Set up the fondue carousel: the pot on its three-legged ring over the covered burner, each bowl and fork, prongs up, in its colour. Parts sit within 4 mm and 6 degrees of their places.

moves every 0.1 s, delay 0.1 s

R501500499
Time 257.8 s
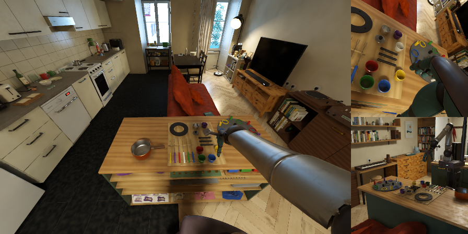C540 R561631346500600500526500596096t515488623i521606624m504606625r487607622l472604602e547532244 E516540

hold
Ri501500500r500489501l500498501
Ri502500500m501500500r500458494l502476507
R500499499m502500500r502437467l506446496
Rm502500500r503452448l507440467
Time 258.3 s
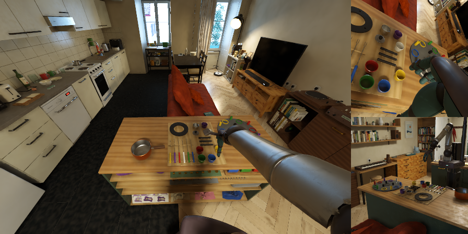C540 R561631346500600500526500596096t515488623i523605624m505606625r487574619l473587608e547532244 E516540

Ri501500500l505464455
Rl501491466
Rl500501485
Rr500500498l500501496
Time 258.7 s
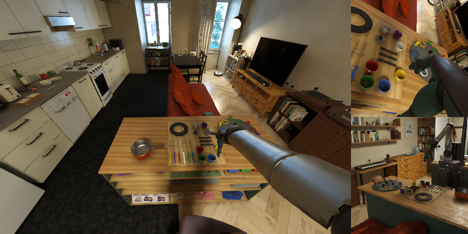C540 R560631346500600500526500596096t515488623i524605624m506606625r490540571l479538563e547532244 E516540

Rr500500496l500501498 B502498502
Rr500500498 B508491507
Rr500500498 B516482514
B525474520
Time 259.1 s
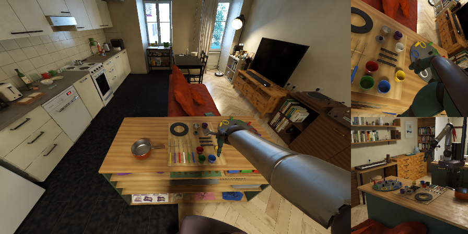C540 R561631346500600500526500596096t515488623i524605624m506606625r490540568l478539560e548532244 E516540

B532467526
Rr500500499 B538461531
B543457535
B546454537
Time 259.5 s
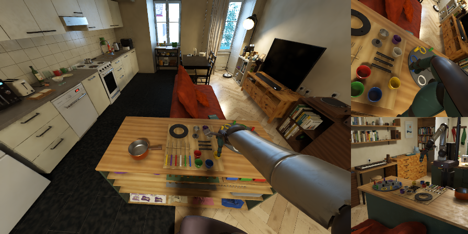C540 R561631346500600500527500596096t515488623i524605624m506606625r490540566l478539560e545532243 E516540

B547453538
B546453538
B544455537
B540459534
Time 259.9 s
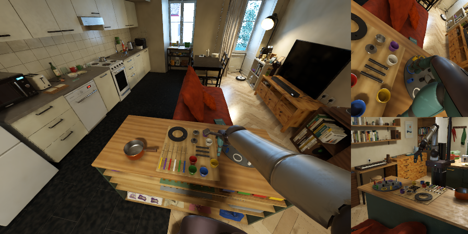C540 R560631346500600500526500596096t515488623i524605624m506606625r490540566l478539560e547532244 E516540

B536464529
B530470524
B522477519
B514485513
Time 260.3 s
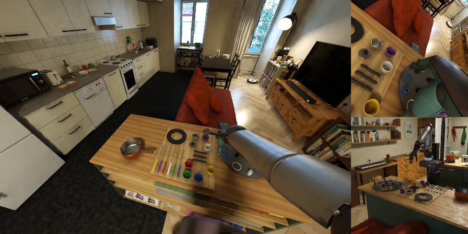C540 R560631346500600500526500596096t515488623i524605624m506606625r490540566l478539560e545532243 E516540

B506493505
hold
hold
hold
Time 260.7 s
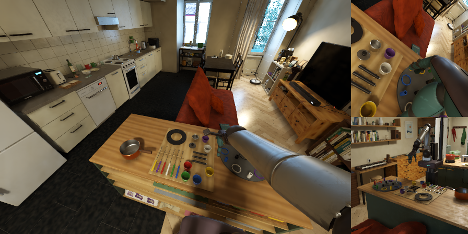C540 R560631346500600500526500596096t515488623i524605624m506606625r490540566l478539560e547532244 E516540

hold
hold
hold
hold
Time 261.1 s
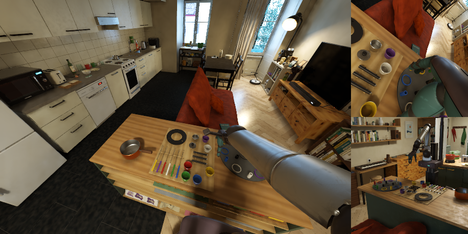C540 R560631346500600500526500596096t515488623i524605624m506606625r490540566l478539560e547532244 E516540

E499501
E484506
E458517
E432527
E422531
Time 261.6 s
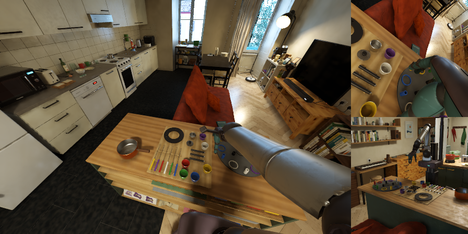C541 R554630349500600500521500598096t515488623i524605624m506606625r490540566l478539560e546532247 E512541

E436526
hold
hold
hold
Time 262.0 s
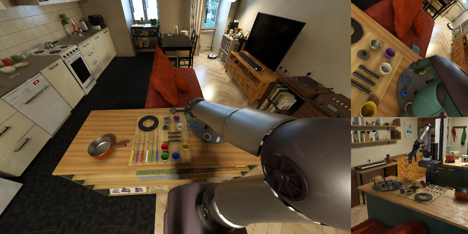C548 R518628360500600500493500600096t515488623i524605624m506606625r490540566l478539560e539529259 E496548

hold
hold
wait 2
R498509502501497500500t500511501i500487501m500488500
R494519505502493499500
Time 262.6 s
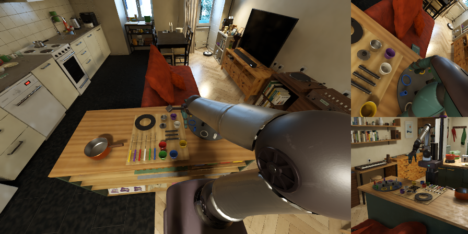C548 R515628360500600500491500600096t515488623i524604625m506606625r490540566l478539560e538529260 E495548

R488533507502488498500t500507501i500495500m500489500
R482541507502483498500t500505500i500498500
R476548506502480498500t500511501i500495500m500496500r500500499l501500499
R472552503502478498500t500503500i500498500m500499500r500501500l501500500
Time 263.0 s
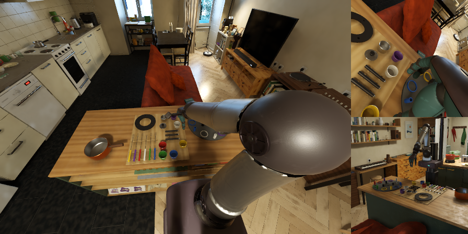C548 R511637362502600502479499598080t515499625i524594625m506593625r490540566l478539560e537529269 E495548

R466552500502477498500t500510500i500495500m500495499r500500499l500500499
R461552497501477499500t500497499i500502500m500501500r500500501l500499500
R457550493500477500500i500502500
R455549490499477500500
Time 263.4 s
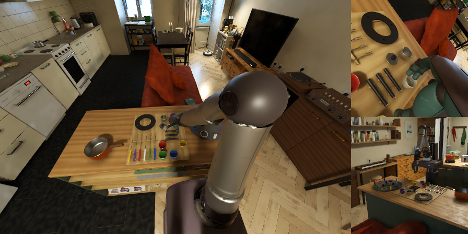C548 R499657363504600504451498587070t515506625i524591626m506590625r490540566l479539559e536534288 E495548

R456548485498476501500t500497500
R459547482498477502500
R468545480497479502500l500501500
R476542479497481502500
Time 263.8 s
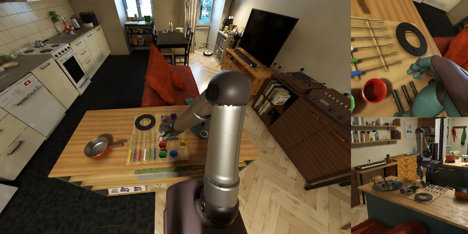C548 R486671359503600503432500573076t515501624i524592626m506592625r490540566l479539560e535543308 E495548

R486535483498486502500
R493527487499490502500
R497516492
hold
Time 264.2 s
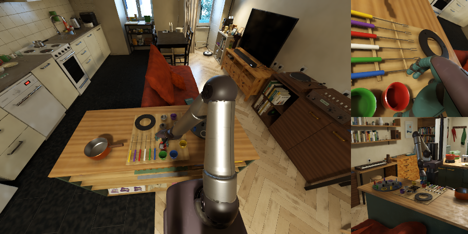C548 R479685353501600500419500558076t515501624i524592626m506592625r490540567l479539560e536553321 E495548

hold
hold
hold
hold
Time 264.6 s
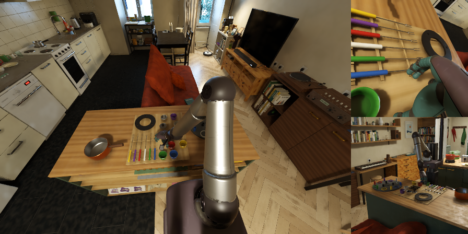C548 R478686352500600500418500558076t515501624i524592626m506592625r490540567l479539560e536554322 E495548

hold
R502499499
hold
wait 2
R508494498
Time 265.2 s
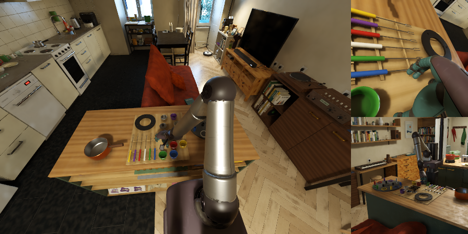C548 R479686352500600500418500558076t515501624i524592626m506592625r490540567l479539560e536554322 E495548

R516490498
R529489497
R538491498
R542497499
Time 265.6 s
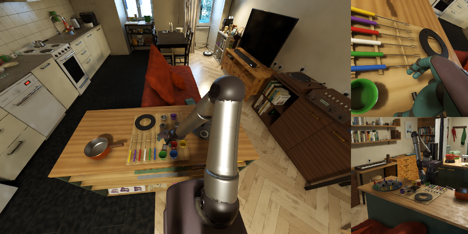C548 R485683352500600501418500558076t515501624i524592626m506592625r490540567l479539560e541553321 E495548

R540503501500499500500
R530509501
R520511501
R510508500
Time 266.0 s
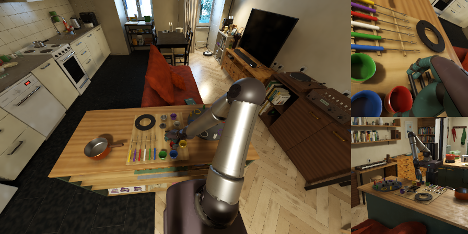C548 R496685353500600500418500557076t515501624i524592626m506592625r490540567l479539560e555554320 E495548

hold
hold
R501500499
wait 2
R501505499t500512500i500489500m500488500
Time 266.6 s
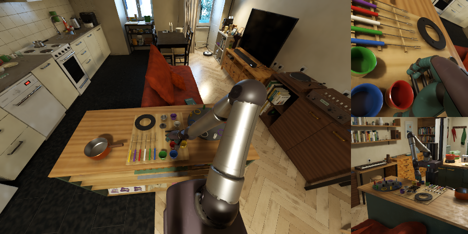C548 R498686353500600500418500557076t515501624i524592626m506592625r490540567l479539560e558556321 E495548

R501510500499500501500
R501515500t500512500i500489500m500488500
R501516500t500509500i500495500m500495500
R500514499t500503500i500495500m500495500
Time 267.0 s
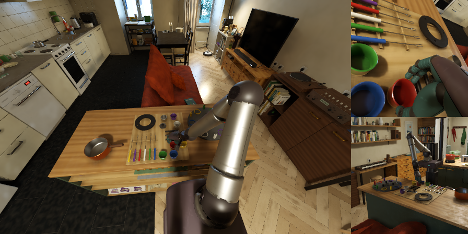C548 R498690353499600499418500557051t515513624i524580626m506579626r490540567l479539560e558559323 E495548

R500512499t500501500i500499500m500498500r500500499
Rt500507499i500497499m500496498r500500498l500500498
Rt500513498i499495499m500494498r500500497
Rt500514498i499494499r500500497l501500497
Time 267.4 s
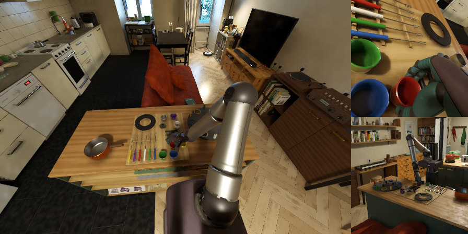C548 R498693353499600499418500557048t516514624i524578625m506578625r490540565l479539558e557562326 E495548

R501500499t500514498i499492499m500492499r500500497
Rr500500497l501501498
Rr500500497l500500498
Rt500514498r500500497l500500498
hold
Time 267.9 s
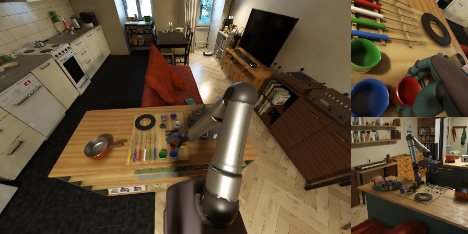C548 R498693353499600499418500557047t515515624i524577625m506577625r491540560l479540555e557562326 E495548

R501494499m500492498r500501497l500501498
R501484499
R503471502
R507458507r499501499l500501498
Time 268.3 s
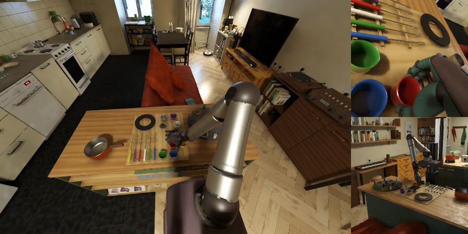C548 R499692353500600499418500557047t515515624i524577625m506577625r491541558l479541553e558561325 E495548

R519458515500503500500
R536466524500507500500
R550480531499512501500r500501499
R559490533498517502500
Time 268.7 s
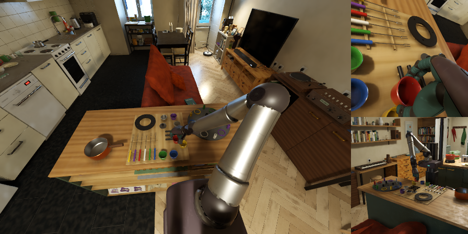C548 R506678359500600500421500561047t515515624i524577625m506577625r490542557l478542551e570555315 E495548

R562496533498519502500
R562499532498520502500
R562500532498520501500
R562501532499520501500
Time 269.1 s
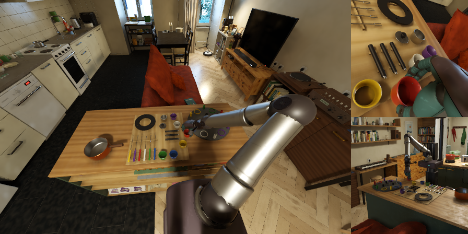C548 R523677369497600497433500575047t515515624i524577625m506577625r490542556l478542551e585560308 E495548

R561500532499520500500
R561500532499519500500
R561500532499519499500
R561500533499519499500
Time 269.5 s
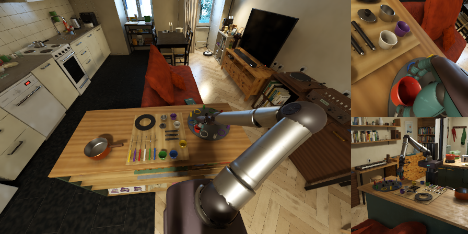C548 R546677381495600496455501589047t515515624i524577625m506577625r490542556l478542551e592563304 E495548

R561500533500518499500e509511501
R560499533500518499500e508512503
R561499533500518499500
R560500533500518499500
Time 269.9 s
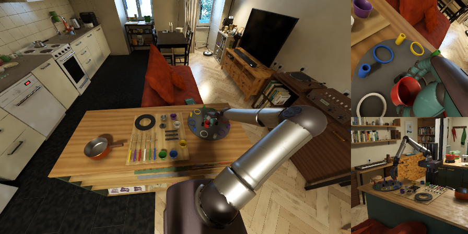C548 R567678393495600496475502597047t515515624i524577625m506577625r490542556l478542551e596567304 E495548

R560500533500518498500
R559501533501519498500
R559502533501519497500
R559506533502520498500
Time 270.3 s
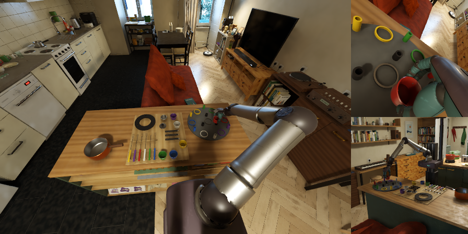C548 R585678403496600497494503600047t515515624i524577625m506577625r490542556l478542551e596572307 E495548

R555510530502519497500
R549517526502518497500
R537520519502514498500
R524521512
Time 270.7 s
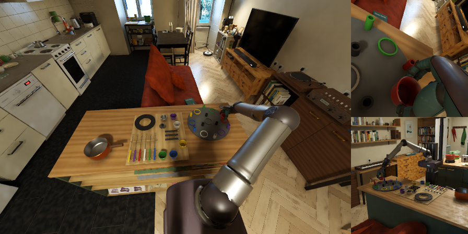C548 R606682415498600499518501598047t515515624i524577625m506577625r490542556l478542551e594578315 E495548

R512517505
R505510501
R501504499
R500500499500500499500
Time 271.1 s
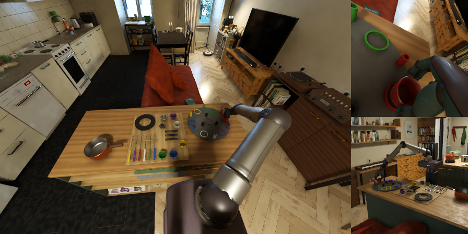C548 R611688417498600500523500597047t515515624i524577625m506577625r490542556l478542551e594584319 E495548

hold
hold
R497499499
R496500499
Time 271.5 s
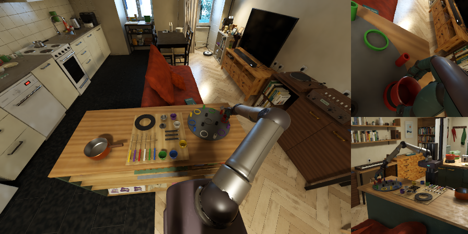C548 R611688417499600500523500597047t515515624i524577625m506577625r490542556l478542551e594584319 E495548

R496501499
R498501499
R499502498
R499503498
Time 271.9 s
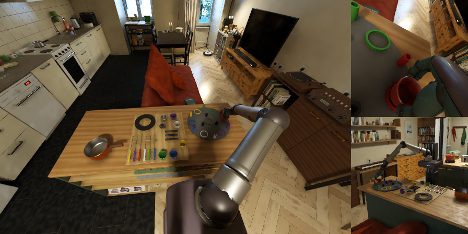C548 R610689417499600500523500597047t515515624i524577625m506577625r490542556l478542551e593584320 E495548

R499504499
R499506499
R500506499t502514498r500501500
R500505499
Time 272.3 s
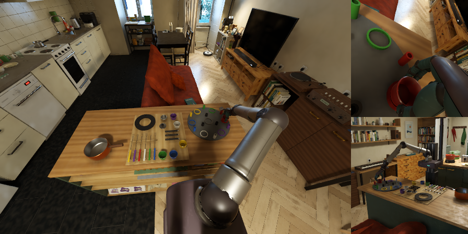C548 R610690417499600500523500597047t515515624i524577625m506577625r490542556l478542551e593585320 E495548

R500503499
hold
hold
hold
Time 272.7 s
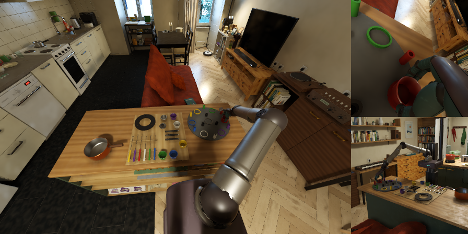C548 R610692417499600500523500597047t516515624i524577625m506577625r490543556l478542551e593586321 E495548

hold
hold
R498499498t500515498m500492499
hold
hold
R498500499
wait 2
Rt500507499i500497500m500496499
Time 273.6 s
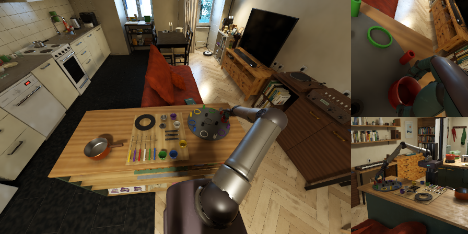C548 R610692417499600500523500597048t515514624i524577625m506577625r490543556l478542551e593586321 E495548

Rt501500500i501500500m500499500
Rt500498500i500502500m500502500
Rt500496500i500504500m500504500
Rt500490500i499511500m500511500r500499502l500499501
Rt500488500i500513500m500514500r500500504l501497503
R500498499t500492500m500510500r500499503l500498505
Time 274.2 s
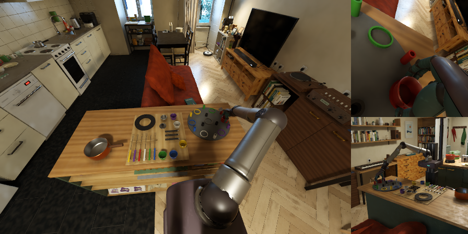C548 R610692417499600500523500597058t515509624i524583625m506583625r490543557l478541551e593586321 E495548

Rm500504500r500497504
Rr500498504l500500502
Rr500498504l501500502
R499493499r500500502
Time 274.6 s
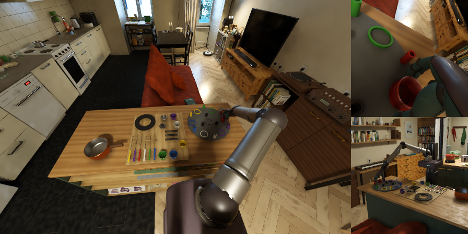C548 R610692417499600500523500597076t515501624i524592625m506593626r490540563l478539556e593586321 E495548

R499483499r500500502l500500502
R491475500500499499500l500500502
R475473503500498498500r500500502
R456476505500497497500l500500501
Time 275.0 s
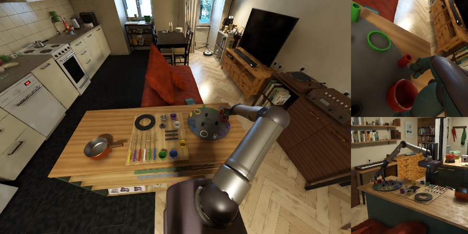C548 R609687417499600500523500597076t515501624i524592625m506593626r490540565l478539558e592583320 E495548

R442482508500497497500
R435486508500497497500
R432490507500497498500
R431492507500497498500e446482517
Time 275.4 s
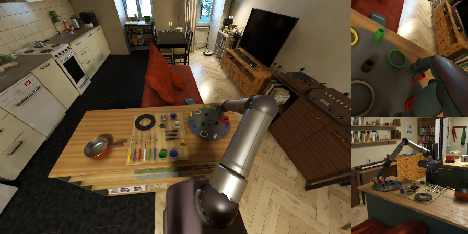C548 R590681420503600500519499598076t515501624i524592625m506593626r490540566l478539559e579573324 E495548

R431495506500497499500e446487515
R431497506e445490514
R431498505500498500500
R431499505500498500500
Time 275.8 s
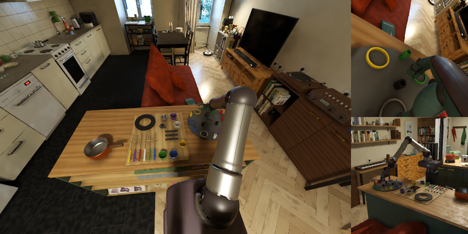C548 R570680422504600500516499599076t515501624i524592625m506593626r490540566l478539559e561568330 E495548

R431500504500498500500
R432502504499498500500
R432503503500498500500
R432504503500498501500
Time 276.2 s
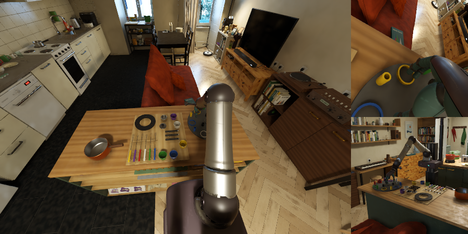C548 R544680424504600500514500599076t515501624i524592625m506593626r490540566l478539559e542567332 E495548

R432505502500498501500
R432506502500498502500
R432508501500497502500
R436509500
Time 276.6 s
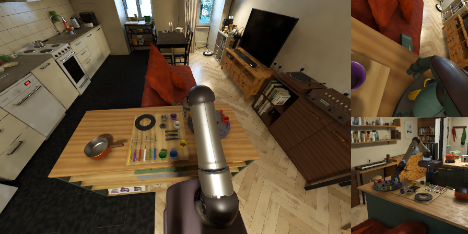C548 R524682425503600500512500599076t515501624i524592625m506593626r490540566l478539559e525569333 E495548

R441508499500498502500
R452508498
R463506498500499501500
R477504497
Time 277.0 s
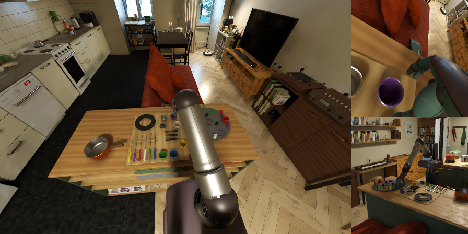C548 R501685425500600500509500600076t515501624i524592625m506593626r490540566l478539559e513573332 E495548

R489501498
hold
hold
hold
hold
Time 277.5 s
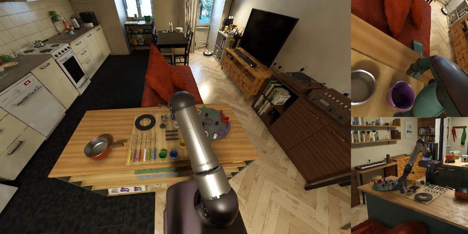C548 R497686425500600500509500600076t515501624i524592625m506593626r490540566l478539559e509575332 E495548

hold
R502499499
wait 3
R502505499501500501500t500507500i500493500m500494500
R503510499t500513500i500487500m500488500
R503515498t500512500i500487500m500488500
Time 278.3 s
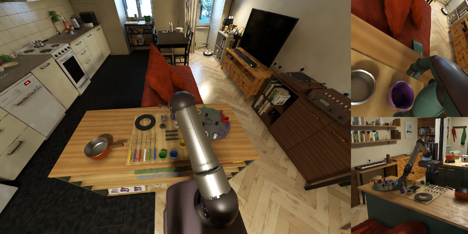C548 R497686425500600500509500600073t515503624i524590625m506591626r490540566l478539559e509575332 E495548

R503516499t500511500i500494500m500488500
R502514499t500503500i500495500m500495500
R502512499t500501500i500499500m500500499
Rt500507500i499496500m500498499r500501498l501500499
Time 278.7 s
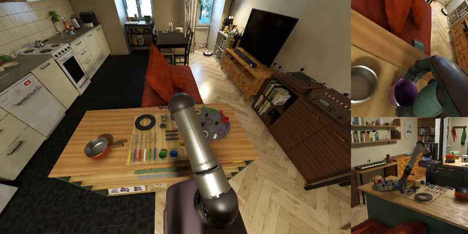C548 R497691425499600500509500600052t515513624i524579625m506579626r490540566l478539559e508578333 E495548

R501503499t501512499i499494500m500495499r500500497l501501497
Rt501514498i499494499m500493499r500500497
Rt501515498i499492499m500492499r500500497l501500497
Ri499491499r500500497l500500498
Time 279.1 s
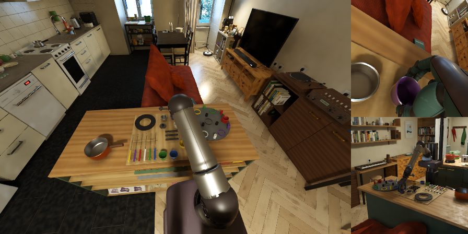C548 R498693425500600500509500600048t515514625i524578626m506578625r490540564l479540557e507580334 E495548

Rm500492498r500500497l500500498
Rr500500497l500500498
hold
R501494499t501515498i500492499r500501497l500501498
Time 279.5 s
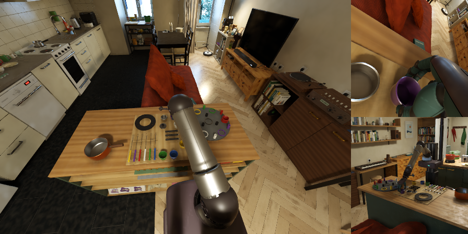C548 R498694425500600500509500600047t515515624i523577626m506577625r491540560l479540554e507580334 E495548

R501484499
R505473498
R513464495500500498500r499501499l500501499
R527465488499501497500
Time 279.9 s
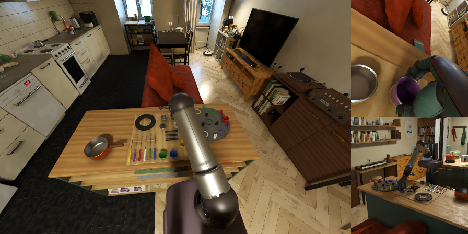C548 R498690424500600500509500600047t515515625i524577626m506577625r491541557l479541552e509577333 E495548

R542471482499501497500
R554480476499501498500r500502499
R560487474
R562491472499500499500
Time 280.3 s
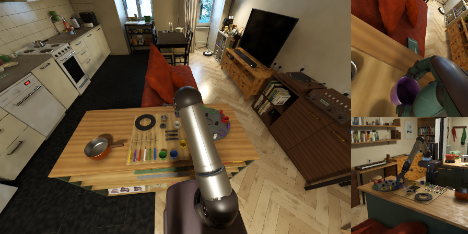C548 R510680420503600500510500600047t515515625i524577626m506577625r490542556l478542551e515566328 E495548

R562493472
R562495472
R563497472
R563500472500499500500
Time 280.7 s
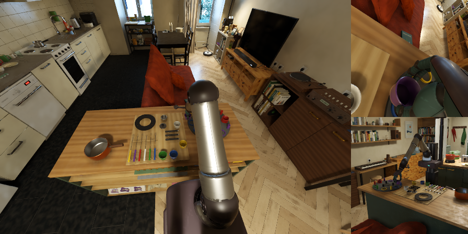C548 R530677411504600499510501600047t515515625i524577626m506577625r490543556l478542551e527559325 E495548

R563501473
R563503473500499501500
R563505473500499502500
R563507473501499502500
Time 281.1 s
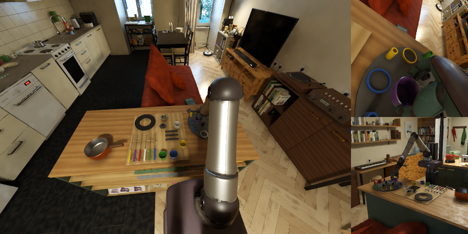C548 R549678403504600499509500600047t515515625i524577626m506577625r490543556l478542551e543555323 E495548

R563508474501498502500
R562510474
R562512475500498502500
R559513476500499502500
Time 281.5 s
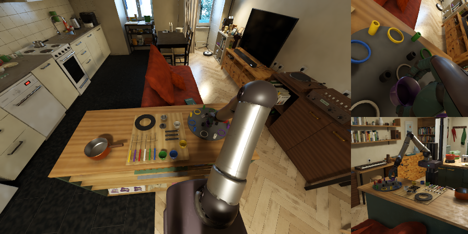C548 R572681393502600500507500600047t515515625i524577626m506577625r490543556l478542551e566556317 E495548

R554513478501499502500
R545513482
R533512486
R521508492
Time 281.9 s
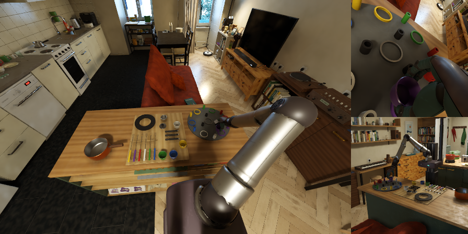C548 R590686386500600500505500600047t515515625i524577626m506577625r490543556l478542551e590563306 E495548

R510504495
hold
hold
hold
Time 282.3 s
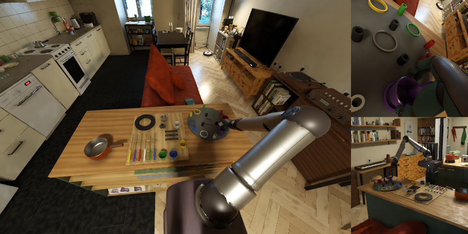C548 R596688385499600500505500600047t515515625i524577626m506577625r490543556l478542551e596567302 E495548

hold
hold
R498499499
hold
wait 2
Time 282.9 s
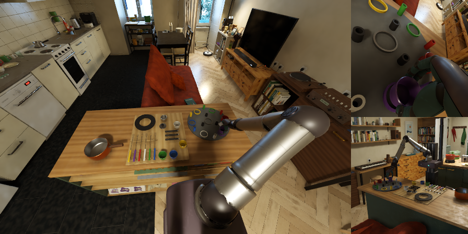C548 R596688385499600500505500600047t515515625i524577626m506577625r490543556l478542551e596566303 E495548

hold
R499500498
R498501498
R498502498
R499502498
R499503499
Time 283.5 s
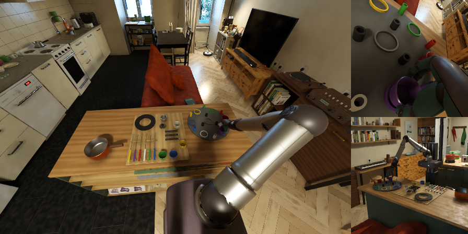C548 R595688384499600500505500600047t515515625i524577626m506577625r490543556l478542551e595566303 E495548

R500504499
R499506499
R500507499
R499507499
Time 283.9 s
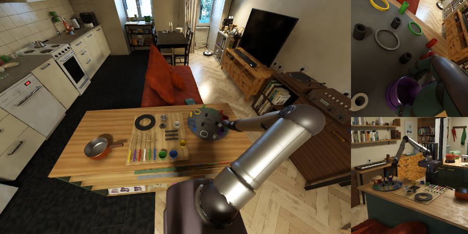C548 R595690384499600500505500600047t515515625i524577626m506577625r490543556l478542551e595567305 E495548

R500505499
hold
R500501499
hold
hold
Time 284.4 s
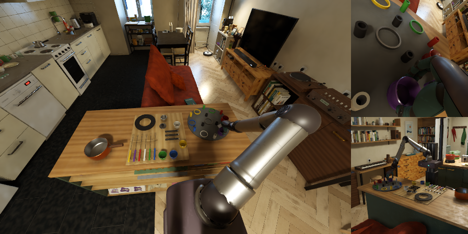C548 R596692384499600500505500600047t515515625i524577626m506577625r490543556l478542551e594568306 E495548

Rt501511498i499494499m500495499
Rt500504500i500498500m500498500
Rt500499500i500501500m500501500
Rt500497500i500504500m500503500
Rt500496500i500505500m500505500
Rt500487500i500514500m500514500r500498504l501498502
Rt500490500m500512500l500498505
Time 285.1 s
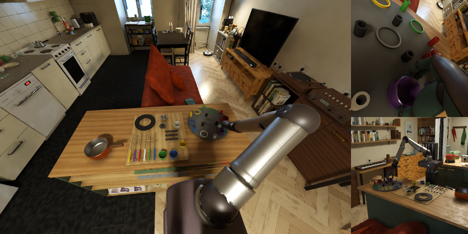C548 R596693384499600500505500600054t515511624i524580626m506580625r490543556l478542551e594568307 E495548

Rr500498506l501498505
Rl500500502
Rr500500504l500500502
R499497499r500500502
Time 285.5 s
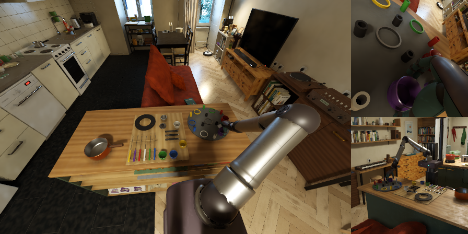C548 R596693384499600500505500600076t515501624i524592626m506592625r490540562l479539556e594568307 E495548

R499488499r500500502l501499503
R496477499500499500500r500500502l501500502
R482471502501496501500
R464470505501493502500l500500501
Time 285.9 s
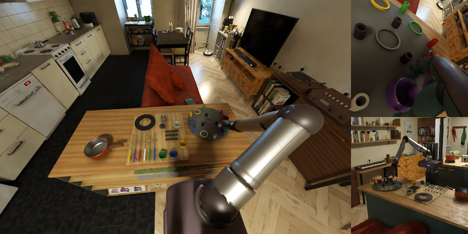C548 R595691384499600500505500600076t515501624i524592626m506592625r490540565l479539558e595567304 E495548

R447476507501489503500
R437480510501487503500
R431486510501487503500
R430488511501487503500
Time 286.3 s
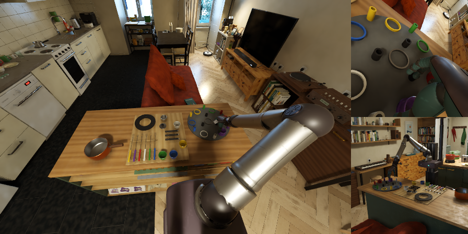C548 R581681387497600501495499600076t515501624i524592626m506592625r490540566l479539560e593563301 E495548

R429491512501488502500
R429493513501488501500
R429494514501488501500
R429496514501487500500
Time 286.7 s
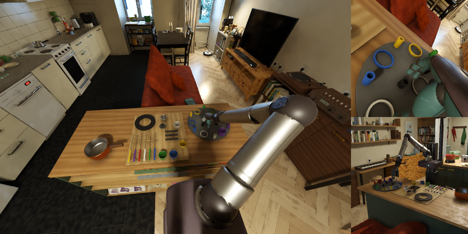C548 R557678391494600502480497598076t515501624i524592626m506592625r490540566l479539560e584560308 E495548

R430498515501487500500
R430501516500487499500
R430504516500487498500
R431508515500486498500
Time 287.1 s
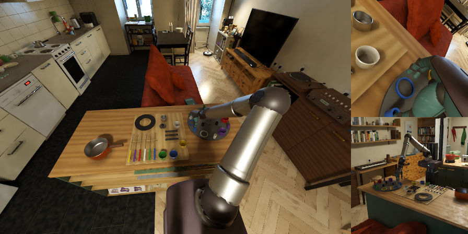C548 R533677396494600501466497594076t515501624i524592626m506592625r490540566l479539560e573560318 E495548

R437513513501485497500
R445518509500485497500e481525528
R460520505500487497500e488525523
R474519502500491497500e494522517
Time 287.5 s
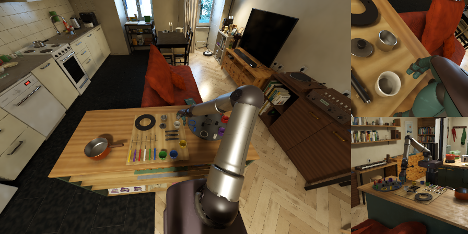C548 R511681401498600500450498587076t515501624i524592626m506592625r490540566l479539560e563566328 E495548

R488513500500495498500e497514510
Re499507505
hold
hold
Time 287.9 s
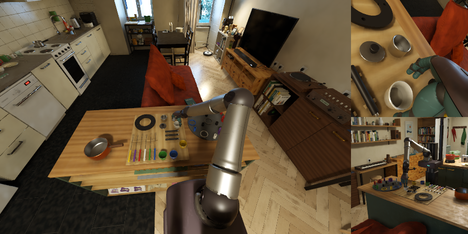C548 R505686402500600500443500582076t515501624i524592626m506592625r490540566l479539560e561571332 E495548

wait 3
R501499499
hold
R501499499
hold
hold
R501505498501499501500t500512500i499489500m500488500
R501510498
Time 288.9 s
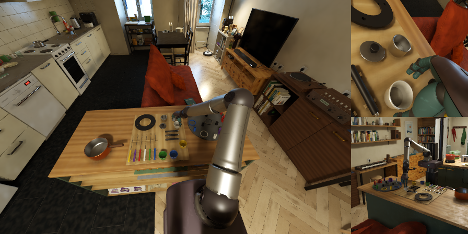C548 R505686402500600500443500582076t515501624i524592626m506592625r490540566l479539560e561571332 E495548

R501515498t500511500i500489500m500488500
R500515499t500509500m500495500
R501514499t500503500i500495500m500495500
R501512498t500501500i500499500m500499500
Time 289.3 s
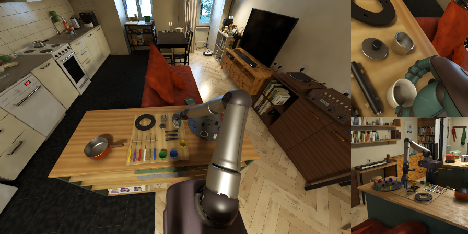C548 R505690402499600501442499582052t515513625i524580626m506579625r490540566l479539560e560573333 E495548

Rt500507499i499497499m500496499r500500499l500500499
Rt501512498i499495499m500494498r500500497l501500497
Rt501513498i499494499m500493498
Rt500514498i500492499m500491498r500500497l501501497
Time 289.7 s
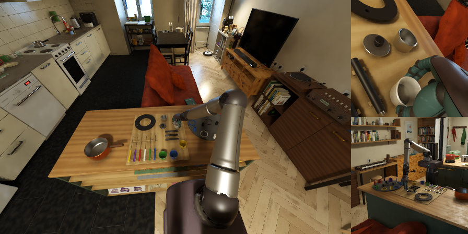C548 R505693401499600500442499582049t515514624i524578625m506578625r490540565l479539559e558574335 E495548

Rr500500497l501500497
Rr500500497l500500498
Rr500500497l500500498
hold
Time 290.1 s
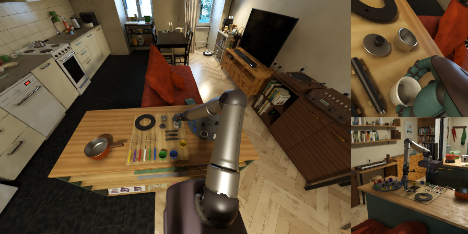C548 R505694401499600500442499582047t515515624i524577625m506577625r490540561l479539555e558574335 E495548

R500494499r500501497l500501498
R500483499
R506472498500501500500
R516464495500504499500r499501499l500501499
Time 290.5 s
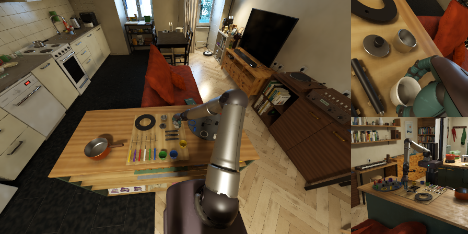C548 R505692401499600500442499582047t515515624i524577625m506577625r491541558l479540552e559574334 E495548

R530464489500509499500
R544468481500514499500
R554474475500517499500t501514498r500501499l500501499
R559478471500518499500
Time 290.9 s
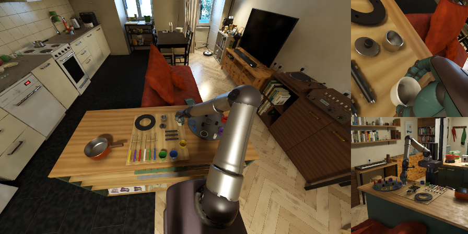C548 R513680399500600501449500586047t515515624i524577625m506577625r490542557l478541551e562563326 E495548

R562483470500518500500
R564489470500518500500
R565498472500517501500
R564508475500516501500
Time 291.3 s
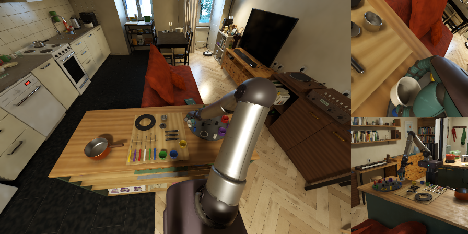C548 R534674389501600501469499595047t516515624i524577625m506577625r490543556l478542551e559551315 E495548

R559519479500514501500
R550528484500510501500
R536531489500506500500
R523529493
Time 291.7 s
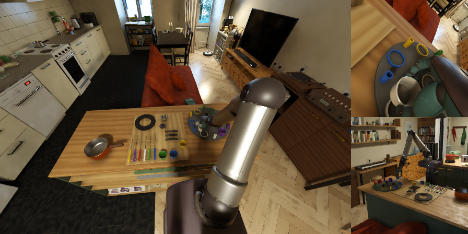C548 R554679382499600501485499599047t516515624i524577625m506577625r490543556l478542551e562551313 E495548

R512521496
hold
hold
hold
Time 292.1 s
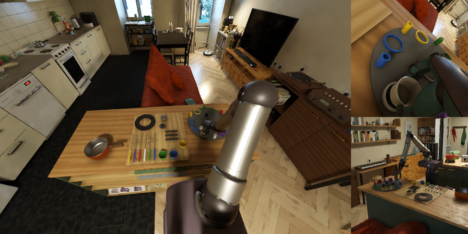C548 R560688380499600501487499599047t516515624i524577625m506577625r490543556l478542551e564556318 E495548

hold
hold
hold
R499500499
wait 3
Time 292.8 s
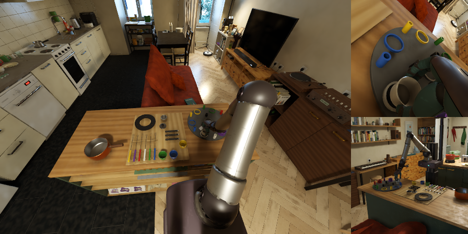C548 R560688381500600501487499599047t516515624i524577625m506577625r490543556l478542551e563556318 E495548

R499500498
hold
R499502498
R499503499
R499503499
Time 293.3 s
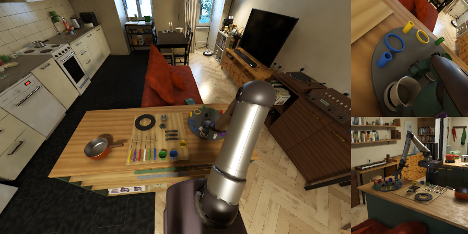C548 R559688380500600501487499599047t516515624i524577625m506577625r490543556l478542551e563556319 E495548

R500503500
R500505499
R500507499
R500507499
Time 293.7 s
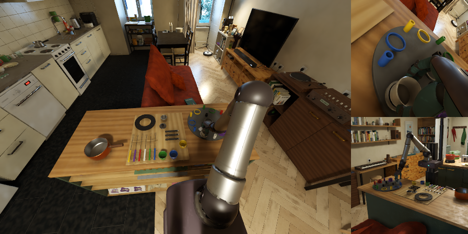C548 R559690380500600501487499599047t516515624i524577625m506577625r490543556l478542551e562557320 E495548

R500506499
hold
hold
hold
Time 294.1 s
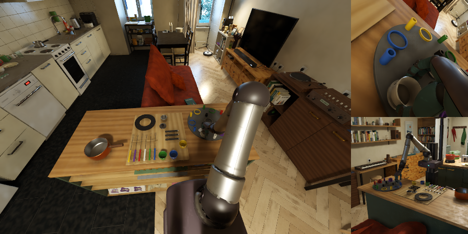C548 R559692380500600501487499599047t516515624i524577625m506577625r490543556l478542551e562559322 E495548

Rt500507500i499497500m500496500
Rt500499500i500499500m500499500
Rt500498500i500502500m500502500
Rt500496500i500504500m500504500
Rt500491500i500511500m500511500r500499502l500499501
Rt500489500i500513500m500513500r500497503l501497503
Rr500498506l500499504
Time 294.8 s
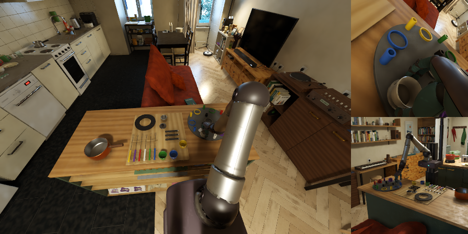C548 R559692380500600501487499599064t515507624i524586625m506586625r490542557l478541551e562559322 E495548

Rm500504500r500499504l500499503
Rr500500503l501499505
Rr500500502
R500494499r500500502l501500504
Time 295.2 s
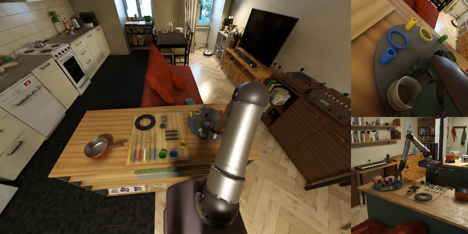C548 R559692380500600501487499599076t516501624i524592625m506592625r490540562l478539556e562559322 E495548

R500484499r500500502l500500502
R493475495500497500500r500500502
R481471489501492500500r500500502
R467474482501486500500
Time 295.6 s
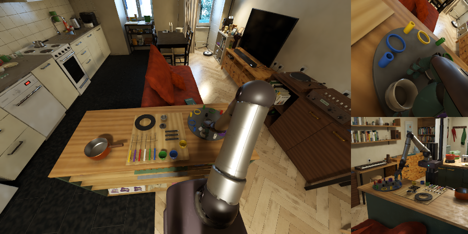C548 R558687380500600501486499599076t515501624i524592625m506592625r490540565l479539560e562556319 E495548

R456482476501481500500
R449491472500478500500
R446497470500477500500
R444501468499476500500
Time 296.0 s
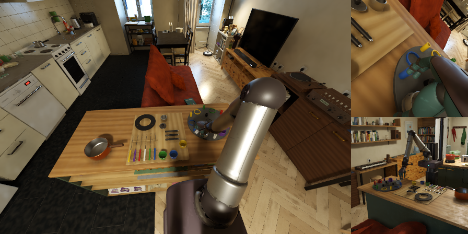C548 R544681372500600502465498594076t515501624i524592625m506592625r490540566l479539560e561550312 E495548

R444504467499476500500e483498504
R447506468499477500500e482501507
R453509471499479500500e483503510
R462510476499483500500e488506511
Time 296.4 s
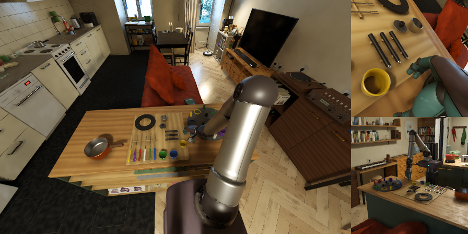C548 R525683362500600501441499580076t515501624i524592625m506592625r490540566l479539560e556548313 E495548

R473510482500488500500
R483508488500492500500
R492505493
hold
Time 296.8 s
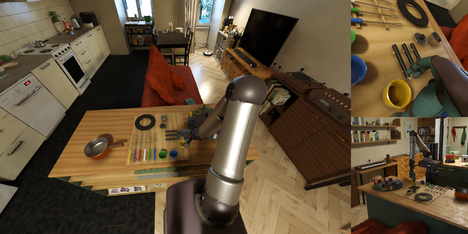C548 R516686356500600500430500571076t515501624i524592625m506592625r490540566l479539560e552550316 E495548

hold
hold
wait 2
R500505499t500513500i500487500m500488500
R501510499
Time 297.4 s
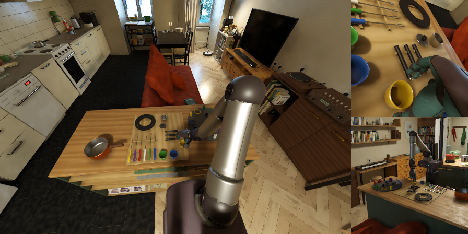C548 R516686355500600500429500571076t515501624i524592625m506592625r490540566l479539560e552551317 E495548

R501515500t499512500i500488500m500488500
R501516500t499504500m500495500
R500514499499500501500t500503500i500495500m500495500
R501512499t501503500i499498500m500499500
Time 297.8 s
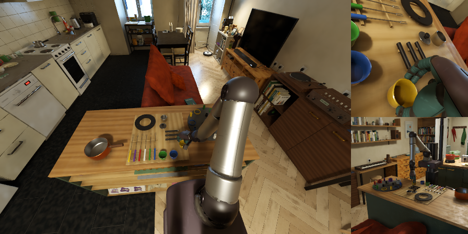C548 R516691356500600500429500571052t515512624i525579625m506579625r490540566l479539560e551554320 E495548

Rt501509499i499497500m500497499r500501498l500501498
R501503499t501510499i499497500m500496499r500500497l501500497
Rt500512499i499494499m500494499r500500497l501500497
Rt500513499i499493499m500493499r500500497l501500497
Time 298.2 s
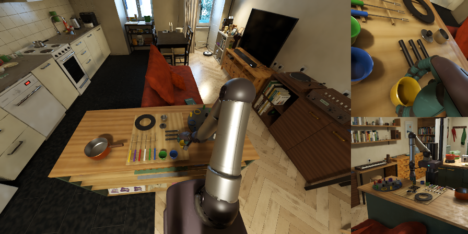C548 R516693356499600499429500571048t516515624i524577626m506578625r490540564l479539557e551556323 E495548

Rt500514498i499492499m500492499r500500497
Rt500515498r500500497l500500498
Rr500500497l500500498
hold
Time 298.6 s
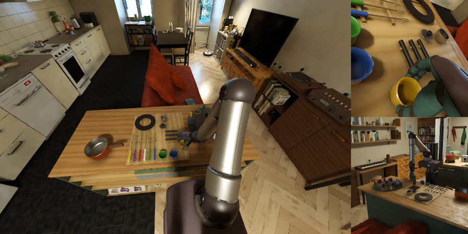C548 R516693356499600499429500571047t515515624i524577625m506577625r490540560l479539554e551556323 E495548

R500494499r500501498l500501498
R501484499
R503473504501502500500
R509466512501506499500r499501499l500501499
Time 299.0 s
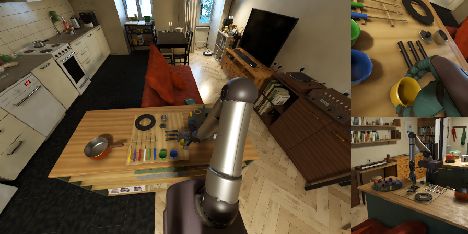C548 R516692355499600499429500571047t515515624i524577625m506577626r490541558l479540552e551555321 E495548

R514466527501512499500
R518470543501517498500
R521475556501520498500r500501499l500501499
R521478562501521499500
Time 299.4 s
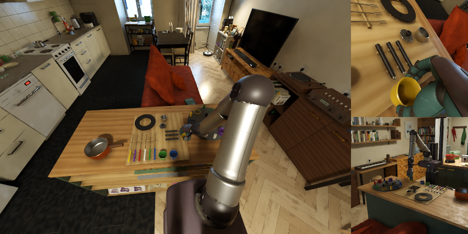C548 R520680366501600500440500580047t515515624i524577625m506577626r490542557l478541551e554548313 E495548

R522481564501520499500
R523484564501519500500
R525488565501519500500
R526491565501519500500
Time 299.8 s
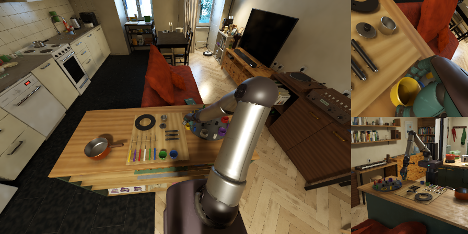C548 R528674388502600500460500592047t515515624i524577625m506577626r490542556l478542551e558550314 E495548

R528495565501519500500
R529498564501519500500
R531503563501519501500
R533507561501519501500
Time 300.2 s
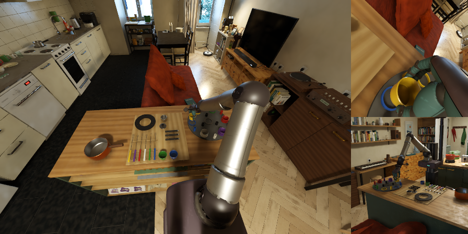C548 R537673410502600500482500598047t515515624i524577625m506577626r490542556l478542551e561558321 E495548

R534512560501520501500e499539531
R534516559501520501500
R531520554501521501500
R526524546500520501500
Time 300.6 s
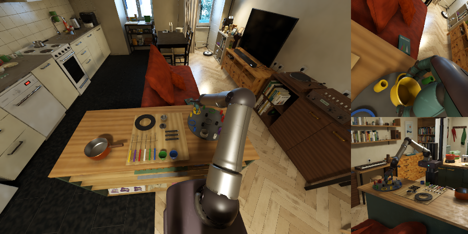C548 R548677430500600500505500600047t515515624i524577625m506577626r490542556l478542551e562571331 E495548

R517525535500516501500
R508523524501510500500
R502518513501505500500
R499510505
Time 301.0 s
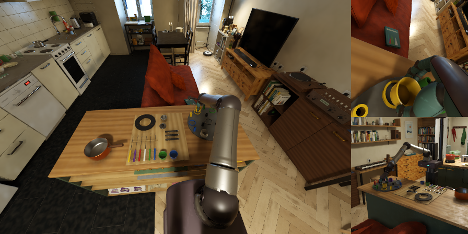C548 R554686442498600500522501597047t515515624i524577625m506577626r490542556l478542551e559585339 E495548

R500504501
hold
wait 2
R499500499500500499500
R498500499
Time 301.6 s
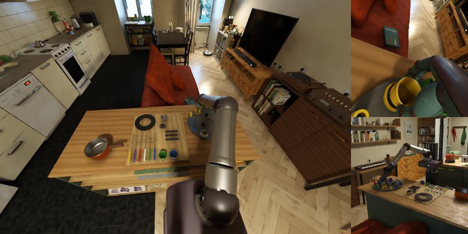C548 R553688443499600500523500597047t515515624i524577625m506577626r490542556l478542551e557588341 E495548

R498501499
R499502499
R500504499
R500504499
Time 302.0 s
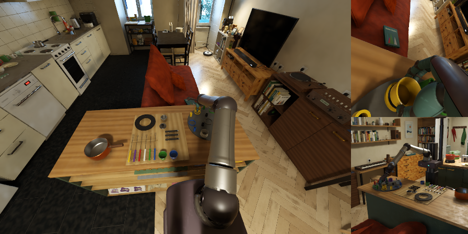C548 R553688443499600500523500597047t515515624i524577625m506577626r490542556l478542551e556588341 E495548

R500506499
R500507499
R501507498
R501505499
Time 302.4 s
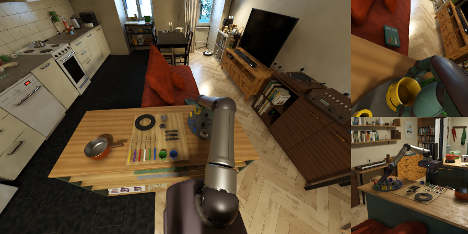C548 R553691443499600500523500597047t515515624i524577625m506577626r490542556l478542551e556590342 E495548

R500503499
R500501499
hold
hold
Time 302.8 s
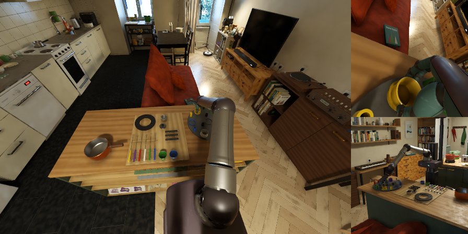C548 R553692443499600500523500597047t515515624i524576625m506577626r490542556l478542551e556590342 E495548

Rt500508499i500496500m500496499
Rt500499500i500499500m500499500
Rt500498500i500502500m500502500
Rt500496500i500504500m500504500
Rt500491500i500511500m500511500r500499502l500499501
Rt500488500i500514500m500513500r500497503l501497503
Rt500492500i500510500r500499506l500499504
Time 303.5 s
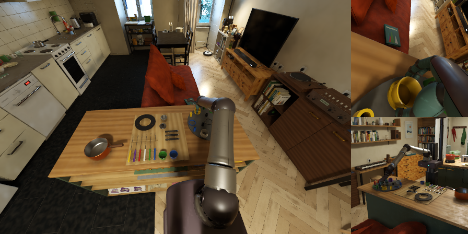C548 R553692443499600500523500597063t515507624i524585626m506586626r490541557l478541551e556591342 E495548

Rr500500504l500499503
Rr500500503l500501504
Rr500500502l501499504
R500493499r500500502l501499504
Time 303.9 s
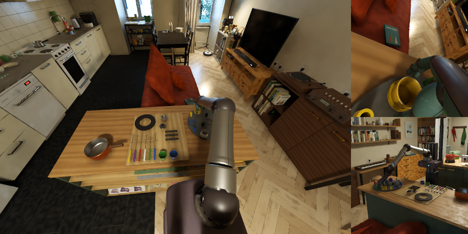C548 R553692443499600500523500597076t515501624i524592626m507592626r490540562l478540556e556591342 E495548

R500483499r500500502
R498473491500501501500r500500502
R493467478501501503500r500500502
R488471461502502504500
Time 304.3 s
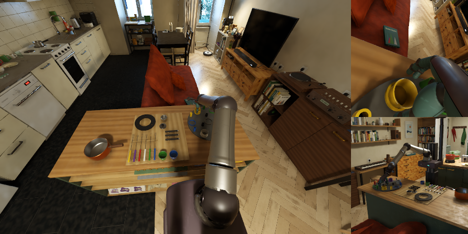C548 R553688443499600500523500597076t515501624i524592626m507592626r490540565l479539560e556587341 E495548

R484481446503503506500
R482492436503504506500
R481498432502504506500
R481500431501505505500
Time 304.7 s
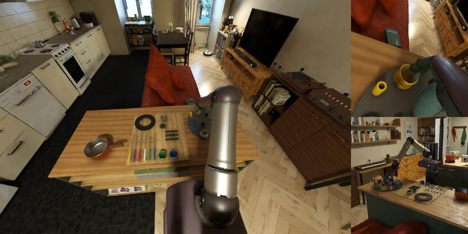C548 R548681428493600503526498596076t515501624i524592626m507592626r490540566l479539560e549569334 E495548

R480500431500505504500
R480499432500506503500
R479498433500506502500
R478497434499507501500e435488468
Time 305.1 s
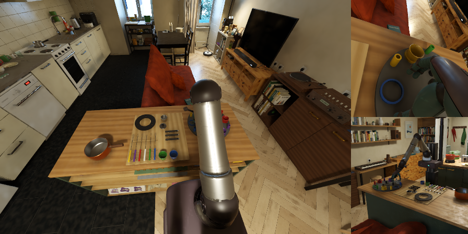C548 R540681402488599505533499594076t515501624i524592626m507592626r490540566l479539560e527559325 E495548

R477496434499507501500
R475495435499507500500
R473496435499507500500
R471496436498508499500
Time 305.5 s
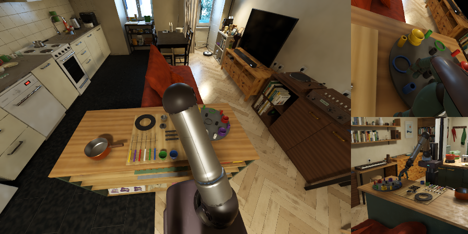C548 R532680380488599506541499591076t515501624i524592626m507592626r490540566l479539560e505555314 E495548

R470496437498509499500
R468496438498509499500
R465496439497510498500
R462499441497511497500
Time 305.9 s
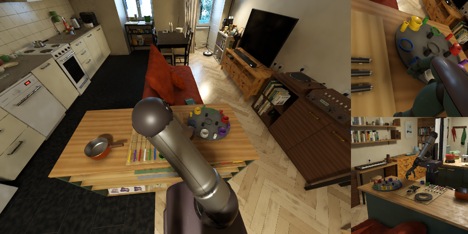C548 R523678362489599506549500587076t515501624i524592626m507592626r490540566l479539560e489553296 E495548

R459502444496512496500
R457508450496513495500
R458515460496513495500e468528436
R464520472497512495500e474530457
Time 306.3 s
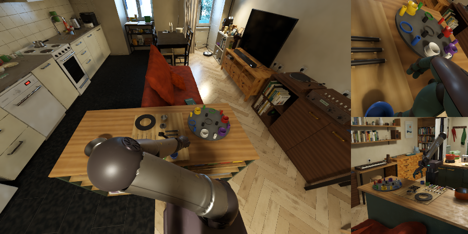C548 R510679343494600503561501580076t515501624i524592626m506592626r490540566l479539560e475558270 E495548

R474521484497510496500e480527478
R485517492498507497500e486519491
R493510496
hold
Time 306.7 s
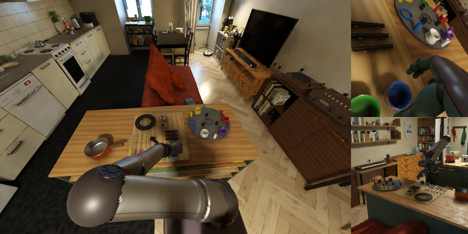C548 R500686336500600501571500571076t515501624i524592626m506592626r490540566l479539560e467567259 E495548

hold
hold
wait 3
R502499501
hold
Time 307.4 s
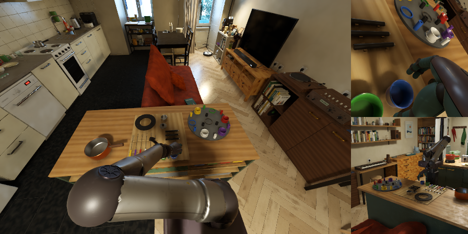C548 R499686335500600500571500571076t515501624i524592626m506592626r490540566l479539560e466568259 E495548

hold
hold
hold
R501505500t500512500i500489500m500488500
R501511499
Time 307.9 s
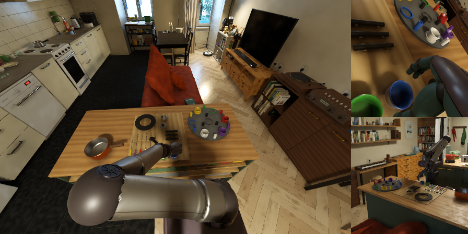C548 R499686336500600500571500571076t515501624i524592626m506592626r490540566l479539560e466567259 E495548

R501516499t500511500i500490500m500488500
R502516500t500509500i500495500
R501514500t500502500i500495500m500494500
R501511500t501500499i499499499m500498499
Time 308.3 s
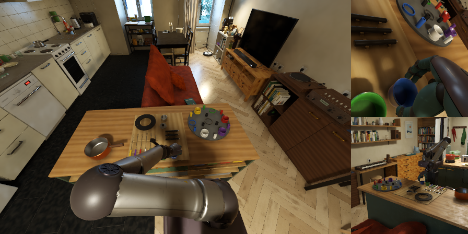C548 R500691336500600500571500571052t514513625i524580626m506580626r490540566l479539560e464571261 E495548

R501507500t501506499i499497499m500496498r500500499l500500499
Rt502513498i499495499m500495498r500500497l501500497
Rt501514499m500494499
Rt501515498i500493499m500493499r500500497l501501497
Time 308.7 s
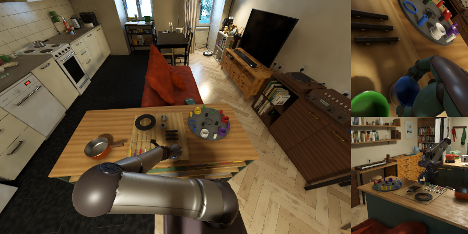C548 R500693336500600500571500571049t515514624i523578625m506577625r490540565l479539558e463573262 E495548

Rm500492499r500500497l501500497
Rr500500497l500500498
Rr500500497l500500498
hold
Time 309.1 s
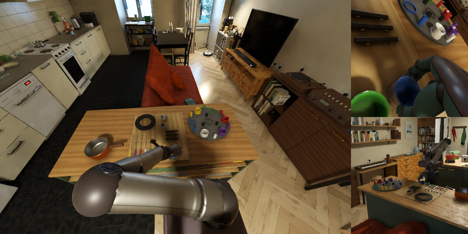C548 R500693336500600500571500571047t515515624i524577625m506577625r490540560l479539554e463573262 E495548

R501495500i499493500r500501497l500501498
R501485500
R503476504
R508472512r499501499l500501499
R514478526500497500500
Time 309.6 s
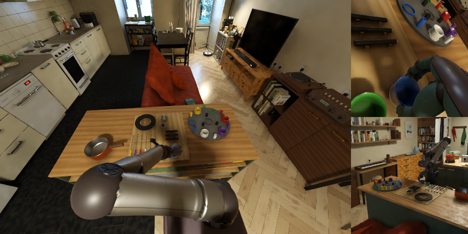C548 R500690336500600500571500571047t515515624i524577626m506577625r490541557l479540552e465570261 E495548

R519487543500492501500
R521494556501488501500r500501499l500501499
R524497562501486502500
R525498563501486502500
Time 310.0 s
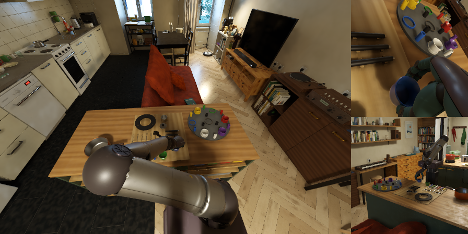C548 R505684348499600500566501575047t515515624i524577626m506577625r490542557l478542551e469565272 E495548

R527498562501486502500
R528498561502486501500
R530498561502487501500
R532499560502487501500
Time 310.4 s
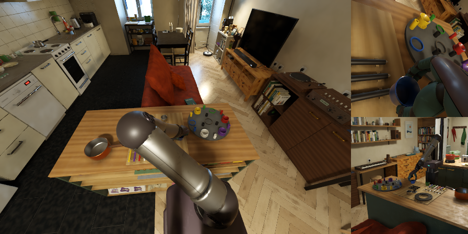C548 R513684369498600500552501585047t515515624i524577626m506577625r490542556l478542551e479562295 E495548

R534500559501488500500
R536501557501488500500
R537502556501488500500
R538503551501489500500
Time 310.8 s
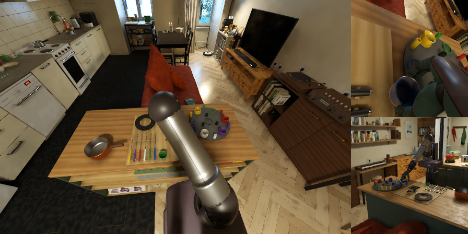C548 R523684390497600501539501592047t515515624i524577626m506577625r490542556l478542551e497561314 E495548

R537504546500490499500
R532505536500491499500t500514499r500501500
R525506526500492498500
R516505516
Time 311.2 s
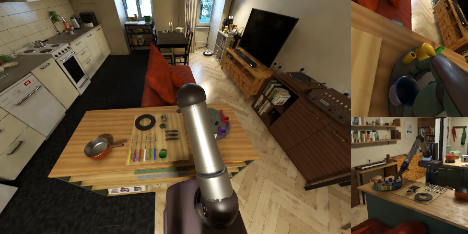C548 R535686406498600500527501596047t515514624i524577626m506577625r490542556l478542551e518564327 E495548

R509503507500497499500
hold
hold
hold
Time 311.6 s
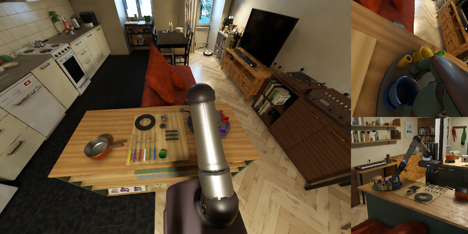C548 R539688410500600500522500597047t514514624i524577626m506577625r490543556l478542551e525565330 E495548

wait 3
R500500498
hold
hold
R500499499
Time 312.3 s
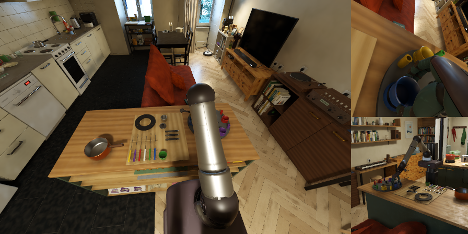C548 R539688410500600500522500598047t514514624i524577626m506577625r490543556l478542551e524565330 E495548

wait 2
R501499499
R502500499
R502502499
R501503499
R501503499
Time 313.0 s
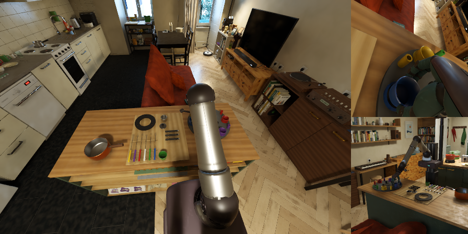C548 R539688410500600500522500597047t514514624i524577626m506577625r490543556l478542551e524566331 E495548

R500504499
R501505499
R501507499
R501507499
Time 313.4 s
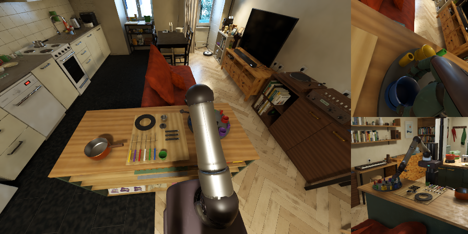C548 R539690410500600500522500597047t514514624i524577626m506577625r490543556l478542551e524567331 E495548

R501506499
hold
hold
hold
R500501499t500508499i500497499m500497499
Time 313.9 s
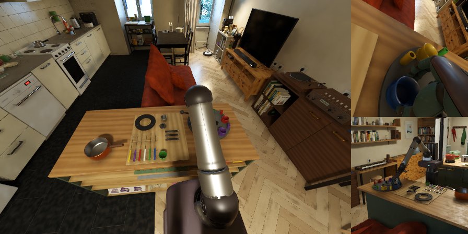C548 R539692410500600500522500597048t514514624i524577625m506577625r490543556l478542551e523568332 E495548

Rt500499500i500499500m500499500
Rt500498500i500502500m500502500
Rt500496500i500504500m500504500
Rt500491500i500512500m500511500r500499502l500499501
Rt501489500i500514500m500514500r500500504l501498505
Rt501492500i500509500m500510500r500499503l500499503
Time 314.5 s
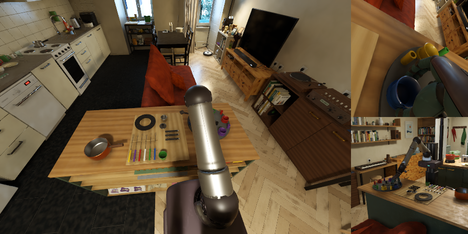C548 R539692410500600500522500597064t514507625i524586626m506585625r490542557l478541552e523569332 E495548

Rr500498506l501499505
Rt500499500l501499504
Rr500499505
R501494499t500501500r500500502l500500502
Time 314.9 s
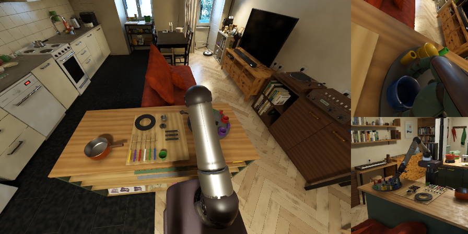C548 R539692410500600500522500597076t515501624i524592626m507592625r490540564l479539558e523569332 E495548

R501484499r500500502
R496473494r500500501l500500501
R488465485501501500500
R477467473501503499500
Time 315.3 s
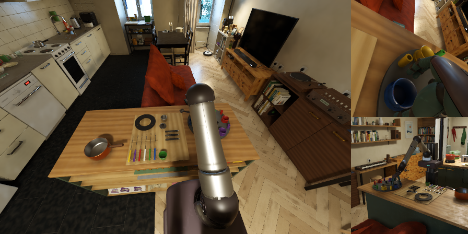C548 R539688410500600500522500597075t515502624i524592626m507592625r490540566l479540559e524566330 E495548

R467473461501506499500
R461482453501509498500
R460489448501511499500
R460494447501512499500
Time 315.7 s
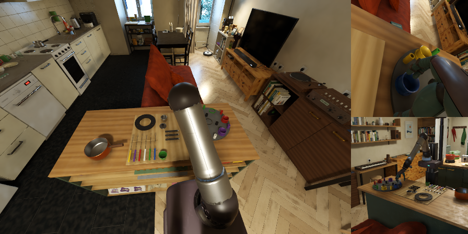C548 R527678397501600501529498596075t515502624i524592626m507592625r490540566l479539559e509558319 E495548

R461498446501512499500
R461501445500511499500
R461502445500511500500
R462503445500512500500e457510440
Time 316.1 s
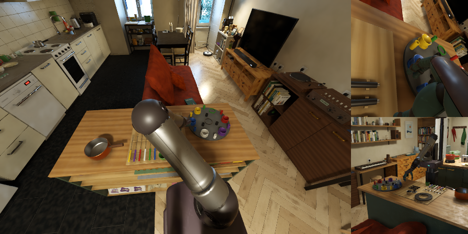C548 R514678379502600502542497591075t515502624i524592626m506592625r490540566l479539559e486559301 E495548

R463504445500513500500e463511439
R463505445500513500500e469511439
R463506444499513501500e476511440
R462507445499514501500e482510442
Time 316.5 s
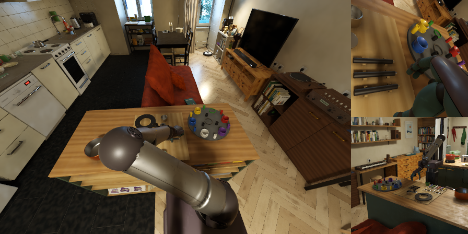C548 R501679360502600502555497583075t515502624i524592626m506592625r490540566l479539559e472562280 E495548

R463508445498514502500e487510445
R464509448499513502500e491510451
R467510453499510502500
R472511463499506501500
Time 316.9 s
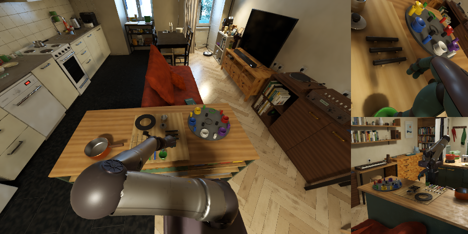C548 R490682345501600501567499575075t515502624i524592626m506592625r490540566l479539559e467566261 E495548

R479512475
R486511486499501500500
hold
hold
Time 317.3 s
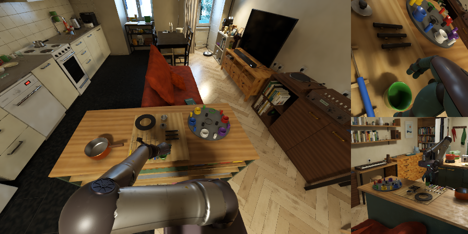C548 R481686334500600500571500571075t515502624i524592626m506592625r490540566l479539559e466569252 E495548

hold
hold
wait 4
R501505500t500511500i500489500m500488500
R502510500
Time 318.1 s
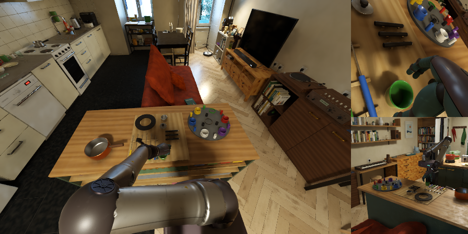C548 R481686334500600500571500571075t515502624i524592626m506592625r490540566l479539559e465570252 E495548

R502515500t500511500i500490500m500488500
R501516500t500509500m500495500
R501514500t500503500i500495500m500495500
R501511500t501501500i500499500m500498500
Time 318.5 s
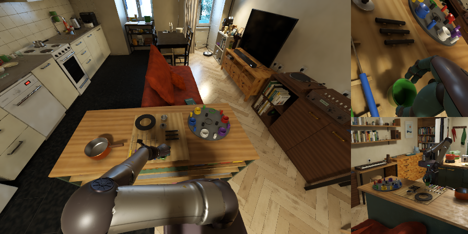C548 R481690334500600500571500571052t515513625i524580626m506579625r490540566l479539559e463573254 E495548

R501507500t501507499i499496499m500496499r500500498l500500499
Rt501510499m500496499r500500497l501500497
Rt501512499i499494499m500494499r500500497
Rt501513499i500493500m500493499r500500497l501500497
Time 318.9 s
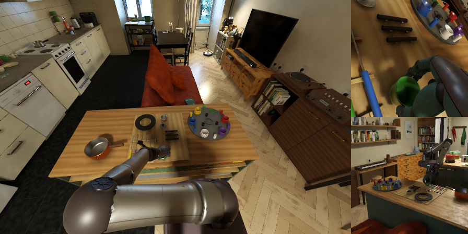C548 R481693334500600500571500571049t515514624i524578625m506577625r490540564l479539558e462575254 E495548

Rt502514498i500492499m500492498r500500497
Rt502515498m500492498r500500497l500500498
Rr500500497l500500498
hold
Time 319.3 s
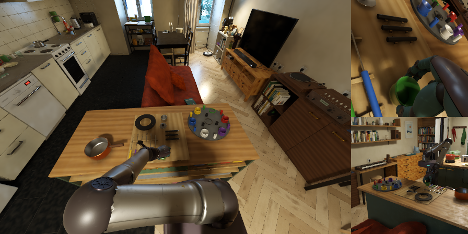C548 R481693334500600500571500571047t515514624i524577625m506577625r490540560l479540554e462575254 E495548

R501494500r500501498l500501498
R501484500
R505473504500499500500
R512466511499498500500t501515498r499501498l500501499
R523467524498496500500
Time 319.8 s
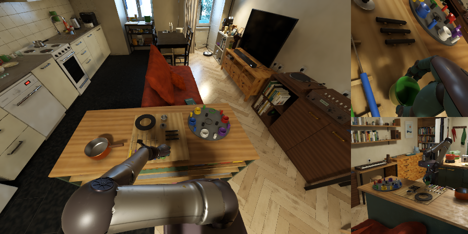C548 R481689334500600500570500571047t515514624i524577625m506576625r490541558l479540552e464572253 E495548

R534474537497494500500
R541481548497493500500r500502499l500501499
R544486552498493500500
R546489553498493500500
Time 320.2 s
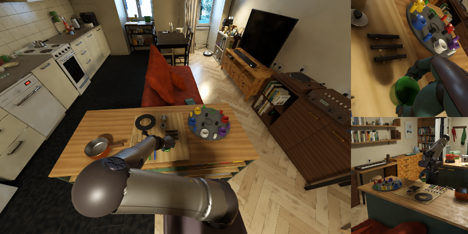C548 R490680345500600497566502575047t515514624i524577625m506576625r490542556l478542551e470563264 E495548

R546490552499494500500
R547491552499495500500
R548492552500495500500
R548493552500495500500
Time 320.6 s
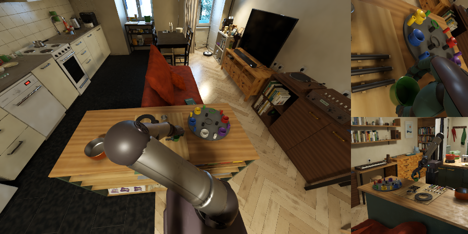C548 R503677361500600495561504579047t515514624i524577625m506576625r490543556l478542551e477558284 E495548

R549494551500496500500
R549495550500496500500
R550496550500496501500
R550496549501496501500
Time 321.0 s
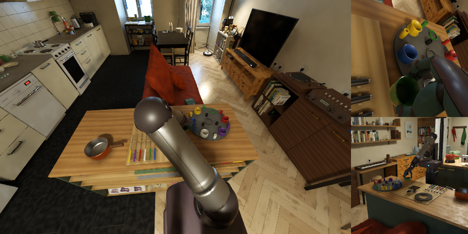C548 R521675380501600494556505583047t515514624i524577625m506576625r490543556l478542551e490557302 E495548

R551497549501496501500
R551498549501496500500
R551499549501496500500
R551500548501497500500
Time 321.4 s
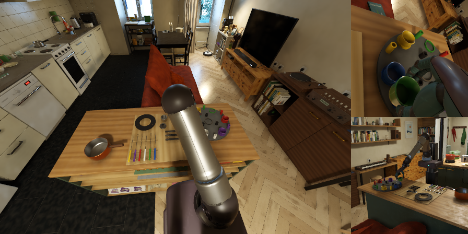C548 R535674395500600494552505585047t515514624i524577625m506576625r490543556l478542551e507557317 E495548

R551501547501497501500
R552503547501497501500
R552504547502496501500
R553505546502496501500
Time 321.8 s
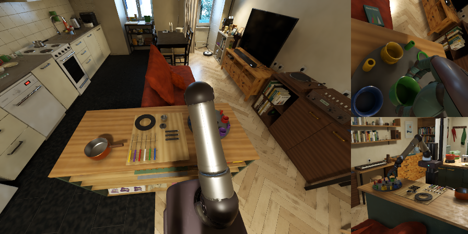C548 R554675414500600494548505587047t515514624i524577625m506576625r490543556l478542551e525563328 E495548

R552506546502496500500
R552509545503496500500
R551512545503496500500
R549515542503496501500
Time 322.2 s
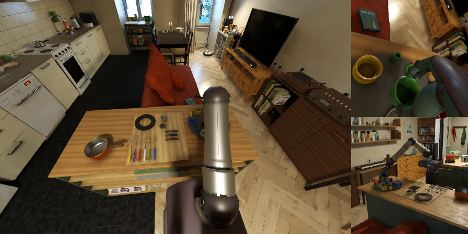C548 R571677430500600495544504590047t515514624i524577625m506576625r490543556l478542551e543573337 E495548

R544518538503496501500
R535519529503497501500
R524519520503498500500
R513515511
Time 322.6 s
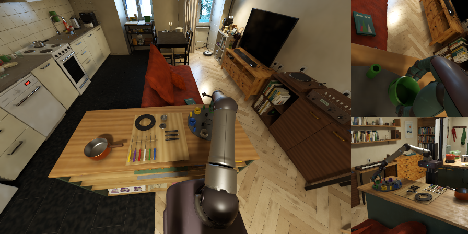C548 R587683444500600498540502592047t515514624i524577625m506576625r490543556l478542551e558591342 E495548

R505509505502499500500t500515498
hold
hold
hold
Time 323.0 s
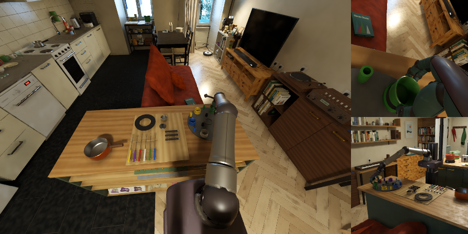C548 R590688447499600500539500592047t515514624i524577625m506576625r490543556l478542551e561598343 E495548

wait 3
R499498498
hold
hold
R499499498
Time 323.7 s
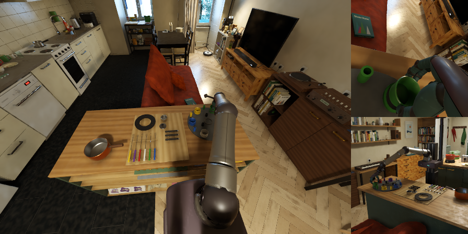C548 R590688447499600500539500592047t515514624i524577625m506577625r490543556l478542551e561598343 E495548

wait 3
R500499498
R500500497
R500501497
R500503498
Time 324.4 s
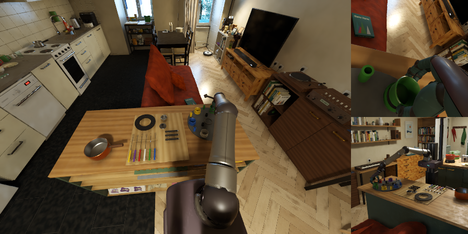C548 R590688447499600500539500592047t515514624i524577625m506577625r490543556l478542551e561597343 E495548

R500503498
R500504499
R500505499
R500507499
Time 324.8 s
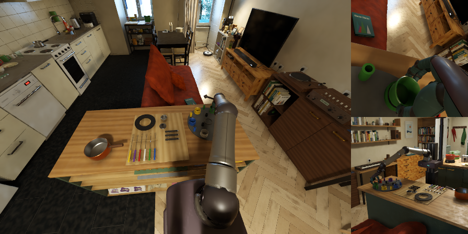C548 R590689446499600500539500592047t515514624i524577625m507577625r490543556l478542551e561598343 E495548

R500507498
R500506498
hold
R500501499
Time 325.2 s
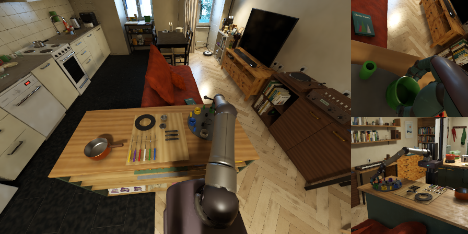C548 R590692446499600500539500592047t515514624i524577625m506577625r490543556l478542551e561600343 E495548

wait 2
Rt501512499i499495500m500494499
Rt500504500i500498500m500498500
Rt500499500i500501500m500501500
Rt500497500i500503500m500503500
Rt500495500i500505500m500505500
Rt500491500i500510500m500511500r500498504l501498503
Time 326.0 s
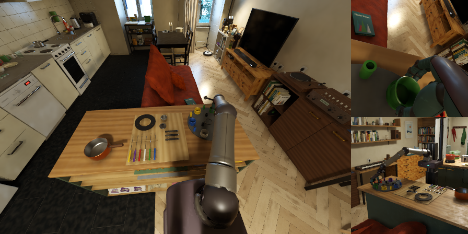C548 R590692447499600500539500592051t515512625i524578625m507578625r490543556l478542551e561600343 E495548

Rt500494500m500508500r500499504l501497504
Rm500505500r500498507l500499504
R500497499i499501500r500500504l500499502
R500489499r500500503l500500502
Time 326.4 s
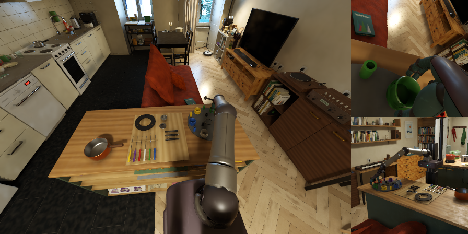C548 R590692447499600500539500592068t515505625i524588625m507588625r490541561l478540555e561600343 E495548

R500480499r500500502
R499474499t500501500r500500502l500500502
R499476498r500500502
R499483499l501500502
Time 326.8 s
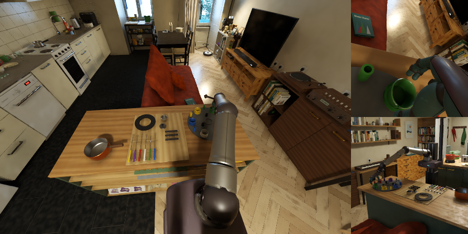C548 R590688447499600500539500592068t515505625i523588625m507588625r490541564l478540557e561597343 E495548

R500491498r500499501
hold
Rl500499501
R500499499
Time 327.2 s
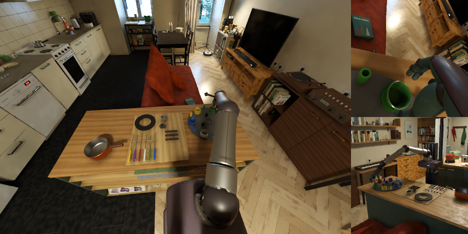C548 R590683446499600500539500592068t515505625i523588625m507588625r490540566l479540559e561594342 E495548

hold
R496497496t500511500i500488500m500488500
R490492489
R480487479499499500500t500511500i500489500m500488500
R470484468498496500500t500510500i500488500m500488500
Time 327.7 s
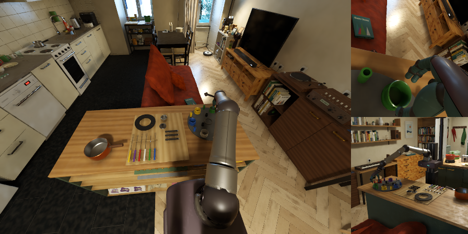C548 R589683446499600500539500592055t515511625i523581626m507581626r490540566l478539560e560592341 E495548

R460485459496492501500t500510500i500488500m500488500
R455487454494487502500t500510500i500494500m500494500
R450489452493482503500t500504500i500496500m500496500
R449490453492480504500t500504500e512465475
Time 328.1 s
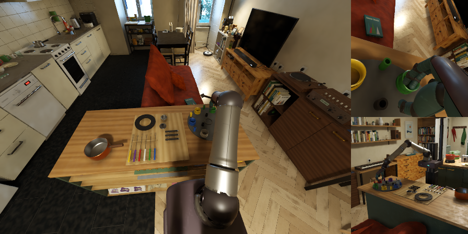C548 R579678435499600498534503594027t515524625i524566626m507566626r490540566l478539560e556576336 E495548

R448491453492479504500t500503499i500496499m500497499e515470475
R447492454493479505500t500501500i500499500m500499500e514475477
R446493454493479505500t500501500e513479479
R445494455494479506500i500501500e512483481
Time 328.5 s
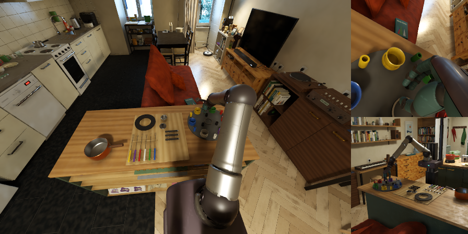C548 R560675418497599488508513599019t515529624i524563625m507563625r490540566l478539560e559564328 E495548

R445495456494479506500e512487484
R445497456494479506500e512491486
R444497456495479507500e511494489
R444498457495479507500e510496492
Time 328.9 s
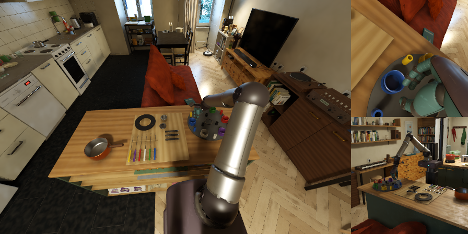C548 R541673402495598480483519597019t515529625i524564625m507564626r490540566l478539560e563559322 E495548

R443499458496479507500e509499495
R442500458496479507500
R442501459497479507500
R442501459497479507500
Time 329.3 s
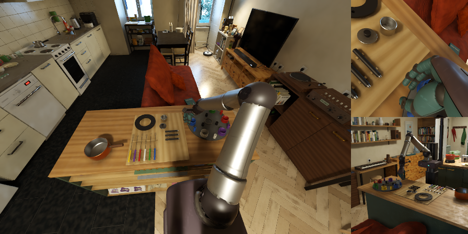C548 R522673388493596473459521589019t515529625i524564625m507564626r490540566l478539560e565557319 E495548

R442502460498478507500
R441502461498478507500
R440503462499478507500
R440504462499478507500
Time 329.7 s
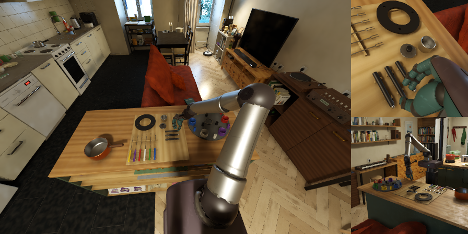C548 R502674374493595469436520574019t515529625i524564625m507564626r490540566l478539560e566560321 E495548

R440505463500477507500
R439506463500477507500
R439506464500476507500
R439507465500477507500
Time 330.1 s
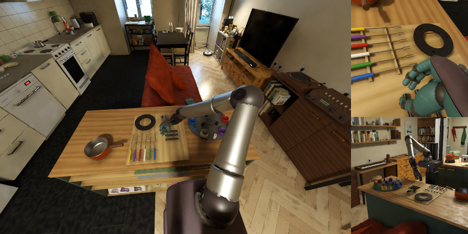C548 R482676362495594467417515555019t515529625i524564625m507564626r490540566l478539560e563565327 E495548

R439508467501477507500
R439509468502477506500
R439510469502476506500
R439511470502476506500
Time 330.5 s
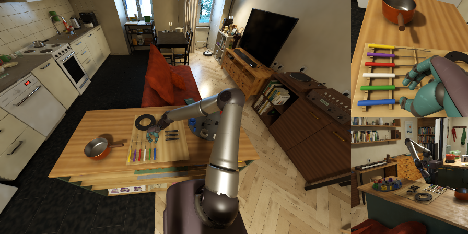C548 R461678351497594466405508530019t515529625i524564625m507564626r490540566l478539560e554574336 E495548

R438513471502478505500
R437514473502481504500
R440516476502486503500
R444518480
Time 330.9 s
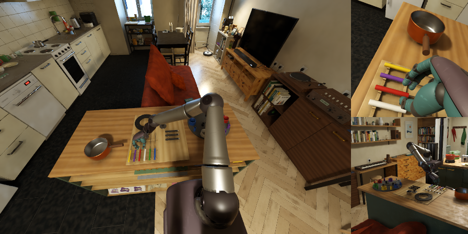C548 R440683341501595468400502504019t515529625i524564625m507564626r490540566l478539560e539585342 E495548

R455519486
R469518493
R483514498
R493508500
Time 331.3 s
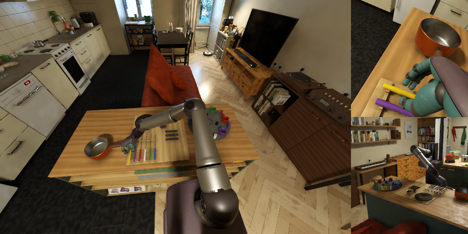C548 R423689336502595469400501497019t515529625i524564625m507564626r490540566l478539560e524593344 E495548

hold
hold
hold
hold
hold
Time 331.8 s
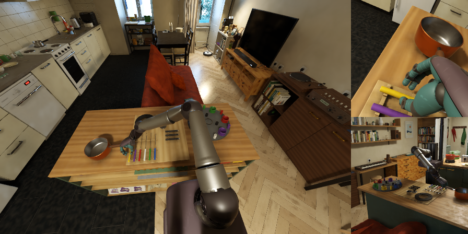C548 R421692336501595469400500497019t515529625i524564625m507564626r490540566l478539560e521595344 E495548

R502499500
hold
hold
R502499499
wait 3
R502502500
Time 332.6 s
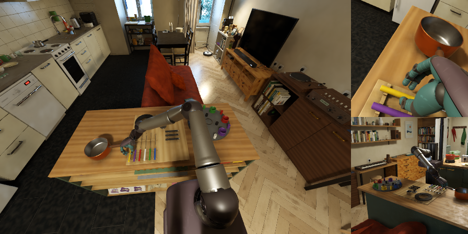C548 R422692336501595469400500497019t515529625i524564625m507564626r490540566l478539560e522595344 E495548

R502506500
R502510500
R502512499501501501500
R501511499
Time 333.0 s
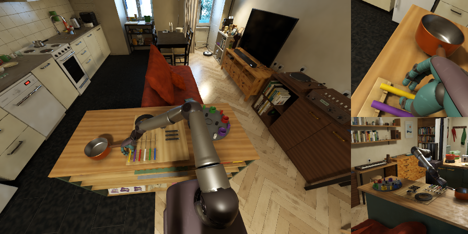C548 R422694336501595469400500497019t515529625i524564625m507564626r490540566l478539560e522596344 E495548

R501509499
R501505499500500500500
hold
hold
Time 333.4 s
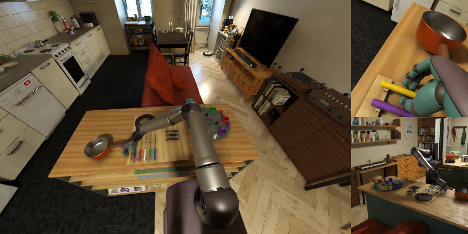C548 R422697336500595470400499498019t515529625i524564625m507563625r490540566l478539560e522599345 E495548

hold
Rm500501500
hold
Rm499502500
Rm499502501
Rt500506500i500496500m500497501
hold
Rt500506500i500495500m500496500
Rt500504500i500495500m500495500
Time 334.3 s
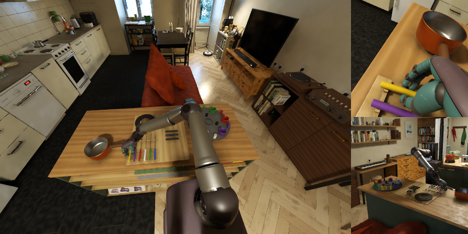C548 R422697336500595469400499498011t515534625i524560625m506561625r490540566l478539560e521599345 E495548

Rt501508497i499497499m500496499
Rt503524490i498491496m499490495r500500497l501501498
R502499499t504534483i497486493m499485492
R501495499t504530485i498487494m499486493r500500497l501500497
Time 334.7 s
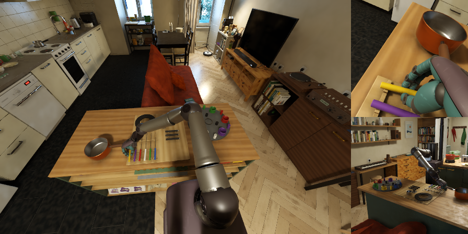C548 R422697336500595469400500498006t515537624i523557625m506559625r490540564l479539558e521599345 E495548

R501490499t505531484i498485493m499484492r500500497l500500497
R501484499t504524489i498488495m498488494r500500497
R504479499t503521491i498489496m498489495r500500497l500501498
R509475500r500500497l501501498
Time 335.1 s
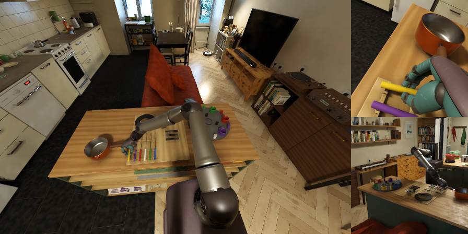C548 R422694336500595469400500498005t515538623i523558625m506559625r490540561l479540555e522597344 E495548

R522475505501500499500t503520492l500501498
R538479514503501499500e534479498
R552484523507503497500t503519492i498489496m500490495r500501498l500501498e540473495
R559487531512505495500t503521491
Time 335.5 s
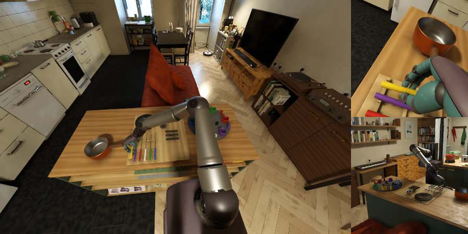C548 R430686339501596471400501498006t515538624i523558625m506559624r490540558l478541553e528590344 E495548

R559488535517507492500t503524490i498488496m500489495
R558488538519507491500t503527487i498485494m499487494r499501499
R557489540519507491500t504529486m499486493
R557490542518506492500t504528487r500502499
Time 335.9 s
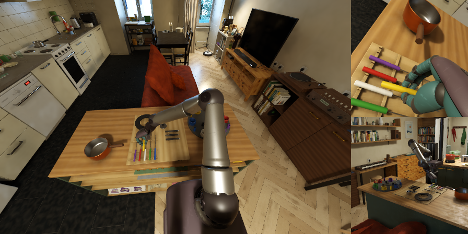C548 R450683352508599489401508507005t515538624i523558625m506558624r490541556l479541551e538576338 E495548

R556491542517506493500
R556491543517506493500t502521492i498489496m500490496l500501499
R555491544517506494500t502518493i498491496m500492496
R554492545517506494500t502517494i498491497
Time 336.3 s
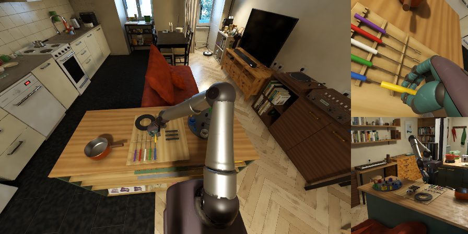C548 R468680368516598509402514517006t515538624i524558625m507559625r490543556l478542551e543564331 E495548

R554492546516505494500t502516494i499492497m499492496
R554493546516505494500
R554493546515505494500m499493497r499500500
R553494546515505495500t502517493i498492497
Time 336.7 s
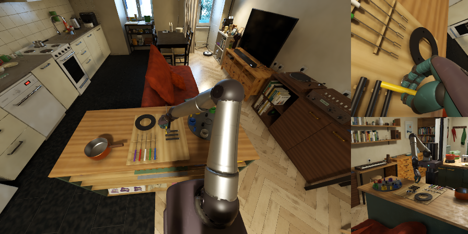C548 R487678384523594526405517526006t515537624i524558625m506558624r490543556l478542550e545559326 E495548

R553494547515505495500
R553495547515504496500
R552495548514504496500t502519493i498491497m500491496l500499500
R552495548514504496500t502521492i498490496
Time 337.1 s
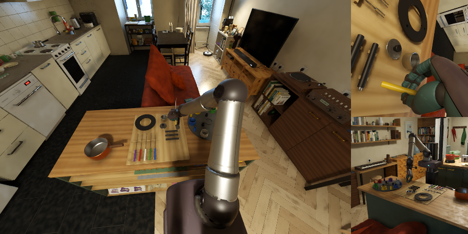C548 R502676399529588538407517533006t515537624i523558625m506559625r490543556l478542550e547558325 E495548

R553495548514504497500
R553496547515504497500
R552496546515504498500t502520492
R547496542514504498500
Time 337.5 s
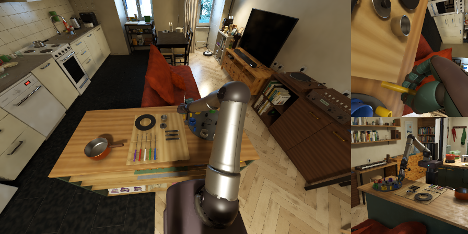C548 R522674418535578552410514540006t515538624i523558625m507558625r490543556l478542550e552562327 E495548

R541496534512504499500
R532496524510503500500t502519493
R522497515508502500500
hold
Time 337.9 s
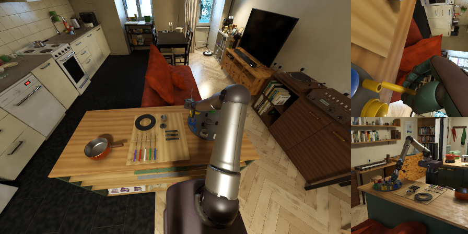C548 R535673430538571560411509546006t515537624i523558625m507558625r490543556l478542550e555566330 E495548

hold
Ri499491497
hold
hold
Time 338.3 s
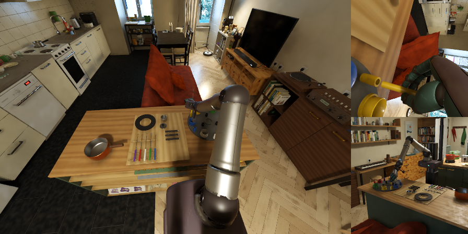C548 R537673432538569562412507546006t515537624i523558625m507558625r490543556l478542550e555567331 E495548

Rt502518493i499491497
hold
Rt501517493i499492497m499492496
hold
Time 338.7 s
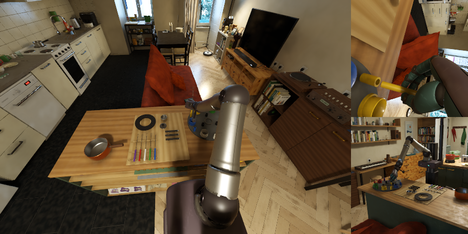C548 R537673432538569562412507546006t515537624i524558625m507558625r490543556l478542550e555567331 E495548

Rt501516494
Rt502517493
hold
Rt502519493i498492497
Ri498491497m499491496
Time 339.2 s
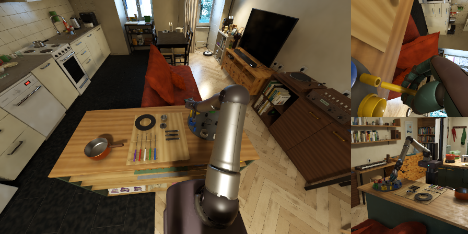C548 R537673432538569562412507546006t515537624i524558625m506558624r490543556l478542550e555567331 E495548

R500502499500501501500t502520492
R500506499501501502500
R500509500501501503500
R500508502
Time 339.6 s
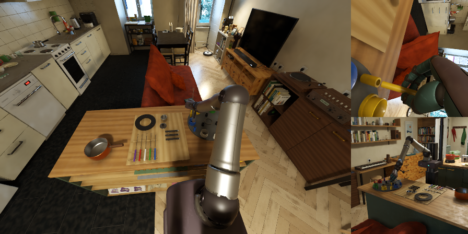C548 R537673432538569562412506547006t515537624i523558625m506558624r490543556l478542550e555567331 E495548

R501506505t502519493
R501505506
R501505507
R501504508
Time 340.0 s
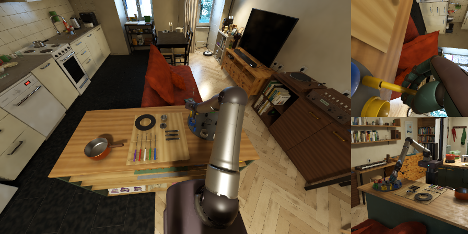C548 R537676433537569562412505547006t515537624i523558625m506558624r490543556l478542550e555570333 E495548

R500504504503500500500t501518493m500492496
R499503498509500499500
R498502492516500499500t502517494i499492497
R499500489520500498500t503518493m499491496
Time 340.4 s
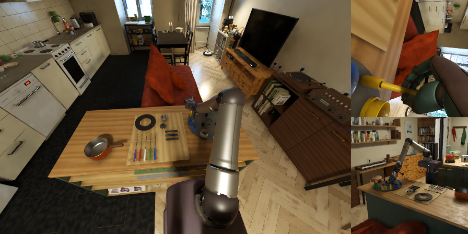C548 R537678435537567564412503547006t514537624i523557625m506559625r490543556l478542550e554572334 E495548

R501500488522500498500t503520492i498491497m499489495
R501501488522500498500t504523490i498490496m499488494
R501503489520500498500t504524490
R501503491516500499500
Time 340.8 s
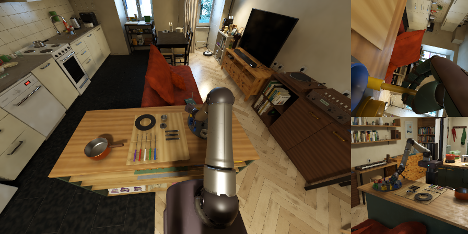C548 R537677432538550578412493547006t514537624i523557625m506559625r490543556l478542550e545574337 E495548

R501502493511501499500m500488494
Rt503516494i498493497m500491496
R500500498503500500500
Rm499492496
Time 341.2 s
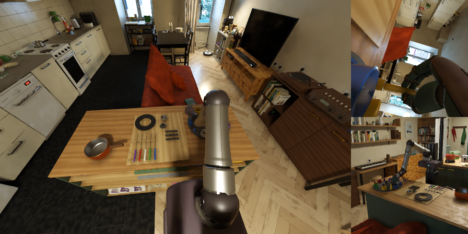C548 R537678430539537584412487546006t514537624i524557625m506559625r490543556l478542550e544578339 E495548

Rt503517494m499491496
hold
Rt503518493i499491497m500490495
R500503499
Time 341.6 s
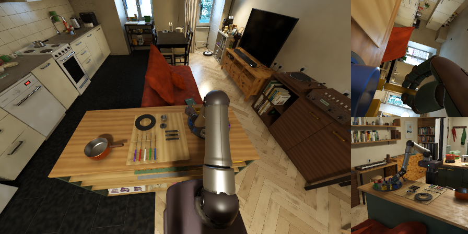C548 R537678430538537585412487545006t514537624i523557624m506559625r490543556l478542550e544579339 E495548

R500507499i499492497
R501513499
R501515499
R501515499
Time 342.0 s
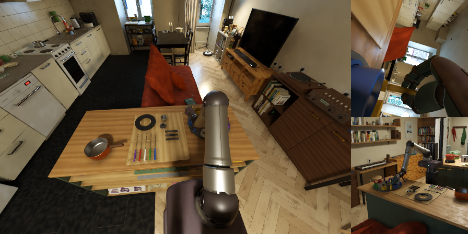C548 R537680430538537585412487545006t514537624i524557624m507559625r490543556l478542550e544580340 E495548

R500512499
R500508500
R500505499
hold
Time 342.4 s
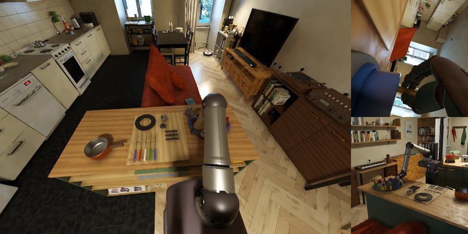C548 R537685430538537585412487545006t515537624i524557624m507559624r490543556l478542550e544584342 E495548

Rt504520492i498492497
Rt504519493m499491496
hold
Rt504522491i498491497m499490495
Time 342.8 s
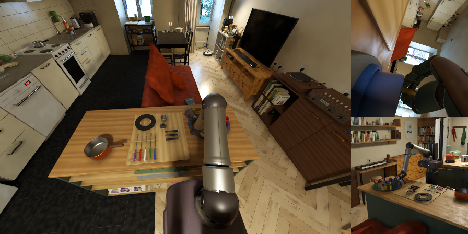C548 R537685430538537585412487545006t515537624i523557624m507558624r490543556l478542550e544585342 E495548

Rt504524489i498490496m499488494
Rt502513496i499495498m499494497
Rt500499500i501500500m500500501
Rt500497500i500502500m500502500
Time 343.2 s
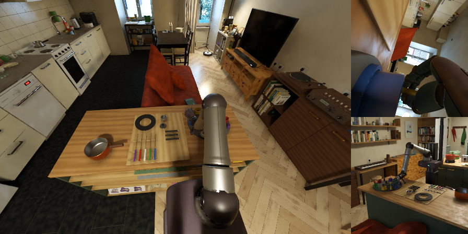C548 R537685430538537585412487545006t515537624i523557625m506558624r490543556l478542550e544585342 E495548

Rt500496500i500504500m500504500
Ri500504500m500504499
Rt500497500i500502500m500502500r500499501l500499501
Ri500501500r500499502l501497503
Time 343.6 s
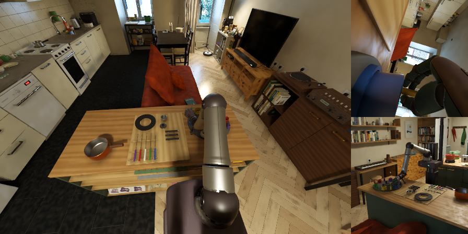C548 R537685430538537585412487545014t514533624i523561625m506562625r490543556l478542550e544585342 E495548

Rt501498500i500501501m500501501r500498506l501499504
R498497494i500502501r500499504l501499503
R494493485l501500505
R487485474498499500500r500500502
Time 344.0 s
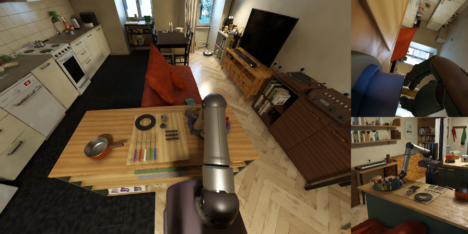C548 R537685429538537585412487545018t515530624i523563625m506564625r490541561l478540554e544585342 E495548

R481477465494498501500l501500504
R473473459489496502500r500500502l500500502
R466474457483494503500r500500502
R459480457479493503500r500500502
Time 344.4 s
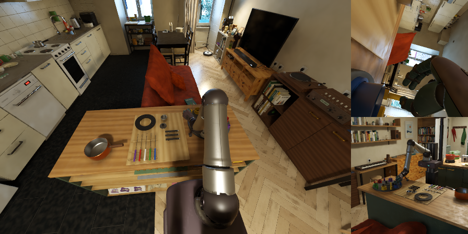C548 R531679419536542583411489544018t515530624i523563625m506564625r490541563l479539559e541574337 E495548

R454486458477492504500r500500502
R450492459476492504500e496467473
R447496459476492504500e498474477
R445498459477492504500e499481482
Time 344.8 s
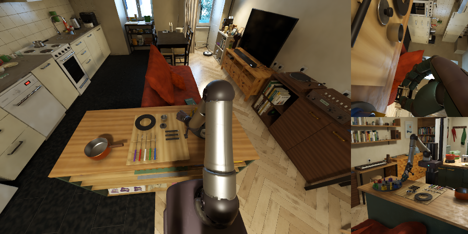C548 R516675405527563573408495538018t515530624i523563625m506564625r490541565l478539559e539559327 E495548

R443501458477492504500e501487488
R443502459477492504500e505494494
R443504460477492504500e509501501
R444505460477492503500e512508507
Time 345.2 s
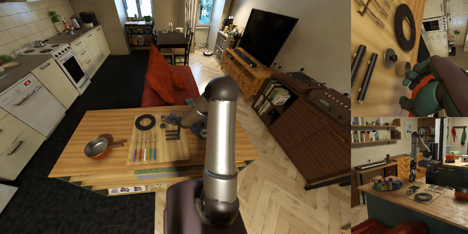C548 R496676390518581555405501530018t515530624i523563625m506564625r490541565l478539559e538554322 E495548

R444507460477492504500
R444508460477492504500
R444508460476492504500
R445509460476492504500
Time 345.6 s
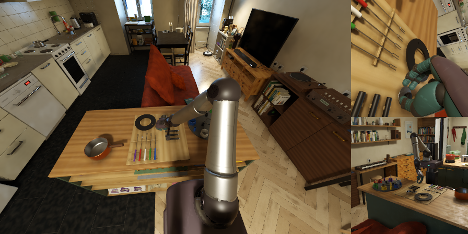C548 R479678378512593536402504522018t515530624i523563625m506564625r490541565l478539559e542558326 E495548

R446509460476493504500
R447510461476493504500
R448511461476492504500
R451512462477492504500
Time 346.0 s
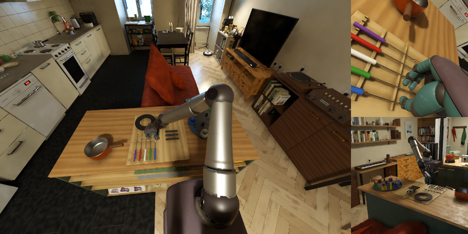C548 R457682362505600506401505510018t515530624i523564625m506564625r490541565l478539559e542569334 E495548

R453513462477492504500
R456513462479493504500
R459513463482495503500
R467512467488497502500
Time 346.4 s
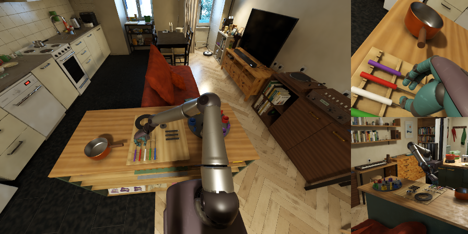C548 R441687348502598480400502500018t515530624i523564625m506564625r490541565l478539559e537586343 E495548

R476511472
R485508480497499501500
hold
R498502496500500501500
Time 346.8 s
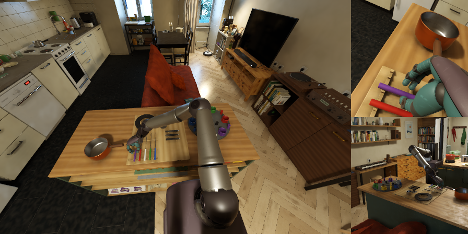C548 R432691339501595469400501497018t515530624i523564625m506564625r490541565l478539559e530593345 E495548

hold
hold
hold
hold
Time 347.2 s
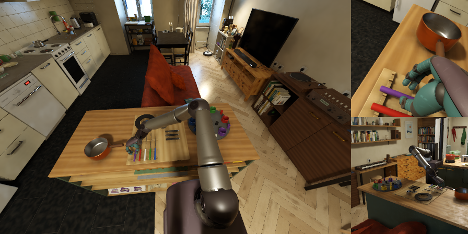C548 R430692337501595469400500497018t515530624i523564625m506564625r490541565l478539559e530594345 E495548

hold
R502499499
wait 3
R502502500
R503505500500501500500
R503509500
R502511500
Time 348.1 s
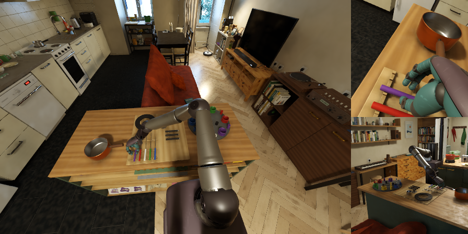C548 R431692337501595469400500497018t515530624i523564625m506564625r490541565l478539559e530594345 E495548

R501511500
R501509499500500500500
R501506499
hold
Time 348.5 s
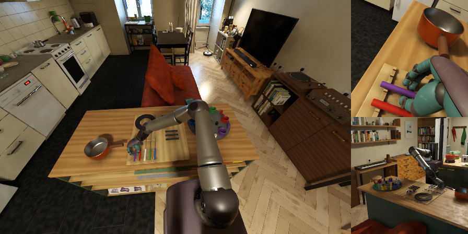C548 R431696337501595469400500498018t515530624i523564625m506564625r490541565l478539559e529597346 E495548

hold
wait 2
Rt500504500i500495500m500496501
hold
Rt500504500i500494500m500495500
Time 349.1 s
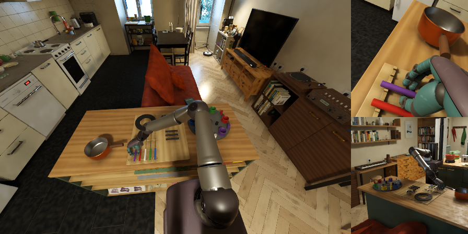C548 R431697338500595469400500498016t515531624i523562626m506562625r490541565l478539559e529597346 E495548

Rt500504500m500496500
Rt500507498i500496498m499496498
Rt502523491i498489495m499489495r500500498l501500498
R502500499t505536481i497483492m499483491r500500497
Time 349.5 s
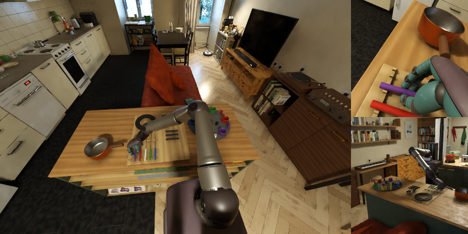C548 R431697338500595469400500498009t515534625i523557625m507559625r490541565l478539559e529597346 E495548

R501497499t505534483i497484493l501501497
R501492499t504530486i497485494m497485493r500500497
R501487499t503522491i497489496m495488495r500500497l501500498
R502483499t503519492i497490496m497490495l500500498
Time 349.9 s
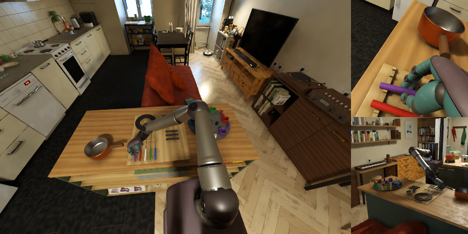C548 R431696337501595469400500498005t515537624i524556625m509558625r490541562l479540556e529597346 E495548

R504477499501500500500t503517494i498491497m500492496r500501497l500500498
R510473501503501499500t502515495i498492497m499493497l500500498
R526474504508503498500t502514495r500501497l500501498
R544478508513505496500t502514495i499493497m499494497l500501498
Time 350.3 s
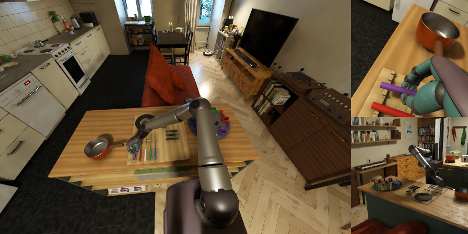C548 R432690338501595470400500498006t515536624i524556625m507557625r490541559l479540554e531591344 E495548

R558483511515506496500r500501498
R564486514515507495500t503518493i498491496m500492496l500501499
R567489516514506496500t503522491i497489496m500490495r500501499
R567490517513506496500t504526489i497487495m499488494
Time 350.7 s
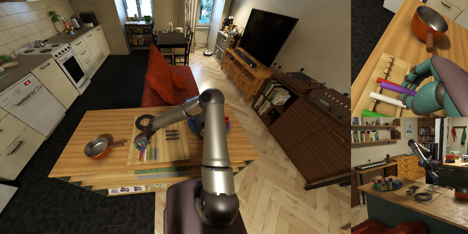C548 R449683342503599485400504505006t515536624i524557625m506557625r490542556l478541552e540574337 E495548

R567491518512506496500t504527487i498485494m499487493
R567491519512505496500t504527488m499487494
R567492519511505496500t503526488m500488494
R567492519511505496500t503525489i496486494
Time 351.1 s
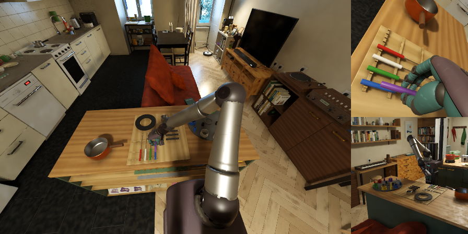C548 R468681348507600498401507512005t516537623i524557625m506557625r490543556l478542551e552562328 E495548

R567493520510506496500t502521491i497488495m500490495
R566493520510506496500t502516495i498491497m499493497l500500499
R566494521510506496500t502514495i499492497m499494497
R566494520510505496500t501514495
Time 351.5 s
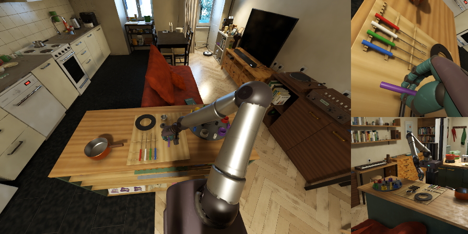C548 R493678357512599511403509520006t516536624i524557625m507557625r490543556l478542551e564557319 E495548

R566494520510505496500t501513496i498493498
R566494520510505496500
R566495521510506496500t502515495i498492497
R566495521510506496500t502515495
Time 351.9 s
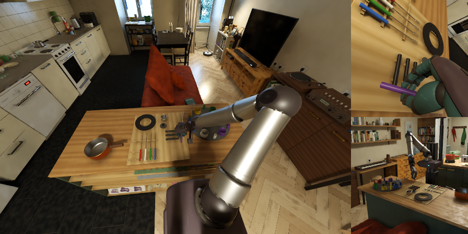C548 R516676364517596522404510528006t515535624i524557625m506557625r490543556l478542550e576555310 E495548

R566496521510506496500t502514495i499493497
R566495521510506496500m499495498
R565495521510506496500
R565495522510506496500t501515495i498492497m500494497
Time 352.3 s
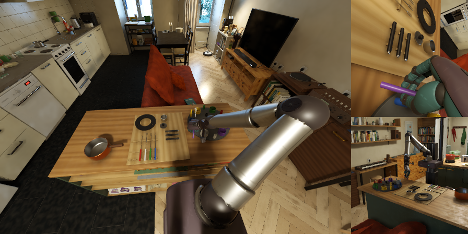C548 R538675372523592531407511535006t516536624i524557625m506557625r490543556l478542550e588557301 E495548

R565496522510507496500
R565497522510507495500
R565497521510507495500
R565497521511507495500
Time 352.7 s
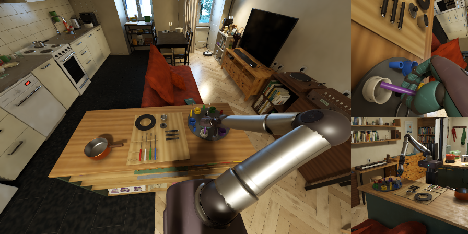C548 R560673381530587540411510544006t515536624i523557625m507557625r490543556l478542550e598562294 E495548

R566497521511507495500
R566498520511507495500
R565498520512508494500
R564499520512508494500
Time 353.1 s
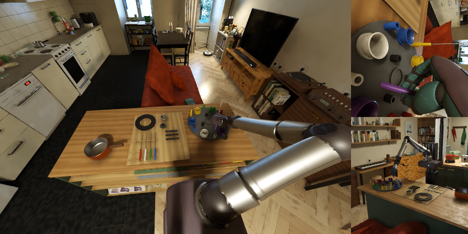C548 R583672389538580547415509552006t515536624i523557625m507557625r490543556l478542550e606570287 E495548

R560499518511507494500
R554500515509506495500m499493497
R543501511
R531502507
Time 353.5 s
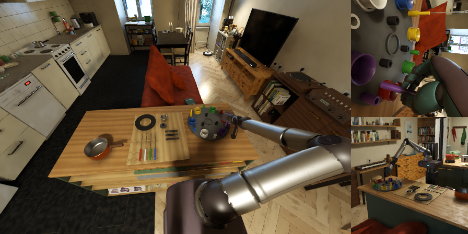C548 R604672396547571553420507560006t515536624i523557625m507557625r490543556l478542550e613578283 E495548

R518501503
hold
hold
hold
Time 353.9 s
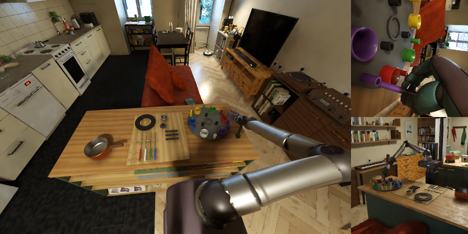C548 R612672398548569554421507561006t515536624i523557625m506557625r490543556l478542550e617586280 E495548

hold
hold
R498500499
R496500499
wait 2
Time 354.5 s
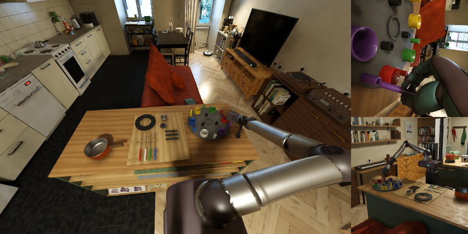C548 R612673398548569554421507561006t515536624i523557625m506557625r490543556l478542550e617585281 E495548

hold
hold
R499502500501500500500
R499506501
R500508502
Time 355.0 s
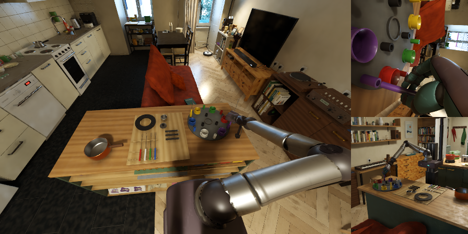C548 R612673398548569554421507561006t515536624i523557625m506557625r490543556l478542550e617585281 E495548

R500507504
R501505505
R501504506
R501504507
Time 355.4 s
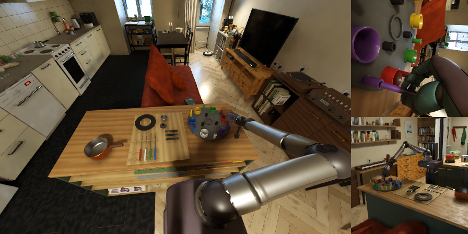C548 R612676400548569554421507561006t515536624i523557625m506557625r490543556l478542550e617588283 E495548

R501504506501500500500
R500502501506500499500
R499501495512500497500
R497501490517500495500
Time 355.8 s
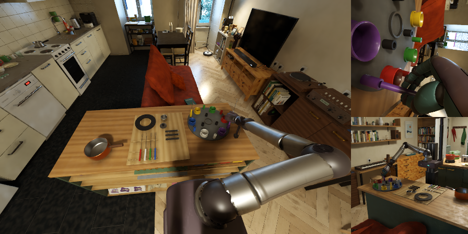C548 R612677402548568555421506561006t515536624i523557625m506558625r490543556l478542550e618590284 E495548

R496501488520500494500
R496502488521500494500
R496502488520500495500t502516494m499492496
R497503490517500496500t503519493i498491497m499491496
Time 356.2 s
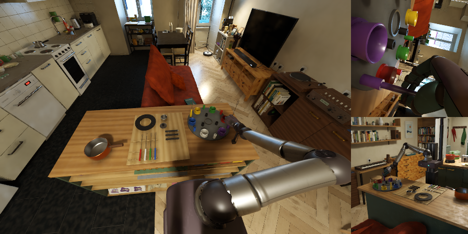C548 R612677399552552568421497562006t515536624i523556625m506558625r490543556l478542550e620593280 E495548

R497502492513500497500t503521492i498490497m499490495
R498501495508500498500t502515494i499492497m500492496
Ri499492497
Rt502514495m500493496
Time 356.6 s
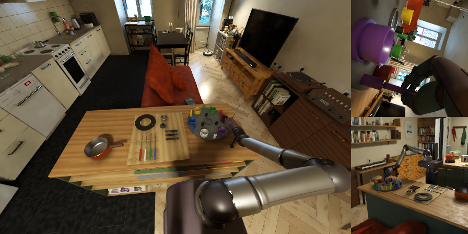C548 R611678396554537576421490561006t515536624i524556625m506557625r490543556l478542550e622600276 E495548

Rt502515495
Rt503517494m499492496
hold
Ri498492497
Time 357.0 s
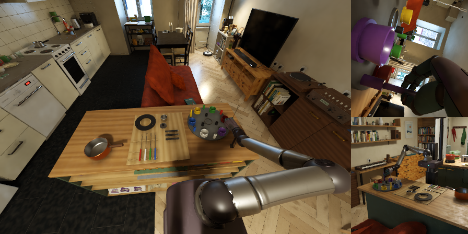C548 R611678396554537576421490561006t515536624i524556625m506557625r490543556l478542550e622601276 E495548

hold
R500499500t502518493
Ri499491497
hold
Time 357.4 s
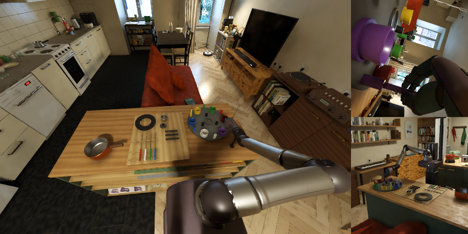C548 R611678396554537576421490561006t515536624i523556625m506557625r490543556l478542550e622601276 E495548

hold
R500504499
R500508499
R499514499
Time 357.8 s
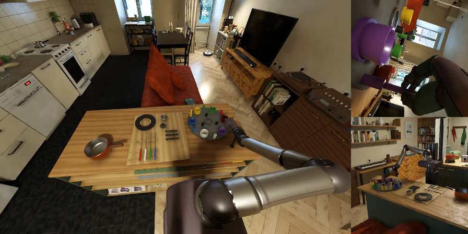C548 R611678397554537576421490561006t515536624i524556625m506557625r490543556l478542550e622601276 E495548

R499516500
R499515500
R500512500t503517494
R499508500
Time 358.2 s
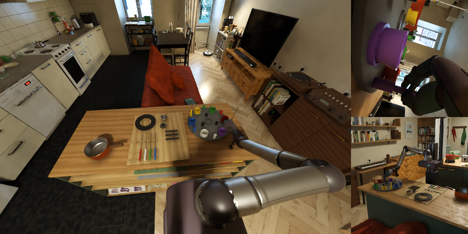C548 R611683397554537576421490561006t515536624i524556625m506557625r490543556l478542550e623605277 E495548

R500505500t503519493i497490496m500491496
Rt503521492i497489496m499490495
R500501500t504523490i497488495m499489494
Ri498488495
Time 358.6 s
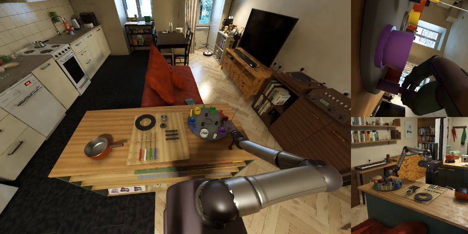C548 R611685397553537576421490561006t515536624i523556625m506557625r490543556l478542550e623607278 E495548

hold
Rt504525490i498487495m499489495
hold
Rt502513496i499493498m500494498
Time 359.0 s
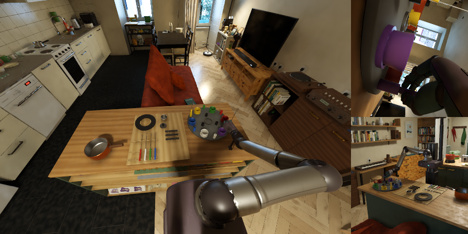C548 R611685397553537576421490561005t515536624i523556625m505557625r490543556l478542550e623607278 E495548

Rt501500500i500499500m501500500
Rt500498500i500502500m501502500
Rt500496499i500504499m500504499
Ri500504499m500504499
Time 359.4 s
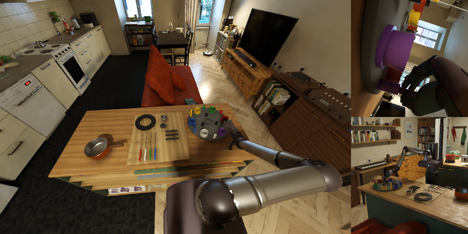C548 R611685397554537576421490561010t515534624i523558625m506559625r490543556l478542550e623607278 E495548

Rt500498500i500503500
Ri500503501m500502501r500500503l501499503
Rt500499501m500502501r500499504
R496497494i500502500r500498507l501498506
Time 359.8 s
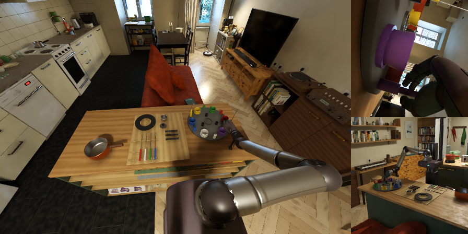C548 R611685397554537576421490561016t515531624i523562625m506563625r490543558l478541552e623607278 E495548

R490493486r500499504l500499503
R480487477498499500500t500499500r499501503e500481486
R469481470494496501500r500500502l500500502
R458478467489493503500r500500502
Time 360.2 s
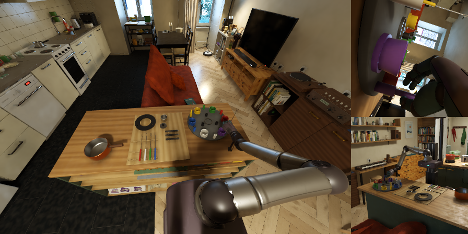C548 R607683392553538576421490560019t515530624i523564625m506564625r490542563l478540556e623604276 E495548

R448480466485490504500
R441485468483489504500r500499501l501500502
R437489470482489504500r500499501e479449510
R435493472482490504500r500499501e475452518
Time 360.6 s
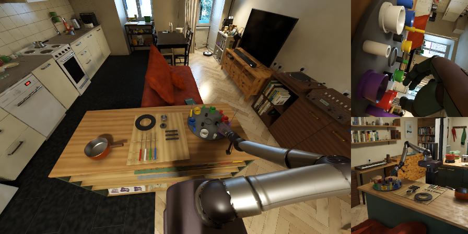C548 R590678381543552573415496552019t515530624i523564625m506564625r490541565l479539559e619588273 E495548

R434495473482491504500e472455524
R433497475483492504500e469458529
R433498476483492504500
R433499477484492503500
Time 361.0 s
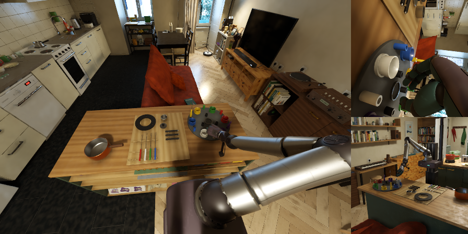C548 R571677373534567566410502544019t515530624i523564625m506564625r490540566l479539559e610572281 E495548

R433499477484492503500
R432500478484493503500
R432501478483493504500
R432501479483493504500
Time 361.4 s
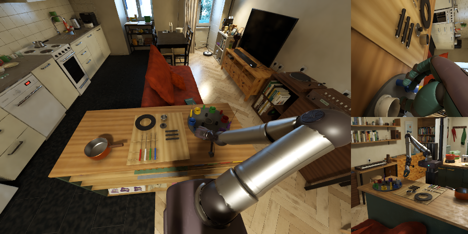C548 R548677365526579555407506535019t515530624i523564625m506564625r490540566l479539559e596560293 E495548

R433501480483493504500
R432502481484493503500
R432503481483494503500
R432504482483494504500
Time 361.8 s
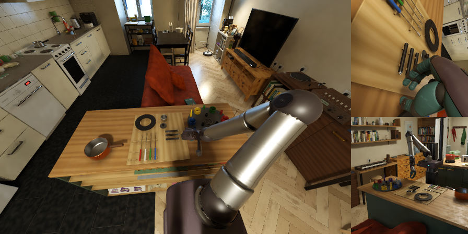C548 R522678357518591538404509525019t515530624i523564625m506564625r490540566l479539559e581554304 E495548

R432504482482494504500
R432504482482493504500
R432505483482493504500
R432506484482494505500
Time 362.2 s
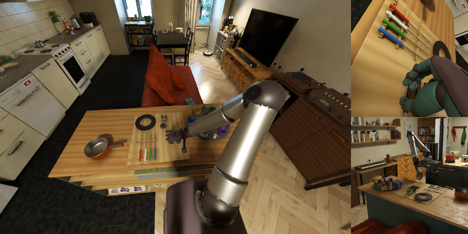C548 R501680351513597522402509517019t515530624i523564625m506564625r490540566l479539559e566553315 E495548

R432507485481494505500
R432507486480494505500e465527534
R432508487480493505500
R432509487479493506500
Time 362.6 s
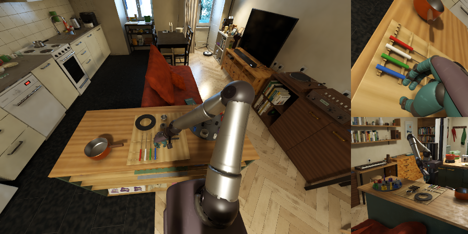C548 R475683344507600497400507507019t515530624i523564625m506564625r490540566l479539559e554560326 E495548

R432510488479493506500
R435512490481495505500
R440513491486496504500
R451514493491498503500
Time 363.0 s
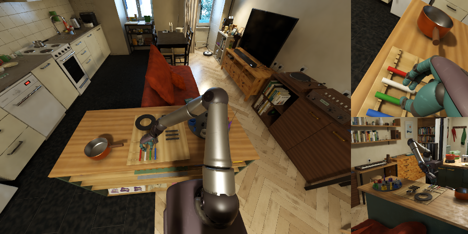C548 R455686340503597476400502499019t515530624i523564625m506564625r490540566l479539559e541574337 E495548

R464514496
R479511498
R490506499
hold
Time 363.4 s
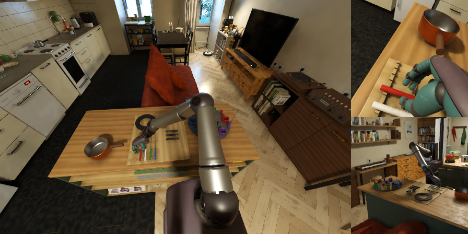C548 R440691338501595469400500497019t515530624i523564625m506564625r490540566l479539559e531584341 E495548

hold
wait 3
R502499500
R503499500
hold
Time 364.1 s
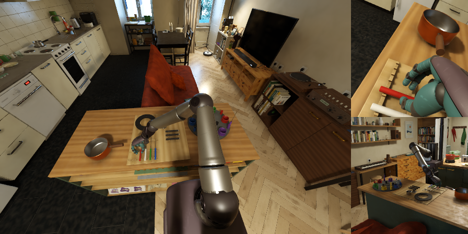C548 R440691338501595469400500497019t515530624i523564625m506564625r490540566l479539559e531584342 E495548

hold
hold
R501502498
R502506498
R502511498
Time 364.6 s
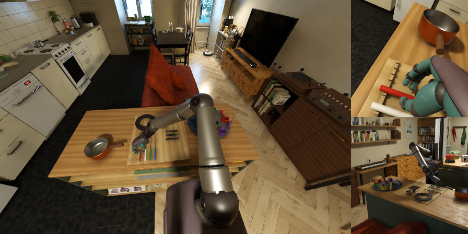C548 R440692338501595469400500497019t515530624i523564625m506564625r490540566l479539559e531584342 E495548

R501513499500499499500
R501512499
R501509499
hold
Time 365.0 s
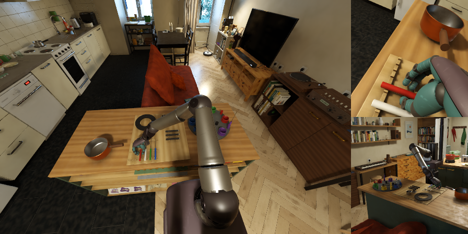C548 R440696338502595469400501497019t515530624i523564625m506564625r490540566l479539559e530587343 E495548

R501502500
hold
R501501499
hold
Rm500501501
hold
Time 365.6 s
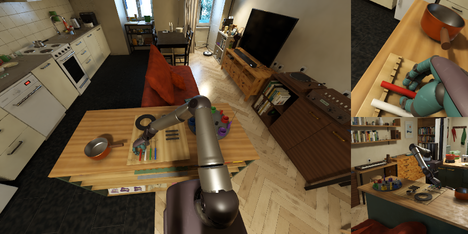C548 R440697338502595469400500496019t515530624i523564625m506563625r490540566l479539559e529588343 E495548

Rt500504500i501496500m500496501
hold
R502501499t500504500i500495500m500496500
Rt500504500i500495500m500496500
Rt501500500i499500500m500499500
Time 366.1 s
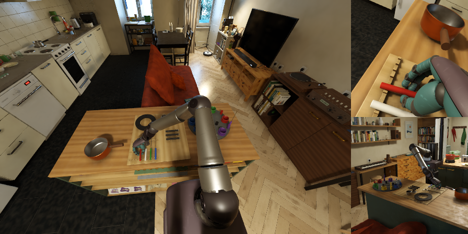C548 R440697338501595469400500496012t515533624i524560625m506560625r490540566l479539559e530588343 E495548

Rt502516494i498494497m499492496r500500499l500500499
Rt504532485i497486493m499485492r500500497l500500497
Rt505538479i497483492m499481490
R501498499t506539477i497482491m498480489r500500497l501500497
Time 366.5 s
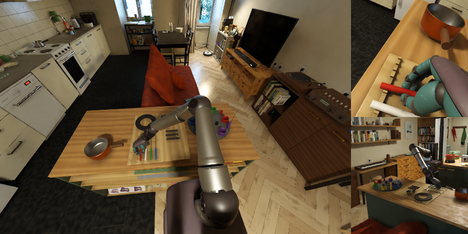C548 R440697338502595469400500496007t515535624i523556624m506558624r490540565l479539559e530588343 E495548

R501495499t507539477i497481491m499480489r500500497
R501491499i499480491l501501498
R501485499t506535481i498482492m498481490r500500497l500500498
R503480500501501500500t504529486i493489495m497484492l500500498
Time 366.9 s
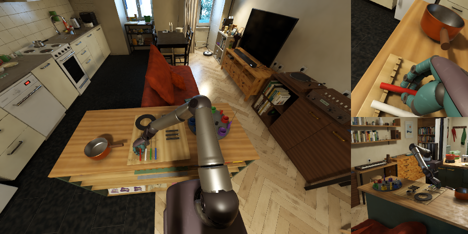C548 R440696338502595469400501496004t515537623i527554624m508558624r490540561l479540555e530587343 E495548

R507473502502502500500t503522491i494493497m498489495r500501497l500500498
R518472506505505499500t503516494i497494498m500491496l500501498
R534473514508508498500t502514495m501493496
R549478521511510497500m500493497r499501499l500501499
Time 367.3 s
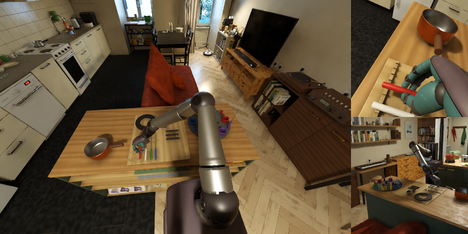C548 R442688339501596471400501499005t515537623i523557625m506557625r490541558l479540552e532580340 E495548

R559482527511511496500l500501499
R562485529511511495500t502520492i498490496m500491496r500501499
R563487530510511495500t503525489i497487495m500488494r500502499
R563488531510510495500t503529486i497485493m499486492
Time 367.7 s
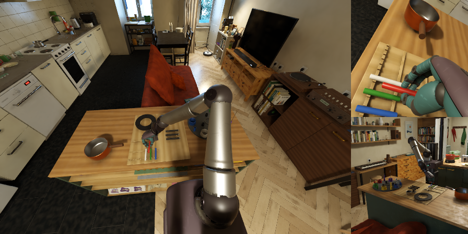C548 R457682347502598481401504510005t515536623i524557625m506557625r490541557l478541551e544568333 E495548

R563489532509510495500t503526488i497487494m499488493
R563490532509510495500t502522491i498488495m499489495
R563491532508510494500t502518493i498490496m500491496
R563492533508509494500
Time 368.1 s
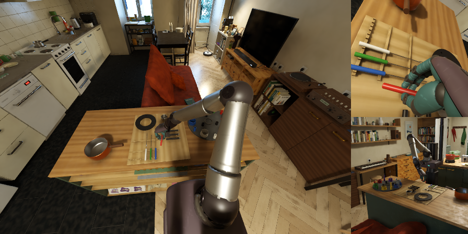C548 R478679358506600492403507523004t515537623i523557624m506556624r490543556l478542551e554560326 E495548

R563492533508509494500t502517494i498491497m499491496
R562493533508509494500m499492496
R562493534509509494500t502517494
R562494534509509494500t502516494i498492496
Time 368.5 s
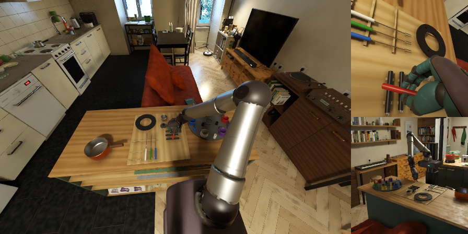C548 R502676371513599502407511535005t515536623i524556625m506557625r490543556l478542551e562556319 E495548

R561495534509509494500m500493496
R561495534508509494500t502515495i498492497
R561496535508510493500t502517493i498491496m499492496
R561496534508510493500t502520492i498489496m499491496
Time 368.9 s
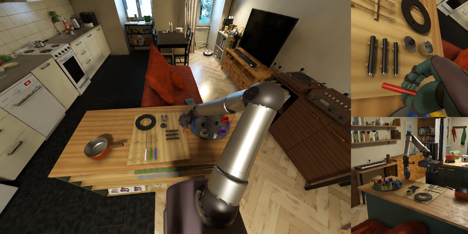C548 R520674382519598509412513545005t515537623i524557624m506557624r490543556l478542551e568555316 E495548

R561497534509510493500
R561497535510510493500t502522491i497488495m500489495
R561497535510510492500
R560497536509510492500
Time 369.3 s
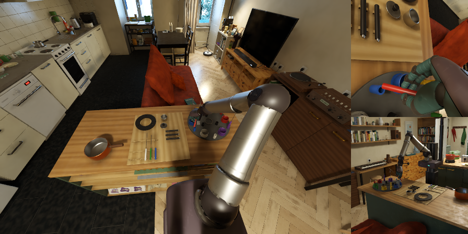C548 R544673396529594516420515558005t515537623i524556624m506557625r490543556l478542551e571557315 E495548

R560498536509510492500t502520492i498489496m499490496
R559499536510510492500
R559499536511511491500t503522491i499488496m498489495
R559499536511511490500t503524490i498487495m498488494
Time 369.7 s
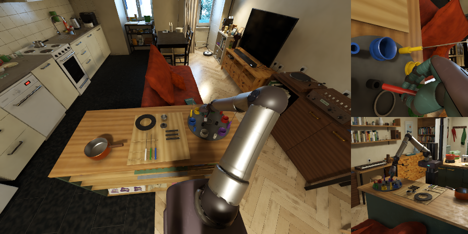C548 R564672409540589522428515568005t515536623i522556625m507557625r490543556l478542551e573560317 E495548

R559500537511512490500t503525489m499488493
R558501537512512490500t503523490i498488495m500489494
R558501538513513489500t503522491i499489495m500490495
R555501536512512489500t502521492
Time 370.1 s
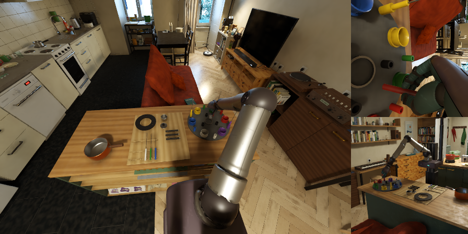C548 R585672422552581526440513579005t515537623i523556625m507556625r490543556l478542551e571565323 E495548

R550501534512512489500t502520492i498490496m499491495
R542500529509509492500t502519493i497491497
R531498523506505495500t502518493
R520498515i498491496
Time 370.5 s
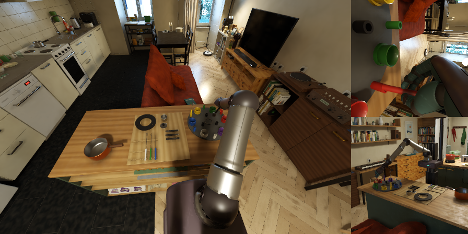C548 R601673433564572528452509587005t515536624i524556625m507557625r490543556l478542551e565574332 E495548

R511498507t502514495i499492497m499493497
Rt502511496i499494497m499495497
Rt502512496m499494497
Rt502513495i499493497
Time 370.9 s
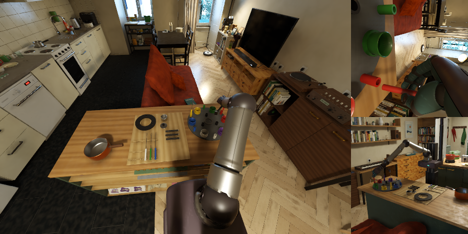C548 R609672438566569529454507589005t515536624i523556625m507557625r490543556l478542551e567578333 E495548

Rt502518494i498491497m499492497
Rt502520492i498489496m499490495
Rt503521492
R498499499t503520492
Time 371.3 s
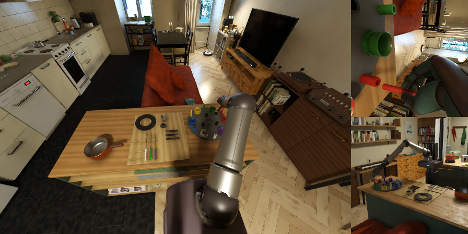C548 R609672438566569529454507589005t515536623i523556625m506557625r490543556l478542551e567578333 E495548

Rt502519493i498490496
R498499499t502518493m499491496
Ri498491496
Rt502517494m500492496
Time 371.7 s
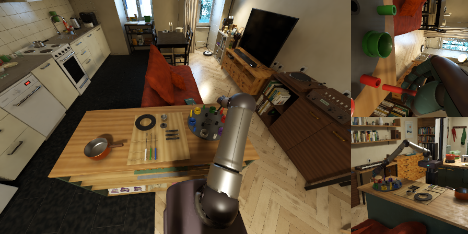C548 R608672438566569529454507589005t515536624i524556625m506556625r490543556l478542551e567578334 E495548

Rt502516494
Ri498492497
hold
R500498498498500502500
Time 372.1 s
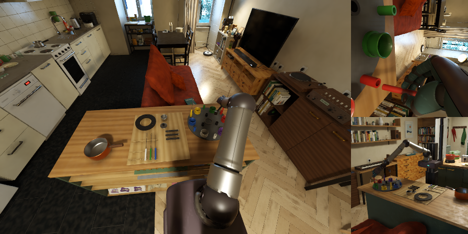C548 R608672438566569529454507589005t515536624i523556624m507556625r490543556l478542551e567578334 E495548

R501496498496500505500
R502494499494499508500
R502494500492499511500e521507494
R502495501491499512500e518511497
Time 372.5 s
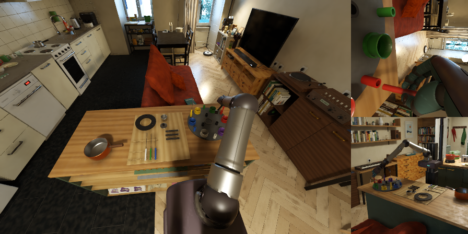C548 R608672438563573526454508588005t515536624i523556625m507556625r490543556l478542551e570578332 E495548

R501496502491500512500e513513500
R501498502493500510500
R500499501495501507500
R500500499497501504500
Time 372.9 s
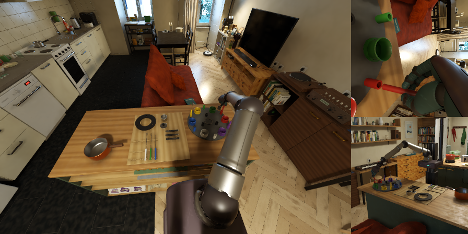C548 R608671439553583518452511587005t515536624i523556625m507556625r490543556l478542551e575582331 E495548

hold
hold
hold
R500499500499500501500
R500499500498500502500
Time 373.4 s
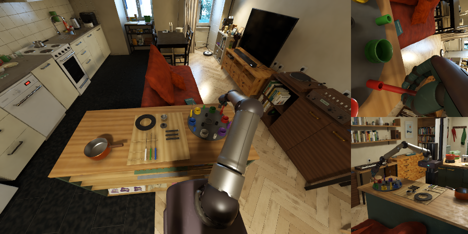C548 R608672439550585516453512587005t515536624i523556625m507556625r490543556l478542551e576583332 E495548

hold
hold
hold
hold
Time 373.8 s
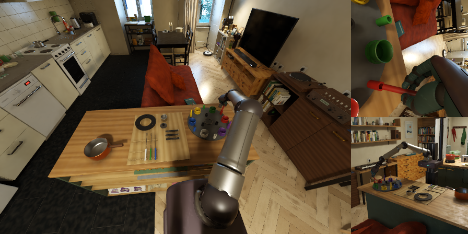C548 R608672439548586514452513587005t515536624i523556625m507556625r490543556l478542551e576584332 E495548

hold
R501500501502500498500
R503501502504500497500
R503503502
R502504502
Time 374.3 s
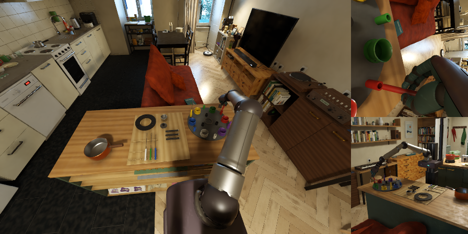C548 R609672439550585515453512587005t515536624i523556625m507556625r490543556l478542551e576584332 E495548

R502505502
R502505503
R503506503
R503506503
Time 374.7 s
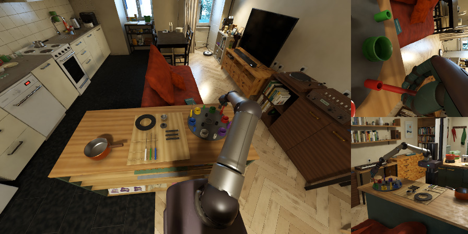C548 R610674441551585517453511587005t515536624i523556625m507556625r490543556l478542551e577586333 E495548

R504506504
R503505503501500499500
R500504500505500496500
R496501495510500492500
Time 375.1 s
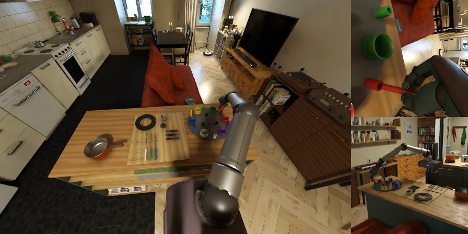C548 R611676442551584517453511588005t515536624i523556625m507556625r490543556l478542551e577590334 E495548

R493500491515500489500
R492499488517500487500
R491500488517500487500
R492501489516500487500t503518493i499490496m499491495
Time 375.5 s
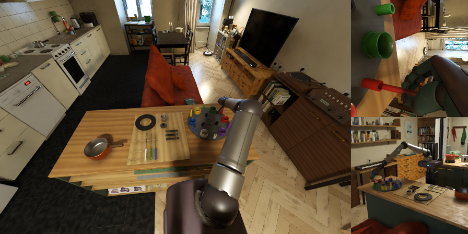C548 R610676441559575528454503588005t515536624i523556625m507556625r490543556l478542551e576584332 E495548

R493503491514500489500t503521492i498489496m499490495
R495504492511500492500t503524490i498487495m499489494
R497503495506500495500
Rt504523490
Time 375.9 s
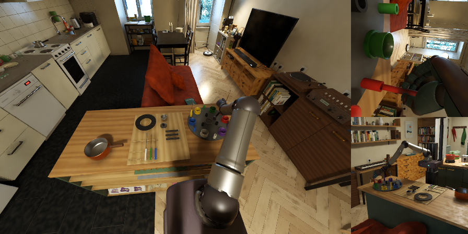C548 R608676438568561540453494588005t514536624i523556625m506556624r490543556l478542551e573582333 E495548

R499502498t504523491i497489495m499489495
hold
Rt504521492i498489495m499490495
hold
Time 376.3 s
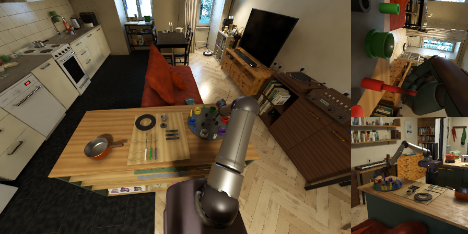C548 R608677438570558542453493588004t514537624i522556625m506556625r490543556l478542551e572582333 E495548

R500498499499501501500t504520492
R501492500498501502500
R501488501495500504500i498490496
R503486503491500508500t502513495i498493497m501494497
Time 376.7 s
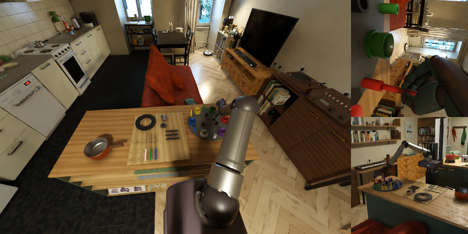C548 R608676438569560540454494588004t515536624i523556624m505556624r490543556l478542551e571581333 E495548

R503489503486500511500
R504490505484500513500
R504491505483500513500t502516495i499492497
R504492504485500512500t503520493i499490496m499491496
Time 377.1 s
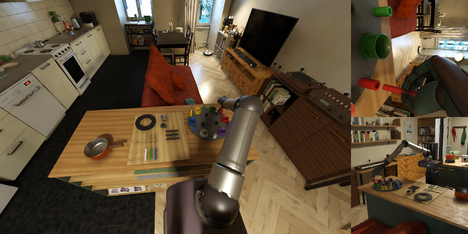C548 R609673439561573530454502589005t515536624i523556624m506556624r490543556l478542551e574579331 E495548

R503493503487500510500t503519493
R502495501490500508500m499492496
R501496500494500505500t502517494i498491497
R500498499497500503500t502516494
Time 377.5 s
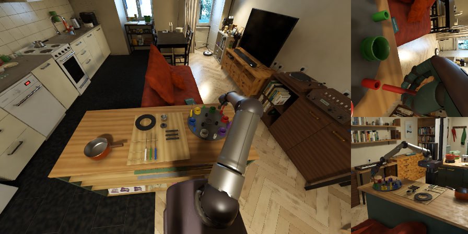C548 R609671440552583518453510588005t515536624i524556624m506556625r490543556l478542551e576583332 E495548

hold
Rt502515495i498492497m500493497
hold
Rt502514495m500494497
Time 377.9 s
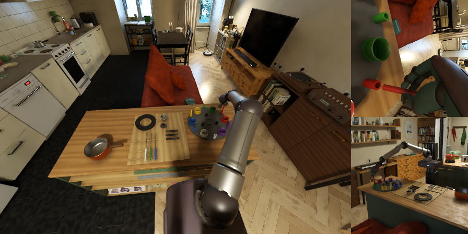C548 R609671440551585517453511588005t515536624i524556625m506556625r490543556l478542551e576584332 E495548

R499499499500500500500t502513496i498493497
R498501498497500502500
R497503497495500504500
R498505497495500504500
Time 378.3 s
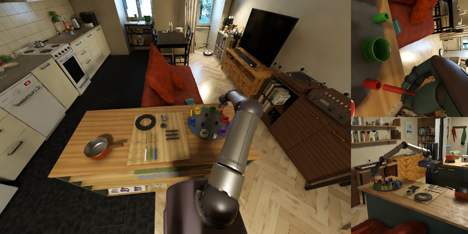C548 R609671440550585516453511588005t515536624i523556625m506556625r490543556l478542551e576584332 E495548

R499505499
R501505500
R502505502
R502505503
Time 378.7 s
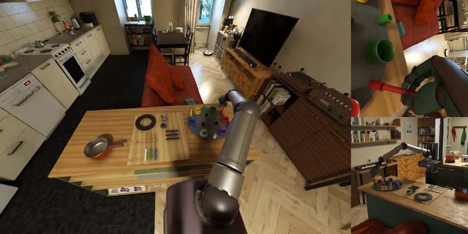C548 R609674439547587512453513587005t515536624i523556625m506556625r490543556l478542551e577587333 E495548

R503506504
R503507504
R504506504
R503506503
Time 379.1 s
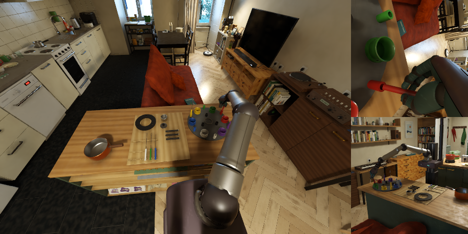C548 R610676441547587512453513587005t515536624i523556625m506556625r490543556l478542551e577591334 E495548

R503505503501500499500
R500504500505500496500
R496503495510500492500t503515495
R494502491515500488500t504518494i499492497m500492496
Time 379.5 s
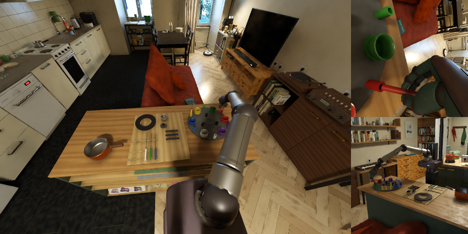C548 R611678442549586515453512587005t514535624i523555624m506557625r490543556l478542551e577593335 E495548

R493499489517500487500t504514495i499494498m500493496
R492500489517500486500t504515495m500492496
R492501490517500486500
R493502490517500487500t503516494i498492497m499491496
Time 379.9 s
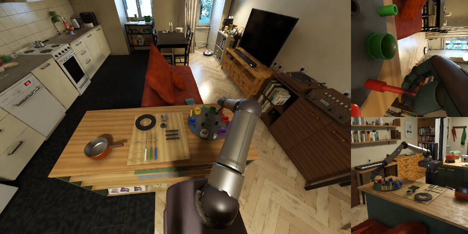C548 R609678440561573530454502589005t514536624i523555624m507557625r490543556l478542551e575584333 E495548

R494502491516500488500t504518493i498491496m499490495
R495503492514500489500t504519493
R495503494511500491500
R497503495507500494500t504520492
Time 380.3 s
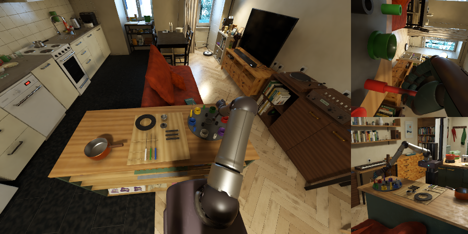C548 R607678438570558542454493588005t514536624i523555624m506557625r490543556l478542551e571582334 E495548

Rt504517494i498492497m499491495
Rt504513496i499494498m499493497
Rm500493496
Rt504514495
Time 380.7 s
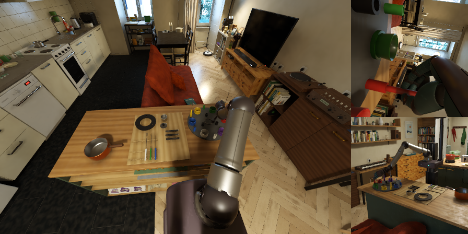C548 R607679437572554544453491588005t514536624i523555624m506557625r490543556l478542551e570583335 E495548

Rt503514495
R500501499
R500504499
R500508499
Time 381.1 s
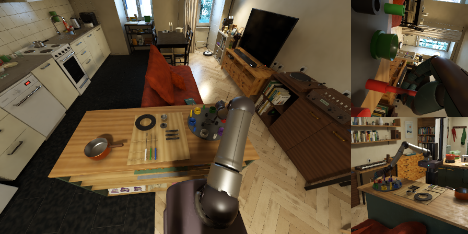C548 R607679437572554544453491588005t515536624i524556624m507557625r490543556l478542551e570584335 E495548

R500511499
R500512500
R500511499
R500509499
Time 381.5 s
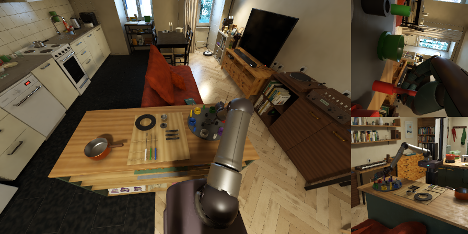C548 R607683437572554544453491588005t515536624i524555624m507557625r490543556l478542551e570586336 E495548

R501505499
hold
Rt504515495i498493497m499492496
hold
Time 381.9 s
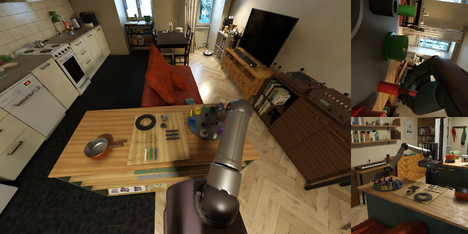C548 R607685437572554544453491588005t515536624i524556624m507557625r490543556l478542551e570588337 E495548

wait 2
Rt503512496i499494498m499493497
Rt501504499i500498499m500498499
Rt500499500i500501500m500501500
Rt500497500i500503500m500503500
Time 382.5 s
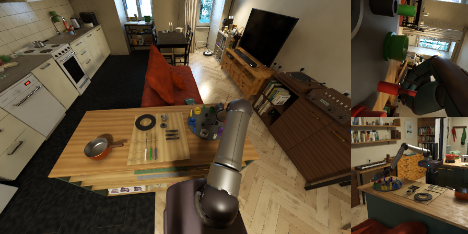C548 R607685437572554544453491588007t515535624i524556624m507558625r490543556l478542551e570588337 E495548

Rt500496500i500504500m500504500
hold
Ri500502500m500503500r500499502l500499501
Ri500502501m500502500r500498504l500499504
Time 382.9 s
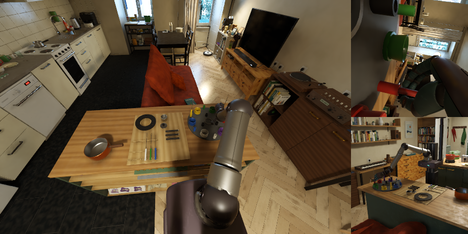C548 R607685437572554544453491588015t514531624i524560624m507562625r490543556l478542551e570588337 E495548

R498498498t501499500i500503501r500497505l500499503
R491493494r500499506l501499505
R482487489l500500503e493483496
R469480481499498503500i500501500r500501503l500500503
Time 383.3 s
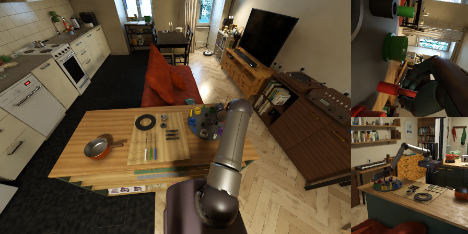C548 R606684436572554544453491588018t515530624i524563625m507563625r490540563l478540556e570587337 E495548

R458478474497495506500r500500502
R449481468494491509500
R444487463492487511500r500499501l501500501
R441492461490486512500
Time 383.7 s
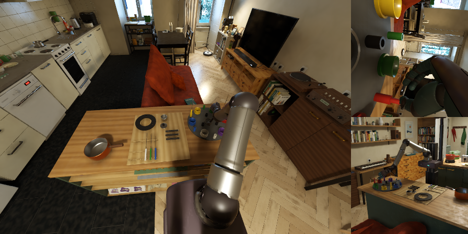C548 R594678429567559546449490586018t515530624i524564625m507563625r490541565l478540558e568576332 E495548

R441496460490485511500r500500501
R440499460489485510500l500499501e512479477
R440500460488485509500e512483479
R440501460487485509500
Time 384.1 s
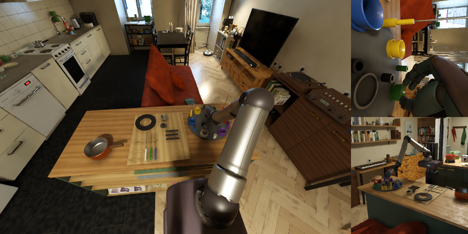C548 R571677415549573548435493576018t515530624i524564625m507563625r490540566l479539559e571566324 E495548

R441501460487485508500
R441503460487485508500
R441503461486485507500
R441503461485485507500
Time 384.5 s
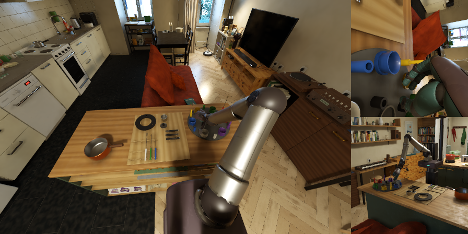C548 R550678401534583544423497564018t515530624i524564625m507563625r490540566l478539559e574561318 E495548

R440503461485485506500
R440504461484485506500
R441504462484485506500
R441505462483485506500
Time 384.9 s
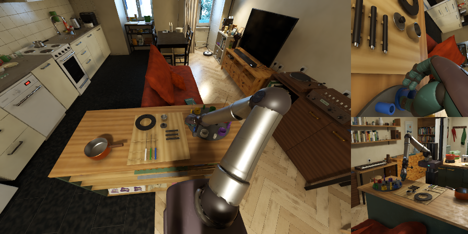C548 R530680388521592533413502550018t515530624i524564625m507563625r490540566l478539559e575560316 E495548

R441505462483485506500
R440505462482484506500
R440505463481484506500
R441505463481485505500
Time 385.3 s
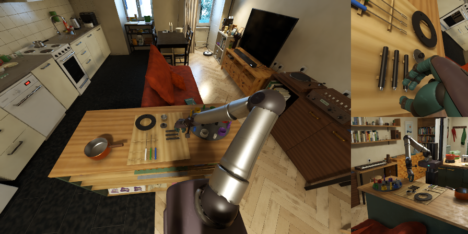C548 R509682375511598516406505533018t515530624i524564625m507563625r490540566l478539559e576564320 E495548

R441505464481485505500
R441505464480485505500e482528529
R442506465480485505500e479531530
R442506465480486505500e475535531
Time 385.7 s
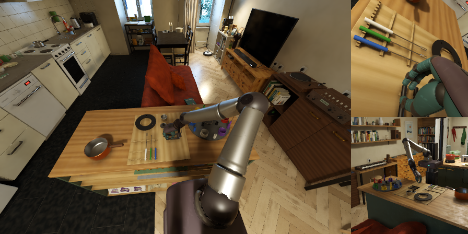C548 R489684362504600495401505514018t515530624i524564625m507563625r490540566l478539559e573573328 E495548

R441507465480487505500
R440508465483489504500
R440508465487492503500
R442509467493495502500
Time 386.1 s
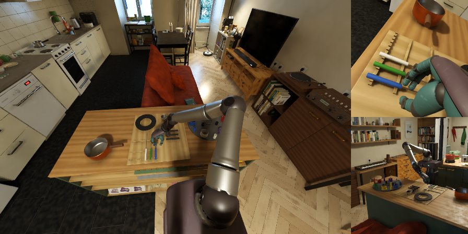C548 R469687349502596473400502499018t515530624i524564625m507563625r490540566l478539559e563585338 E495548

R448509471
R459510478
R470509486
R483506493
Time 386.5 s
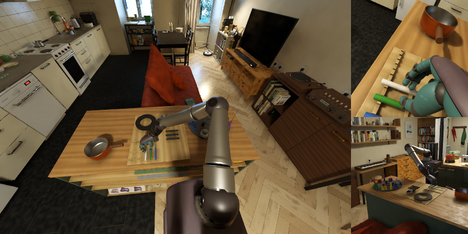C548 R452690340502595469400501495018t515530624i524564625m507563625r490540566l478539559e549590343 E495548

hold
hold
hold
hold
hold
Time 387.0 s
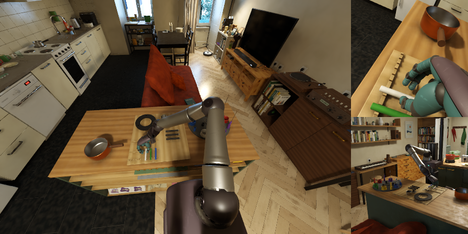C548 R449692339502595469400500496018t515530624i524564625m507563625r490540566l478539559e545591344 E495548

R502499499
hold
hold
R502499500
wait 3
R501503499
R502506499
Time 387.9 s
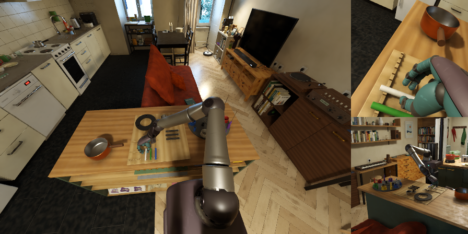C548 R449692339501595469400500496018t515530624i524564625m507563625r490540566l478539559e545591344 E495548

R502510499499501500500
R502512499
R501511499
R501509499
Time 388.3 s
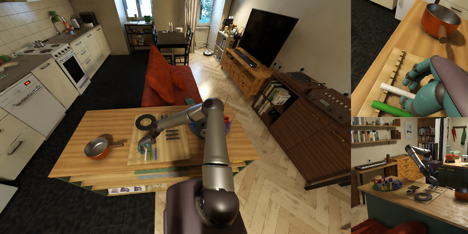C548 R449695339501595468400500497018t515530624i524564625m507563625r490540566l478539559e545593345 E495548

R501505499
hold
hold
Rt500504500i500496500m500496500
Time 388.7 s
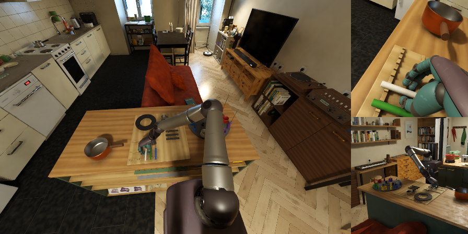C548 R449697339501595468400500497018t515530624i524564625m507563625r490540566l478539559e545595345 E495548

hold
Rt500504500i500496500m499496500
Rt500504500i500495500m499496500
Rt500506498i500497499m499498499
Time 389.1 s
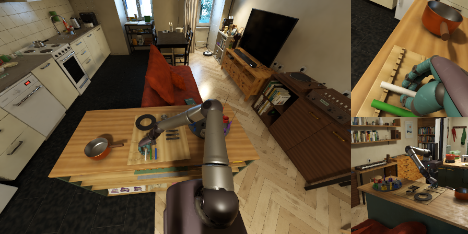C548 R449697339501595468400500497011t515534624i524559625m506559625r490540566l478539559e545595345 E495548

Rt502523491i498490496m499490496r500500497l500500498
Rt505537480i497484492m499483491l501500497
R501497499t506538478i497482491m499481489r500500497
R501493499t507538478i496481491m499480489r500500497l501501497
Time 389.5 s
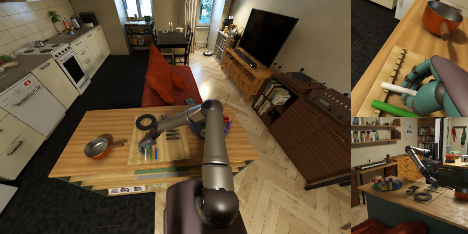C548 R449697339501595468400500497005t514538623i524557624m506558624r490540564l479539557e545595345 E495548

R501488499t506535481i494482492m499481490r500500497
R502483499t505528487i492487495m498484492r500500497l500500498
R503478498502500500500t504521491i495490496m500488494r500500497l500500498
R506473498503501499500t505519493i499490496m501489495l500500498
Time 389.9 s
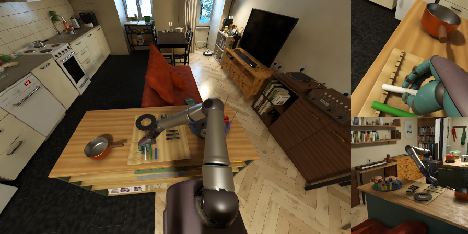C548 R449694339501595468400500497004t513538623i523557625m504558624r490540560l479540555e545593345 E495548

R515475497508503496500t504517493m501491496r500501497l500501498
R526480497513504493500t503517494i498491496m500492496l500501498
R538485498518505491500t502516494
R547488501521505491500t503519493i497490496m499491496r499501499l500501499
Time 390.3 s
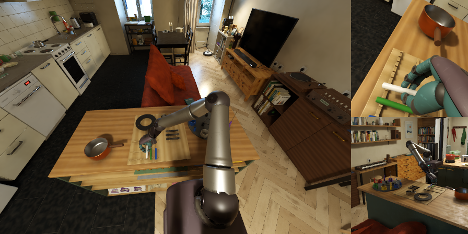C548 R454686339504597476400504499005t515537623i524557625m506557624r490541557l478541552e546580340 E495548

R555490505522504491500t503523490i497488495m499489495
R561491508522503492500t504528487i497485494m499487494r500502499
R565492510521503493500m500487493
R567492512521502494500t504529486i498484493m500487493
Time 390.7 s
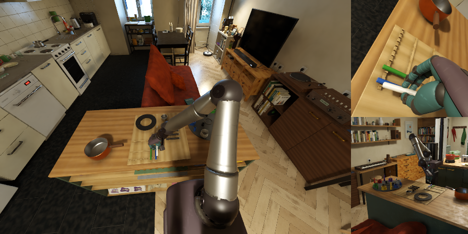C548 R471683342513599500401513507005t515537623i523557625m505556624r490542556l478542551e545559327 E495548

R567493513520502495500t503528487
R567493514520501496500t503527488i497485494m499488494
R568494514519501497500t503526488i497486494
R568494514518501497500t502524490i497487495m499489495
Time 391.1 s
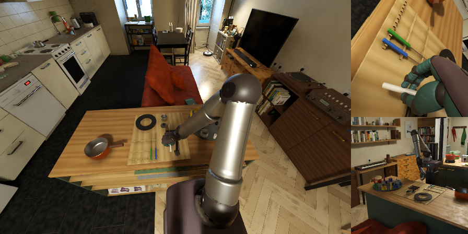C548 R493681347519595523402517513004t516537623i524557625m506556624r490543556l478542551e547548315 E495548

R568494515517501498500t502522491i497488495m499490495
R568495515517501498500t502521491
R568495515517501499500t501517493i498490496m499492496
R567495515517500500500t501514495i499492497m500493497
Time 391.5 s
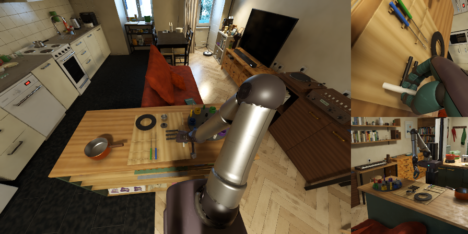C548 R519678354522587544403515518005t516537623i523557625m506557624r490543556l478542551e556545308 E495548

R567494515516500500500
R568494516516500500500t501515495i499491497
R568494517515501501500
R567494517514501501500t501516494
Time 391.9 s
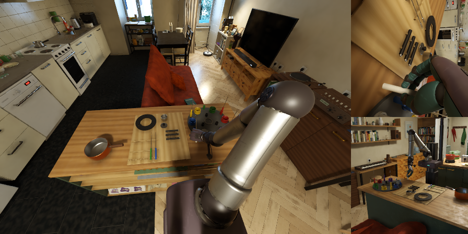C548 R541676361522577560403511520005t515536624i524557625m507557625r490543556l478542551e570547304 E495548

R567493518511501501500
R566493518508500501500
R562493517t501515495i498493497
R554494516502500500500e515506492
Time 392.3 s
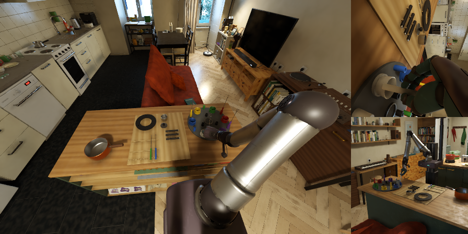C548 R564674368521570569403507522005t515536624i524557625m507557625r490543556l478542551e581551298 E495548

R542496514e510506496
R529498512e507506500
R516499507
hold
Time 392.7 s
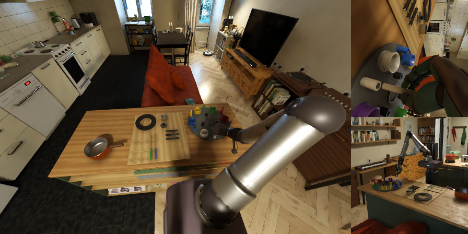C548 R577673372521569569403507522005t515536624i524557625m507557625r490543556l478542551e585553297 E495548

R501499500
hold
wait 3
R498499499
hold
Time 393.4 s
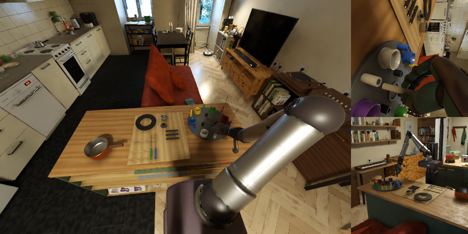C548 R578673373521569569403507523005t515536624i524557625m507557625r490543556l478542551e586553297 E495548

hold
hold
hold
R499499500497500500500
R499497500494501500500
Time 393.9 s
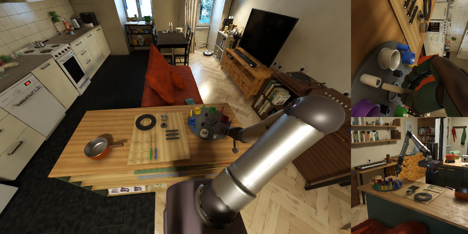C548 R578672373521569569403507523005t515536624i524557625m507557625r490543556l478542551e586553297 E495548

R499496501490502501500
R500495502487504501500
R500496503485504500500
R500496503486505500500
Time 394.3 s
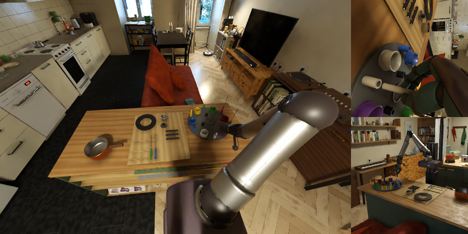C548 R578672374522577560403509524005t515536624i524557625m507557625r490543556l478542551e581551299 E495548

R500498503488504500500
R499500502491503500500
hold
Rt502515495m499492496
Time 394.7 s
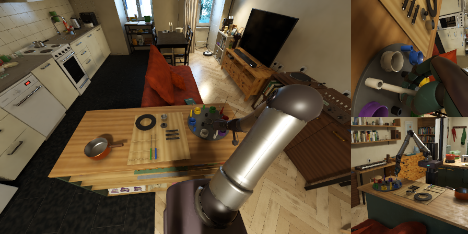C548 R578672374524584548404513527005t515536624i524557625m507557625r490543556l478542551e574549302 E495548

hold
hold
R499503500498500499500
R499506501497500498500
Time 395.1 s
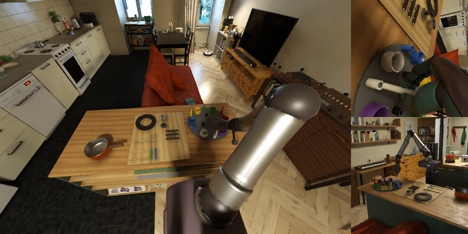C548 R578672374525585547405513527005t515536624i524557625m507557625r490543556l478542551e573549303 E495548

R499508503497500498500
R499507504
R499506504
R499506505
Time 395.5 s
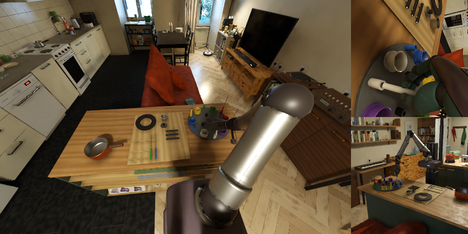C548 R578674375526586545405515526005t515536624i524557625m507557625r490543556l478542551e573550305 E495548

R499506505
R499506505501500500500
R499504500506500501500
R500502494512500502500e530507483
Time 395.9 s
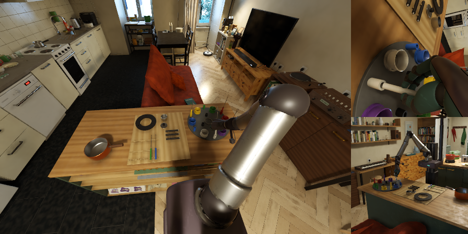C548 R578677378526585545405515526005t515536624i524557625m507557625r490543556l478542551e574552307 E495548

R501501488517500502500t502517494
R502501487520500502500t503519492i498492497m499490494
R501501487521500502500t503522491i498490497m499489494
R501502488521500502500t502515495i499493498m499492496
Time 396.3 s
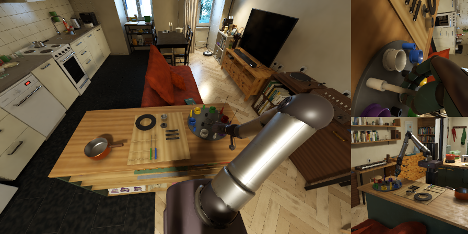C548 R578677375524576560404508529005t515537624i523557625m507557624r490543556l478542551e584554301 E495548

R501503489518500502500t502516494m499491495
R502503492514500501500t502516494
R501503495t502515495m499492496
R500501497504500500500
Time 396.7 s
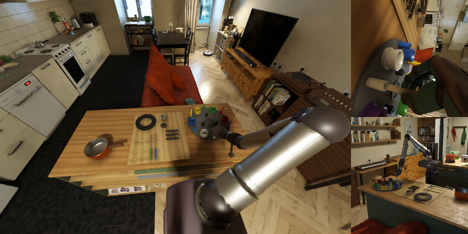C548 R578678373523564574404500530005t515537624i524557625m506557624r490543556l478542551e595560295 E495548

hold
hold
Rt502514495i498494497m500493496
hold
R499502500i499494498
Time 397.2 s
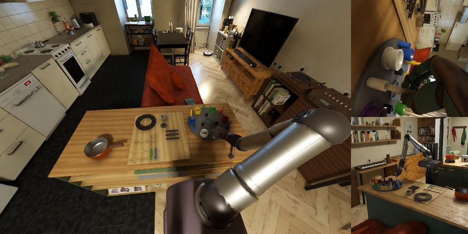C548 R578678372523562575404499530005t515536624i523557625m506556624r490543556l478542551e597562295 E495548

R499505500t502516494i499492498m500492496
R499510499t502518493i498491497m500491495
R500513499
R500514499t502517494m499491496
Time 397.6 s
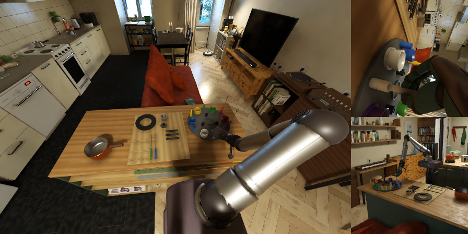C548 R578680372523562575404499530005t515537624i523557625m506557624r490543556l478542551e598563296 E495548

R500513499i499492497e510513503
R500509500
R500506500
Rt502516494i498493497m500492496
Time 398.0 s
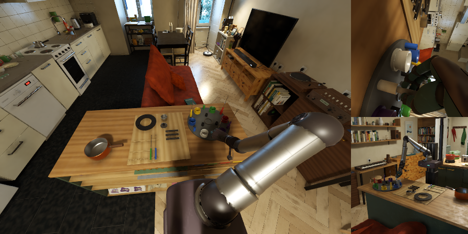C548 R578685372523562575404499529005t515536624i524557625m505556624r490543556l478542551e600568297 E495548

Rt502518493i498492497m500491495
Rt502520492i498491497
R499500500t502523490i498489496m500489494
hold
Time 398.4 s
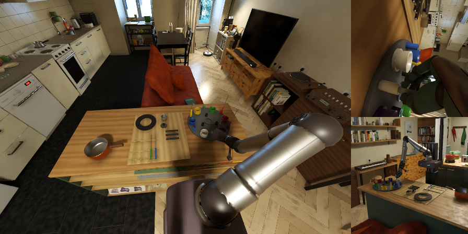C548 R578685372523562575404499529005t515537624i523557625m506556624r490543556l478542551e601568297 E495548

Rt502522491
Rt502517494i499492497m499492496
Rt500506498i500497499m499497499
Rt500499500i500501500m500501500
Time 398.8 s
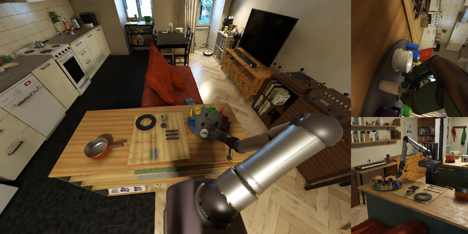C548 R578685372523562575404499530005t515537624i523557625m506556624r490543556l478542551e601568297 E495548

Rt500497500i499504500m500503500
Rt500496500i500505500m500505500
Ri500504500
Rr500499502l500499501
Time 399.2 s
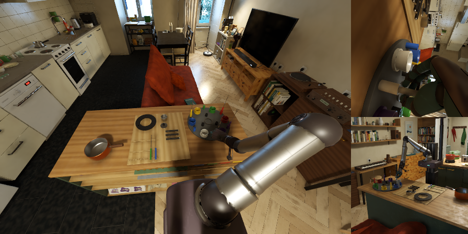C548 R578685372523562575404499529013t515533624i523561625m506561625r490543556l478542551e601568297 E495548

Rt500498500m500502500r500497503l501497503
R499498497i500501500r500498506l501498505
R497493490r500499504
R492487482l500500502
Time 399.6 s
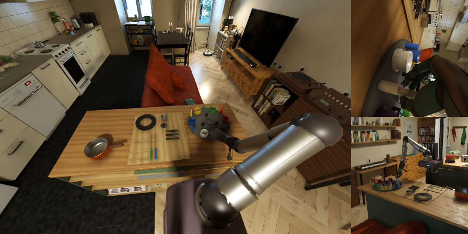C548 R578685372523562575404499529018t515530624i523563625m506563625r490540561l479539555e601568297 E495548

R478485477496499500500r500500502l500500502
R462487475492498501500
R446492478486497502500r500500502l500500502
R437496480483496502500r500500502l500500502e469477510
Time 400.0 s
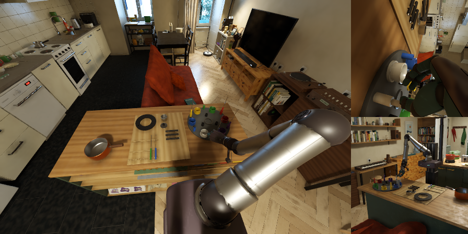C548 R572681366522565573404500529018t515530624i523563625m506563625r490540563l478539557e597562295 E495548

R432498482482496502500r500500502e468480514
R430499483482496502500r500500502
R430500484482496502500
R430500485483496502500
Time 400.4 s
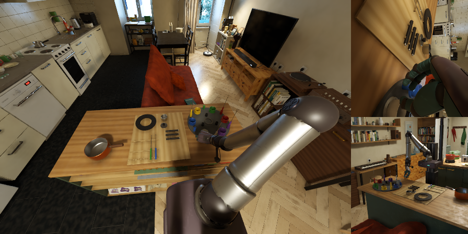C548 R547681358517580557403503524018t515530624i523563625m506563625r490540566l478539559e587555299 E495548

R430500486483496502500
R430500486483496503500
R430501487483496503500
R430501487484496503500
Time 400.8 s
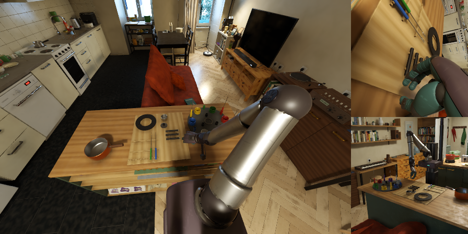C548 R524682353513590541402505518018t515530624i523563625m506563625r490540566l478539559e575552307 E495548

R430502487484496502500
R430502488483496502500
R430503488482496503500
R430503489481496503500
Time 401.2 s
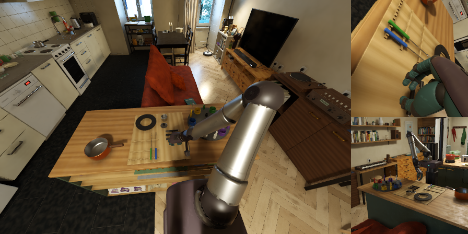C548 R500683349509597523401506513018t515530624i523564625m506563625r490540566l478539559e566554316 E495548

R430504489481495504500
R431505490480495504500
R435508491479494504500
R441510491478494504500
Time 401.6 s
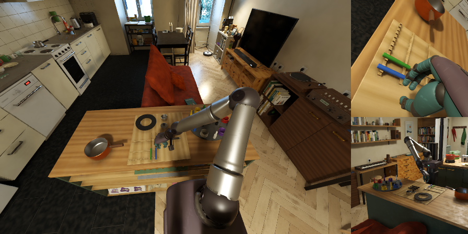C548 R476685344505600500400505506018t515530624i523564625m506563625r490540566l478539559e564568329 E495548

R452512492478494504500
R465514493480495503500
R479514495484496503500
R489513496489497502500
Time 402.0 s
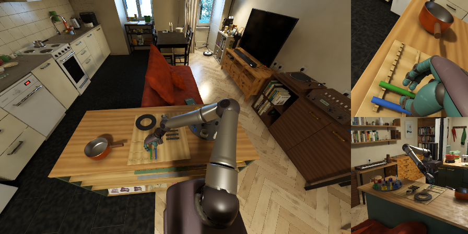C548 R460689341502597476400502498018t515530624i523564625m506563625r490540566l478539559e561591341 E495548

R496509497
hold
hold
R501500500
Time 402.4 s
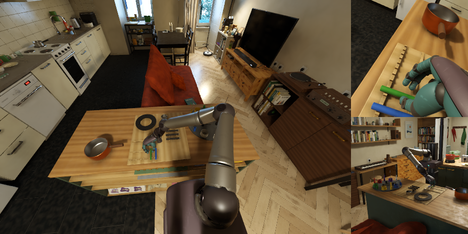C548 R458692340502595469400500496018t515530624i523564625m506563625r490540566l478539559e560600344 E495548

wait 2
R501502500
R501506500
R502510500499500501500
R501511500
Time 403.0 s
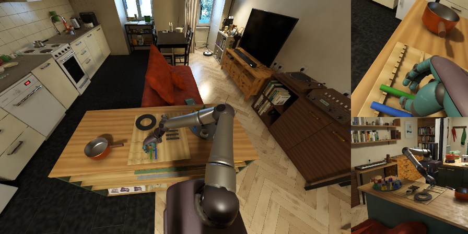C548 R458693340502595469400500496018t515530624i523564625m506563625r490540566l478539559e560601344 E495548

R501511500
R501508499
R501505498
R501502499
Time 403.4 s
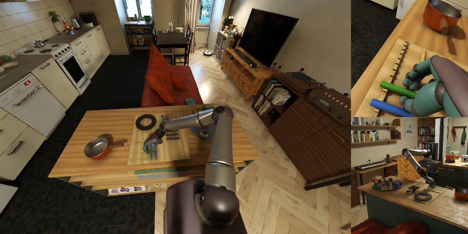C548 R458697340501595468400500496018t515530624i523564625m506563625r490540566l478539559e560604345 E495548

Rm500501501
hold
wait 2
Rt500504500i500496500m500497501
hold
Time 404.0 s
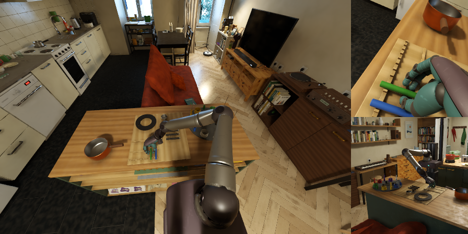C548 R458697341501595468400499496018t515530624i523564625m506563624r490540566l478539559e560605345 E495548

Ri500496500m500496500
Rt500504500i500497500m500496500
Rt501511496i499495498m499495498r500500499
Rt503528488i498488495m499488494r500500497l501501498
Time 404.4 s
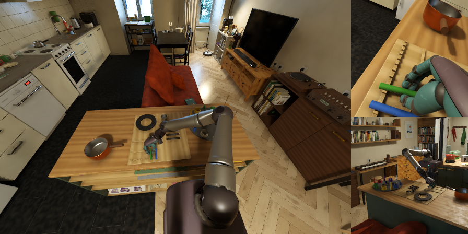C548 R458697341500595468400499496010t515534624i523558625m507559625r490540566l478539559e560605345 E495548

Rt506538479i497483492m499482490
Rt506535481r500500497l501501497
R501498499t505532483m497483491r500500497
R501494499t504524489i498488495m495486494l500500498
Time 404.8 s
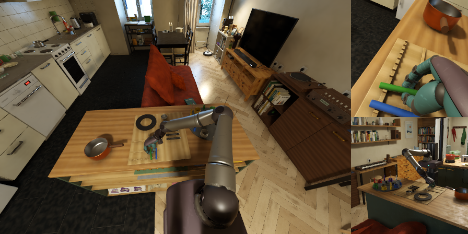C548 R458697341501595468400499496005t515538623i523557624m510559624r491540563l479540557e560605345 E495548

R501490499t503520492i499490497m495488495r499500497l500500498
R500485499t503518493i499492497m496490495l500500498
R500480499501500499500t503516494i499492497m498491496r500501497l500501498
R501475500503500498500t503514495i499493497m499493497l500501498
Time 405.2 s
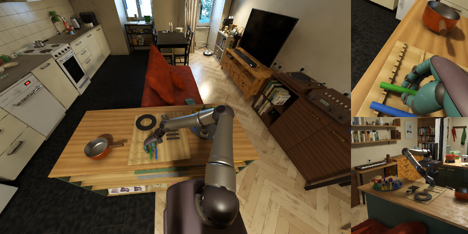C548 R458695341501595468400499496006t515537623i523557625m506558624r490540559l479540554e560603344 E495548

R503476501507500496500r500501498l500501498
R504482501513501493500t502514495
R506488501518501491500t502516494i498492497r499501499
R508491502521501490500t502517494m500492496l500500499
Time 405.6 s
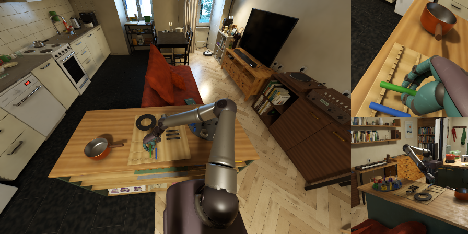C548 R459687341506597477400506497006t516537623i524557624m505558624r490541557l478542551e558592342 E495548

R511492503522501489500t502518493i498490497m500491496r500501499
R514492505522501489500t502519493r500501499
R517491506522502489500t502520492i499489496
R519491507523501489500t501518493i499490496
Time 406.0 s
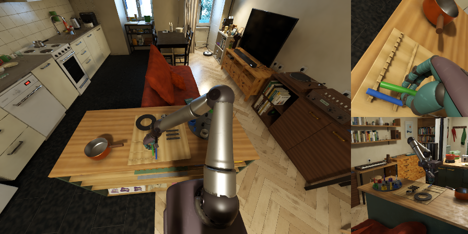C548 R463685344519598502402519501006t516537623i523557625m506557624r490543556l478542551e544569334 E495548

R520490508521501490500
R519491508519501492500t502519492
R519492508516501494500t502517494i498492497m500492496
R519493508514500494500t501514496i498493498m500493497
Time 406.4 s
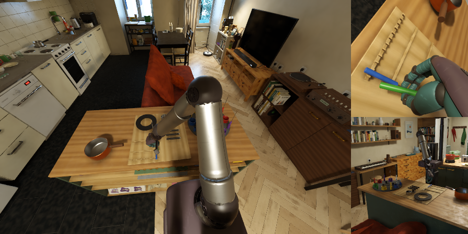C548 R470682348529592524404528508005t515537623i524557625m506558625r490543556l478542551e523551317 E495548

R521492510514500494500t502516494i498492497m499492496
R522491512515501494500t501513495i499493497m499494497
R525490513516501494500t501511496i499494498m500495497e443503446
R531488518519501493500t501513496m500494497e446510450
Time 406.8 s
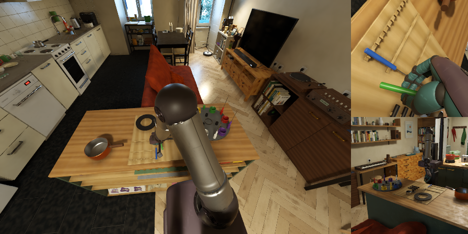C548 R476681351534587536406532512006t515536624i523557625m506558625r490543556l478542551e503546299 E495548

R540487524521500492500t502518493i498492497m500492496e446519455
R549485530523500491500t502521492i498489496m499490496e445527462
R554482534524500492500
R557481537523500493500m499490495
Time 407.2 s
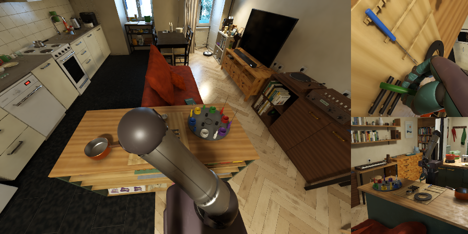C548 R490676361542571557409536522005t515537624i523557625m506557625r490543556l478542551e486551284 E495548

R558482539520500494500t502519492i498490496m500491495
R558483541517500496500t502518494i498491497m500492496
R558485542515500497500t501514495i499493497m500494497
R557485542513500499500t501510497i499494498m499495498
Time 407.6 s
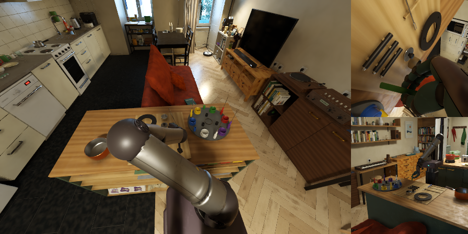C548 R509669375545554571411535530006t515536624i523557625m506557625r490543556l478542551e475561285 E495548

R556486543511500500500i499495498e510521549
R555486545509500501500t501509497m500495498
R555487546507500502500
R553487548505501504500t501510497
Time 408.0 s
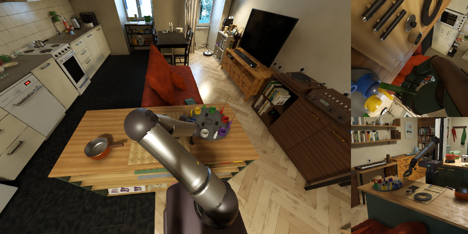C548 R528664390545545577411531534006t515536624i523557625m506558625r490543556l478542551e478568301 E495548

R552488549503501505500t501511497
R551489550501501507500t501512496i499494498e542508545
R550490552500501508500
R548492554497502509500t501511496
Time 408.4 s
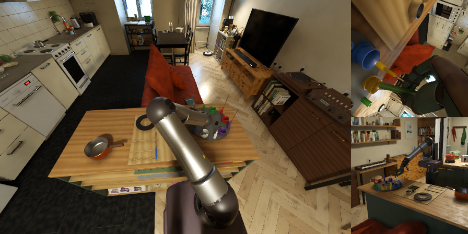C548 R542661405544545578410526536006t515536624i523557625m507558625r490543556l478542551e490571318 E495548

R546494556496502510500t501512496m499494497
R544496558493502511500t501514496i499493498m499493497
R541500560492503513500t501516494i499492497m499492496e553525536
R536506562490503514500e554534535
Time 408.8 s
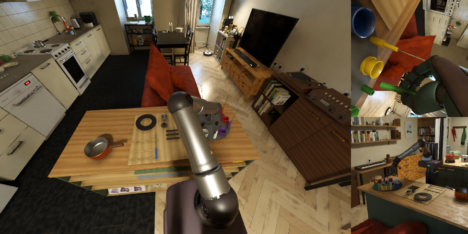C548 R559659427539555574408516537006t515536624i523557625m506557625r490543556l478542551e507575331 E495548

R531514561489503513500t501515495m500493497e553544533
R523522556491503510500t501514495
R516527548i498493498
R507527535
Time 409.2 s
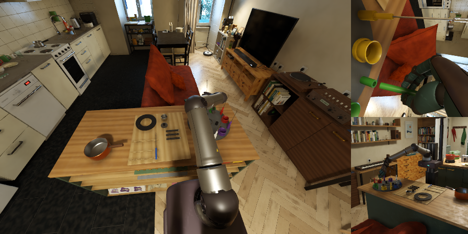C548 R569665447534568565408508539006t515536624i524557625m507558625r490543556l478542551e524588342 E495548

R502523523t501513496m499494497
R500514512i499493497
Rt501510497i500495498m499495498
Rt501507498i500496499m500497499
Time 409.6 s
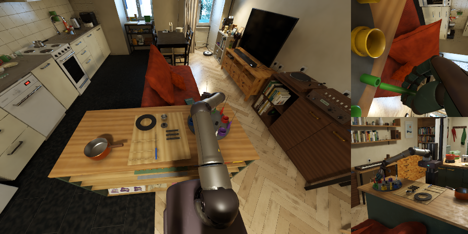C548 R571672455533569564408508539006t515536624i523557625m506557625r490543556l478542551e532599346 E495548

hold
Rm500496498
Ri499496498
R499501500500500502500t500506498i499497498m500497498
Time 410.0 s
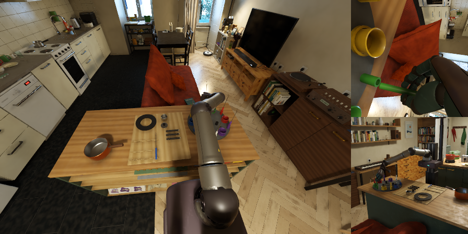C548 R571672455533569565408507539007t515536624i524557625m506558625r490543556l478542551e533600346 E495548

R499504501499501505500i499497499m500498499r500500501l501500501
R500507503498501506500t501508498m500497499
R500507504t501511496i499494498m500495498
R500506505t501512496
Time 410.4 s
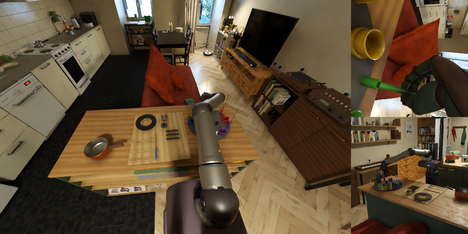C548 R570674456530571563408504540007t515536624i523557625m506558625r490543557l478542551e534601347 E495548

R500504506m499494498r500501499
R499504507t501511497l500500499
R500505507
R500504503504500500500
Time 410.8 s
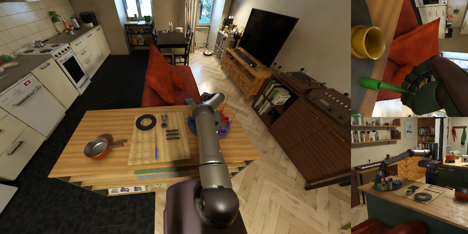C548 R570676458530572563408503540006t515536624i523557625m506557625r490543556l478542551e537605347 E495548

R501502498510500500500t501510497
R500501492516500500500i499496499m500495497
R500501488519500500500t502509497
R500501487521500500500i500497499
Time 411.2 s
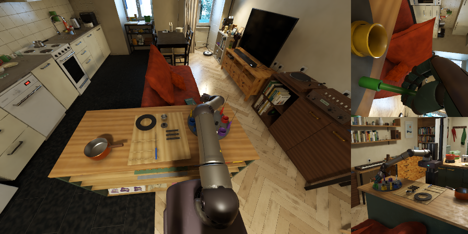C548 R570677459530566569408499540007t514535624i523556625m506558626r490543556l478542551e537605347 E495548

R500503487521500500500t502508498m500495498
R500503489519500500500
R501503490516500500500t502510497i499496499
R501501493511500500500m500495497
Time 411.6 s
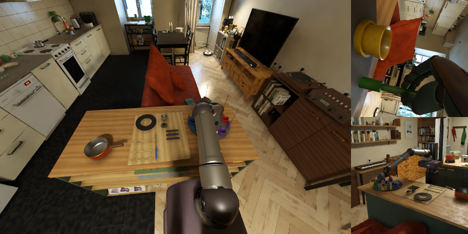C548 R570677455529546584408489538007t514535624i524556625m506558625r490543556l478542551e536602347 E495548

R501500496t502509497i499497499
Rt502508498
R500499499501500500500m499495498
Rt502509498i499496499
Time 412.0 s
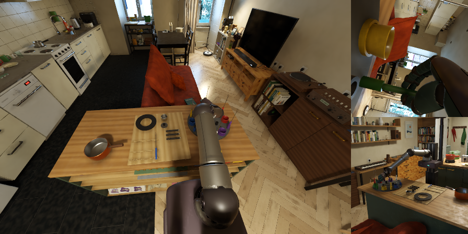C548 R570677454529540587408486537007t515535624i523557625m507558625r490543556l478542551e536604347 E495548

hold
R500500499
R500504499
R500508499t502507498i500498499m500496498l500500501
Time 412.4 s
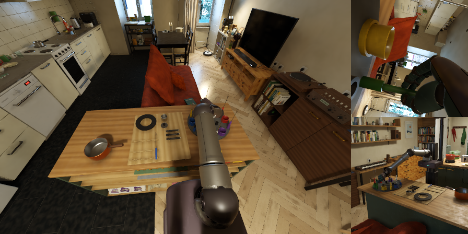C548 R570677454529540587408486537007t515535625i523557625m506558625r490543556l478542551e536604347 E495548

R500513499t502505498r500499501
R500516499m500497498r500499502l501499502
R500516499r500499502
R500513499t502509498i499497499m500496498
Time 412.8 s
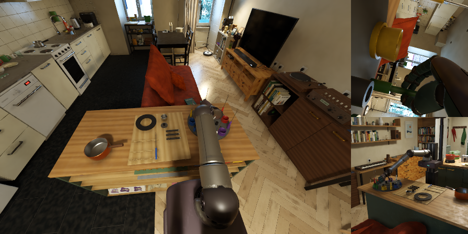C548 R570681454529540587408486537007t515535624i524557625m506558625r490543557l478541552e537606348 E495548

R500509499t502514496i499495498m500493497r500500499
Rt502515495i499494498l500501499
R500502499m499493497
Rt503513496r500501499l500501499
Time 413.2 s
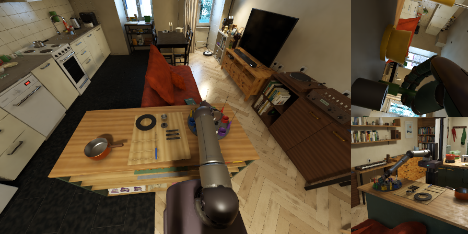C548 R570685454529540587408486537006t515536624i523556625m507557625r490542557l478541552e538609348 E495548

Rt503514495
Rt503515495
Rt503516495i499493498m500492497r499500499
Rm500493497
Rt501508498i499497499m500496498
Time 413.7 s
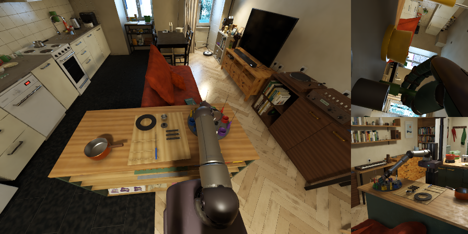C548 R570685454529540587408486537006t515536624i524556625m506557625r490543556l478542551e538609348 E495548

Rt500500499i499500500m499500500r501500500
Rt500498500i500503500m499502500
Rt500497500i500505500m500504500
Rt500497500m500504500
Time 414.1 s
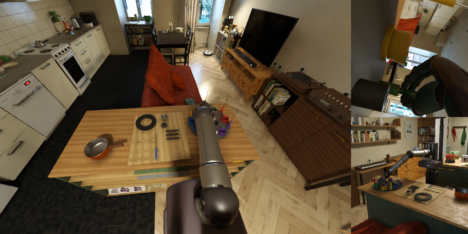C548 R570685454529540587408486537009t515533624i523557625m506558625r490543556l478542551e538609348 E495548

Rm500503500
Ri500502500m500502500r500498502l500499501
Ri500502500r500497504l501498505
R499497494m500501500r499498506l500499503
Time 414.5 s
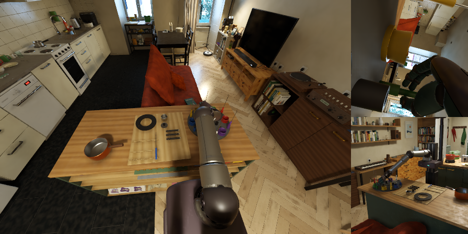C548 R570685454529540587408486537016t514531624i523562625m506562625r491542557l478542551e538610348 E495548

R495492485l500499502
R492487477497499498500i500501500l501498503
R491482473491498496500r500500502
R490481472485496494500r500500502
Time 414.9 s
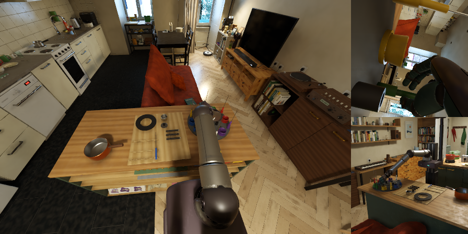C548 R569684451529540587408486537018t515531624i523563625m506563625r490540562l478540555e535606347 E495548

R489481472480496492500r500500502l500500502
R486484470478496492500r500500502
R482487467476496493500e469469486
R477491462476496494500l500501501
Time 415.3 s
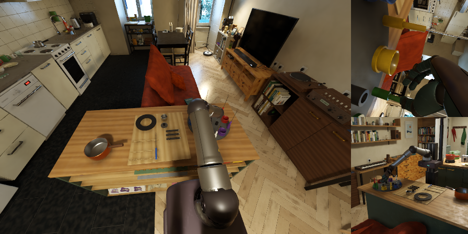C548 R566679442529552580406499535018t515530624i523564625m506563625r490540565l479538558e527593344 E495548

R472493458476497494500
R467495453476497495500
R462497450475498496500
R458499448475498498500
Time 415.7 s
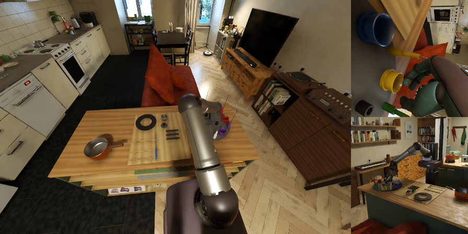C548 R556676427531572563405517528018t515530624i523564625m506563625r490540566l479539560e516583338 E495548

R455502448476498499500
R454503448478499500500
R452505448479499501500e465491477
R452505449480499502500
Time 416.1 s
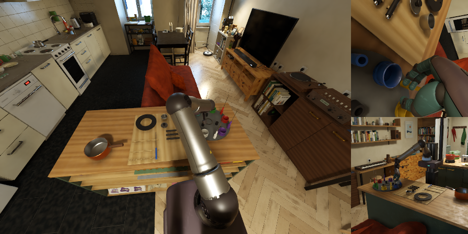C548 R542677408531585542405525520018t515530624i523564625m506563625r490540566l479539560e504576330 E495548

R451506450480499503500
R451506451481499503500
R450507451482499504500
R450507452483499505500
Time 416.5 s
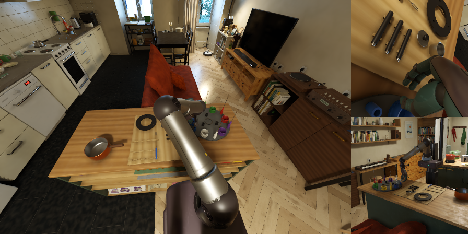C548 R527679393529593524405527514018t515530624i523564625m506563625r490540566l479539560e494573322 E495548

R449508452483498506500
R449508454483498506500
R449509454484498507500
R448509455484498508500
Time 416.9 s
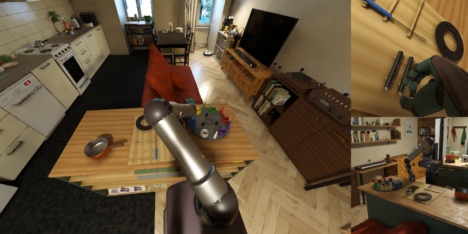C548 R508683374523597503403523506018t515530624i523564625m506563625r490540566l479539560e488571316 E495548

R448509456484498509500e486504490
R447510457484497510500
R447510457484497511500
R449510460486497511500
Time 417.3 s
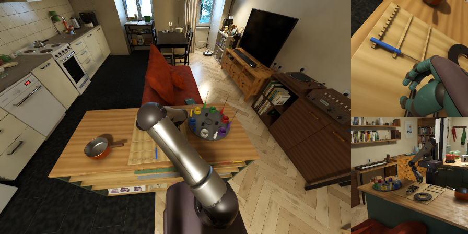C548 R489686359514598485401514500018t515530624i523564625m506563625r490540566l479539560e483572312 E495548

R452510462487497511500
R460510468491497508500
R471509475494498505500
R482507484
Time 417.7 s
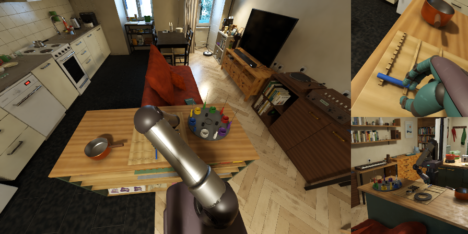C548 R472690345504595471400502495018t515530624i523564625m506563625r490540566l479539560e480575311 E495548

hold
hold
hold
R501500499
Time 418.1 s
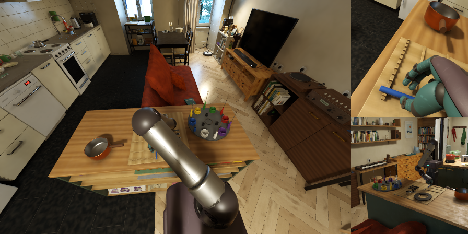C548 R467692341502595468400500494018t515530624i523564625m506563625r490540566l479539560e479575310 E495548

hold
hold
R501499499
R502499499
R503499499
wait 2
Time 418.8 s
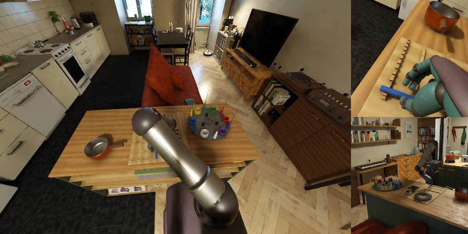C548 R468692341502595468400500494018t515530624i523564625m506563625r490540566l479539560e479576310 E495548

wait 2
R501502499501500501500
R501506499
R502510499
R501511499
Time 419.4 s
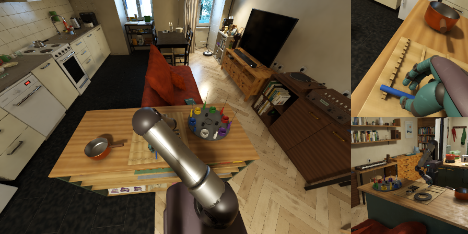C548 R468693341502595469400500494018t515530624i523564625m506563625r490540566l479539560e479576311 E495548

R501510499
R501508499
R501505499
hold
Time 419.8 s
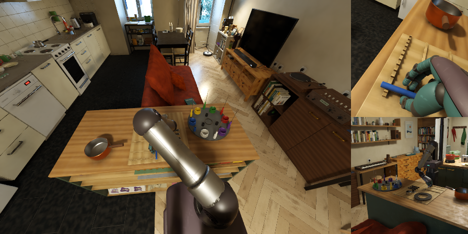C548 R468696341501595469400500494018t515530624i523564625m506563625r490540566l479539560e479579312 E495548

hold
R501500500m500501501
hold
hold
Rm500502501
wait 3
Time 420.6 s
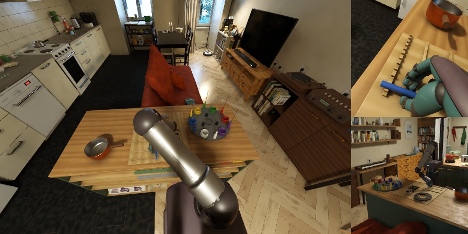C548 R468697342501595469400499494018t515530624i523564625m506563625r490540566l479539560e479579313 E495548

Rm500502501
Rt500505500i500496500m500496500
hold
Ri500496500m500495500
Rt501501500i500501500m500500501
Rt502516494i499494498m500494497r500500499l500500499
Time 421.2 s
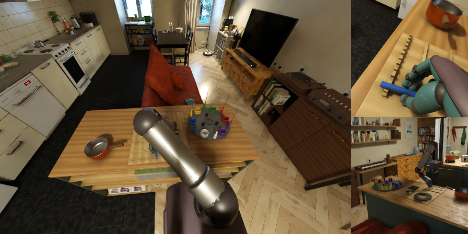C548 R468697342501595469400499494011t515534624i523560625m506560625r490540566l479539560e479579313 E495548

Rt504531486i498486494m499487493r500500497l501500497
R502499499t505535481i497483493m499482490
R501495499t505533483r500500497l501500497
R501490499t504526488i498487495m497485493r500500497
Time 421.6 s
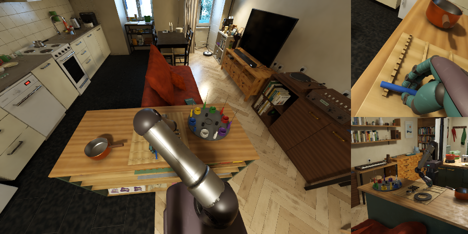C548 R468697341501595469400500494005t515538623i523558624m508559624r490540564l479539557e479579313 E495548

R501486499t503521491i499490497m495488495l500500498
R501481499501501500500t503520492i499492497m496490495r500500497l500500498
R501475501t503518493i499492497m498491496l500501498
R504473505505503499500t503516494i499493497m499492496r500501497l500501498e502481484
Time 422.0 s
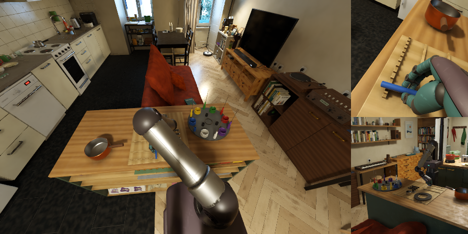C548 R468693341501595469400500494006t515538623i523558625m506558624r490540560l479539555e479576311 E495548

R508478511509506497500t502515495i499494498m500493497l500501498
R514483516514509495500t502514495r500501498l500501498
R519487520517511494500t502515495i499493498
R526489523519512494500t502515494r500501499l500501499
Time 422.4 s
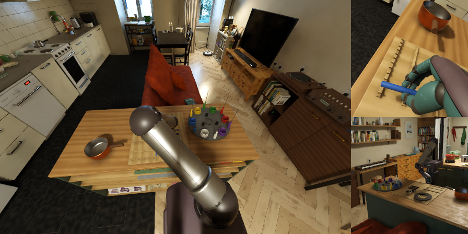C548 R469686344502597475400502499006t515537624i523558624m506558624r490541558l478541552e480569305 E495548

R532490525519512493500
R538490528519512493500
R542490529519513493500t502514495r499501499
R546490531518513493500e503493496
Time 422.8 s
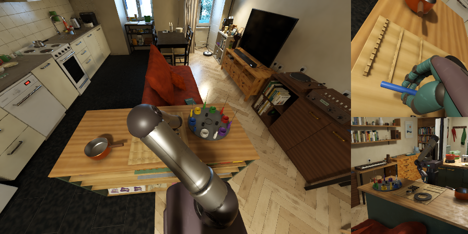C548 R478683353507600496401508514006t515537623i523558625m507559625r490542557l478542551e482563301 E495548

R549491531518513492500
R552491532518513492500
R554491531518514492500t502517494i499492497m499491496r500501500
R556491531518514492500t501514495i499493498m499493497e499506507
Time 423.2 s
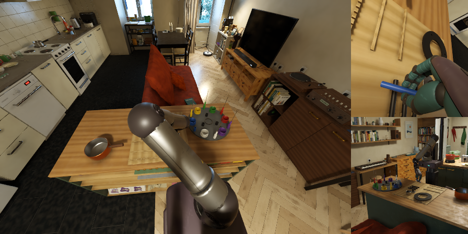C548 R493680365516597515405511530006t515537624i523558625m507558625r490542556l478542551e483561300 E495548

R556491531517514492500t501515494i499493497m499492496e495511509
R556492530517514491500t501514495i499494498m499493497e492516510
R555492529517514491500t502516494i499493497m500492496e490520511
R554492526517514490500m500492496e487525511
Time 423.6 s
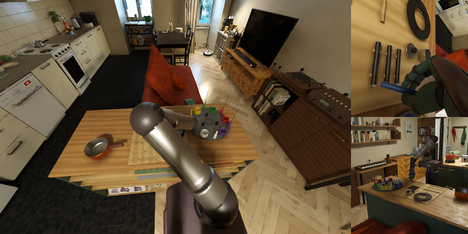C548 R514676378531590532414511550006t515537624i523558624m506558625r490543556l478542551e483564303 E495548

R551492524516514490500t502519493i498491497m500491496e484529510
R546493520515514490500t503522491i498490497m499489495
R538495515514513491500t503523490i498489496m499489494
R529497510512510492500i498488495m499488494
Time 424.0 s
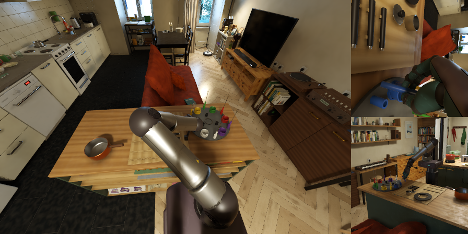C548 R530674386544580541423510563006t515538624i523558624m507558625r490543556l478542551e478573307 E495548

R522498506509507494500t502522491i498489496
R514499503506505496500t502518493i499491497m499490496
R508499501t501514495i499493498m499493497
Rt501513496
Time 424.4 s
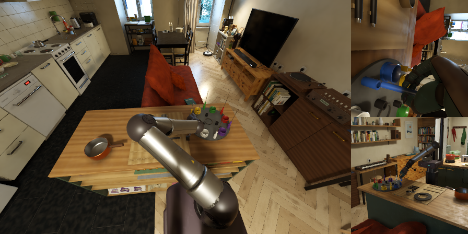C548 R541672390556570545432507573005t515537624i523558625m507558624r490543556l478542551e474582308 E495548

R502499499t501512496i499494498m499493497
Rt501511496i499495498m499494497
hold
R501500499t501510497m500495498
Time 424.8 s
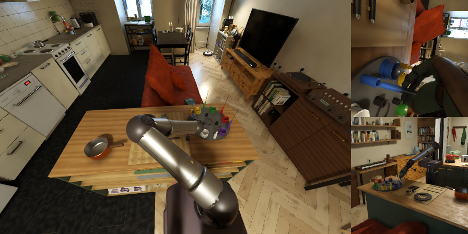C548 R542672390557569545433507574006t515537624i523558625m506558625r490543556l478542551e473583308 E495548

R502504500500500502500t501512496
R503508501501500503500t502514495i499494498m500494497
R504509503m499493497
R504507505
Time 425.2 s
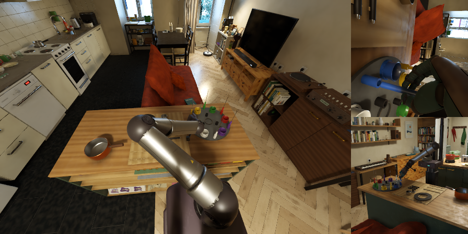C548 R542673390557569545433506574006t515537624i523558625m507558625r490543556l478542551e473583309 E495548

R503505506t501513496
R504504506
R504505506
R504505505501500500500
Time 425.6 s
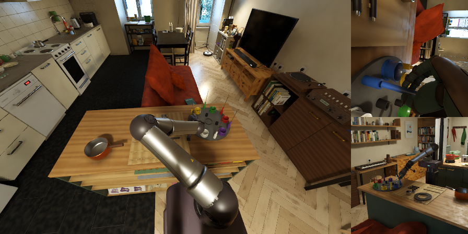C548 R543676393556570545433505574006t515537624i523558625m506558625r490543556l478542551e474586312 E495548

R501504501506500498500
R499502496511500495500
R497501491516500493500t502512497i500495499m500494497e467552478
R496501489518500491500t502513495m500493496
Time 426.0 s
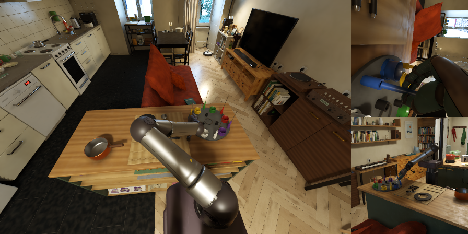C548 R543677394557566549433502575006t514537624i523557624m506558625r490543556l478542551e472591312 E495548

R497502489520500491500t503514495i499494498m500492496
R498502489520500491500
R498502490517500492500t502512496i499495498m499493497
R499502492513500494500
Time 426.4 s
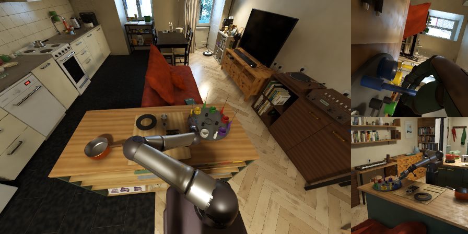C548 R542678391562551560433494574006t514537624i523557625m506558625r490543556l478542551e462612302 E495548

Rt502510497i499496499
Rt502509498m500494498
Rt502509497m500494497
Rm500495497
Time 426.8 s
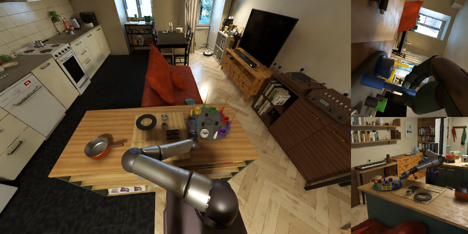C548 R542678389565538566433488573007t514536624i523558625m506558625r490543556l478542551e459623297 E495548

Rt502508498i500497499
Rm500496498
R501502499t502509498m500495498
R501506499
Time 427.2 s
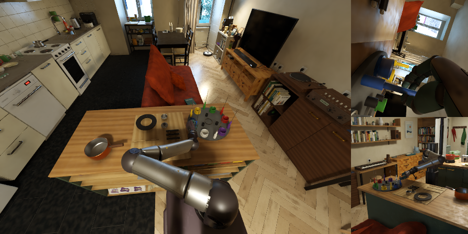C548 R541678389565538566433488573007t514536624i523557625m506558625r490543556l478542551e459623296 E495548

R501511499
R501514499t501507498m500496498
R501515499t501506498i500498499
R501514499t501505498m500497498r500500501l501500501
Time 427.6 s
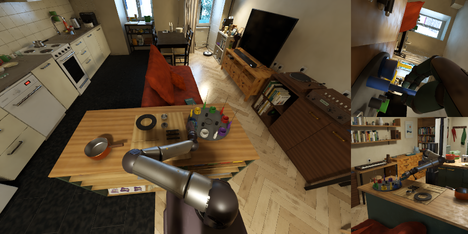C548 R541681389565538566433488573007t514536625i524558625m506558625r490543556l478542551e459625296 E495548

R501511499i500499499
R501507499t501507498i499498499m500496498
Rt502511497i499496499m499494498e500507497
Rt502515495i499493498m499492497
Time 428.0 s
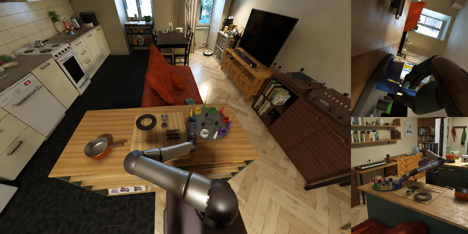C548 R541685389565538566433488573007t514536624i524558624m507558625r490543557l479542552e459628296 E495548

R501500500t502515495i499493498r500500499l500500499
hold
Rt502513496i499494498m500493497
Rt502512496i499495498m500494497
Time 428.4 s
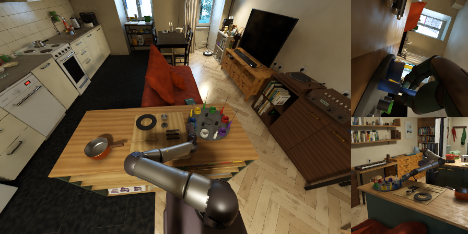C548 R541686389565538566433488573006t514536624i524557625m506558625r490543557l478542551e459630296 E495548

Rt502509497i499497499m500496498
Rt500503499i500499499m500499499
Rt500499500i500501500m500501500
Rt500497500i500503500m500503500
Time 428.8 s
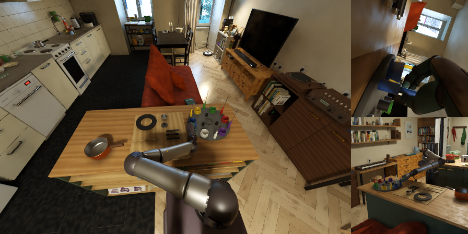C548 R541685389565538566433488573007t515536624i524557625m506558625r490543556l478542551e459630296 E495548

Rt500495500i500505500m499505500
Rt500483500i500517501m499516500r500499502l500498504
Rt501474500i500527501m500526500r500498506l500499503
Rt501473500i500527500m500527500r500500505l501498505
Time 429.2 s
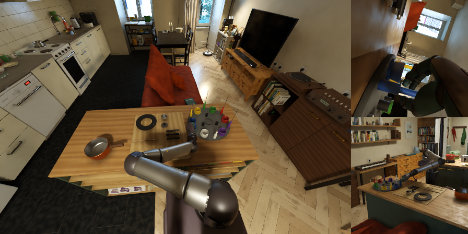C548 R541686389565538566433488573016t514531624i524562625m506563625r490543556l478542551e459630296 E495548

Rr500499503l500500503
Rm500508500r500500502l500500503
Rr500500502l500500502
Ri500501500r500500502
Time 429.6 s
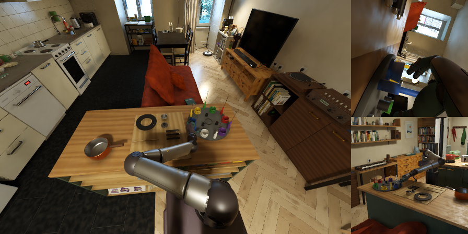C548 R541686389565538566433488573074t515502625i524591625m506592625r490541562l478540556e459630296 E495548

R500499498r500500502l501500501
R494495492l501500501
R487492487r500499501
R476490490496501502500r500499501l500499501
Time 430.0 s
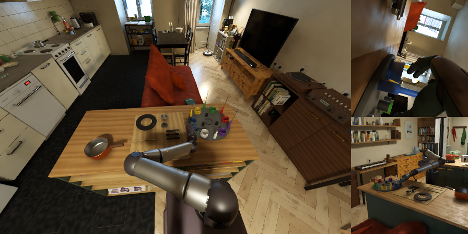C548 R541685389565538566433488573077t515501624i524593625m506593625r490541565l479540559e459629295 E495548

R468491500492502505500
R461494514487503509500
R458496526484504512500
R455497535482504514500
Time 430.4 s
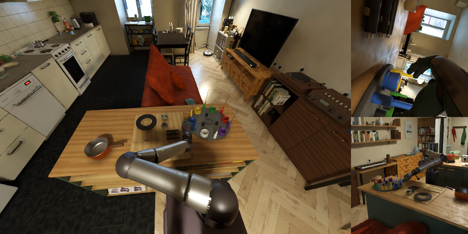C548 R533683387564544563434490574077t515501624i524593625m506593625r490540566l479539560e456616291 E495548

R452497540482504515500
R450496541483504516500
R449495541484503516500
R449494539484503517500
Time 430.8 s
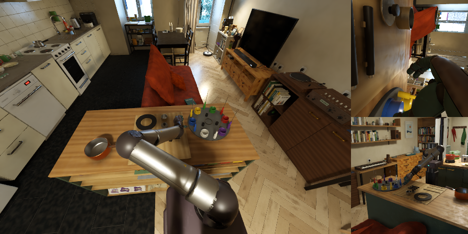C548 R515684400557567546440497580077t515501624i524593625m506593625r490540566l479539560e465591301 E495548

R449493537484502518500
R451492534485502518500
R454491530486502519500
R458492525486502519500
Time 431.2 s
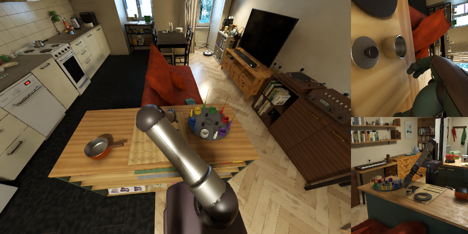C548 R496684412544585530443501582077t515501624i524593625m506593625r490540566l479539560e485574315 E495548

R462494521487501520500
R469497516487500520500
R476500512487500520500
R484505507488499519500
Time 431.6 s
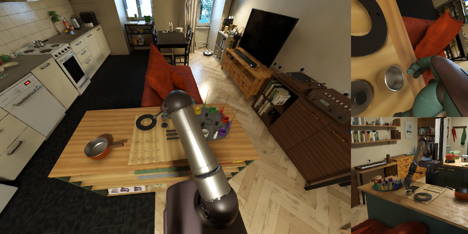C548 R482682419525596515444501583077t515501624i524593625m506593625r490540566l479539560e508571329 E495548

R491508504490499518500
R497511501492499514500
R500510500494499511500
R501507499
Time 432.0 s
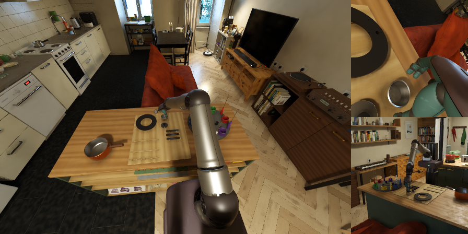C548 R477684421507600504443501582077t515501624i524593625m506593625r490540566l479539560e526577338 E495548

R501504499
hold
hold
hold
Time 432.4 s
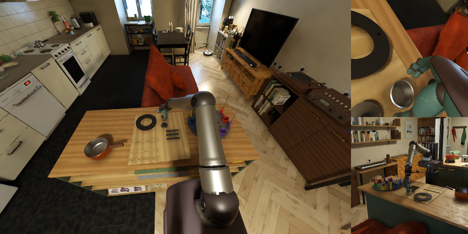C548 R477686421500600500443500582077t515501624i524593625m506593625r490540566l479539560e531581340 E495548

hold
R501505500t500512500i500487500m500488500
R501511501
R501516501t500511500i500487500m500488500
R501516501t500509500i500495500m500495500
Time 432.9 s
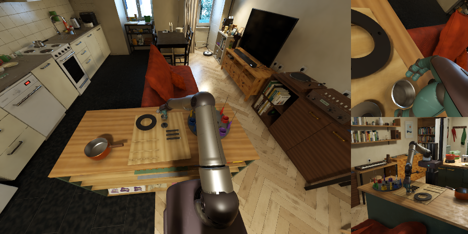C548 R477688421500600500443500582059t515510625i524582625m506584625r490540566l479539560e531582341 E495548

R501514500t500503500i500496500m500495500
R502512499t500502500i499498500m500499500
R502508500t500509499i499495500m500496499r500500498l500501498
R502504499t500517498i499492499m500493498r500500497l501500497
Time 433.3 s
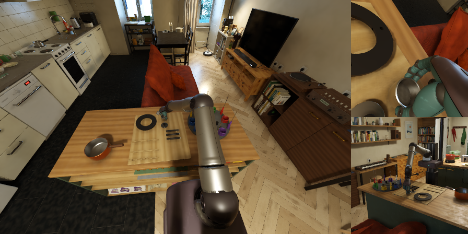C548 R476692422500600500443500582052t516512625i524578625m506580626r490540566l479539560e531586342 E495548

Rt500517498m500492498r500500497l501501497
Rt500518497i499490498m500491498r500500497l501501497
Ri499490499r500500497
Rr500500497l500500498
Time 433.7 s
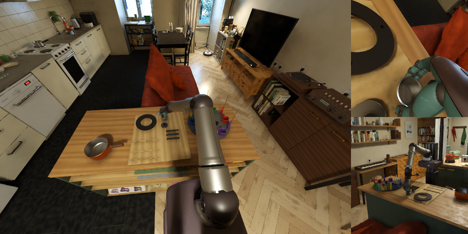C548 R477694422500600500443500582050t516513624i524578625m506579625r490540562l479540555e531586342 E495548

Rr500500497l500500498
hold
R501494499r500501498l500501498
R501483499
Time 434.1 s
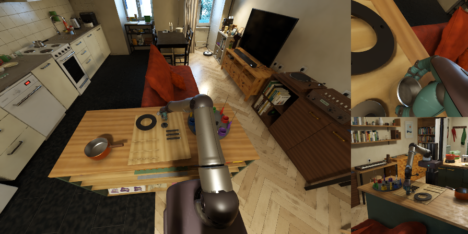C548 R476694422500600500443500582050t516513624i524578625m506579625r490540559l479540553e531586343 E495548

R506469498
R515456495501499501500r500501499l500501499
R528451490502497501500
R542451485503495501500
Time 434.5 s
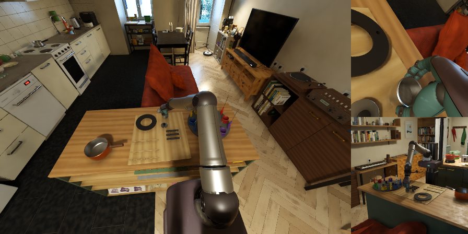C548 R479684421500600500442500582050t515513624i524578625m506579625r490541557l478542552e533580340 E495548

R552456480503493502500r499501499
R559461478503493502500
R562467478502493502500
R565471479502493501500
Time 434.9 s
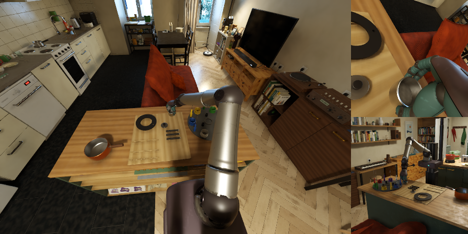C548 R496670415498600504436495577050t515513624i524578625m506579625r490542556l478542551e551569333 E495548

R567476481501494501500
R569480484501494501500
R570487487500495500500
R572493491500495500500
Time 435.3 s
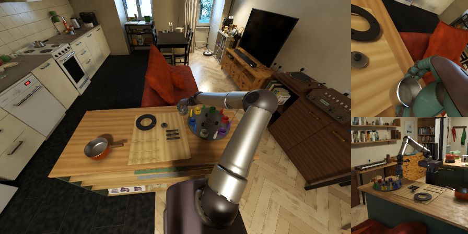C548 R515663410497600506432494573050t515513624i524577625m506579625r490542556l478542551e574566323 E495548

R572499494500496500500
R572506498499497500500
R570514502499497499500
R567522506498498499500
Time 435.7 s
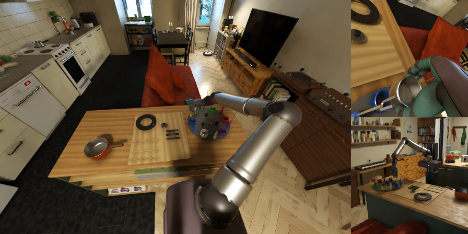C548 R542662408497600505428494569050t515513624i524577625m506579625r490542556l478542551e590572314 E495548

R563529510498498498500
R559536513497499498500
R552542513497500498500
R542545512497500498500
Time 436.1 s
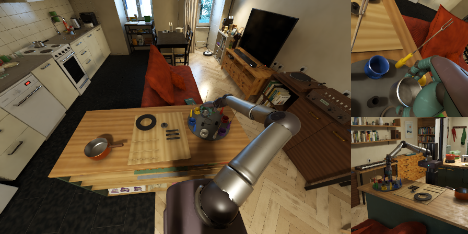C548 R564673412498600502426497568050t515513624i524577625m506579625r490542556l478542551e599584314 E495548

R530541506
R518533500499500499500
R509522496
R504511496
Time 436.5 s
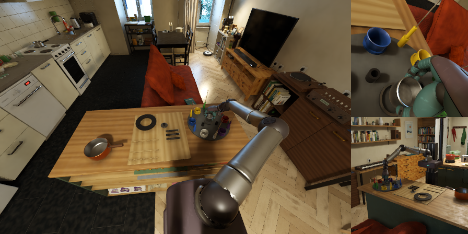C548 R573685414499600500426500568050t515513624i524577625m506579625r490542556l478542551e601596318 E495548

R501504497
hold
hold
hold
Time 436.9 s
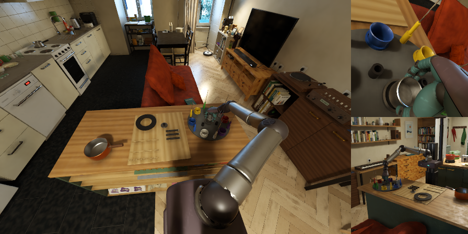C548 R575688413500600500426500568050t515513624i524577625m506579625r490542556l478542551e601598318 E495548

hold
hold
R498498499
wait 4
R498499498
R498500498
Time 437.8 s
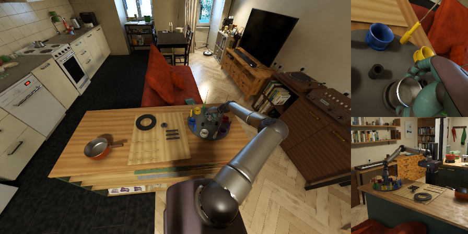C548 R574688413500600500426500568050t515513624i524577625m506579625r490542556l478542551e601598318 E495548

R498501498
R499502499
R499503499
R499504499
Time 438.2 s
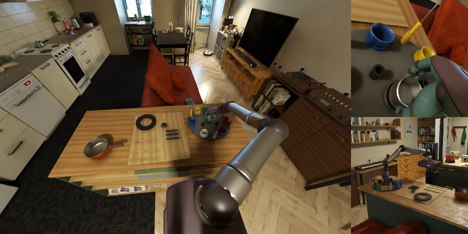C548 R574689413500600500426500568050t515513624i524577625m506579625r490542556l478542551e601598318 E495548

R499505499
R499506499
R500506499
R500506499
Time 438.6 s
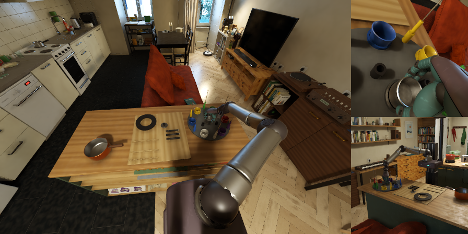C548 R574691413500600500426500568050t515513624i524577625m506579625r490542556l478542551e601599318 E495548

hold
hold
hold
Rt501509499i499495499m500496499
Rt501500500i500500501m500499500
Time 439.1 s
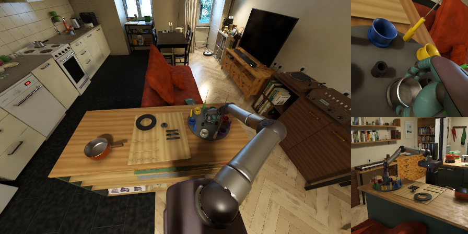C548 R574692413500600500426500568051t515513624i524578625m506579625r490542556l478542551e601601319 E495548

Rt500498500i500502500m500502500
Rt500496500i500504500m500504500
Rt500492500i500511499m500510500r500499502l500499501
Rt500494500i500509500m500508500r501497503l501498505
R499499499r500499506l500499503
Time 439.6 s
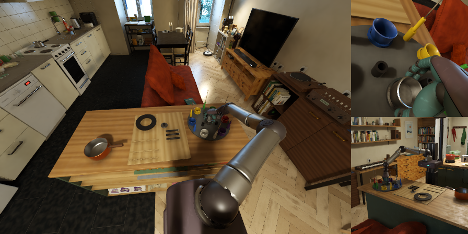C548 R574693413500600500426500568061t515508624i524583626m506584625r490542557l478542551e601601319 E495548

Rr500500504l501498503
R499494499r500500503l501498503
R499484499r500500502e501493497
R500476499t500501500r500500502l500500502
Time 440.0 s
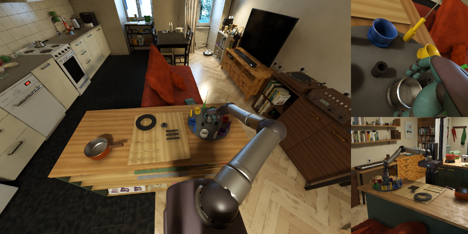C548 R574692413500600500426500568070t515504624i524589626m506589625r490540562l479539556e601600318 E495548

R500473499r500500502
R500479499r500500502l500500501
Rr500500502l500500501
hold
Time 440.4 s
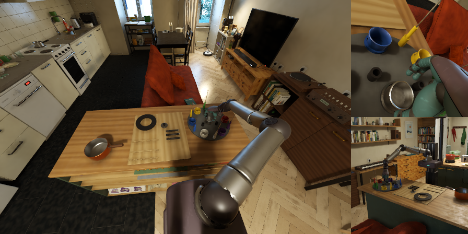C548 R574685413500600500426500568069t515505624i524589626m506589625r490540565l479539558e601596317 E495548

hold
hold
R491492497500501497500t500512500i500489500m500488500
R482484495500502495500
R468474492500504492500t500505500i500491500m500495500
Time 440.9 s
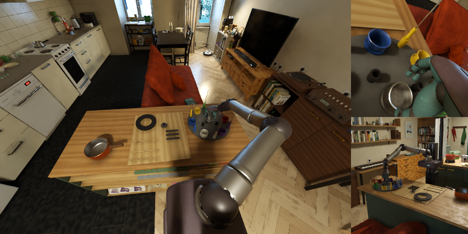C548 R573683413501600500427501568056t515511624i524583626m506582625r490540566l478539559e601595317 E495548

R458468490501505491500t500503500m500497500
R448466490501506491500
R442468490501507493500t500508499i499496499m500495499r500500498l501501499
R437473491501507495500t500502500i500498500m500499500r499500500l501500500
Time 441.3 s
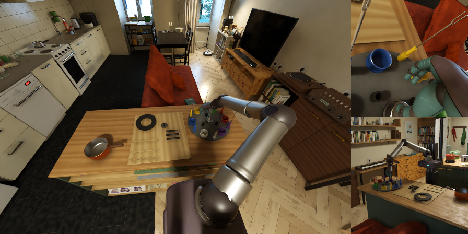C548 R559673410511599500431507572046t515516624i524577626m506577625r490540566l478539559e593578317 E495548

R434478492501507497500t500499500i500501500r500500501l500500501
R432484493501507499500r500500501l500500501
R431489494501508500500
R431495494501508502500
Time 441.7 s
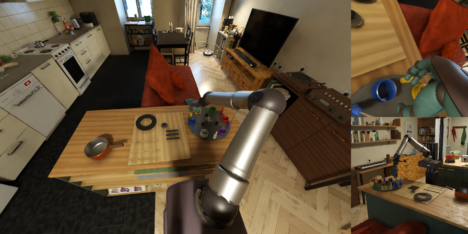C548 R537666408514599500438509578044t515517624i524577626m506576625r490540566l479539560e575563319 E495548

R432500495501508503500
R432506495501508504500
R433510496501508504500
R434515496501508505500
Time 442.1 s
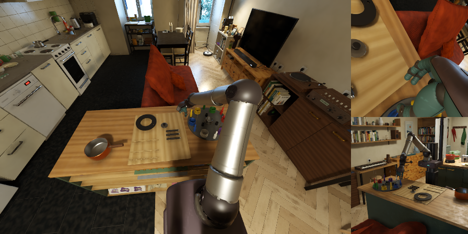C548 R514667406511599500446506584045t515517624i524577625m506576625r490540566l479539560e556557322 E495548

R435519496501508506500
R438524495501508507500
R441528494501508507500
R449533493500506505500
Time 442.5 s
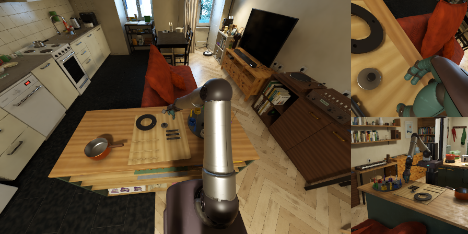C548 R492673405504600500454502589045t515517624i524577625m506576625r490540566l479539560e536558326 E495548

R459535493500504503500
R474532493
R486526494
R496516496
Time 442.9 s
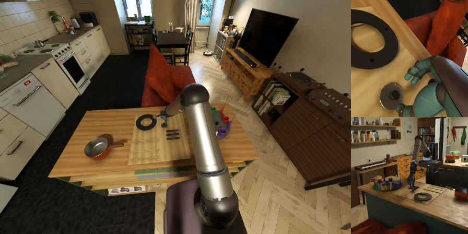C548 R479684404500600499458501591045t515517624i524577625m506576625r490540566l479539560e519565328 E495548

hold
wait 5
R502499499
hold
hold
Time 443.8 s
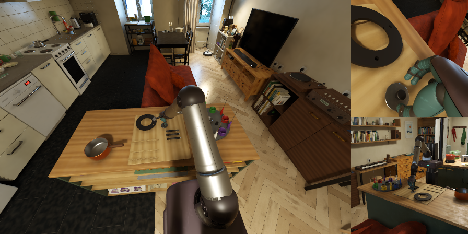C548 R478688403500600500458501591045t515517624i524577625m506576625r490540566l479539560e516567329 E495548

hold
R502504499t500506500i500494500m500495500
R502509500501500501500t500512500i500488500m500488500
R502513500t500512500i500488500m500488500
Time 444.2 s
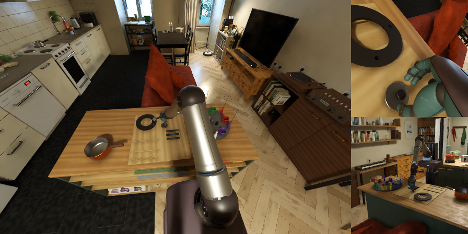C548 R478689403500600500458500591038t515520624i524573626m506573625r490540566l479539560e517567330 E495548

R502514500t500510500i500487500m500488500
R501512499t500508500i500494500m500495500
R501509499t500503500i500495500m500496500
R501505499t500501499i499497499m500499499
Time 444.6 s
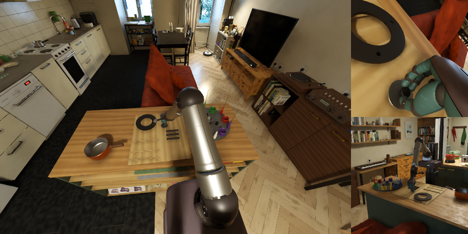C548 R478693403500600500458500591015t515531625i524561626m506561625r490540566l479539560e516570332 E495548

Rt501508497i499494498m500496498r500500497l500500498
R501502499t502515495i498492497m500494497l501500497
Rt502516495r500500497
Rt502516495i498491497m500493498r500500497l501501497
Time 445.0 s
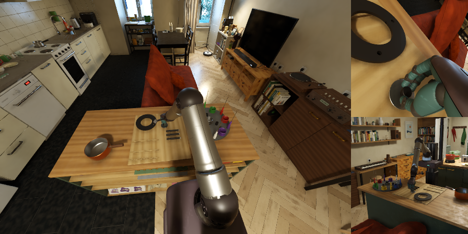C548 R478694403499600501458499591013t515531624i524559625m506560624r490540564l479539557e516571332 E495548

Rr500500497
Rr500500497l500500498
Rr500500497l500500498
R501495499
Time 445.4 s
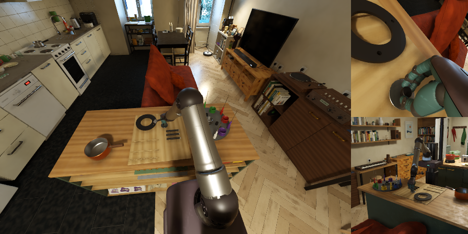C548 R478694403499600501458499591013t515531624i524559625m506559625r490540560l479540554e516571332 E495548

R501485499r500501497l500501498
R503470499499502499500
R506454500499505498500t501511497i499494498m500496498l500501498
R516446502499509496500r500501499l500501499
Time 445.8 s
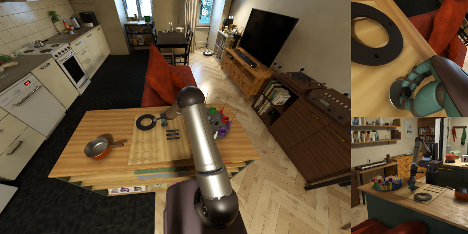C548 R479688403500600500459500591013t515531624i524559625m506559625r490541557l478541552e516569330 E495548

R530446504498513495500t501512497
R545453505498515494500t501514496i499493498m500494498r499502499
R557462505498516495500t501516495i499492497m500494497
R563471504499515496500i498491497m500493497
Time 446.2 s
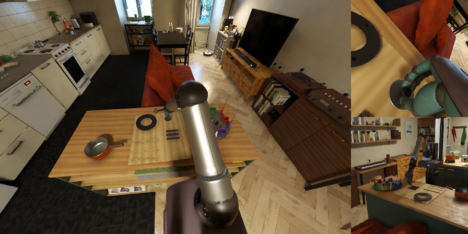C548 R489672405506600498472504596013t515531624i524560626m506560625r490542556l478542551e515557321 E495548

R567478505499514496500t502516495
R568483505500513497500
R570487504500512497500
R570491504501512498500
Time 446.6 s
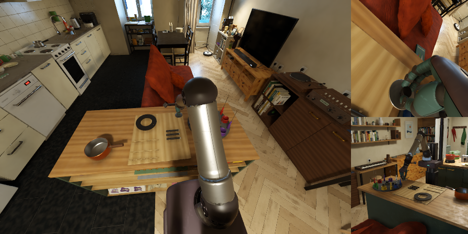C548 R508665406509600496487505599013t515531624i524560626m506560625r490543556l478542551e520552317 E495548

R571494504501512499500
R571498505501512499500
R571501505502512500500
R570505505502512500500
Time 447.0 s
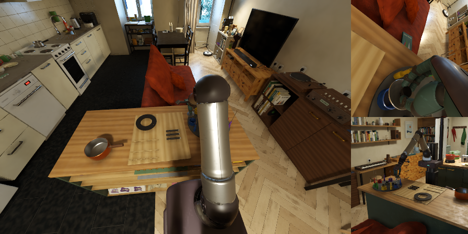C548 R532663408510599495501505600013t515531624i524560626m506560625r490543556l478542551e528550317 E495548

R570508505502512501500
R569513506503513501500t502513496i499492498m499494498
R568519506503514502500t501511497i499494498m499495498
R561525506504515504500
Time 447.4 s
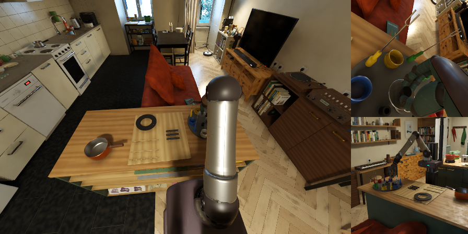C548 R558666411508600497517502598013t515531624i524560626m506560625r490543556l478542551e538553321 E495548

R551532505504516505500
R536533504504514505500
R521530503503511504500
R509521501502507502500i499493498
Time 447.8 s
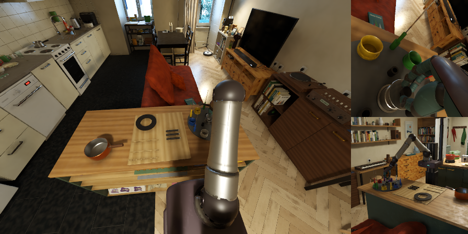C548 R573675413503600499533500595013t515531624i524560626m505559625r490543556l478542551e546560327 E495548

R502511500
hold
Ri498494498
hold
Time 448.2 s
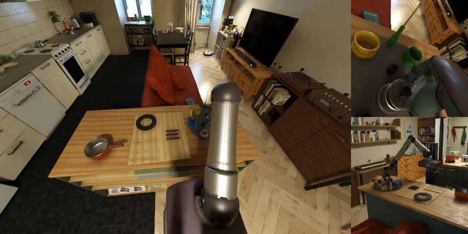C548 R575681413501600501538499592013t515531624i525559626m505559625r490543556l478542551e546564330 E495548

hold
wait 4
R499501499
R499503499
R499505499500500501500
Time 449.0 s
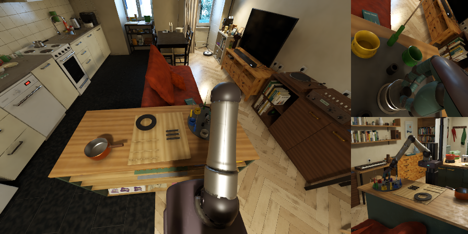C548 R575681413501600501538499592013t515531624i524560626m505559625r490543556l478542551e546564330 E495548

R499506499
R500506499
R500507499
R500506499
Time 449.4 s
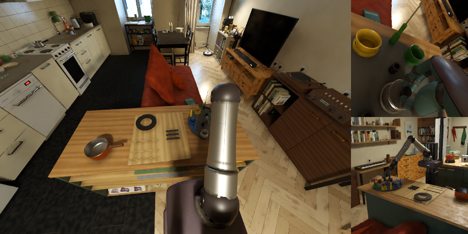C548 R575683413500600501538499592013t515531624i524560626m505559625r490543556l478542551e547566331 E495548

R500506499
hold
hold
Ri499493498
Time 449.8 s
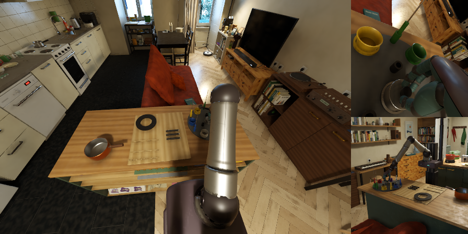C548 R575685414500600501538499592013t515531624i524560626m505559625r490543556l478542551e547567332 E495548

Rm501496499
Rt501513496m501496498
Rt501515495i498492497m500495497
Rt500507498i499496499m500497499
Rt500499500i500500501m499500500
Rt500498500i500502500m500502500
Rt500496500i500504499m500504500
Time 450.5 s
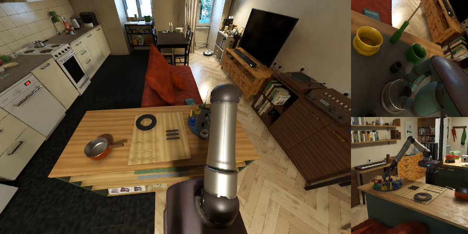C548 R575685414500600501538499592015t515530624i524560627m506560625r490543556l478542551e547567332 E495548

Rt500491500i500512499m500511500r500499502l500499501
Rt500493500r501497503l501498503
Rt500497500i500506500r500498506l501498505
Rm501501500r500499504
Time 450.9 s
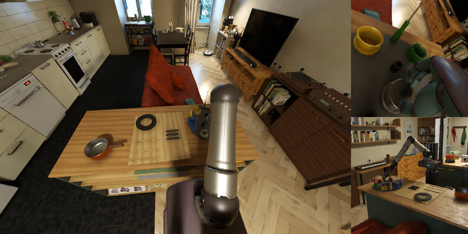C548 R575686413500600501538499592034t515522624i524571625m506570625r490540559l478540553e547567332 E495548

R500494499
R500484499i499499500r500500502l500500502
R500476498r500500502
R500474498r500500502l500500502
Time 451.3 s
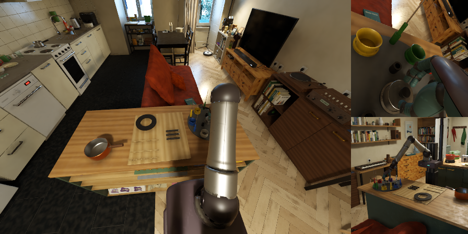C548 R574683413500600501538499592033t515523624i524571625m507571625r490540563l478539557e547566331 E495548

R500479499r500500502
R500488499r500500502l501500502
Rr500500502
hold
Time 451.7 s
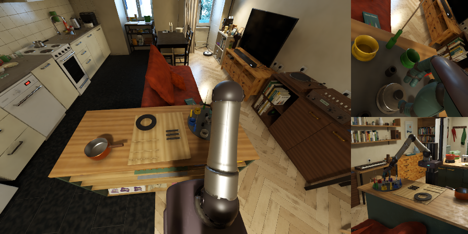C548 R574677413500600501538499592033t515523624i523571625m507571625r490540565l479539559e546562328 E495548

hold
R492495499t500504500i500495500m500496500
R481489499500499500500
R467482499498495500500t500504500
R456477497495490501500t500504500r500500499l500500499
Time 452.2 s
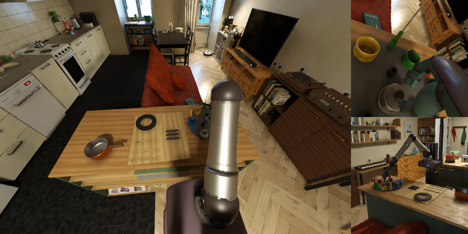C548 R572675413500600501538499592027t515526624i523567625m507568625r490540566l479539560e544561328 E495548

R447476495493486501500t500501500r500501500l500500499e496484485
R442477493492483502500t500504499i500497499m500498500r500500499e499485485
R438483490492483502500t500499500i501500500m500499500r500500501l500500501e497488487
R436489489493483503500i500501500e494491491
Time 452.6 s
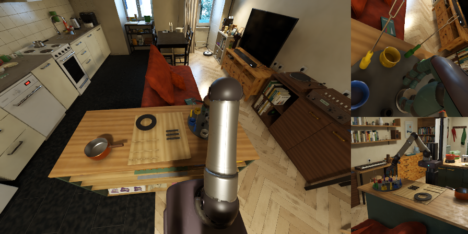C548 R556668412499600494525506597022t515529624i523565625m507566625r490541566l479539559e541555323 E495548

R435497486495484503500m500501501e490495495
R436504484496485502500e486498498
R437511482497487502500
R438517481499489502500
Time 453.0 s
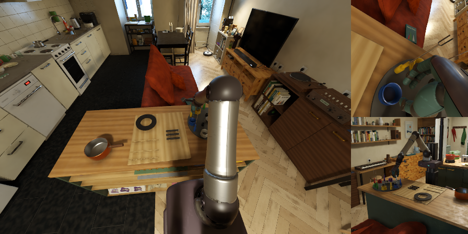C548 R534666408499599487506513599024t515528624i523566625m507566626r490540567l479539560e538552320 E495548

R441524480500491502500
R445529478502492501500
R448534477504493501500
R452538475505495501500
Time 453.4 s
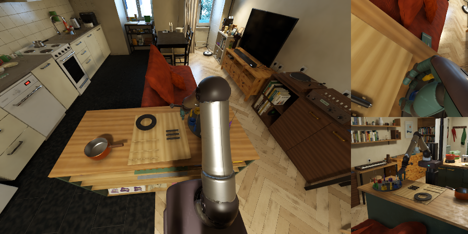C548 R514673401499599486494514599024t515528624i523566625m507567626r490540567l479539560e529554321 E495548

R459538475507497500500
R468536476508498500500
R478530480509499499500
R488523485508500499500
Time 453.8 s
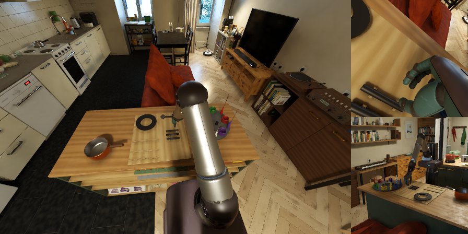C548 R499686393499600493489507599024t515527624i523566625m507567626r490540567l479539560e513559322 E495548

R495513491
hold
hold
hold
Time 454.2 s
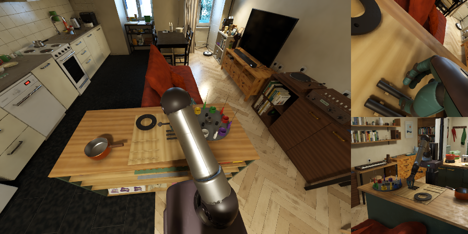C548 R496692390500600500489500599024t515527624i523566625m507567626r490540567l479539560e503563320 E495548

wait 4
R502499499
hold
hold
hold
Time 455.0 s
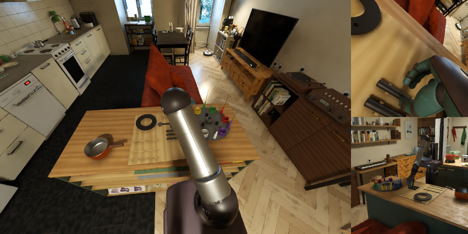C548 R496692390500600500489500599024t515527624i523566625m507567626r490540567l479539560e503563320 E495548

R501499502
R502500504500501500500
R502503504
R502507503
R501511501
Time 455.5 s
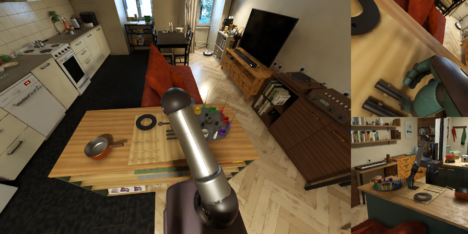C548 R496692391500600500489500599024t515527624i523566625m507567626r490540567l479539560e503564321 E495548

R501512500
R501511499
R501508499
R501505499
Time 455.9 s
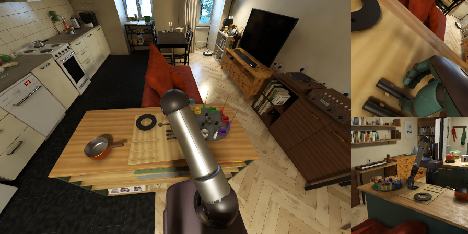C548 R496696392500600500490500599024t515527624i523566625m507567626r490540567l479539560e502567323 E495548

Rt500502500
hold
Rt500503500
hold
Rt500503500
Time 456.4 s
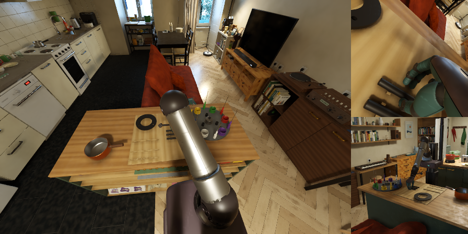C548 R496697392500600500490500599025t515526624i523566625m507566626r490540567l479539560e501568324 E495548

Rm499500500
hold
Rt500503499
hold
Rt500503500m501500500
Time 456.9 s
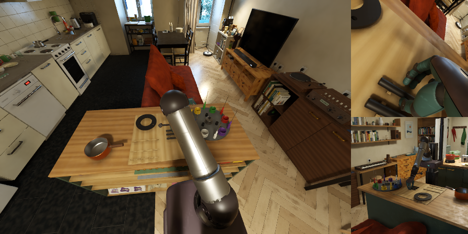C548 R496697392500600500490500599024t515527625i523566625m506566626r490540567l479539560e502568324 E495548

hold
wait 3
Rt500501500
hold
Rt500500499
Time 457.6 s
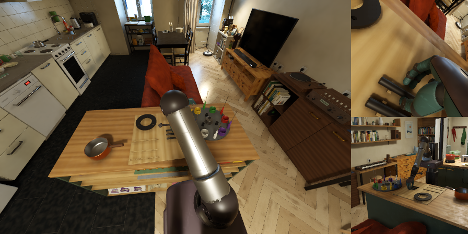C548 R496697392500600500490500599022t515529625i523566625m507566625r490540567l479539560e502568324 E495548

hold
Rt500499500
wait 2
Rt500498500i500496500m500495500
hold
Ri500496500m500495500
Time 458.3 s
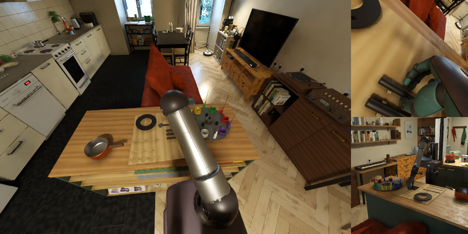C548 R496697392500600500490500599021t515528624i523564625m507563625r490540567l479539560e501568323 E495548

Ri500496500m500495500
Ri500496500m500495500
Ri500495500m500495500
Ri500495500m500495500
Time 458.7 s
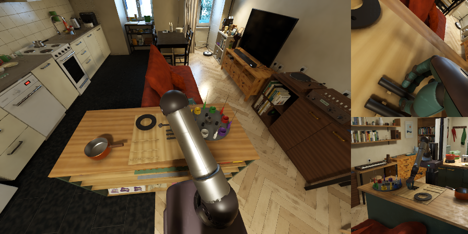C548 R496697392500600500490500599016t515527624i523559625m507557625r490540567l479539560e501568323 E495548

Ri500495500m500495500
Ri500494500m500496500
Rt500501500m500499500
Rt501508499i500498499m499498499r500500499l500500499
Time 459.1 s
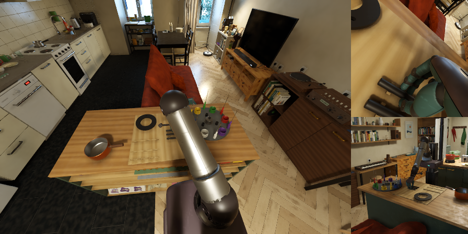C548 R496697392500600500490500599013t515526624i524554626m507553626r490540567l479539560e501568323 E495548

Rt501515497i499498498m499495497r500500497l501500497
Rt502518495i499496497m499493496
R501501499r500500497l501501497
R501497500t501517496i499494498m499491496r500500497l501500497
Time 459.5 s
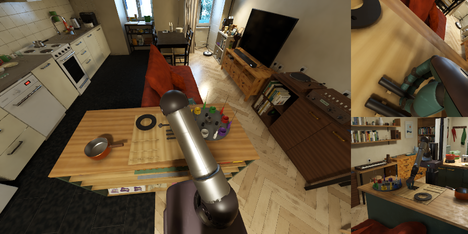C548 R496697392500600500490500599009t515529624i524553625m506552625r490540564l479539558e501568324 E495548

R501491499t501516496r500500497l500500498
R501481499501499500500r500500497l500500498
R502469499501497500500
R504463498501492501500r500501497l500501498
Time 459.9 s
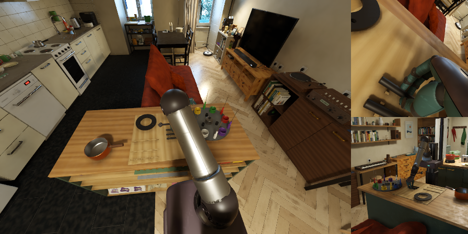C548 R496694392500600500489500599009t515529624i524553625m506552626r490540560l479540554e502566322 E495548

R507461496502486501500
R511464493504481501500
R515468488506478501500r499501498l500501498
R521473483509477500500
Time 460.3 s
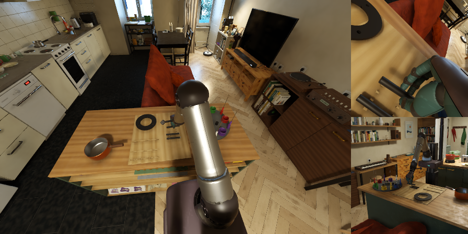C548 R498682390499600503473497596008t515529624i524553625m506552626r490541558l479541553e515556320 E495548

R526477478511478500500
R533482473512479500500r500502499
R538485470513480499500
R544488467515481498500
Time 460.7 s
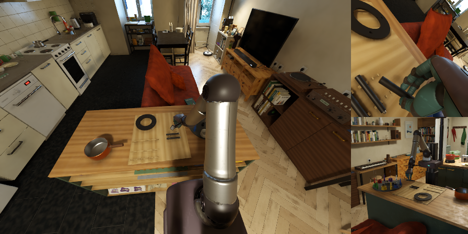C548 R506675385498599514452487587008t515529624i524553625m506552626r490542556l478541551e535549317 E495548

R549490465517483497500e531493488
R553492464518485497500e528496491
R556494464518486496500
R558495465519488494500
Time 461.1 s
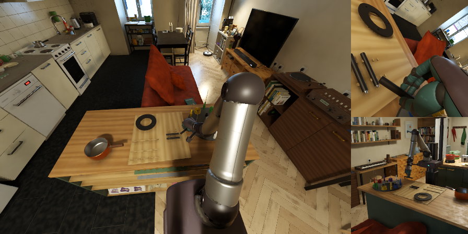C548 R524671373496594534433472569008t515529624i524553625m506552626r490543556l478541551e547546312 E495548

R559495466520489493500
R558496468521491492500
R557497470521492491500
R555498473521494490500
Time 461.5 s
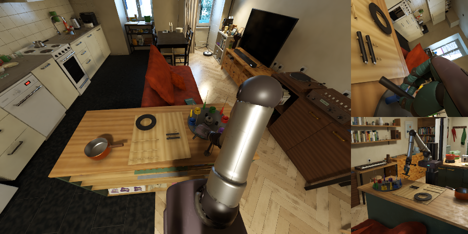C548 R543669363498583555423464552008t515529624i524553625m506552626r490543556l478541551e558548312 E495548

R553499476521495489500
R550500479521496488500t500516495m500491495
R547501482520497487500
R544503484520498487500
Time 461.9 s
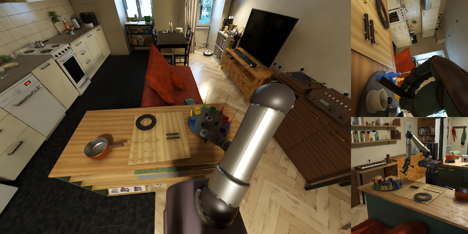C548 R561669356504567574415463538008t515529624i524553625m506552625r490543556l478541551e571554313 E495548

R541504487519498486500
R536506490519498485500
R532508493519499484500
R527511495519500484500
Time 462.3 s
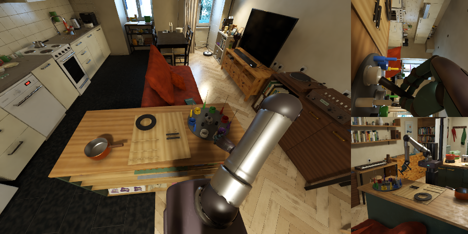C548 R574669353511550586410469529008t515529624i524553625m507552625r490543556l478541551e583563314 E495548

R524513497518500484500
R519516500517501483500
R515519502517501482500
R509522503516501483500e523539502
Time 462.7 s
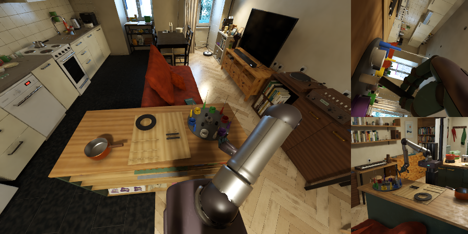C548 R583673353519525595404482523008t515529624i524553625m507552625r490543556l478541551e593575315 E495548

R505523504514501484500e525538495
R502522504511502486500e523533492
R500518503509502489500
R499513502506501493500
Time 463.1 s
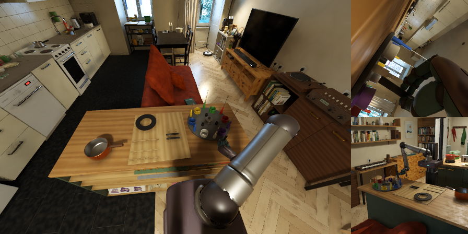C548 R585680355522507597403495523008t515529624i524553625m507552625r490543556l478541551e601588314 E495548

R499506501503500496500
R499502500
hold
hold
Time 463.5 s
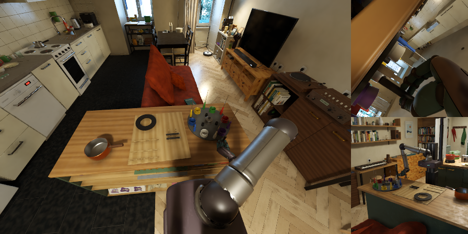C548 R585683355523501597403500523008t515529624i524553625m507552625r490543556l478541551e603593314 E495548

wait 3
R498499499
hold
Rt499517495
hold
hold
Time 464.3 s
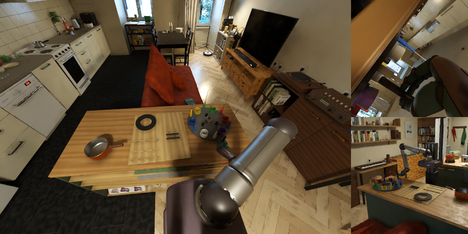C548 R585683355523501597403500523008t515529624i524553625m507552625r490543556l478541551e603593314 E495548

R499504499500500499500
R499508499500500498500
R498512499
R499512499500500498500
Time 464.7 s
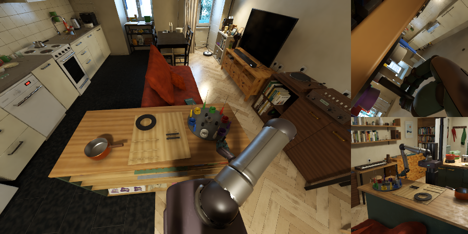C548 R585685355523501597403501523008t515529624i524553625m507552625r490543556l478541551e603594315 E495548

R499511499
R499509499
R499506499
R499503499
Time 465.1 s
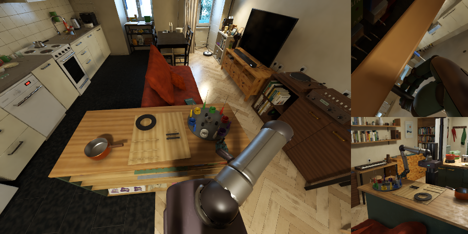C548 R585688355523500597403502523008t515529624i524553625m507552625r490543556l478541551e604598315 E495548

hold
hold
hold
R500500499t499513497i499496499m499493497
Rt500504499i499499500m500498499
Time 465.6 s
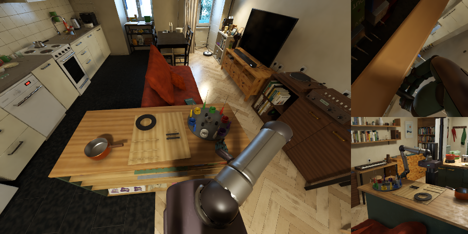C548 R585689355523500597403502523008t515529624i524553625m507552625r490543556l478541551e604599315 E495548

Rt500499500i500501500m500501500
Rt500497500i500503500m500503500
Rt500495500i500505500m500505500
Rt500493500i500513500m500515500r500498504l500500503
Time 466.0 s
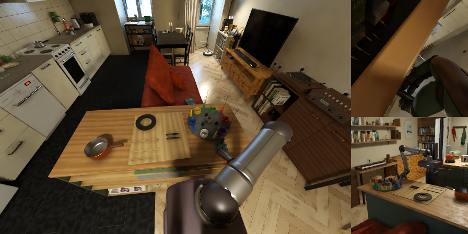C548 R585689355523500597403502523014t515526625i524555625m507555626r490543556l478541551e604599315 E495548

R499499499t500498500i500511500m500512500r500499503l500499503
Rt500503500i500507500r500498506l501498506
Rt500505500r500499504l500499503
Rr500500504l500500503
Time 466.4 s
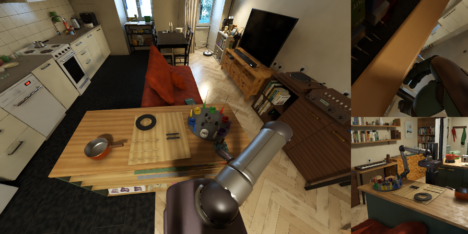C548 R585689355523500597403502523028t515524625i524567625m507567626r490541561l478540556e604599315 E495548

Rm500499500r500500502l500500502
R500499499497500501500r500500502
R500499499494500502500r500500502l501500501
R500498500489500503500r500500502l501500501
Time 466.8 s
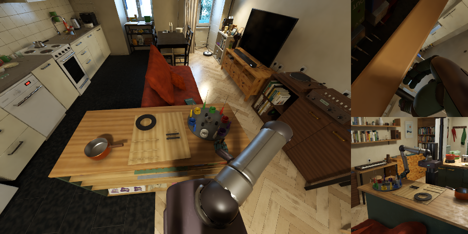C548 R585689355523502597403502523025t515526625i524567625m507567626r490541564l478540558e604599316 E495548

R500498501485500504500r500499501
R501497501482500505500r500499501l500499501
R501497501480501505500
R501497501479501506500
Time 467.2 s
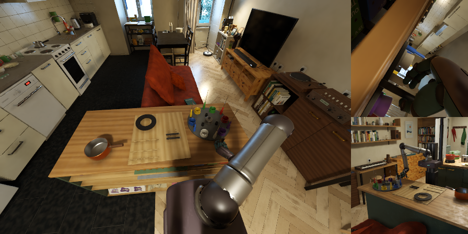C548 R585690356523520595403502523025t515526625i524567625m507566626r490540566l479539559e600591317 E495548

R501497502479501506500
R501497502479500506500
R502497502480500506500
R501497502481500505500
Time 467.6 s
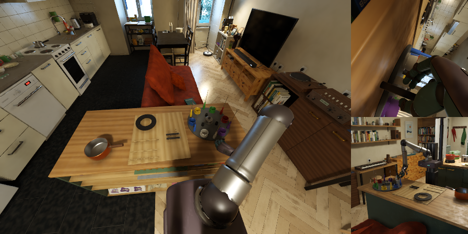C548 R586690356521541588403501523025t515526625i524567625m507566626r490540566l478539560e592579318 E495548

R502498501483500504500
R501498501487500503500
R501499501491500503500
R500499500495501502500
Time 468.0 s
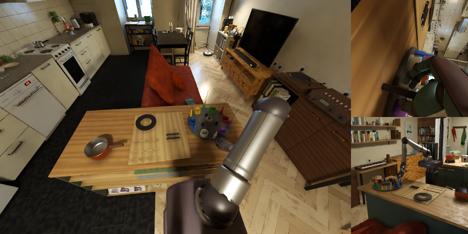C548 R586690357519560578403500523025t515526625i524567625m507566626r490540566l478539560e585571319 E495548

hold
R499499499
hold
hold
R501499499t500506500i500495500m500494500
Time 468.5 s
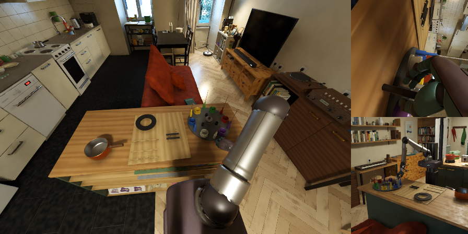C548 R586690357518563575403500524025t515526625i524567625m507566626r490540566l478539560e583570320 E495548

R503499499
Rt500506500i500495500m500494500
Rt500502499i500499499m500498499
Rt501511496i499494498m499494497r500500499l501501499
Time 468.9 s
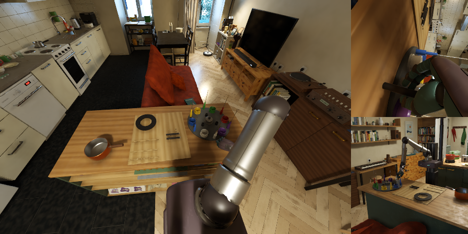C548 R587690357518563575403500524014t515532625i524562625m507560626r490540566l478539560e583570319 E495548

Rt500502500i500497500m500499500r500501500l501500500
Rt501511497i499495499m500494498r500500499l500500499
R500498499t503525489i498488495m499487494r500500497l500500498
R500489499t504533483i497485493m499484491
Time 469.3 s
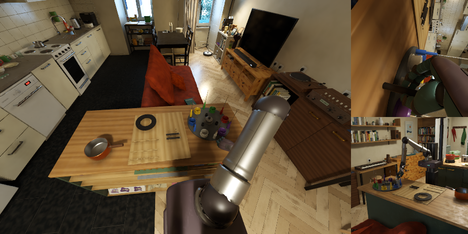C548 R587690357518563575403500524008t515536624i524559625m506558625r490540565l479539559e583570319 E495548

R501476499t503527488i498487495m499487493r500500497l501501497
R503458500t502524489r500500497
R506445501t502522491i498488496m498488494l501501498
R509436502499500500500t501518493i498490497m499490496r500500497l500500498
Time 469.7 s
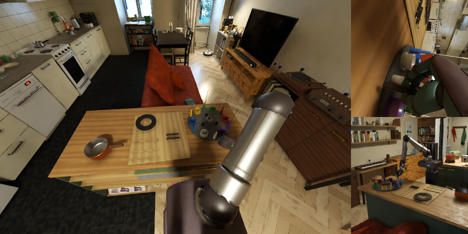C548 R588681357518563575403500524006t516537623i524560625m506557625r490540561l479540555e580565317 E495548

R509431504t501515494i498492497m500492496l500500498
R509429508498501501500t500513496i498493498m500493497r500501497l500500498
R508429512497502501500t500510497i499494498m500495497l500501498
R505431520495504502500t500510497r500501498
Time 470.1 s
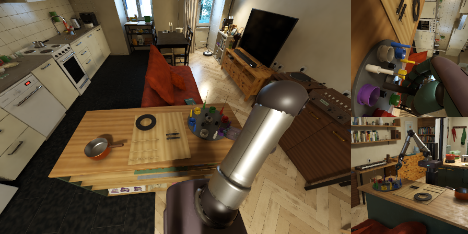C548 R591659359518565574403500524007t515536624i523560625m507557625r490541558l479540553e569548306 E495548

R501436530493505502500t500509497i499495498m499496498r499501498l500501499
R494448544491507503500l500501499
R489462556490508503500t500510496r500501499
R484481564490510503500t501513495i499494498m500494497
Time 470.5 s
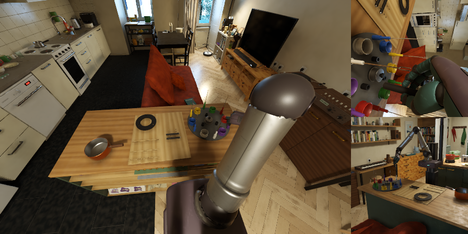C548 R591639370521572567405500530008t515536624i523560625m506557625r490542556l478542551e556539296 E495548

R481496568491511502500t501515495i499492498m500493497r500501500
R479510567491512502500t501519493i499490497m500491496
R478518566492512501500
R478525564492512501500
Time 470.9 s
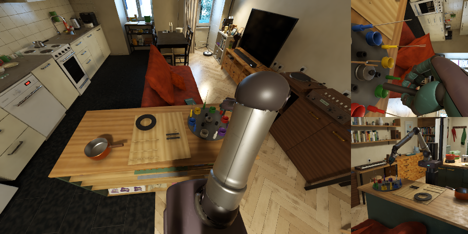C548 R585638392526579555409501542007t515536623i524559625m506557625r490543556l478542551e551541302 E495548

R479530562493513500500t501516494i498492497m499493496
R480536560493513500500t501514495i498493497m499494497
R482540558493514500500t501512496i498494498
R483546554493515501500m500495498
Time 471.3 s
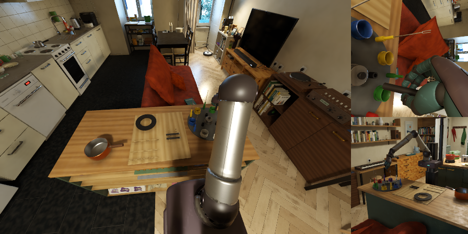C548 R579648413533584543416506554007t515536624i524559625m506557625r490543556l478542551e546550317 E495548

R485550549493516500500t501513496
R489552540494516500500m500494497
R493551531495514500500t501512496
R497543520497511500500e493539524
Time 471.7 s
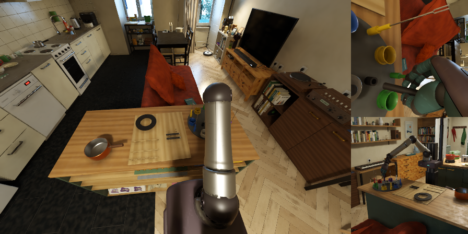C548 R574662428539587530426510566007t515536624i523560625m506557625r490543556l478542551e540566332 E495548

R500534512498508500500t500510497m500495498e497530517
R501520505i499494498e500518509
Rt500509497e500509505
Ri499495498m500496498
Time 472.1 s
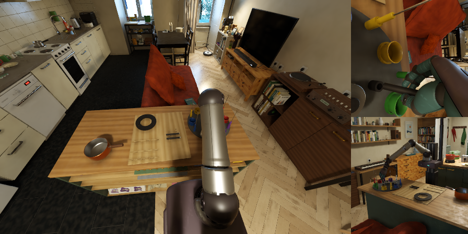C548 R574675433541588523433512573007t515536624i523559625m506557625r490543556l478542551e538576338 E495548

Rt500508497
hold
Rt501510497
Rt501514495i499494498m499494497
Rt502516495i499493498m499493497
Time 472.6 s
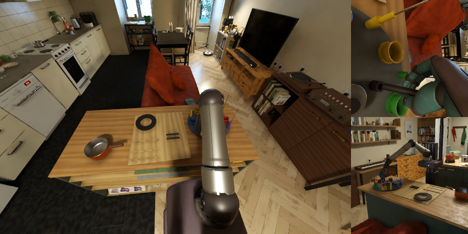C548 R574676433542588523433512574008t515535624i523559625m506557625r490543556l478542551e538577339 E495548

R501499498
Ri499491497m500492496
Rt501514495i499491497m500493496
Rt501512496i499493498m500494497
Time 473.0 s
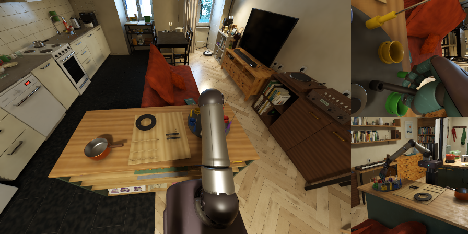C548 R574676433542588523433512574007t515536624i523559625m506557625r490543556l478542551e538577338 E495548

Rt500510497i499494498m500495498
Rt500509497i499495498m500496498
Rt500508497
R501501500499500499500t500506498i499496499m500497498
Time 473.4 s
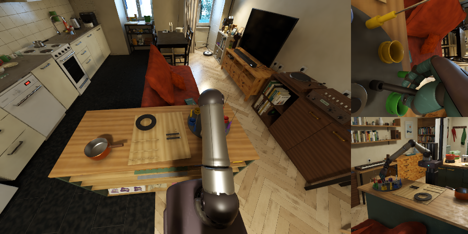C548 R574676433542588523433512574007t515536624i524559625m506557625r490543556l478542551e538577338 E495548

R502506501499500498500t501507498
R502510502t501511497i499495499m500495498
R503510503
R503508503
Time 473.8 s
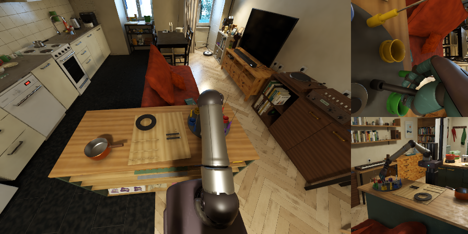C548 R574677434543588522434514573008t515536624i524559625m507557625r490543556l478542551e537579339 E495548

R503505503t501509497m499496498
R501503501503500498500t501506498i499496499
R499502498508500496500t500505499i499497499m500498499
R498500495512500495500t500504499r500500501l500499501
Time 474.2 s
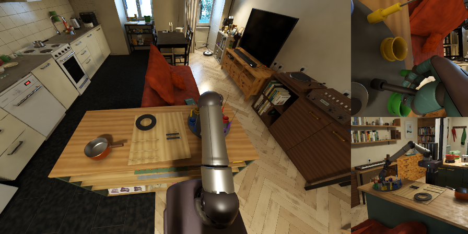C548 R575680435543588522434514573007t515536624i524559625m506557625r490543556l478542551e538581340 E495548

R497500492513500494500i500498499e523481489
R497499491512500494500t501504499r500499501l501499501e517485491
R496502490511499494500r500499502l501500501
R495503489513499494500l501500501
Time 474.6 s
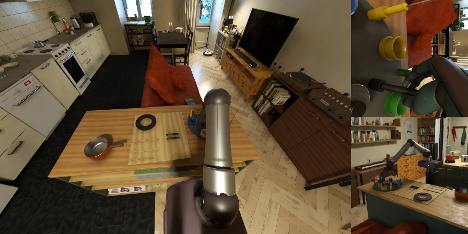C548 R574680434548580534434507575008t514535624i524559625m507558625r490542557l478541552e544575337 E495548

R496502490515500493500t500506498i499497499
R497501491515501493500i499496499m499497499
R499500493513501493500t501506498r500500499
R500500495509501495500t501508498m500496498r500501499l500500499
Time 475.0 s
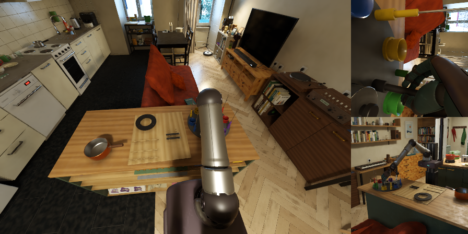C548 R573681432553572545434501575008t514535624i523559625m507557625r490542559l479541553e534576338 E495548

Rr500501498
R501499499502500499500l500501499
Rt501507498m500497499
Rt501506498
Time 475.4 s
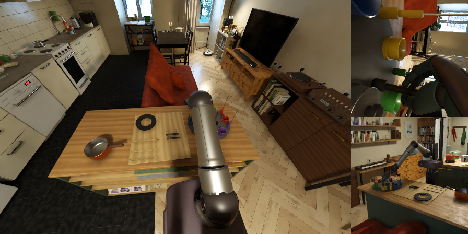C548 R573681431557565551435498576008t515535624i523559625m507557625r490543557l478541552e528579339 E495548

Rt500505499i500497499m499498499
R501500499t500504499r500499501l500499501
R501502498r500499502l500499502
R500506498t500503499i499498500m500499500r500499502
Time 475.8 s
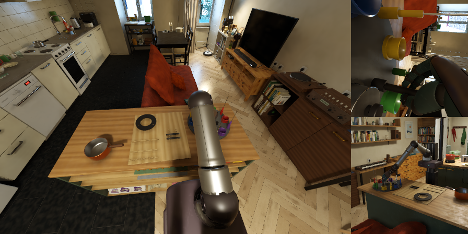C548 R573681431556565551434497575008t515535624i524559625m506557625r490542557l478541552e528579339 E495548

R500509498r500500502l501499502
R500510498
R500509498t500502499i500498499r500500502
R500507499m500499499l500500501
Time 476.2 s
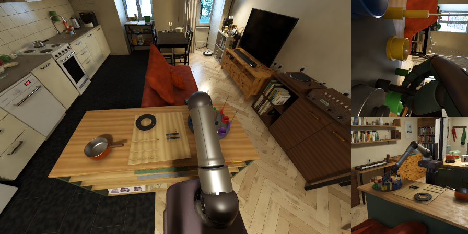C548 R573684430556565551435497576009t515535624i523560626m506557626r490542560l479540554e527582340 E495548

R500504499t500502500i500499500r500499502l500500502
R501503499t500505499i499497499m500499499
Rt501509497i499495498m500497498r500500499l500500499
Rt500507498i499496499m500497499r500500497l500501498
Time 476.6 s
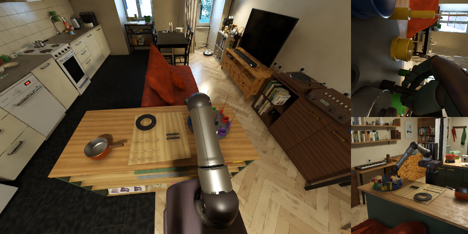C548 R573686430556565551435497576009t515535624i524560625m506557625r490541562l479540556e527583341 E495548

hold
R500499499t501509498i499495499m500496499r499501498l501501498
Rt501508498m500497499r499501498l500501498
Rt501506499i500496499m500498499
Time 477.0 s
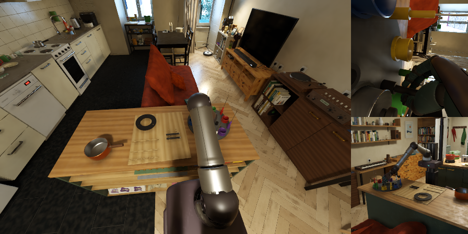C548 R573686430557565551435497576007t515536624i523559626m506557625r490541559l478541554e527583341 E495548

Rt500502499i500499499m500499499r500499500l500499500
Rt500499500i500501500m500501500r501499501l500499501
Rt500497500i499503500m500503500
Rt500496500i500505500m500505500
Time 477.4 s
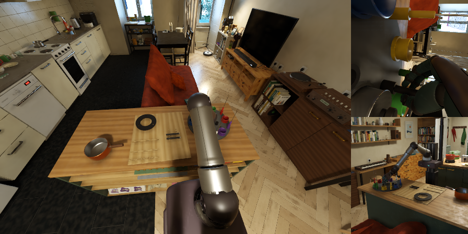C548 R573686430557565551435497576009t515535624i524560625m506557625r490541558l478541553e527583341 E495548

Rt500493500i500506500m500509500r500500502l501500502
Rt500495500i500504500m500506500l500500503
Ri500501500
Rr499500502
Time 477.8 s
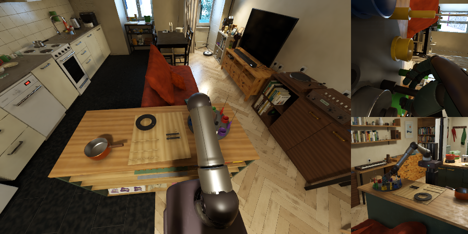C548 R573686430557565551435497576023t515528624i523566625m506565625r491541560l478540555e527583341 E495548

R496494495l500500502
R490486489r500500502
R485472483r500500502
R483458479500501501500r500500502
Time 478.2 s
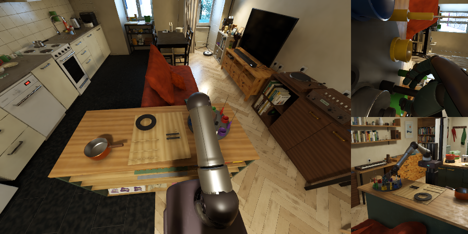C548 R572685429557565551435497576023t515527624i523566625m506566625r490541562l478541558e526582340 E495548

R483447476499503505500r500500502l501499501
R482440475498505509500r500500502
R478439475496508513500
R473440475495510516500l501499501
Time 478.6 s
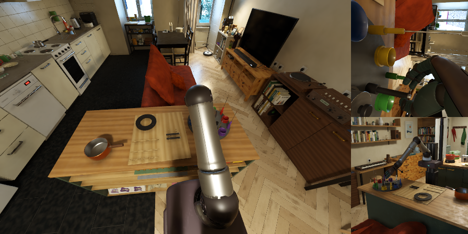C548 R566669422555567549437495577023t515527624i523566625m506566625r490541565l478540559e524566330 E495548

R467445474494511519500
R463450474494512520500
R460456473493512520500
R456461473492512520500
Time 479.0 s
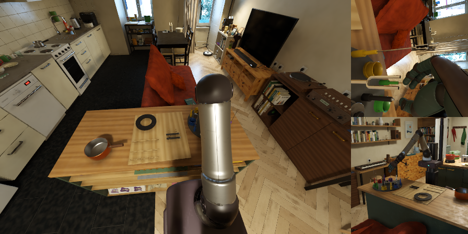C548 R555651413545580539448488585023t515527624i523566625m506566625r490541566l479539560e529547313 E495548

R453467471491511519500
R450471471491511519500
R447478469490512519500
R444485467489512519500
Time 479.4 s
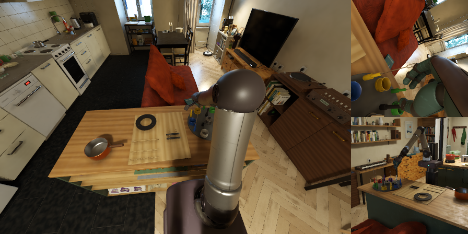C548 R539639404530592525463487592023t515527624i523566625m506566625r490541566l479539560e536537298 E495548

R443495466489512518500
R443504465489511516500
R447518467490510514500
R451530470491509513500
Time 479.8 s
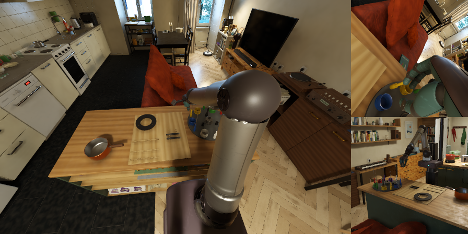C548 R522636394514598512477491597023t515527624i523566625m506566625r490541566l479539560e535534291 E495548

R459543475493507509500
R466553480495504506500
R474561486
R481565490
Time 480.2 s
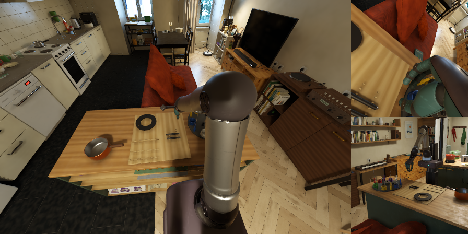C548 R505647384502600501488499599023t515527624i523566625m506566625r490541566l479539560e526536294 E495548

R487567494
R491567497
R495564499
R497559501e451548525
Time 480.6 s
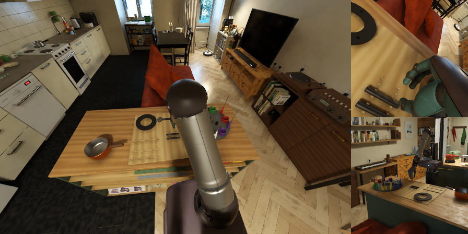C548 R498672380500600499489501599023t515527624i523566625m506566625r490541566l479539560e507547304 E495548

R499547500e461542519
R499535500e472533513
R500520500e484520508
R501510499e493510504
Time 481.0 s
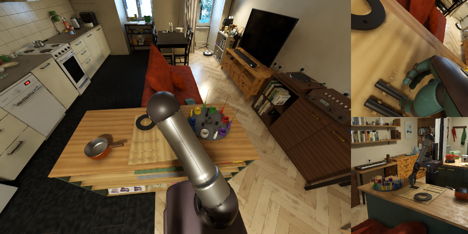C548 R497690381500600499488501599023t515527624i523566625m506566625r490541566l479539560e493561311 E495548

R501503499e497504502
R501500499e499501501
Re499501500
hold
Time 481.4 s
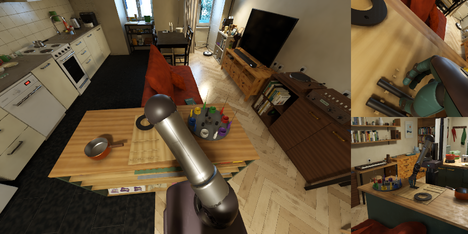C548 R497692381500600500489500599023t515527624i523566625m506566625r490541566l479539560e491564312 E495548

hold
hold
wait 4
R502499503
R502500507
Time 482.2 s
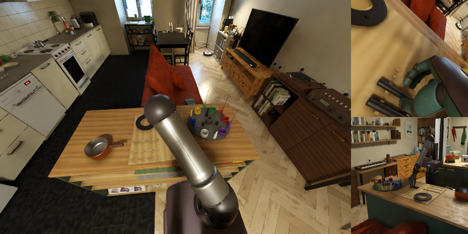C548 R497692381500600500489500599023t515527624i523566625m506566625r490541566l479539560e491564312 E495548

R502503507501499500500
R502507504
R501510501
R501511500
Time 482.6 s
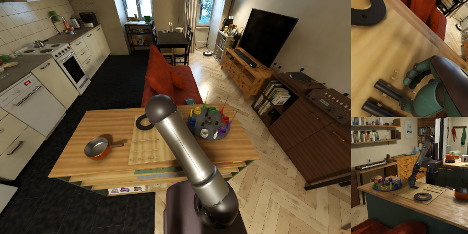C548 R497693383500600500488500599023t515527624i523566625m506566625r490541566l479539560e491565314 E495548

R501511499
R501509499
Rt501501500
hold
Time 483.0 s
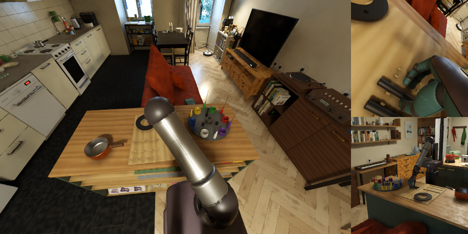C548 R497697383500600500488500599025t514526625i523566625m506566625r490541566l479539560e489569315 E495548

Rt501503500
hold
Rt501503500
Rt501503499
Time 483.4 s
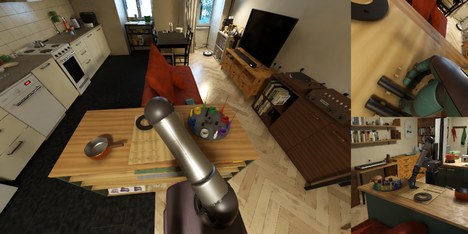C548 R497697383500600500488500599024t514526625i523566625m506566625r490541566l479539560e489569316 E495548

hold
Rt502503499
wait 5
Ri501500500
Rt501502500
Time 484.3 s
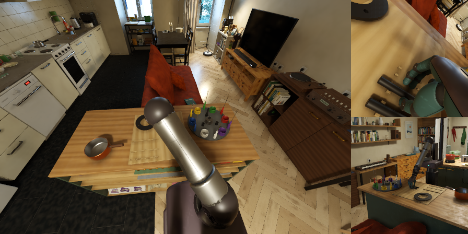C548 R497697383500600501488499599023t515528624i523566625m506566625r490541566l479539560e489569316 E495548

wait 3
Rt500502501
Ri499500500
Rt500501500
hold
hold
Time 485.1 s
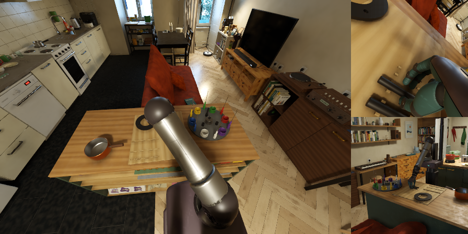C548 R497697383500600500488500599022t516529624i523566625m506566625r490541566l479539560e489569316 E495548

Rt499500500
Rt499499500
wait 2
Rt499498500
Rt500499500i500495500m500495500
hold
Ri500495500m500495500
Ri500495500m500495500
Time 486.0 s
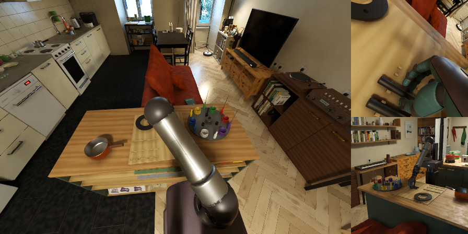C548 R497697383500600501488499599019t515528624i523563626m506562625r490541566l479539560e489569316 E495548

Ri500495500m500495500
Ri500494500m500495500
Ri500494500m500495500
Ri500494500m500494500
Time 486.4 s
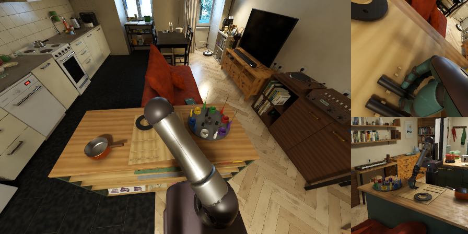C548 R497697383500600501488499599014t515527624i524557626m506556626r490541566l479539560e489569316 E495548

Rt500506499i499497499m500498499
Rt501512497i499496497m500497497r500500498l500500498
Rt501518495i499495497m499495496r500500497
Rr500500497l501500497
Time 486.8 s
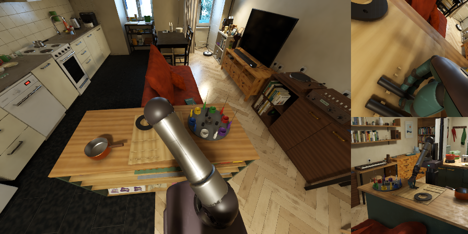C548 R497697383500600501488499599010t515528624i523553625m507553625r490541565l479539559e489569316 E495548

R501498500i498493498m499493497r500500497
R501492499r500500497l501501497
R501482499i498493497r500500497
R501470499498498499500r500500497l500500498
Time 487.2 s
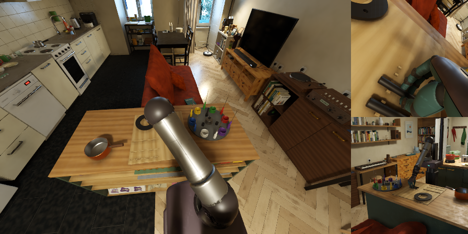C548 R497697383500600500488500599009t515530624i523553625m506553625r490540562l479539556e489569315 E495548

R501461500496495496500r500501497l500500498
R503457499493490493500
R507458498491485491500
R514461497491481490500r499501498l500501499
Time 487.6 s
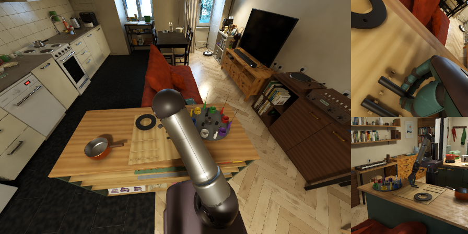C548 R497686383504600496483504598009t515529624i523553625m506553625r490541558l479540553e500558313 E495548

R521465495493479489500
R529471491495478490500
R535478486497477491500t501516496r500502499l500501499
R543484481500477492500
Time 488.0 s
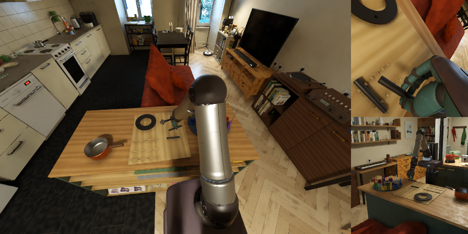C548 R503675381518598490462516591009t515529624i523553625m506553625r490542556l478541552e527548314 E495548

R549488479502476492500
R554492476505477493500
R557496475508477494500
R558499474511479494500
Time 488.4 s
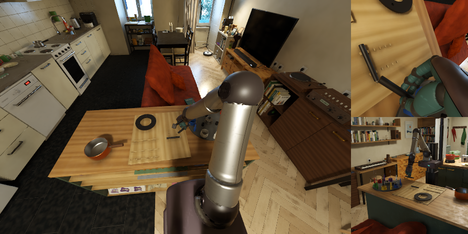C548 R519670375530596498441520578008t515530624i523553625m506553625r490543556l478542551e546544309 E495548

R557501473513480495500
R555502473515481495500
R554503474517482495500
R551504476518484495500
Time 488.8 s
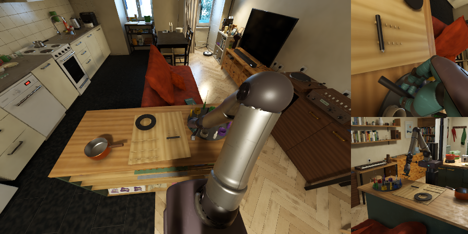C548 R539670368533592520424514564008t515530624i523553625m506553625r490543556l478542551e552540301 E495548

R548505478519486495500
R545506479520487495500
R541507481521488494500
R537508482522488494500
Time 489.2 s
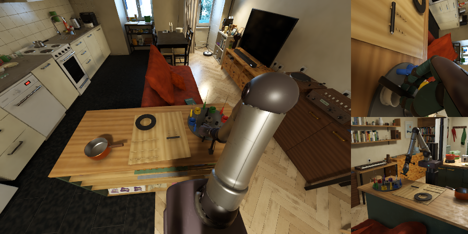C548 R555671361532583545414505551008t515530624i523553625m506553625r490543556l478542551e556541302 E495548

R533508484522489494500
R530508486523490494500
R527509488523491493500
R523510489523492493500
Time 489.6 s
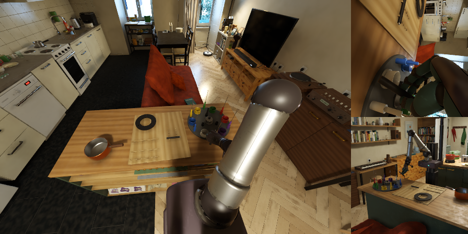C548 R566674357530567569408499540008t515530624i523553625m506553625r490543556l478542551e568550309 E495548

R519511490523493493500
R515511492523494493500
R512512494524494492500e546553507
R509513496524495492500
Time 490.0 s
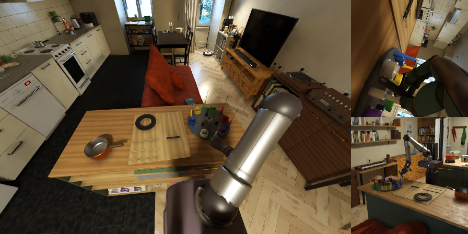C548 R573677355527543586405497531008t515530624i523553625m506553625r490543556l478542551e584565314 E495548

R506513497523496492500t500516495i499494498
R503513498521497492500
R500512499519497493500
R499510500515498495500
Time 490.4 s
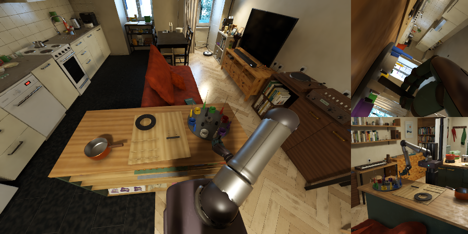C548 R576680354525516595403498526008t515530624i523554625m506553625r490543556l478542551e597583316 E495548

R499507499510499496500
R499503499
hold
R499499499501500500500
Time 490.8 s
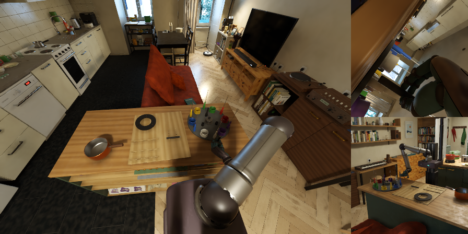C548 R576682354524502597403500524008t515530624i523554625m506553625r490543556l478542551e601593316 E495548

hold
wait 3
R499500499
R498500499
hold
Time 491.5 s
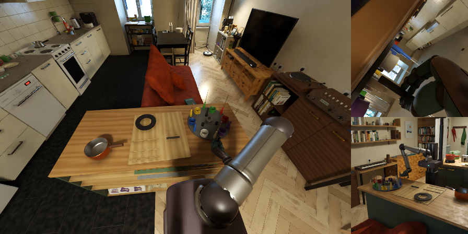C548 R576682354524501597403500524008t515530624i523554625m506553625r490543556l478542551e601593316 E495548

hold
hold
R498503499500499498500
R498508500500499497500
R498512500500500497500
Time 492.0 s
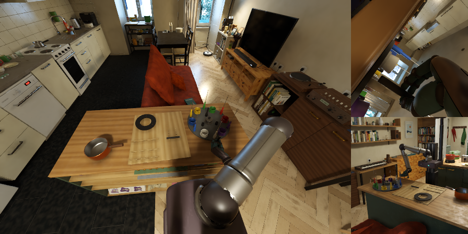C548 R575683355524501597403500524008t515530624i523554625m506553625r490543556l478542551e601594317 E495548

R499513500
R499511499500500498500
R499509499
hold
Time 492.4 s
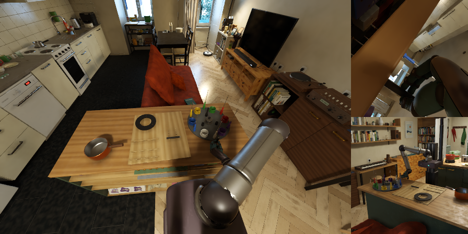C548 R575687355523500597403503523008t515530624i523554625m506553625r490543556l478542551e602598318 E495548

R500503499
hold
hold
hold
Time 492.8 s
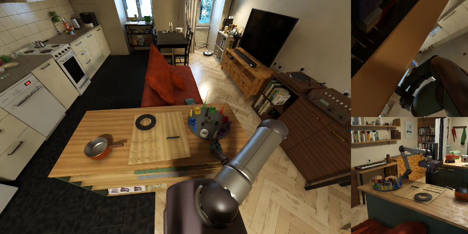C548 R575689355523500597403504523008t515530624i523554625m506553625r490543556l478542551e602599318 E495548

R499500499t499512496i499495498m500495497
Rt500504499i500498499m500498499
Rt500499500i500501500m500501500
Rt500497500i500504500m500503500
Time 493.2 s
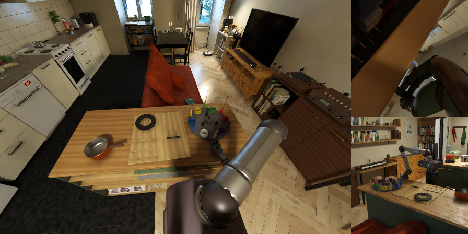C548 R575689355523500597403504523010t514529624i524554625m506554625r490543556l478542551e602600318 E495548

Rt500496500i500505500m500505500
Rt501493500i500512500m500513500r500498504l501498502
Rt501497500i500510500m500510500r500499503l501498505
Rt500501500r500498506l501498505
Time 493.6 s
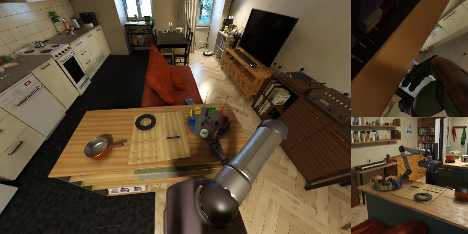C548 R575689355523500597403504523025t515523624i524563625m506563625r490542558l478540552e602600318 E495548

Rt500504500r500499504l500499502
Rr500500504l500500502
R500499499499500501500r500500502l500500502
R500499499497500501500r500500502
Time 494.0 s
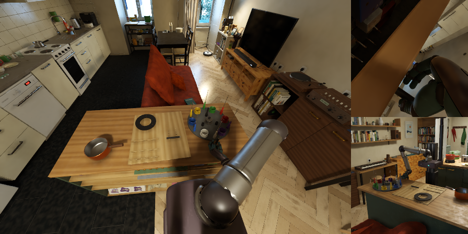C548 R575689355523500597403504523026t515526624i524567625m506567625r490541563l478539556e602600318 E495548

R500499499493500502500r500500502l501500502
R500498500489501503500r500500502
R501498501485501504500r500499501
R501497501482501505500r500499501l500500501
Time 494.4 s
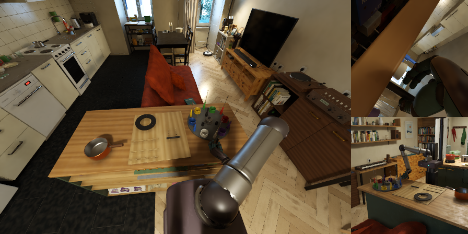C548 R575689355524509597403503523025t515526624i524567625m506567625r490541566l479539559e600596318 E495548

R501497501481500506500
R501497501480500507500
R501498502479500507500
R501498502479501506500
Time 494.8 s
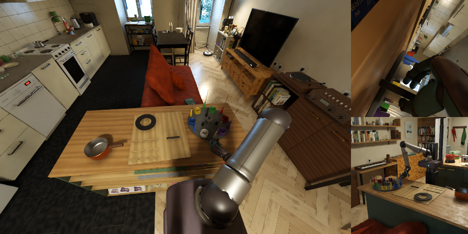C548 R575689355522532592403501523025t515526624i524567625m506567625r490540566l479539560e594584319 E495548

R501498503479501506500
R502498502481501505500
R502498502483500505500
R501498502487500504500
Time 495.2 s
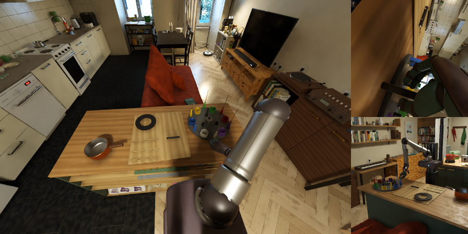C548 R576690356520555581403501523025t515526624i524567625m506567625r490540566l479539560e586573320 E495548

R501498501490500503500
hold
hold
hold
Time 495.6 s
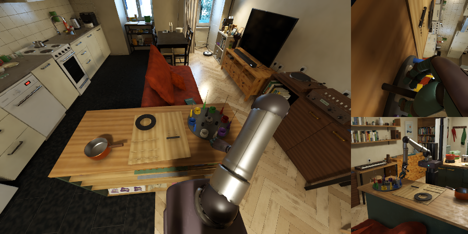C548 R576690356518564575403500523025t515526624i524567625m506567625r490540566l479539560e581568319 E495548

hold
R501499499t500505500i500496500m500496500
R502500499
Rt500505500i500495500m500496500
Rt500505500i500495500m500495500
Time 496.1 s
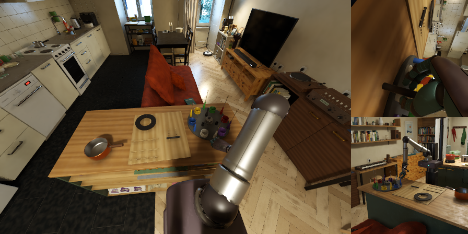C548 R577690356518564575403500523019t515530624i524564625m506564625r490540566l479539560e581568319 E495548

Rt500502500i500497500m500498500
Rt501511496i499495498m500495498r500500499l500500499
Rt502523491i498489496m500490495r500500497l501500497
R500497499t503526489i498487495m499488494
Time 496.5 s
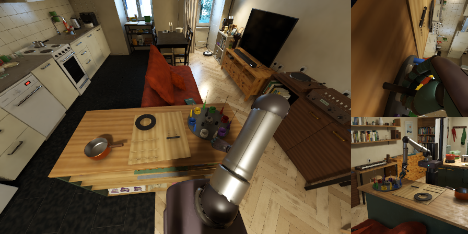C548 R577690356518564575403500523010t515535624i523560625m506559625r490540566l479539560e581568319 E495548

R499488499t503528487i498484494m499487494r500500497l501501497
R496478500r500500497l501500497
R485466504499498498500t503526488m500489495r500500497l500500498
R474459509498494496500t502523490i497486495m500491495r500500497l500500498
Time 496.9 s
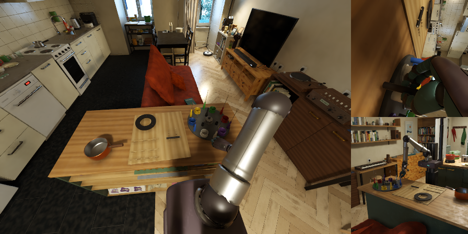C548 R577687356518564575403500523006t516537623i524559625m506557624r490540562l479539556e580565318 E495548

R468451515495490494500t502520492i497489496m500493496r500500497l500500498
R468446520493487492500t501516494i497491497m500494497l500501498
R473443526492485491500t501513496i498493498m500496498r500501498l500501498
R478443531491483491500t501511496i499494498m499497498
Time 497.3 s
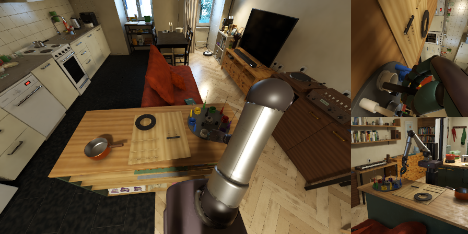C548 R566670362514567573401508511007t516537623i524560625m506557624r490540558l479540553e565550310 E495548

R484447538490482492500t500510497i499493498r500501498l500501499
R490453543488482493500t500509498m500497499r499501499
R496464548487482494500t500510496i498492497m500496498r499501499l500501499
R501478551486481496500t501512496r500501499
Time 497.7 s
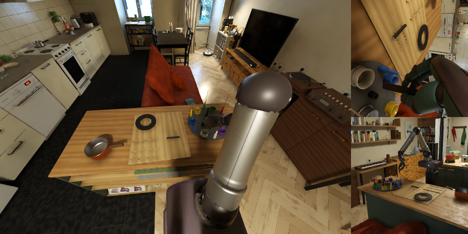C548 R561654373507573568402517492007t515536624i524560625m506558624r490541557l478541551e551540302 E495548

R506497553486481497500t501510497i499494498r500502499
R507515553487482499500t501512496i499493498
R505533548488484500500t501514495i499492497m500495498
R500546541491487501500
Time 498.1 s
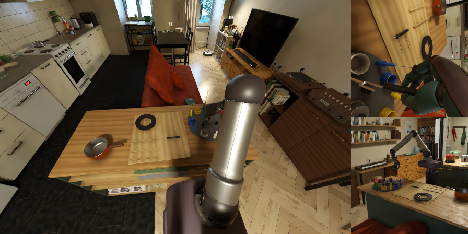C548 R561652390496584555407517468007t515536624i524560625m506557624r490543556l478542551e550549315 E495548

R495550531494491501500t501513495m500496498
R491548523t501512496
R490539515
R492528509t502513495e504520513
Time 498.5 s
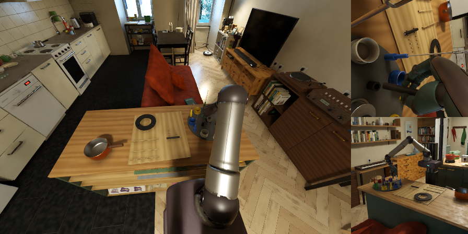C548 R560670403489588546412512455007t515536624i524559625m506557624r490543556l478542551e553567331 E495548

R495516504
hold
Rt501515495i498491497m500495498
Rt502516494i498490497m500494497
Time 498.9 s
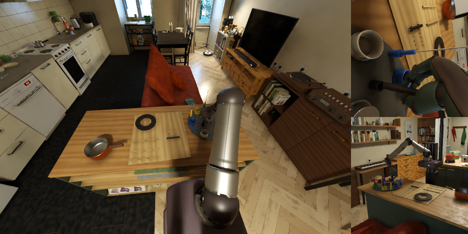C548 R558676405489588546412513455007t516536624i524559625m506557624r490543556l478542551e554572334 E495548

Rt502517494
Ri498489496m500493497
Rt501516494i498490496m500494497
Rt501515495i498490497
R501499499t501514495i498492497m499495498
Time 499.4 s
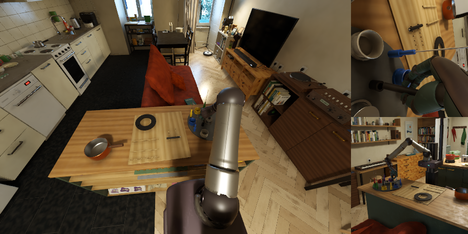C548 R558676405489588546412513455006t515536624i524559625m507557624r490543556l478542551e554572334 E495548

Rt501513496
Rt501512496m499496498
hold
Rt502511496i499493498m500497498
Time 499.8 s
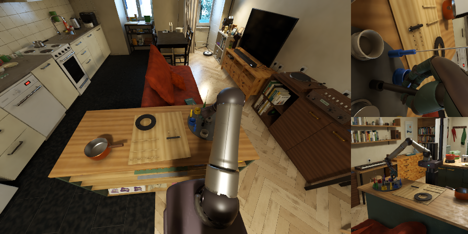C548 R558676405489588546412513455007t515536624i523559625m506557624r490543556l478542551e554572334 E495548

hold
Rm500496498
R500501499t501513496i498491497
R499506500501500499500m500495498
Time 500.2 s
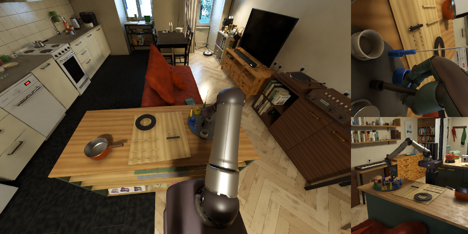C548 R558676405489588546412513455007t516536624i524559625m506557624r490543556l478542551e554572334 E495548

R498510501502500499500
R496510501
R496508502t501512496i499492497m500496498
R496506502t501511496
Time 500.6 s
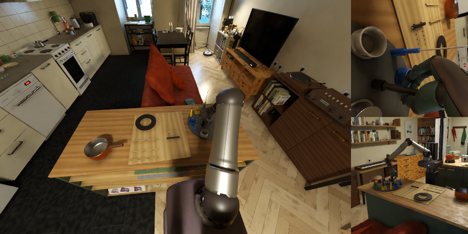C548 R557679405490587547412514455007t515536624i523559625m506557624r490543556l478542551e554573335 E495548

R498504501502500502500t501510497i499493498m500497499
R501501498506500506500t501509497
R505500494509500511500
R508500492512500514500i498494498
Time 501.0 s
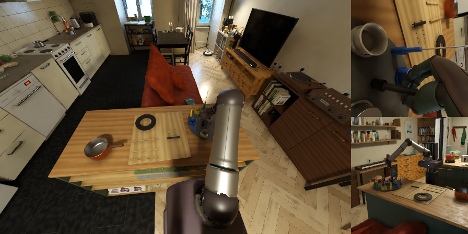C548 R557681406488586549412513455007t515536624i524559625m506557625r490543556l478542551e555575335 E495548

R510501491513500516500t501508498m500497498
R510502492514500517500t501507498
R509502492513500515500i499495498m500498499
R507502493511500513500
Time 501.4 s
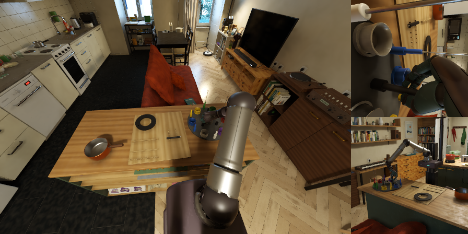C548 R559681404472573562410502457008t515535624i523559625m506557624r490543556l478542551e566576333 E495548

R504501495508500509500t501508497
R502501497t501509497i499494498m500497498
Rt501510497i499493498
Rt501513496i499491498m500495498
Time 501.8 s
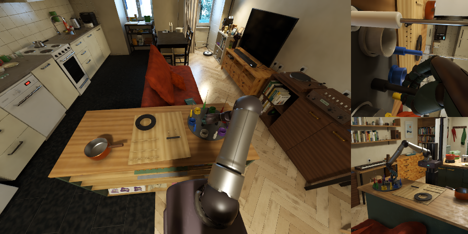C548 R560681403465564568410497457008t516536624i523559625m506557624r490543556l478542551e573580332 E495548

Rt501515495i499491497m499494497
hold
R500500499t501511496i499493497m500497498
R500502499t501510497i499494498
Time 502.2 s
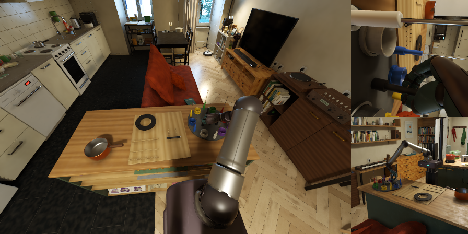C548 R561681403465564568410497457007t515536624i524559625m506557624r490543556l478542551e573580332 E495548

R500505498
R500508498t501511497i498493498
R500510498
R500510498
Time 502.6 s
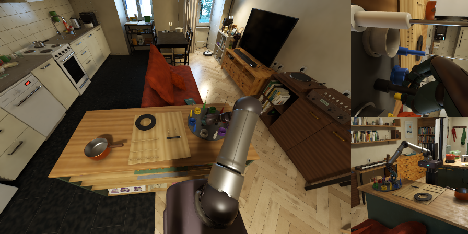C548 R561683403465564568410497457007t515536624i524559625m506557624r490543556l478542551e574581332 E495548

R500508499t501510497
R500505499t501508497i500494498m500497499
Rt501507497i500495498m500498499
Rt500507498
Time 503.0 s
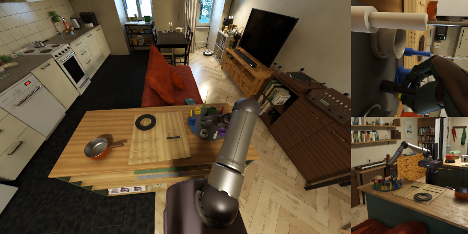C548 R561686403465564568410497457008t516536624i524559625m506557624r490543556l478542551e574584333 E495548

R500500499i499494498
Rt501512496i498492497m499496498
Rt501514495m499495498
Rt501513496
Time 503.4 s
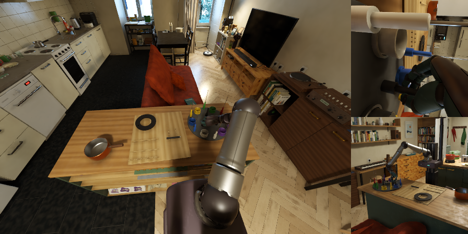C548 R561686403465564568410497457007t515536624i524559625m506557624r490543556l478542551e574584333 E495548

hold
Rt501506498i499496499m500498499
Rt500500499i501500500m500501500
Rt500498500i500502500m500502500
Rt500496500i500504500m500504500
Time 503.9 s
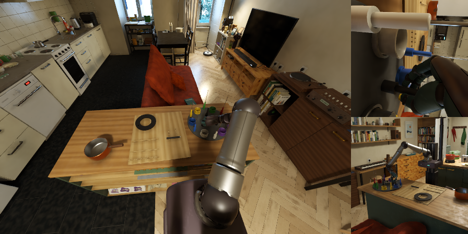C548 R561687403465564568410497457008t515535624i524560625m506557624r490543556l478542551e574584333 E495548

Rt500494500i500506500m500507500r500499502l500499501
Ri500504500r500496504l501497503
Rm500504501r500499505l501498505
Rr500499503
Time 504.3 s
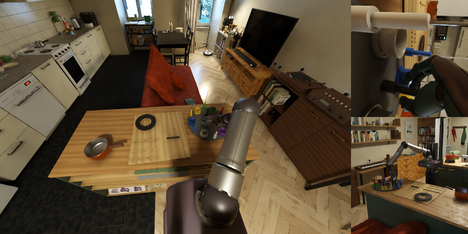C548 R561686403465564568410497457020t515529624i524565625m506564624r490541558l478540552e574584333 E495548

R501495495r500501504l500500502
R505488488l500500502
R507474484m501500500r500500503
R506458487499500501500l500500502e498469483
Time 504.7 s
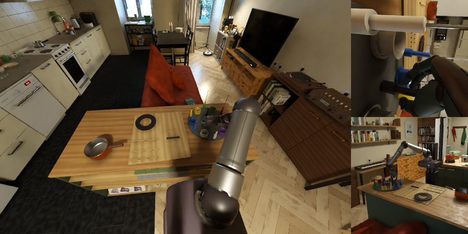C548 R561685402465564568410497457022t515528624i524566625m506566625r490541563l478539556e574583332 E495548

R502443493497500502500r500500502e493463481
R499433498496500503500r500499501l501500502e490463481
R496429501494500504500r500499501e487464481
R494427501492501505500
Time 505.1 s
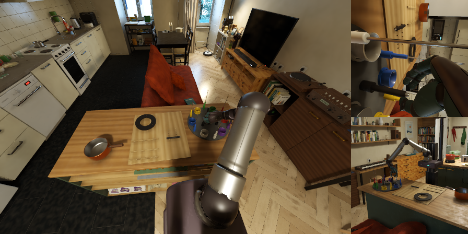C548 R563671399465565567410495457022t515528624i524566625m507566625r490541565l478539558e573571327 E495548

R490427501490503505500
R486428499488504506500
R480433496486507506500
R474441493483510506500
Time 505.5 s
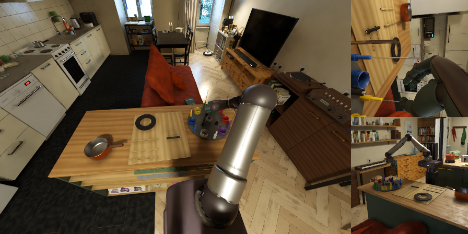C548 R560644399462570560409485461022t515528624i524566625m507566625r490540566l479539559e567559320 E495548

R469453490482514505500
R467466488482516504500
R467480486483518503500
R467490485484519502500
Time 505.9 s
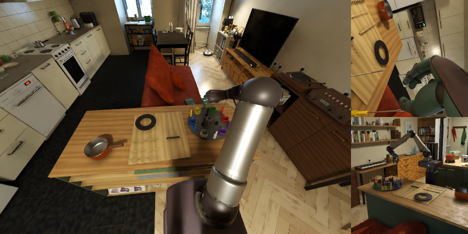C548 R551627396466579550406473478022t515528624i524566625m507566625r490540566l479539559e558549312 E495548

R468499484485519501500
R468505484486520501500
R470510484487520500500
R471514485487521500500
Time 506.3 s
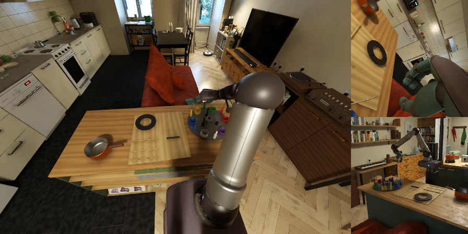C548 R540626391475587542405470505022t515528624i524566625m507566625r490540566l479539559e550541304 E495548

R472517485488521500500
R472520485489522500500
R473522485489522500500
R474523485489522499500
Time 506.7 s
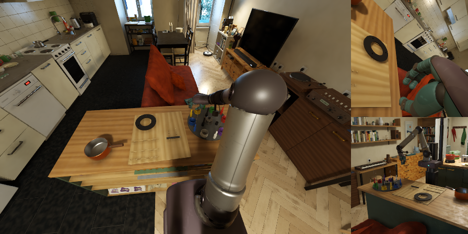C548 R531632386484593534409473532022t515528624i524566625m507566625r490540566l479539559e544537297 E495548

R475525486490522499500
R476527487490523500500
R477529487491523500500
R478530488491523500500
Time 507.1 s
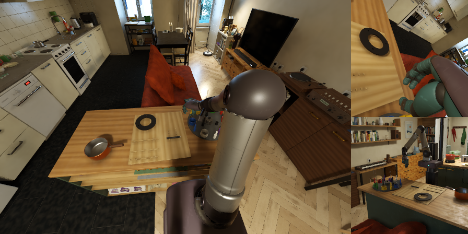C548 R522641382492597525421479558022t515528624i524566625m507566625r490540566l479539559e539535293 E495548

R478531488492523500500
R479533488492523500500
R479535489492523500500
R480537489492524500500
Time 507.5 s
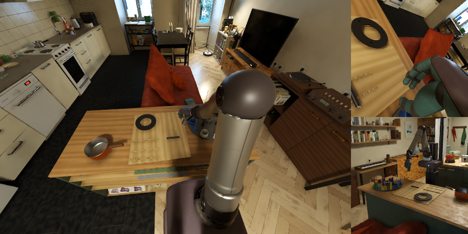C548 R515651378498599516440485579022t515528624i524566625m507566625r490540566l479539559e535536294 E495548

R481539490492524501500
R481541490492524501500
R482543492493524501500
R481546494494524500500
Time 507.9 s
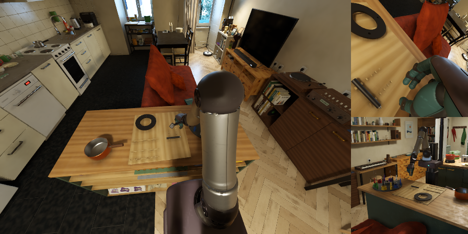C548 R508665374500600507464494593022t515528624i524566625m507566625r490540566l479539559e523540300 E495548

R481549496496520500500
R482551498498513500500
R485547499
R489538500
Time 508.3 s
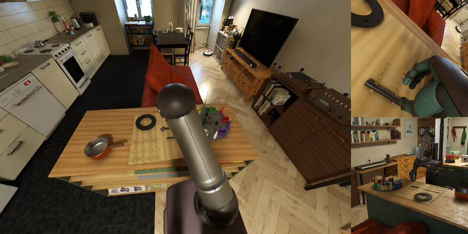C548 R501681372501600500487500599022t515528624i524566625m507566625r490540566l479539559e501552306 E495548

R493525500
hold
R499504499
hold
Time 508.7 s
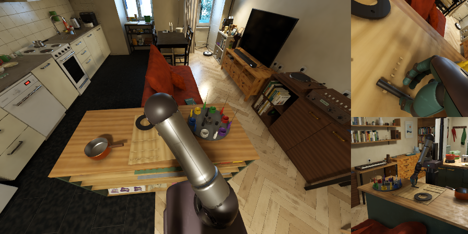C548 R498692372501600500489500599022t515528624i524566625m507566625r490540566l479539559e492561310 E495548

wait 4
R502499499
hold
hold
hold
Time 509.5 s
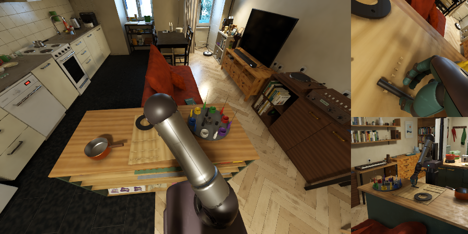C548 R498692372501600500489500599022t515528624i524566625m507566625r490540566l479539559e492561310 E495548

R502503501500499501500
R502506502
R502511502499499501500
R501512501e495512508
R501512500e493512506
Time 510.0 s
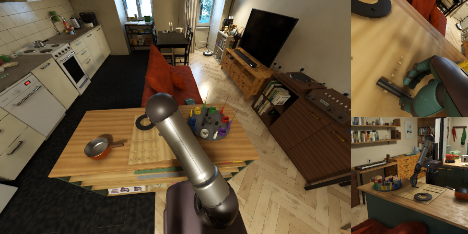C548 R498694373500600500488500599022t515528624i524566625m507566625r490540566l479539559e492562312 E495548

R501509499e493510504
R501506499
hold
Rm500501500
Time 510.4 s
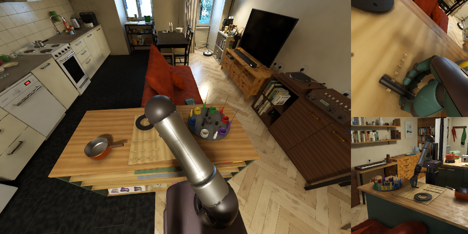C548 R499698373500600499487500599022t515528624i524565625m507565625r490540566l479539559e491566314 E495548

Rt500499501
Ri500501501
hold
hold
Rt500505500i500495500m500496500
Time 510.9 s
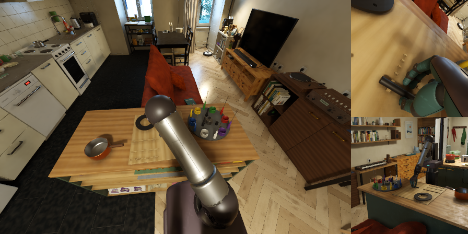C548 R498698374499600499487500599022t515528624i523565626m507566625r490540566l479539559e491566314 E495548

hold
Rt500506500i500494500m500496501
Rt500506500i500494500m500496501
Rt500506500i500494500m500495500
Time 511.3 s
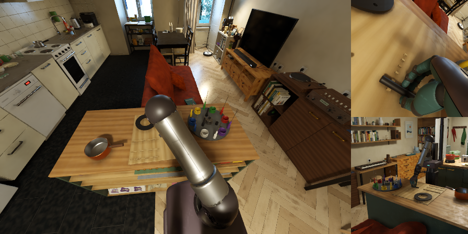C548 R498697374500600499487501599015t515531625i524560626m507562626r490540566l479539559e491566314 E495548

Rt500508499i500493499m500494499
Rt500503499i500499499m500494499
Rt500508498i499496499m499498499
Rt501514496i498493498m499496498r500500498l500500499
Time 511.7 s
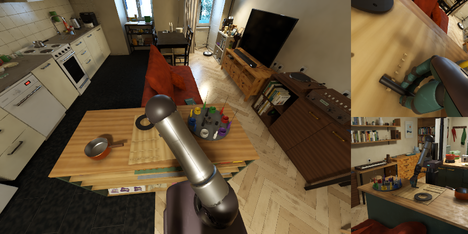C548 R498697374499600499487501599011t515532626i524557626m507557626r490540566l479539559e491565314 E495548

Rt502520494i498490497m499494497r500500497l500500497
R502499498t502521493i498490496m500493496r500500497
R502492498t502520493i498490496r500500497l501500497
R502481498r500500497
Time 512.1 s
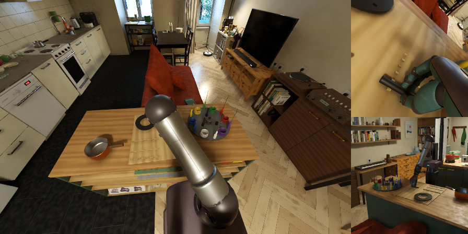C548 R498697373500600499487501599008t515534625i524557626m507558625r490540563l479539557e491565314 E495548

R501467498i498489496r500500497l501501498
R507455496499498498500t502518494m499492497r500500497l500500498
R515447493496495496500
R527446490493491492500r500501498l500501498
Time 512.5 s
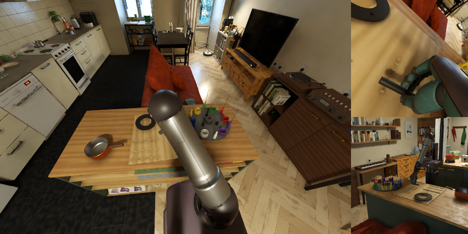C548 R499689373500600499487501599008t515534625i525557626m507558625r490540560l479540554e496558309 E495548

R539449486491487489500
R550455483492484487500
R557461481494481486500t503518494m499491496r499501499l500501499
R561469480498480487500
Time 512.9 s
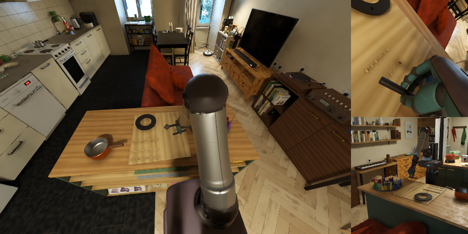C548 R513670368514599491473513595008t514534625i525557626m507558626r491541558l479541552e520542302 E495548

R563476480502479488500
R562483479506479489500r500501499
R561489480509479489500
R558495481511480490500e527495477
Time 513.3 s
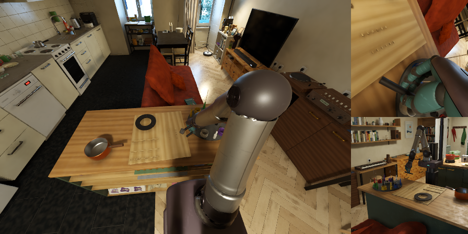C548 R531663362528596497455516588008t515534625i525557626m506558626r490542557l478541551e541535293 E495548

R555499483513481491500e519497484
R551502484514482491500e514500492
R547504485515483491500
R544507486517484491500
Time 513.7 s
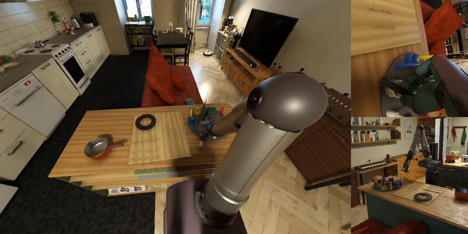C548 R552662357538590521435509576008t515534625i525557626m506558626r490542556l478541551e549534286 E495548

R541509488518485491500
R539511489518485491500
R536511490519486491500
R534512491519486491500
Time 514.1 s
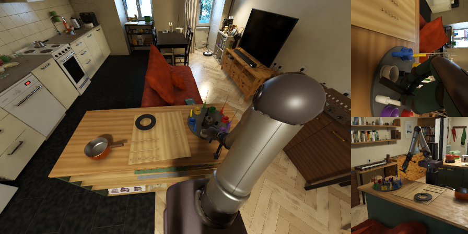C548 R566665355540579546423502564008t515534625i525557626m506558626r490542556l478541551e555536291 E495548

R531513492520487492500
R528514493520488491500
R526515494520488491500
R523516495521489491500
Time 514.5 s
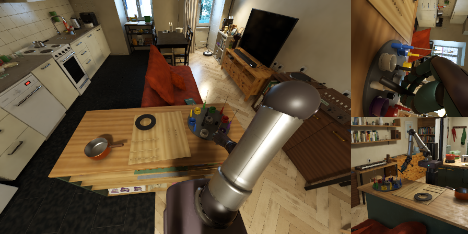C548 R576669353538562568414497551008t515534625i525557626m506558626r490542556l478541551e570546301 E495548

R521516496521489491500
R519516496521489491500
R516516497521490490500
R514516498521490490500
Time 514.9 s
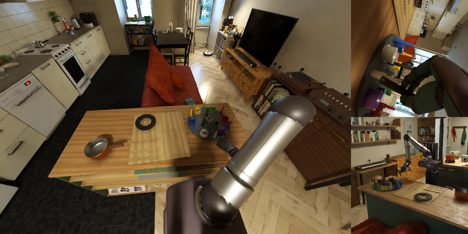C548 R582673353534543583409495540008t515534625i525557626m506558626r490542556l478541551e587562308 E495548

R511516500522491490500
R509515500521492491500e533551500
R505515501520493491500
R501514503516494493500
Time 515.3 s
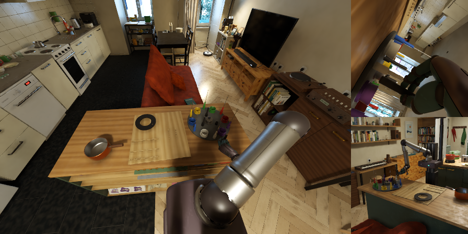C548 R587678353527514595404497528008t515534625i525557626m506558626r490542556l478541551e599579310 E495548

R496515505510496495500
R494513505
R494508503
hold
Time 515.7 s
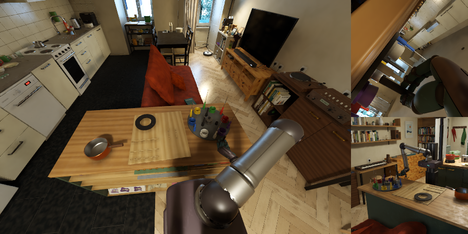C548 R586682355523501597403500523008t515534625i525557626m506558626r490542556l478541551e604591311 E495548

Rt503518494i497488496r500501499
hold
hold
hold
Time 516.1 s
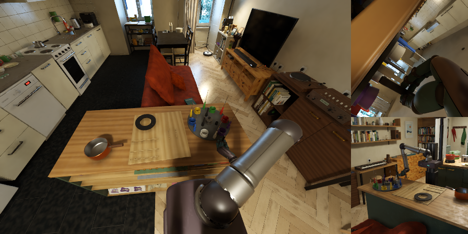C548 R585683355523501597403500523008t515534625i524557626m506558626r490543556l478541551e605592312 E495548

hold
R499499499
R498499499
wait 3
R500503499501500501500
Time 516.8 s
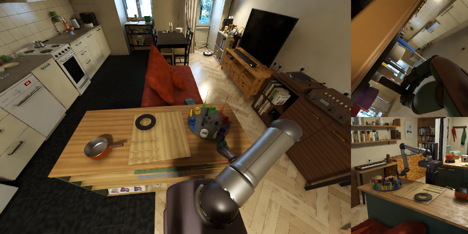C548 R585683355523501597403500523008t515534625i524556626m506557626r490543556l478541551e604592312 E495548

R501507499502500503500
R501511499
R501513499501500502500
R500512499
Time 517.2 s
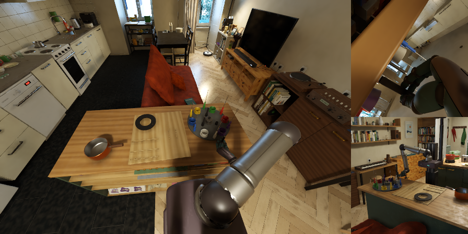C548 R585685355523500597403497523008t515534625i524556626m506557626r490543556l478541551e606595312 E495548

R500510498
R500506499
hold
R499501499
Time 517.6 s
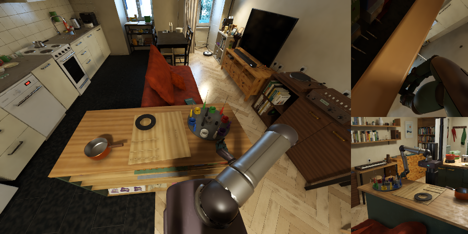C548 R586689355523500597403497523008t515534625i524556626m506557626r490543556l478541551e607599312 E495548

hold
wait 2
Rt501509498i498494498m500496498
Rt501500500i500499500m500499500
Rt500498500i500502500m500502500
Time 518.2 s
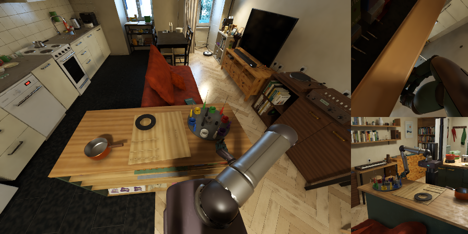C548 R585689355523500597403497523009t515533625i524557626m506558626r490543556l478541551e607600312 E495548

Rt500497500i500504500m500505500
Rt500492499i501514500m500511500r500499502l500499502
Rt500494499i500510499m500508500r500497503l500499504
R500500499t500497499i499505499m500504500r500498506l500499503
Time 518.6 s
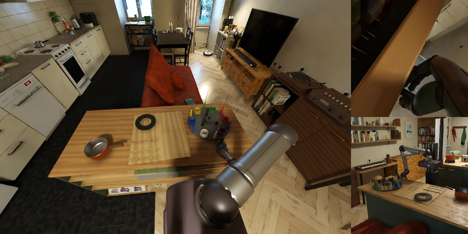C548 R586689355523500597403497523019t515529625i524563627m507563626r490543556l478541552e607600312 E495548

Rt500501500i499499499r500499504l501499505
hold
Rt500501500r500500502l501499504
R499499499498500501500r500500502l500500502
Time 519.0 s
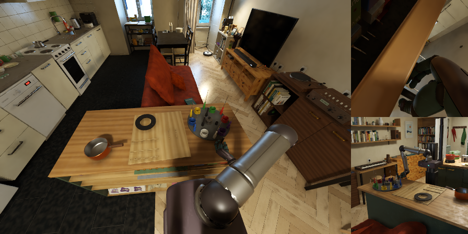C548 R586689355523500597403497523027t515526625i524567625m507567626r490540562l479540557e607600312 E495548

R499499499495500501500m500499500r500500502
R500498500491500502500r500500502
R500498500487500502500r500500502
R500497501484500503500
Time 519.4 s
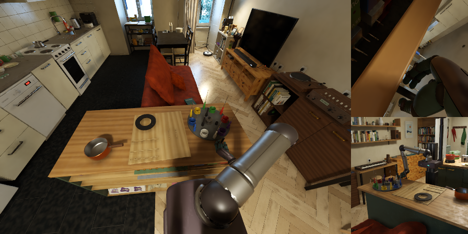C548 R586689355523505597403497523025t515527625i524567625m507567626r490540564l479539559e606597312 E495548

R499497502481500504500
R500497502479500504500
R500497502478500504500
R500497502478499504500
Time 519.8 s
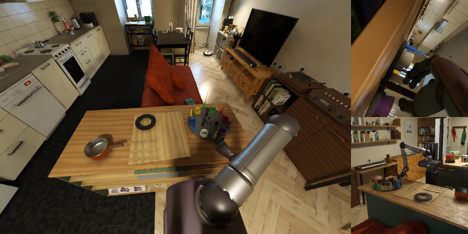C548 R586689356522526594403498524025t515527625i524567625m507567626r490540566l479539559e600586315 E495548

R500497502479499504500
R500497502480499504500
R500498502482500503500
R500498502485500503500
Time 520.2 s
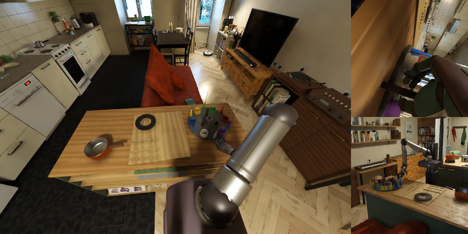C548 R586690356520547586403499523025t515527625i524567625m507567626r490540566l479539559e591575317 E495548

R500499501488500502500
R501499500492500501500
hold
hold
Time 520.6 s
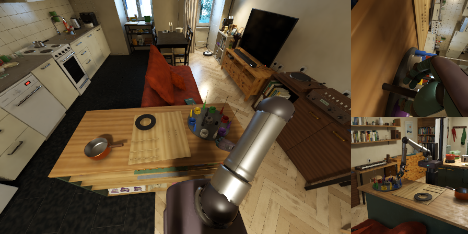C548 R586690357518562576403500523025t515527625i524567625m507567626r490540566l479539559e585569318 E495548

R499499499
hold
hold
hold
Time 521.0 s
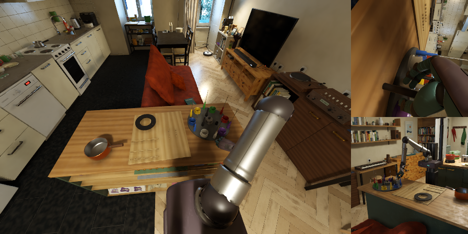C548 R586690357518564575403500523025t515527625i524567625m507567626r490540566l479539559e584569318 E495548

hold
hold
R501499500t500505500i500495500m500494500
hold
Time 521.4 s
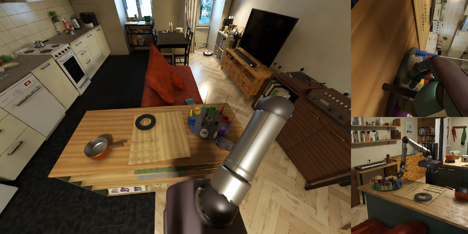C548 R586690357518564575403500523025t515527625i524567625m507566626r490540566l479539559e584569318 E495548

Rt500505500i500495500m500494500
Rt500505500i500495500m500496500
R500500499t500506498i500497499m500497498
Rt501518494i499491497m499491496r500500498l500500498
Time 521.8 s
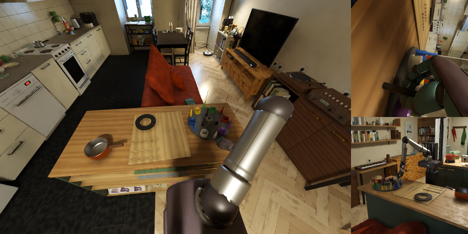C548 R586690357518564575403500523011t515533625i524560626m507559626r490540566l479539559e584569318 E495548

Rt502518493i498491497m499491496r500500497l501500497
R500497499t502522491i498489496m499489495r500500497
R500488499i498488496r500500497l501501498
R502477501500501500500t502520492i498489496r500500497l500500498
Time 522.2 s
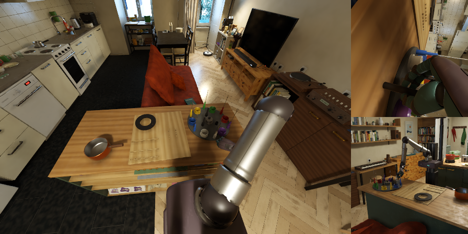C548 R587690357518564575403500523007t515536623i524559625m506557624r490540563l479539557e584569318 E495548

R510466507498503500500t502519493m500491496r500500497l500500498
R520458515496506499500t502517494i498491497m500492497r500500497l500500498
R531454522493507499500t501515495i498492497m500493497l500501498
R538452526491506499500t501513496i499493498m499494498r500501498l500501498
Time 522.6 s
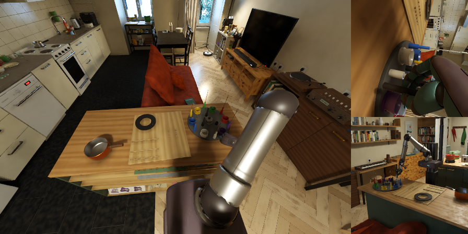C548 R591679360521566572404501527007t516536624i524559625m506557625r491540559l479540554e579561314 E495548

R540451528487504499500t501511497i499494498m499495498l500501498
R536453531483501499500t500509497i499495498m500496498r499501498
R521462539480499500500t500507498i499496499m500497499r499501499l500501499
R504475547479497500500t500505498i499497499m500498499
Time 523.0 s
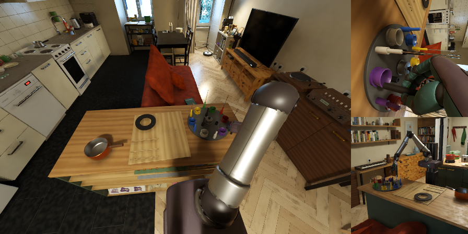C548 R604663370524576560405507530007t515535624i524559625m506557625r490541557l478541552e570552310 E495548

R487493554482496500500i499496499r500502500
R476508556486496500500t500504499r500501500
R472520556491498500500t500507498m500497498
R472527554496499500500t501510497i499494498m500496498
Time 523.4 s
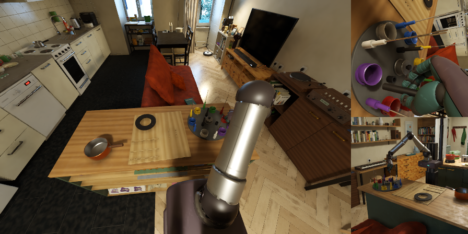C548 R601661385522586545404512524008t515535624i523559625m506557625r490543557l478542551e562556319 E495548

R475529549i499495498
R478528543t501511497i499494498m500495498r500501499
R484523534
R488517524
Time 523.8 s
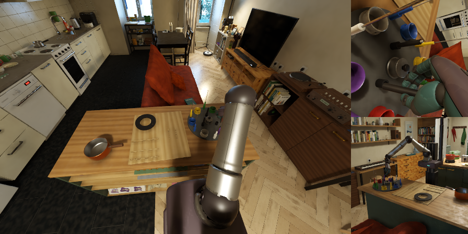C548 R592672404521588542403513522007t515535624i523559625m506556625r490543556l478542551e560566329 E495548

R494509513
Rt500509497i499495498m500496498
Rt500507498i500496499m500497499
Rt500506498
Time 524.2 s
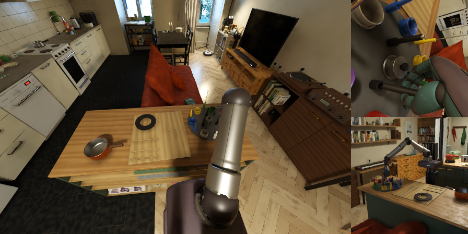C548 R590675409522588542403513522007t515535624i523559625m506557625r490543556l478542551e559571332 E495548

hold
Rt500505498i499497499m500497498
R500502499t500504499m500498499r500499501l501499501
R500507501500500499500r500499502
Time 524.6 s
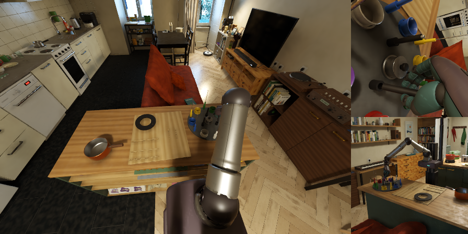C548 R590675409522588542403513522008t515535624i524559625m507557625r490543556l478542551e559571332 E495548

R499510502t501508498i499496499m499496498e502506503
R499510504t501510497r499500500e503508504
R499507504500499499500i499495499r500501499l500501499e503507503
R499506504t501508498r500501498
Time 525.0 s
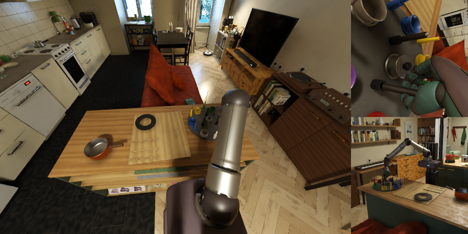C548 R590679410522588542404514522008t515535624i524559625m506557625r490542558l479541552e560573333 E495548

R499503501503500500500t501507498
R500501497509500501500i499496498
R501500492515500503500t500505499i500497499m500497499r500500501
R502500489519500503500t500504499m500498499r500499501l500499501
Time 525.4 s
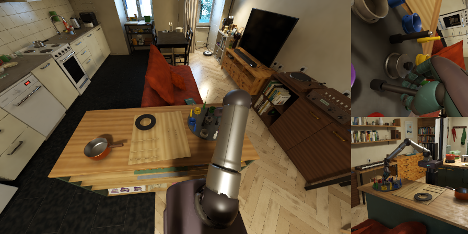C548 R589680411522586545403513522008t515535624i523559625m506557625r490543556l478542551e561574333 E495548

R502501487520500504500t500505499r500499502
R502501487521500504500l500499502
R502502488519500504500t500504499i499498499r500500502
R501503490516500503500t500503499m500499499l501500502
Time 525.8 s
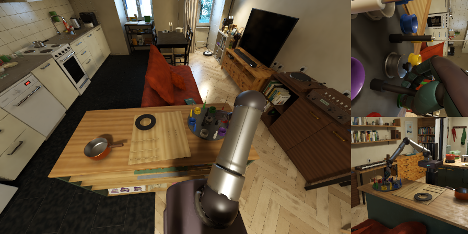C548 R590680408519575563403504524008t515534624i524559625m506557625r490542558l478541552e570571328 E495548

R501502493511500501500t500502499r500499502l501499502
R500501496507500501500i500498500m500499500r500499502l501499502
R500500498503500500500t501506498i500497499m500497499
Rt501511497i499495498m500495498r500500499l500501499
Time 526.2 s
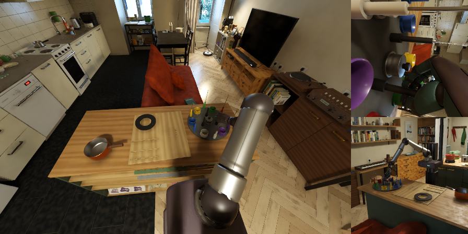C548 R590681406517565574403497524009t515534624i524559625m506557625r490541561l479540555e576573326 E495548

Rt501510497r500500497l500501498
hold
Rr500501497l500501498
R499501498l500501498
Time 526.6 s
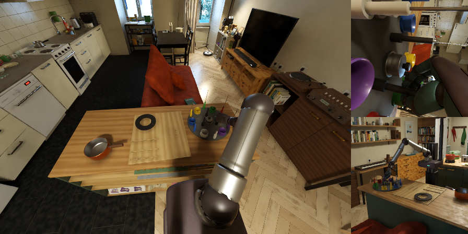C548 R590681406517565574403497524007t515535624i524559625m506556625r490541559l479541553e576573326 E495548

R499504498i499494498
R499508498
R500510498r499501499l500500499
R500510498
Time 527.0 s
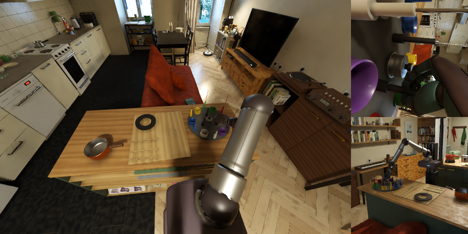C548 R590683406517565574403497524007t515535624i524559625m506556625r490542557l478542552e577574326 E495548

R500508499
R499505499
R499503499
hold
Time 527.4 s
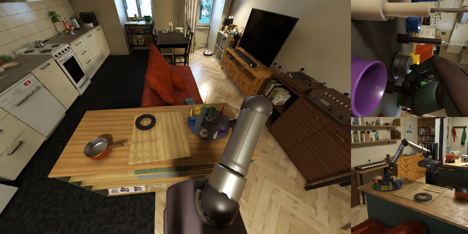C548 R590686406517565574403497524007t515535624i524559625m506556625r490543556l478542551e578576327 E495548

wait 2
Rt500505499i499497499m500498499
Rt501500500i500499500m500499500
Rt500498500i500502500m500502500
Rt500496500i500504500m500504500
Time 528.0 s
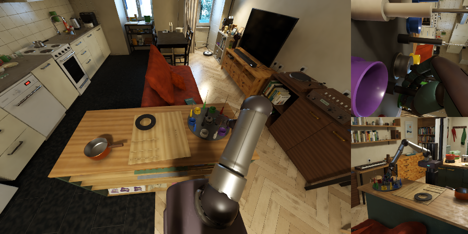C548 R590686406517565574403497524008t515535624i523559625m506556625r490543556l478542551e578577328 E495548

Rt500490500i500511500m500514500r500499502l500499501
Rt500478500i500522500m500525500r500500504l501497503
Rt500482500i500518500m500520500r500499504l501498505
Rr500498506
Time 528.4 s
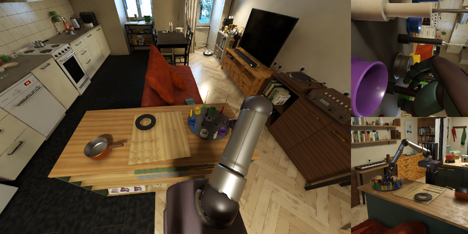C548 R590686406517565574403497524034t515522625i524572625m506571625r490542558l478540552e578577328 E495548

R500499499r500498505
Rr500499504l500500502
hold
Rr500500502l501500502
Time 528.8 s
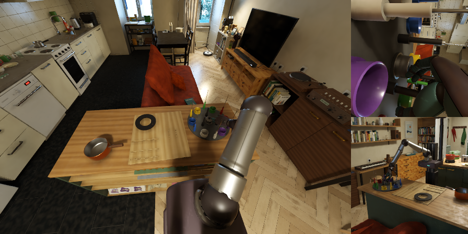C548 R590686406517565574403497524055t515512624i524582625m506582625r490540564l478539556e578577328 E495548

R498495495l501500502
R497488487
R496474484l500500501
R496457487
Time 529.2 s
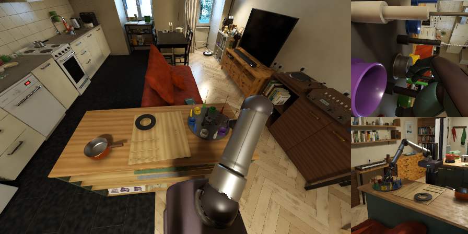C548 R590685404517565574403497524056t515511624i524582625m506582625r490540566l479539559e577575327 E495548

R496442494
R495433499
R493430500e477457472
R490429500
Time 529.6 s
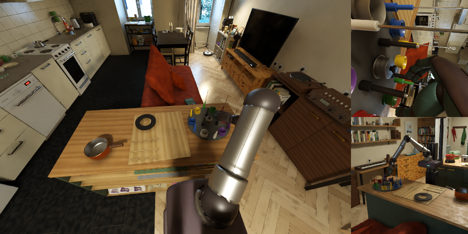C548 R589668402517564575403497524056t515511624i524582625m506582625r490540566l478539559e572562320 E495548

R484429499
R476431497
R466437494
R456446490
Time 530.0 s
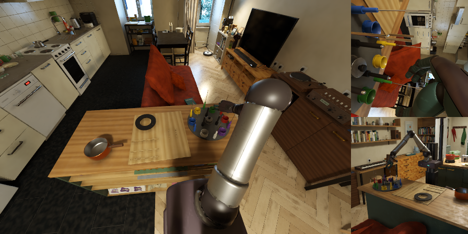C548 R584644402517565574403497524056t515511624i524582625m506582625r490540566l478539559e563548310 E495548

R447458487
R438471485
R433483484499501502500
R431494484497504504500
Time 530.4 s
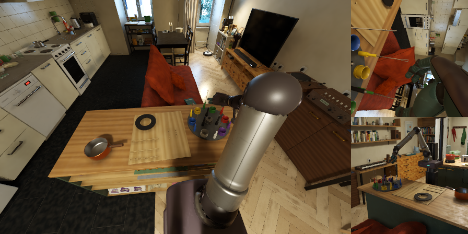C548 R568629398517565574403497524056t515511624i524582625m506582625r490540566l478539559e551538297 E495548

R430503484494506507500
R431510485492509509500
R431515486491510511500
R433519487490510511500
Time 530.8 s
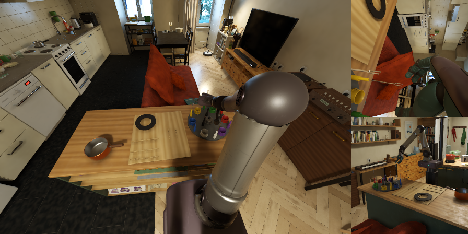C548 R547628394517568571405494529056t515511624i524582625m506582625r490540566l478539559e544534289 E495548

R434523488489510512500
R435525489489510511500
R436528490488510511500
R437530492488510511500
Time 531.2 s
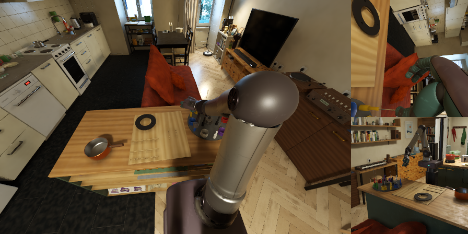C548 R521636389515580558411485544056t515511624i524582625m506582625r490540566l478539559e539534289 E495548

R438533493487510511500
R438534495487510510500
R439535496486510509500
R440536498486509508500
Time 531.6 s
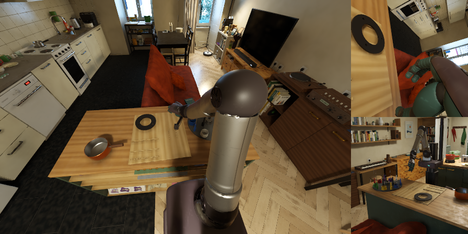C548 R503646387511588546418482555056t515511624i524582625m506582625r490540566l478539559e533537297 E495548

R441538500486509508500
R442539502486509507500
R442540504485509506500
R443541506484508505500
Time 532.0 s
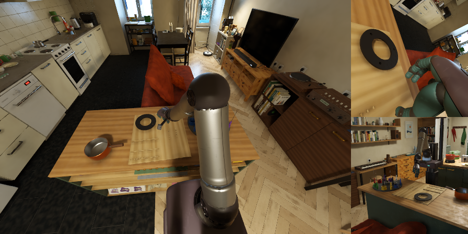C548 R482659386507595530426485566056t515511624i524582625m506582625r490540566l478539559e521544307 E495548

R445543510484508504500
R447544514483508503500
R452543519485508501500
R458540523487506500500
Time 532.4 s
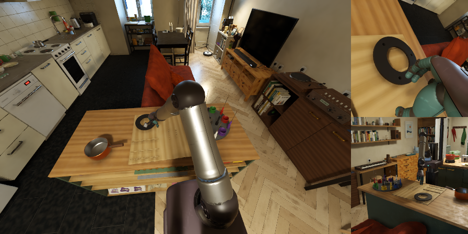C548 R460676388504600508435497576056t515511624i524582625m506582625r490540566l478539559e511557319 E495548

R470534524492504500500
R482527521
R492518515
R497509508500501500500
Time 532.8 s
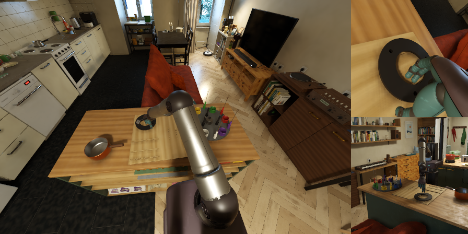C548 R448689396504600495440507579056t515511624i524582625m506582625r490540566l478539559e506573329 E495548

hold
R501500500500500500500
hold
hold
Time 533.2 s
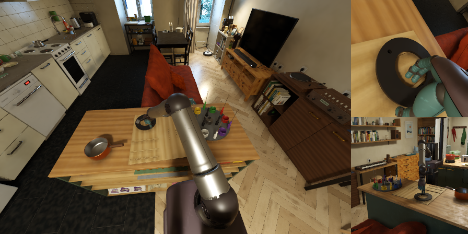C548 R447691398505600495440507580056t515511624i524582625m506582625r490540566l478539559e505577331 E495548

R502502499
R502506498500499501500
R502510498
R502512499
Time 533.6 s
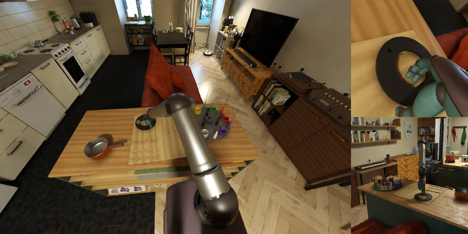C548 R447692398504600495440507580056t515511624i524582625m506582625r490540566l478539559e506577332 E495548

R501512499
R501510499
hold
hold
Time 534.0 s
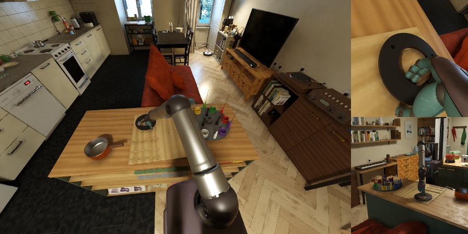C548 R448696398504600494439507579056t515511624i524582625m506582625r490540566l478539559e506580333 E495548

R501500499
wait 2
Rt500505500i500495500m500496500
hold
Rt500505500i500495500m500496500
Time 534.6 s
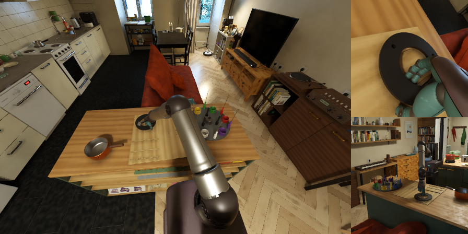C548 R447697398504600495439506579054t515512624i524581625m506581625r490540566l478539559e505580333 E495548

Rt500504500i500495500m500496500
Rt500504500i500495500m500496500
Rt500504500i500496500m500496500
Rt500504500i500496500m500496500
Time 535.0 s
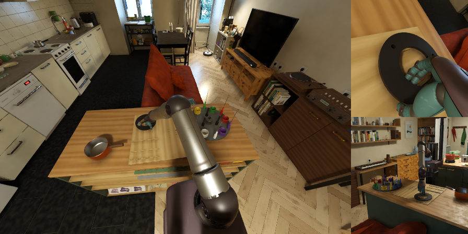C548 R447697398504600495439506579041t515519624i524574625m506575625r490540566l478539559e505580333 E495548

Rt500499500i500496500m500496500
Ri500496500m500501500
Rt501517496i499494499m500494498r500500499l501500499
Rt503536489i498486497m499486495r500500497l501501498
Rt505547480i498479493m499479492l501500497
R501497499501500501500t505544481i498478493m499478492r500500497l501500497
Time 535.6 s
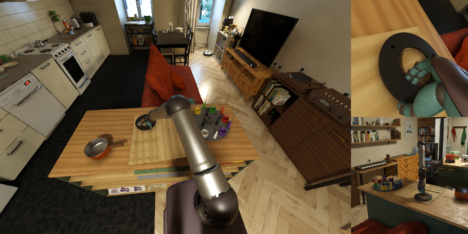C548 R447697398504600495439506579036t515521624i524572625m506572625r490540566l479539559e505580333 E495548

R502491499503500502500t505545480i498476492m499477491r500500497
R502482499504500503500r500500497l500500498
R502470499505500503500r500500497l500500498
R510460501504502504500
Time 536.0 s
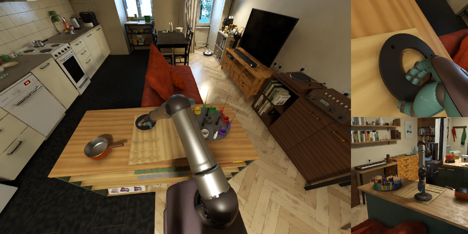C548 R448695397502600497439504579034t515523624i524572625m506572625r490540561l479539555e506578332 E495548

R527454503503505505500m499476490r500501497l500501498
R543451505501507506500
R552450504500507506500
R554449501500505505500t506544480m500476490r500501498l500501499
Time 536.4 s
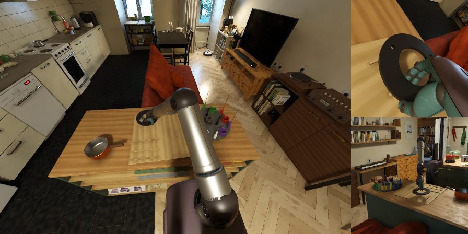C548 R452684398498600500442499581034t514523624i524572625m505572625r490541558l479540553e513568329 E495548

R555450498500504504500
R556451497
R558453497r500501499l500501499
R559455497501499499500
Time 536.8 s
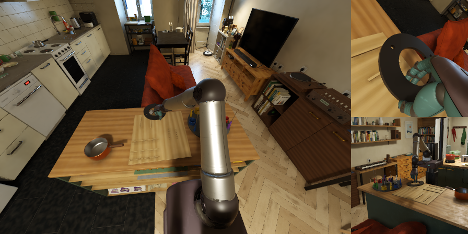C548 R470667399493600500447497585034t515523624i524572625m506572625r490542556l478541551e533556324 E495548

R561457497
R562459497501498498500
R563461497501498498500
R564463497500497498500
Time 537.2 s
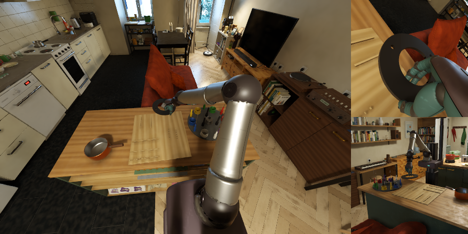C548 R492651398494600500447497584034t515523624i524572625m506572625r490542556l478542551e552550315 E495548

R565465497500497498500
R566469497500496498500e548502474
R568472497501497498500e545504474
R569476498501497498500e542506476
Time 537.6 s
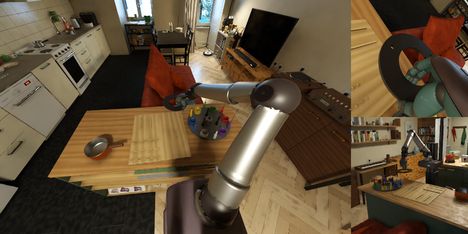C548 R514640398497600500444499583034t515523624i524572625m506572625r490542556l478542551e568548306 E495548

R571480498
R571486498
R572491498
R572498498
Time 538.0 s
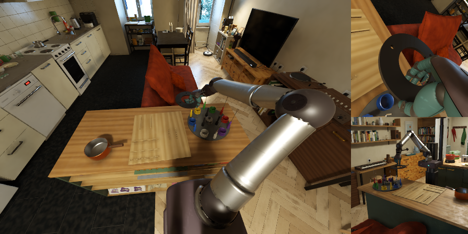C548 R537633397500600500442500581034t515523624i524572625m506572625r490542556l478542551e581550298 E495548

R572505499
R570514500
R566524500
R560535501
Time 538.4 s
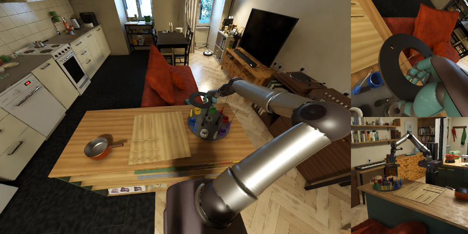C548 R559634398499600500441500581034t515523624i524572625m506572625r490542556l478542551e592556294 E495548

R552545502
R541552502
R529554502
R517549501e519535509
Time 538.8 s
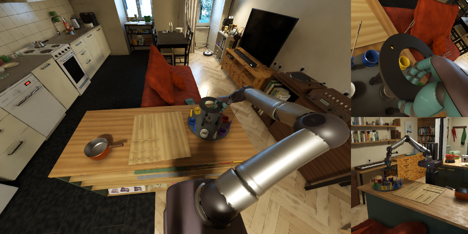C548 R580649399499600499442500581034t515523624i524572625m506572625r490542556l478542551e601568295 E495548

R508538501e513527507
R502525500
R500511500
hold
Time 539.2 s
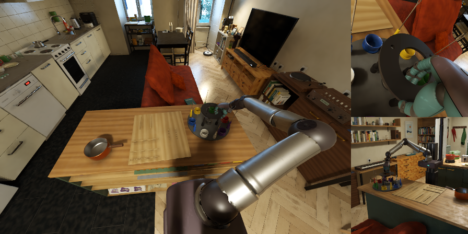C548 R585664399499600499442500581034t515523624i524572625m506572625r490542556l478542551e606577298 E495548

hold
hold
R498498499502501500500
R497498499502501499500
R496500499502502498500
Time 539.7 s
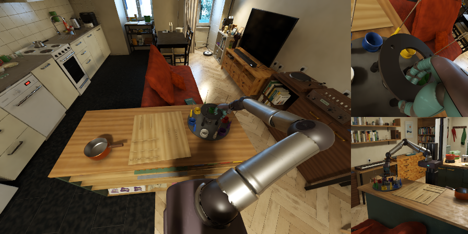C548 R585665399500600500442500581034t515523624i524572625m506572625r490542556l478542551e606577298 E495548

R497501499t507544480m499475489r499501500
R497504499
R499505499
R499506499
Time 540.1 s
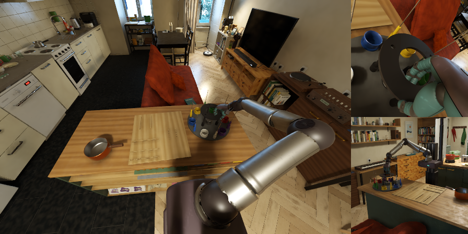C548 R584666399502600501443500582034t516523624i524572625m507572625r490543556l478542550e605576298 E495548

R499506499
R499507499
R499507499
R499506499
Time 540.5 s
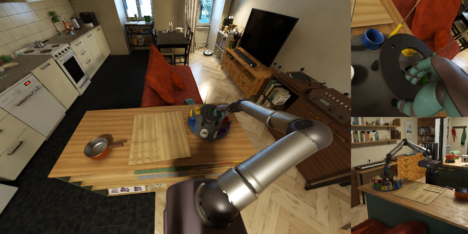C548 R584669400502600501443500582034t516523624i524572625m508572625r489543556l478542550e606578299 E495548

R499504499
hold
hold
R499499498501500500500
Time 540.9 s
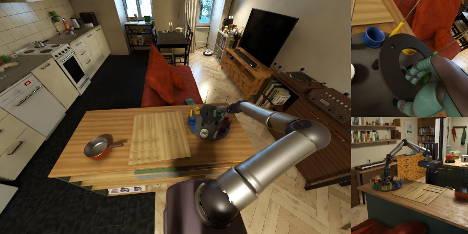C548 R584671400502600501443500582034t516523624i524572625m508572625r489543556l478542550e606579300 E495548

hold
hold
R500498499
R500499499500500500500t502524493i498488497m498487495
Rt499500500i500499500m500499500
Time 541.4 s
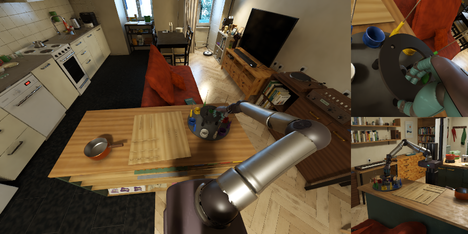C548 R584671399502600501443500582034t516523624i524572625m508572625r489543556l478542550e606579300 E495548

Rt500498500i500502500m500502500
Rt500496500i500504500m501504500
Rt500490500i500510500m500510500r500499502l500499501
Ri500509500r500500504l501498505
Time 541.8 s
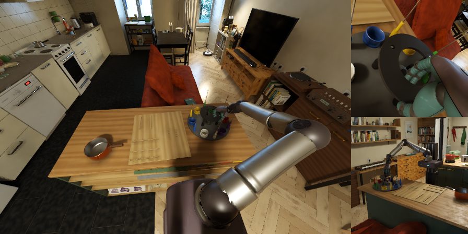C548 R584671400502600501443501582040t516520624i524574625m508575626r489543556l478542550e606579300 E495548

Rt499495500i500503500m499503500r500499505l501499504
Rt499500500r500499503l501499506
R499495499r501497504
R499486499l501499503
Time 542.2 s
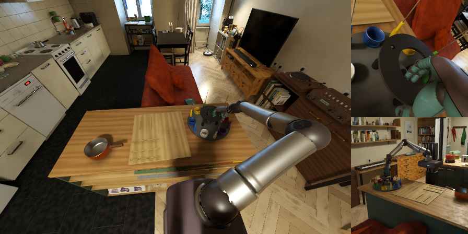C548 R584671400502600501443500582054t515512624i524581625m507581626r490542561l478540556e606579300 E495548

R498475499r500499503l500500502
R498466498l500500501
R498464498r500500502l500500501
R499469498r500500501
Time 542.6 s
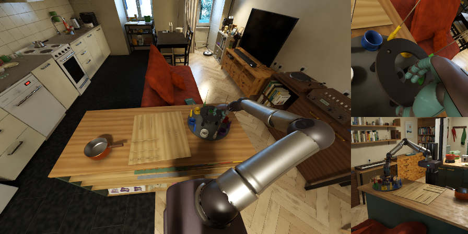C548 R584666400502600501443500582053t515512624i524581625m507581626r490540564l479539559e605575298 E495548

R499478499
hold
hold
hold
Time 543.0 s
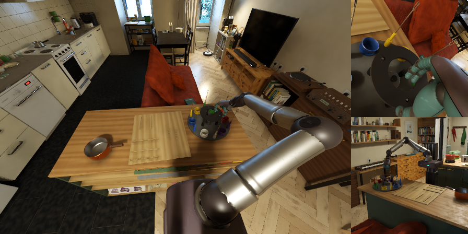C548 R584656399502600501443500582053t515512624i524581625m507581626r490540566l479539560e603571296 E495548

hold
Rt500483500i497493500m497497500r500498506l501499505
Rt501480500r499502510l500502509
Rt500481499r498502511l499502509
Rt500489498r499504511l498503509
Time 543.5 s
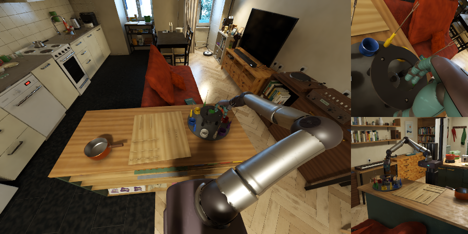C548 R584656399502600501443500582060t515503625i522577626m505579626r490538569l479538563e603571296 E495548

Rr499505511l498504509
Rr500506511l499505509
Rr500508510l500506508
Rr500509510l500507508
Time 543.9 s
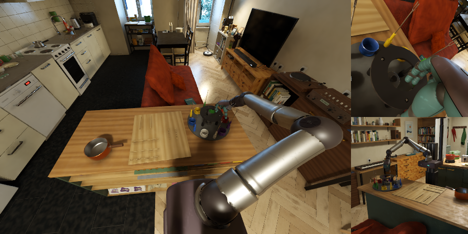C548 R584656399502600501443500582073t515488623i521574625m504578626r489545586l476544577e603571296 E495548

Rr500510509l500507507
Rr500509508l500505506
Rr500507507l500503505
Rr500504506l500502505
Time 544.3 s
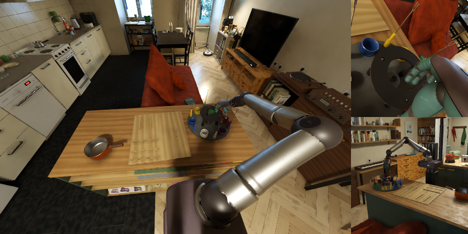C548 R584656399502600501443500582073t515488623i521574625m504578626r489557599l476552587e603571296 E495548

Rr500503505l500502504
Rr499503505l500503504
R497493499r499503505l500503504
R493483499r500503505l500503504
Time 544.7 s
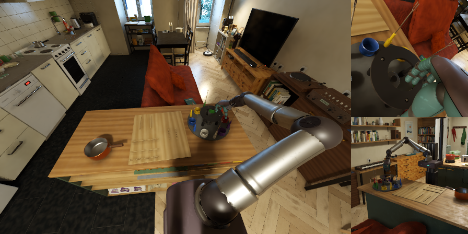C548 R584656399502600501443500582073t515488623i521574625m504578626r489562606l476555592e603571296 E495548

R485470499r500504505l500503504
R476458498r500504504l500503504
R464455496r500504504l500503504
R451458492499502499500r500504504l499504503
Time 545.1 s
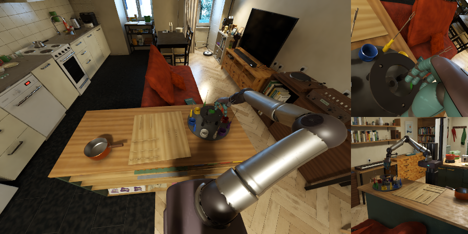C548 R580648399502600501443500582073t515488623i521574625m504578626r488567613l476559599e600566295 E495548

R441468487498504499500r500505504l499504503
R434479484497506498500r500505504l499504503
R431490482496507498500r500505503l500504503e455465499
R430498481496508498500r500505503l500504503e453469502
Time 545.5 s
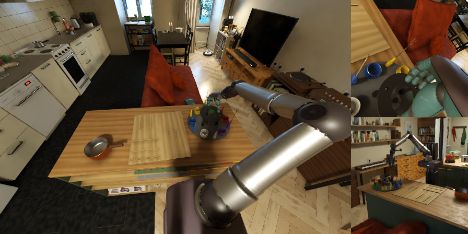C548 R565637397503600500445502584073t515488623i521574625m504578626r488573618l475564602e588553293 E495548

R430503481496508498500l500504502e451473504
R430506480496508498500l499505502e449477505
R431508480496507498500l499505502
R431510480496507498500l499505502
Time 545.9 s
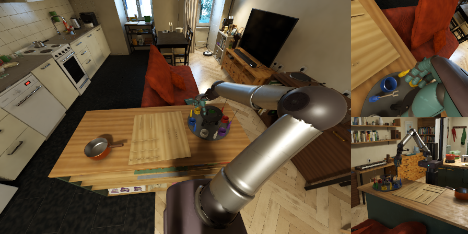C548 R539637390506600494454508589073t515488623i521574625m504578626r488578622l475570606e572543294 E495548

R432512480496507498500l499505501
R432514480496506498500l499505501
R432515480496506499500l499505501
R432515480496506499500l499505501
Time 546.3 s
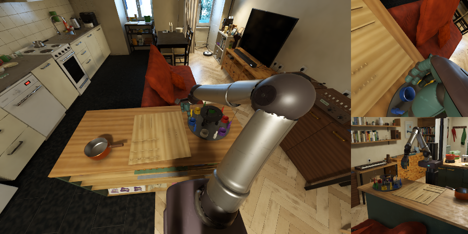C548 R519640384507599489461513591073t515488623i521574625m504578626r488579622l474576608e555538297 E495548

R433516481496506499500
R433516481496506499500l500502500
R433517481496506499500e459508517
R433517481496506499500
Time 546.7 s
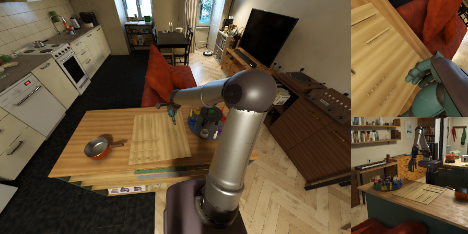C548 R493647377508598483469519593073t515488623i521574625m504578626r488579622l472582609e540539301 E495548

R433518481496505499500
R433518481497505499500
R434519481497505499500
R434519481496505500500
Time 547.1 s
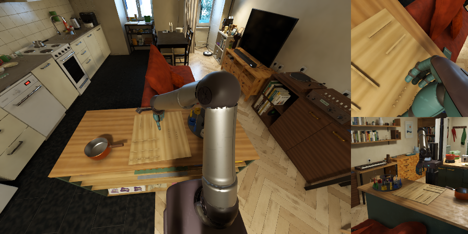C548 R470653371508597478475524594073t515488623i521574625m504578626r488579622l472583609e526543306 E495548

R434519481496505500500
R434519482496505500500e457527515
R434519482496504500500
R434519482496504500500
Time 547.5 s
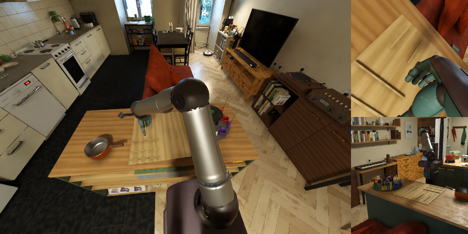C548 R448660364507596473481528594073t515488623i521574625m504578626r488579622l473583609e511550311 E495548

R434519482496504500500
R434519482495504500500
R434519482495504500500
R435519483495504500500
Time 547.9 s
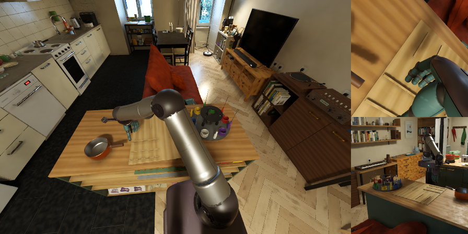C548 R425666358506594467485533593073t515488623i521574625m504578626r488579622l473583609e496562314 E495548

R437519484495504500500
R442518485495504500500
R452516487495503501500
R464513489
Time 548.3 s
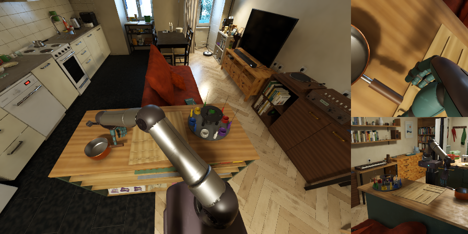C548 R403673353505592461490539591073t515488623i521574625m504578626r488579622l473583609e481578314 E495548

R478509492498501501500
R490505495
hold
hold
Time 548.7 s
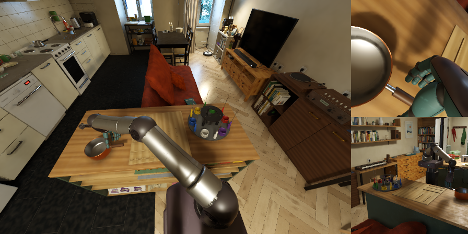C548 R393677350504591458491542590073t515488623i521574625m504578626r488579622l473583609e474589312 E495548

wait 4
R502498500
hold
hold
R502499499
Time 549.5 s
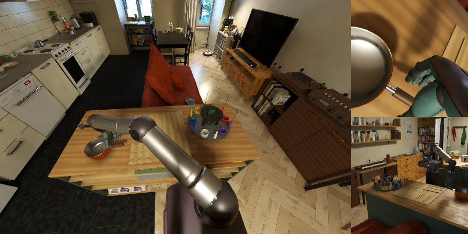C548 R393677350504591458491542590073t515488623i521574625m504578626r488579622l473583609e474589312 E495548

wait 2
R503508495
R504519491501501500500
R505529486e497508501
R504533484
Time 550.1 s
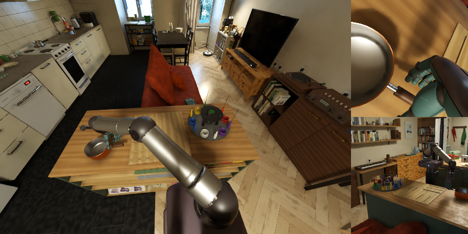C548 R394681349504591458492542590073t515488623i521574625m504578626r488579622l473583609e473589312 E495548

R503532483
R503529483
R503523484
R503517487
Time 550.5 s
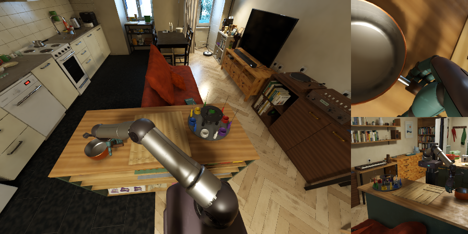C548 R395692343504591458492542591073t515488623i521574625m504578626r488579622l473583609e472592312 E495548

R502510491
hold
hold
hold
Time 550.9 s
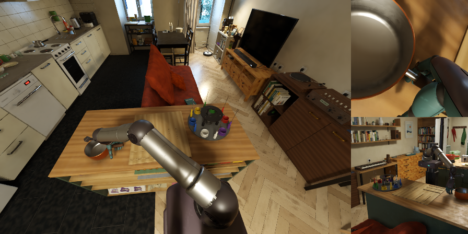C548 R395695341504591459492542591073t515488623i521574625m504578626r488579622l473583609e471593311 E495548

hold
Ri500491501m500488500r500487500l499487501
Ri501481495m500484496r499482496l499482501
Ri501481495m501482493r499482495l500482500
Ri500482493m501483492r501483493l503484497
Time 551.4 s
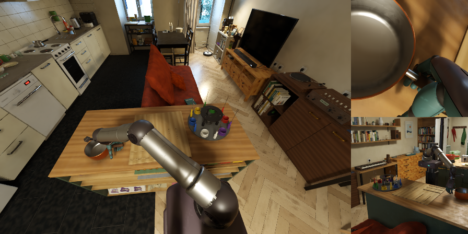C548 R395695341504591458492542591059t515488623i522559623m504564623r487564619l471568610e471593311 E495548

Ri498483491m501484490r502484492l505485496
Ri498484490m500485489r502485491l505486495
Ri499488491m500486488r502486489l505486493
Ri498487488m500488487r502487488l505487492
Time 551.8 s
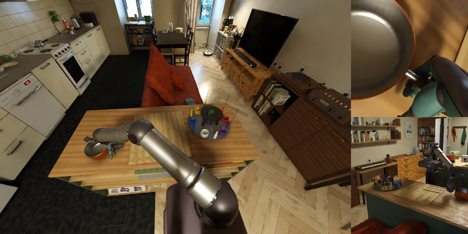C548 R395695341504591458492542591038t515487623i520538612m505544610r489543609l476549605e471593311 E495548

Ri497488487m501489487r502488488l505488491
Ri495490487m501491486r501490487l505489490
Ri496495491m500493487r501491486l505490490
Ri498499495m500496489r501494488l504494491
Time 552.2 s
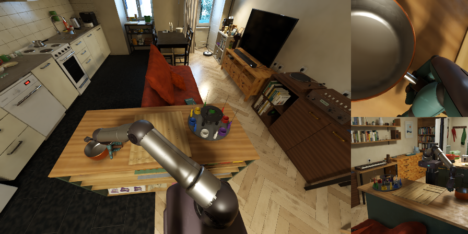C548 R395696341504591458492542590025t515488623i516526598m506530592r491527592l481533593e471593311 E495548

Rm500499492r500497491l503497493
Rm500501494r500500493l503498493
R501499499i499500497m500502494r500501494l503497492
R501500498500500500500i498500496m500502494r500501494l504497492
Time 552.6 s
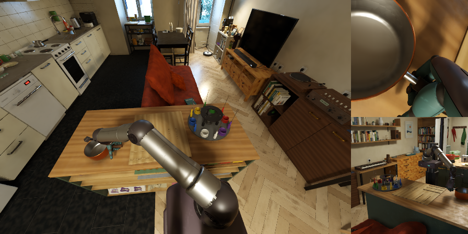C548 R395696341504591458492542590024t515487623i515526595m505528581r492524580l482527584e471593311 E495548

R502502497m500502494r499502495l504498492
R502503496i499500499m500502494r499502495l503499493
R502503496m500503495r499503495l503501495
R501503496i499499499m500503495r499503496l502502496
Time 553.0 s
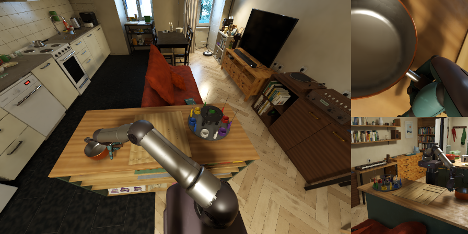C548 R395697340504591458492542590026t515487623i513526591m505531574r492526572l483525576e471593311 E495548

R501503497i499500498m500503496r499503496l501503497
R501504497500500500500i498500497m500504496r499503496l501503498
R501503497i498500496m500504496r499503496l501503497
Rm500504496r499503496l501502496
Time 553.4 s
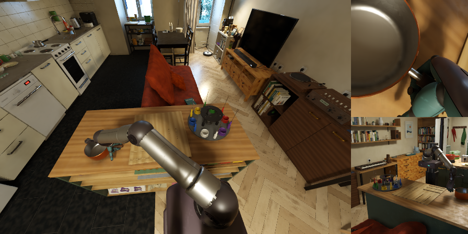C548 R395698339504591458492542590027t515487623i512526589m505534570r491530567l482528572e471594311 E495548

Rm501504496r499503496l501501494
Rm501504497r499503496l501500492
Rm501504497r500504496l501499491
Rm500505497r500504496l501500490
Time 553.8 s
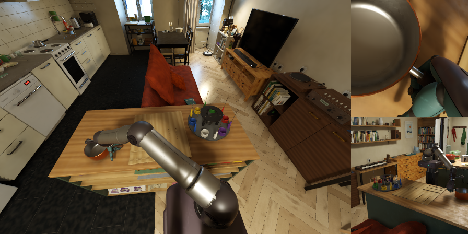C548 R395699339504591458492542590028t515487623i511526588m506536567r491533562l481530565e471594311 E495548

R501497500500500502500m499505498r499504497l502501491
R500496501500500505500r498505498l502502493
R499494501499499508500m498506499r498505499l501503495
R499494500499499510500i499499499r498506500l501504497
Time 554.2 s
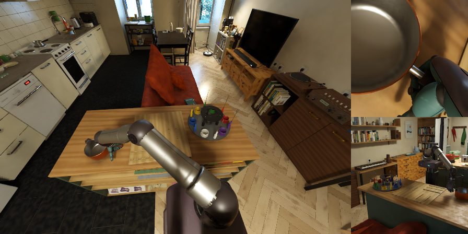C548 R395699339501591458490542590029t515487623i512527588m505536566r491534560l481532558e471593311 E495548

R498492500499498512500r498506501l500504499
R498492500500498513500m501505499r498506502l499505500
R497491500500498513500r498506501
R497490501500498514500m503504496r499505499l499504499
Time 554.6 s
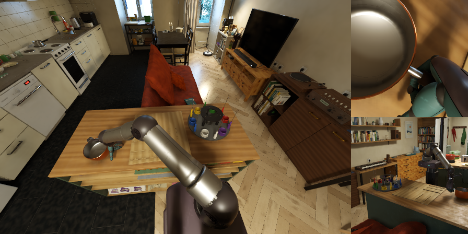C548 R394698339493590457484542589031t515487623i512528590m504538568r490536561l480535558e475589314 E495548

R498483501500499512500m503503494r500504497l499503497
R499471501500499509500m503502492r501503495l500502495
R500463501500500506500m501502492r502503494l500502493
R500464500500500505500
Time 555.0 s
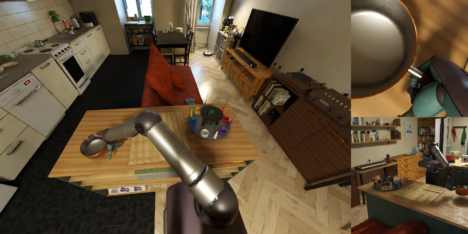C548 R392692339483588456478540589030t515487623i513528591m508537565r491536560l479535557e479585316 E495548

R501473500
R501484500
hold
hold
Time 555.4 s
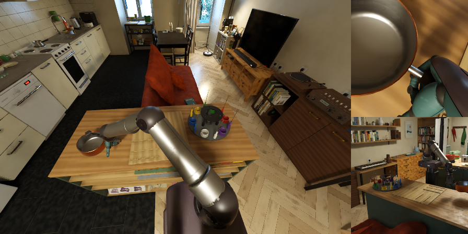C548 R392684339481588456477540589030t515487623i513528591m508537563r492535558l480535555e482579315 E495548

hold
B500496500
R501496499501500503500 B499485500
B498470500
B498456500
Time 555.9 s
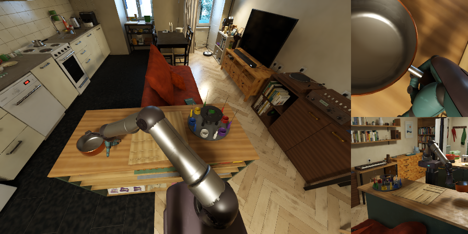C548 R393684339481588455477540589030t515487623i513528591m508537563r492535558l480535555e484578315 E495548

B498446500
B498442500
B498445500
R499499499 B498453500
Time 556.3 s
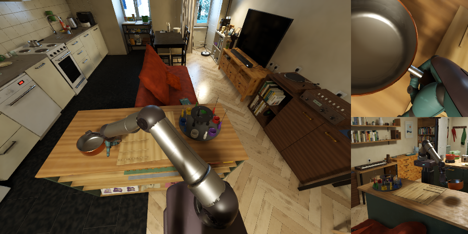C548 R393683339480588456477540589030t515487623i513528591m508537563r492535558l480535555e486578316 E495548

R498499499 B498465500
B499480500
hold
hold
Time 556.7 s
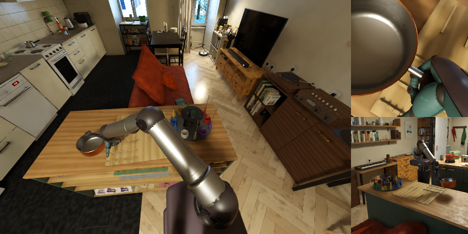C548 R391684339480587456477540589030t515487623i513528591m508537563r492535558l480535555e480579315 E495548

hold
hold
hold
hold
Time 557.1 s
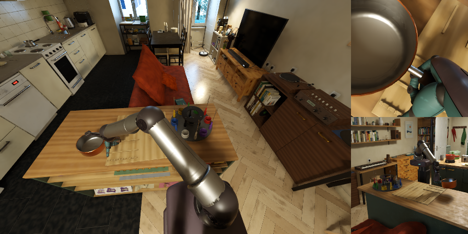C548 R392684339481588456477540589030t515487623i513528591m508537563r492535558l480535555e482579315 E495548

hold
hold
hold
hold
R508491507
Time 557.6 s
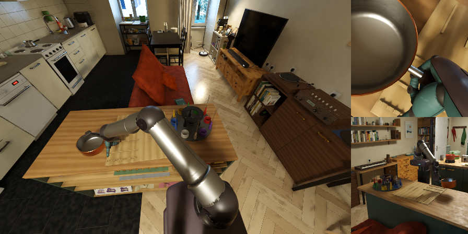C548 R392684339480588456477540589030t515488623i513528591m508537563r492535558l480535555e482578315 E495548

R515485515500500502500
R526474524
R535467528499500502500
R543461531499500501500
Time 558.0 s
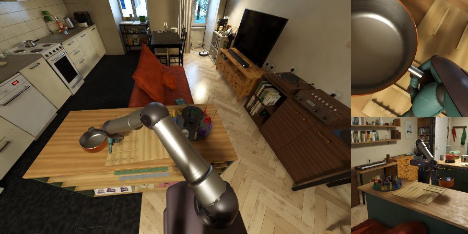C548 R396681343481587455477540589030t515488623i513528591m508537563r492535558l480535555e486576317 E495548

R549460531
R552460531499500501500
R554461530
R556463529
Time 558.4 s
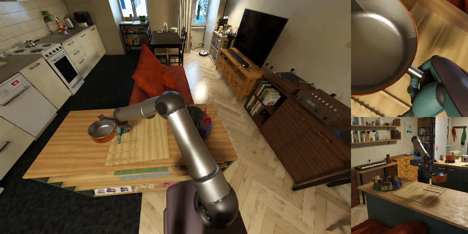C548 R413667355481587454478542588030t515488623i513528591m508537563r492535557l480535554e499567321 E495548

R557464529
R558465529500499501500e546483504
R559467528e545486503
R560469528e544488502
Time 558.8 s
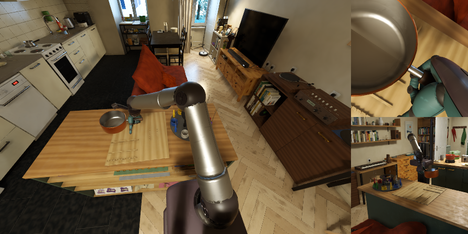C548 R432656365482587454478542588030t515488623i513528591m508537563r492535557l480535554e515559322 E495548

R561471527499500501500e542489500
R562472526e541490498
R563474526500500501500e539491497
R564476525e538493497
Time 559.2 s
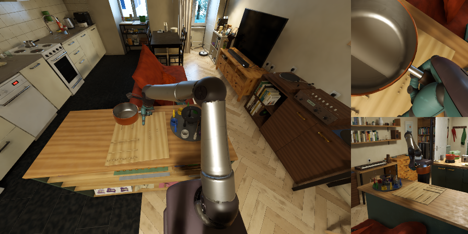C548 R450648374483587453478543587030t515488623i513528591m508537563r492535557l480535554e529554321 E495548

R565477525500500501500e537496497
R566479525500500501500e536498497
R566481525e534499497
R567484524501500501500e533501498
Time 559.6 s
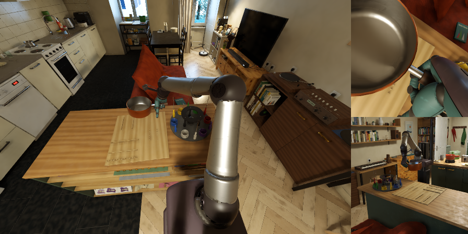C548 R474640384484587453479544587030t515488623i513528591m508537563r492535557l480535554e541552319 E495548

R567486523501499501500e532502498
R568489522e531505499
R569491521501500501500e529506501
R569494521501500500500e529509502
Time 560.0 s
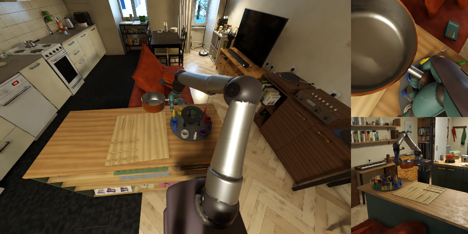C548 R493636391485587453478544587030t515488623i513528591m508537563r492535557l480535554e551552318 E495548

R569497520e528510503
R569500520e528513504
R569503519501500501500e527515505
R569508517501500500500e527517506
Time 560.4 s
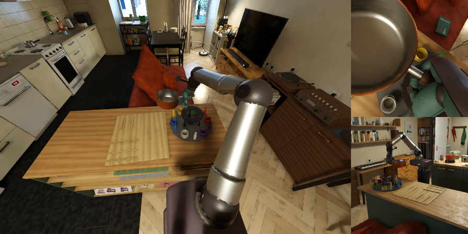C548 R519636399487587453479544587030t515488623i513528591m508537563r492535557l480535554e560554318 E495548

R568512516502500500500e527519507
R566517514502499500500e527521508
R564523513502499500500e526524508
R561531511502500499500e526526509
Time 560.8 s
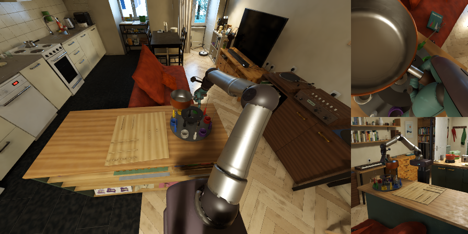C548 R542641405489588454480543588030t515488623i513528591m508537563r492535557l480535554e568560320 E495548

R556538508502500499500e524527509
R544543504502500499500e521526508
R532544501503499500500e517523508
R518539499e512519507
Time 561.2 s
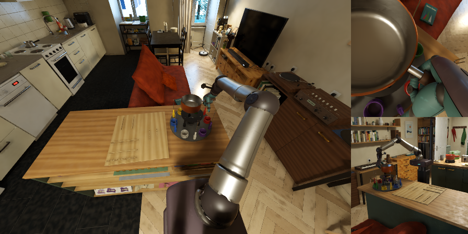C548 R560655408492589455481543588030t515488623i513528591m508537563r492535557l480535554e576568323 E495548

R509529499502500501500e509515505
R503517499e505510504
Re504506502
Re503503501
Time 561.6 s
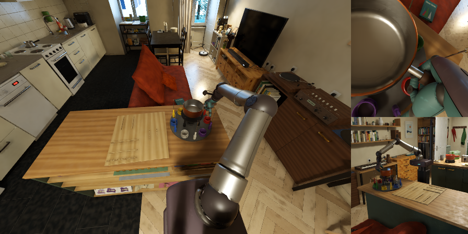C548 R563665408493590456481542589030t515488623i513528591m508537563r492535557l480535554e579573324 E495548

Re503503500
hold
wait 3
R498497499
hold
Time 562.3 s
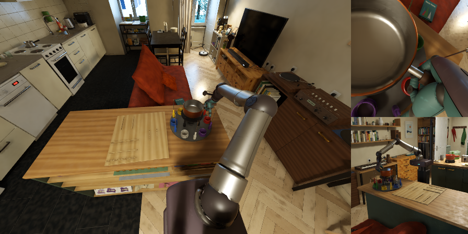C548 R563666408493590457481542589030t515488623i513528591m508537563r492535557l480535554e579573325 E495548

hold
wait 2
R499497499501500501500
R499498499
R499500498502500501500e502501500
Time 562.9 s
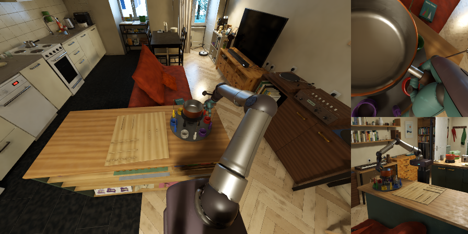C548 R563666408493590457481542589030t515488623i513528591m508537563r492535557l480535554e578573324 E495548

R500501498e503502500
R500502499e504504501
R500502499e503505502
R500503499e503505502
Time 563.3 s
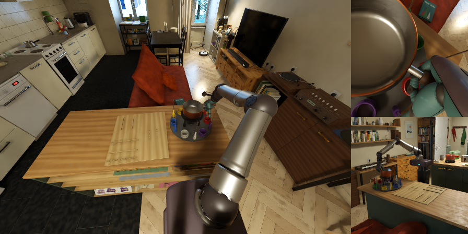C548 R563667408494590458482541589030t515488623i513528591m508537563r492535557l480535554e578573324 E495548

R500504499e504507503
R499504499e504506502
R499503499e504506502
R499501499e503505502
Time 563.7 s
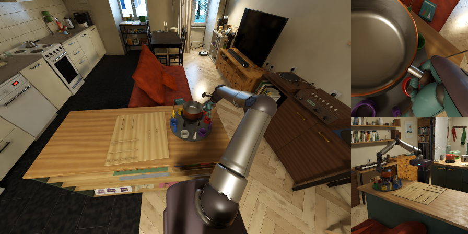C548 R563669408494590458481541589030t515488623i513528591m508537563r492535557l480535554e579574325 E495548

Re503504501
hold
hold
Rt500519502i502501507m500500510r500500510l501500508
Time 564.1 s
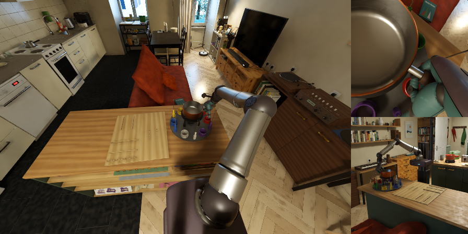C548 R563669408494590458481540590030t515488623i512528590m508537563r492535557l480535554e579574325 E495548

Rt500520502i506509513m500501511r500500511l501501509
Rt499514501i506509513m500501512r499500511l499501510
Ri505511512m499503512r497502511l498502510
Rt500502500i504513511m499504512r498503511l498503510
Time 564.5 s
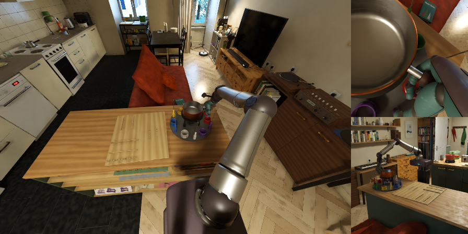C548 R563669408493591458481540590015t515506625i519536604m508537576r491535570l479535565e579574325 E495548

Rt501503499i503512509m499505512r499504512l499504510
R500501498499500498500i502510507m498507512r499505511l500505510
Ri500507506m498508512r499507511l500506509
Ri499506505m499508511r499508511l499507509
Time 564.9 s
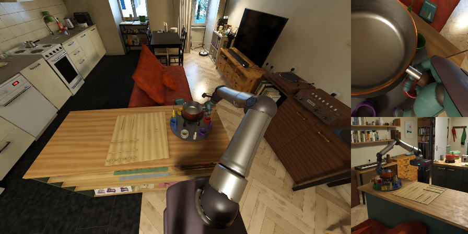C548 R563670408493590458481541589023t515510624i522551616m505544592r489540585l478540579e579575325 E495548

Ri499506504m500506509r500508510l499507508
Ri499506504m500504507r500506508l499505507
Ri500506503m500503506r500504507l500504505
Ri500506503m500502506r500503506l500503505
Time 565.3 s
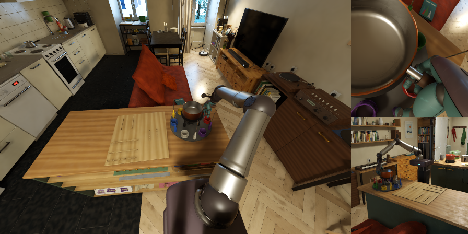C548 R563670408494590457482541589031t515510624i521559622m505552604r489549598l477548589e579574326 E495548

Ri500505502m500502505r500502506l500502504
R501498501m500502505r500502505l499502504
R502496504i500501501m500502505r500502505l499502504
R508494507m500503505r500503505l500503504
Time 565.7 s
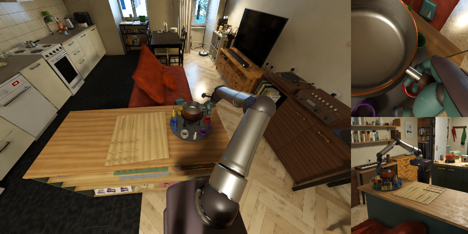C548 R563669408494590457482541589035t515510624i521565625m505555612r489552606l476551595e579575326 E495548

R517494508m500503505r500503505l500503504
R526495508m499503505r499503505l500503504
R532495506m499503505r499503505l499503504e512515501
R535495505m500504505r500504505l499503503
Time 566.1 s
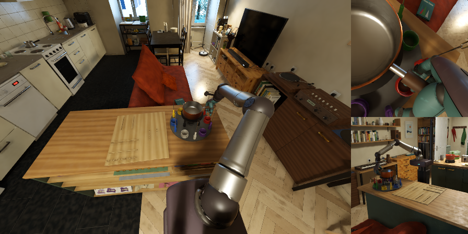C548 R569668411494590457482541589037t515510624i521565626m504559619r488556613l476555601e579577327 E495548

R537495504m500504505r500504504l499504503
R538492504m500504504r500505504l499504503
R539486504r499505504l499504503
R536479504r500504504l499504503
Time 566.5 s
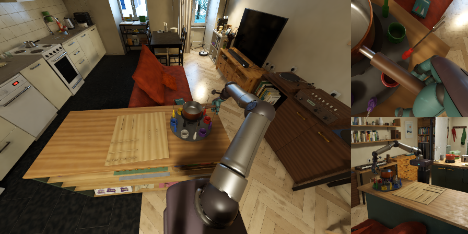C548 R580667413494590457482541589040t515509624i521565626m504564625r488561618l475559605e583582327 E495548

R531474503r500502502l499504502
R522476502l499504502
R512484500l499504502
hold
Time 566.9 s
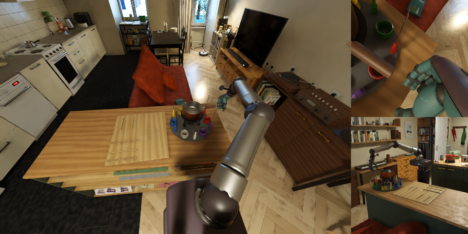C548 R591659415494590457482541589040t515509624i521565626m504564625r488565622l473565608e585585327 E495548

hold
hold
R502491493t500506500i503513500m502514500r501485489l504485493
R504483487t500494500i503525500m502525500r502472458l508470469
R508470479t500481500i502533500m502534500r502480451l506476454
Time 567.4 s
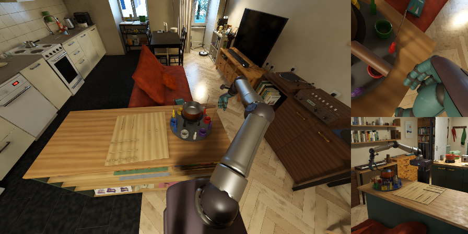C548 R592658415494590457482541589041t515510624i521565626m504565625r488564621l473567609e585584327 E495548

R510463474t500477499i500525499m501528500l502490465
R511459472r500503487l500500485
R510461472i500506498m500506499r500501496l500501495
R508468477i500504499r500500497l500501497
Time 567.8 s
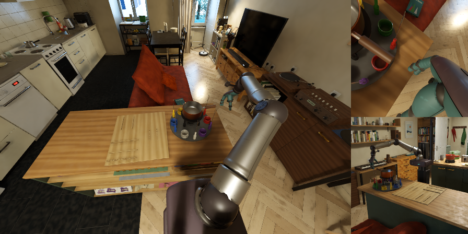C548 R596646407494590457482541589096t515489623i523602625m506605626r490540570l479538563e587575320 E495548

R506476482l500501497
R503486490r500500498l500500499
hold
hold
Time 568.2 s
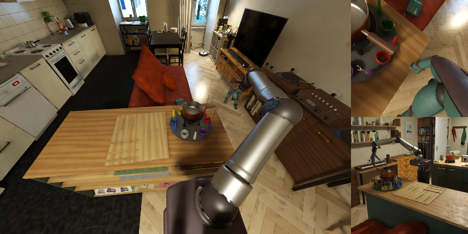C548 R598637401494590457482541589096t515488623i524606624m506606625r490540567l479539560e588568314 E495548

hold
R499499498
hold
hold
hold
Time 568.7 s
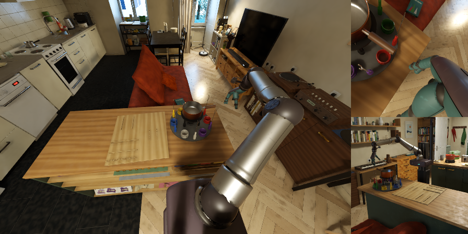C548 R598637400494590457482541589096t515488623i524606624m506606625r490540566l479539560e588568313 E495548

hold
hold
hold
hold
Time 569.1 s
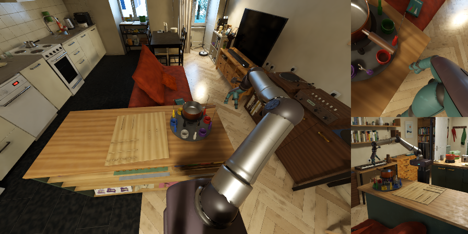C548 R598637400494590457482541589096t515488623i524606624m506606625r490540566l479539560e588568313 E495548

hold
hold
hold
hold
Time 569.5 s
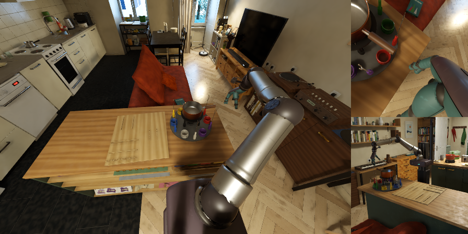C548 R598637400494590457482541589096t515488623i524606624m506606625r490540566l479539560e588568313 E495548

done
